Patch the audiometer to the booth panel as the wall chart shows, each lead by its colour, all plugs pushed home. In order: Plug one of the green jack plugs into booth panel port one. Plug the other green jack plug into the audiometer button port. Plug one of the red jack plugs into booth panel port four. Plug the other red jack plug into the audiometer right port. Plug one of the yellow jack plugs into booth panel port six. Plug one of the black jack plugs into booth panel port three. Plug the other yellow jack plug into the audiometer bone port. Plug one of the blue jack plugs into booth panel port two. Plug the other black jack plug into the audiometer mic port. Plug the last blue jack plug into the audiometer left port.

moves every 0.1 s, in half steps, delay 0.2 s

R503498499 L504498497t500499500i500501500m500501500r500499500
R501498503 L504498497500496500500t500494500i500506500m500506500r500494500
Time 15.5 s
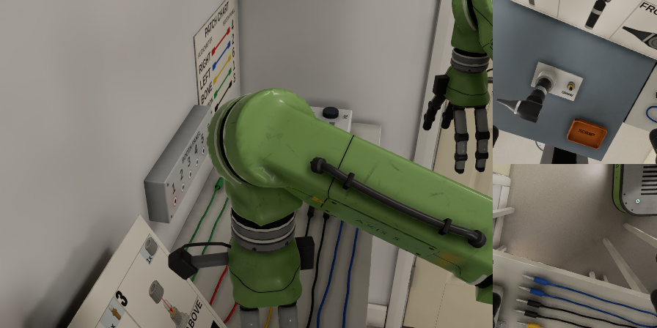C533 R591632471500600500511500401126t518426647i518574647m482574647r482426647e622593404 L502621353500600500489500599126t518574647i518426647m482426647r482574647e573574327

R497498510 L506500497500492500500t500488500i500512500m500512500r500488500
R490498522 L510500494500484500500t500489500i500512500m500512500r500488500
R482498533 L511500492500476500500t500491500i500511500m500511500r500489500
R471498541502496501500 L514502492500468500500t500494500i500511500m500511500r500489500
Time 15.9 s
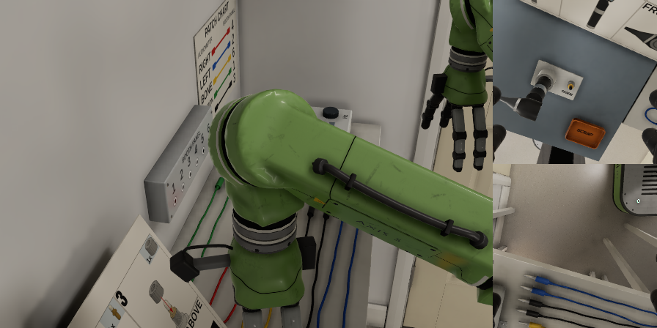C533 R590632472500600500511500401126t518426647i518574647m482574647r482426647e621593405 L503621353500600500485500599114t518565647i518435647m482435647r482565647e574574327

R457498545502492501500 L514502492500462500500t500495500i500511500m500511500r500489500
R447498539502488501500 L519504490500458500500t500495500i500511500m500511500r500489500
R439498524502486501500 L521504486500458500500t500493500i500511500m500511500r500489500
R432498499502482501500 L526506482500458500500t500492500i500511500m500511500r500489500
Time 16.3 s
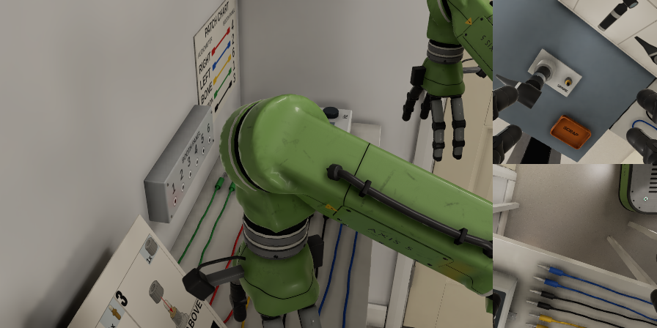C533 R583632482500600500515500401126t518426647i518574647m482574647r482426647e617592415 L505621351500600500461500592092t518557647i518448647m482448647r482552647e576577326

R427498476501478503500 L528506481500460500500t500491500i500512500m500512500r500488500
R421496452501472503500 L531506481500460500500t500491500i500512500m500512500r500488500
R416498433502466501500 L533508481501458498500t500491500i500512500m500512500r500488500
R411498417502462501500e489504492 L535508482501458498500t500492500i500512500m500512500r500488500e526508489
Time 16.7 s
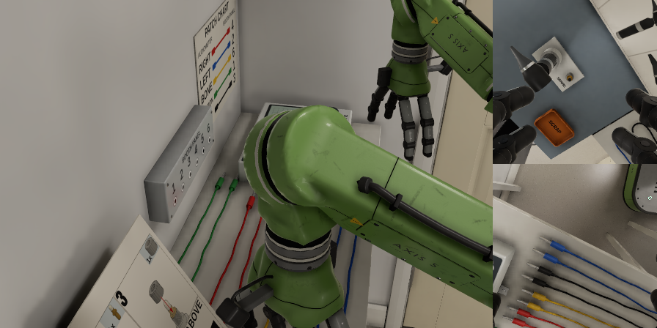C533 R567632481500600500529500404126t518426647i518574647m482574647r482426647e611592421 L510623348499600500434499575070t518547647i518461647m482461647r482539647e580581324

R409498403499460502500 L535508482498460499500t500490500i500512500m500512500r500488500
R417498393499458502500 L532506483498460499500t500488500i500512500m500512500r500488500
R425498386499458502500 L532508483500460500500t500488500i500506500m500506500r500494500
R434498387499460502500 L529506484501458498500t500487500i500505500m500505500r500495500
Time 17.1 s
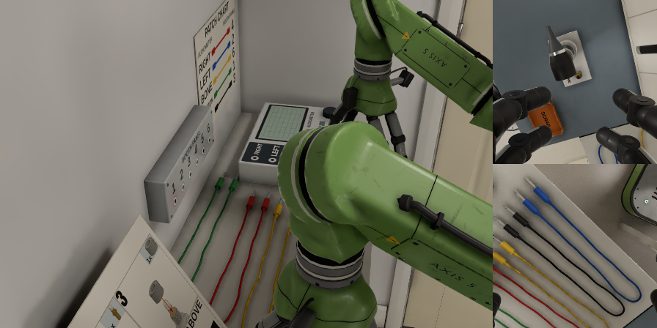C533 R548632462501600501555500416126t518426647i518574647m482574647r482426647e606592417 L517625345499600500414500552045t518536647i518475647m482475647r482525647e587584321

R447498389497462501500 L526506487501458498500t500498499i500504499m500504499r500496499
R460498398496466503500 L523504487498460499500t500491497i500516495m500516495r500484495
R471498411498472504500 L520504488498460499500t500496500i500501500m500501500r500499500
R481498426499478502500 L518502492500462500500t500496501
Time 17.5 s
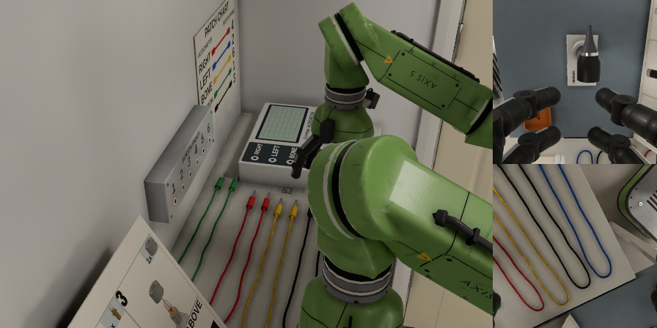C533 R534632439501600501577500436126t518426647i518574647m482574647r482426647e603592412 L522626342499600500403499523026t518525647i518482647m482482647r482518647e592588319

R487498440497482501500 L515502494500464500500t500498501
R493498455497486501500 L512502495501472498500
R496498466499490502500 L509502496501482498500t500499500
R496498477500494500500 L506500497500490500500
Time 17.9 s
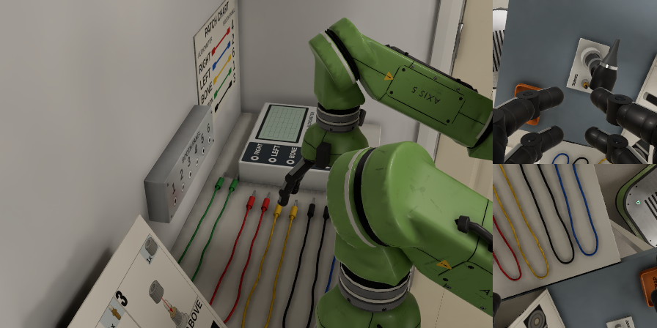C533 R530632424500600500586500449126t518426647i518574647m482574647r482426647e602593409 L526627341500600500400500495020t518519647i518483647m482483647r482517647e595591318

hold
R502498496
hold
hold
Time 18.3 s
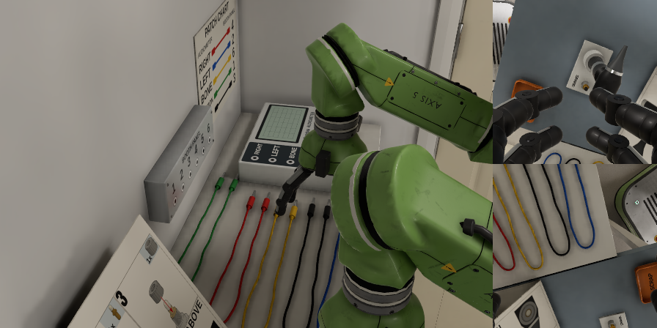C533 R529632420500600500588500452126t518426647i518574647m482574647r482426647e601592408 L526627340500600500401500489020t518519647i518482647m482482647r482518647e595592318

hold
hold
R504498500 L505498496
hold
R504498497
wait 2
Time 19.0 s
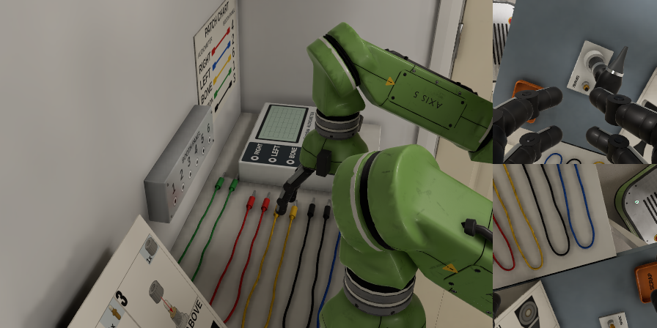C533 R529632420500600500588500452126t518426647i518574647m482574647r482426647e602592408 L527627340500600500401500489020t518519647i518482647m482482647r482518647e596591318

B500499499
B499494496
B498485490
B496475484
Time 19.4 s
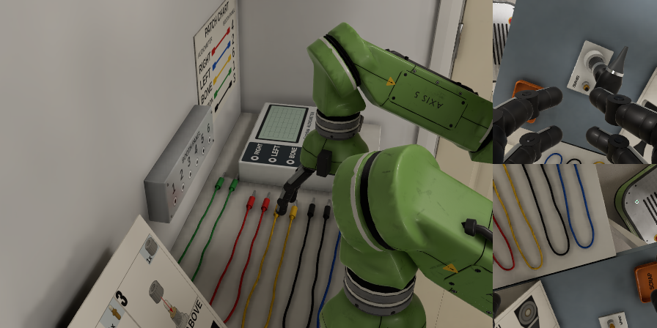C533 R529632420500600500588500452126t518426647i518574647m482574647r482426647e602593408 L527627340500600500401500489020t518519647i518482647m482482647r482518647e596591318

R503500511 B494466477
B493458471
B492451467
B491446464
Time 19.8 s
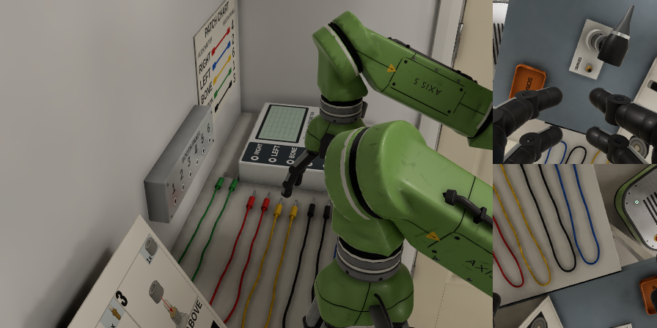C533 R533632434500600501585500448126t518426647i518574647m482574647r482426647e605592420 L526627354500600501400500494020t518519647i518482647m482482647r482518647e595591330

B490443462
B490442461
B489442461
B490444462
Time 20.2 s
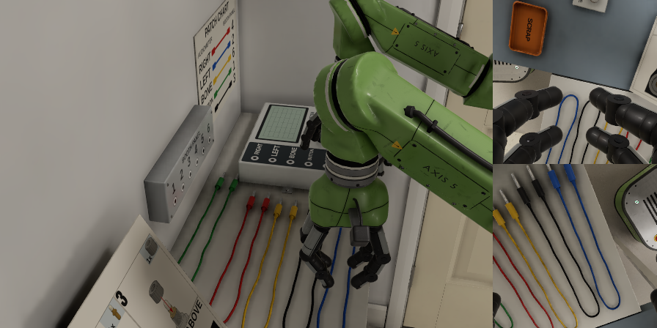C533 R544632470500600500579500439126t518426647i518574647m482574647r482426647e614592447 L529627391500600500400500504020t518519647i518482647m482482647r482518647e594591359

B491448465
B492454469
B493461474
B495470479
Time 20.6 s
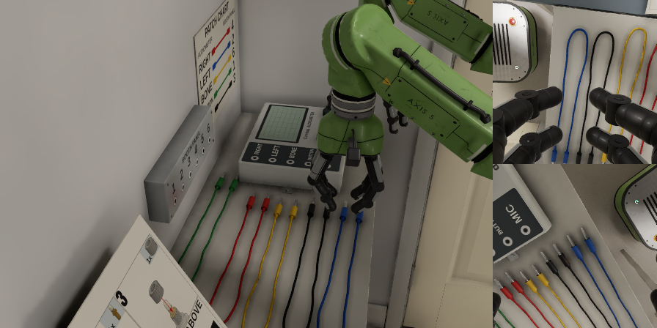C533 R559632506500600500572500431126t518426647i518574647m482574647r482426647e626592474 L536627429500600500401500515020t518519647i518482647m482482647r482518647e597591389

B497480486
B499490493
B503494498
B512491500
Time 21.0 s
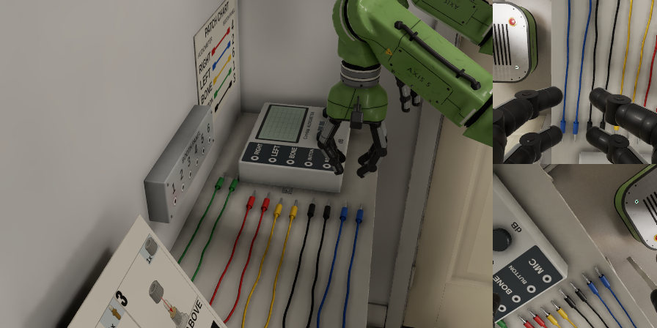C533 R570632525500600500568500426126t518426647i518574647m482574647r482426647e635592489 L542627450500600500402500522020t518519647i518482647m482482647r482518647e600591405

B524483500
B534474500
B541467500
B546463500
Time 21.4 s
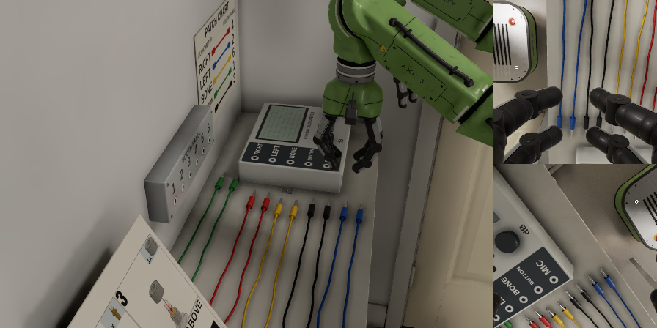C533 R568631528500600501567501426126t518426647i518574647m482574647r482426647e631592494 L539626453499600501402499522020t518519647i518482647m482482647r482518647e596591411

B548463500
L502498496 B545465501
B539469501
B531476500
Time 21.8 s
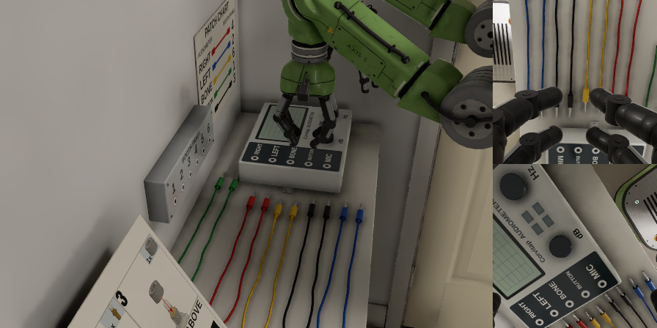C533 R551632550501600500567499426126t518426647i518574647m482574647r482426647e616592513 L522627475500600500402500522020t518519647i518482647m482482647r482518647e580591430

B521484500
B509493500
hold
hold
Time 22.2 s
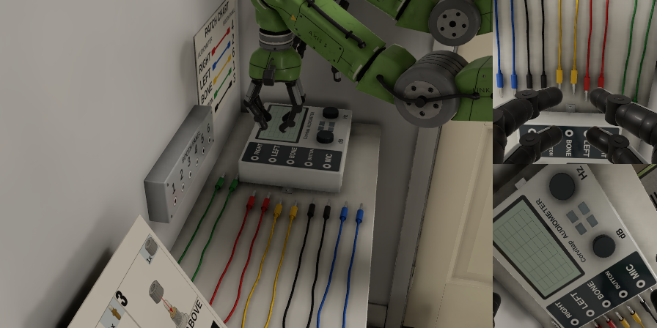C533 R540632563501600500567499426126t518426647i518574647m482574647r482426647e605592527 L511627488500600500402500522020t518519647i518482647m482482647r482518647e570591443

hold
hold
hold
hold
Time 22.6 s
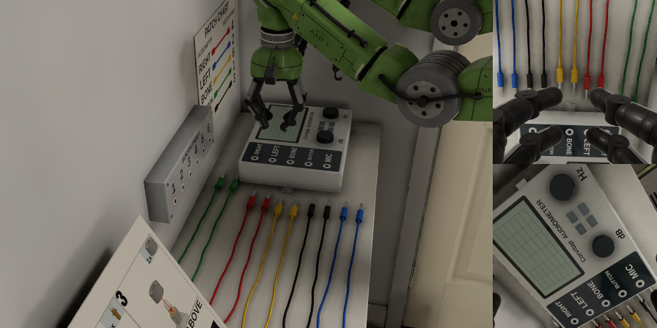C533 R541631562500600500567500426126t518426647i518574647m482574647r482426647e605592527 L512626487500600500402500522020t518519647i518482647m482482647r482518647e570591444

hold
hold
hold
hold
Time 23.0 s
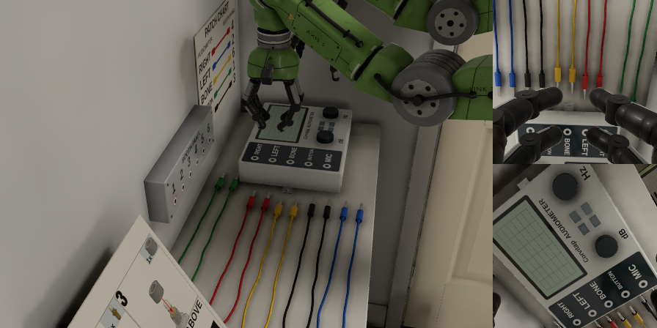C533 R539632563501600500567500426126t518426647i518574647m482574647r482426647e604592527 L511627488500600500402500522020t518519647i518482647m482482647r482518647e569591444

R501508498e497510501 L501508498e497508501
R498524499e497526501 L498524499e497524501
R500540500e497538501 L500540500e497540501
R501546498e500544500 L501546498e499546502
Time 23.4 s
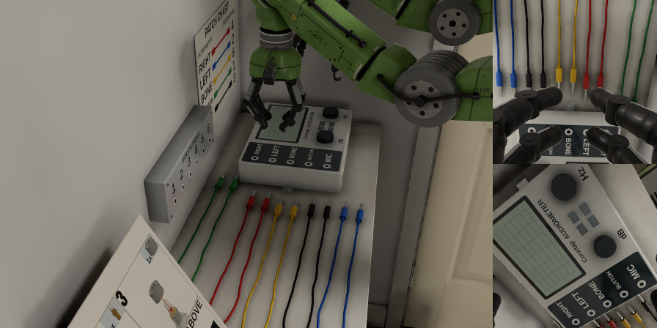C533 R540632563500600500567500426126t518426647i518574647m482574647r482426647e604593527 L511627488500600500402500522020t518519647i518482647m482482647r482518647e569592444

R504542497e500544500 L504542497e500544500
R504528497e497534501 L504530497e497532501
R504512497
R501502498 L501502498
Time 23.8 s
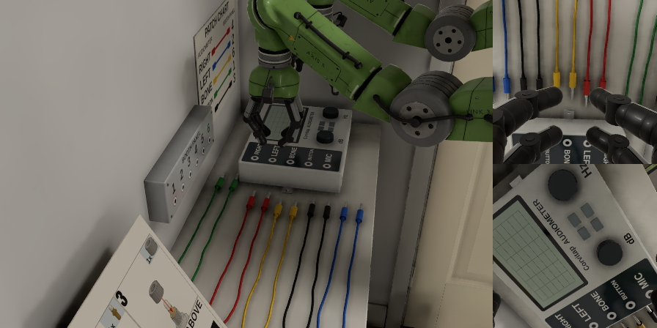C533 R540642563501600500567500426126t518426647i518574647m482574647r482426647e604602527 L511637488500600500402500522020t518519647i518482647m482482647r482518647e569601444

hold
hold
hold
L497506505t500499500
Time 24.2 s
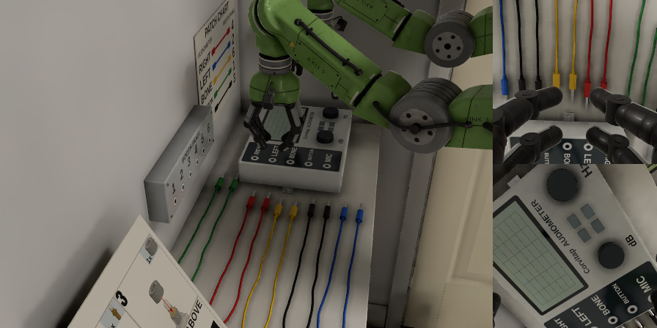C533 R540644563500600500567500426126t518426647i518574647m482574647r482426647e604604527 L511639488500600500402500522020t518519647i518482647m482482647r482518647e569603444

L490516515501500503500e490506510
L480530528500500504500e487506516
L472544539501502507500
L463558551502502508500
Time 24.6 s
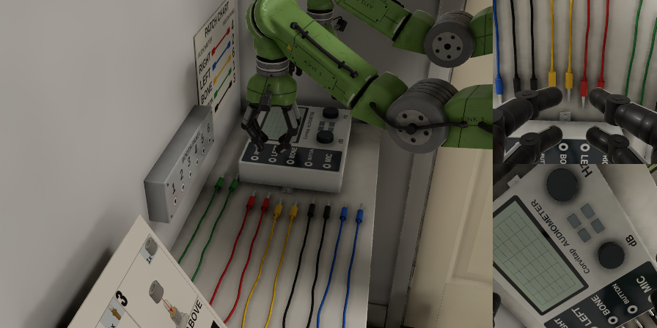C533 R540644563500600500567500426126t518426647i518574647m482574647r482426647e604604527 L509641490499600500402499522019t518518647i518482647m482482647r482518647e568604445

L459566558501502510500
L461572559501502510500
L465576556503502511500
L471576548505502512500
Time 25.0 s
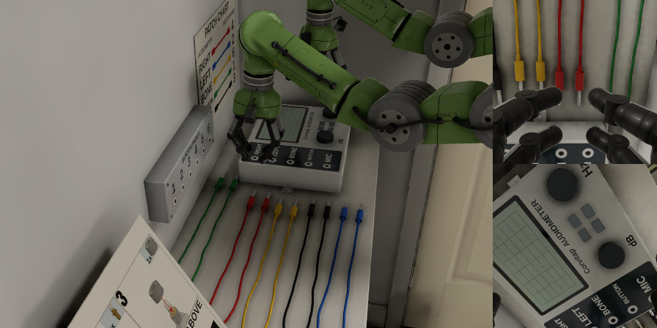C533 R540644563500600500567500426126t518426647i518574647m482574647r482426647e604605527 L501655501495600499403495524019t518518647i518482647m482482647r482518647e563607452

L477574542503502511500
L479568534503500511500
L481560526
L483550518
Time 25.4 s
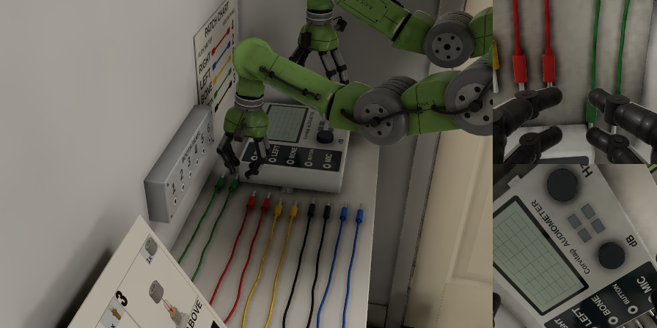C533 R540644563500600500567500426126t518426647i518574647m482574647r482426647e604604527 L494671512489599500404489525019t518518647i518482647m482482647r482518647e559608459

L484538512503502504500
L488528505
L496522500
L499520497500500500500
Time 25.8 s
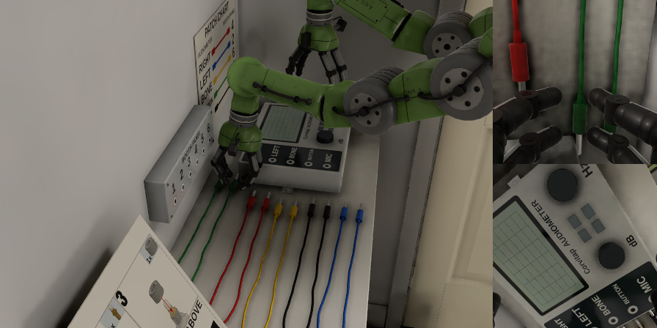C533 R540644563500600500567500426126t518426647i518574647m482574647r482426647e604604527 L490681516486599500404487525019t518518647i518482647m482482647r482518647e555606463

L501516498501500498500
L501512498499500497500
L504510497499500497500
L504510497499500497500
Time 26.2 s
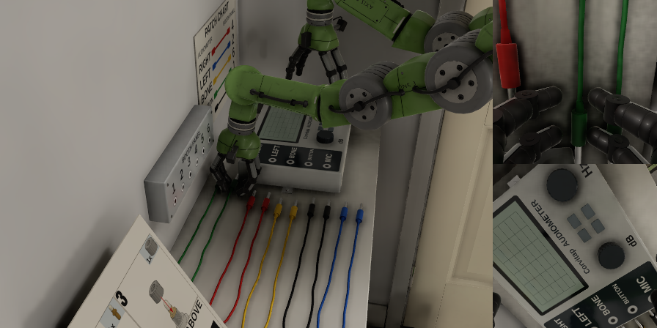C533 R540644563500600500567500426126t518426647i518574647m482574647r482426647e604604527 L490685516487599501404487525019t518518647i518482647m482482647r482518647e553604465

L504510497499500497500m500499501
Lr500499500
hold
hold
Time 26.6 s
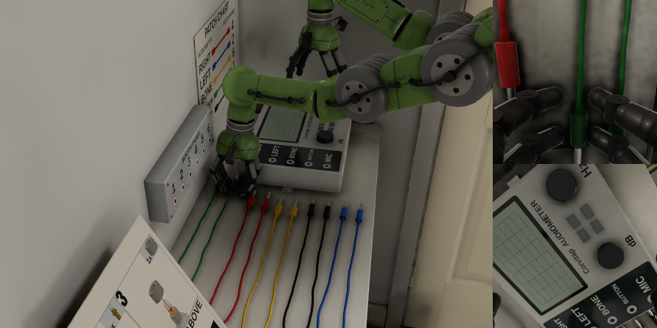C533 R540644563500600500567500426126t518426647i518574647m482574647r482426647e604604527 L490686516489599500404489525018t518518647i518483646m482484646r482518647e551601466

Lm500497502
Lt500495500i500504501m500502502r500494500
Lm500503501
Lt500495500i500504500r500499500
Lt500495500i500505500m500504501
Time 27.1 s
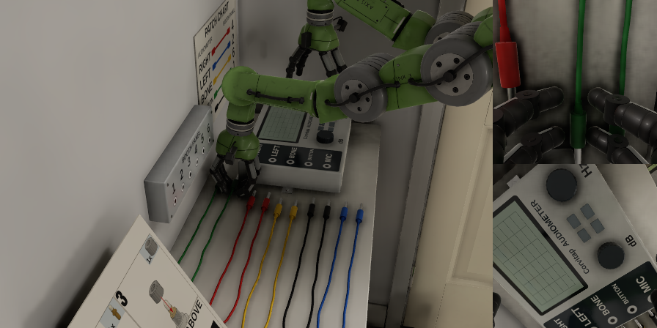C533 R540644563500600500567500426126t518426647i518574647m482574647r482426647e604605527 L490686516489599500404490525017t518517647i518483646m482484646r482517647e551601466

Lt500495500i500505500
Lt500495500m500500501
L501508494t500495500i500504500m500497501
Lt500495500i500505500
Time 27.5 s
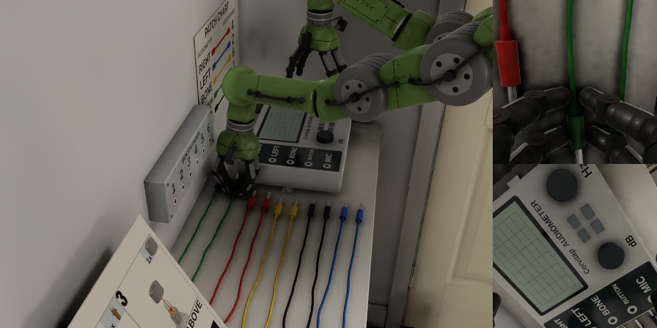C533 R540644563500600500567500426126t518426647i518574647m482574647r482426647e604605527 L490686517489599500404490525004t518510647i518489646m482489646r482517647e551601466

Lt500494499
Lt500493499
Lt500492496i500510495m500508497r500489496
Lt500480489i500527485m500525488r500472487
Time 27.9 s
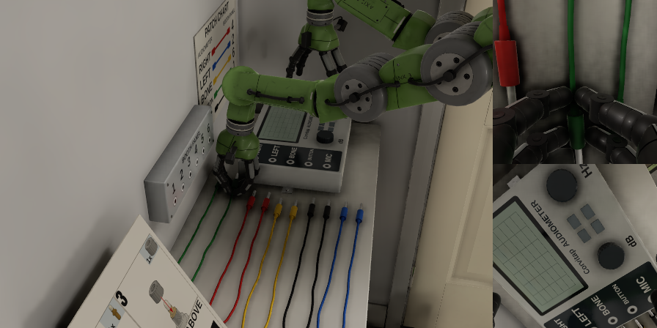C533 R540644563500600500567500426126t518426647i518574647m482574647r482426647e604604527 L490686517489599500404489525001t518507648i518490647m482488646r482517647e551601466

Lt500470480i500540472m500538476r500460475
Lt500468478i500543469m500540473r500458472
Lm500539473
Lt500469479r500460473
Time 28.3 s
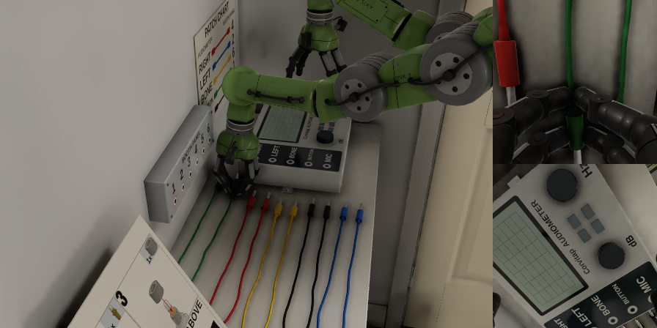C533 R540644563500600500567500426126t518426647i518574647m482574647r482426647e604604527 L490686517489599500404489525000t518505647i518492646m482490645r482513646e551601467

hold
hold
L503504486
L499500477
L497492464
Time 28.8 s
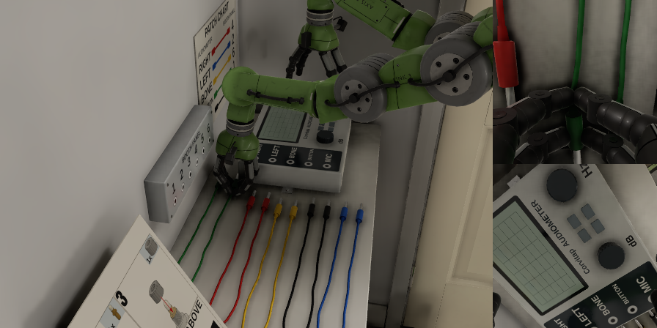C533 R540644563500600500567500426126t518426647i518574647m482574647r482426647e604604527 L489686516489599500404489525000t518505647i518492646m482490645r482512646e551601466

L496482452
L499466447
L501456444
L503450445500498500500i500540470
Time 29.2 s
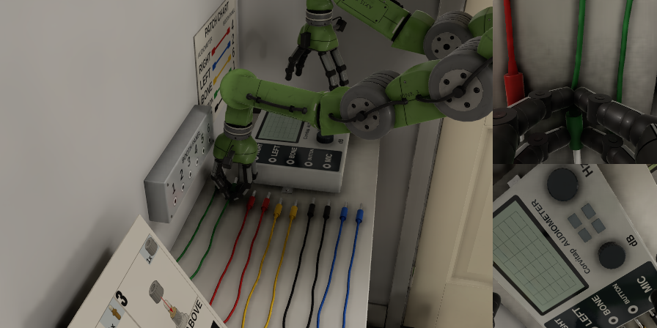C533 R540644563500600500567500426126t518426647i518574647m482574647r482426647e604604527 L488684509489599500404489525000t518505647i518492646m482490645r482512646e553607461

L506446447500492500500
L513442443499482497500
L520438438500470496500
L528436436500458496500
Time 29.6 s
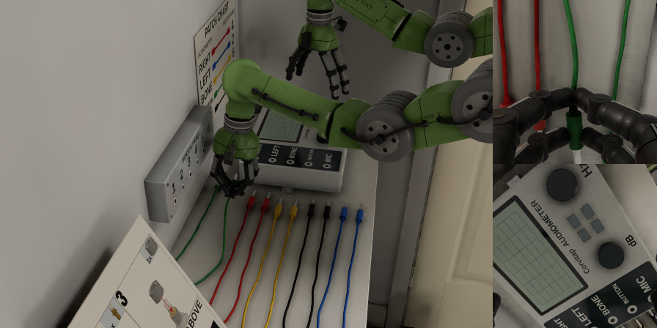C533 R540644563500600500567500426126t518426647i518574647m482574647r482426647e604604527 L490673497489599500403489521000t518505647i518493646m482490645r482512646e558612452

L534434430500448496500
L538432430498442495500
L538432430499440493500
L529440434501440494500
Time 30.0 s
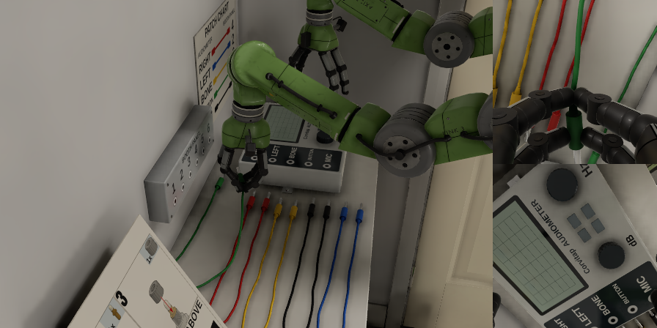C533 R540644563500600500567500426126t518426647i518574647m482574647r482426647e604604527 L496659483491600499401491488000t518505647i518493646m482490645r482512646e564614445

L517448436501438494500
L500460441501438494500
L485472444500438496500
L474484447502438496500
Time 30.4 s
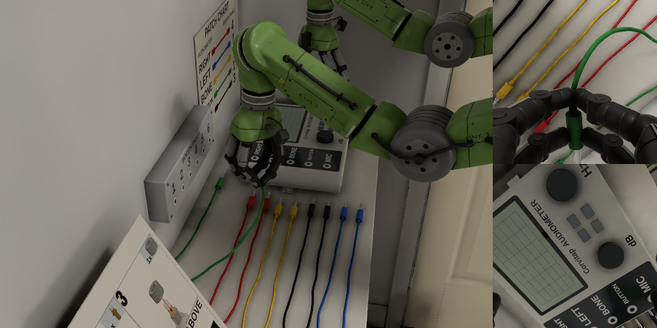C533 R540644563500600500567500426126t518426647i518574647m482574647r482426647e604604527 L501647470495600498416495447000t518504647i518493646m482490645r482512646e568612438

L463488450504438497500
L461492454502442496500
L462496457501446498500
L465506467503456499500
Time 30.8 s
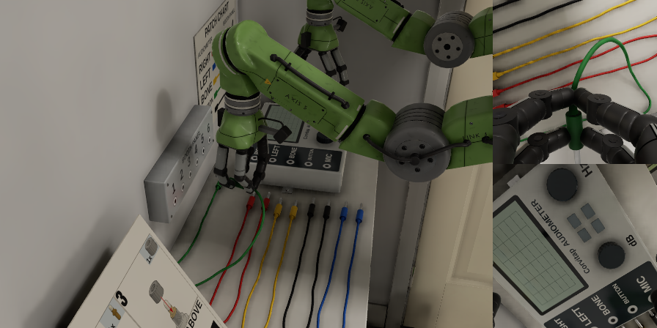C533 R540644563500600500567500426126t518426647i518574647m482574647r482426647e604604527 L495644459499600499448498415000t518504647i518493646m482490645r482512646e564609435

L469514478502468501500
L474520488502482501500
L481524497502492501500i500539471
L488520500
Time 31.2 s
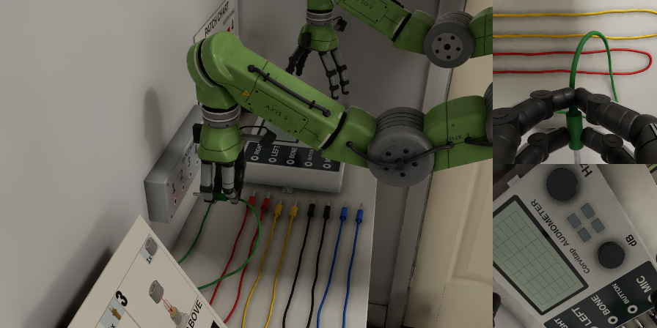C533 R540644563500600500567500426126t518426647i518574647m482574647r482426647e604604527 L487646453500600500475500403000t518504647i518494645m482490645r482512646e557610433

L493512501499500502500
hold
hold
L503498499
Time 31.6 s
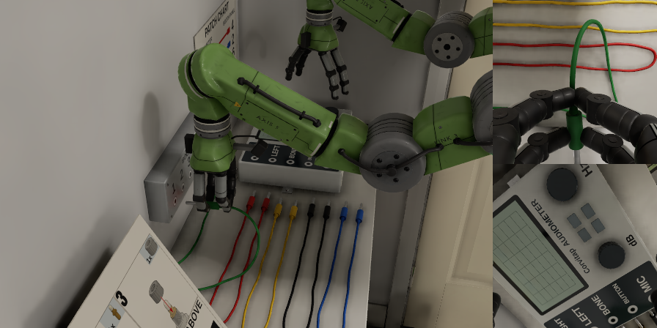C533 R540644563500600500567500426126t518426647i518574647m482574647r482426647e604604527 L484650453500600500477500403000t518504647i518494645m482490645r482512646e554613434

hold
hold
hold
hold
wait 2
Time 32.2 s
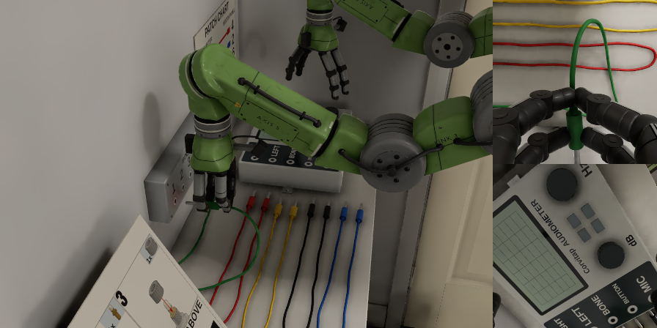C533 R540644563500600500567500426126t518426647i518574647m482574647r482426647e604604527 L484650453500600500477500403000t518504647i518494645m482490645r482512646e555613434

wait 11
L501498498
L497498496500502500500
L493498496500506500500
L492498498500506500500
L492498498501506503500
L493498496501508503500
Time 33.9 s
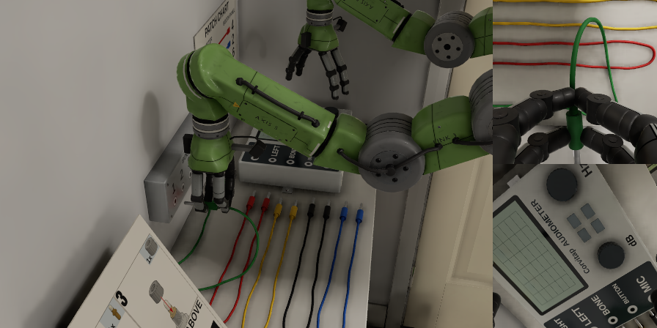C533 R540644563500600500567500426126t518426647i518574647m482574647r482426647e604604527 L483650452500600500475500403000t518504647i518494645m482490645r482512646e554612434

Re497502501 L493498496e493488501
L492498498500504500500
L491498500500504500500
L491498500
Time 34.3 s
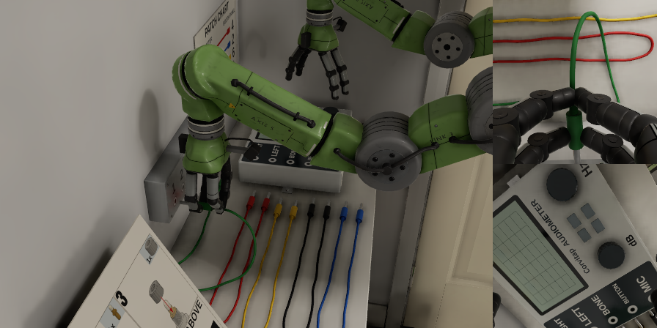C533 R540644563500600500567500426126t518426647i518574647m482574647r482426647e604605527 L481650452499600500471500404000t518504647i518494645m482490645r482512646e553611434

L490496501
L493498501
L495498502
L497496501
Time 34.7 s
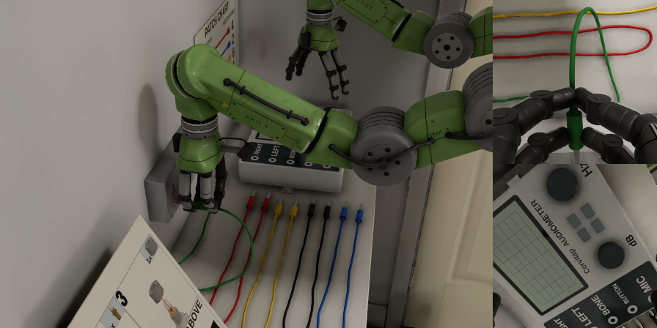C533 R540644563500600500567500426126t518426647i518574647m482574647r482426647e604605527 L478650452500600500469500405000t518504647i518494645m482490645r482512646e550610434

hold
hold
L496498500
L488496500
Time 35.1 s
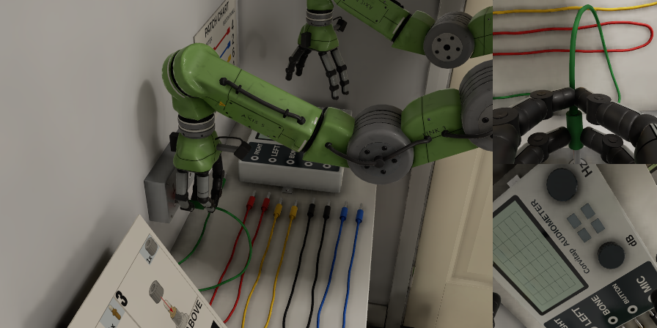C533 R540644563500600500567500426126t518426647i518574647m482574647r482426647e604605527 L477649453499600500469500405000t518504647i518494645m482490645r482512646e549609434

L485496503
L480496503
L477498504
L477498504
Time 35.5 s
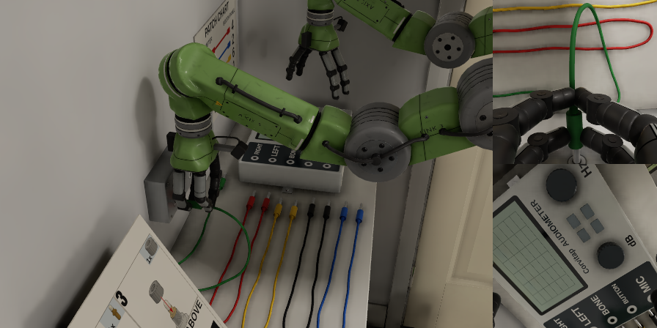C533 R540643563500600500567500426126t518426647i518574647m482574647r482426647e604605527 L476649453500600500469500405000t518504647i518494645m482490645r482512646e548608435

L472498505
L468500505
L470498504
hold
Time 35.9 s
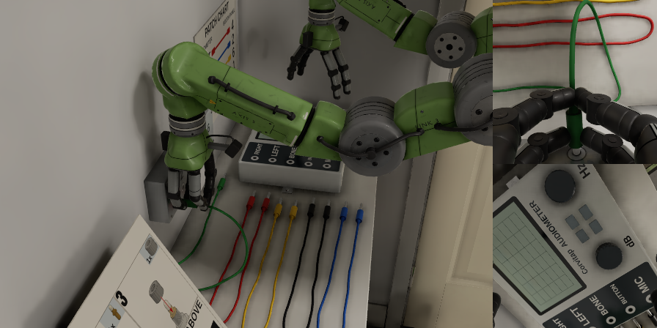C533 R541643562500600500567500426126t518426647i518574647m482574647r482426647e604605527 L474649453501600500469500405000t518504647i518494645m482490645r482512646e545606435

hold
hold
L494500499t500471480i500538472m500539474
L500500500500500500500t500480486i500528481m500529482r500470482
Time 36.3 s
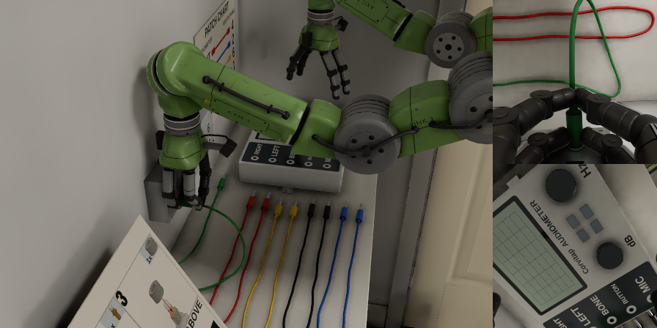C533 R540643562500600500567500426126t518426647i518574647m482574647r482426647e604605527 L472649454500600500470500405000t518504647i518494645m482490645r482512646e544606435

L500500500t500499496i500507496m500509496r500490495
L500498500t500512500i500490501m500494501r500505500
L501494498t500514501i500486502m500491502r500506501
L504488497t500513501i500485502m500490502r500506501
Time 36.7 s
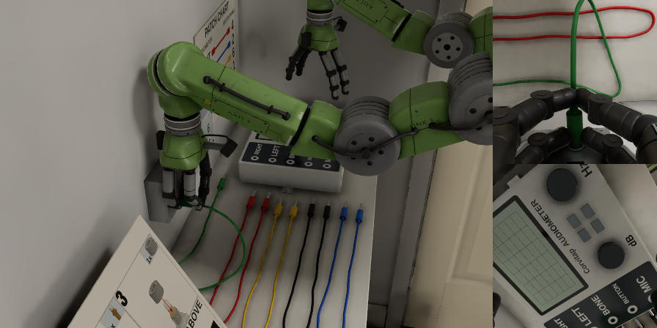C533 R540644563500600500567500426126t518426647i518574647m482574647r482426647e604605527 L472649454500600501470500405000t518506646i518494645m482490645r482513646e544606435

L508480498t500505500m500494501r500506501
L516472495i500497501m500498500
L530470496500502500500t500499500i500501500m500501500r500501500
L545472497497506501500r500499500
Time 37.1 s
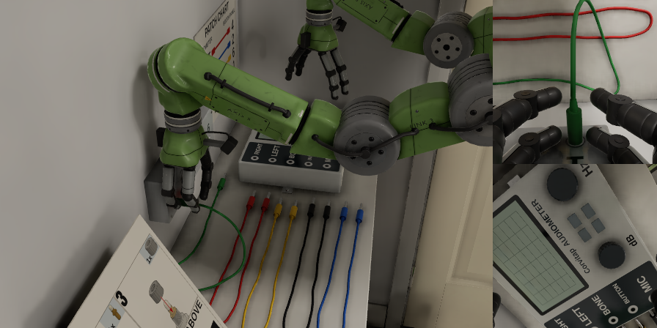C533 R540644563500600500567500426126t518426647i518574647m482574647r482426647e604605527 L472647454500600500470500405023t518520647i518480646m482481647r482519647e545606435

L556480510495516502500r500498500
L563490527494526503500
L560498549491538504500
L556502565487550507500
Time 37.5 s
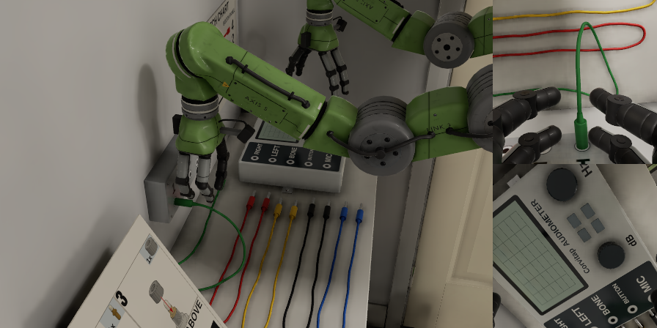C533 R540644563500600500567500426126t518426647i518574647m482574647r482426647e604605527 L480641454498600499465498407022t518519646i518481647m482481647r482520647e551606435

L552502576486556508500
L550502580486558508500
L544502583487558511500
L536504584489558512500
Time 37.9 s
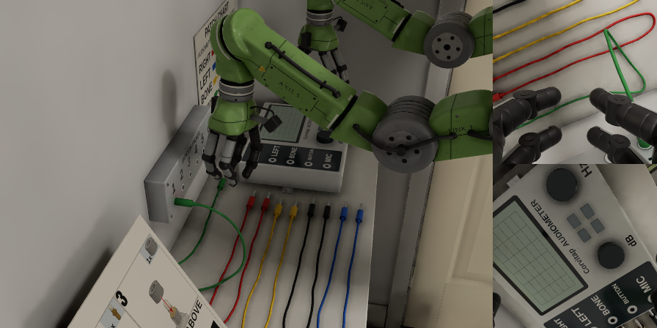C533 R540644563500600500567500426126t518426647i518574647m482574647r482426647e604605527 L492641467491599492436488424022t518519646i518481647m482481647r482519647e562608440

L526502587492560514500
L516502588494560515500
L509502592496560516500
L504502593498560517500
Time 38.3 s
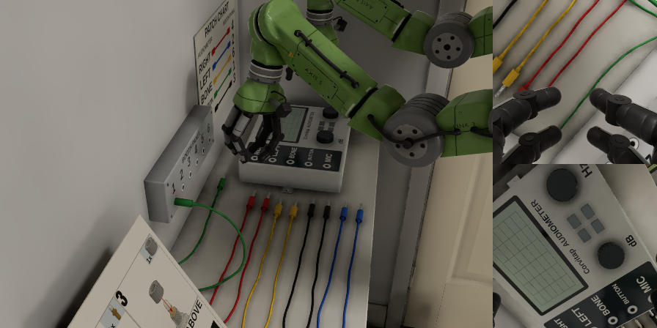C533 R540644563500600500567500426126t518426647i518574647m482574647r482426647e604605527 L499642485478597490411476461022t518519646i518481647m482481647r482519647e568611447

L501502585498554517500
L503500570500544513500
L502500551501532510500
L502500530501522507500
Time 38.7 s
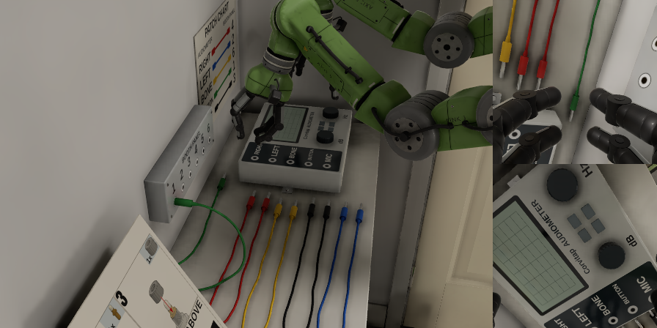C533 R540644563500600500567500426126t518426647i518574647m482574647r482426647e604605527 L499643505464593499407464502021t518519646i518481647m482482647r482519647e571612453

L500500512
L501498503502504501500
hold
L500498496502500501500
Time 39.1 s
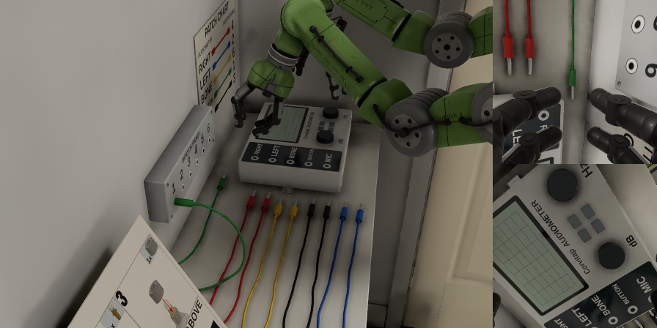C533 R540644563500600500567500426126t518426647i518574647m482574647r482426647e604605527 L499643514460591504410460518021t518519646i518481647m482482647r482519647e571612455

hold
hold
hold
hold
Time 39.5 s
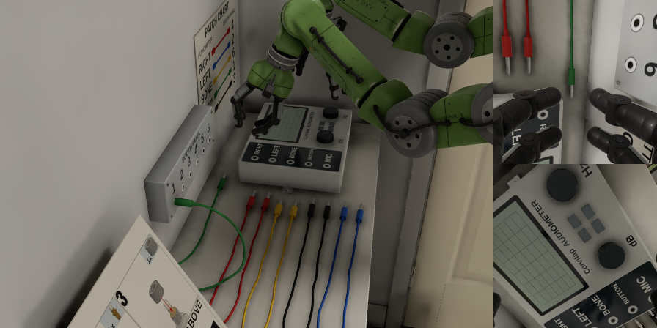C533 R540644563500600500567500426126t518426647i518574647m482574647r482426647e604605527 L499643514460591505411459518021t518519646i518481647m482482647r482519647e571613455

L496508498t500498500i500503499m500504499r500497499
L488522500t500492497i500513496m500513495r500487495
L477544501499500497500t500498499i500503499m500504499r500496499
L470562502t500492497i500512496m500512496r500488496
L467576502501500498500t500503502i500495502m500494502r500506502
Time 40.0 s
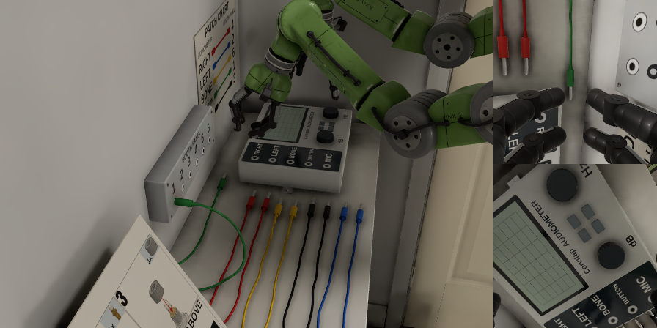C533 R540644563500600500567500426126t518426647i518574647m482574647r482426647e604605527 L497646514460591505410460518011t518514645i518487645m482488645r482512645e571613455

L471588503501500498500m500494502
L475588500501500498500r500508503
L479580500501500498500
L481568501
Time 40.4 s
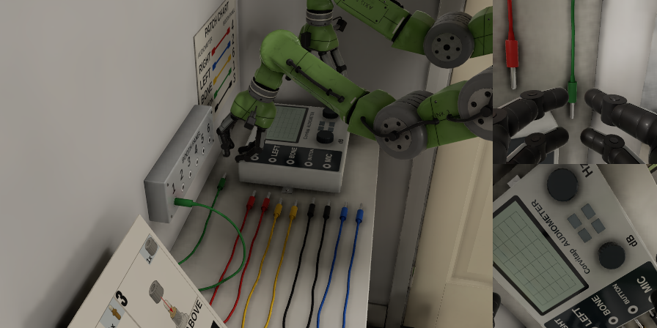C533 R540644563500600500567500426126t518426647i518574647m482574647r482426647e604605527 L490664515462593504409462519014t518516646i518486646m482486646r482514646e567614456

L479556500
L481544501
L484534500
L488526500
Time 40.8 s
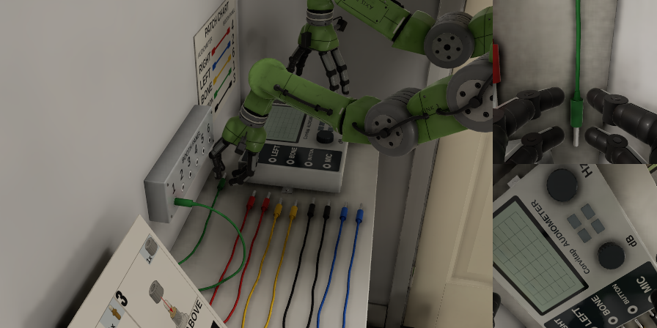C533 R540644563500600500567500426126t518426647i518574647m482574647r482426647e604605527 L486678516463593504409463518016t518516647i518484646m482484646r482517647e564614458

L494520499
L496514498
L496510498
L496508498
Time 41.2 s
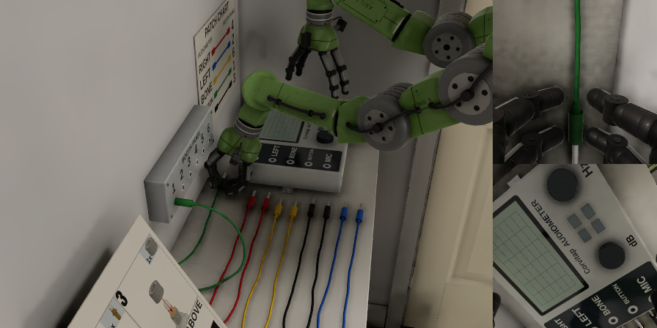C533 R540644563500600500567500426126t518426647i518574647m482574647r482426647e604605527 L483684516463593504409463518016t518517647i518484646m482484646r482517647e561612460

hold
L499502497
hold
Lm500498501
hold
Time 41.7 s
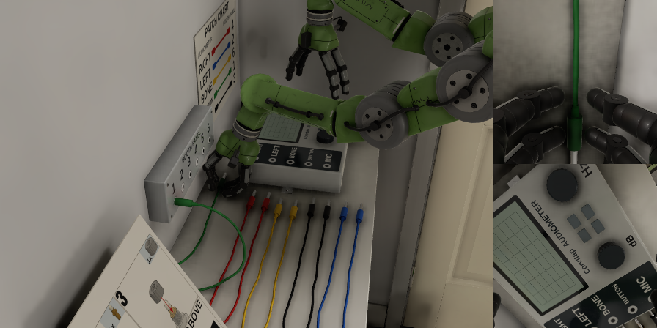C533 R540644563500600500567500426126t518426647i518574647m482574647r482426647e604605527 L482685516463593505409463518016t518517647i518484646m482485646r482517647e560611461

hold
L501504498i500499501m500497502
L501506498
L502506496m500496502
hold
Li500498501m500495502
Lm500494502
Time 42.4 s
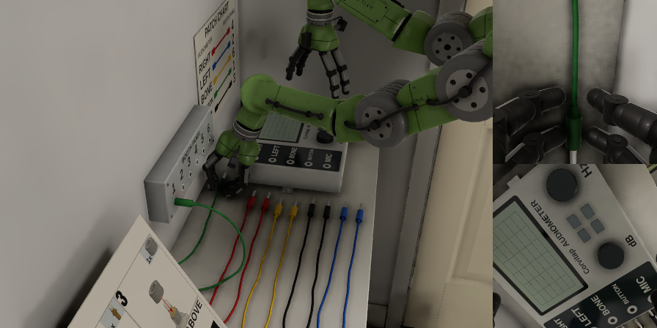C533 R540644563500600500567500426126t518426647i518574647m482574647r482426647e604605527 L482685517463593505409462518016t518517647i518485646m482486646r482517647e560611461

Lt500497500i500501501m500499502r500497500
Lt500495500i500504501m500503501r500495500
Lt500495500i500504500r500495500
L502506496t500495500i500505500m500504501r500495500
Lt500495500i500505500m500498501r500499500
Lt500495500i500505500
Lt500495500i500505500r500499499
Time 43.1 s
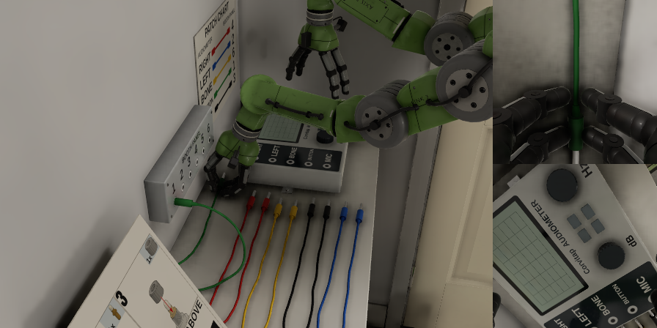C533 R540644563500600500567500426126t518426647i518574647m482574647r482426647e604605527 L482686517463593505409463518006t518511647i518489647m482489646r482514647e559611461

Lt500496499i500505498m500506499r500491497
Lt500493496i500510495m500512496r500485494
Lt500494497i500509496m500510497r500487496
hold
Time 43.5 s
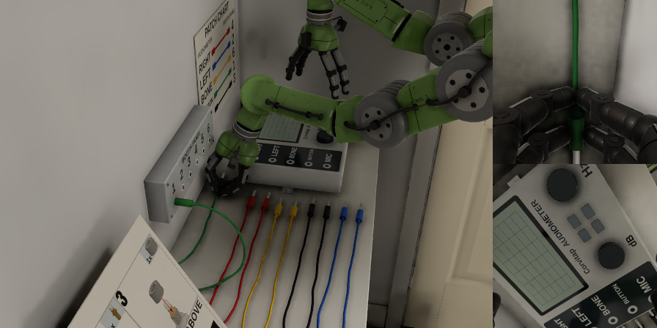C533 R540644563500600500567500426126t518426647i518574647m482574647r482426647e604605527 L482686517463593505409462518000t518507647i518493647m482490646r482514647e560611461

hold
hold
hold
hold
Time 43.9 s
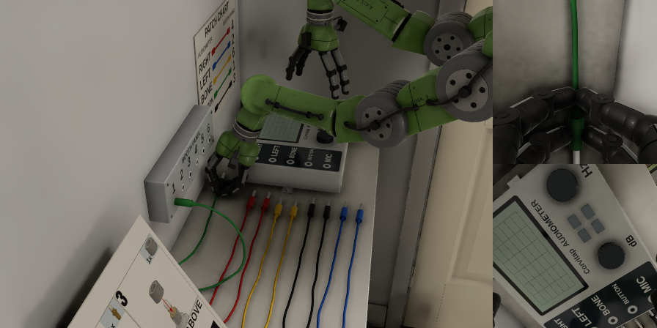C533 R540644563500600500567500426126t518426647i518574647m482574647r482426647e604605527 L482686517463593505409462518000t518507647i518494646m482490646r482513647e560611461

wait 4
L506502489498498495500
L507498483498498492500
L509498475498498487500
L511496472495500484500
L512496470496500482500
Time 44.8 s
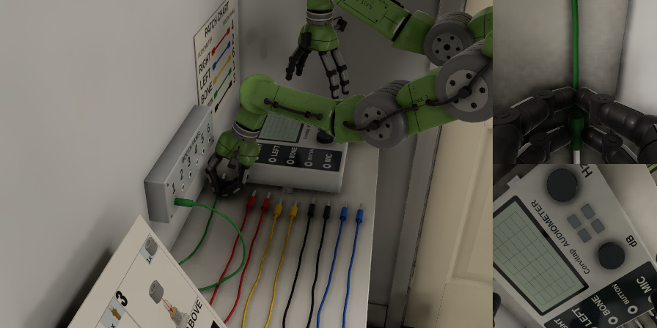C533 R540644563500600500567500426126t518426647i518574647m482574647r482426647e604605527 L483685516465594504408465518000t518506647i518494646m482490646r482513647e559611460

L510496469497500480500
L513498473495500477500m500510496
L514498478495500477500
L515500485495500479500
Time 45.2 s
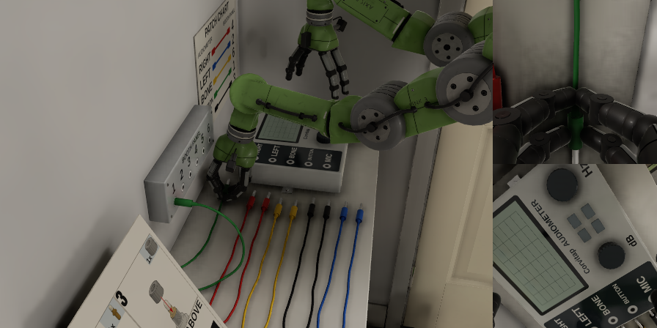C533 R540644563500600500567500426126t518426647i518574647m482574647r482426647e604605527 L485685509478597502404478518000t518506647i518495646m482490647r482512647e557610458

L514502492496500482500
L510502494
hold
hold
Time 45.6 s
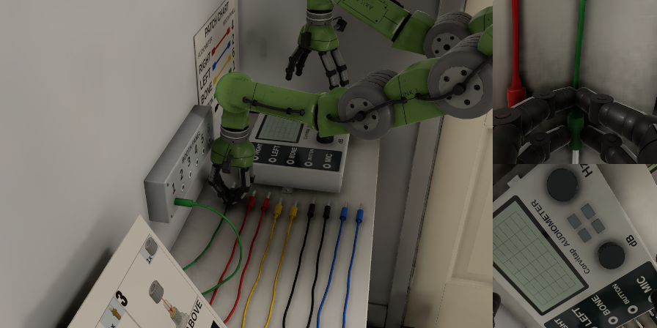C533 R540644563500600500567500426126t518426647i518574647m482574647r482426647e604605527 L488685507493600499402493519000t518506646i518495646m482490647r482513647e551605460

hold
hold
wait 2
L505506496t500498498i500504497m500507497r500491496
L505508496t500505499i500496499m500500499r500498498
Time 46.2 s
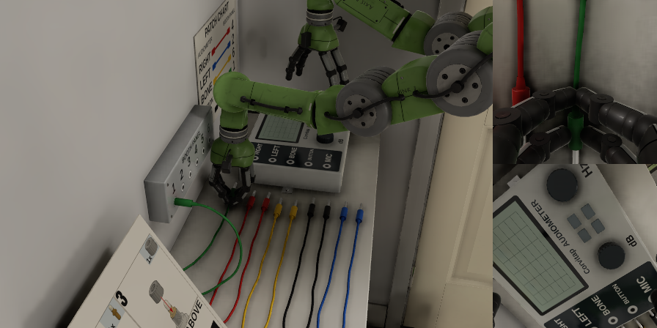C533 R540644563500600500567500426126t518426647i518574647m482574647r482426647e604605527 L488685507494600499402494519000t518506646i518495646m482490647r482512647e551605460

L505510496t500510500i500489500m500494500r500504499
L505512496t500511501i500488501m500493500r500505500
L502512496m500493500r500505500
L501510498m500492501
Li500496501m500492502r500503501
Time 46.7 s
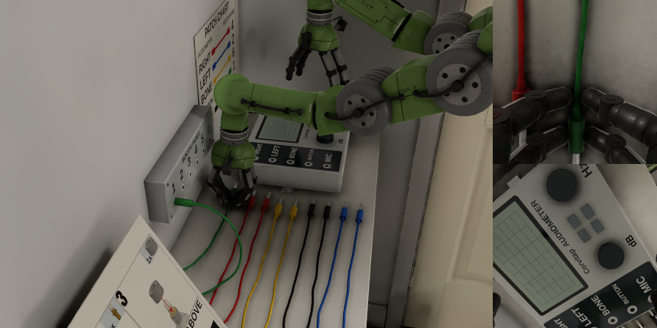C533 R540644563500600500567500426126t518426647i518574647m482574647r482426647e604605527 L489686506494600499402495519011t518514646i518487646m482488645r482516646e551605460

Li500496502m500492503r500503501
L505510496i500496502m500492503
Li500495502m500491503
Li500495502m500491504
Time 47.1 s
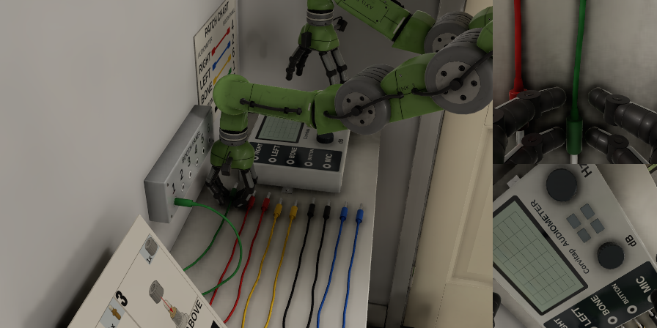C533 R540644563500600500567500426126t518426647i518574647m482574647r482426647e604605527 L488686507494600499402494519017t518518647i518485645m482485645r482517646e550604461

Lt500497500i500499502m500495503r500499501
L506512497t500495500i500502501m500500502r500496500
L506514497t500495500i500503501m500501502
L505516496498500499500t500495500i500504501m500502502r500494500
Lt500495500i500503501m500502501r500495500
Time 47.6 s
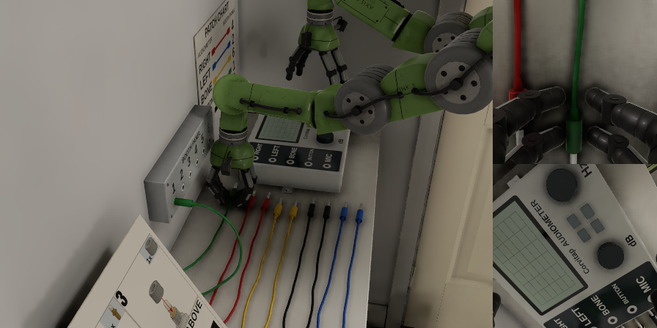C533 R540644563500600500567500426126t518426647i518574647m482574647r482426647e604605527 L488686507494600499402494519013t518514647i518485646m482486645r482517647e550604461

Lt500495500i500504501m500502501r500498500
Lt500495500i500505500m500498501r500501500
Lt500495500i500505500r500501500
Lt500494500i500505500
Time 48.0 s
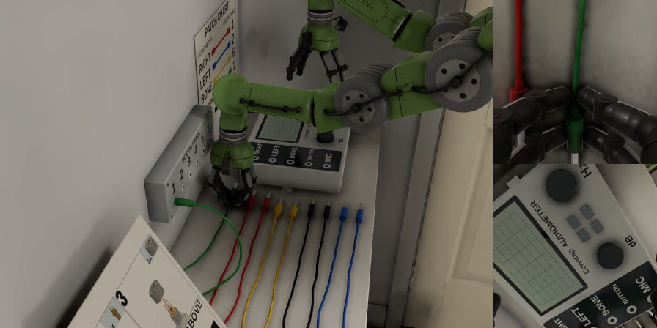C533 R540644563500600500567500426126t518426647i518574647m482574647r482426647e604605527 L488686507495600499402495519003t518509647i518490646m482487646r482514647e550603461

Lt500494499
Lt500498499i500501500r500499500
Lt500486493i500518492m500516494r500482493
Lt500475485i500533480m500531483r500467482
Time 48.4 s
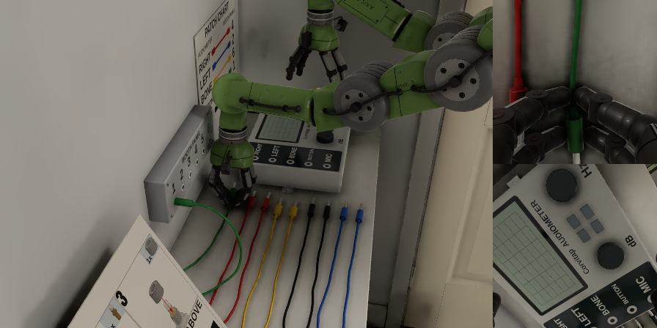C533 R540644563500600500567500426126t518426647i518574647m482574647r482426647e604605527 L488686507494600498402495519001t518506648i518489647m482486646r482515647e549603461

Lt500468478i500542469m500540473r500459472
Li500542470m500539474
L506514494
Lr500462474
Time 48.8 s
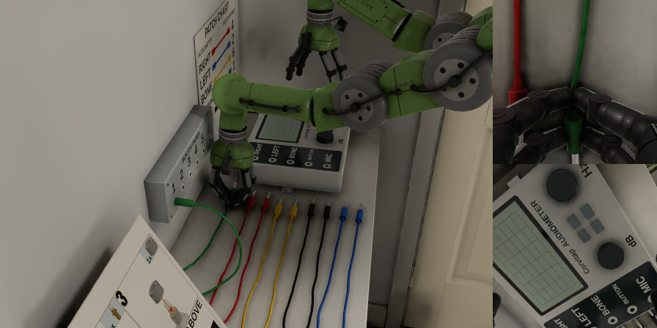C533 R540644563500600500567500426126t518426647i518574647m482574647r482426647e604605527 L488686507494600498402495519000t518505646i518492646m482488645r482511645e549603462

Lm500538475
L505512491
L506506485
L504498475
L502484462
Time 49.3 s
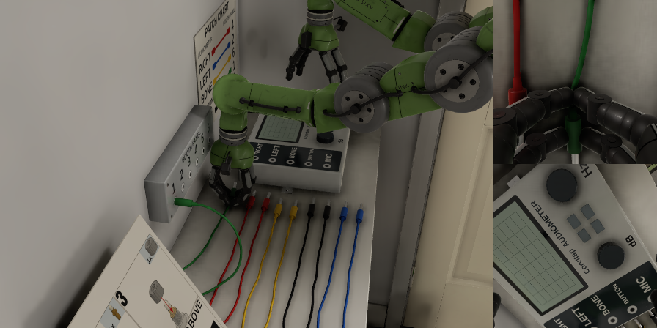C533 R540644563500600500567500426126t518426647i518574647m482574647r482426647e604605527 L488686507494600499402495519000t518505646i518492645m482488645r482511645e550603461

L503466454
L503452449
L504446450500502504500
L508446461500506512500
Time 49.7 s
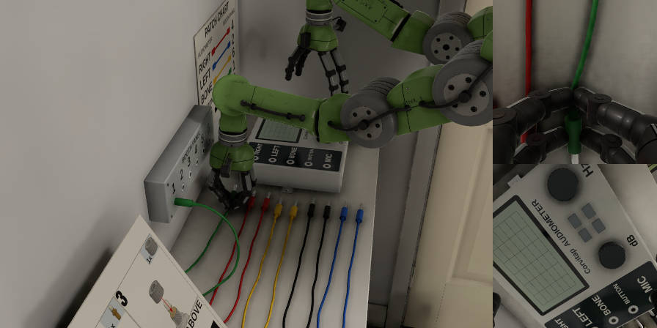C533 R539644563500600500567500426126t518426647i518574647m482574647r482426647e604605527 L488683500495600498402495519000t518504646i518492645m482488645r482511645e554609455

L514450474500512521500
L522456489501520532500
L529462502502524542500
L534464512499528552500
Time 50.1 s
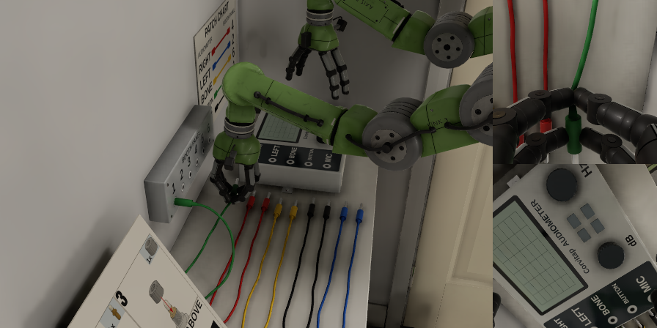C533 R540644563500600500567500426126t518426647i518574647m482574647r482426647e604605527 L490672492486599500404487523000t518504646i518493645m482488645r482511645e562614448

L539466517498530558500i500539472
L541468518495530559500
L538466518494528561500
L537466520492526561500
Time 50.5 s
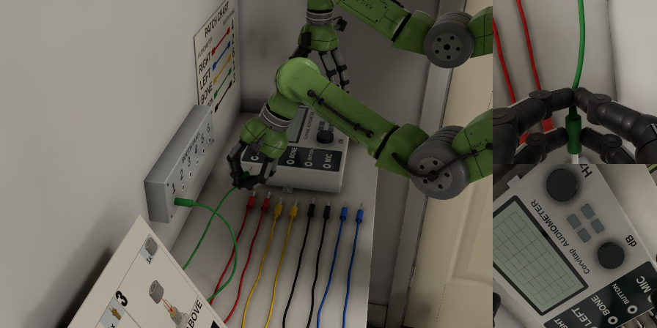C533 R540644563500600500567500426126t518426647i518574647m482574647r482426647e604605527 L496664494453588505421455541000t518504646i518493645m482488645r482511645e581623439

L540466519490526561500
L541466520489524562500
L541470520488522564500
L543474521486520563500
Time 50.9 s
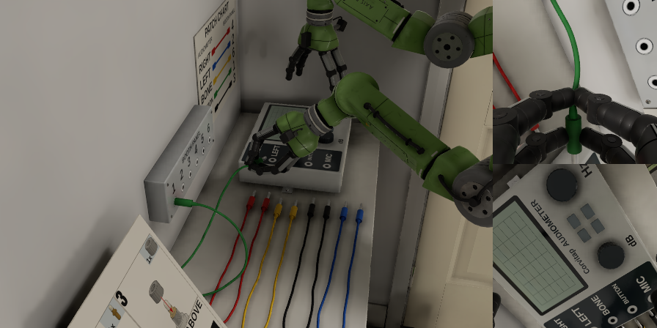C533 R540644563500600500567500426126t518426647i518574647m482574647r482426647e604605527 L503657498422561512456432558000t518504646i518493645m482488645r482511645e596628427

L543480521486520563500t500471480
L540486522484522562500
L540492522484526559500
L540496522484532555500
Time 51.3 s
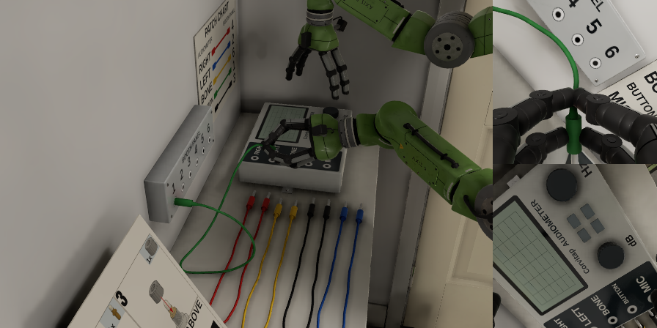C533 R540644563500600500567500426126t518426647i518574647m482574647r482426647e604605527 L511651502405523520497428569000t518503646i518494645m482488645r482511645e601631419

L540500519481538551500
L538498518479544548500
L538498518477548542500
L538498518473548538500
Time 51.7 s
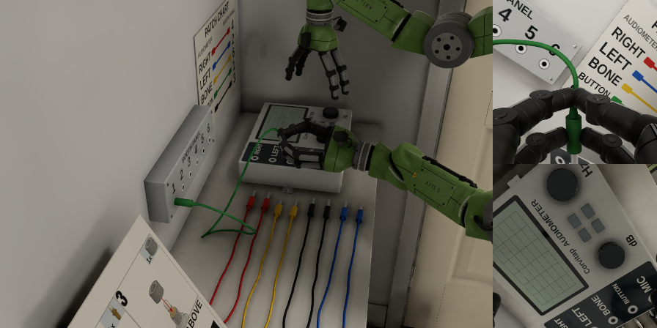C533 R540644563500600500567500426126t518426647i518574647m482574647r482426647e604605527 L519649508409489540539445574000t518503646i518494645m482488645r482511645e603632414

L535502519469544531500
L529502518469536519500
L525498516470528513500
L524498515469526511500
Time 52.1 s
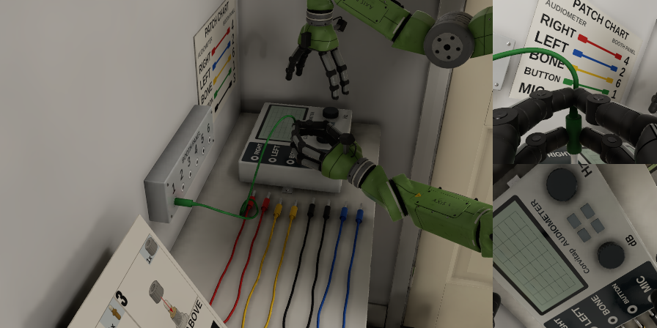C533 R540644563500600500567500426126t518426647i518574647m482574647r482426647e604605527 L526648512432478570573474563000t518503646i518494645m482488645r482511645e608632409

L518506517468524508500
L513514518470520504500
L508520518479514505500
L505522516487510502500
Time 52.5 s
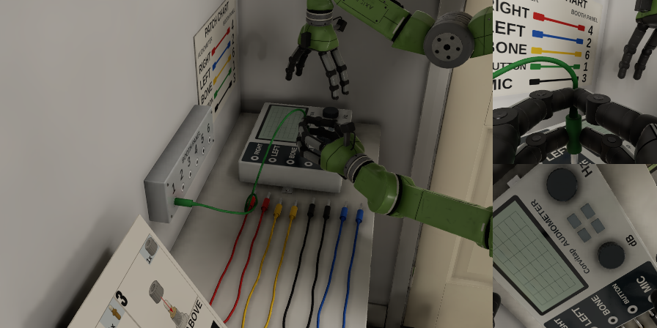C533 R540644563500600500567500426126t518426647i518574647m482574647r482426647e604605527 L531649517448492585586493551000t518503646i518494645m482488645r482511645e612631408

L500520512
L499512506
L501506503
hold
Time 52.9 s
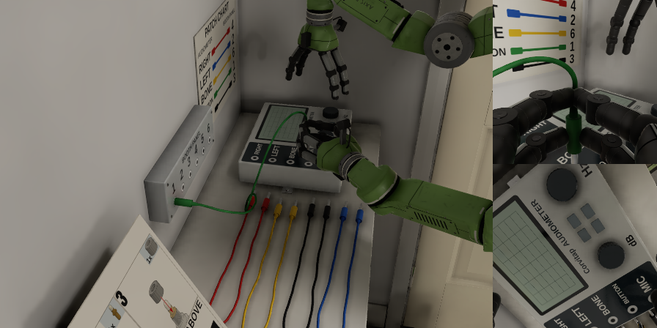C533 R540644563500600500567500426126t518426647i518574647m482574647r482426647e604605527 L532654520455500589589499545000t518503646i518494645m482488645r482511645e610630410

hold
hold
hold
hold
hold
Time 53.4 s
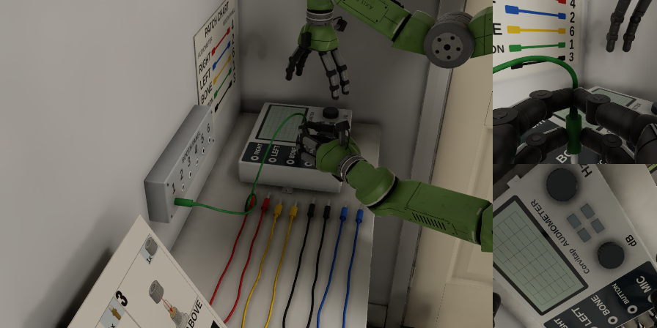C533 R540644563500600500567500426126t518426647i518574647m482574647r482426647e604605527 L532655521455501589589499545000t518503646i518494645m482488645r482511645e610631411

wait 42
L503502499499500502500
L505506498500500504500
L505510498
L505510498500500504500
L505510498502500505500
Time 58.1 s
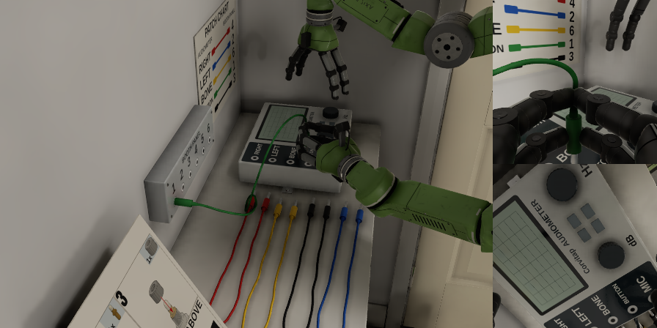C533 R540644563500600500567500426126t518426647i518574647m482574647r482426647e604605527 L532655521455500589589501545000t518503646i518494645m482488645r482511645e610631411

L505510498502500505500
L505510498500500504500
L504508500
L505510498
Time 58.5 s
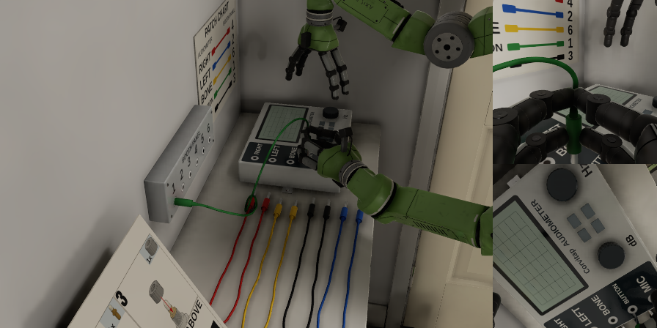C533 R540644563500600500567500426126t518426647i518574647m482574647r482426647e604605527 L533658521455498589589503545000t518503646i518494645m482488645r482511645e609632411

L504510497
L504510497
L502510496
L502506496
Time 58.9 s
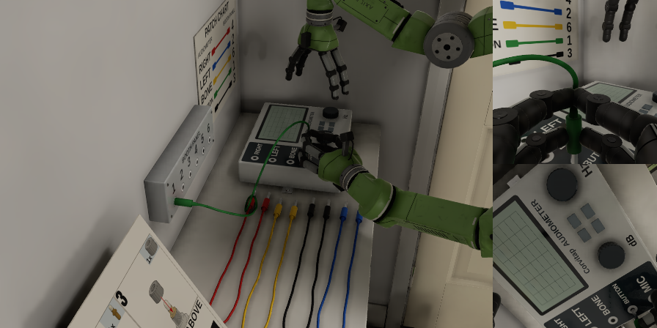C533 R540644563500600500567500426126t518426647i518574647m482574647r482426647e604605527 L533660521455498589589504545000t518503646i518494645m482488645r482511645e609632411

hold
L503500499
hold
hold
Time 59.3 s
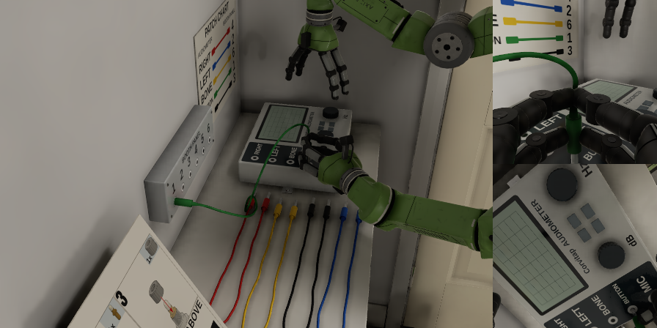C533 R540644563500600500567500426126t518426647i518574647m482574647r482426647e604605527 L533662520455498589589504545000t518503646i518494645m482488645r482511645e609632412

hold
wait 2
L502506496
L503514495
L502518496
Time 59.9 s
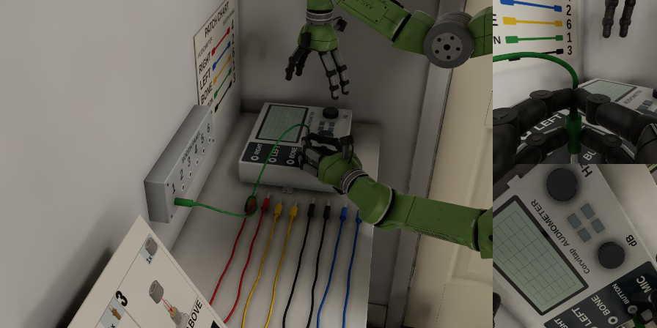C533 R540644563500600500567500426126t518426647i518574647m482574647r482426647e604605527 L533662520455498589589504545000t518503646i518494645m482488645r482511645e609632412

L502524496
L502528496
L501526498
L501534498
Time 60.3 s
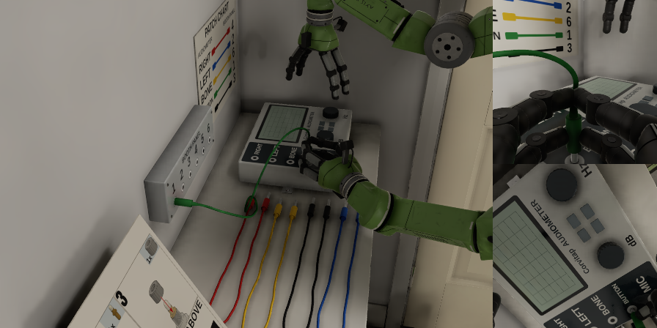C533 R540644563500600500567500426126t518426647i518574647m482574647r482426647e604605527 L533664520455497589589504545000t518503646i518494645m482488645r482511645e608632413

L499540497
hold
L501520498
hold
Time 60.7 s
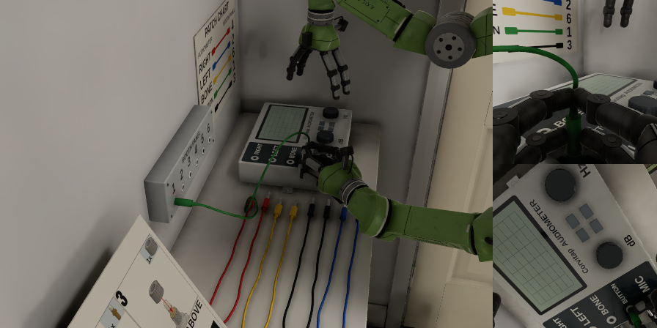C533 R540643562500600500567500426126t518426647i518574647m482574647r482426647e604605527 L533667520455496589589504545000t518503646i518494645m482489645r482511645e606633414

hold
L501510498497500501500t500472481i500537473
L503502499t500481488i500527483m500529484r500471483
L503500499500500500500t500500497i500506496m500510496r500490495
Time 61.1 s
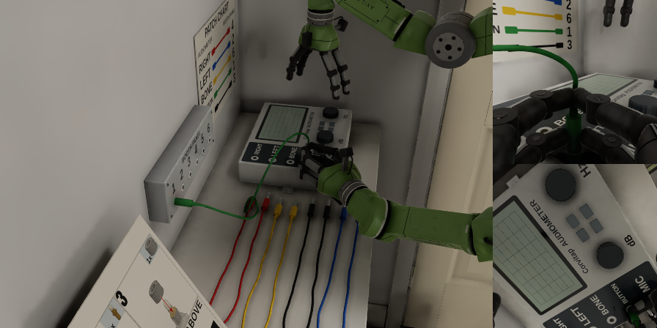C533 R540643562500600500567500426126t518426647i518574647m482574647r482426647e604605527 L533668520455496589589504545000t518503646i518494645m482489645r482511645e606633414

Lt500513500i500490501m500495501r500505500
L503500495t500515501i500486502m500493501r500508501
L508500489t500513501i500484503m500492501r500508501
L515498476t500505501i500490502m500495501
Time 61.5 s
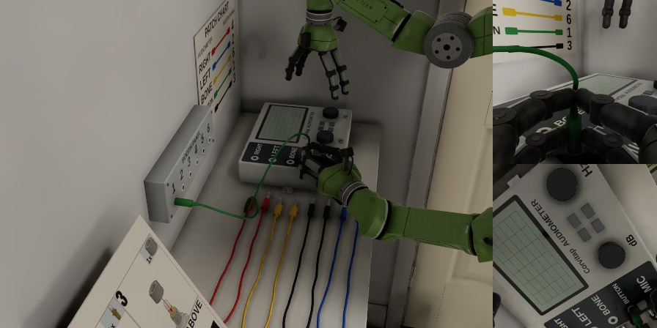C533 R540644563500600500567500426126t518426647i518574647m482574647r482426647e604605527 L533667520455495589589504545000t518507645i518494644m482487645r482513646e607633414

L519494465i500497501m500498501r500504501
L522484455i500501500m500501500
L525470454i500502500m500501500r500499500
L523452462r500498500
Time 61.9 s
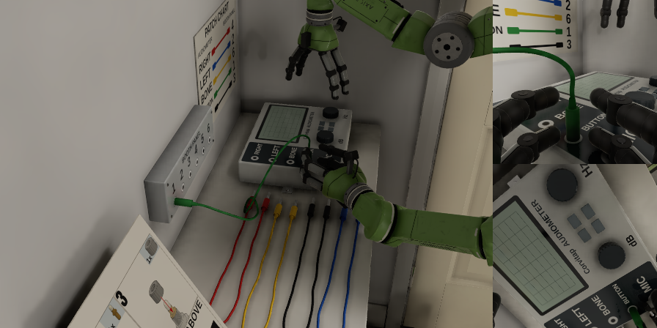C533 R540644563500600500567500426126t518426647i518574647m482574647r482426647e604605527 L536667516455496589589504545023t518519647i518479647m482480647r482520647e610632410

L520438472503498499500
L510432482510494499500
L503436490521492500500
L494450494530486500500
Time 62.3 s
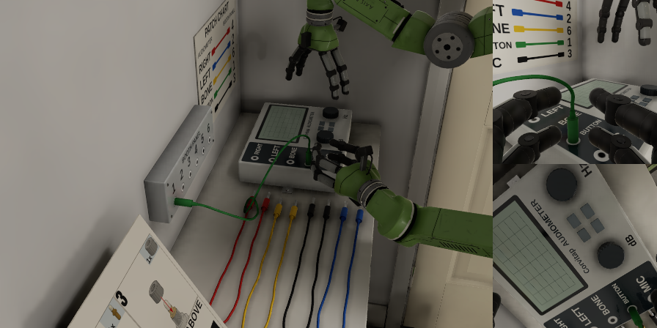C533 R540644563500600500567500426126t518426647i518574647m482574647r482426647e604605527 L541658508455496589589504545021t518519647i518481647m482481647r482519647e619629402

L485466494538480498500
L477480492545474493500
L473488492546468486500
L470490493539462478500
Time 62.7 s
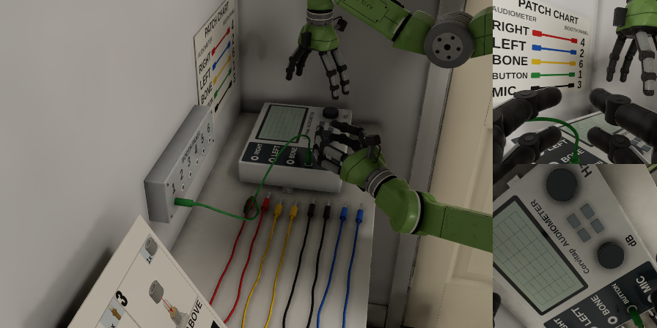C533 R540644563500600500567500426126t518426647i518574647m482574647r482426647e604605527 L539646506446479582584493553021t518519647i518481647m482481647r482519647e618629400

L469488494533458468500
L470486497528454461500
L471486498524454456500
L471484498521460450500
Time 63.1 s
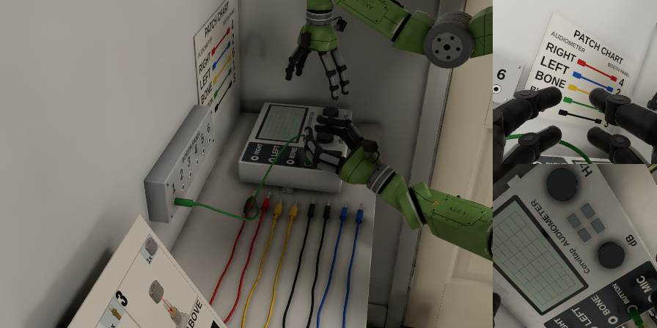C533 R540644563500600500567500426126t518426647i518574647m482574647r482426647e604605527 L532643504424468557565463567021t518519647i518481647m482481647r482519647e608631403

L470482497521466445500
L466482495518472442500
L464484494517478439500
L464488494517484436500
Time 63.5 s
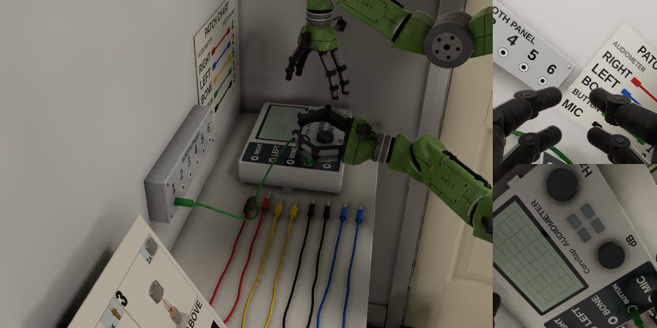C533 R540644563500600500567500426126t518426647i518574647m482574647r482426647e604605527 L525641502404493527526435572021t518519647i518481647m482481647r482519647e602632411

L464492494515486435500
L464494494512486436500
L464498494512484436500
L464500494512480436500
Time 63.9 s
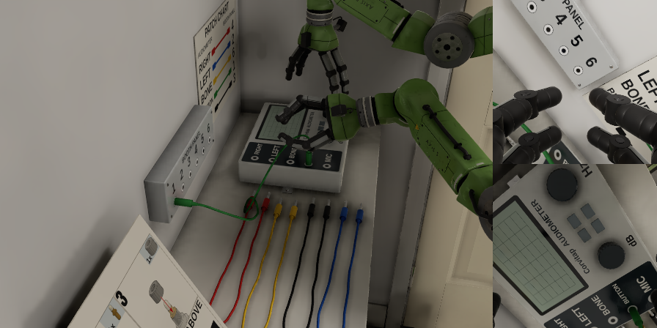C533 R540644563500600500567500426126t518426647i518574647m482574647r482426647e604605527 L517640501407534516483425564021t518519647i518481647m482481647r482519647e601630419

L464500494510478435500
L464500494508478436500
L464500494505476437500
L467500493501472439500
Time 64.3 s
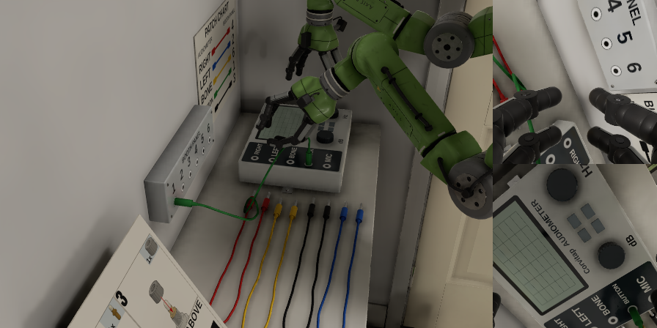C533 R540644563500600500567500426126t518426647i518574647m482574647r482426647e604605527 L509641500431572510442438552021t518519647i518481647m482481647r482519647e591626434

L467500493499472438500
L469500494498472444500
L473498495496476452500
L482500495497482464500
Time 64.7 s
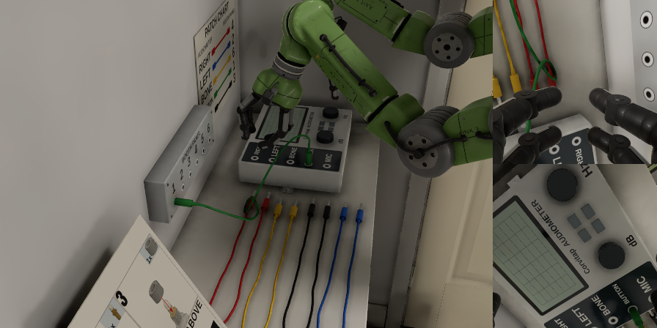C533 R540644563500600500567500426126t518426647i518574647m482574647r482426647e604605527 L502642499469595502412471537021t518519647i518481647m482481647r482519647e572615448

L487498495497486476500
L496500495499492486500
hold
hold
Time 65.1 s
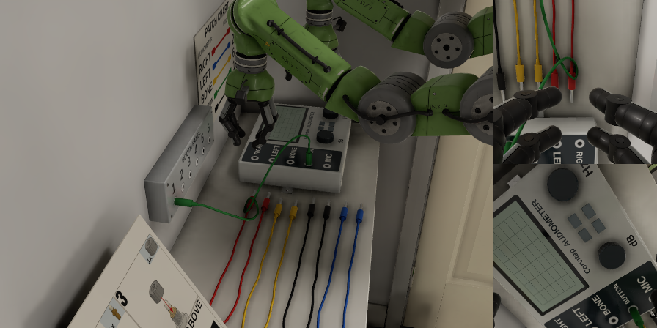C533 R540644563500600500567500426126t518426647i518574647m482574647r482426647e604605527 L498643498497600497403498523021t518519647i518481647m482481647r482519647e558603454

hold
L500508504t500499500i500501500m500501500r500498500
L495522513t500497499i500504499m500504499r500495499
L489538524t500491497i500512496m500512496r500487496
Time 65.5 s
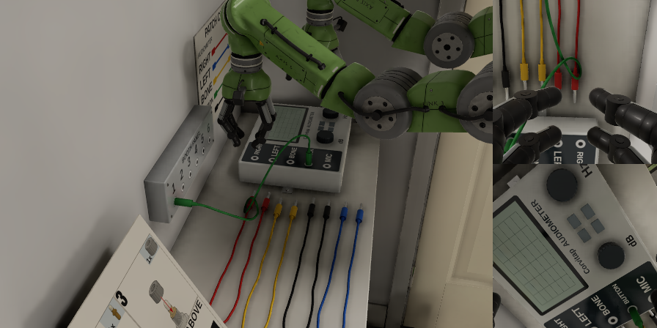C533 R540644563500600500567500426126t518426647i518574647m482574647r482426647e604605527 L498643498500600497403500522021t518519647i518481647m482481647r482519647e557603454

L485556531t500498499i500503499m500503499r500496499
L486574534t500501501i500498501m500498501r500502501
L488588530t500504502r500506502
L494596519503498504500
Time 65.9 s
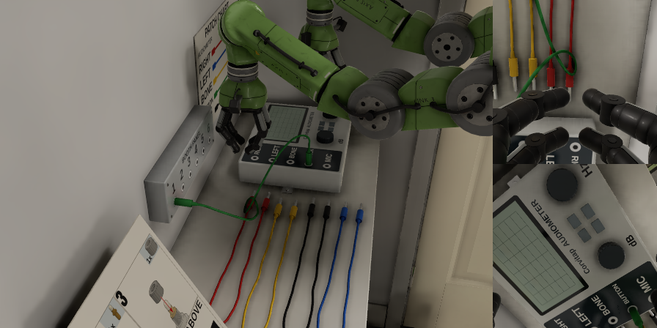C533 R540644563500600500567500426126t518426647i518574647m482574647r482426647e604605527 L496651503500600496403501522007t518513645i518489644m482489644r482510645e555604458

L499596506
L505584491
L511570481504500502500
L515546469
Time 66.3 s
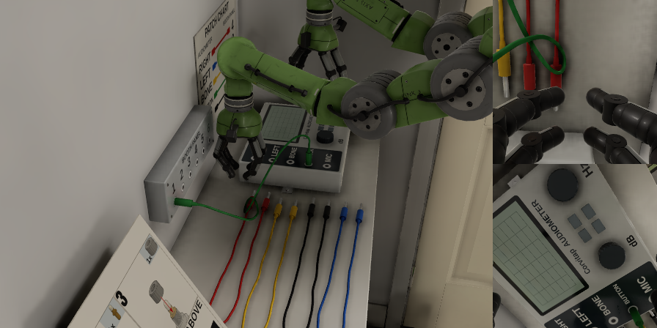C533 R540644563500600500567500426126t518426647i518574647m482574647r482426647e604605527 L494671508500600496402501522016t518516647i518484647m482484646r482516646e553606460

L517526464
L516514466
L514510471
L509512480
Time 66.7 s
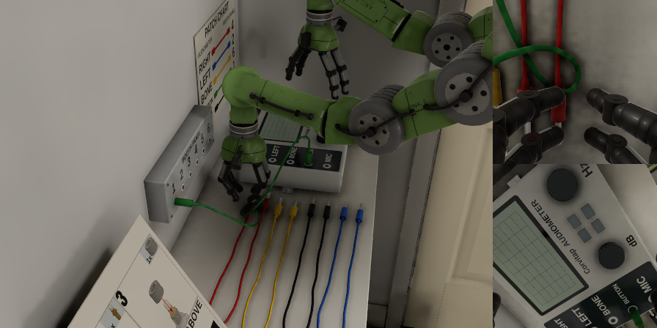C533 R540644563500600500567500426126t518426647i518574647m482574647r482426647e604605527 L496682503499600498402500522016t518516647i518484647m482484646r482516646e557612456

L506516489
L503518495
L503522495
L503522495i500498501m500494503
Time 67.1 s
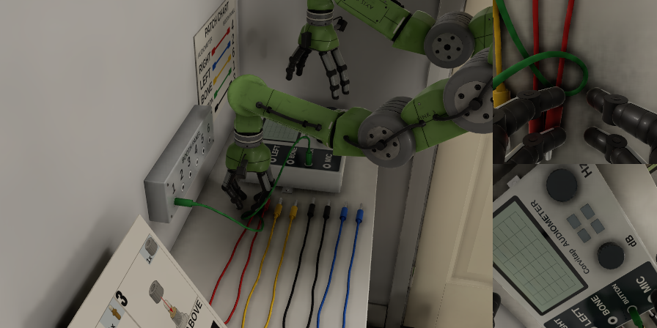C533 R540644563500600500567500426126t518426647i518574647m482574647r482426647e604605527 L498684499499600498402499522016t518516647i518484646m482486645r482516646e560615453

L506520494i500497502m500493503
Li500496503m500495502
Li500496503
Li500495503m500496501
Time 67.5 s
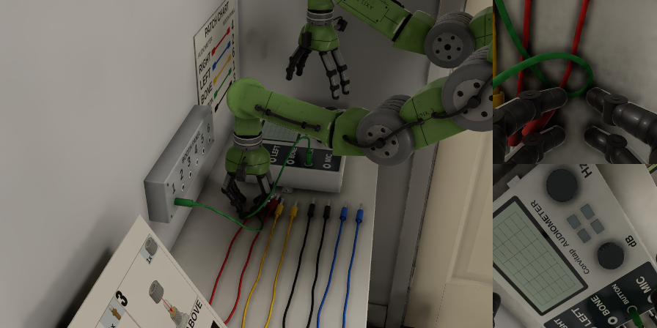C533 R540644563500600500567500426126t518426647i518574647m482574647r482426647e604605527 L498685499499600498402499521014t518516647i518486645m482484647r482516646e559615453

Li500495504
Li500494504
hold
L506512494i500494504
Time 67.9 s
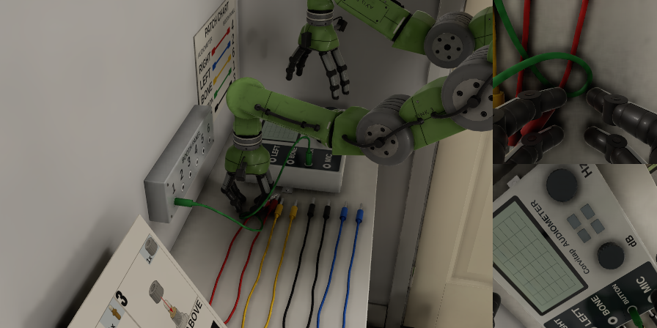C533 R540644563500600500567500426126t518426647i518574647m482574647r482426647e604605527 L497685499499600498402500521015t518516647i518485645m482483647r482516646e559614453

L506508494i500493504
L505500496
L504492497
L506482501i500493502m500501499
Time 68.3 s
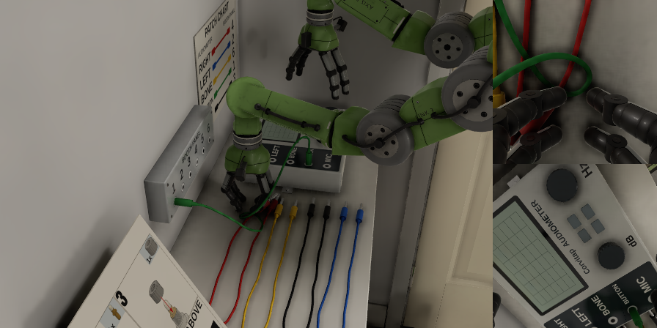C533 R540644563500600500567500426126t518426647i518574647m482574647r482426647e604605527 L498685499499600497402500521015t518516647i518485647m482482647r482516646e559615453

L509474505m500502499
L510472507
L511476508i500503498m500502500
L510482507i500505498
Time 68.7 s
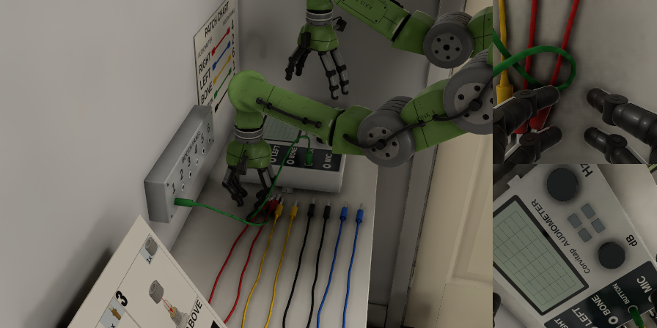C533 R540644563500600500567500426126t518426647i518574647m482574647r482426647e604605527 L499681500499600498402499522021t518516647i518479649m482482647r482516646e560615453

L507490504m500501500
L504494502
hold
hold
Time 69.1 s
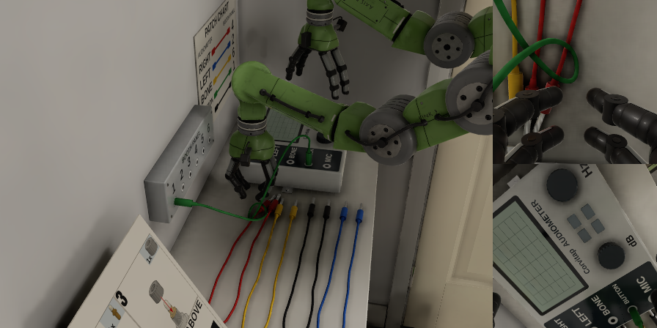C533 R540644563500600500567500426126t518426647i518574647m482574647r482426647e604605527 L500678501499600498402499521017t518516647i518483647m482483647r482516646e561615454

hold
L504500493500508500500t500502500i500498499m500498500r500502500
L506504489500516500500
L508508481500526500500r500502500
L510512478500534500500
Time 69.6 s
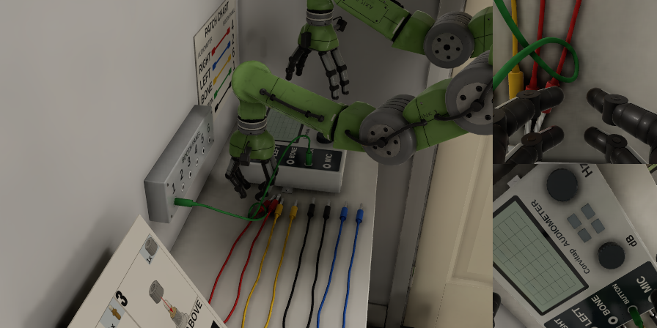C533 R540644563500600500567500426126t518426647i518574647m482574647r482426647e604605527 L500678501499600498403500524017t518517647i518483647m482483647r482516647e561615453

L510516478500532500500
L506516485500524500500
L502516492500512500500
L499516497i500500501
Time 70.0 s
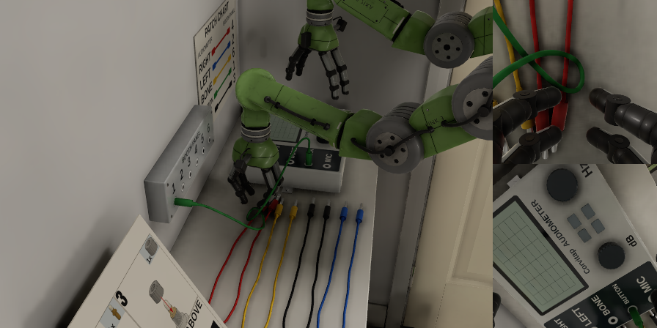C533 R540644563500600500567500426126t518426647i518574647m482574647r482426647e604605527 L502681497499600498410500544021t518518647i518481646m482482647r482518647e563617451

L496514503
L494512503i500501501
L492510502i500501500
L492512502500500500500
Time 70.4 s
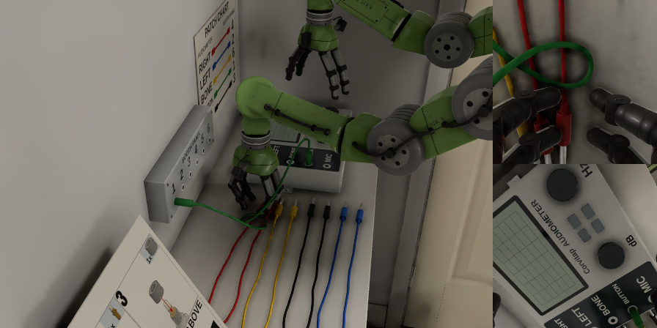C533 R540644563500600500567500426126t518426647i518574647m482574647r482426647e604605527 L501684497499600498413500549021t518518647i518481647m482481647r482518647e563617451

L493516501m500503500
L496516500
L498518499m500506501
L499518497m500507501
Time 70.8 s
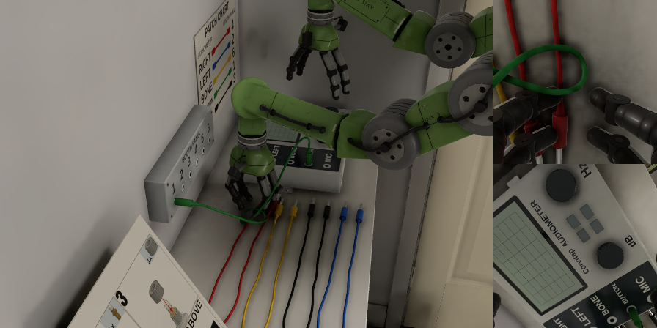C533 R540643563500600500567500426126t518426647i518574647m482574647r482426647e604605527 L500685498499600498413500549020t518518647i518482647m482477646r482518647e560616452

L499518497m500508501
hold
hold
Lr500502501
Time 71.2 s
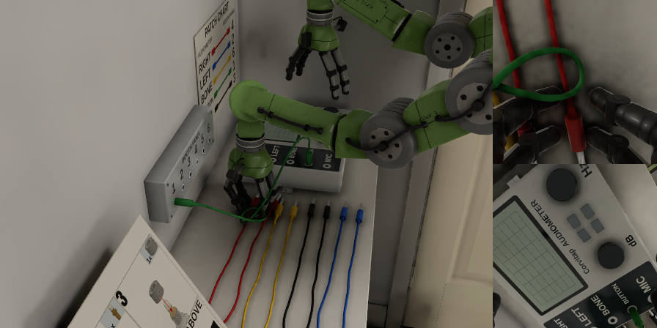C533 R540644563500600500567500426126t518426647i518574647m482574647r482426647e604605527 L499686498500600498413501549020t518518647i518482647m482481646r482517646e560615452

hold
Lr500502501
Lt500497500i500503500m500504500r500499501
Lt500495500i500506500m500505501r500496501
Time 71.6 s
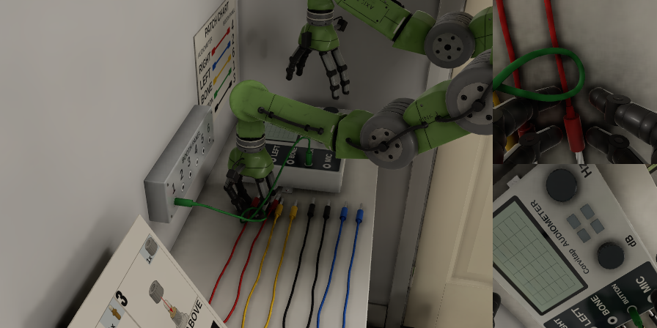C533 R540644563500600500567500426126t518426647i518574647m482574647r482426647e604605527 L499686498499600498413500549020t518518647i518482647m482482646r482518646e560616452

Lt500495500m500505500r500496500
Lt500495500i500506500m500505500r500495500
Lt500495500i500506500m500505500r500495500
Lt500495500i500506500m500505500r500495500
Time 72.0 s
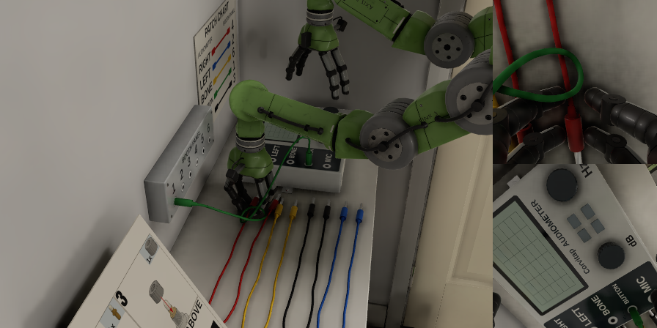C533 R540644563500600500567500426126t518426647i518574647m482574647r482426647e604605527 L499686498499600498413500549012t518514647i518486647m482485647r482515647e560616452

Lt500495500i500506500m500499500r500501500
Lt500495500i500507499
Lt500494500i500507499
Lt500498499i500503499m500501500r500498500
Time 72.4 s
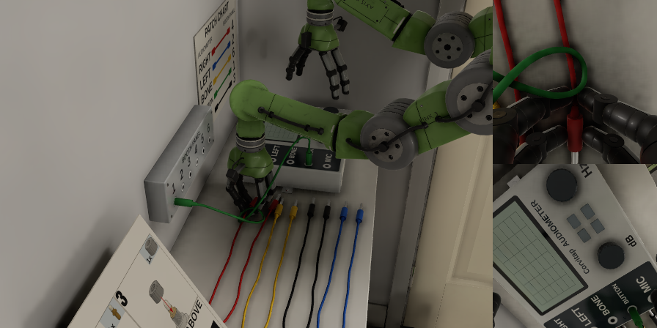C533 R540644563500600500567500426126t518426647i518574647m482574647r482426647e604605527 L499686498499600499413500549001t518509647i518491648m482487647r482514647e560616452

Lt500486493i500520490m500519492r500481492
Lt500475485i500535477m500534481r500466481
Lt500468478i500544466m500542471r500458471
Lt500469479i500544467r500459472
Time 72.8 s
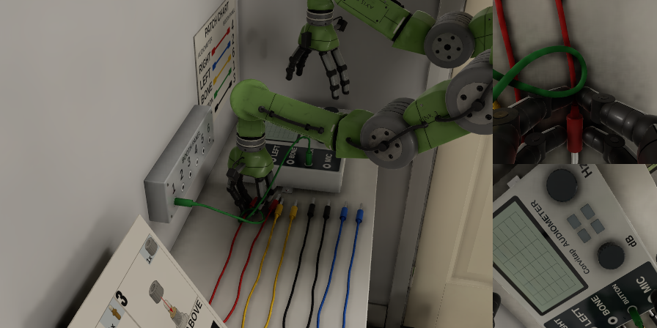C533 R540644563500600500567500426126t518426647i518574647m482574647r482426647e604605527 L499686498498600498413500549000t518508647i518491648m482487646r482513646e560616452

Li500541469m500540472
Lt500472481r500460473
hold
hold
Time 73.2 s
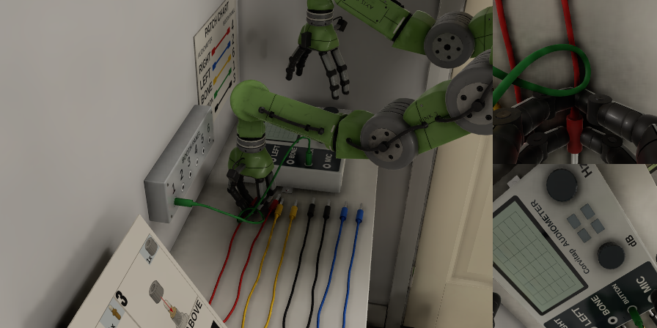C533 R540644563500600500567500426126t518426647i518574647m482574647r482426647e604605527 L499686498499600498413500549000t518504646i518495646m482489646r482512645e560616452

L501500498
L496488498
L490470501
L486450501
L488436498500494500500
L495430493500484500500
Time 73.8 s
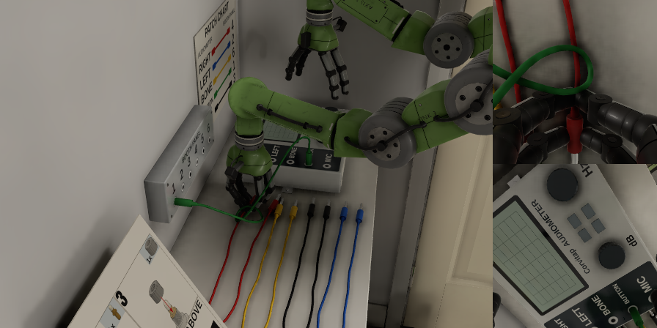C533 R540644563500600500567500426126t518426647i518574647m482574647r482426647e604605527 L498684499499600498413500549000t518505646i518495646m482489646r482512646e560615453

L505430487500470500500
L516432479500458500500
L525434470501446498500
L530434466501438498500
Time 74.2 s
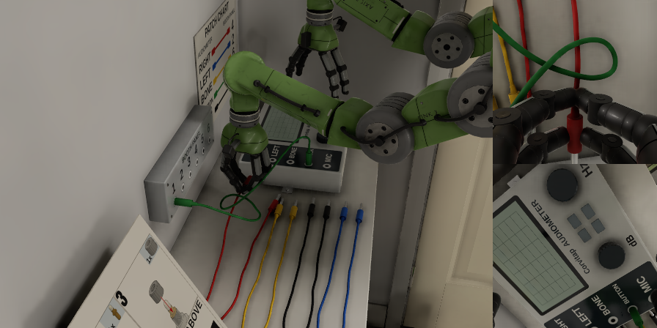C533 R540644563500600500567500426126t518426647i518574647m482574647r482426647e604605527 L496670498498600498408499538000t518505646i518495646m482489646r482512646e559613452

L533436465499434497500
L532438467499432497500
L522446471501432498500
L513454475501432498500
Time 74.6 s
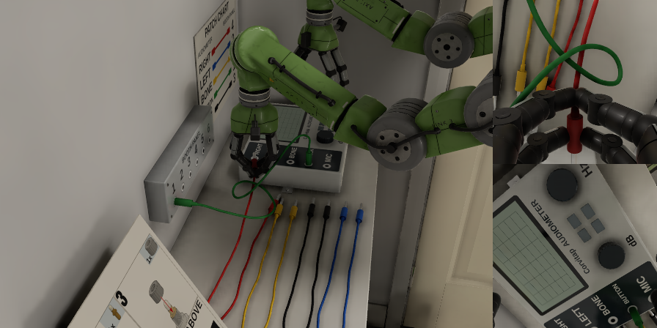C533 R540644563500600500567500426126t518426647i518574647m482574647r482426647e604605527 L502656491499600499400499496000t518505646i518495646m482489646r482512646e563614448

L503466479499432497500
L489478483498434499500
L481486485498434499500
L477490488500434500500
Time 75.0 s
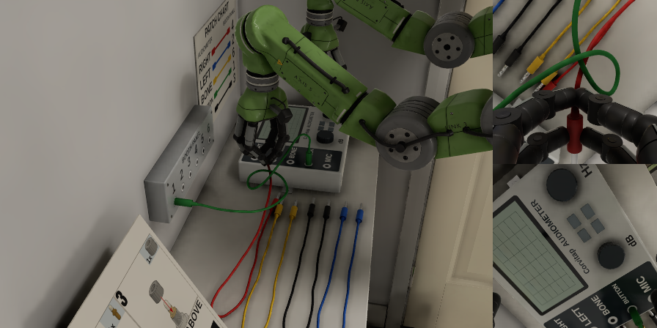C533 R540644563500600500567500426126t518426647i518574647m482574647r482426647e604605527 L505646486500600500414500448000t518505646i518495646m482489646r482512646e565611446

L474494488500436500500
L473496490500440500500
L473504495502450501500
L474514497502464501500
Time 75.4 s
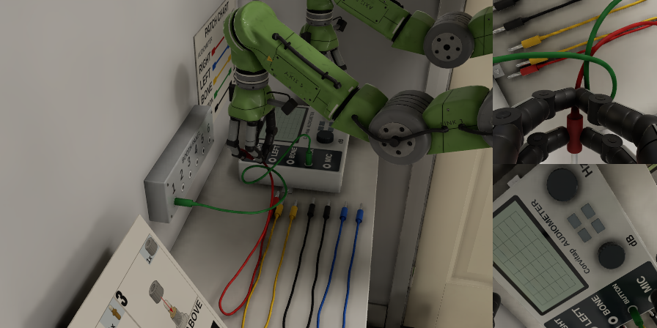C533 R540644563500600500567500426126t518426647i518574647m482574647r482426647e604605527 L500644484500600499449500414000t518505646i518495646m482489646r482512646e561609446

L476520498499478502500
L481524501499488502500
L488520500
L494512499502500501500
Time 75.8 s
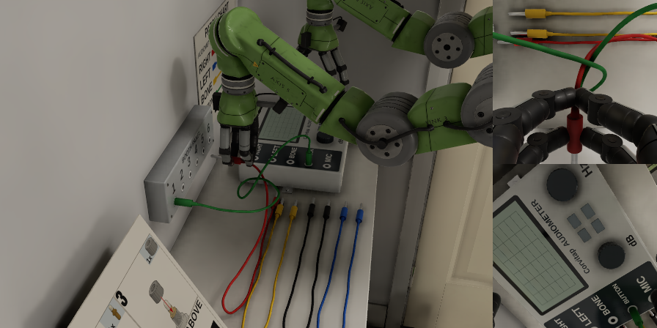C533 R540644563500600500567500426126t518426647i518574647m482574647r482426647e604605527 L494646483501600500475500403000t518505646i518495646m482489646r482512646e556610447

L496504498
hold
hold
hold
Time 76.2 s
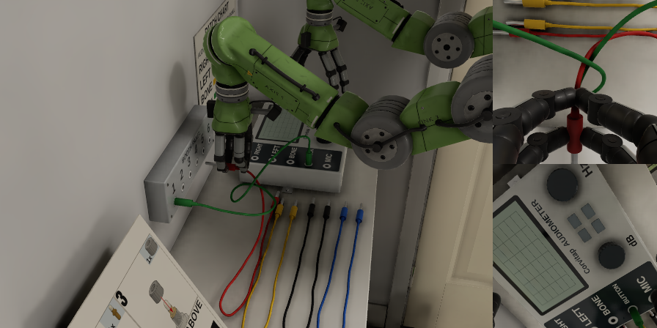C533 R540644563500600500567500426126t518426647i518574647m482574647r482426647e604605527 L492650484500600500477500403000t518505646i518495646m482489646r482512646e555612447

hold
L498498499
L494498499499500497500
L491496500
L491496500499502497500
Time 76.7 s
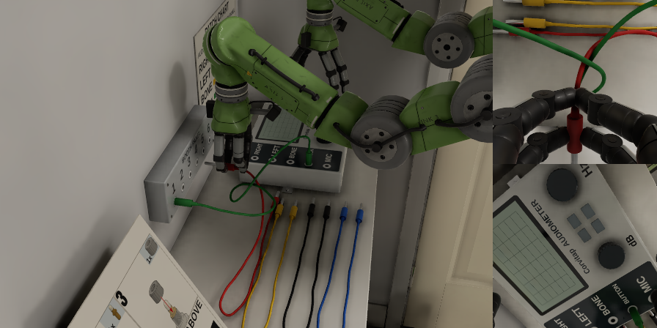C533 R540644563500600500567500426126t518426647i518574647m482574647r482426647e604605527 L491650484500600500477500403000t518505646i518495646m482489646r482512646e555612447

L491498500
L490496501
L491498500
L491498500
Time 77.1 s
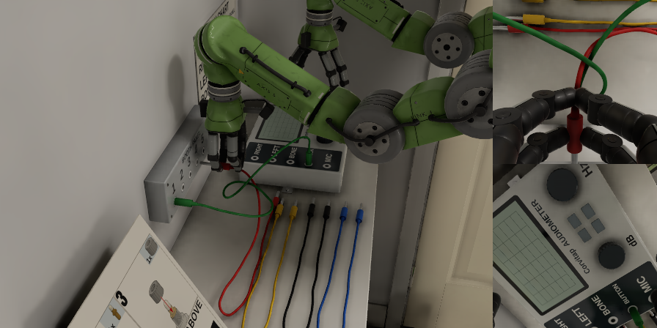C533 R540644563500600500567500426126t518426647i518574647m482574647r482426647e604605527 L489650484502600499476500403000t518505646i518495646m482489646r482512646e552610448

L491498500
L491494500
L496496500
hold
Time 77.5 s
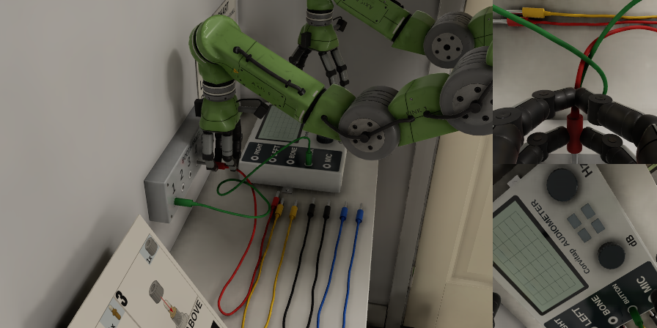C533 R540644563500600500567500426126t518426647i518574647m482574647r482426647e604605527 L486649485502600499476500403000t518505646i518495646m482489646r482512646e550608449

hold
hold
hold
hold
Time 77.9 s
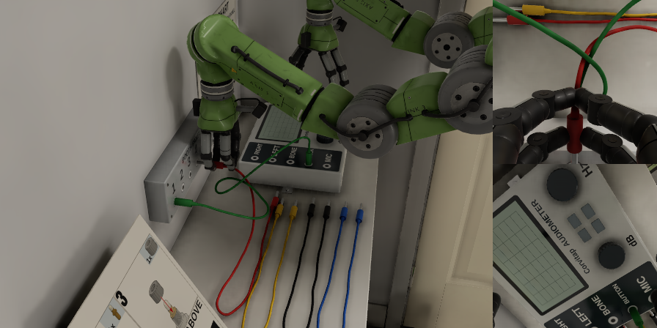C533 R540644563500600500567500426126t518426647i518574647m482574647r482426647e604605527 L486649485502600499476500403000t518504646i518495646m482489646r482512646e550608449

hold
L496498500
L488496500
L486496501
L481496501
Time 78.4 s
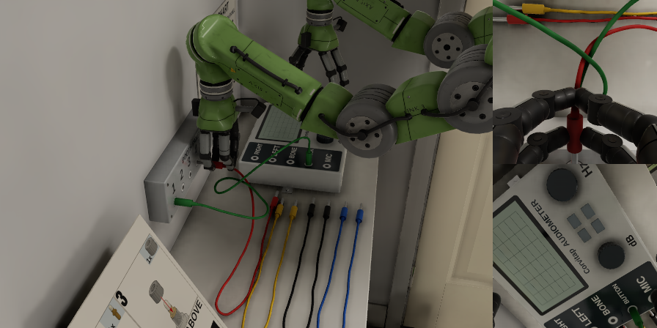C533 R540644563500600500567500426126t518426647i518574647m482574647r482426647e604605527 L485649485502600499476500403000t518504646i518495646m482489646r482512646e549608449

L480498503
L480498503
L473496504
L470498504
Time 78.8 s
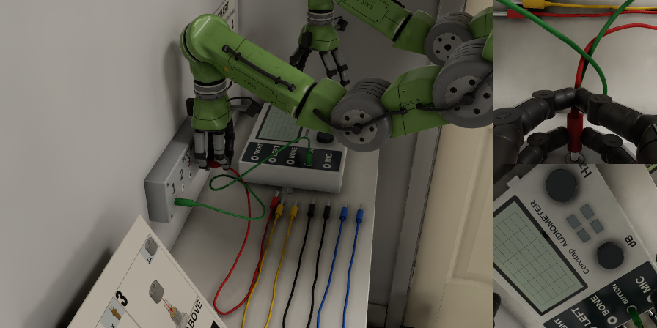C533 R540643563500600500567500426126t518426647i518574647m482574647r482426647e604605527 L483649486503600499476500403000t518504646i518495646m482489646r482512646e547605450

L477498504
hold
hold
L488498500
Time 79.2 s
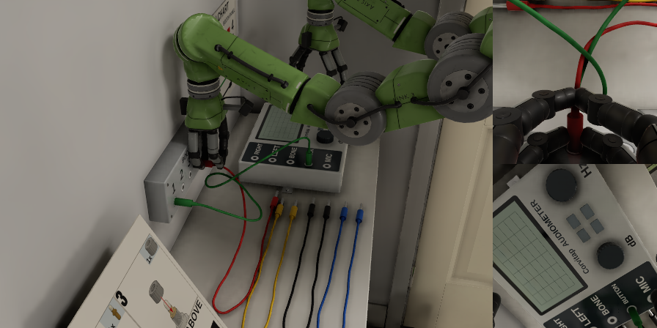C533 R540644563500600500567500426126t518426647i518574647m482574647r482426647e604605527 L480649486503600499476500403000t518504646i518495646m482489646r482512646e544603451

L488498500t500472481i500539470m500540473
L496498500500500500500t500481488i500529480m500530482r500469482
L501498498t500499497i500506495m500510495r500489495
L501498498t500512500i500489500m500494500r500505500
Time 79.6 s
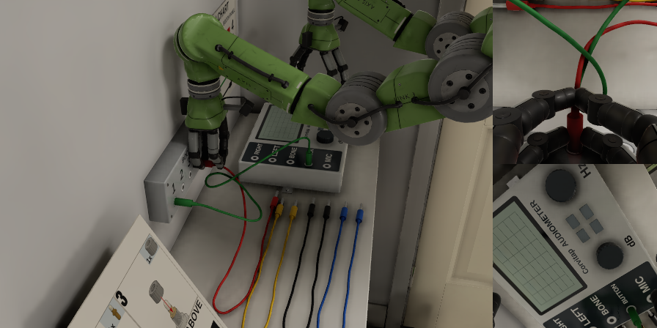C533 R540643563500600500567500426126t518426647i518574647m482574647r482426647e604605527 L480649486503600499476500403000t518505646i518495646m482489646r482512646e544603451

Lt500514501i500485501m500492501r500507501
L504492497t500515502i500484502m500492501r500507501
L506486497t500506501i500491501r500506501
L514478496t500501500i500498500m500498500r500503500
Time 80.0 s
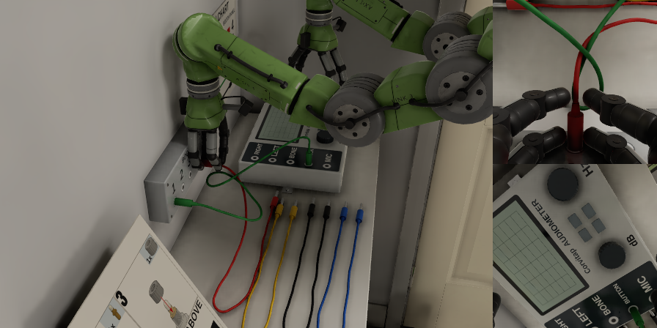C533 R539644563500600500567500426126t518426647i518574647m482574647r482426647e604605527 L480649486503600499476500403014t518516646i518485646m482484646r482516646e544603451

L522472494i500501500r500499500
L534472491500504500500m500501500
L544474490500510500500t500499500
L552482492501524498500
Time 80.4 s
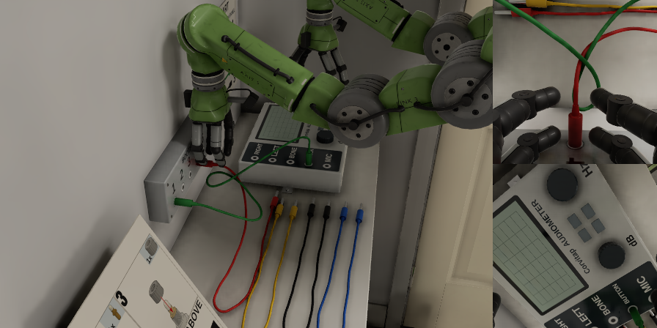C533 R540644563500600500567500426126t518426647i518574647m482574647r482426647e604605527 L483644486503600499476500403022t518519646i518481646m482481646r482520646e546604451

L553490495499538497500
L547498498498550499500
L537500504498562499500
L530502507498568499500
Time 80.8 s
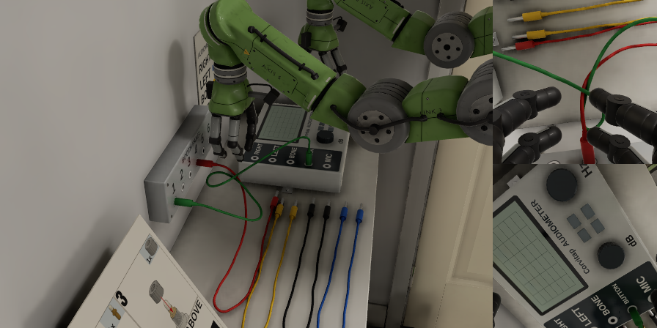C533 R540644563500600500567500426126t518426647i518574647m482574647r482426647e604605527 L493641485502600499456500410021t518518646i518481646m482481646r482518646e553605448

L528502511500568500500
L527502513500568500500
L526502512500568500500
L523502512500568500500
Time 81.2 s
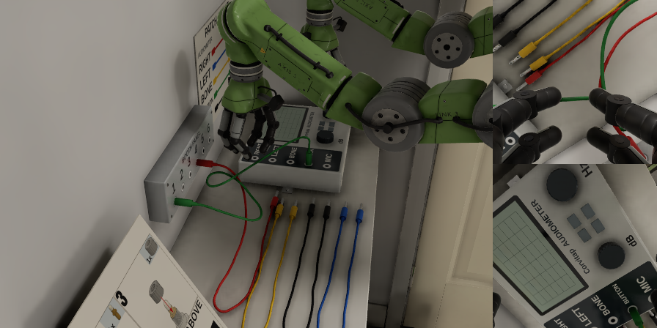C533 R540644563500600500567500426126t518426647i518574647m482574647r482426647e604605527 L499642487501600498418500442021t518518646i518481646m482481646r482518646e559604448

L522502514500568500500
L520500518500568500500
L517500519500568500500
L516502516501560498500
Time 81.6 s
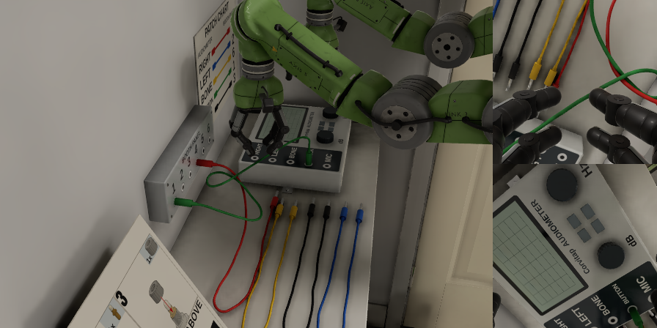C533 R540644563500600500567500426126t518426647i518574647m482574647r482426647e604605527 L504642490500600497401500490021t518518646i518481646m482481646r482518646e563603448

L515502515501550498500
L510498510502538501500
L509498505502524501500
L506500501500510500500
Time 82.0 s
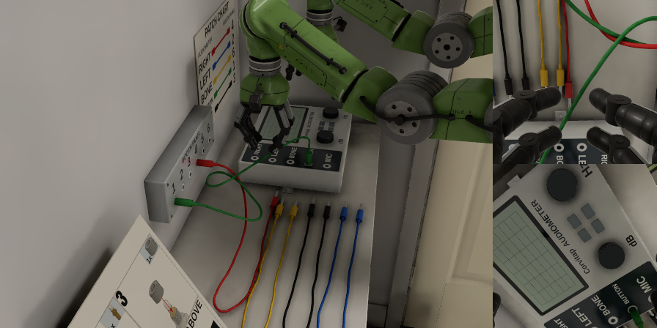C533 R540644563500600500567500426126t518426647i518574647m482574647r482426647e604605527 L507643494499600497405500531021t518518646i518481646m482481646r482518646e565602449

hold
hold
L497500510500496500500
L491500525500492500500
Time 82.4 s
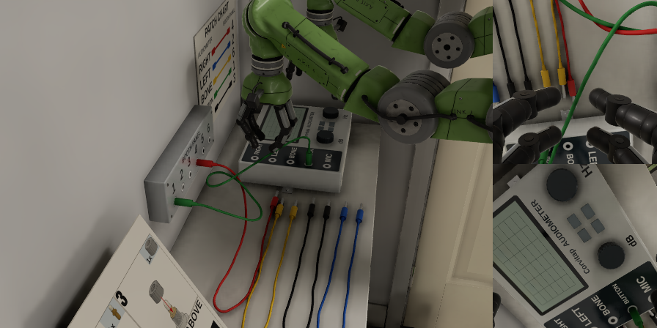C533 R540644563500600500567500426126t518426647i518574647m482574647r482426647e604605527 L508643495499600498408500538021t518518646i518481646m482481646r482518646e566602449

L484506542500488500500
L480518549502484501500
L483540539502486501500
L493558521502492501500
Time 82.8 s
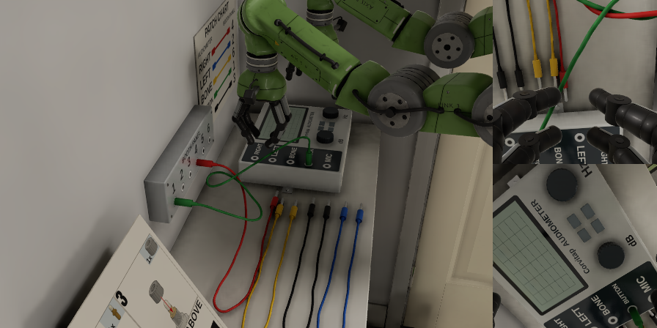C533 R540644563500600500567500426126t518426647i518574647m482574647r482426647e604605527 L505644501500600497405501532021t518518646i518481646m482481646r482518646e562601453

L504572500
L514578483
L520580468
L523574462
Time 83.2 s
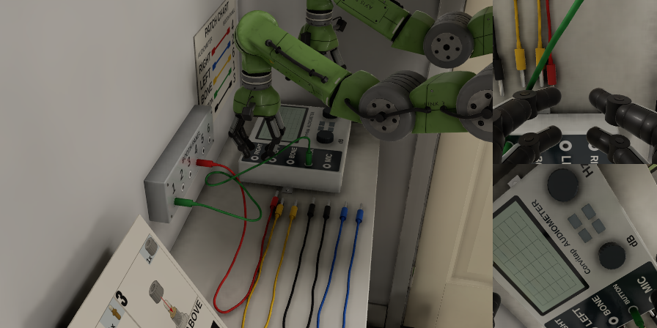C533 R540644563500600500567500426126t518426647i518574647m482574647r482426647e604605527 L503658505500600497404501527021t518518646i518481646m482481646r482518646e560605457

L520568468
L515562476
L509554487i500501500
L504544493
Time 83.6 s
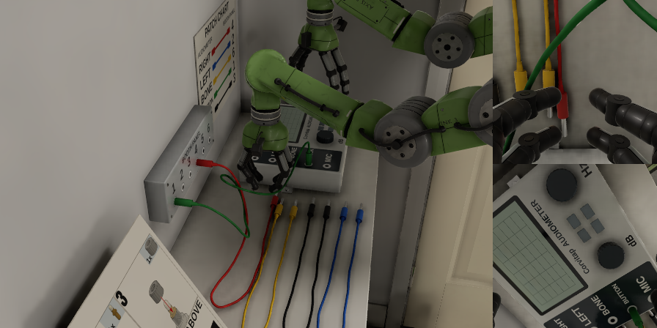C533 R540644563500600500567500426126t518426647i518574647m482574647r482426647e604605527 L508673499500600498404500527021t518518646i518481646m482481646r482518646e566614451

L500532496
L500526496
L496518498
L493514501
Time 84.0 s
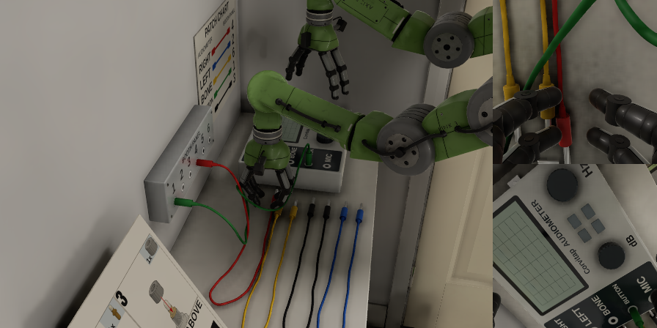C533 R540644563500600500567500426126t518426647i518574647m482574647r482426647e604605527 L508682498500600497404500527020t518518646i518482646m482481646r482518646e567617449

L490512501
L489512499
L491508500
L496508500
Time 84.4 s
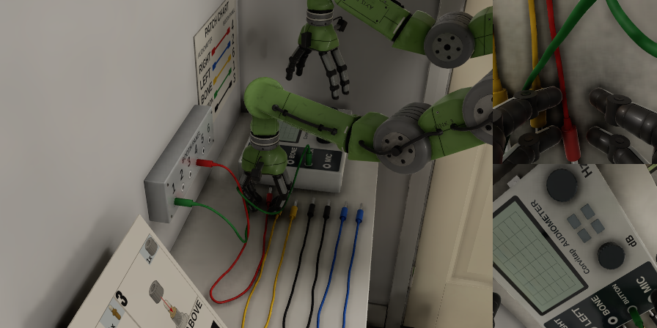C533 R540644563500600500567500426126t518426647i518574647m482574647r482426647e604605527 L506685498500600497404500527020t518518646i518482646m482481646r482518646e566617450

L499506497
L502508496i500500501
Lr500502501
hold
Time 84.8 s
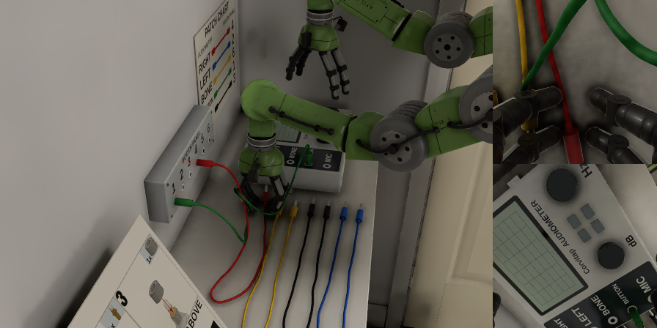C533 R540644563500600500567500426126t518426647i518574647m482574647r482426647e604605527 L505686499500600498404500527020t518518646i518482646m482481646r482517646e564616451

hold
L508504502499484502500r500503501
L511500508499470502500m500501501
L511504513500478500500i500499500
L508508514
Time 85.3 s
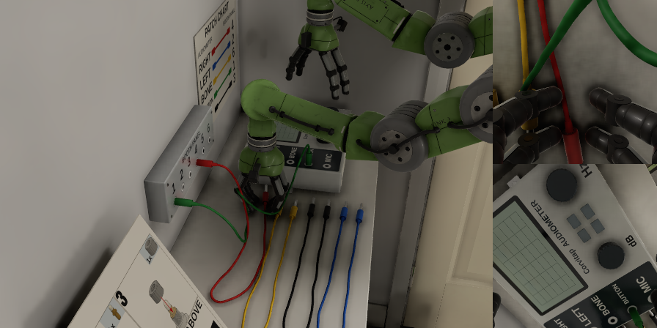C533 R540644563500600500567500426126t518426647i518574647m482574647r482426647e604605527 L505686499499600498403500523020t518518646i518482647m482482646r482517646e565616451

L509508509m500499501
hold
Lm500497501r500502501
Li500498500m500496501
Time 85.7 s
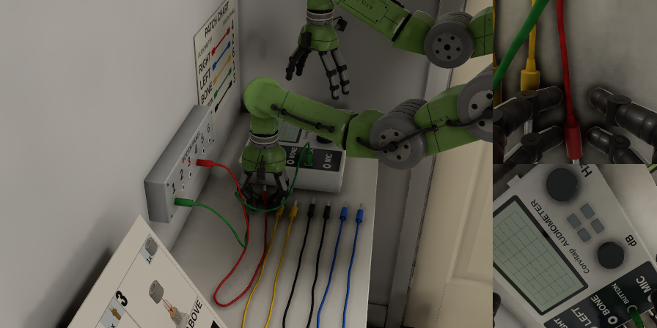C533 R540644563500600500567500426126t518426647i518574647m482574647r482426647e604605527 L506686502499600498401499513020t518518646i518482647m482484646r482518646e565616452

Lt500498500i500502500m500501501r500499501
Lt500496500i500505500m500503501r500496501
hold
L505508498t500496500i500505500m500504500r500495500
Lt500496500i500505500m500505500r500494500
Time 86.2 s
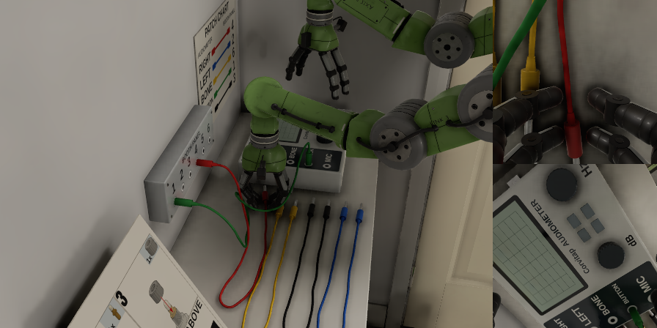C533 R540644563500600500567500426126t518426647i518574647m482574647r482426647e604605527 L506686502499600498401499513017t518517646i518483647m482484646r482518647e565616452

Lt500496500i500505500m500505500
Lt500496500i500505500m500499500r500499500
Lt500496501i500506500m500499500
Lt500496501i500506500
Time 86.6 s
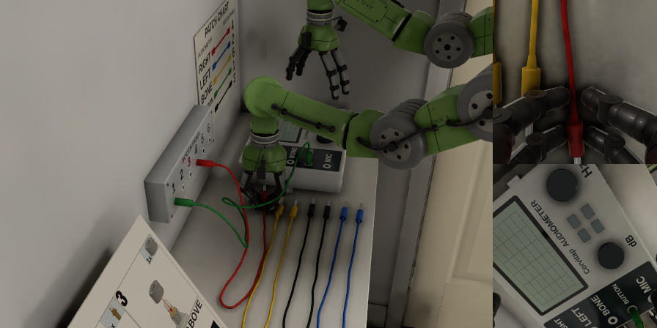C533 R540644563500600500567500426126t518426647i518574647m482574647r482426647e604605527 L506686502499600499401499513006t518512646i518489647m482487647r482514647e565616452

Lt500495500i500506500
Lt500494499i500506499
Lt500497499i500503499
Lt500486493i500519490m500517493r500482493
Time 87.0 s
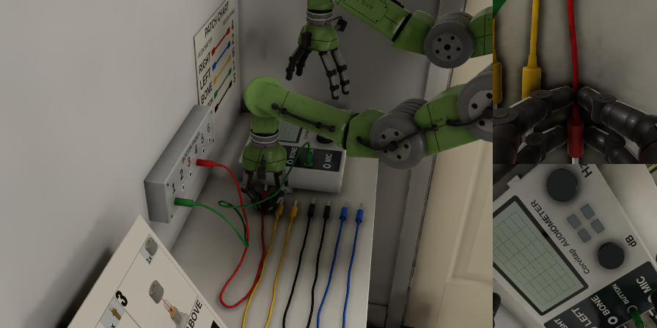C533 R540644563500600500567500426126t518426647i518574647m482574647r482426647e604605527 L506686502499600498401499513000t518508648i518492648m482487647r482515647e565616452

Lt500475485i500534478m500532482r500467482
Lt500468478i500544466m500541471r500458471
Lt500469479i500542467m500540472r500460472
Li500541468
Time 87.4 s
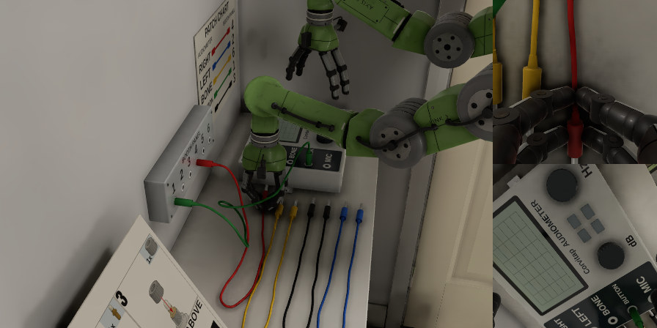C533 R540644563500600500567500426126t518426647i518574647m482574647r482426647e604605527 L506686502499600498401499513000t518507647i518493647m482489646r482513646e565616453

hold
Lr500461474
L505506496
L501500494
L497490489
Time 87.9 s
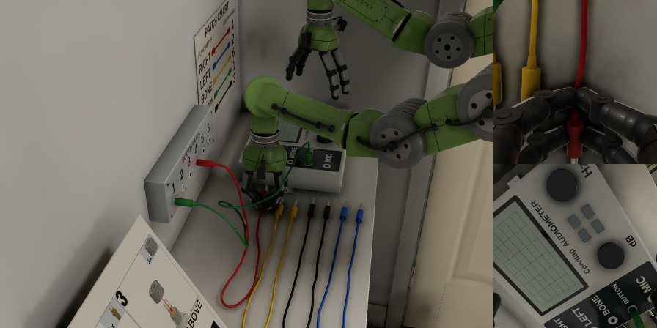C533 R540644563500600500567500426126t518426647i518574647m482574647r482426647e604605527 L506686502499600498401499513000t518506647i518495646m482489645r482511645e565616452

L490472485
L484454484
L483442481500502504500
L486436483500506512500
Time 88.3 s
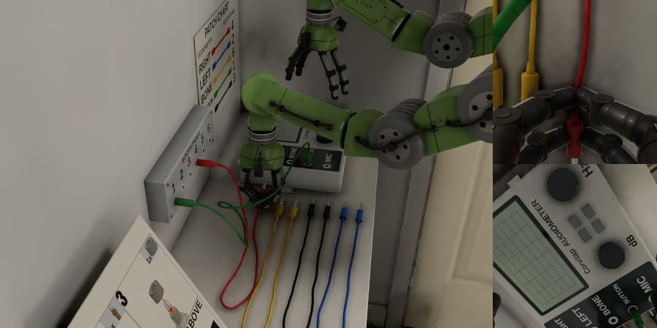C533 R540644563500600500567500426126t518426647i518574647m482574647r482426647e604605527 L505683500499600498401500513000t518506647i518495646m482489646r482511645e564616452

L494438490501512523500
L500444496500516534500
L506450501498522545500
L511456506498524554500
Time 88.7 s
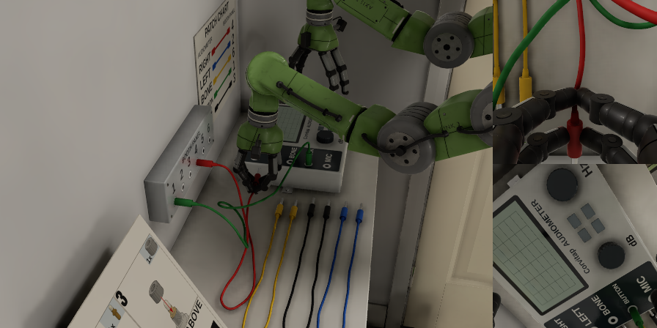C533 R540644563500600500567500426126t518426647i518574647m482574647r482426647e604605527 L502670498487599499403487519000t518506647i518495646m482489646r482511645e567616449

L512458507497526560500
L511456508496526562500i500540469
L511456508492524561500
L511456508489522562500
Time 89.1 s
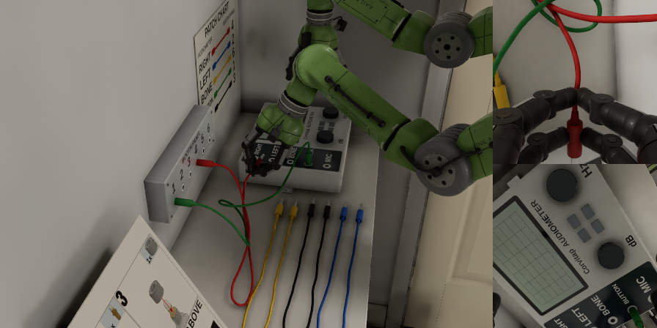C533 R540644563500600500567500426126t518426647i518574647m482574647r482426647e604605527 L502660499450586503420452536000t518506647i518496646m482489646r482511645e581622442

L513456509489522562500
L513458509486520563500
L515460510485518565500
L514462512485516565500
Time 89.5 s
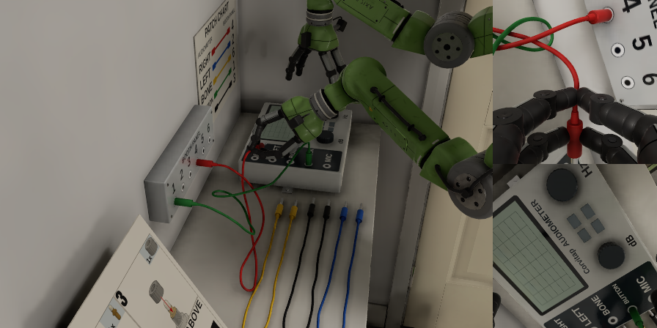C533 R540644563500600500567500426126t518426647i518574647m482574647r482426647e604605527 L504649501418557508454427552000t518506647i518496646m482489646r482511645e593627432

L510470515483514564500
L508480518482512563500
L506490522483518561500
L504498525480524557500
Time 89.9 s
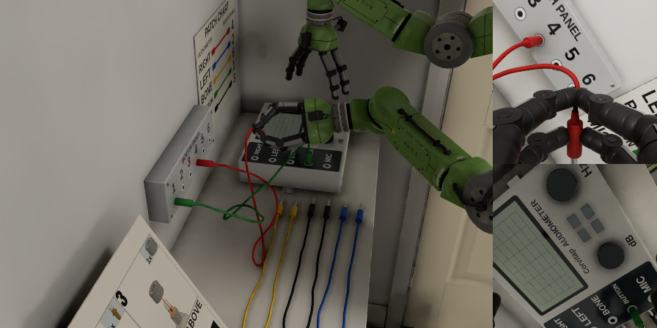C533 R540644563500600500567500426126t518426647i518574647m482574647r482426647e604605527 L505641504402516512495423564000t518505646i518496646m482489645r482512645e598630426

L501504528478532552500
L499506527478538549500
L498508524476542544500
L497508523474544538500
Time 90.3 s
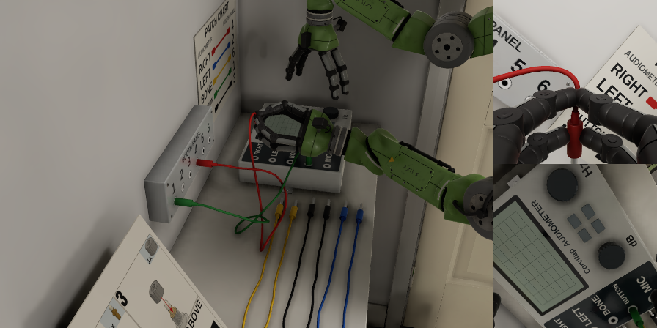C533 R540644563500600500567500426126t518426647i518574647m482574647r482426647e604605527 L505639510407480531536440571000t518505646i518496646m482489645r482512645e598632425

L497506523469542531500
L496506525466540525500
L494504524464534517500
L495502522463528509500
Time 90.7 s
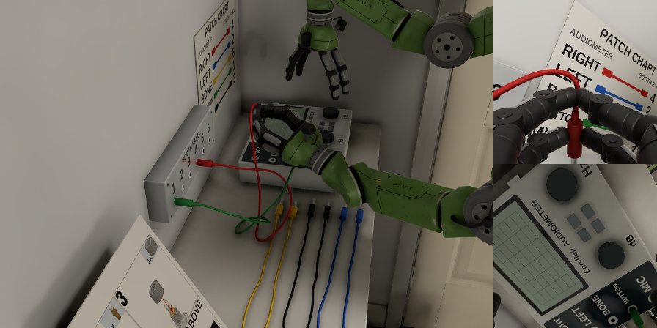C533 R540644563500600500567500426126t518426647i518574647m482574647r482426647e604605527 L505640516428467562570468564000t518505646i518496646m482489645r482512645e598633424

L496500520463526505500
L494504519462524502500
L493510521462522502500
L493522521468518501500
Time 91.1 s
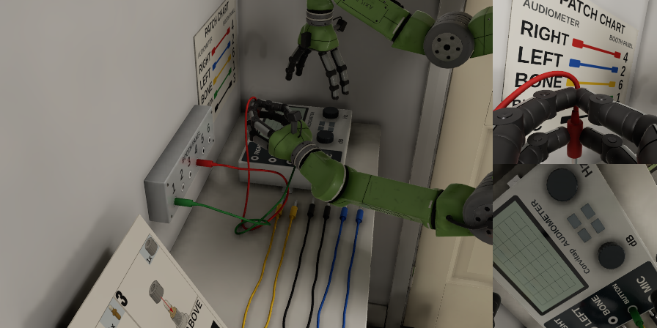C533 R540644563500600500567500426126t518426647i518574647m482574647r482426647e604605527 L504641522445482582584489553000t518505646i518496646m482489645r482512645e597633424

L492534519478512499500
L494538515488506500500e477490517
L496538511
L498530508
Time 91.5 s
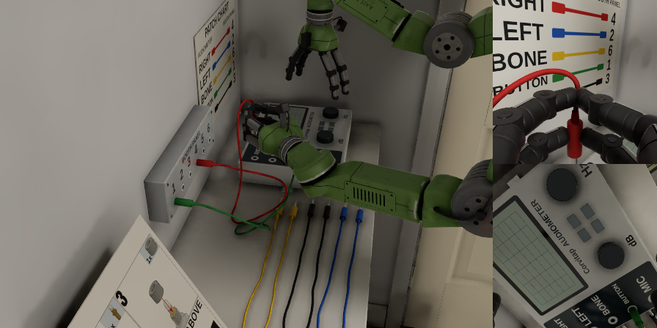C533 R540644563500600500567500426126t518426647i518574647m482574647r482426647e604605527 L502647527455499589589500545000t518505646i518496646m482489645r482512645e592630427

L500520504
L502508501
hold
hold
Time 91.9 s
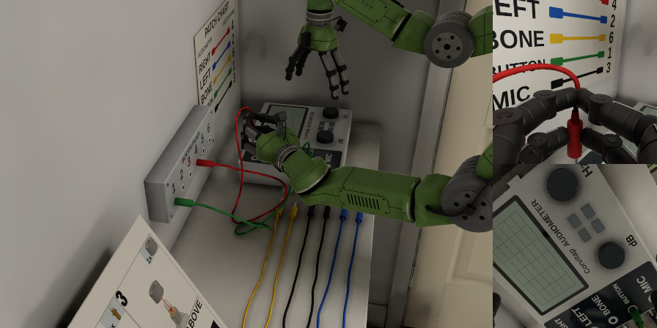C533 R540644563500600500567500426126t518426647i518574647m482574647r482426647e604604527 L501653528455499589589500545000t518505646i518496646m482489645r482512645e589630429

L501500498
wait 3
L504500497
L504504497
L504508497
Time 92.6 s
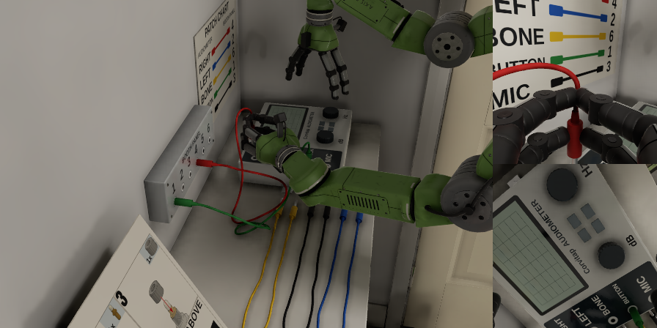C533 R540644563500600500567500426126t518426647i518574647m482574647r482426647e604604527 L501653528455500589589500545000t518505646i518496646m482489645r482512645e589630429

L505510496503500499500
L503510495
L502508496502500501500
L504506497502500501500
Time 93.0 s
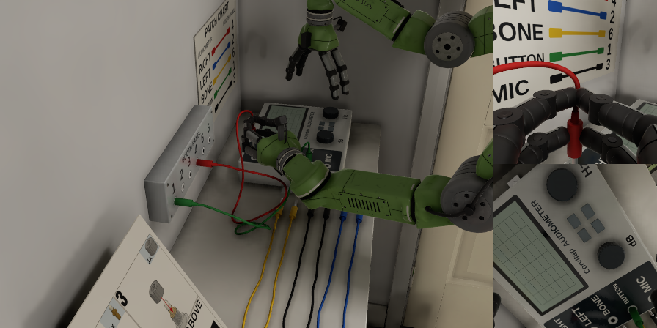C533 R540644563500600500567500426126t518426647i518574647m482574647r482426647e604604527 L502655528455499589589500545000t518505646i518496646m482489645r482511645e589630429

L505508496
L504508497
L502510496
L501510498
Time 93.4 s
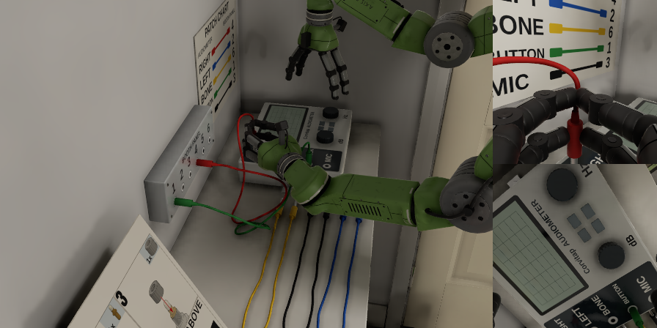C533 R540644563500600500567500426126t518426647i518574647m482574647r482426647e604604527 L502657527455498589589499545000t518505646i518496646m482489645r482511645e589630429

L501508498502500501500
L503508499
L504510497
hold
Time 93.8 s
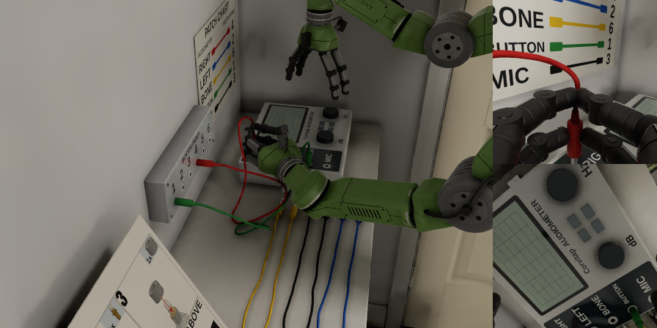C533 R540644563500600500567500426126t518426647i518574647m482574647r482426647e604604527 L502659527455498589589499545000t518505646i518496646m482489645r482512645e588630430

L501500498
hold
hold
hold
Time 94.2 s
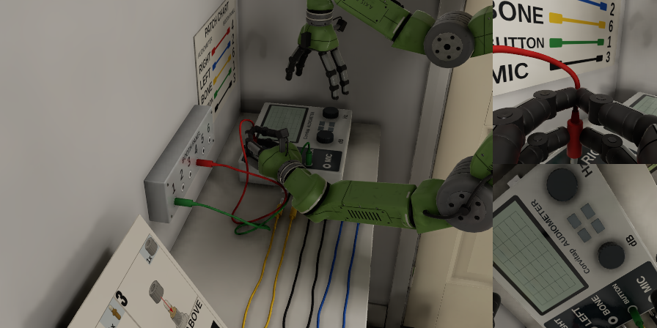C533 R540644563500600500567500426126t518426647i518574647m482574647r482426647e604604527 L502660527455497589589499545000t518505646i518496646m482489646r482511645e588631430

hold
hold
hold
L502506496
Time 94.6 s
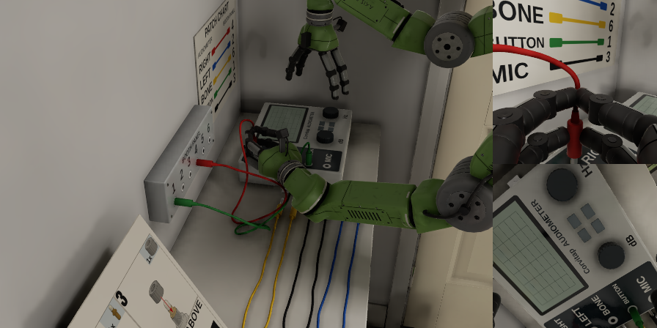C533 R540644563500600500567500426126t518426647i518574647m482574647r482426647e604604527 L502661527455497589589499545000t518505646i518496646m482489646r482512645e588631430

L502514496
L501518498
L502524496
L502530496
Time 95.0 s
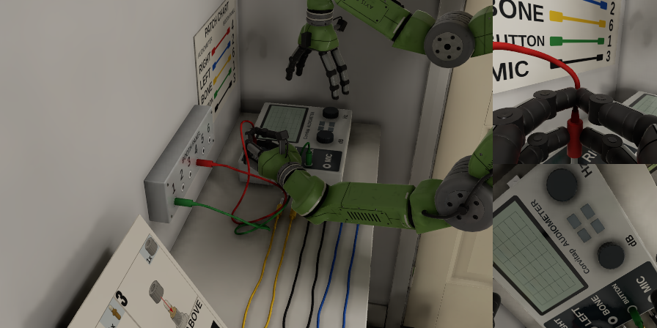C533 R540644563500600500567500426126t518426647i518574647m482574647r482426647e604604527 L502661527455497589589499545000t518505646i518496646m482489645r482512645e587631430

L501532498
L501534498m500539473
L501540498
L501540498
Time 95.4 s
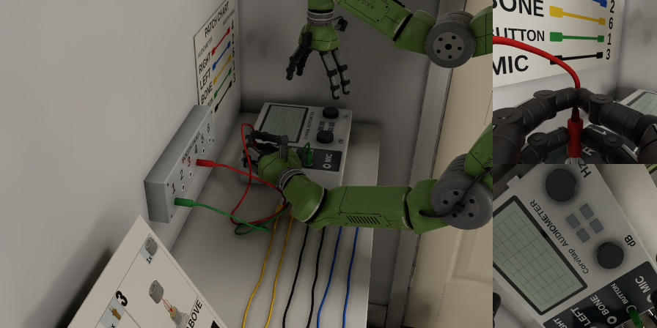C533 R540643562500600500567500426126t518426647i518574647m482574647r482426647e604604527 L502664527456495589590499544000t518505646i518496646m482489645r482512645e585630432

hold
hold
hold
L501508498498500499500t500471481i500539470m500538474r500461474
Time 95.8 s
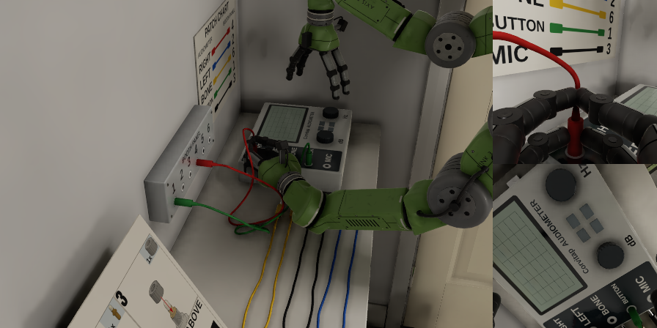C533 R540644562500600500567500426126t518426647i518574647m482574647r482426647e604605527 L502667527456496589590499545000t518505646i518496646m482490645r482512645e584630433

L501502498500500500500t500480487i500529480m500529482r500470482
L500500500t500498496i500506494m500509495r500490495
L501500498t500511500i500488500m500494501r500505501
L504500493t500513501i500484501m500491501r500507501
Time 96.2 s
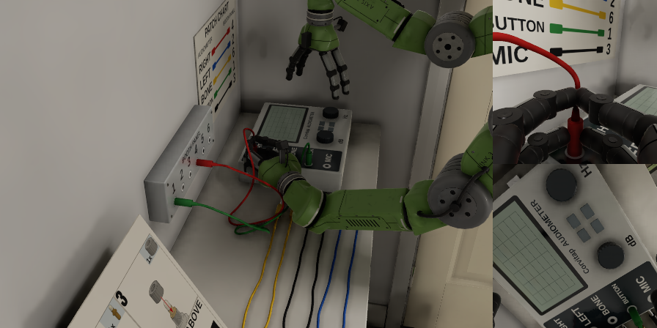C533 R540644563500600500567500426126t518426647i518574647m482574647r482426647e604605527 L502666527456496589590499544000t518506646i518496646m482489645r482512645e584630432

L507500488t500514502i500483503m500491502r500507501
L513498475t500506501i500492502m500494501r500505501
L519492465t500501500m500499500r500501500
L525484454
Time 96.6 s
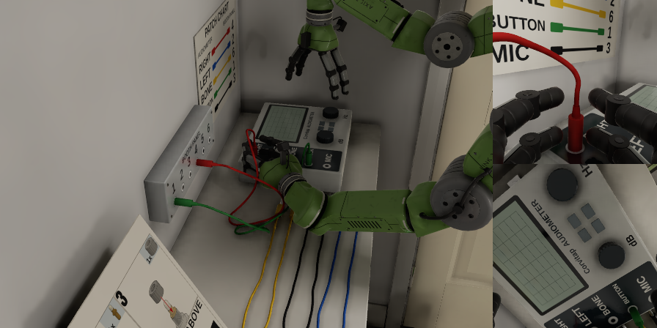C533 R540644563500600500567500426126t518426647i518574647m482574647r482426647e604604527 L503667525456496589590499544022t518520646i518482646m482481647r482519646e586631431

L526470453i500501500m500501500r500499500
L524450461t500499500
L521436470504498500500
L516434479513492498500
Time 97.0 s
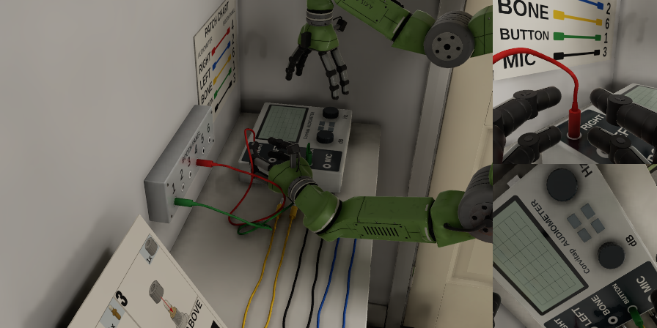C533 R540644563500600500567500426126t518426647i518574647m482574647r482426647e604604527 L508662516455496589590499545022t518519646i518481647m482481646r482519646e594632425

L512438486520486497500
L510454490528478495500
L509472487532474492500
L509482484531472489500
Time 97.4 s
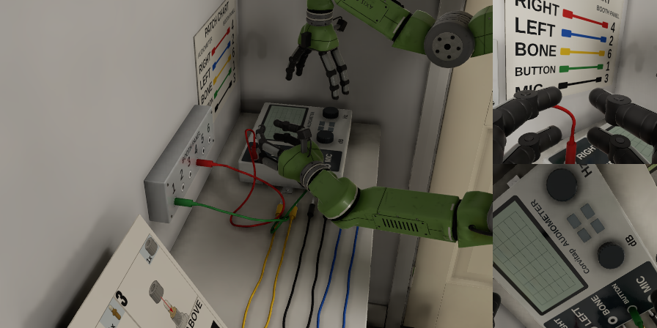C533 R540644563500600500567500426126t518426647i518574647m482574647r482426647e604604527 L511648512449488585586493551021t518518646i518481647m482481647r482519647e603631419

L506486485527472488500
L504492489522472485500
L504492489521470482500
L505492487519468478500
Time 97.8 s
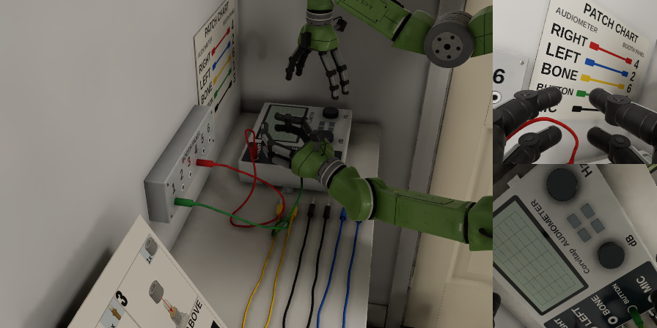C533 R540644563500600500567500426126t518426647i518574647m482574647r482426647e604604527 L512644509432477569573474563021t518518646i518481647m482481647r482519647e606632415

L505490487516468475500
L502488488516466470500
L501484485517462461500
L502484483517462452500
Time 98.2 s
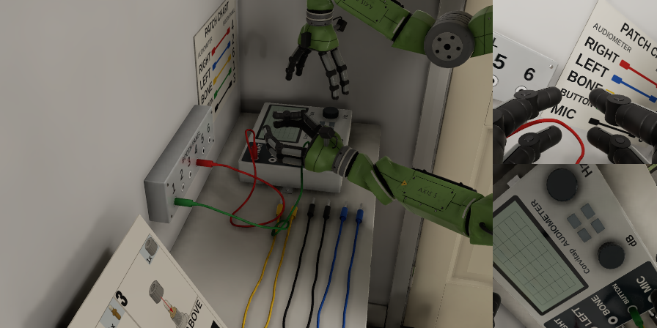C533 R540644563500600500567500426126t518426647i518574647m482574647r482426647e604604527 L512642506415482549551454573020t518518646i518482647m482481647r482519647e605631413

L502484483514466444500
L501484482515472440500
L499488481515478435500
L497490480513480434500
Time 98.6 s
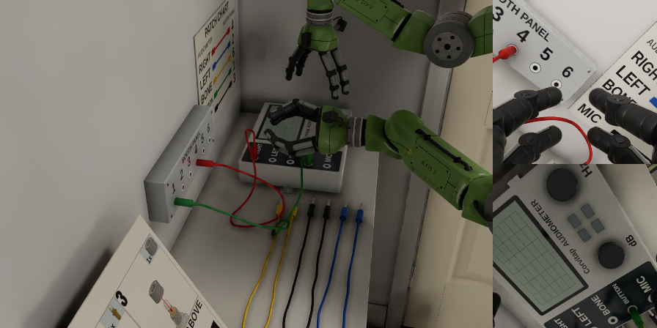C533 R540644563500600500567500426126t518426647i518574647m482574647r482426647e604604527 L512640502404512525511434574020t518518646i518482647m482481647r482519647e603629415

L497494480513480434500
L497498480512480436500
L497500480510478435500
L499500481508476436500
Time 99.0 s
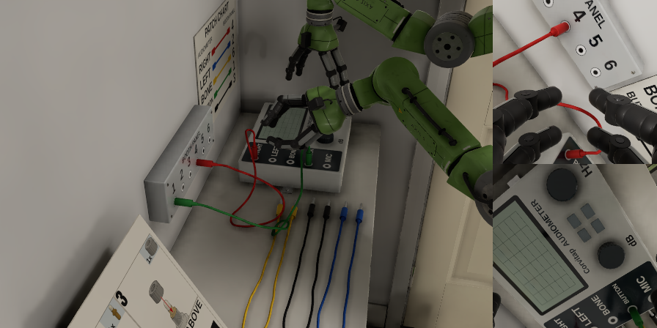C533 R540644563500600500567500426126t518426647i518574647m482574647r482426647e604604527 L511640498417553515468431565020t518518646i518482647m482481647r482519647e600625421

L499502481508472436500
L497502480505470437500
L497502480500470436500
L497502480497470439500
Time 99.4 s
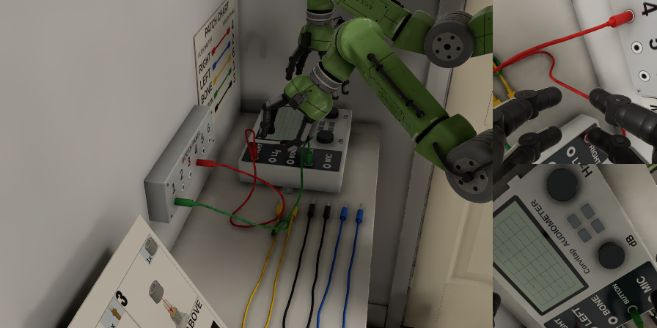C533 R540644563500600500567500426126t518426647i518574647m482574647r482426647e604605527 L512642494448585507429452551020t518518646i518482647m482481647r482519647e591619433

L499502481496472445500
L500500484497476455500
L502500488497482469500
L503500490497488480500
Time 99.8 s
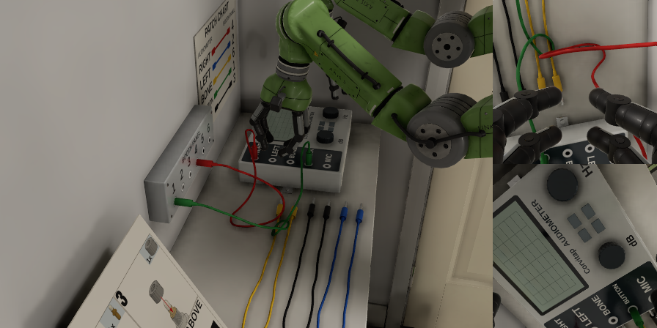C533 R540644563500600500567500426126t518426647i518574647m482574647r482426647e604605527 L512643491487599500407488535020t518518646i518482647m482481647r482519647e577609443

Le493454501
L502500496499498497500
L501498498
L501498498
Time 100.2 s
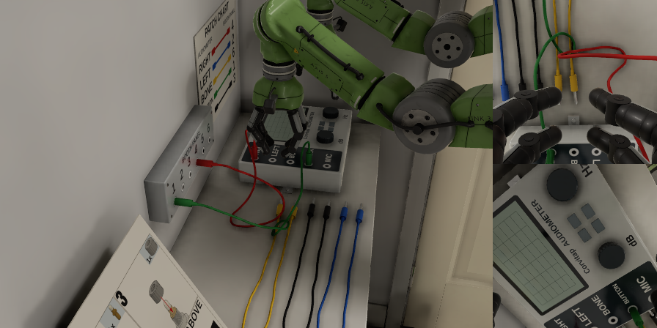C533 R540644563500600500567500426126t518426647i518574647m482574647r482426647e604604527 L513643489499600498404500528020t518518646i518482647m482481647r482519647e571603445

L501502498t500498500i500502500m500502500r500498500
L502512501t500495498i500509497m500508497r500492497
L503526504500498500500t500498500i500502500m500502500r500498500
L502546508500494500500t500494498i500510496m500509497r500491497e504520502
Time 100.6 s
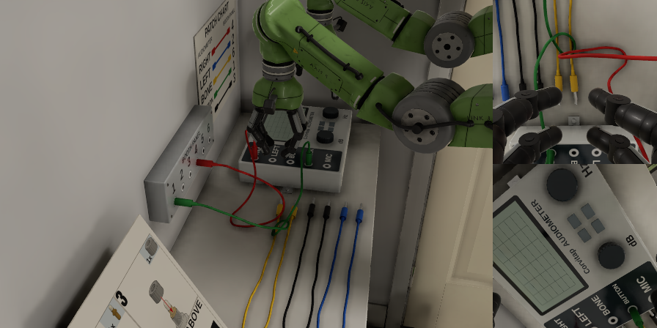C533 R540644563500600500567500426126t518426647i518574647m482574647r482426647e604604527 L513643489500600497404500527019t518517646i518482647m482482647r482518647e571603445

Re497498501 L503566511501492503500t500502501i500497501m500497501r500502501e504528500
L503584511502490501500t500502501
L502594508502490501500m500495502r500505502
L504594502501490503500
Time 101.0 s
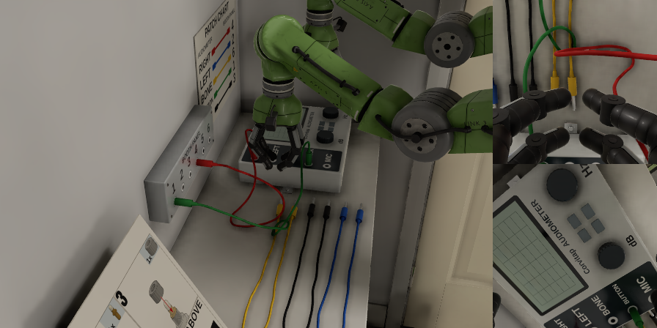C533 R540644563500600500567500426126t518426647i518574647m482574647r482426647e604604527 L513655492500600497403500523010t518514645i518488645m482487645r482513645e571608445

L505590496501492503500
L506576489502494501500
L505560487502496501500
L502542488
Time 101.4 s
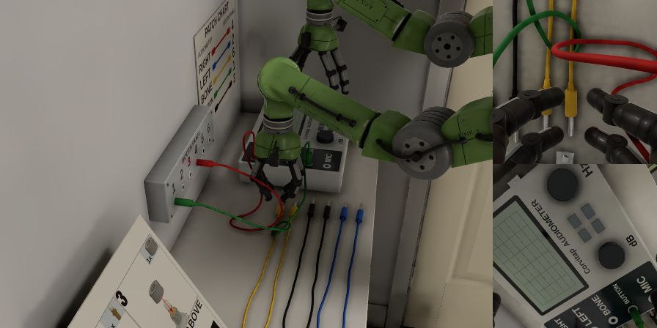C533 R540644563500600500567500426126t518426647i518574647m482574647r482426647e604604527 L513675492500600497401500517016t518516646i518484646m482483647r482516647e572616445

L501530489
L501522494
L503518495
L501514498
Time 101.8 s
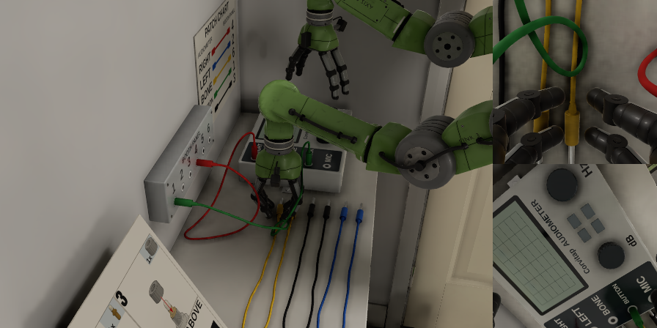C533 R540644563500600500567500426126t518426647i518574647m482574647r482426647e604604527 L513684490500600497401500516016t518516646i518484646m482483647r482517647e573619443

L501512498
L504508497
L504508497
L504508497
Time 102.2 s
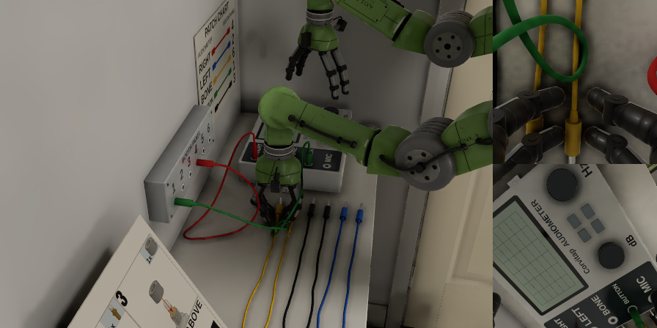C533 R540644563500600500567500426126t518426647i518574647m482574647r482426647e604604527 L513686490499600498401500516016t518516646i518484646m482484646r482516646e573620443

hold
Lm500498501
hold
L504508497t500497500i500503500m500502501r500498501
Lt500495500i500504500m500504500r500496500
Li500505500
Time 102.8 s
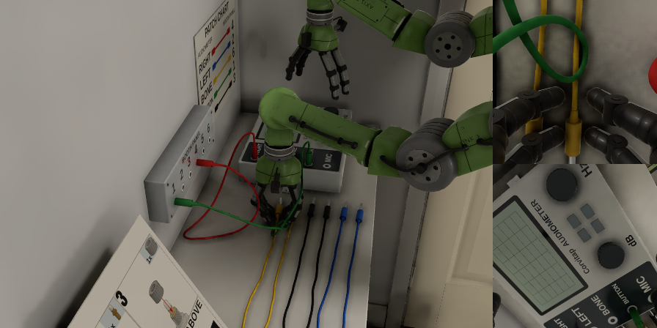C533 R540644563500600500567500426126t518426647i518574647m482574647r482426647e604604527 L513686490499600498401500515016t518516647i518484646m482484646r482516646e574620443

Lt500495500i500505500m500504500r500495500
Lt500495500i500505500m500499500
Lt500495500i500505500r500501500
Lt500495500i500505500
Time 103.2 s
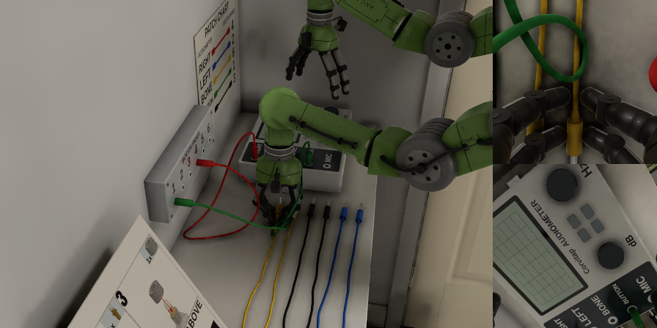C533 R540644563500600500567500426126t518426647i518574647m482574647r482426647e604604527 L513686490499600498401499515005t518510647i518489646m482486646r482514646e574620443

Lt500495500i500505500
Lt500494500i500506500m500499501
Lt500498499i500503499
L505510496t500485492i500521489m500518492r500481492
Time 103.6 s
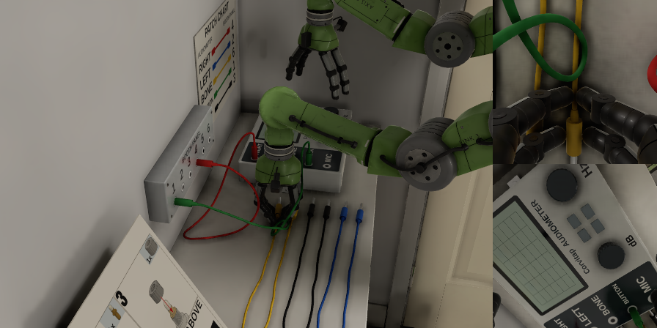C533 R540644563500600500567500426126t518426647i518574647m482574647r482426647e604604527 L513686490499600498401499515001t518508648i518491647m482485646r482515646e574620443

Lt500474484i500536477m500534481r500466482
Lt500467478i500544467m500541472r500459473
Li500543468m500539474r500461474
hold
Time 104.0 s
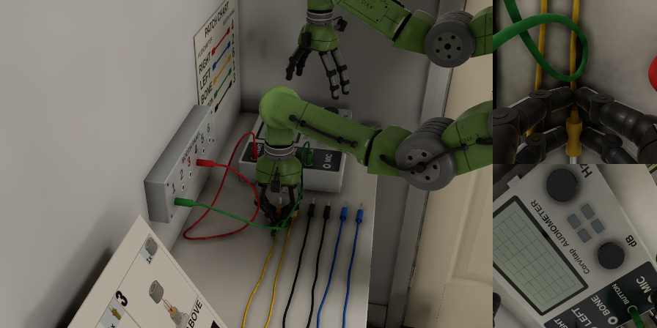C533 R540644563500600500567500426126t518426647i518574647m482574647r482426647e604604527 L513686490499600497401499516000t518506647i518493647m482488645r482511645e573620443

hold
hold
Lt500471481i500539470
L505506496
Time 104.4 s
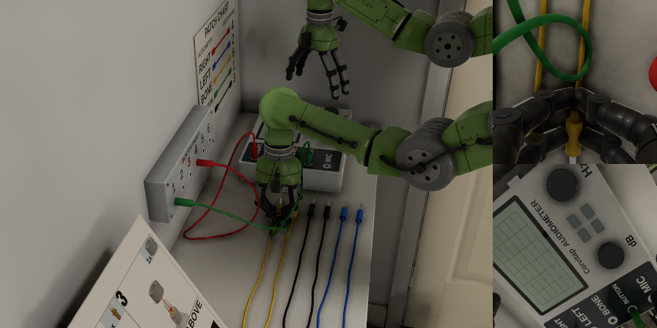C533 R540644563500600500567500426126t518426647i518574647m482574647r482426647e604604527 L513686490499600498401499515000t518504646i518495646m482488645r482510645e574620443

L502498496
L501486498t500471480
L498468499
L496450500500498500500
L496436500500492500500
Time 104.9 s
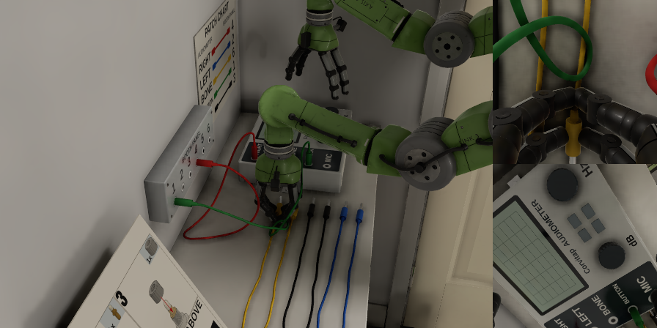C533 R540644563500600500567500426126t518426647i518574647m482574647r482426647e604604527 L513685490500600497401500516000t518504646i518495646m482488645r482510645e574620443

L496428503500484500500
L496424507500472500500
L495424509500460500500
L494424511500448500500
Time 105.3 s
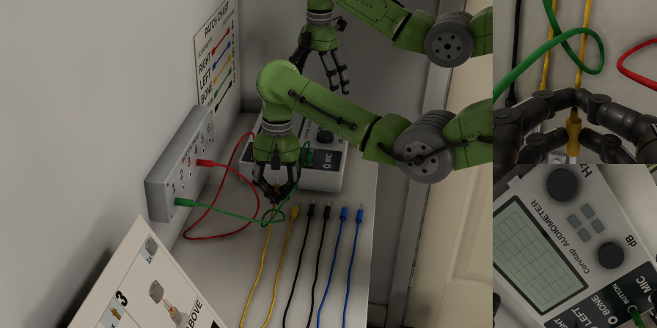C533 R540644563500600500567500426126t518426647i518574647m482574647r482426647e604604527 L512671491499600498400499507000t518504646i518495646m482488645r482510645e573617443

L493424512501440498500
L492428514501438498500
L492434514500438500500
L490448518502438501500
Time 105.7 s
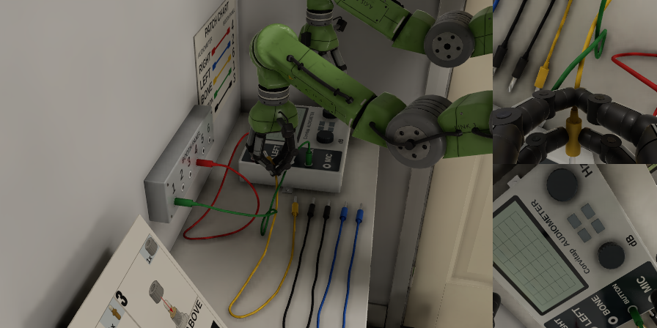C533 R540644563500600500567500426126t518426647i518574647m482574647r482426647e604604527 L510655493500600498405500468000t518504646i518495646m482488645r482510645e569611446

L488462518502438501500e478474520
L482474520500438500500e478472520
L480484521500438500500e476478519
L478494520502442501500
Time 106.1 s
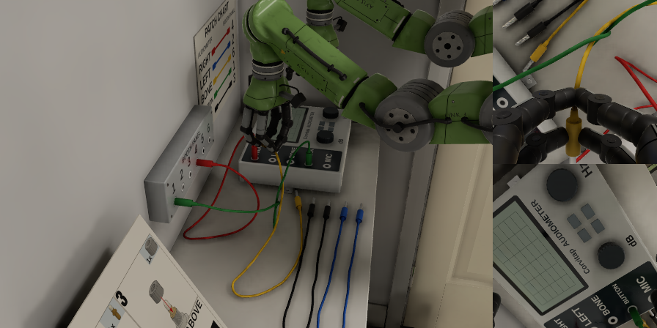C533 R540644563500600500567500426126t518426647i518574647m482574647r482426647e604604527 L508645497500600499430499429000t518504646i518495646m482488645r482510645e565606450

L478496520502446501500
L478504515502456501500
L477514513502468501500
L480522507502482501500
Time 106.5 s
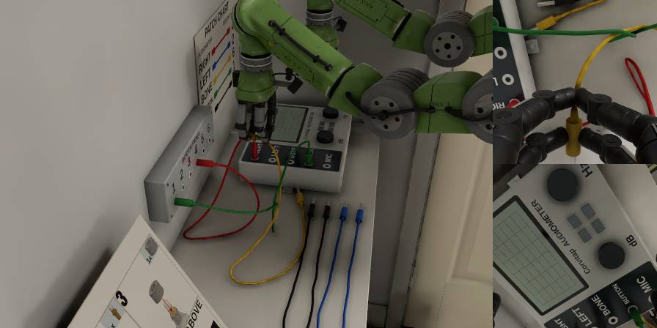C533 R540644563500600500567500426126t518426647i518574647m482574647r482426647e604604527 L503644502501600499465500406000t518504646i518495646m482488645r482510645e560603455

L484524505501492503500
L488518500
L494512499
hold
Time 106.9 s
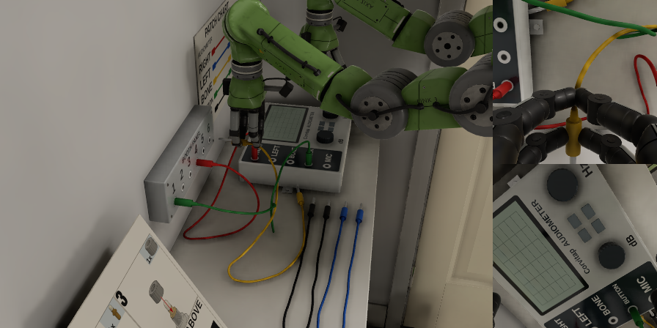C533 R540644563500600500567500426126t518426647i518574647m482574647r482426647e604604527 L498649504500600499477499403000t518504646i518495646m482488645r482510645e557604457

L501500498
hold
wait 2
L496498498501500498500
L491496500
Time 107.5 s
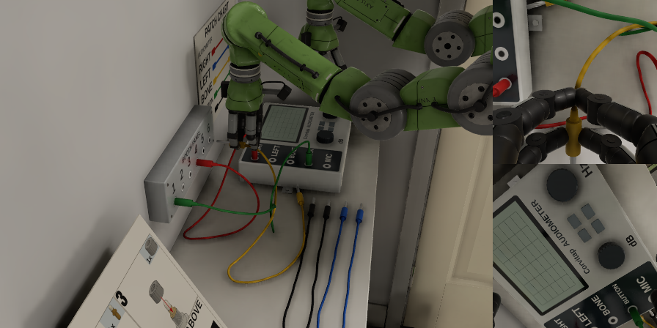C533 R540644563500600500567500426126t518426647i518574647m482574647r482426647e604604527 L497650504500600500477500403000t518504646i518495646m482488645r482510645e556604457

L490494501499500497500
L491494500499500497500
L491496500
L491498500501500498500
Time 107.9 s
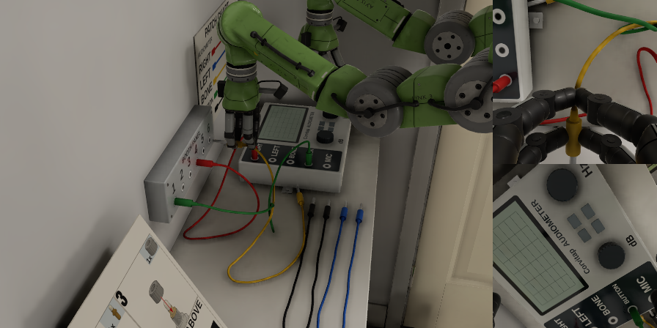C533 R540644563500600500567500426126t518426647i518574647m482574647r482426647e604604527 L496650505501600500477500403000t518504646i518495646m482488645r482510645e554603458

L491496500
L491498500
L491498500
L493498501
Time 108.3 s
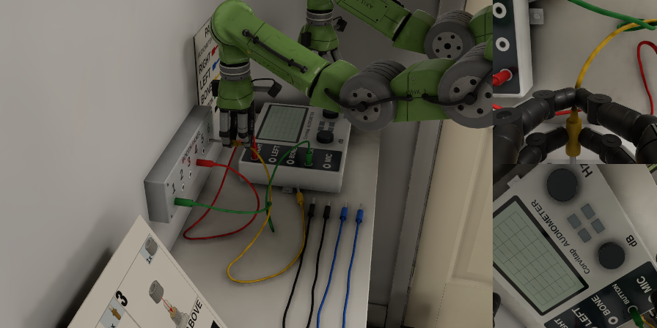C533 R540644563500600500567500426126t518426647i518574647m482574647r482426647e604604527 L493649505503600500477500403000t518504646i518495646m482488645r482510645e552601459

hold
L501498498
hold
hold
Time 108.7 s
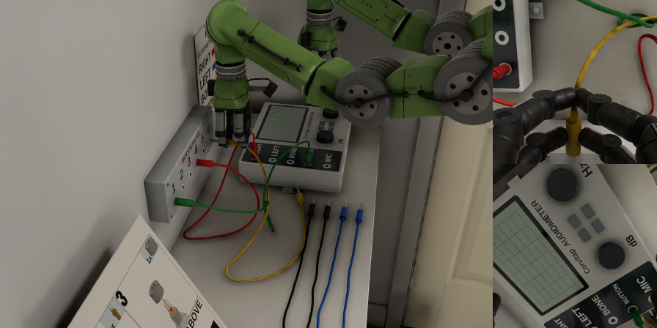C533 R540644563500600500567500426126t518426647i518574647m482574647r482426647e604604527 L492649506503600500477500403000t518504646i518495646m482488645r482510645e551600459

L496498500
L487498502
L483496502
L478496502
L477498504
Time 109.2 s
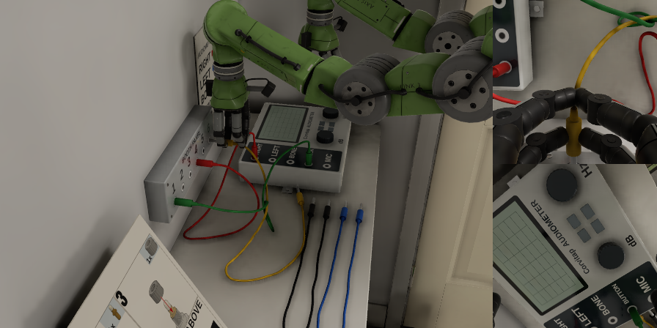C533 R540644563500600500567500426126t518426647i518574647m482574647r482426647e604604527 L491649506503600500477500403000t518504646i518495646m482488645r482511645e550599460

L477498504
L471498503
L469498503
L470498504
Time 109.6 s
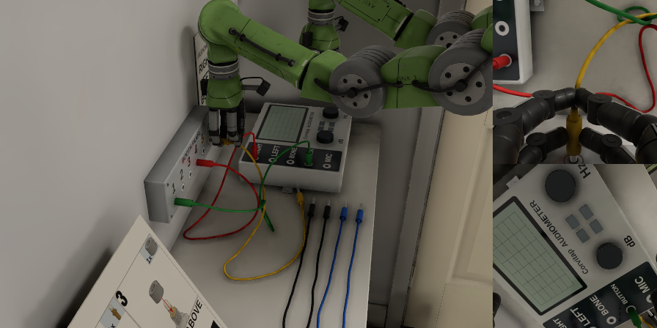C533 R541643562500600500567500426126t518426647i518574647m482574647r482426647e604604527 L488649507504600500477500403000t518504646i518495646m482489645r482511645e547596461

L483498502
hold
hold
L494498499500500500500t500471481i500539470r500463475
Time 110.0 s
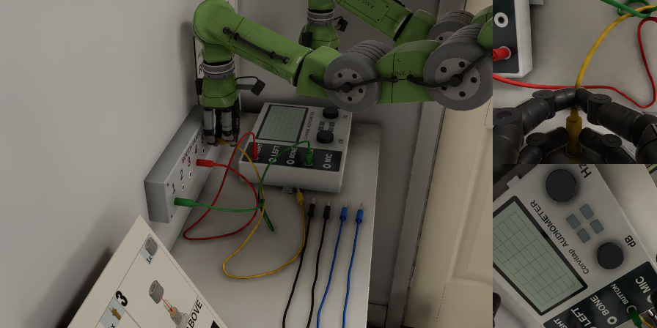C533 R540643563500600500567500426126t518426647i518574647m482574647r482426647e604604527 L486649507504600500477500403000t518504646i518495646m482488645r482511645e545594462

L499498497t500480487i500529480m500529483r500471483
L501500498t500499497i500506495m500510496r500491496
L501498498t500512500i500489500m500495501r500506501
L502494496t500514501i500485501m500493502r500508502
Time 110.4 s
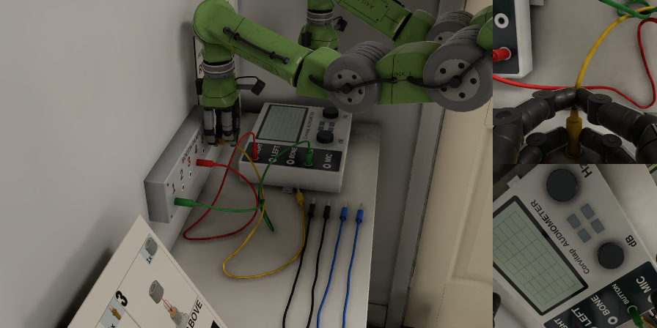C533 R540644563500600500567500426126t518426647i518574647m482574647r482426647e604604527 L486649507504600500477500403000t518505646i518495646m482488645r482511645e545594462

L502488496t500515501i500483502m500492501r500508501
L510478494t500506501i500491502r500505501
L520472493t500501500i500498500m500498500r500501500
L535470490500504500500t500498500i500501500
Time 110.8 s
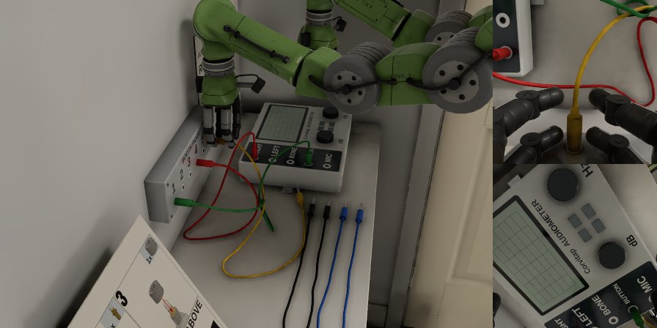C533 R540644563500600500567500426126t518426647i518574647m482574647r482426647e604604527 L486647507504600500477500403022t518520646i518481646m482482647r482519647e546595462

L547474485500510500500m500501500
L557482479500520500500
L562490474498534499500
L560498473499548497500
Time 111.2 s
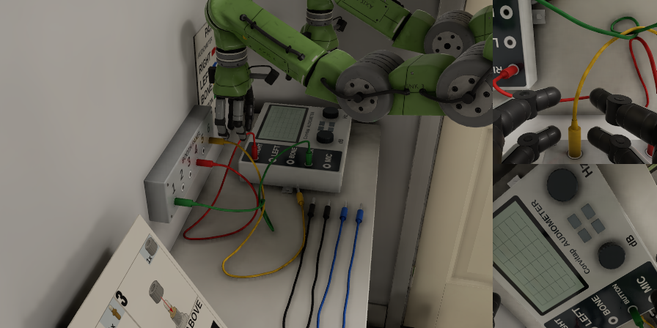C533 R540644563500600500567500426126t518426647i518574647m482574647r482426647e604604527 L494642505503600500472501404022t518519646i518481646m482481647r482519647e550597459

L554500472499560497500
L551502473498566499500
L549502472498568499500
L548504474498568499500
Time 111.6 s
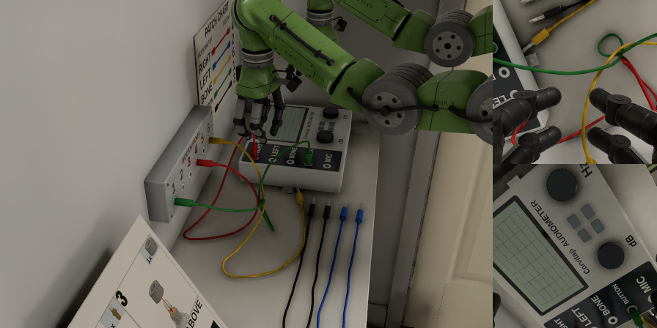C533 R540644563500600500567500426126t518426647i518574647m482574647r482426647e604604527 L506641500502600499439501421021t518519646i518481646m482481646r482519647e560601454

L547504476500568500500
L547504476500568500500
L546502477498568499500
L545502479498568499500
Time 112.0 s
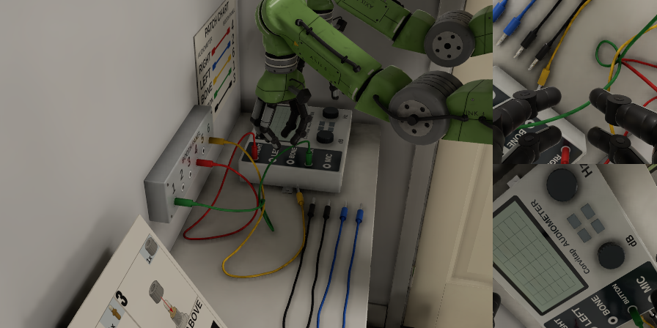C533 R540644563500600500567500426126t518426647i518574647m482574647r482426647e604604527 L516642495501600498408500460021t518519646i518481646m482481646r482519647e570601448

L545502481500566500500
L541502484500558500500
L534502487500548500500
Re500502500 L524502490498536499500e519486485
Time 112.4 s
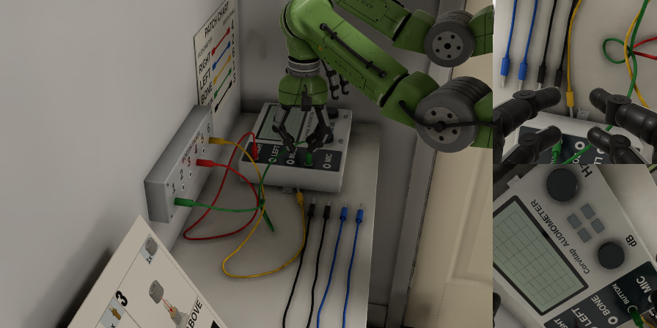C533 R540644563500600500567500426126t518426647i518574647m482574647r482426647e604604527 L525642491499600498400499509021t518519646i518481646m482481646r482519647e579601442

L515500492499524497500e512490491
L509500496501512498500e505498496
hold
hold
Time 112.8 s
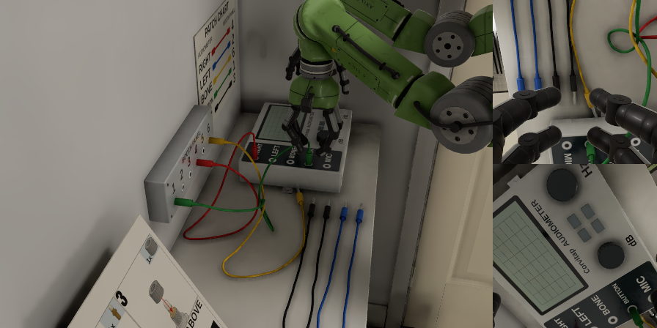C533 R540644563500600500567500426126t518426647i518574647m482574647r482426647e604604527 L530643489499600498406500533021t518519646i518481646m482481646r482519647e583600438

hold
L504512505500498500500t500498500i500502500m500502500r500498500
L507528513500494500500t500495499i500507498m500507498r500493498
L509552525502492501500t500499500i500502500m500501500r500498500
L513570534504490500500t500495498i500508497m500508497r500492497
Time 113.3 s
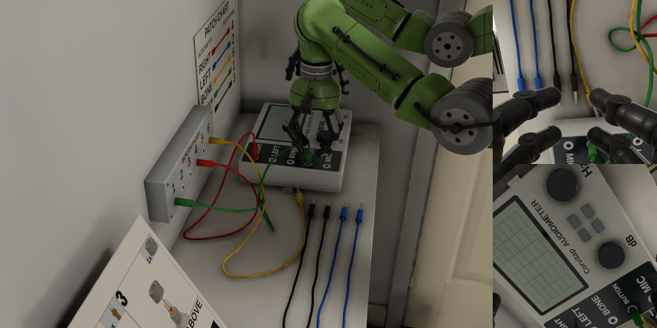C533 R540644563500600500567500426126t518426647i518574647m482574647r482426647e604604527 L530644490500600498405500533021t518518646i518481646m482482646r482519646e583601438

L515582535504488500500t500502501i500498501m500498501r500502501
L514584533504490500500
L510582524504494500500t500503501
L508578515
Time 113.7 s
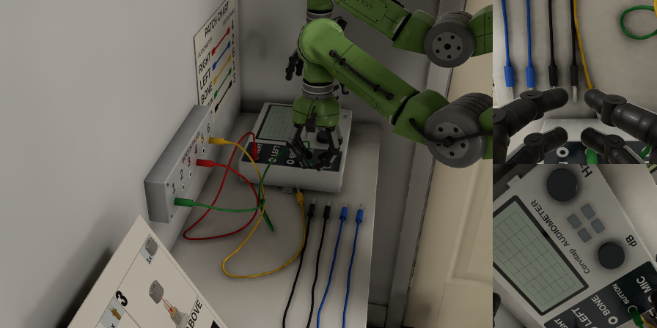C533 R540644563500600500567500426126t518426647i518574647m482574647r482426647e604604527 L532658496500600499403500526011t518514645i518487645m482487645r482513645e583609440

L504572509502498501500
L503564506
L503552504
L502540501
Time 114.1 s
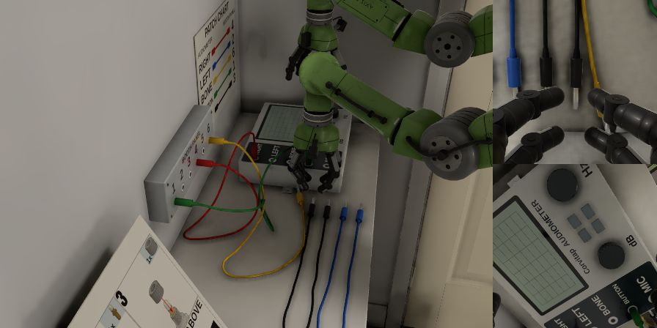C533 R540644563500600500567500426126t518426647i518574647m482574647r482426647e604604527 L534675501500600500403501523017t518517646i518483646m482484646r482516646e583615442

L501528494
L500518488
L496510482
L496506475
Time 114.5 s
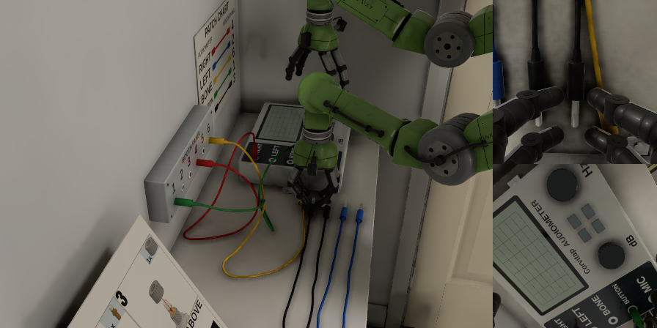C533 R540644563500600500567500426126t518426647i518574647m482574647r482426647e604604527 L534684501500600500403500523017t518517646i518483646m482484646r482517646e583618442

L496502470
L494502469
L493502471
L495502472
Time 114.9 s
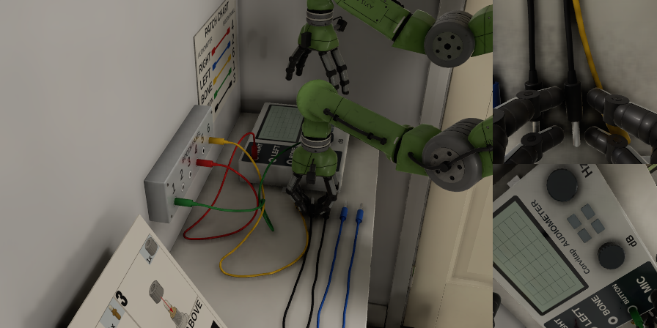C533 R540644563500600500567500426126t518426647i518574647m482574647r482426647e604604527 L533686497500600501403500523017t518517646i518483646m482484646r482517646e584619439

L496504475497500501500t501501501
L497508480496500500500
L499510486496500500500r500501500
L500510488496498500500
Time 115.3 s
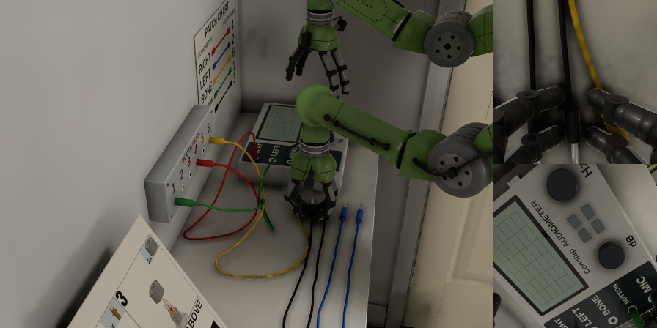C533 R540644563500600500567500426126t518426647i518574647m482574647r482426647e604604527 L531686492499600500403499523017t518516646i518483646m482484646r482516646e585619436

hold
L504508493498500499500
Lt500503502
hold
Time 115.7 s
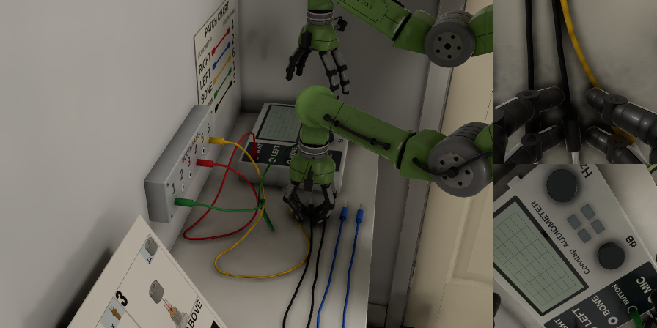C533 R540644563500600500567500426126t518426647i518574647m482574647r482426647e604604527 L530686491499600498403499523016t518515646i518483646m482484646r482517646e585619437

Lt500499501i500502500m500502500r500498500
Lt500496500i500505500m500504500r500495500
Lt500495500
Lt500498500i500505500m500504500r500495500
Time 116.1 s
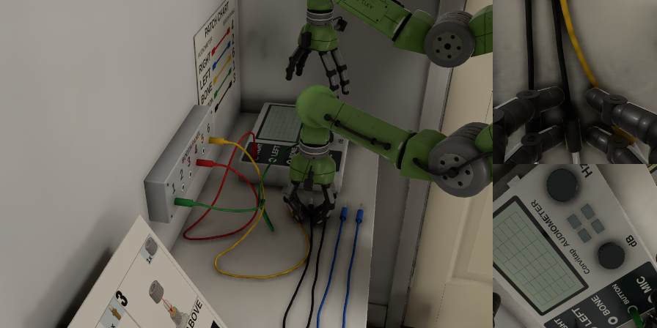C533 R540644563500600500567500426126t518426647i518574647m482574647r482426647e604604527 L530686490498600498403499523016t518515647i518484646m482484646r482517646e585619437

Lt500501500i500505500m500499500r500499500
L506510494i500505500r500501500
Li500505500m500499500
Li500506500
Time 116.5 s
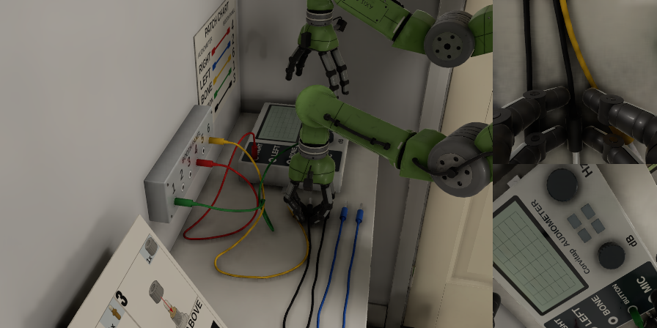C533 R540644563500600500567500426126t518426647i518574647m482574647r482426647e604604527 L530686490498600498403499523009t518514647i518488647m482487647r482514647e585619437

Li500506500
Li500506499
Li500502499m500501500r500499500
Lt501493497i500511494m500511496r500488495
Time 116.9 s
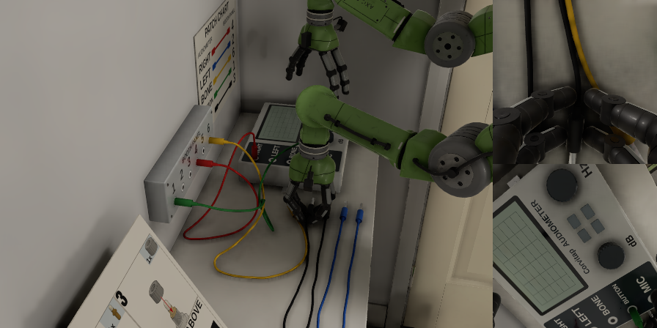C533 R540644563500600500567500426126t518426647i518574647m482574647r482426647e604604527 L530686490498600498403499523004t518514646i518494647m482486646r482515647e585619437

Lt501482492i500525484m500526487r500473487
Lt500473484i500537471m500538475r500461474
Lt500472484i500538470m500539474r500460473
hold
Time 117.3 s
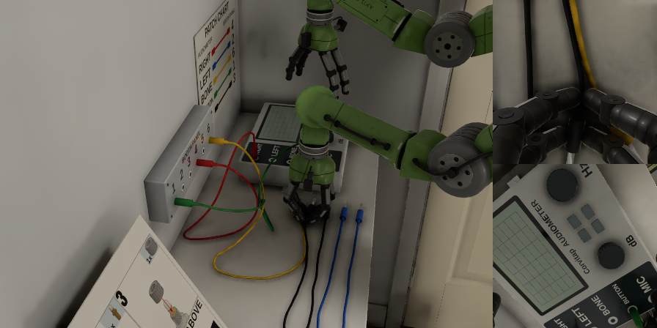C533 R540644563500600500567500426126t518426647i518574647m482574647r482426647e604604527 L530686490498600498403499523000t518513645i518498646m482488646r482513646e585619437

hold
L503498495
L502486492
L499466493
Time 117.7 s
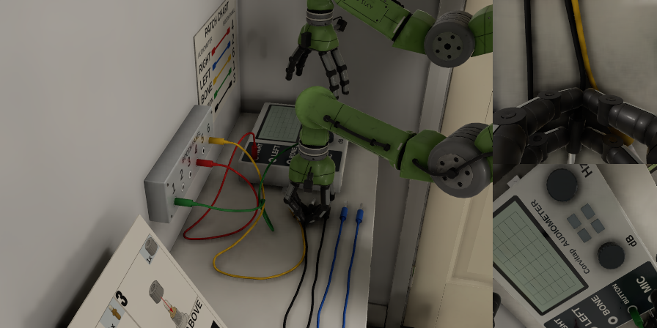C533 R540644563500600500567500426126t518426647i518574647m482574647r482426647e604604527 L530686490499600498403499523000t518512645i518500645m482489645r482512645e585619436

L497448494500498500500
L495436488500492500500
L491428484500484500500
L486426476500470500500
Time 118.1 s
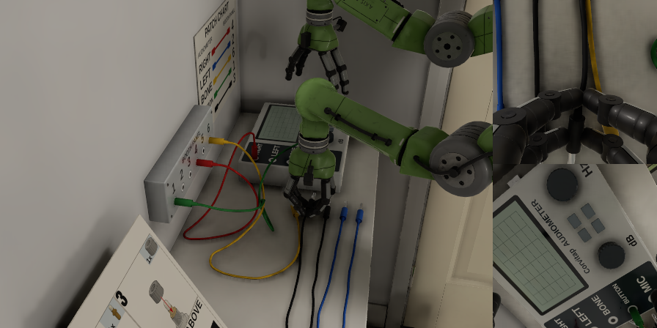C533 R540644563500600500567500426126t518426647i518574647m482574647r482426647e604604527 L530680489499600498402500522000t518512645i518500645m482489645r482512645e585618436

L480426473500456500500i500535471
L478426470499446497500
L474426468499438497500
L468430467500436500500
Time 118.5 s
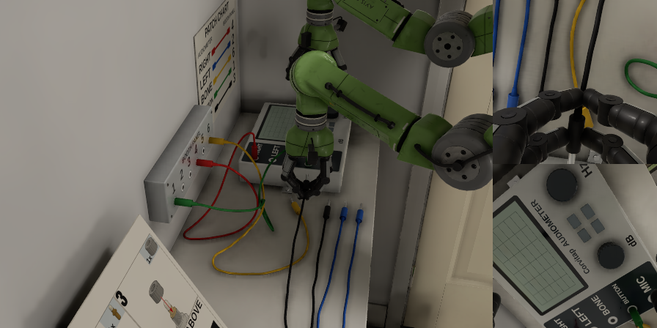C533 R540644563500600500567500426126t518426647i518574647m482574647r482426647e604604527 L527665485499600498400499501000t518512645i518500645m482489645r482512645e585614435

L464436469500436500500
L456448472500434500500
L447462476500434500500
L436476479500434500500
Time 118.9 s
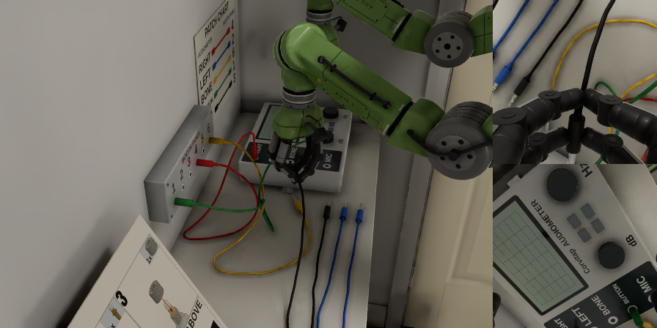C533 R540644563500600500567500426126t518426647i518574647m482574647r482426647e604604527 L520650478500600499410500457000t518512645i518500645m482489645r482512645e581608435

L429484480499436502500
L428490481499438502500
L429494484501442503500
L438504489501454503500
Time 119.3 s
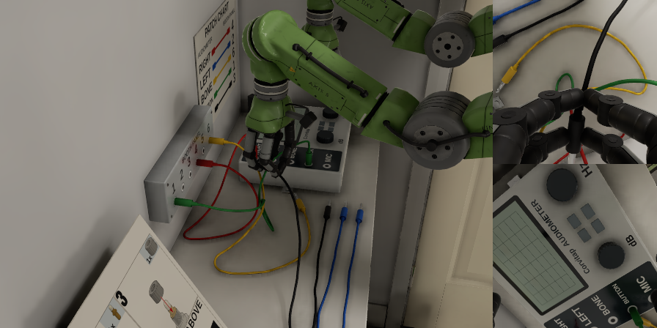C533 R540644563500600500567500426126t518426647i518574647m482574647r482426647e604604527 L507644473501600499441500419000t518512645i518500645m482489645r482512645e571605438

L449514493501466503500
L462520498501478503500
L474524502501490503500
L486520501
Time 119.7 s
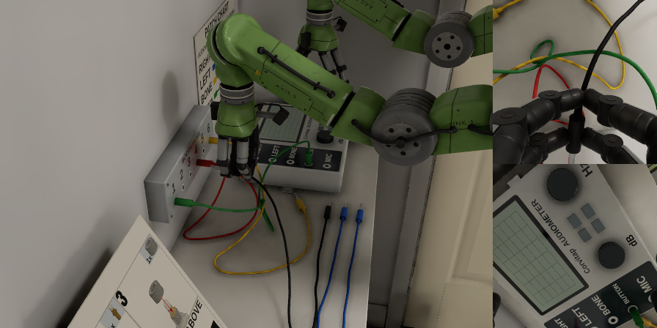C533 R540644563500600500567500426126t518426647i518574647m482574647r482426647e604604527 L493645471501600499473500404000t518512645i518500645m482489645r482512645e560606440

L494514499
L498506499
hold
hold
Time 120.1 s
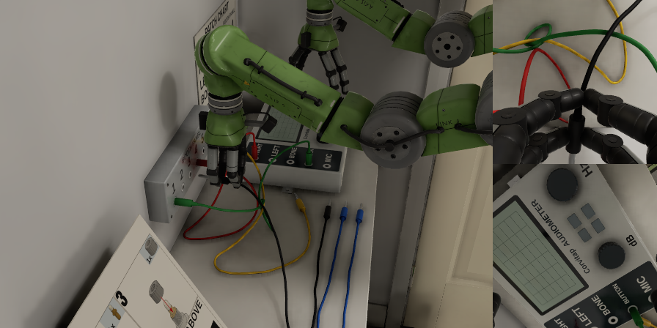C533 R540644563500600500567500426126t518426647i518574647m482574647r482426647e604604527 L489650471500600500477500403000t518512645i518500645m482489645r482512645e557607441

hold
hold
L500498500500498500500
L496498503500496500500
L495498504500494500500
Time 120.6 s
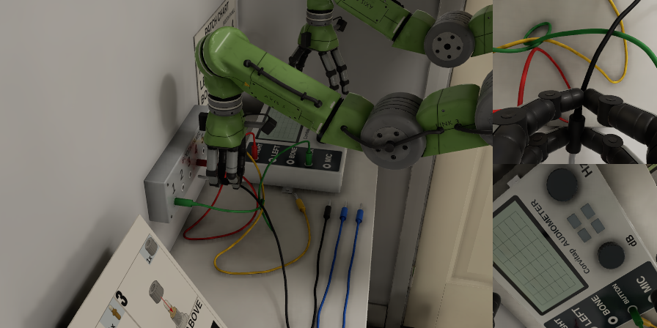C533 R540644563500600500567500426126t518426647i518574647m482574647r482426647e604604527 L489650472500600500477500403000t518512645i518500644m482489645r482512645e557608441

L495500504500492500500
L494500506502492501500
L494498506502494501500
L494498503500496500500
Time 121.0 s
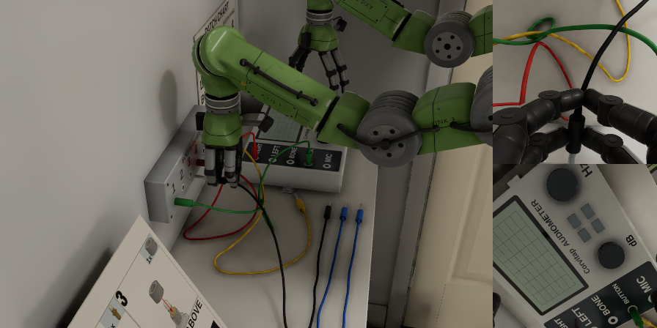C533 R540644563500600500567500426126t518426647i518574647m482574647r482426647e604604527 L487650473500600500482500402000t518512645i518500644m482489645r482512645e555607442

L495498502500496500500
L492498502
L493498501
L493498501
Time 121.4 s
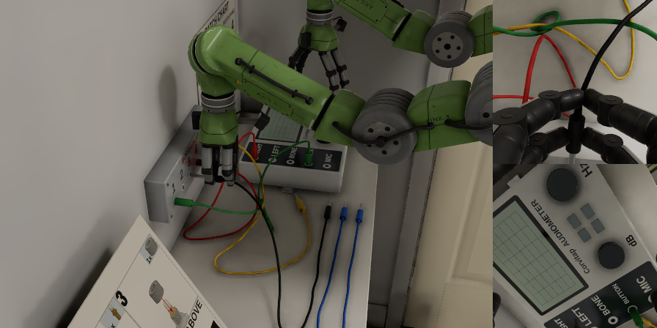C533 R540644563500600500567500426126t518426647i518574647m482574647r482426647e604604527 L485650474500600500486500401000t518512645i518500644m482489645r482512645e554606442

L493496501
L496498500
L498498499
hold
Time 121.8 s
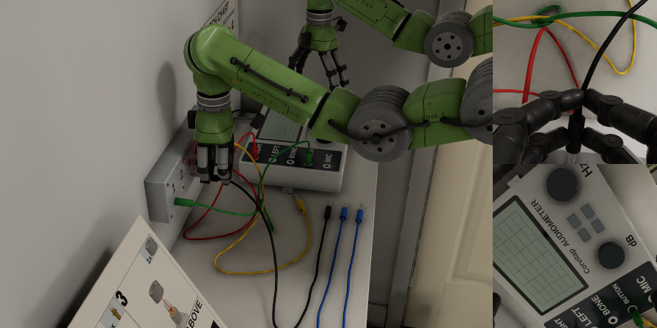C533 R540644563500600500567500426126t518426647i518574647m482574647r482426647e604604527 L483650474500600500486500401000t518512645i518500644m482489645r482512645e552605443

hold
hold
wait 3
L496498500
L487496502
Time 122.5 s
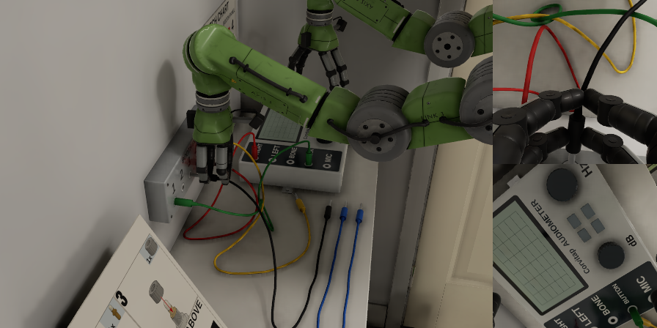C533 R540644563500600500567500426126t518426647i518574647m482574647r482426647e604604527 L483650475500600500486500401000t518512645i518500644m482489645r482512645e552605443

L485496503
L480496503
L480498503
L477496504
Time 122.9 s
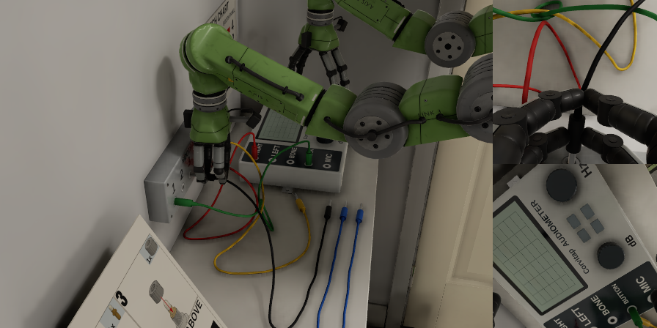C533 R540644563500600500567500426126t518426647i518574647m482574647r482426647e604604527 L481649475500600500486500401000t518512645i518500644m482489645r482512645e550604444

L473498504
L472498505
L480498503
hold
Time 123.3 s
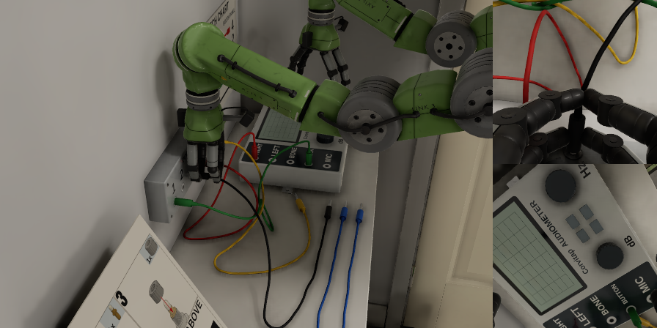C533 R540643563500600500567500426126t518426647i518574647m482574647r482426647e604604527 L478649476500600500486500401000t518512645i518500644m482489645r482512645e547602445

hold
hold
L494498499500500500500i500534472m500537475r500461474
L501498498t501480490i500524483m500528484r500470483
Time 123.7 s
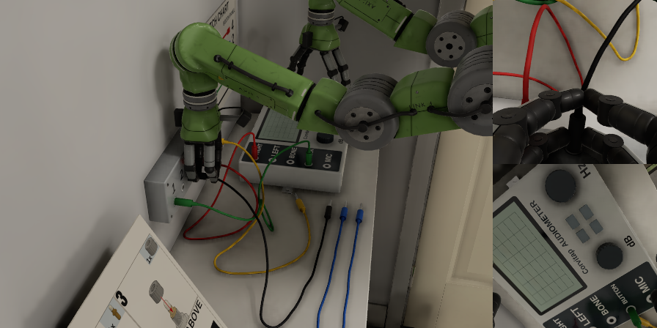C533 R540643562500600500567500426126t518426647i518574647m482574647r482426647e604604527 L478649476500600500486500401000t518512645i518500644m482490645r482512645e546601445

L501500498t501495498i500501497m500509496r500489496
L501498498t500505501i500484502m500494501r500504501
L501494498t500507502i500481502m500492502r500506501
L503488499t500508502i500480503m500492502r500507501
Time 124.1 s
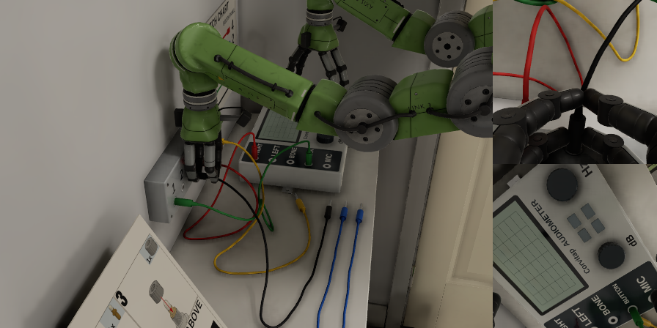C533 R540644563500600500567500426126t518426647i518574647m482574647r482426647e604604527 L478649476501600500486500401000t518512645i518499645m482489645r482513646e547602445

L511478497t500504501i500490501m500493501
L521470495i500498500r500502500
L538470493500504500500m500499500
L553474495500512500500t500499500m500501500r500499500
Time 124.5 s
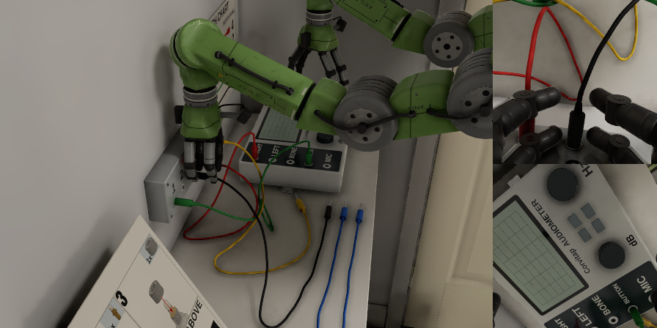C533 R540644563500600500567500426126t518426647i518574647m482574647r482426647e604604527 L478647476500600500486500401023t518519647i518480647m482481647r482519647e547602445

L565482501501524498500m500502500
L571490511499536497500
L572498523496550498500
L569502533497562496500
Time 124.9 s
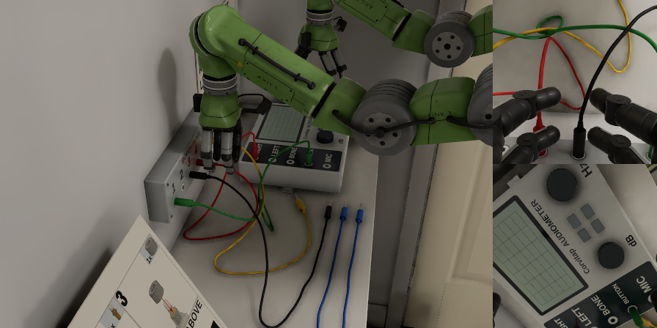C533 R540644563500600500567500426126t518426647i518574647m482574647r482426647e604604527 L488642475500600501477501403021t518518647i518481646m482480647r482519647e555603443

L566502538499568497500
L565502540499568497500
L564502542499568497500
L564502542499568497500
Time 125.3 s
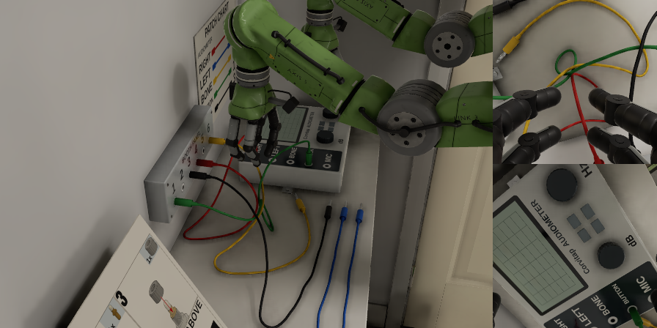C533 R540644563500600500567500426126t518426647i518574647m482574647r482426647e604604527 L503642482500600499438500421021t518518647i518481646m482481647r482519647e565603443

L563502543500568500500
L561502542500568500500
L556502540498562499500
L547502535499552497500
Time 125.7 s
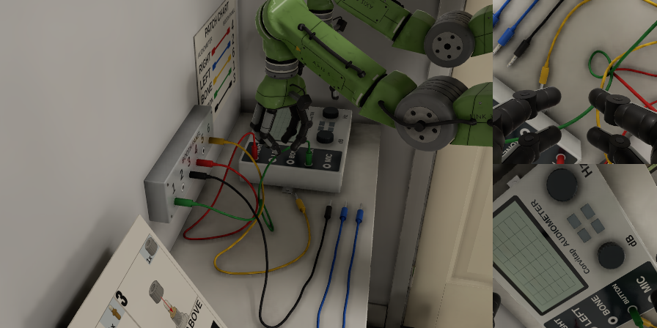C533 R540644563500600500567500426126t518426647i518574647m482574647r482426647e604604527 L516642492500600498408500461021t518518647i518481646m482481647r482519647e572602445

L532500524501536498500
L522500514500522500500
L511498506500512500500
L504498500
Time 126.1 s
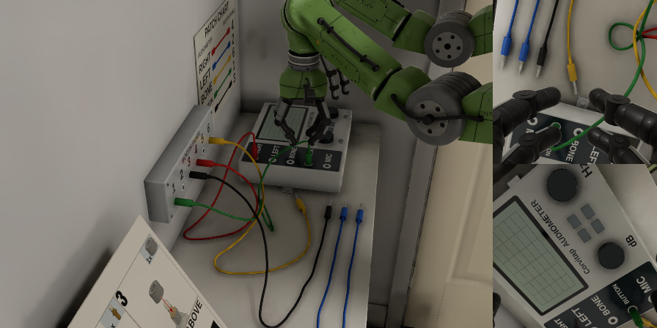C533 R540644563500600500567500426126t518426647i518574647m482574647r482426647e604604527 L526643499500600497400500499021t518518647i518481646m482481647r482519647e576601446

hold
L502500496
L502502496t500498500i500502500m500502500r500498500
L502510492500496500500t500495498i500505498m500506498r500494498
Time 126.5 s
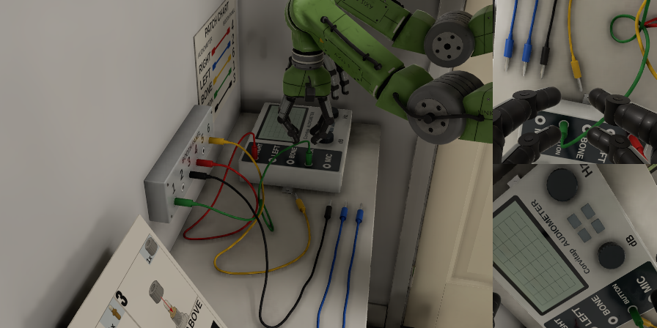C533 R540644563500600500567500426126t518426647i518574647m482574647r482426647e604604527 L527643500500600497400500505021t518518647i518481646m482481647r482519647e577601447

L505522487500494500500t500499500i500502500m500502500r500498500
L507542479502490501500
L509560471502484501500
L510578469500480500500
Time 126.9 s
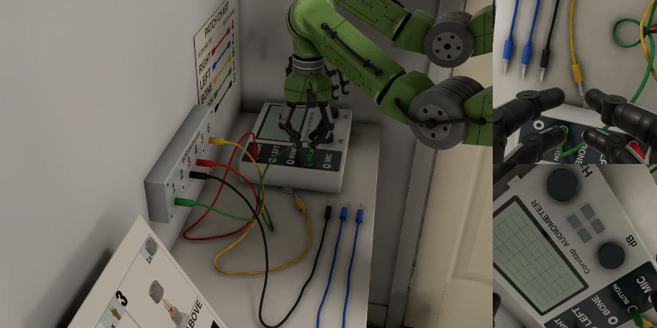C533 R540644563500600500567500426126t518426647i518574647m482574647r482426647e604604527 L528646499500600497400500502015t518515646i518484646m482484646r482515646e578603446

L509590475500480500500
L506596485500482500500
L503594495500484500500
L499580502502486501500
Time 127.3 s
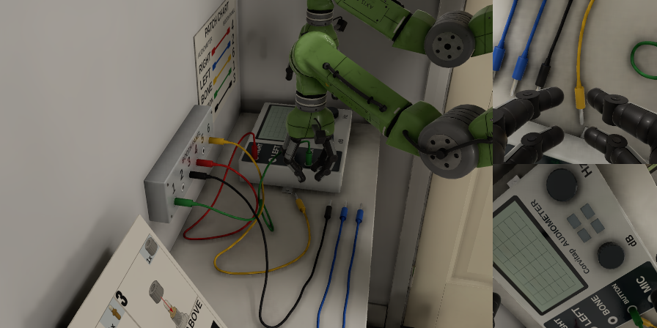C533 R540644563500600500567500426126t518426647i518574647m482574647r482426647e604604527 L529664493501600497401500488017t518517647i518483646m482483647r482516647e581613441

L495564504502490501500
L494546506502494501500
L495530504
L496522503
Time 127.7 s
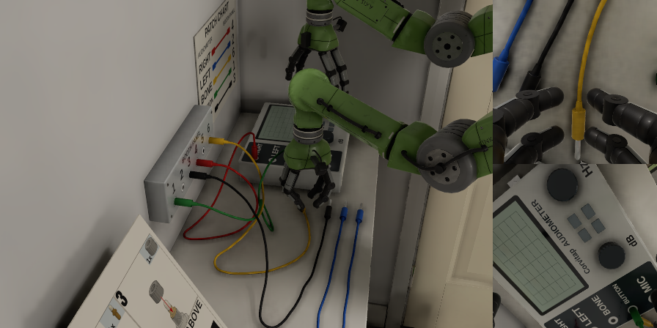C533 R540644563500600500567500426126t518426647i518574647m482574647r482426647e604604527 L529681494501600497402501479017t518517647i518483646m482483647r482516647e582619440

L498518499
L501514498
L501512498
L502510496
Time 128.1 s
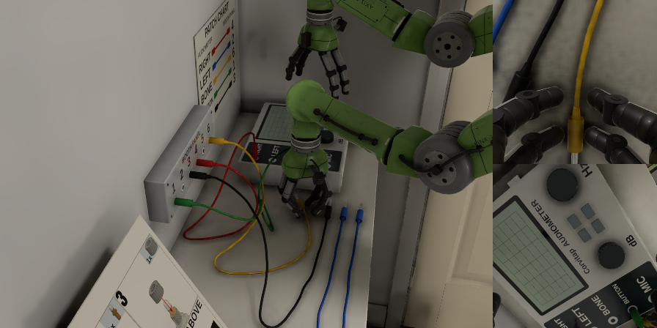C533 R540644563500600500567500426126t518426647i518574647m482574647r482426647e604604527 L528686495501600497402501478017t518517647i518483646m482483647r482516647e581620441

L503510495
hold
Lr500501501
hold
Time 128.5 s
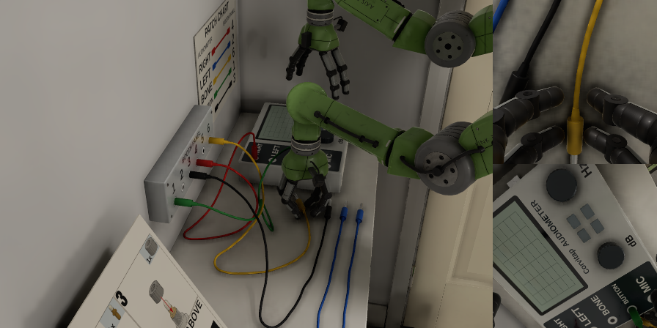C533 R540644563500600500567500426126t518426647i518574647m482574647r482426647e604604527 L528686495500600499402500478017t518517647i518483646m482484646r482516646e581621441

Lr500502501
Lt500497500i500502500m500502501r500499501
Lt500495500i500504500m500504500r500496500
Li500504500
Lt500495500i500504500m500505500r500495500
Lt500495500i500505500m500504500
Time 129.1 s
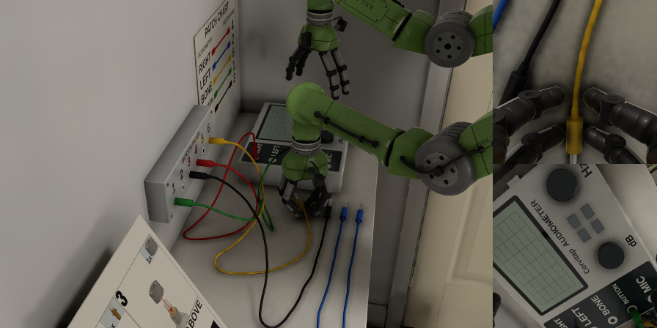C533 R540644563500600500567500426126t518426647i518574647m482574647r482426647e604604527 L527686495500600499402500478011t518513647i518485646m482485646r482514646e581621441

Lt500495500m500499500r500501500
L505510496t500495500i500505500m500499500
Lt500495500i500505500
Lt500495500
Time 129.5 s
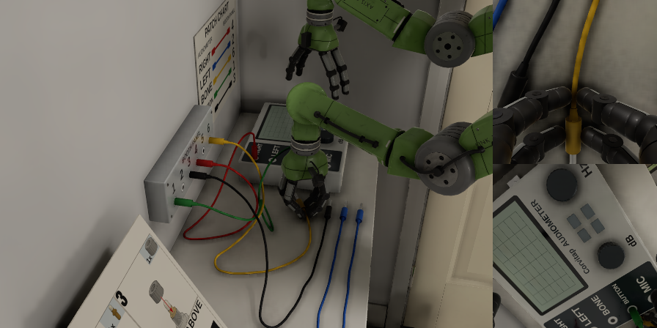C533 R540644563500600500567500426126t518426647i518574647m482574647r482426647e604604527 L527686495500600499402500478002t518508647i518490647m482485646r482513646e581621441

Lt500494499i500506499
Lt500493497i500509496m500507498r500493498
Lt500481490i500526486m500524489r500476489
Lt500471481i500540473m500537477r500463477
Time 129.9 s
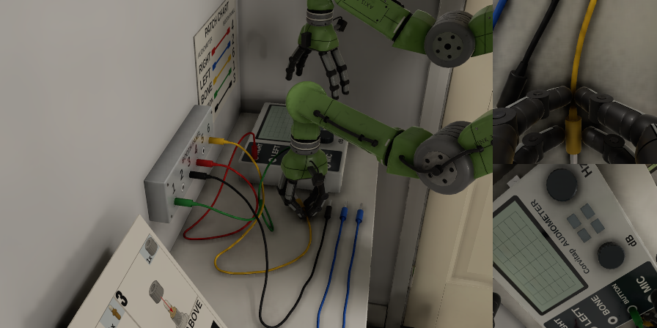C533 R540644563500600500567500426126t518426647i518574647m482574647r482426647e604604527 L527686495500600498402500478001t518507648i518490648m482485646r482514646e581621441

Lt500468478i500543468m500540473r500461473
hold
Li500539470m500539474
Li500539471
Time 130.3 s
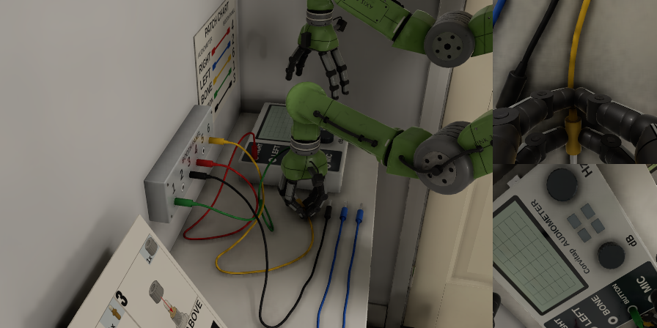C533 R540644563500600500567500426126t518426647i518574647m482574647r482426647e604604527 L527686495500600498402500478000t518504646i518494646m482488645r482510645e581621441

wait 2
L507500492
L507490488
L504470484
L502452483
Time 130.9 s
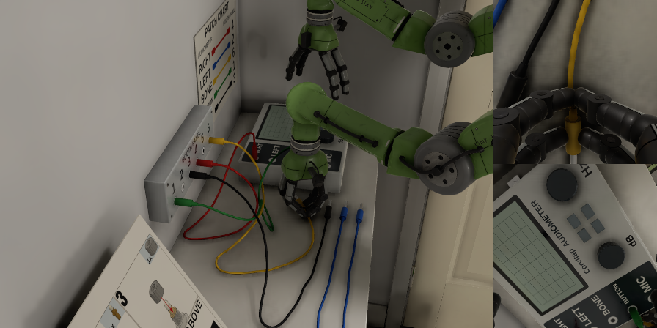C533 R540644563500600500567500426126t518426647i518574647m482574647r482426647e604604527 L528686495501600498402500478000t518504646i518494646m482488645r482510645e581621441

L503442481502504505500
L504438484502508513500
L503444490503514524500
L502452496502520533500
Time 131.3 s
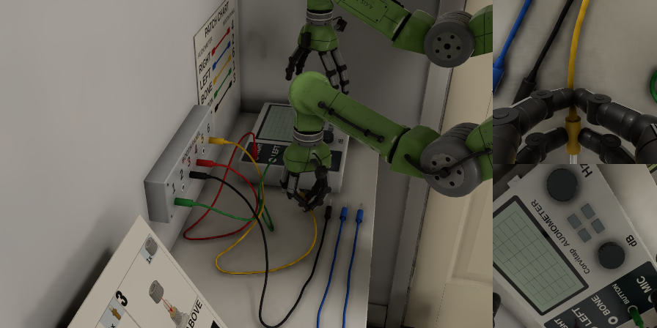C533 R540644563500600500567500426126t518426647i518574647m482574647r482426647e604604527 L528678491499600499402499479000t518504646i518494646m482488645r482510645e583620438

L500458500504526543500
L498464504504530552500
L499468506502530556500
L498468508500530559500
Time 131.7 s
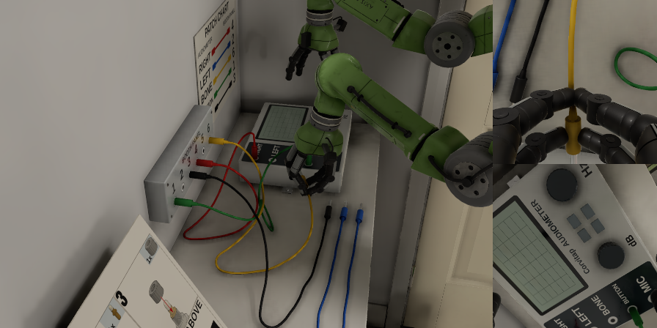C533 R540644563500600500567500426126t518426647i518574647m482574647r482426647e604604527 L527667490476597503403476493000t518504646i518494646m482488645r482510645e592621431

L498466508497530560500
L498466508495528559500
L499466511493526560500
L497464510492524561500
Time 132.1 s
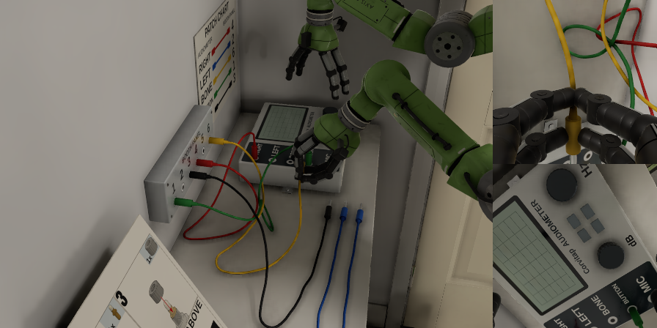C533 R540644563500600500567500426126t518426647i518574647m482574647r482426647e604604527 L526659492440579512422439513000t518504646i518494646m482488645r482510645e601623419

L500464509489522562500
L500466509489520562500
L499468511489518562500
L499470511487518561500
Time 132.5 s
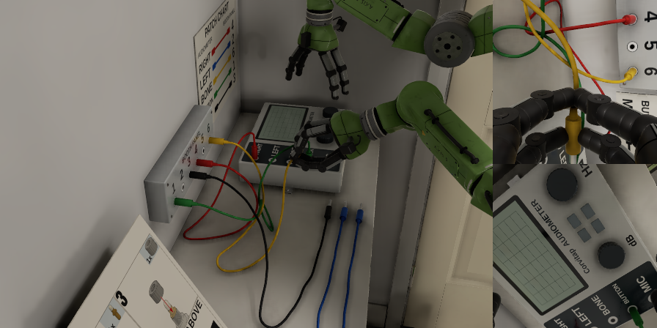C533 R540644563500600500567500426126t518426647i518574647m482574647r482426647e604604527 L524650495414547520459414529000t518504646i518494646m482488645r482510645e604625410

L498476512485520560500
L499484515485524558500
L497492519484532555500
L496498520484538550500
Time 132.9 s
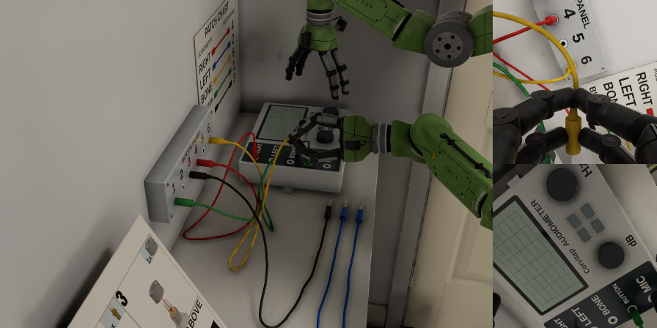C533 R540644563500600500567500426126t518426647i518574647m482574647r482426647e604604527 L523643498405509530504409541000t518504646i518494646m482488645r482510645e605626406

L498504517484536542500
L497504514485532533500
L497502514485530531500
L497502514485530528500
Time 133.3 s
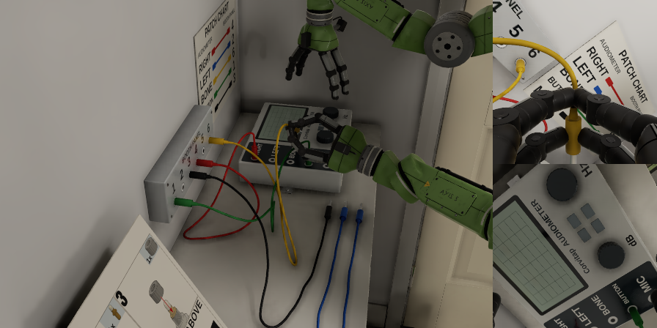C533 R540644563500600500567500426126t518426647i518574647m482574647r482426647e604604527 L523641503417481553546423545000t518504646i518494646m482488645r482510645e609628405

L496502516483530527500
L496500516481530526500
L498500520479532525500
L498498520477534526500
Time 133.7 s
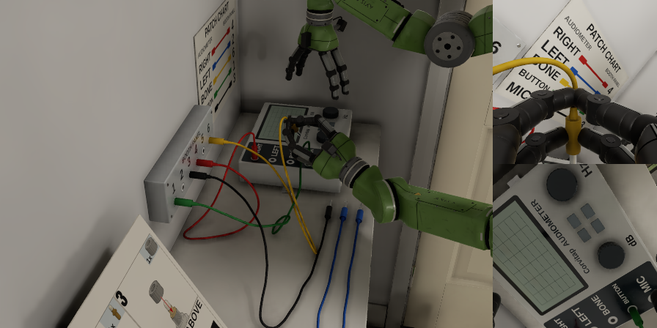C533 R540644563500600500567500426126t518426647i518574647m482574647r482426647e604604527 L522641506436473572570441540000t518504646i518494646m482488645r482510645e611630409

L497498521474538527500
L497498526470542529500
L496498528468546533500
L496500528470550534500t500471480
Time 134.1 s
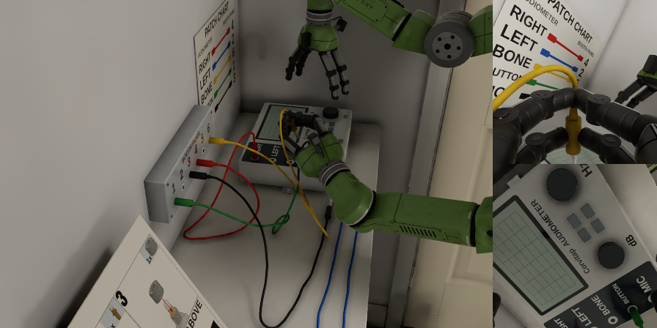C533 R540644563500600500567500426126t518426647i518574647m482574647r482426647e604604527 L521641511460477589588462529000t518504646i518494646m482488645r482510645e608631416

L497502526476548532500
L500506525480540528500
L501516523485532524500
L504526523491524516500
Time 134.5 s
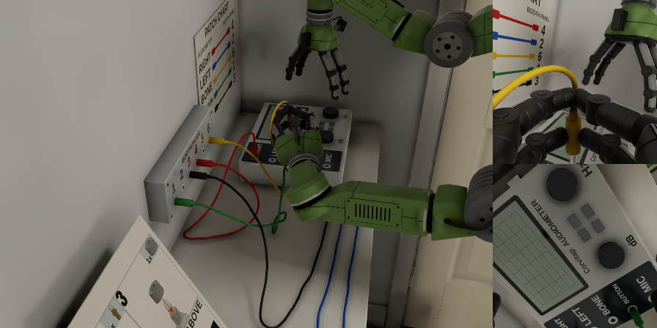C533 R540644563500600500567500426126t518426647i518574647m482574647r482426647e604604527 L521643517496491600599488503000t518503646i518494646m482488645r482510645e593630424

L506534519495514509500
L506536515
L504530509
L503522504
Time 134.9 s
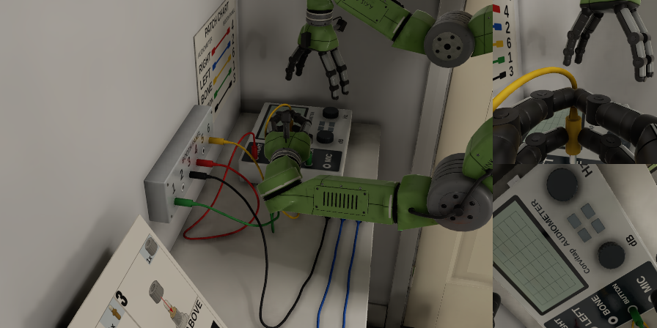C533 R540644563500600500567500426126t518426647i518574647m482574647r482426647e604604527 L522649522513499599599499487000t518503646i518494646m482488645r482510645e582629429

L504514502499500502500
hold
hold
hold
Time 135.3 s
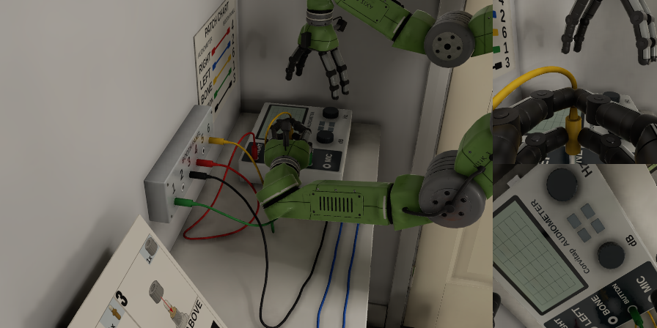C533 R540644563500600500567500426126t518426647i518574647m482574647r482426647e604604527 L522654523514500599599500486000t518503646i518494646m482488645r482510645e579628431

hold
hold
hold
hold
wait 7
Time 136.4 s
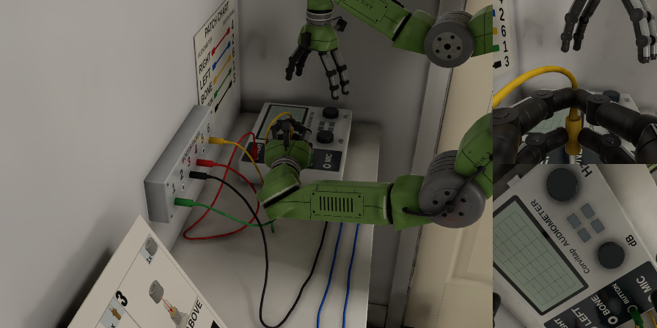C533 R540644563500600500567500426126t518426647i518574647m482574647r482426647e604604527 L522654523514500599599500486000t518503646i518494646m482488645r482510645e580628431

hold
hold
hold
hold
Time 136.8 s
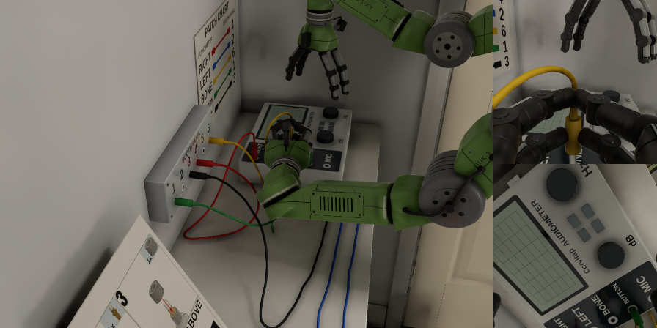C533 R540644563500600500567500426126t518426647i518574647m482574647r482426647e604604527 L522654523514500599599500486000t518503646i518494646m482488645r482510645e580628431

hold
L503502499
L501506498502500501500
L501510498
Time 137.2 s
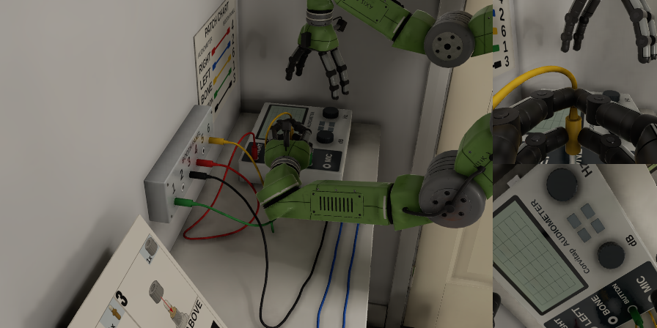C533 R540644563500600500567500426126t518426647i518574647m482574647r482426647e604604527 L522654523514500599599500486000t518503646i518494646m482488645r482510645e580628431

L504510497503500499500
L504510497
L504512497502500501500
L503512499502500501500
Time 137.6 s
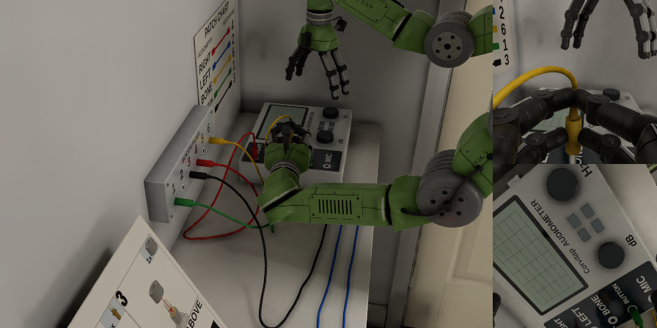C533 R540644563500600500567500426126t518426647i518574647m482574647r482426647e604604527 L522656523514499599599500486000t518503646i518494646m482488645r482510645e579628431

L503512499
L503514499
L504514500
L504512500
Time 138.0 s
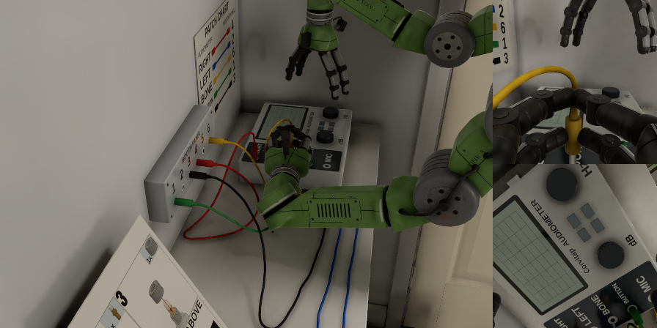C533 R540644563500600500567500426126t518426647i518574647m482574647r482426647e604604527 L522658523515498599599500485000t518503646i518494646m482488645r482510645e577628431

L503512499502498501500
L501510498
hold
L503500499
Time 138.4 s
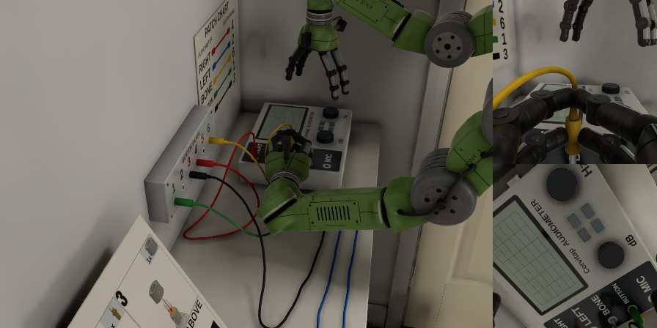C533 R540644563500600500567500426126t518426647i518574647m482574647r482426647e604604527 L522661523514497599599500486000t518503646i518494646m482488645r482510645e576628432

hold
hold
hold
L501506498
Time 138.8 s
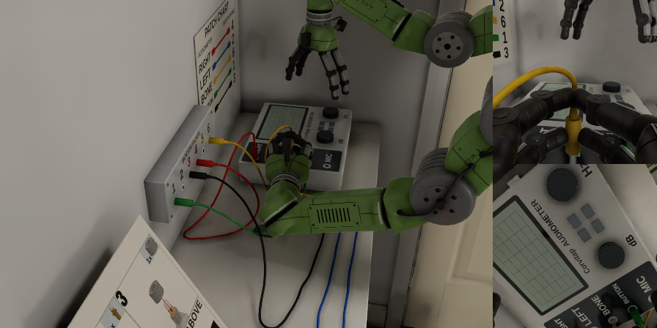C533 R540644563500600500567500426126t518426647i518574647m482574647r482426647e604604527 L522661522514497599599500486000t518503646i518494646m482488645r482510645e576628432

L501514498
L501518498
L503526499
L503530499
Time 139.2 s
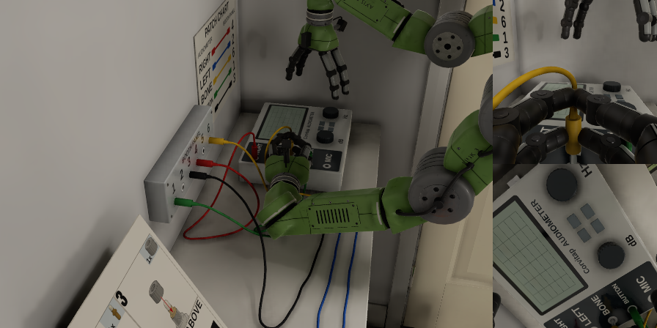C533 R540644563500600500567500426126t518426647i518574647m482574647r482426647e604604527 L522662522514496599599500486000t518503646i518494646m482488645r482510645e575628432

L500528500
L502534501r500462474
L501534503
L501524503m500537475
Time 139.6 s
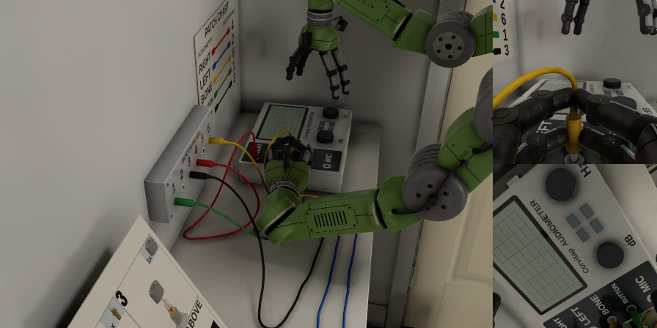C533 R540643562500600500567500426126t518426647i518574647m482574647r482426647e604604527 L522665522514496599599501486000t518504646i518494646m482489645r482510645e572627434

hold
L503516504
hold
L503514504t501472481r500463475
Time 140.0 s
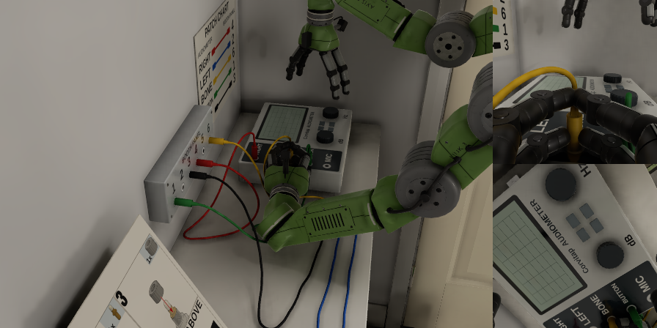C533 R540643562500600500567500426126t518426647i518574647m482574647r482426647e604604527 L522668522514495599599501486000t518504646i518494646m482489645r482511645e570626434

L504508502498500499500t501481487i500529481m500528484r500471483
L502500501500500500500t500499497i500507495m500509496r500491496
L502500501t500513500i500490500m500494501r500506501
Lt500515501i500486501m500492501r500508501
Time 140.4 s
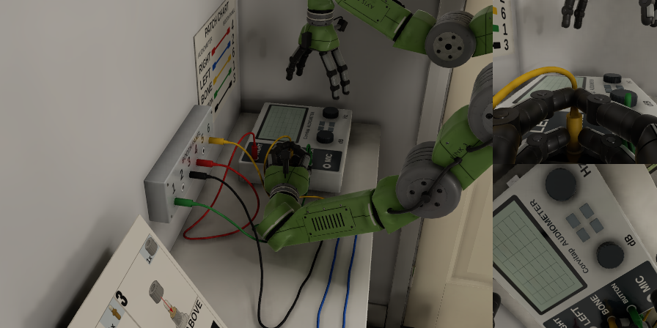C533 R540644562500600500567500426126t518426647i518574647m482574647r482426647e604604527 L522667522514495599599500486000t518504646i518494646m482489645r482511645e570626434

L503500495t500514502i500484503m500491502r500508502
L502498488t500506501i500492502
L499496472t500501500i500498501m500498501r500505501
L495494459497500501500t500499500i500501500m500501500
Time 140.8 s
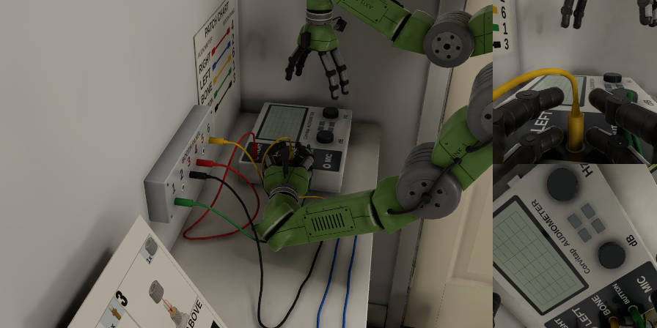C533 R540644563500600500567500426126t518426647i518574647m482574647r482426647e604604527 L522668521514496599599500486022t518519647i518481646m482482646r482518646e571627434

L493494442490500501500r500502500
L493490433485498503500t500499500
L497480430487494502500r500499500
L503466436492492502500r500498500
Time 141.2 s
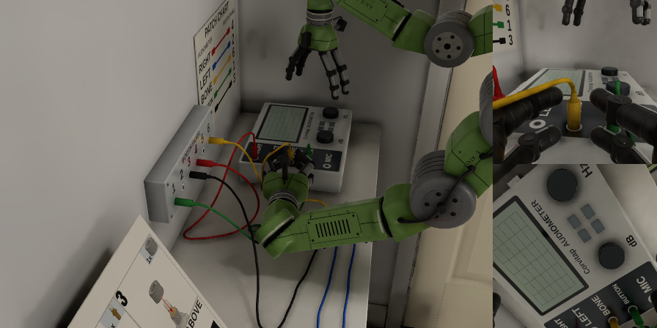C533 R540644563500600500567500426126t518426647i518574647m482574647r482426647e604604527 L521667512514501599599500486020t518519647i518483647m482481647r482521647e575628430

L513450450500486500500r500497500
L524436465510478499500
L528434481521470495500
L529438493528464490500
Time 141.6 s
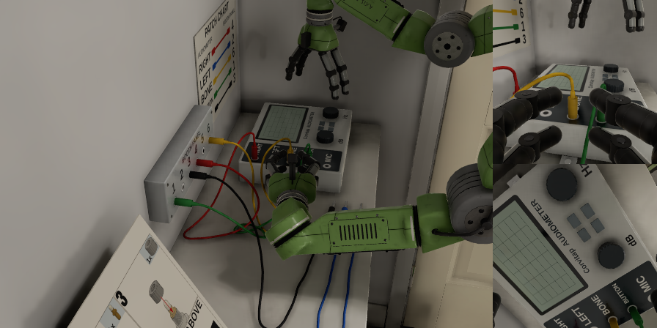C533 R540644563500600500567500426126t518426647i518574647m482574647r482426647e604604527 L522659500505506600600501495020t518519647i518482647m482481647r482519647e588630424

L525454500532458483500
L519468503535454478500
L513482505534456475500
L510492503531458476500
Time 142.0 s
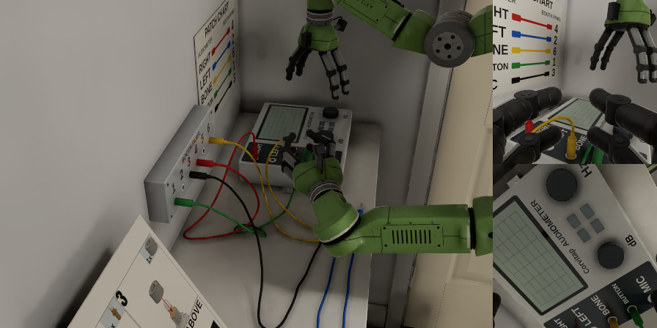C533 R540644563500600500567500426126t518426647i518574647m482574647r482426647e604604527 L526647498477488597597491522021t518519647i518482647m482482647r482518647e609630419

L507496504529462477500
L507500504521466477500
L507498504516472479500
L507498504513474480500
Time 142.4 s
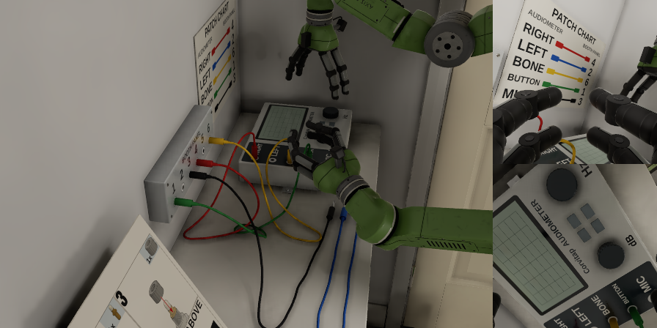C533 R540644563500600500567500426126t518426647i518574647m482574647r482426647e604604527 L527643499448475582584468544021t518519647i518482647m482482647r482518647e618628410

L506496506512476482500
L507496508509476480500
L505494507508476477500
L506496506508476477500
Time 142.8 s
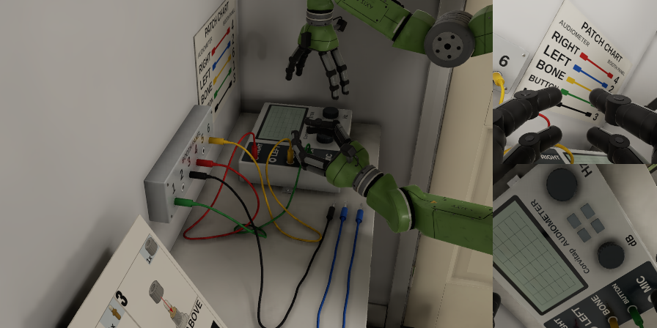C533 R540644563500600500567500426126t518426647i518574647m482574647r482426647e604604527 L527642500431476568569452554021t518519647i518482647m482482647r482518647e616628403

L503492506508472473500
L504488509509466462500
L506488510511462451500
L508490507508466443500
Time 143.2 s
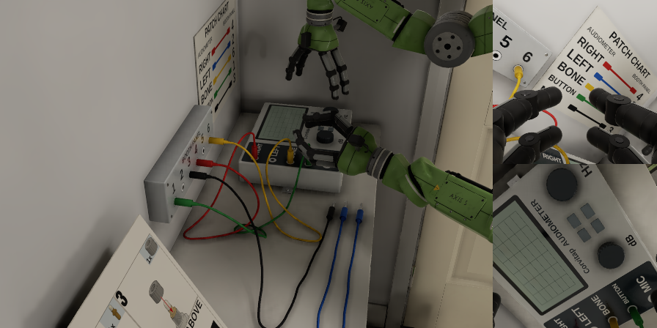C533 R540644563500600500567500426126t518426647i518574647m482574647r482426647e604604527 L528641501415487552547437561021t518519647i518482647m482482647r482518647e609627400

L507490499507474438500
L507492490504480434500
L509494484505482432500
L511498481505482432500
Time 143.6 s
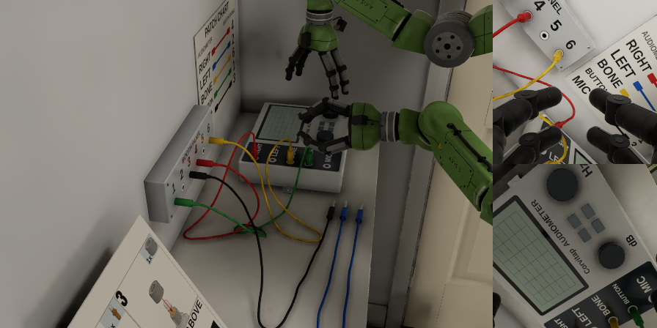C533 R540644563500600500567500426126t518426647i518574647m482574647r482426647e604604527 L529640501408522532503422563021t518519647i518482647m482482647r482518647e603626406

L511500479502480433500
L511500476501478435500
L511500476500476436500
L511500476499474436500
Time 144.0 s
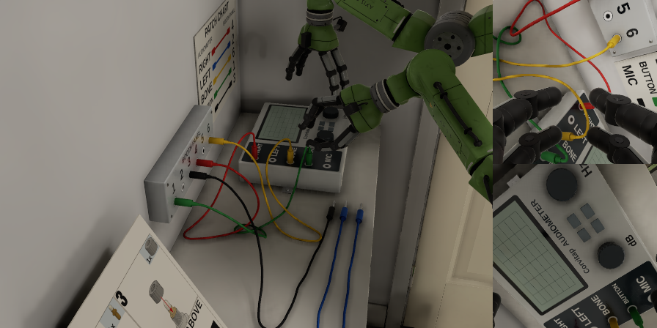C533 R540644563500600500567500426126t518426647i518574647m482574647r482426647e604604527 L531641497426564521457430557021t518519647i518482647m482482647r482518647e603623413

L511502476494472435500
L509502475491470436500
L509502475490468440500
L508502477490472447500
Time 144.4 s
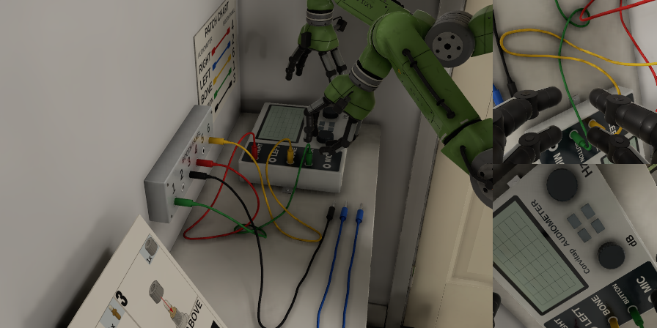C533 R540644563500600500567500426126t518426647i518574647m482574647r482426647e604604527 L535642492460591510421460546021t518519647i518482647m482482647r482518647e598618425

L508502481491476459500
L508500486493482471500
L505498491495490484500
L503500495498496492500
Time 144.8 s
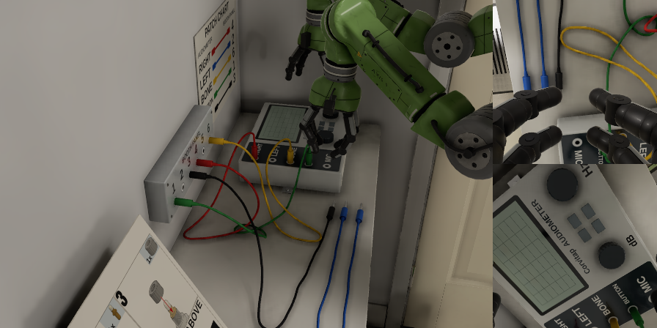C533 R540644563500600500567500426126t518426647i518574647m482574647r482426647e604604527 L537643488494600500405494531021t518519647i518482647m482482647r482518647e589609434

L502500496
hold
hold
hold
hold
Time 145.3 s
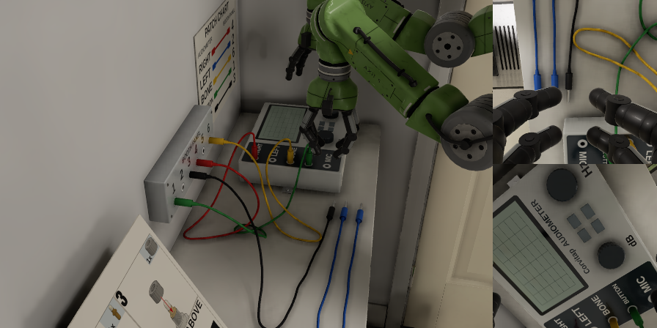C533 R540644563500600500567500426126t518426647i518574647m482574647r482426647e604604527 L538643488500600498404500528021t518519647i518482647m482482647r482518647e587605435

L501500498
hold
L501500498
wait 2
L506510497t500498500i500502500m500502500r500498500
L512524495t500497499i500505498m500505498r500495498
L519544494t500492498i500512496m500512496r500487496
L523564495t500499500i500501500m500501500r500499500
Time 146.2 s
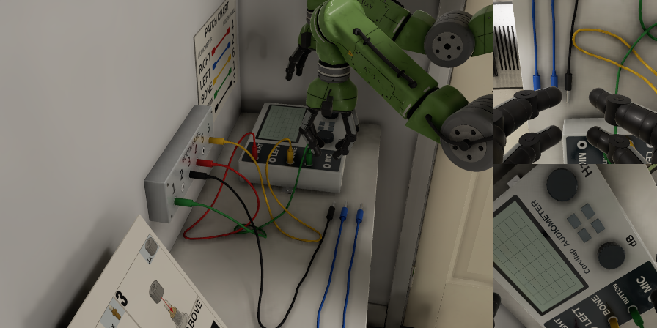C533 R540644563500600500567500426126t518426647i518574647m482574647r482426647e604604527 L538644487500600498404500528020t518518647i518482647m482482647r482518647e588606435

L529582493i500497501m500497501r500503501
L529592493499500502500m500494502
L526592494i500497501
L523586495
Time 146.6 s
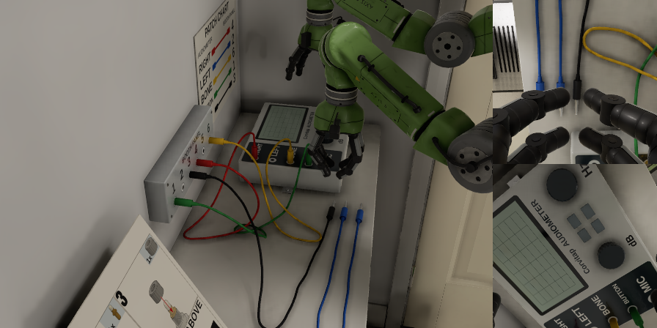C533 R540644563500600500567500426126t518426647i518574647m482574647r482426647e604604527 L543657486500600498404500528012t518515646i518487646m482487646r482513646e591615431

L518574496t500501500
L511560497
L506544497
L505532496
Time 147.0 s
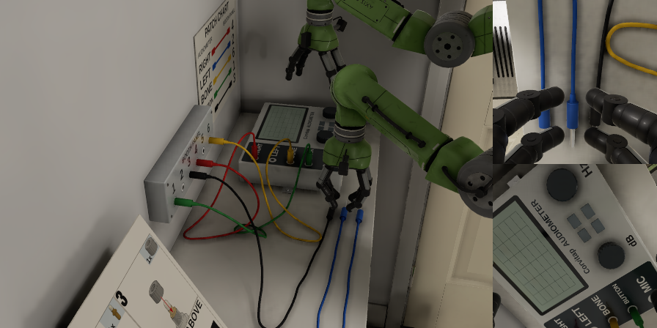C533 R540644563500600500567500426126t518426647i518574647m482574647r482426647e604604527 L547676486499600497404500528016t518516646i518483646m482484646r482516646e595623428

L504524497
L501520498
L501516498
L502514496500498500500
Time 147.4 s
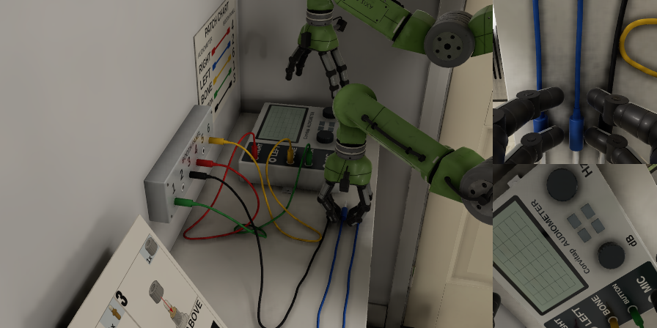C533 R540644563500600500567500426126t518426647i518574647m482574647r482426647e604604527 L548684485499600497404500528017t518517646i518483647m482484646r482516646e596625426

L501510498
L501508498500500500500
Lm500500501r500501501
hold
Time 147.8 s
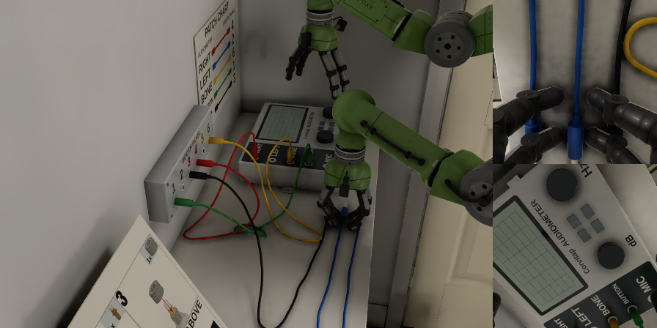C533 R540644563500600500567500426126t518426647i518574647m482574647r482426647e604604527 L548686485499600498404500527017t518517646i518483647m482484646r482516646e596626426

hold
L502510496t500496500i500505500m500503501r500497501
hold
L502512496t500496500m500504501r500496501
Lt500496500i500505500m500504500r500496500
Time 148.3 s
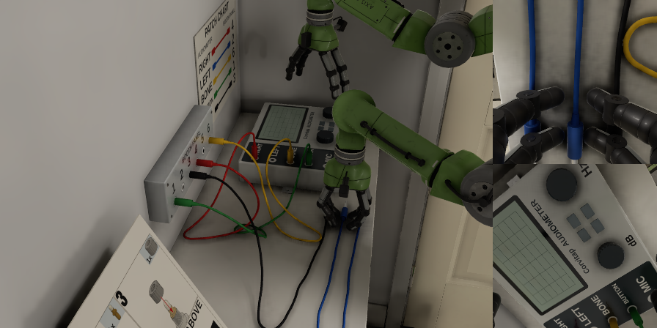C533 R540644563500600500567500426126t518426647i518574647m482574647r482426647e604604527 L548686485499600498404500527016t518516646i518484646m482484646r482515646e596626426

Lt500496500i500505500m500504500r500495500
Lt500496500i500505500m500499500r500501500
Lt500496500i500505500r500501500
Lt500495500i500505500
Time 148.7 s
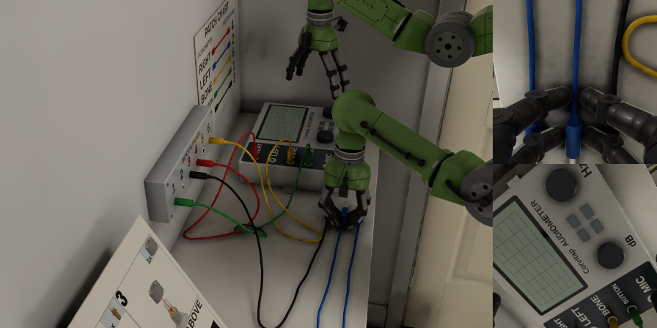C533 R540644563500600500567500426126t518426647i518574647m482574647r482426647e604604527 L548686486499600499404499527004t518510646i518490647m482485646r482513646e596626426

Lt500495500i500505500
Lt500494500i500506500
Lt500493496i500510495m500508497r500492497
Lt500481490i500527485m500525489r500475488
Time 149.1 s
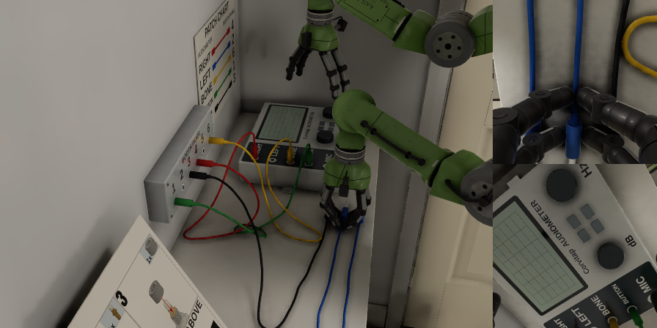C533 R540644563500600500567500426126t518426647i518574647m482574647r482426647e604604527 L548686486499600498404499527000t518508647i518492647m482485646r482514646e596626426

Lt500471481i500541471m500538477r500462476
Lt500468479i500543468m500540474r500460473
L503510495
L503502495
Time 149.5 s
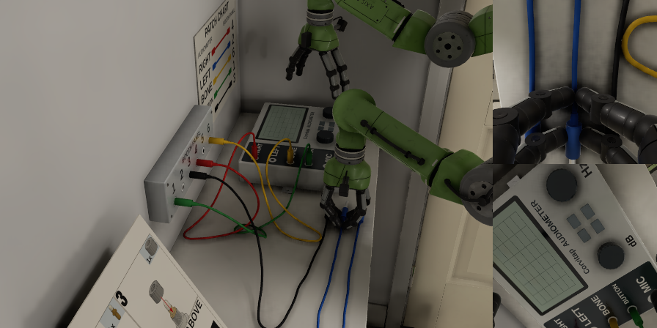C533 R540644563500600500567500426126t518426647i518574647m482574647r482426647e604604527 L548686486499600497404499527000t518507647i518494646m482488645r482511645e596626427

L503492495
L501472494
L498452495
L495438488500494500500
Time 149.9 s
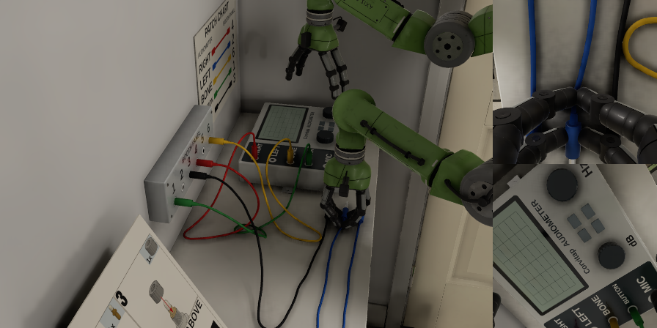C533 R540644563500600500567500426126t518426647i518574647m482574647r482426647e604604527 L548686485499600497404500527000t518507647i518495646m482488645r482510645e596626426

L491430484500486500500
L483428477500474500500
L475430470500462500500
L465430463500450500500
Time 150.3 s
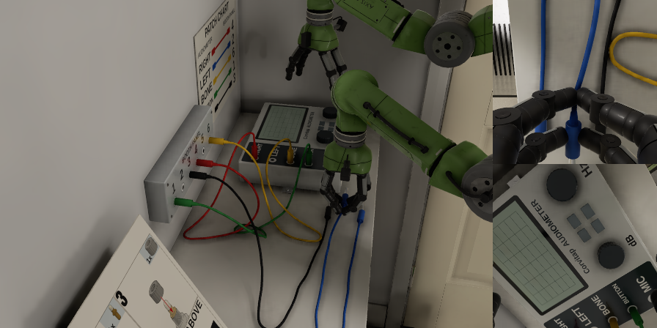C533 R540644563500600500567500426126t518426647i518574647m482574647r482426647e604604527 L546674483499600498403499523000t518507647i518495646m482488645r482510645e596623426

L460432460498442499500
L457432458500438500500
L454436459500438500500
L448444462500438500500
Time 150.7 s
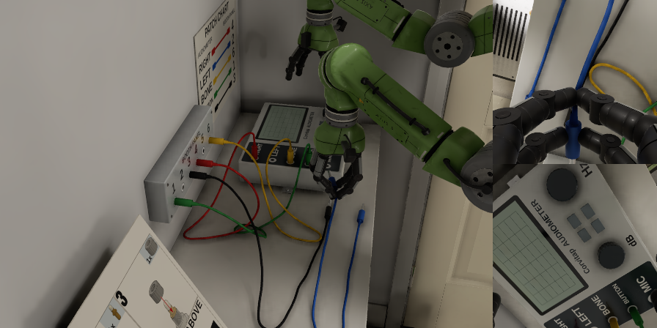C533 R540644563500600500567500426126t518426647i518574647m482574647r482426647e604604527 L540659476500600498401499489000t518506647i518495646m482488645r482510645e594618427

L439456467500440500500
L425470471500442500500
L416480475500442500500
L410486476499444502500
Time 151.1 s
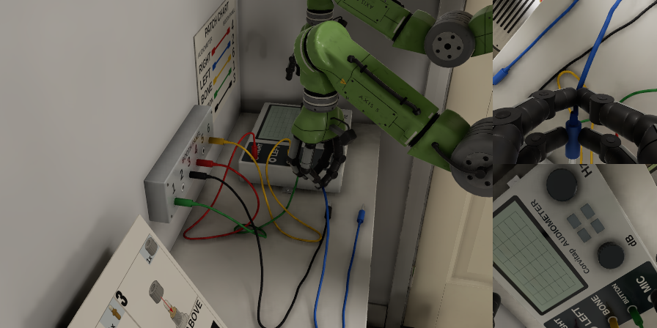C533 R540644563500600500567500426126t518426647i518574647m482574647r482426647e604604527 L528647468500600499416500446000t518506647i518495646m482488645r482510645e588612429

L409490480499444502500
L410494481501446503500
L416496484501450503500
L427506488501460503500
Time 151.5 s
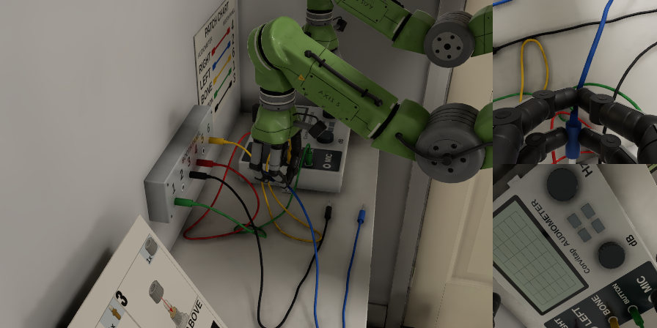C533 R540644563500600500567500426126t518426647i518574647m482574647r482426647e604604527 L509644463501600499446500416000t518506647i518495646m482488645r482510645e574608433

L440514493500472504500
L456522497500484504500
L472524501501492503500
L486520501
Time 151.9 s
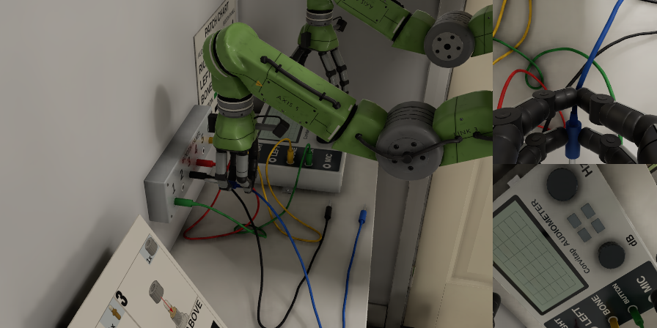C533 R540644563500600500567500426126t518426647i518574647m482574647r482426647e604604527 L492645461501600500473500404000t518506647i518495646m482488645r482510645e560609436

L495512502
L499504502
hold
hold
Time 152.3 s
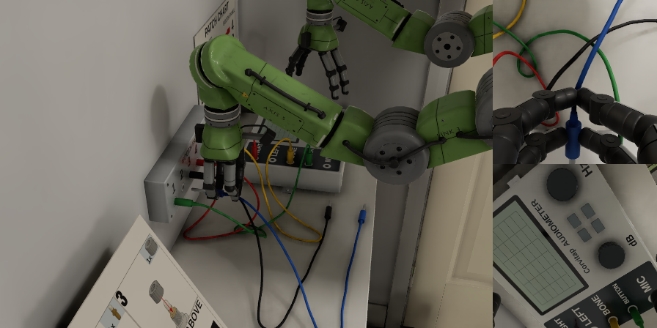C533 R540644563500600500567500426126t518426647i518574647m482574647r482426647e604604527 L488650461500600500477500403000t518506647i518495646m482488645r482510645e557612436

hold
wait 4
L500498500
L496496503499498497500
L492496502
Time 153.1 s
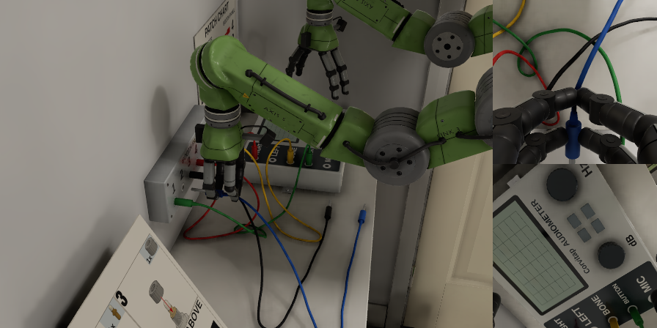C533 R540644563500600500567500426126t518426647i518574647m482574647r482426647e604604527 L488650461500600500477500403000t518506647i518495646m482488645r482510645e557612437

L490496501499500497500
L492496502
L492494502
L493496501500500500500e488488505
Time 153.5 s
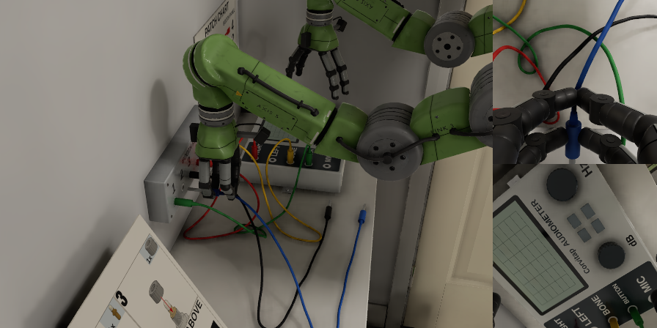C533 R540644563500600500567500426126t518426647i518574647m482574647r482426647e604604527 L486650462502600499477500403000t518506647i518495646m482488645r482510645e554610437

L491498500e488488505
L490498501e488492505
L492500502e488496505
L493498501e491496504
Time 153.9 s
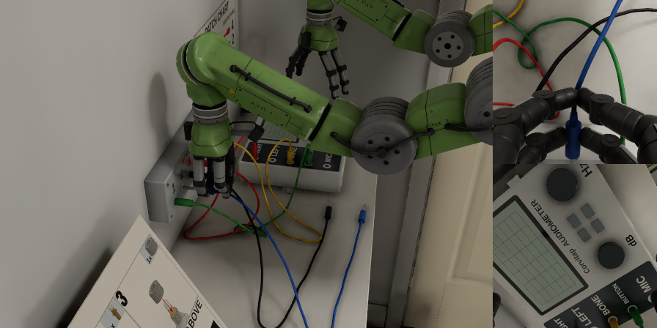C533 R540644563500600500567500426126t518426647i518574647m482574647r482426647e604604527 L483649462502600499477500403000t518506647i518495646m482488645r482510645e552608438

Le494496503
hold
hold
hold
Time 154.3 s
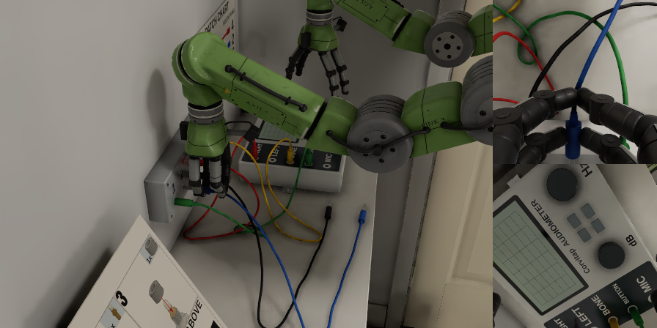C533 R540644563500600500567500426126t518426647i518574647m482574647r482426647e604604527 L482649463502600499477500403000t518506647i518495646m482488645r482510645e551607439

hold
L496498500
L489498503
L485498503
L480496503
L479498505500500500500
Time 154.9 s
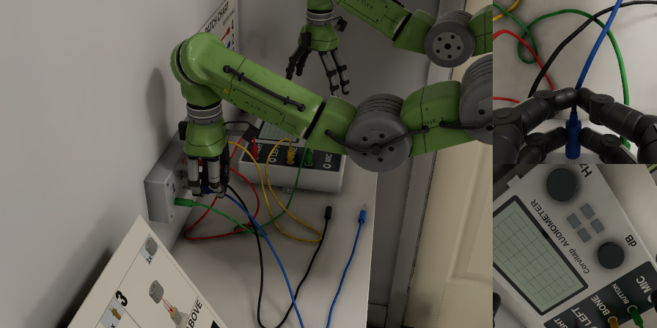C533 R540644563500600500567500426126t518426647i518574647m482574647r482426647e604604527 L481649463503600499477500403000t518506647i518495646m482488645r482510645e550607439

L479498505
L475498504
L470498504
hold
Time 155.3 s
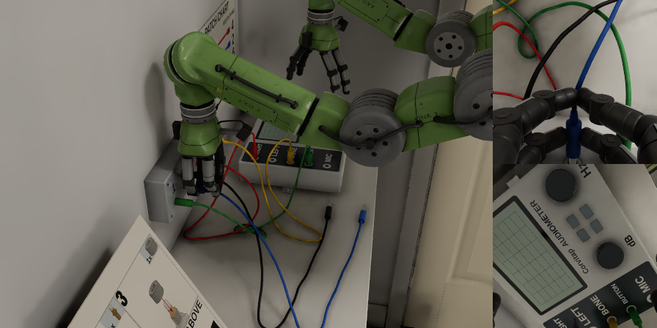C533 R540643562500600500567500426126t518426647i518574647m482574647r482426647e604604527 L479649464503600499478500403000t518506647i518495646m482488645r482510645e547605440

L487498502
hold
hold
L496498500t500470480i500539470m500538475r500462474
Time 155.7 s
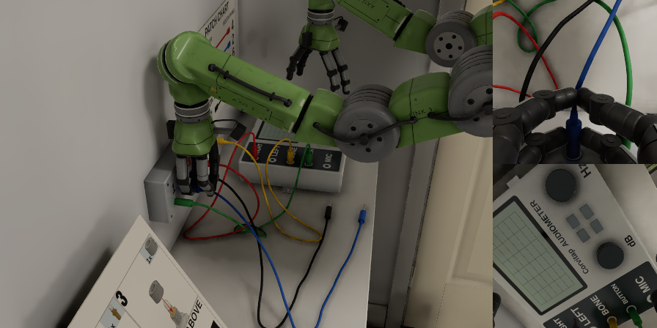C533 R540643562500600500567500426126t518426647i518574647m482574647r482426647e604604527 L476649464503600499478500403000t518506647i518495646m482488645r482510645e545604440

L503498499500500500500t500479487i500529481m500530484r500471483
Lt500497496i500506495m500510496r500491496
Lt500510500i500488500m500495501r500506501
L503494499t500512500i500485500m500493501r500508501
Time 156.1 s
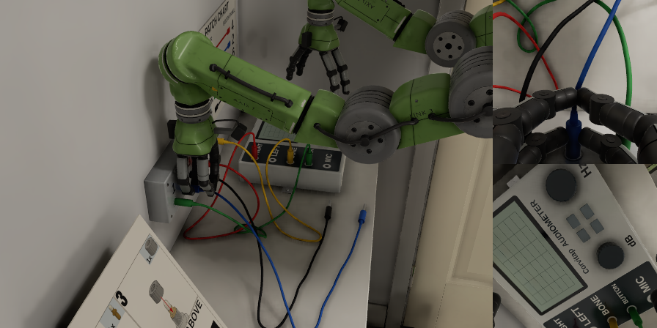C533 R540644563500600500567500426126t518426647i518574647m482574647r482426647e604604527 L477649464503600499478500403000t518507647i518495646m482488645r482510645e545604440

L504486497t501512501i500484502m500493502r500508502
L511478497t501505500i500492501m500495501r500505501
L519472494t500501500i500498501m500499500r500502500
L535472494500504500500t500499500i500501500
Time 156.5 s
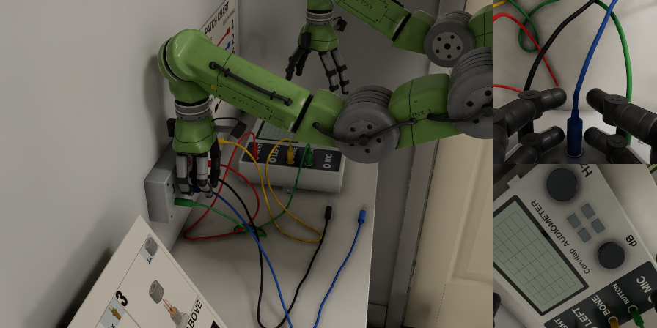C533 R540644563500600500567500426126t518426647i518574647m482574647r482426647e604604527 L477648464503600499478500403019t518518646i518483646m482483646r482517646e546604440

L551474494500510500500r500499500
L565482497500520500500i500501500
L575490504498534499500
L577496517498548499500
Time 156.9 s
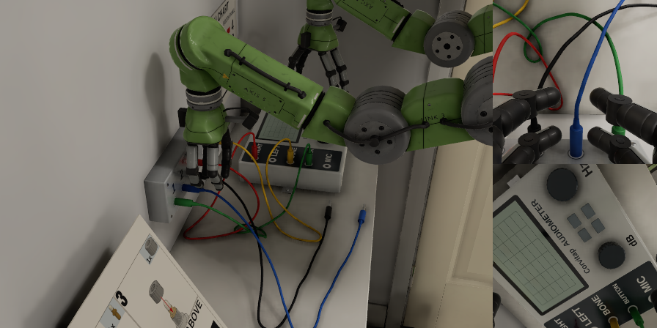C533 R540644563500600500567500426126t518426647i518574647m482574647r482426647e604604527 L483642463503600499475500403022t518519646i518481647m482481646r482519646e551604439

L577500526499558497500
L573504529499564497500
L574504531499568497500
L573504533499568497500
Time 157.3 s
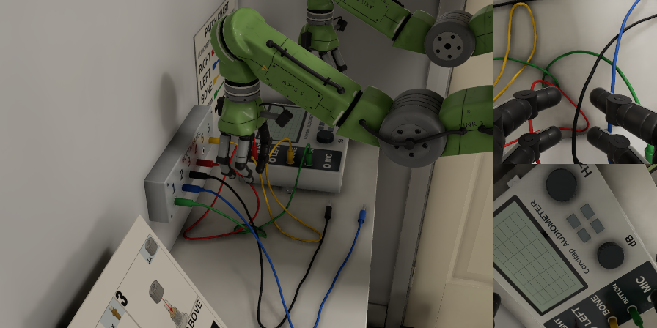C533 R540644563500600500567500426126t518426647i518574647m482574647r482426647e604604527 L499641467502600498445499416021t519519646i518481647m482481646r482518647e564604438

L571502532501568498500
L570502534501568498500
L569502536500566500500
L569504537500566500500
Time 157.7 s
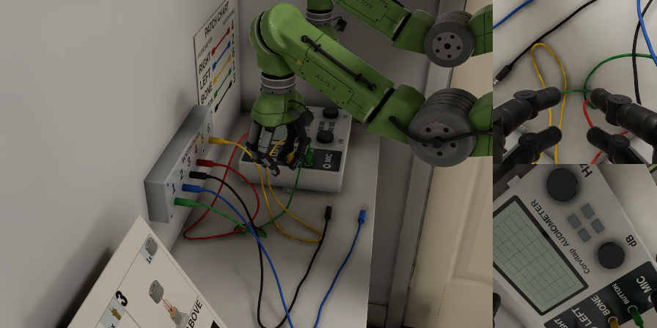C533 R540644563500600500567500426126t518426647i518574647m482574647r482426647e604604527 L514642474501600497411500454021t519519646i518481647m482481646r482518647e576604437

L567502536501566498500
L561502533501558498500
L553502529501550498500
L539502521501536498500
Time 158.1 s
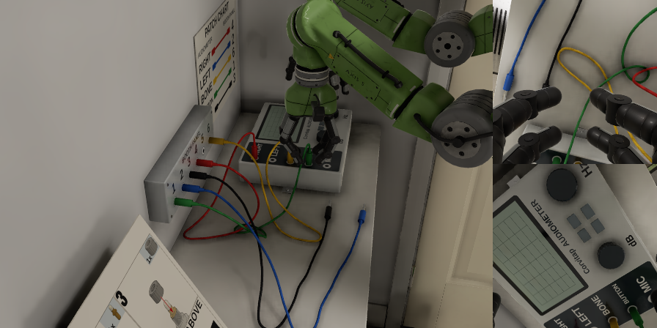C533 R540644563500600500567500426126t518426647i518574647m482574647r482426647e604604527 L529642482499600497400499502021t519519646i518481647m482481646r482518647e584604435

L526500512501522498500
L513500505500510500500
hold
hold
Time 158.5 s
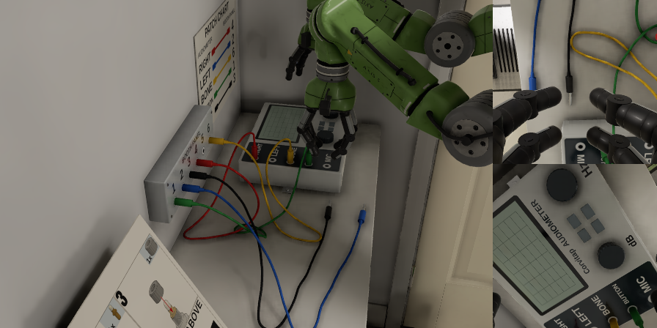C533 R540644563500600500567500426126t518426647i518574647m482574647r482426647e604604527 L537643487499600497405500530021t519519646i518481647m482481646r482518647e588603435

L501498498
L501500498t500498500i500502500m500502500r500498500
L503510499t500495498i500508497m500507497r500491497
L504524497t500498500i500502500m500501500r500498500
L505546498500498500500t500494498i500508497m500508498r500491497e506520494
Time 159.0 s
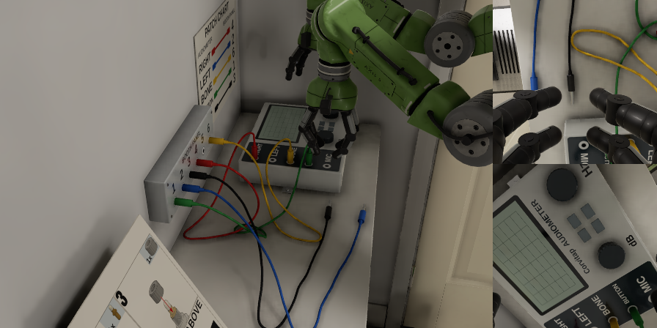C533 R540644563500600500567500426126t518426647i518574647m482574647r482426647e604604527 L538643488499600497405500531021t519519646i518482647m482482646r482518647e588604435

L505568498501494498500t500489496i500516494m500516494r500484493
L507586499503492499500t500501501i500498501m500498501r500503501
L507592499502494501500i500493503
L507594499502494501500
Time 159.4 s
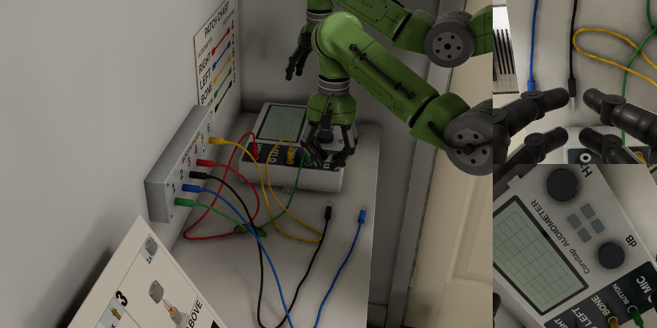C533 R540644563500600500567500426126t518426647i518574647m482574647r482426647e604604527 L538653488500600497404501529004t519511644i518491644m482490644r482508644e589608434

L505586498t500503501
L505570498502496501500
L504558500
L503544499
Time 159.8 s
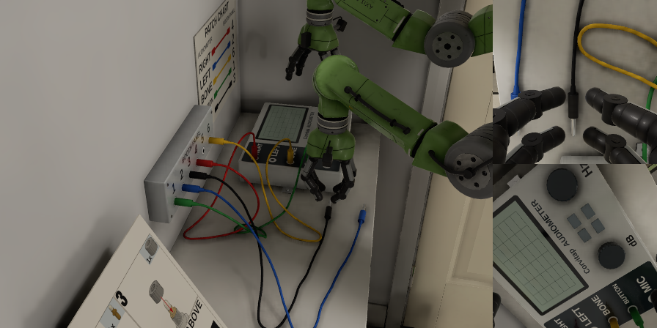C533 R540644563500600500567500426126t518426647i518574647m482574647r482426647e604604527 L539672488500600497403501525015t519516647i518484646m482484646r482516647e590617432

L501532498
L502524496
L503518499
L501514498
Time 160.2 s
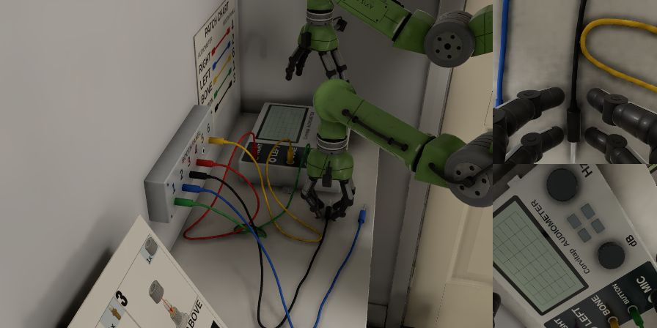C533 R540644563500600500567500426126t518426647i518574647m482574647r482426647e604604527 L539683488500600497403501524016t519516647i518484647m482484646r482516647e591620432

L501512498
L502510496
L504508497
hold
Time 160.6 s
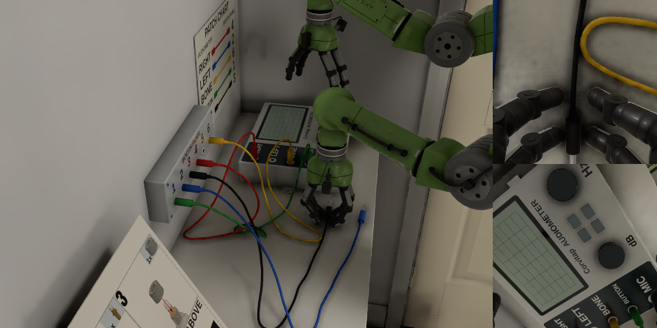C533 R540644563500600500567500426126t518426647i518574647m482574647r482426647e604604527 L539686488500600498403500524016t519516647i518484647m482484646r482516646e591621432

Lm500500501r500502501
hold
Li500499500
Lt500497500i500502500m500501501r500499501
Lt500495500i500505500m500504501r500496501
Lt500495500
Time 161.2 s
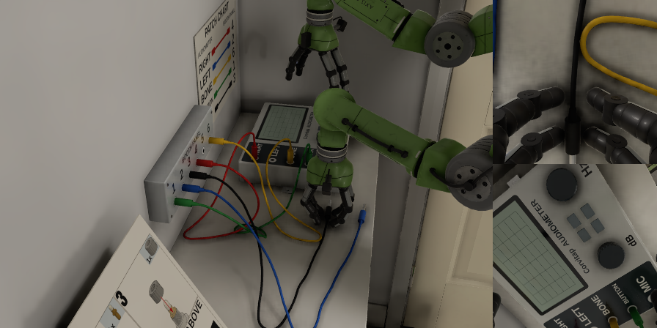C533 R540644563500600500567500426126t518426647i518574647m482574647r482426647e604604527 L539686488500600498403500524016t519516647i518484646m482484646r482516646e591621431

Lt500495500i500505500m500505500r500495500
Lt500495500i500505500m500502500r500495500
Lt500495500i500505500m500501500r500499500
Lt500495500i500505500
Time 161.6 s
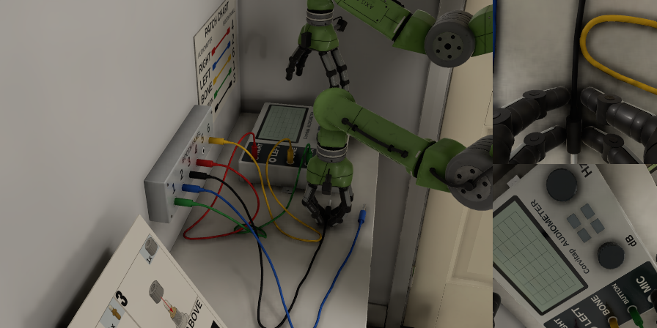C533 R540644563500600500567500426126t518426647i518574647m482574647r482426647e604604527 L539686488500600499403500524006t519511647i518488647m482486647r482513647e591621431

Lt500495500i500506500
Lt500494500
Lt500493497i500509496m500508497r500492497
Lt500481489i500527485m500526487r500474487
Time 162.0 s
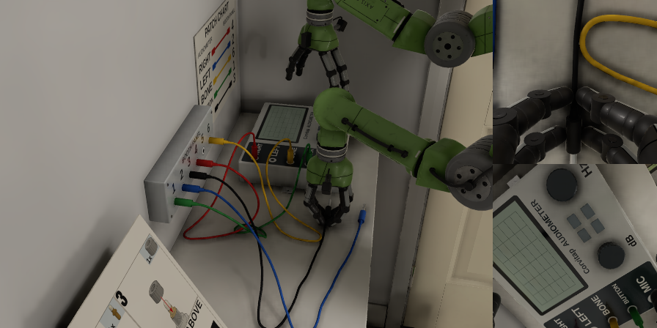C533 R540644563500600500567500426126t518426647i518574647m482574647r482426647e604604527 L539686488500600499403500524001t519508648i518491648m482486647r482513647e591621432

Lt500470480i500541471m500539475r500461475
Lt500467478i500544467m500542471r500458470
Lr500458471
hold
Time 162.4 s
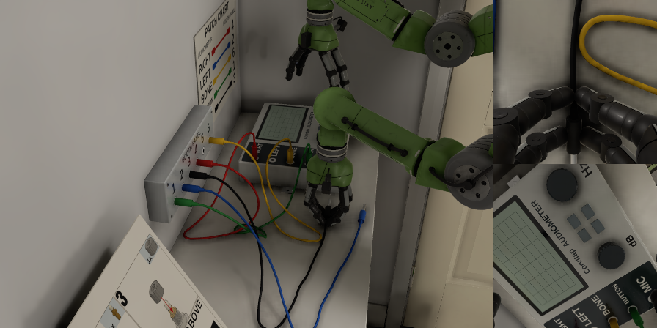C533 R540644563500600500567500426126t518426647i518574647m482574647r482426647e604604527 L539686488499600498403500524000t519506647i518492647m482488646r482511646e591621432

hold
L504500493
L504488493
L500468496
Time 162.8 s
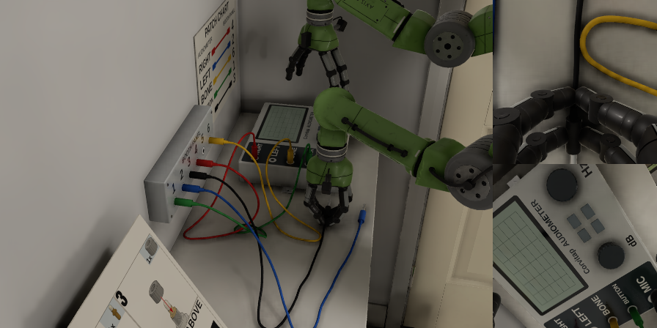C533 R540644563500600500567500426126t518426647i518574647m482574647r482426647e604604527 L539686488499600498403500524000t519506647i518494646m482488646r482511646e591621432

L497450496
L497440496501504507500
L496436498501508514500
L496438503503514524500
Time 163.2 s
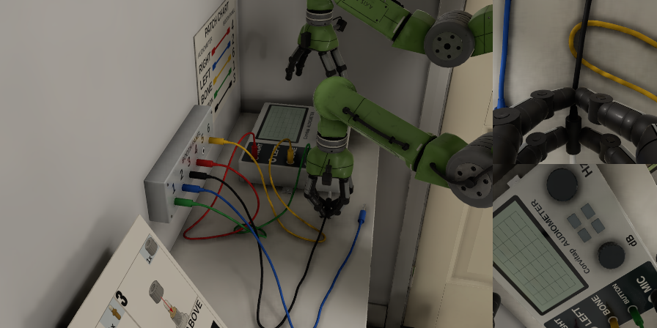C533 R540644563500600500567500426126t518426647i518574647m482574647r482426647e604604527 L539679487499600498403500524000t519506647i518494646m482488646r482510646e591620431

L494446506503518536500
L493454510504522548500
L489458512504526555500
L489460512503526557500
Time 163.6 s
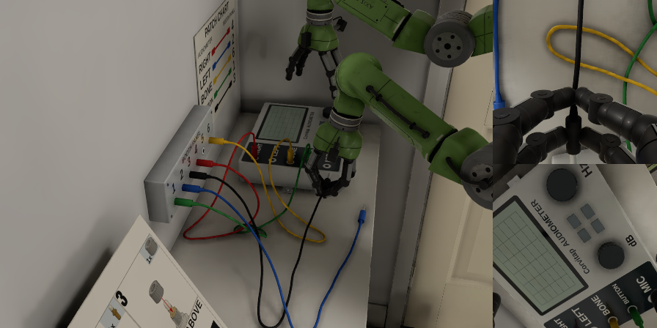C533 R540644563500600500567500426126t518426647i518574647m482574647r482426647e604604527 L537666488477597502409478535000t519506647i518494646m482488646r482510646e595619427

L491460513502524558500
L491460513499524561500
L491458513496524562500
L492458514494520561500
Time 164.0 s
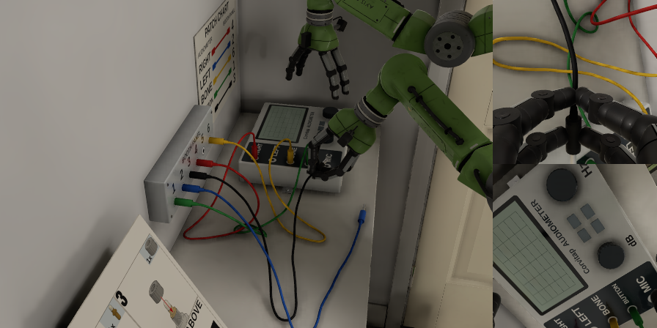C533 R540644563500600500567500426126t518426647i518574647m482574647r482426647e604604527 L533657492440580511433444549000t519506647i518494646m482488646r482510646e602620417

L491460516492518561500i500541469
L491462516491516563500
L494466515491514563500
L500474516489514562500
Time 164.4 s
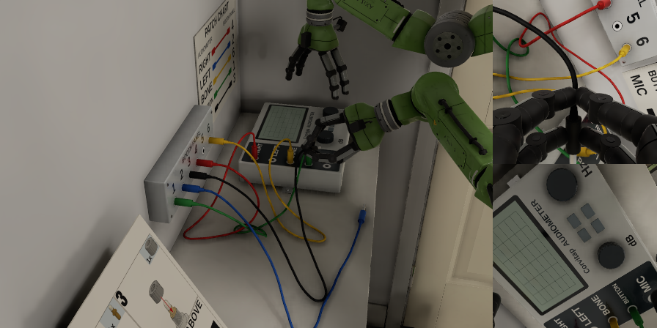C533 R540644563500600500567500426126t518426647i518574647m482574647r482426647e604604527 L530647495414547518471426560000t519506647i518495646m482488646r482510646e603622410

L507484517489514562500
L515494518487516561500
L521500520486520559500
L523504520485528553500i500540469
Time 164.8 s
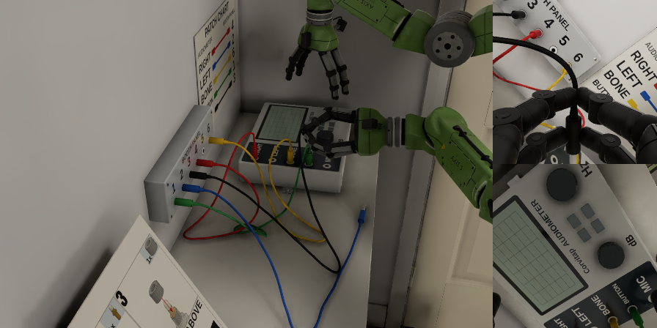C533 R540644563500600500567500426126t518426647i518574647m482574647r482426647e604604527 L530641499403507525512427567000t519506647i518495646m482488646r482510646e602625408

L522506519482536549500
L521506516481540547500
L523506517479542543500
L523506520472542535500
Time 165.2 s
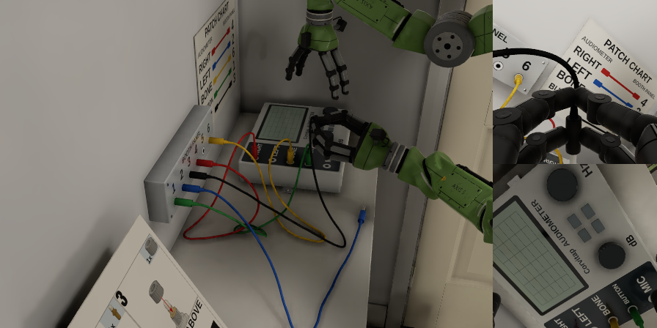C533 R540644563500600500567500426126t518426647i518574647m482574647r482426647e604604527 L535640504415475547552448568000t519504646i518495646m482488646r482510646e603627406

L523502521466540529500
L522500523459534521500
L519500524452530513500
L515504522454524505500
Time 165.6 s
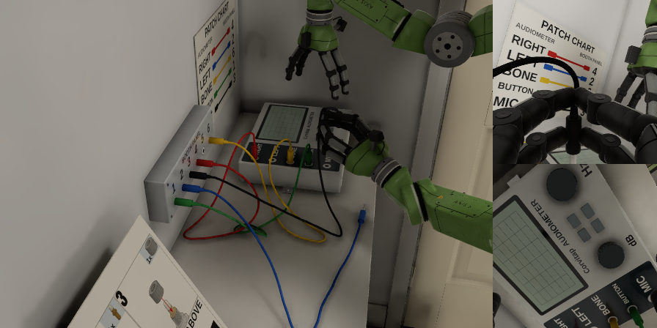C533 R540644563500600500567500426126t518426647i518574647m482574647r482426647e604604527 L540642510440471575580478556000t519504646i518495646m482488646r482510646e609627402

L508512518461516501500
L502522517472510501500
L500532516484506500500
L500536513491504500500
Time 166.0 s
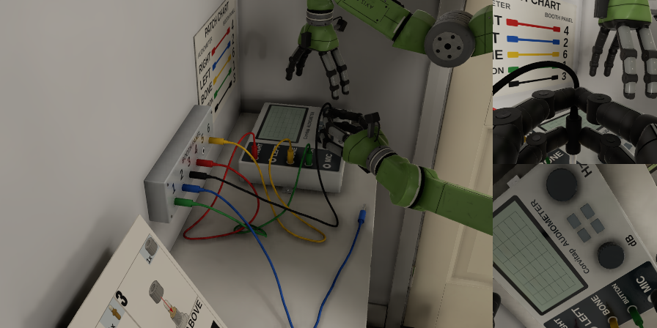C533 R540644563500600500567500426126t518426647i518574647m482574647r482426647e604604527 L543644515453495588588497547000t519504646i518495646m482488646r482510646e615624400

L499534511
L499526506
L501516503
L502506501
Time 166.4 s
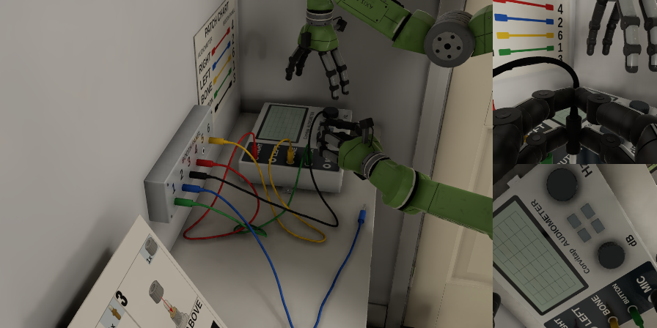C533 R540644563500600500567500426126t518426647i518574647m482574647r482426647e604604527 L543652518455500589589499545000t518504646i518495646m482488646r482510646e613624403

hold
hold
hold
L503502499
L504506497502500501500
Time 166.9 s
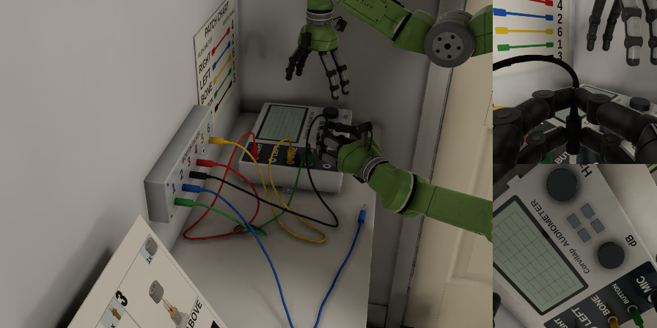C533 R540644563500600500567500426126t518426647i518574647m482574647r482426647e604604527 L543654519455500590590499545000t518504646i518495646m482488646r482510646e612625404

L504510497
L504510497501498503500
L504508497
L505508496502500501500
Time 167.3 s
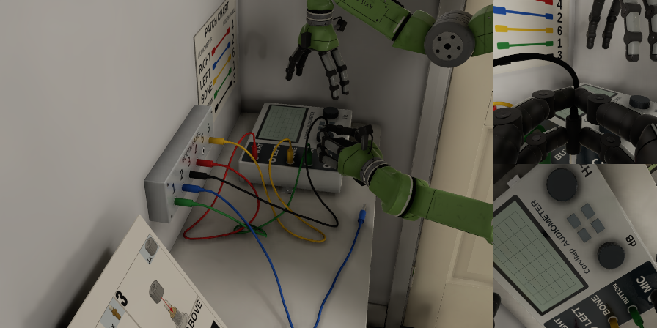C533 R540644563500600500567500426126t518426647i518574647m482574647r482426647e604604527 L543656518455499589589500545000t518504646i518495646m482488646r482510646e612625404

L505508496504500502500
L504510497
L503510499
L503508499
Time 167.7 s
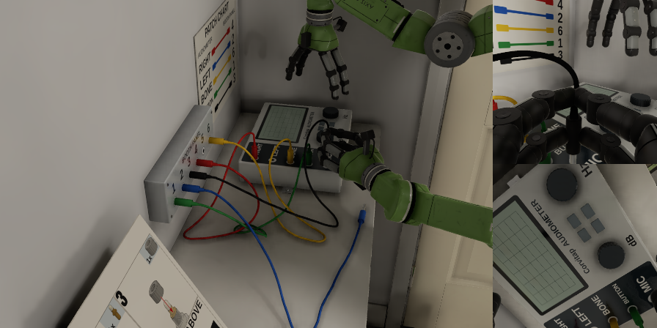C533 R540644563500600500567500426126t518426647i518574647m482574647r482426647e604604527 L543658518455497589589500545000t518504646i518495646m482488646r482510646e612626404

L503508499
L503510499
L503510499
L504508497
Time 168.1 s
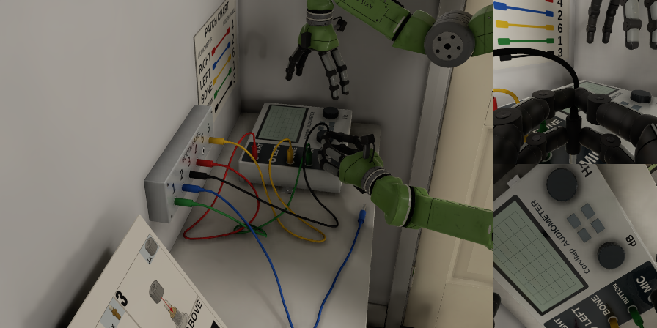C533 R540644563500600500567500426126t518426647i518574647m482574647r482426647e604604527 L544660518455497589589500545000t518504646i518495646m482488646r482510646e611627405

hold
L501502498
hold
hold
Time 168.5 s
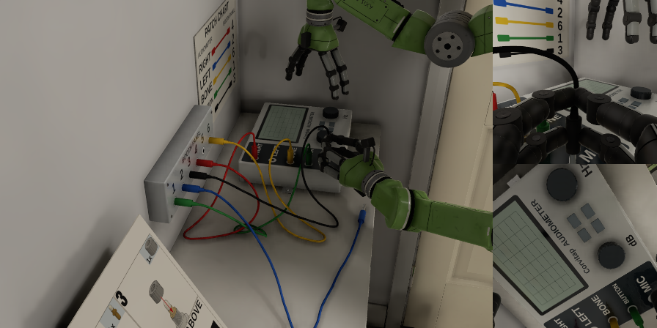C533 R540644563500600500567500426126t518426647i518574647m482574647r482426647e604604527 L544661518455497589589500545000t518504646i518495646m482488646r482510646e611627405

L503506499
L503514499
L501518498
L502526496
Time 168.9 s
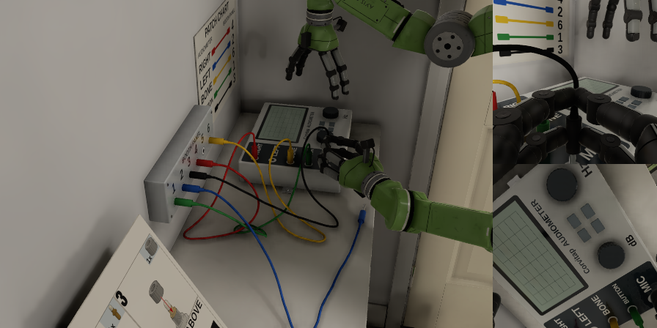C533 R540644563500600500567500426126t518426647i518574647m482574647r482426647e604604527 L544662518455497589589500545000t518504646i518495646m482488646r482510646e611627406

L502532496
L500530500
L500534500
L500540500
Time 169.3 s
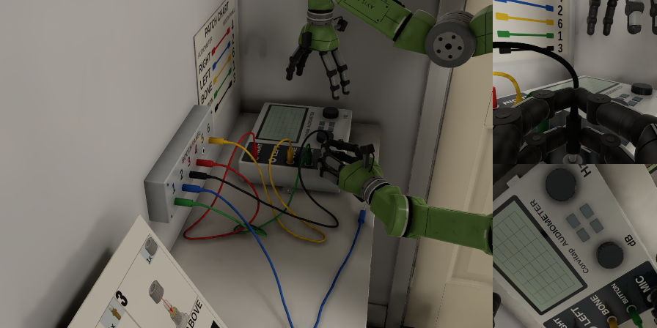C533 R540643562500600500567500426126t518426647i518574647m482574647r482426647e604604527 L544664518455495589589500545000t518504646i518495646m482488646r482510646e610628407

hold
hold
hold
L500518500
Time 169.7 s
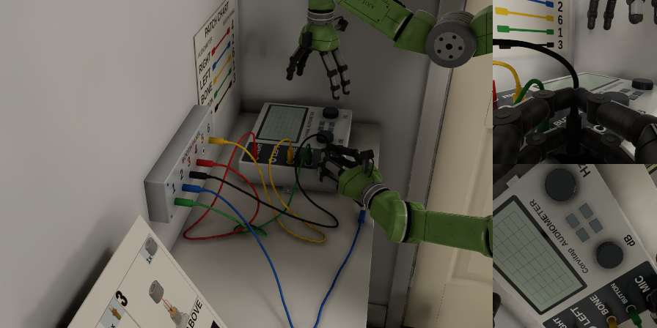C533 R540643562500600500567500426126t518426647i518574647m482574647r482426647e604604527 L544667517455495589589500545000t518504646i518495646m482488646r482511646e609629409

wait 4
L500510500498500499500t500474482i500536473m500538476r500462475
L502502501500500500500t500489492i500519488m500522489r500478489
L502500501t500507499i500496499m500502499r500500499
Lt500514501i500487501m500494501r500508501
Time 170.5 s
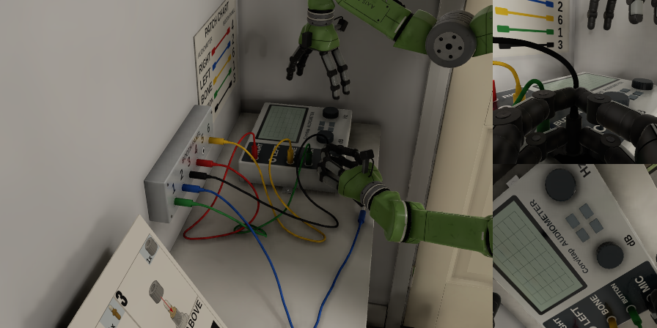C533 R540643562500600500567500426126t518426647i518574647m482574647r482426647e604604527 L544667517455495589589500545000t518504646i518495646m482488646r482510646e609629409

L505500496t500515501i500484501m500493500r500509500
L508500489i500484502m500493501r500508501
L513496475t500503500i500494500m500497500r500503500
L519494465t500499500i500500501
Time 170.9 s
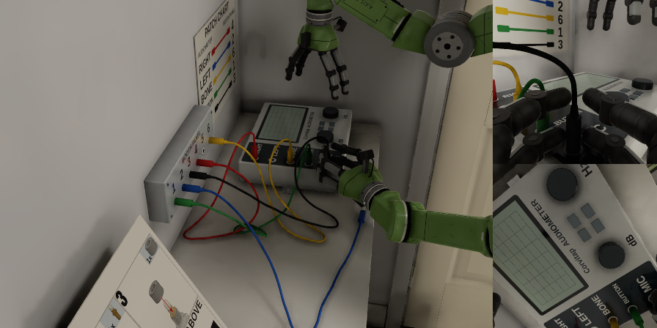C533 R540644563500600500567500426126t518426647i518574647m482574647r482426647e604604527 L544667517455496589589500545014t518516646i518486646m482484646r482516647e609629408

L523484458i500502500m500501500r500499500
L525470454i500502500
L524452461502498501500
L521436470504498502500
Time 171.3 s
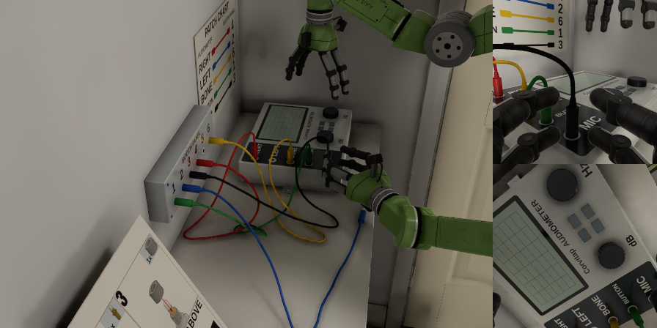C533 R540644563500600500567500426126t518426647i518574647m482574647r482426647e604604527 L547666511455496589589500545022t518519646i518480647m482481647r482519647e614627402

L510432482512494500500
L498436492522488498500
L485450494532480492500
L473466495539472487500
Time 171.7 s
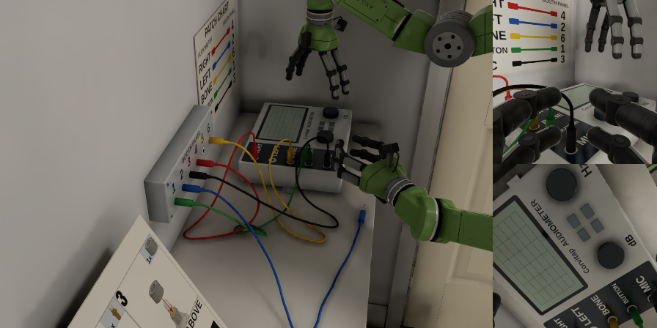C533 R540644563500600500567500426126t518426647i518574647m482574647r482426647e604604527 L551653504453493588588499547021t518518646i518481647m482481647r482519647e619622393

L465480493538464480500
L463486493533458473500
L462486495527454462500
L463486496521452457500
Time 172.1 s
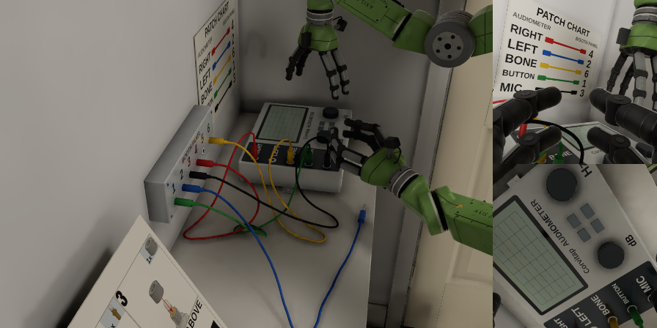C533 R540644563500600500567500426126t518426647i518574647m482574647r482426647e604604527 L546644503436477573577477560021t518518646i518481647m482481647r482519647e611623393

L462484498518456451500
L461482497515460447500
L462482495514468441500
L465482493511474438500
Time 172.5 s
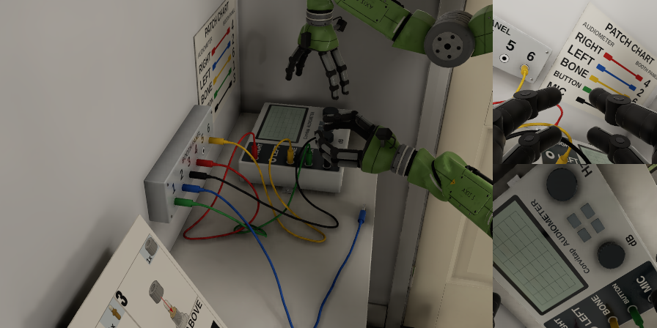C533 R540644563500600500567500426126t518426647i518574647m482574647r482426647e604604527 L537642501411491545543447573021t518518646i518481647m482481647r482519647e603625400

L474484488510478435500
L485490485510480435500
L498494483510480435500
L507498483510478435500
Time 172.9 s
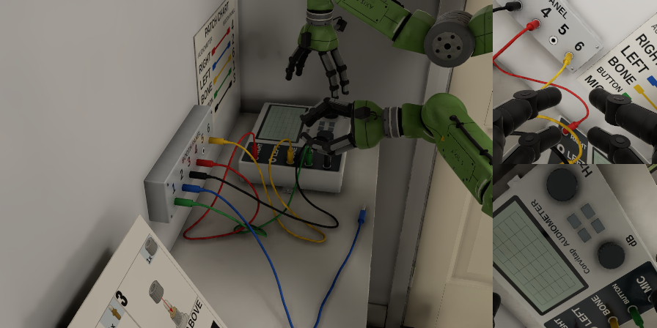C533 R540644563500600500567500426126t518426647i518574647m482574647r482426647e604604527 L529640499408529527500431572021t518518646i518481647m482481647r482519647e603622406

L514500483508476436500
L515502481505474437500
L513502480503472436500
L513502480500470436500
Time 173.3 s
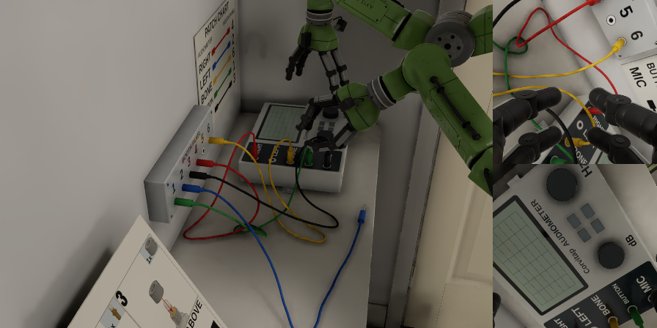C533 R540644563500600500567500426126t518426647i518574647m482574647r482426647e604604527 L530640495428567518457436563021t518518646i518481647m482481647r482519647e603619415

L513504480497468439500
L513504480494468440500
L512502482493470446500
L511502483493474455500
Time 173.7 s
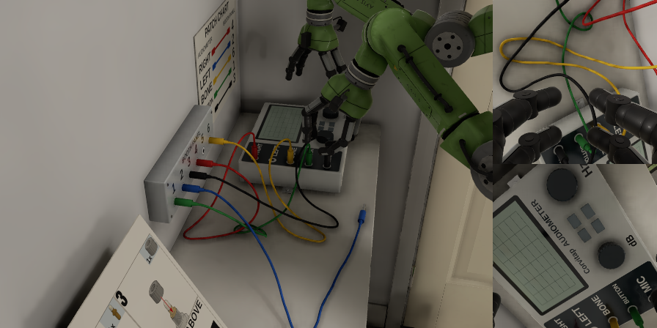C533 R540644563500600500567500426126t518426647i518574647m482574647r482426647e604604527 L534642491463592507421464549021t518518646i518481647m482481647r482519647e596613427

L509502487492480468500
L507500490494486481500
Re500502500 L506500494497492489500e494474503
hold
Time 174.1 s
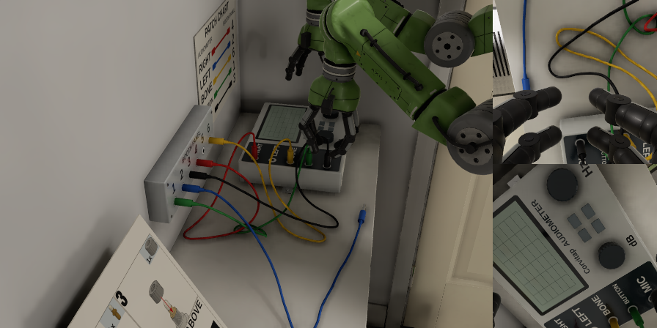C533 R540644563500600500567500426126t518426647i518574647m482574647r482426647e604604527 L537643488494600499406495534021t518518646i518481647m482481647r482519647e589606434

L501500498500500500500
hold
L502500496t500498500i500502500m500502500r500498500
L507508495t500495499i500507498m500508498r500492498
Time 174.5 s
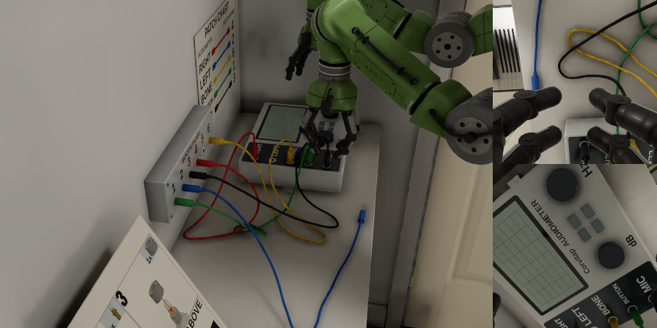C533 R540644563500600500567500426126t518426647i518574647m482574647r482426647e604604527 L538643487499600498405500531021t518518646i518481647m482481647r482519647e588602434

L515520494t500499500i500502500m500502500r500498500
L526536494t500494498i500509497m500509497r500490497
L534552491t500501501i500498501m500497501r500502501
L544568490500502500500m500497501
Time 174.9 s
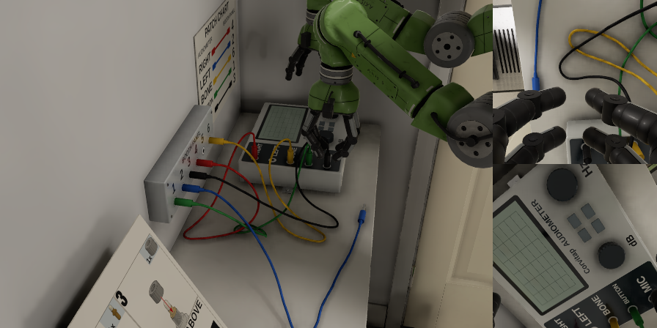C533 R540644563500600500567500426126t518426647i518574647m482574647r482426647e604604527 L539645487499600498405500531013t518515646i518485646m482486646r482514646e589604433

L547578489
L545582488
L540580490
L534576491
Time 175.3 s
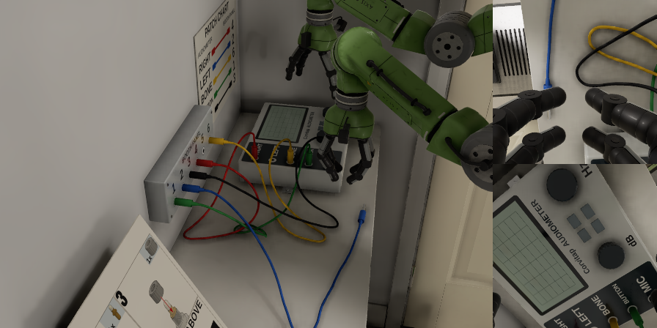C533 R540644563500600500567500426126t518426647i518574647m482574647r482426647e604604527 L547659485499600497405500532015t518516647i518484646m482484646r482515647e595612428

L526566494
L516554495
L511544497
L508534498
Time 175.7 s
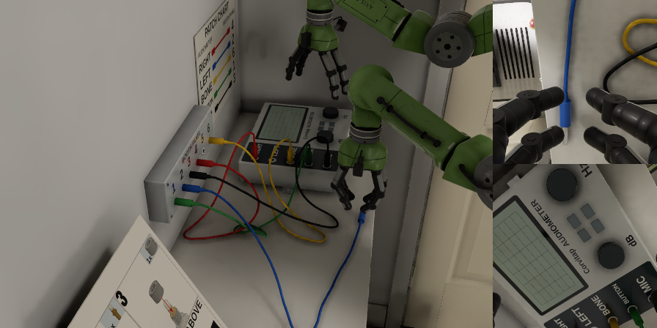C533 R540644563500600500567500426126t518426647i518574647m482574647r482426647e604604527 L555675484499600497405500532016t518516647i518484646m482484647r482516647e599619422

L505526498
L502520496
L501516498
L501512498
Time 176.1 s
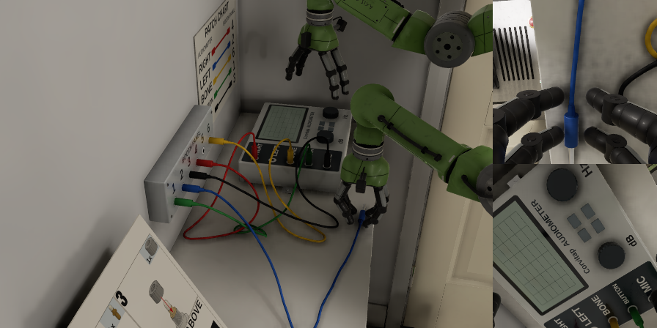C533 R540644563500600500567500426126t518426647i518574647m482574647r482426647e604604527 L556683483499600497405500531016t518516647i518484646m482484647r482516647e600621421

L501512498
L502510496
L502510496r500501500
hold
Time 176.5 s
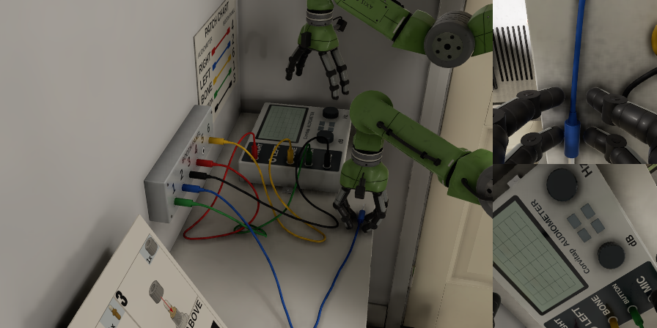C533 R540644563500600500567500426126t518426647i518574647m482574647r482426647e604604527 L556686483499600498405500532016t518516647i518484646m482483646r482515646e600621421

Lr500502501
Lt500501500
hold
Lt500497500i500502500m500502501r500499501
Lt500495500i500505500m500504501r500496501
Lt500495500
Lt500495500i500505500m500505500r500495500
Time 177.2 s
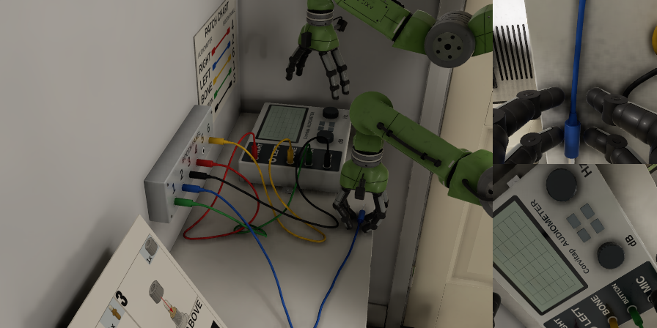C533 R540644563500600500567500426126t518426647i518574647m482574647r482426647e604604527 L556686483499600498405500532016t518516647i518484646m482483646r482516646e600622421

Lt500495500i500505500m500505500r500495500
Lt500495500i500505500m500501500r500499500
Lt500495500i500505500m500499500
Lt500494500i500506500
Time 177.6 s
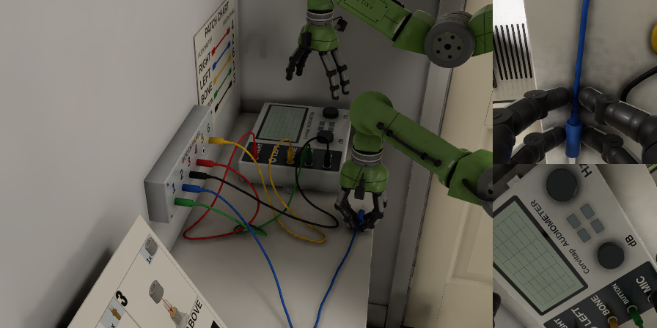C533 R540644563500600500567500426126t518426647i518574647m482574647r482426647e604604527 L556686484499600499405500532003t518509647i518490647m482486647r482513647e600622421

Lt500494499
Lt500497499i500504499
Lt500486493i500519491m500518493r500483493
Lt500475485i500534479m500533483r500468482
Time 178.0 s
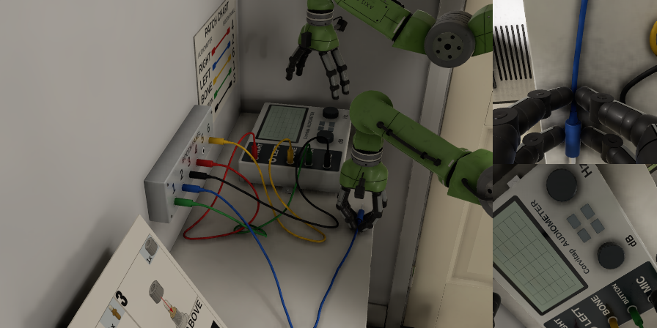C533 R540644563500600500567500426126t518426647i518574647m482574647r482426647e604604527 L556686484499600498405499531000t518507648i518491648m482484647r482513647e600622421

L503512495500502500500t500467478i500544467m500542472r500458471
hold
Li500541469r500460472
Lm500540473
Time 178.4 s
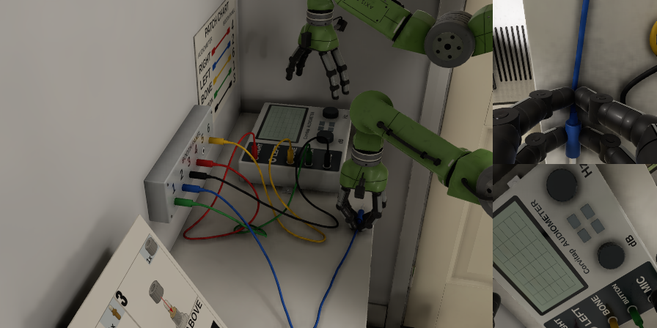C533 R540644563500600500567500426126t518426647i518574647m482574647r482426647e604604527 L555686484498600498405499532000t519506647i518493646m482487646r482510646e600622421

hold
L503508495
L503500495
L503490495
L500470496
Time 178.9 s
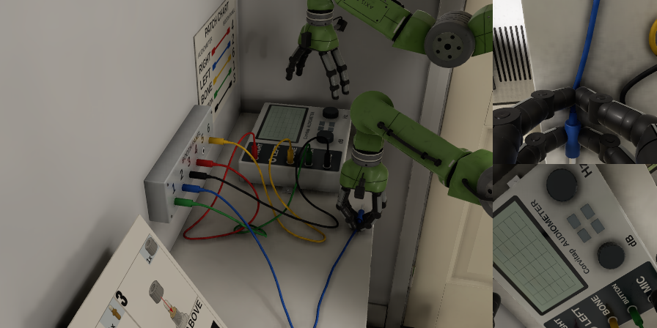C533 R540644563500600500567500426126t518426647i518574647m482574647r482426647e604604527 L556686484498600498405499532000t519506647i518494646m482487646r482510646e600622421

L497450496
L497434496
L500428496
L496426498500502504500
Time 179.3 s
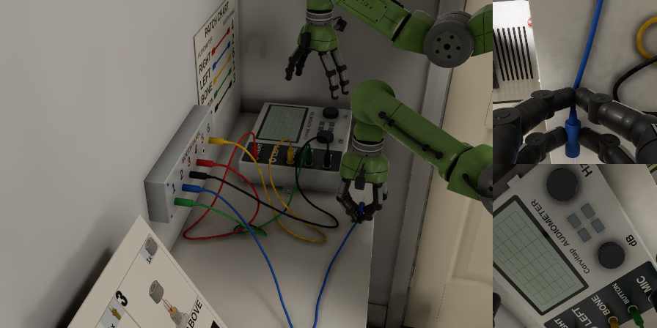C533 R540644563500600500567500426126t518426647i518574647m482574647r482426647e604604527 L555679483498600498405499532000t519506647i518494646m482487646r482510646e600620421

L493432501501504510500
L488442505504510523500
L482452508505516532500
L475460512507520545500
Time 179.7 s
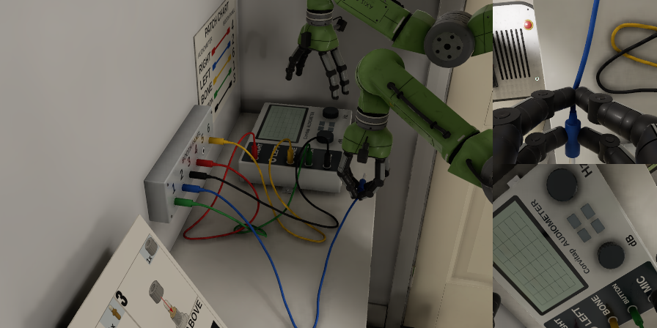C533 R540644563500600500567500426126t518426647i518574647m482574647r482426647e604604527 L554664483493600499406493534000t519505647i518494646m482487646r482510646e600616421

L472468514507522554500
L473472517507524558500
L470474518506524560500
L470474518505522562500t500470479
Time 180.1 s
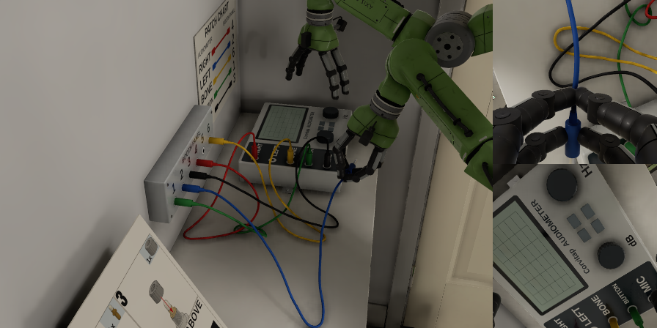C533 R540644563500600500567500426126t518426647i518574647m482574647r482426647e604604527 L547655486460591507421461547000t519505647i518495646m482488646r482510646e603617415

L470474518502522563500
L469474519500520564500
L469474519500518564500
L470474518499518565500
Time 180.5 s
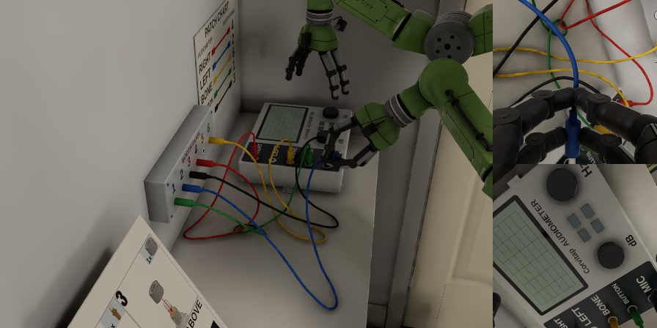C533 R540644563500600500567500426126t518426647i518574647m482574647r482426647e604604527 L539649490426565518454432557000t519504646i518495646m482488646r482510646e604619406

L470476518499516565500
L472480519498518563500
L472484519496520562500
L472490521495526559500t500471480
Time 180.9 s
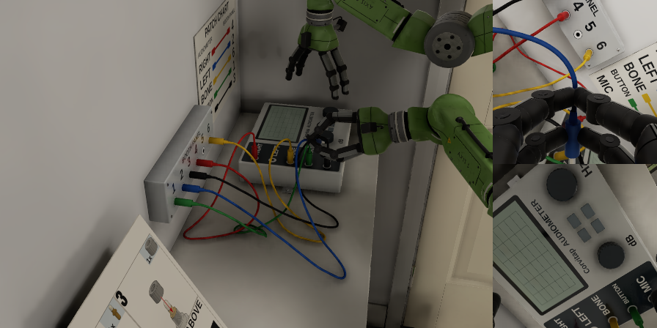C533 R540644563500600500567500426126t518426647i518574647m482574647r482426647e604604527 L532642495407526528497421561000t519504646i518495646m482488646r482510646e603622402

L473496524494532553500
L477502522492534544500
L482506520492536536500
L484506516492534532500
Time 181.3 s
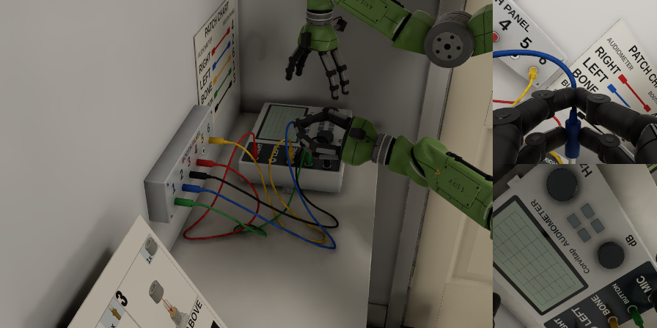C533 R540644563500600500567500426126t518426647i518574647m482574647r482426647e604604527 L526639501412489546540431560000t519504646i518495646m482488646r482510646e606625402

L483508514490530527500
L483506514490528522500
L485504515491526520500
L486500517489528521500
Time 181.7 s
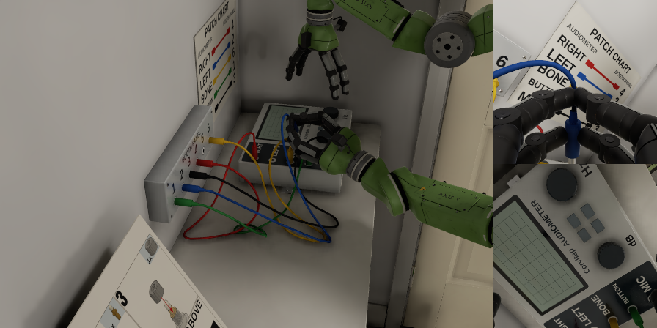C533 R540644563500600500567500426126t518426647i518574647m482574647r482426647e604604527 L522640505429476567567447552000t519504646i518495646m482488646r482510646e611628406

L485498519485532519500
L484500521481532519500
L482500524477536522500
L479500530473546524500
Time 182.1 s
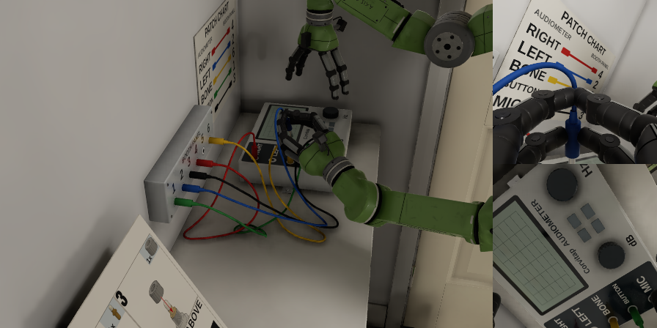C533 R540644563500600500567500426126t518426647i518574647m482574647r482426647e604604527 L519640510449474582583462540000t519504646i518495646m482488646r482510646e609629414

L476500532470550525500
L475500534470552527500
L478504531472550526500
L482510529479544523500
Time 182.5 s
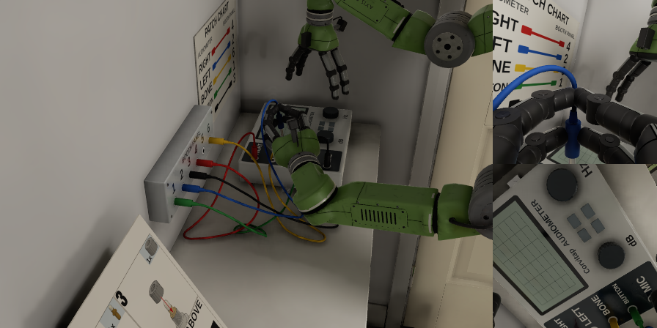C533 R540644563500600500567500426126t518426647i518574647m482574647r482426647e604604527 L515641517482485597597484516000t519504646i518495646m482488646r482510646e596629423

L488518526484534516500
L494526524491522513500
L501534519493512508500e459492521
L504536514e474498513
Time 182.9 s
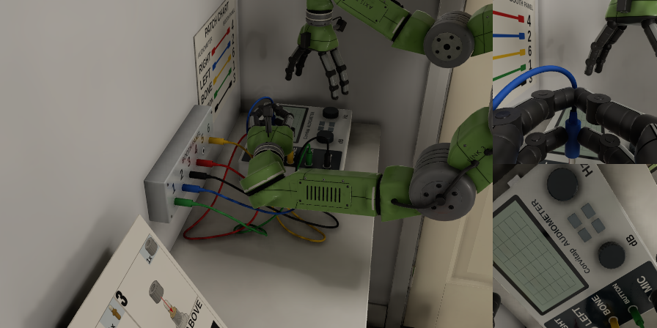C533 R540644563500600500567500426126t518426647i518574647m482574647r482426647e604604527 L512645523511498599599498489000t519504646i518495646m482488646r482510646e575625431

L504530509e484498509
L502518505e486496508
L504512502e491498504
Le496500503
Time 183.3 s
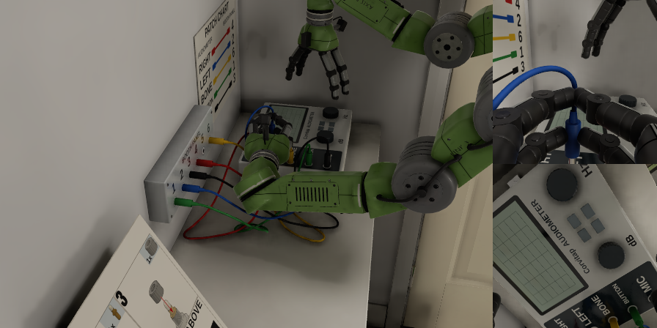C533 R540644563500600500567500426126t518426647i518574647m482574647r482426647e604605527 L512652526515500599599501485000t519504646i518495646m482487646r482510646e569624435

hold
hold
L501502498
L501506498
L502508496503500499500
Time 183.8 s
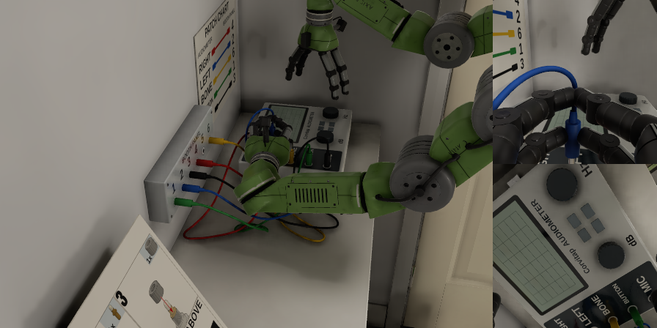C533 R540644563500600500567500426126t518426647i518574647m482574647r482426647e604605527 L512653526515500599599500485000t519504646i518495646m482487646r482510646e569624435

L504508497
L504510497
L504510497501500498500
L502510496
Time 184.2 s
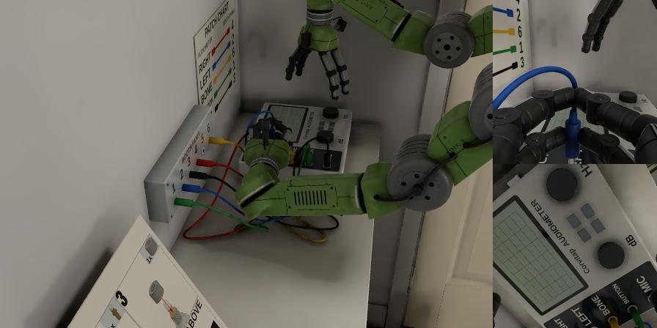C533 R540644563500600500567500426126t518426647i518574647m482574647r482426647e604605527 L512655526515499599599500485000t519504646i518495646m482487646r482510646e568624435

L504510497503500499500
L504510497503500499500
L504510497
L503512499
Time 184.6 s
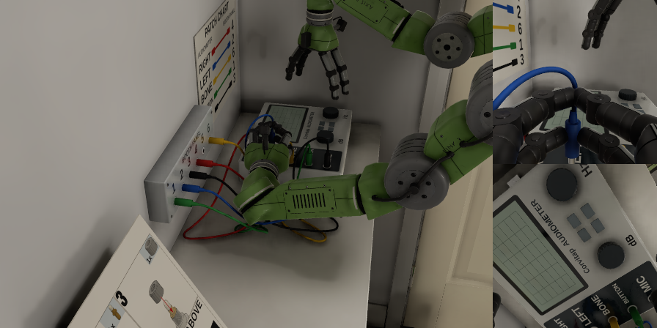C533 R540644563500600500567500426126t518426647i518574647m482574647r482426647e604605527 L512657525515498599599499485000t519504646i518495646m482487646r482509646e566623436

L504512500
L504510500
L504512500
L503510499
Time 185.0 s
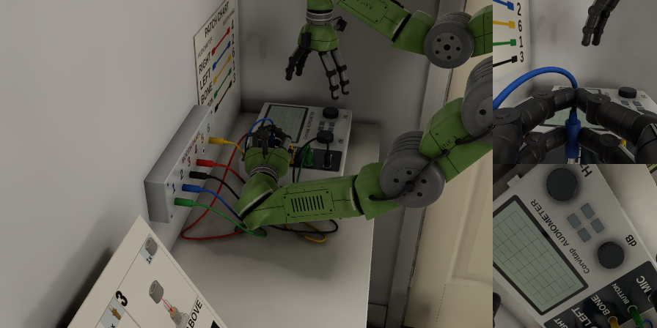C533 R540644563500600500567500426126t518426647i518574647m482574647r482426647e604605527 L512659525515498599599499485000t519504646i518495646m482487646r482509646e565622436

hold
hold
hold
hold
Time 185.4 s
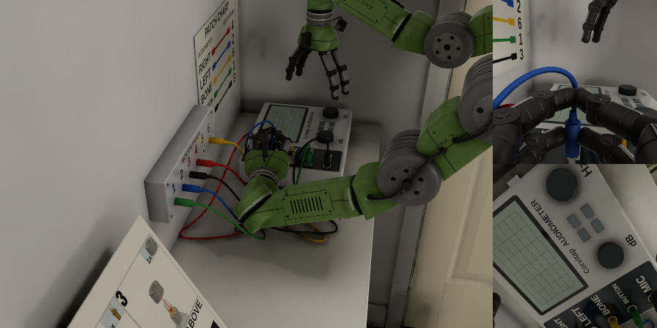C533 R540644563500600500567500426126t518426647i518574647m482574647r482426647e604605527 L512660525515498599599499485000t519504646i518495646m482487646r482509646e564622437

hold
L503510499
L503518499
L501520498
L503526499
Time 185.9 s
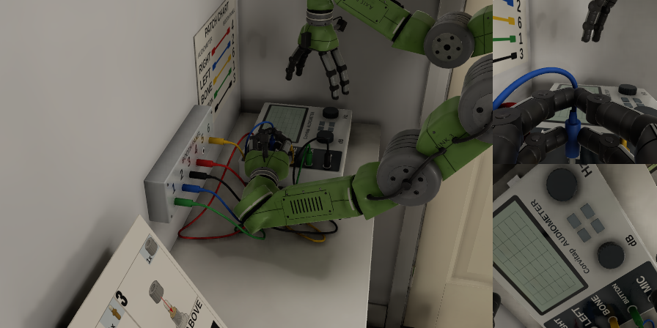C533 R540644563500600500567500426126t518426647i518574647m482574647r482426647e604605527 L512661525515498599599499485000t519504646i518495646m482487646r482509646e563622437

L503530499
L502530501
L502538501
L503532504t500472481i500539471m500536476r500462473e434448530
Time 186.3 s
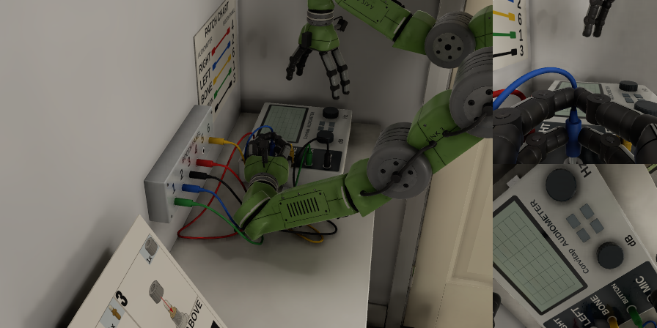C533 R540643562500600500567500426126t518426647i518574647m482574647r482426647e604605527 L512663524515496599599499485000t519504646i518495646m482488646r482510646e559619439

L505522507i500538472m500534477r500463475e451458523
Li500539470m500535476r500462473e480482512
Lt500471480r500461473
hold
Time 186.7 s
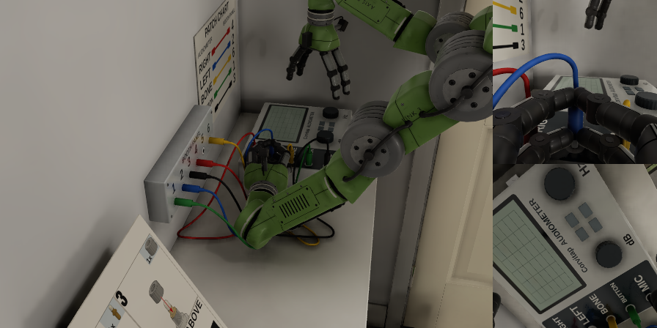C533 R540643562500600500567500426126t518426647i518574647m482574647r482426647e604605527 L511667523515496599599499485000t519504646i518495646m482492644r482510645e548611443

hold
L504506505499500502500e495494504
L502502501t500480487i500529480m500526484r500470482e485486506
L500500500500500500500t500499496i500507494m500508496r500491495e489490503
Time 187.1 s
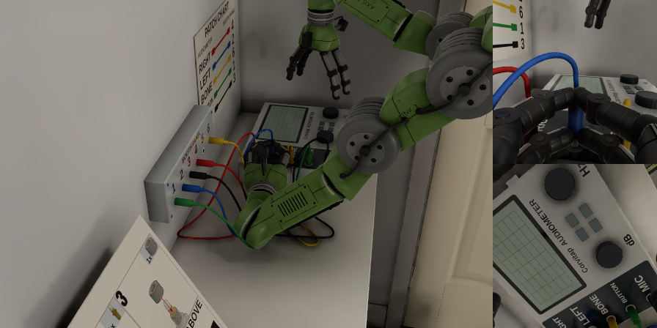C533 R540643562500600500567500426126t518426647i518574647m482574647r482426647e604605527 L511667523515496599599499485000t519504646i518495646m482492644r482509645e547610443

Lt500512500i500490500m500493501r500506500
L502494505498500504500t500513500i500488501m500490502r500508501
L505488507t500510502m500488504r500509502e469456519
L504482509496500503500m500492502r500508502e472456519
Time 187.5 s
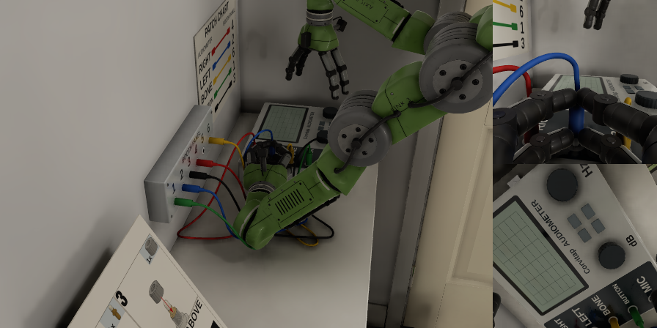C533 R540644563500600500567500426126t518426647i518574647m482574647r482426647e604605528 L511667523515497599599498485001t519510645i518492644m482491644r482511645e544608444

L505484507496500503500i500497501m500498501r500506502
L504486505r500504501
L504494500499502502500
hold
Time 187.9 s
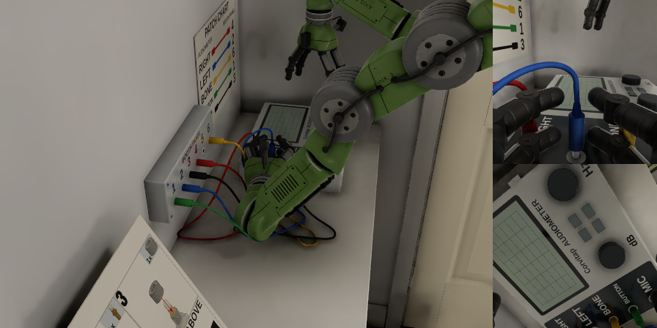C533 R540644563500600500567500426126t518426647i518574647m482574647r482426647e604604527 L511665525514499599599500486018t519518647i518483646m482481647r482518647e538599448

hold
Lr500502500
Lt500496500i500503500m500504500r500498500
Lt500494500i500505500m500506500r500495500
Lt500494500i500505500
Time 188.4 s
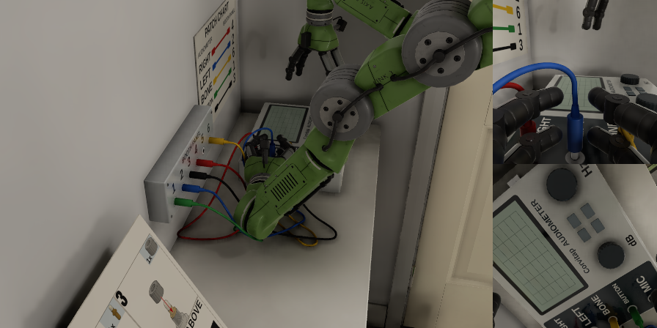C533 R540644563500600500567500426126t518426647i518574647m482574647r482426647e604605527 L512665525515500599599501485019t519518647i518483647m482482647r482519647e538598448

Lt500494500i500505500m500506500r500495500
Lt500494500i500505500m500506500r500494500
Lt500494500i500505500m500501499r500499500
Lt500494499i500505500
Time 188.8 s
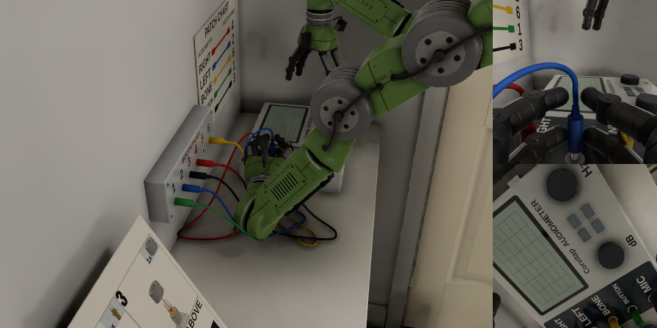C533 R540644563500600500567500426126t518426647i518574647m482574647r482426647e604605527 L512665525515500599599500485007t519511647i518488647m482487647r482515647e538598448

Lt500493499i500506500
Lt500494499i500507499
Lt500492496i500510496m500509497r500491496
Lt500479489i500527485m500526488r500473487
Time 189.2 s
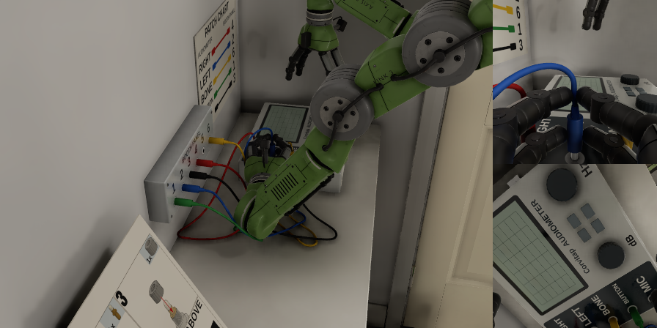C533 R540644563500600500567500426126t518426647i518574647m482574647r482426647e604605527 L512665525515500599599500485001t519508648i518490648m482486647r482514647e538598448

Lt500469480i500540472m500539476r500460475
Lt500466477i500544467m500542471r500457471
hold
Lr500458471
Li500543468
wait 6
L504504497
L505510498498498499500
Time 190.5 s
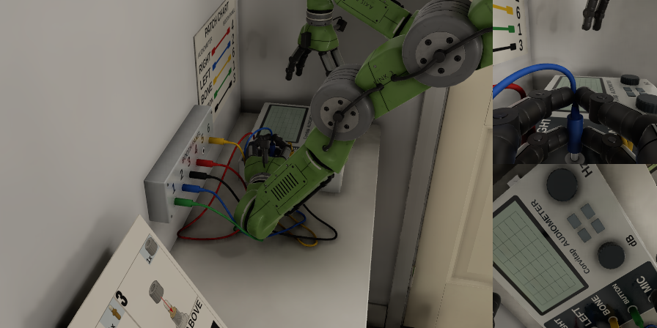C533 R540644563500600500567500426126t518426647i518574647m482574647r482426647e604605527 L512665525515500599599500485000t519507648i518492647m482489646r482512646e538598448

L505518498
L505526498
L504532497e534550484
L504530497e536550483
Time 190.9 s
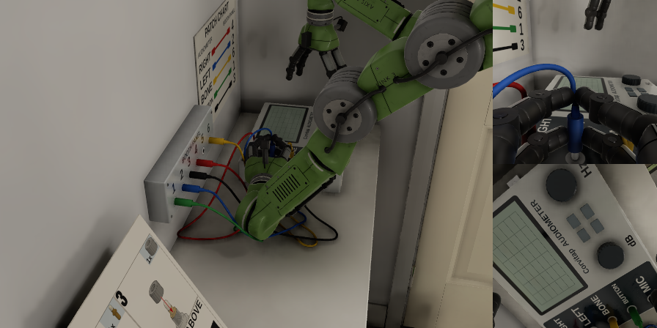C533 R540643563500600500567500426126t518426647i518574647m482574647r482426647e604604527 L511665525514499599599500486000t519507648i518492647m482489646r482512646e539600447

Le526532489
hold
hold
L505518498
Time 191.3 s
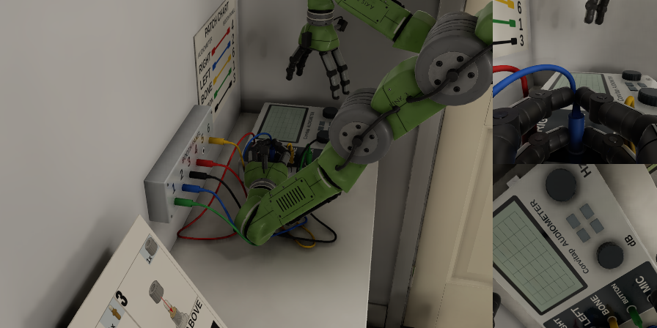C533 R540643562500600500567500426126t518426647i518574647m482574647r482426647e604605527 L511668525514499599599500486000t519507648i518492647m482490646r482513646e545607445

hold
hold
hold
hold
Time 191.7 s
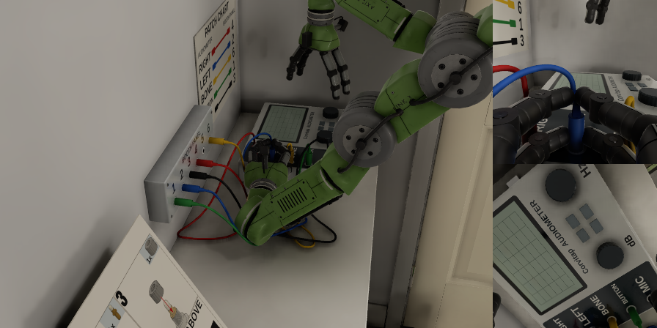C533 R540643562500600500567500426126t518426647i518574647m482574647r482426647e604605527 L511668525514499599599500486000t519507648i518492647m482490646r482513646e546608444

Le499500502
hold
hold
Le521520491
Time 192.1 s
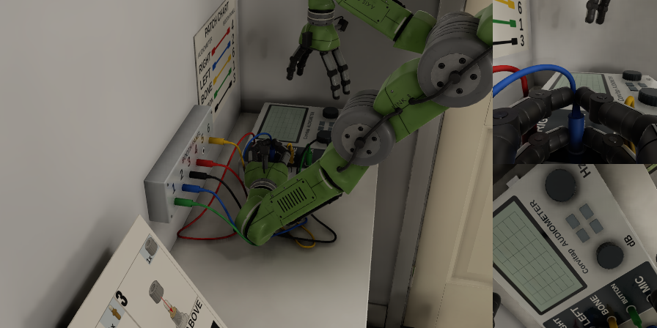C533 R540643562500600500567500426126t518426647i518574647m482574647r482426647e604605527 L511668525514499599599500486000t519507648i518492647m482490646r482513646e545608445

Le533532486
Le536536483
L505510498t500475483i500535476m500533479r500465478e535530485
L504500500500500500500t500495494i500512492m500511493r500486493e541532484
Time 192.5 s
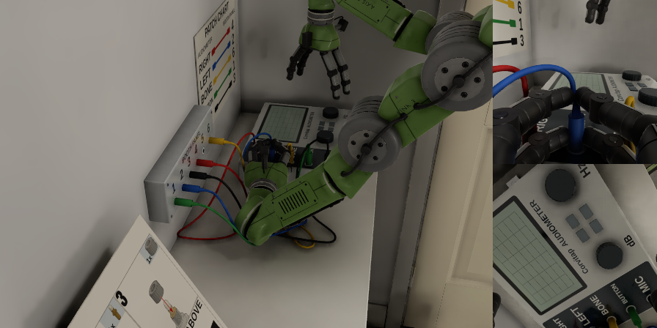C533 R540643562500600500567500426126t518426647i518574647m482574647r482426647e604605527 L511668525514499599599500486000t519507648i518492647m482490646r482513646e547610444

L504496500t500513499i500489499m500491500r500507500e533526486
Lt500516499i500484500m500486500r500512500e518514492
L504496493t500518500i500481501m500484501r500512500e508504493
L505496487t500509500i500488501m500490501r500511500e507504490
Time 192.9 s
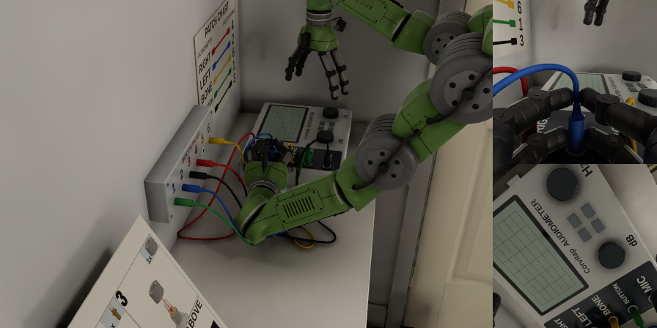C533 R539644563501600500567500426126t518426647i518574647m482574647r482426647e604605527 L511668525515499599599500485007t519513646i518490645m482487645r482515646e555617440

L503496477499500502500t500504501i500496501m500497501r500510501
L500496466497500501500t500503501r500505501
L496494452493500501500t500494499i500512497m500512497r500488498
L493490442488500500500t500484495i500524491m500523492r500474492
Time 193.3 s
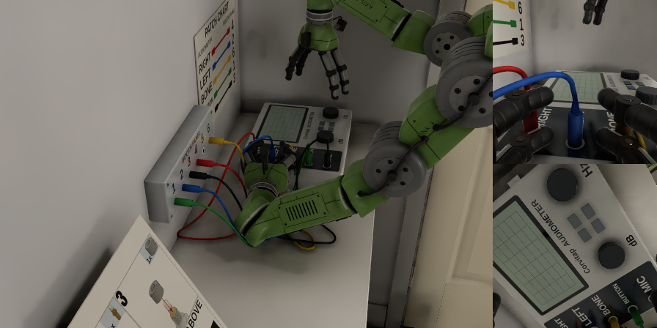C533 R540644563500600500567500426126t518426647i518574647m482574647r482426647e604604527 L511667522514500599599500486034t519525646i518475647m482475647r482527646e558619438

L493486433485500503500t500480493i500526489m500526489r500470489
L494480428482500504500t500504502i500489503m500491503r500507502
L497468430483500502500i500476508m500479507
L500456434485500503500i500471508m500476507
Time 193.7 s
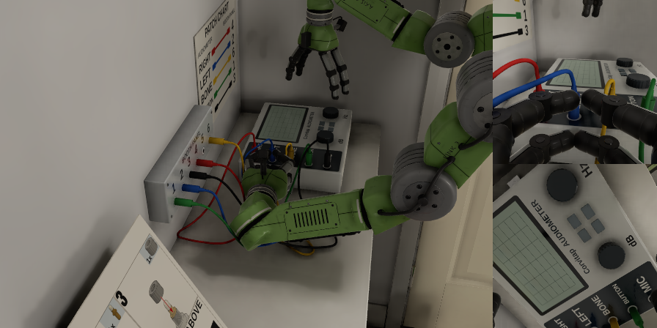C533 R540644563500600500567500426126t518426647i518574647m482574647r482426647e604604527 L510666509514510598599500486000t519511642i518498639m482494640r482506640e567625431

L507446438487500502500i500489502m500483503
L512436440490502501500i500500499
L513428443491502500500
L513428443493500501500m500497499
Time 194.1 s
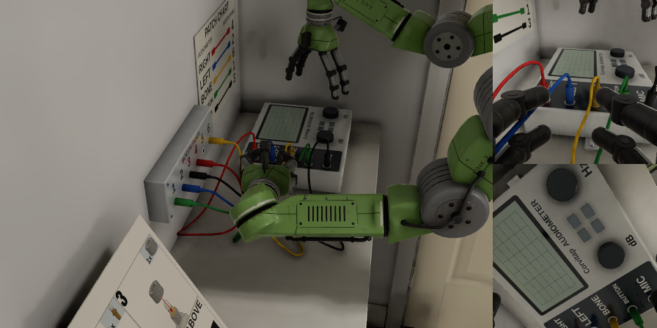C533 R540644563500600500567500426126t518426647i518574647m482574647r482426647e604604527 L510656496513522597599500487036t519524647i518472647m482471648r482523646e577628425

L512436449493502501500i500502500m500504499
L512442457495502502500m500508499
L510456469495502502500m500508499
L506472481
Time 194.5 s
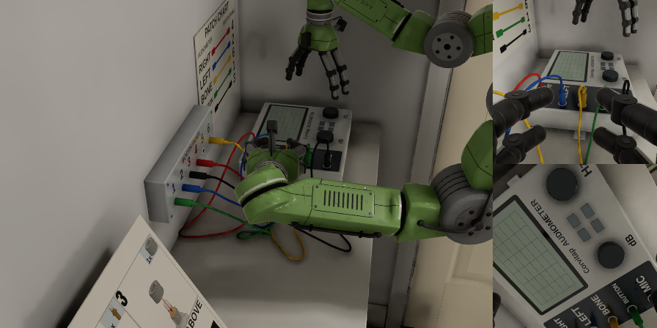C533 R540644563500600500567500426126t518426647i518574647m482574647r482426647e604604527 L513642484513528595599500487032t519524647i518475646m482469647r482523646e582629422

L503484490
hold
Lm500501500
hold
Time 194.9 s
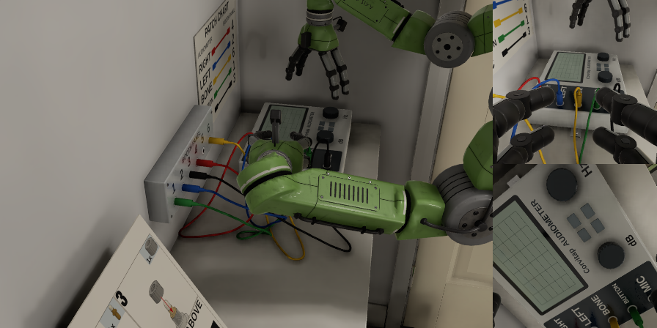C533 R540644563500600500567500426126t518426647i518574647m482574647r482426647e604604527 L514637480513530594599500486031t519524647i518476647m482475647r482523646e582629421

hold
hold
hold
hold
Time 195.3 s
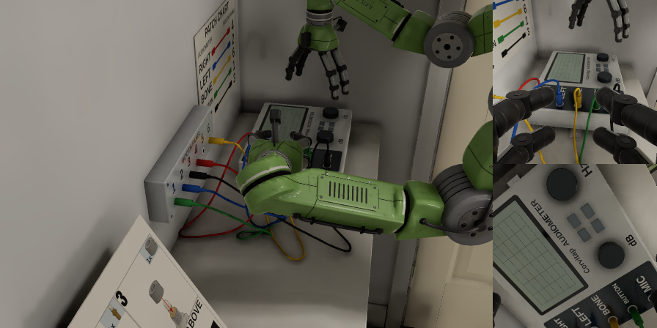C533 R540644563500600500567500426126t518426647i518574647m482574647r482426647e604604527 L514637480513530594599500486031t519524647i518476647m482476647r482523646e582629421

hold
hold
hold
hold
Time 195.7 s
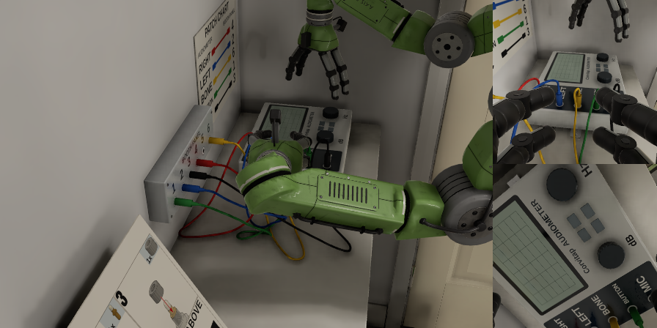C533 R540644563500600500567500426126t518426647i518574647m482574647r482426647e604605527 L514637480513530594599500486031t519524647i518476647m482476647r482523646e582629421

done
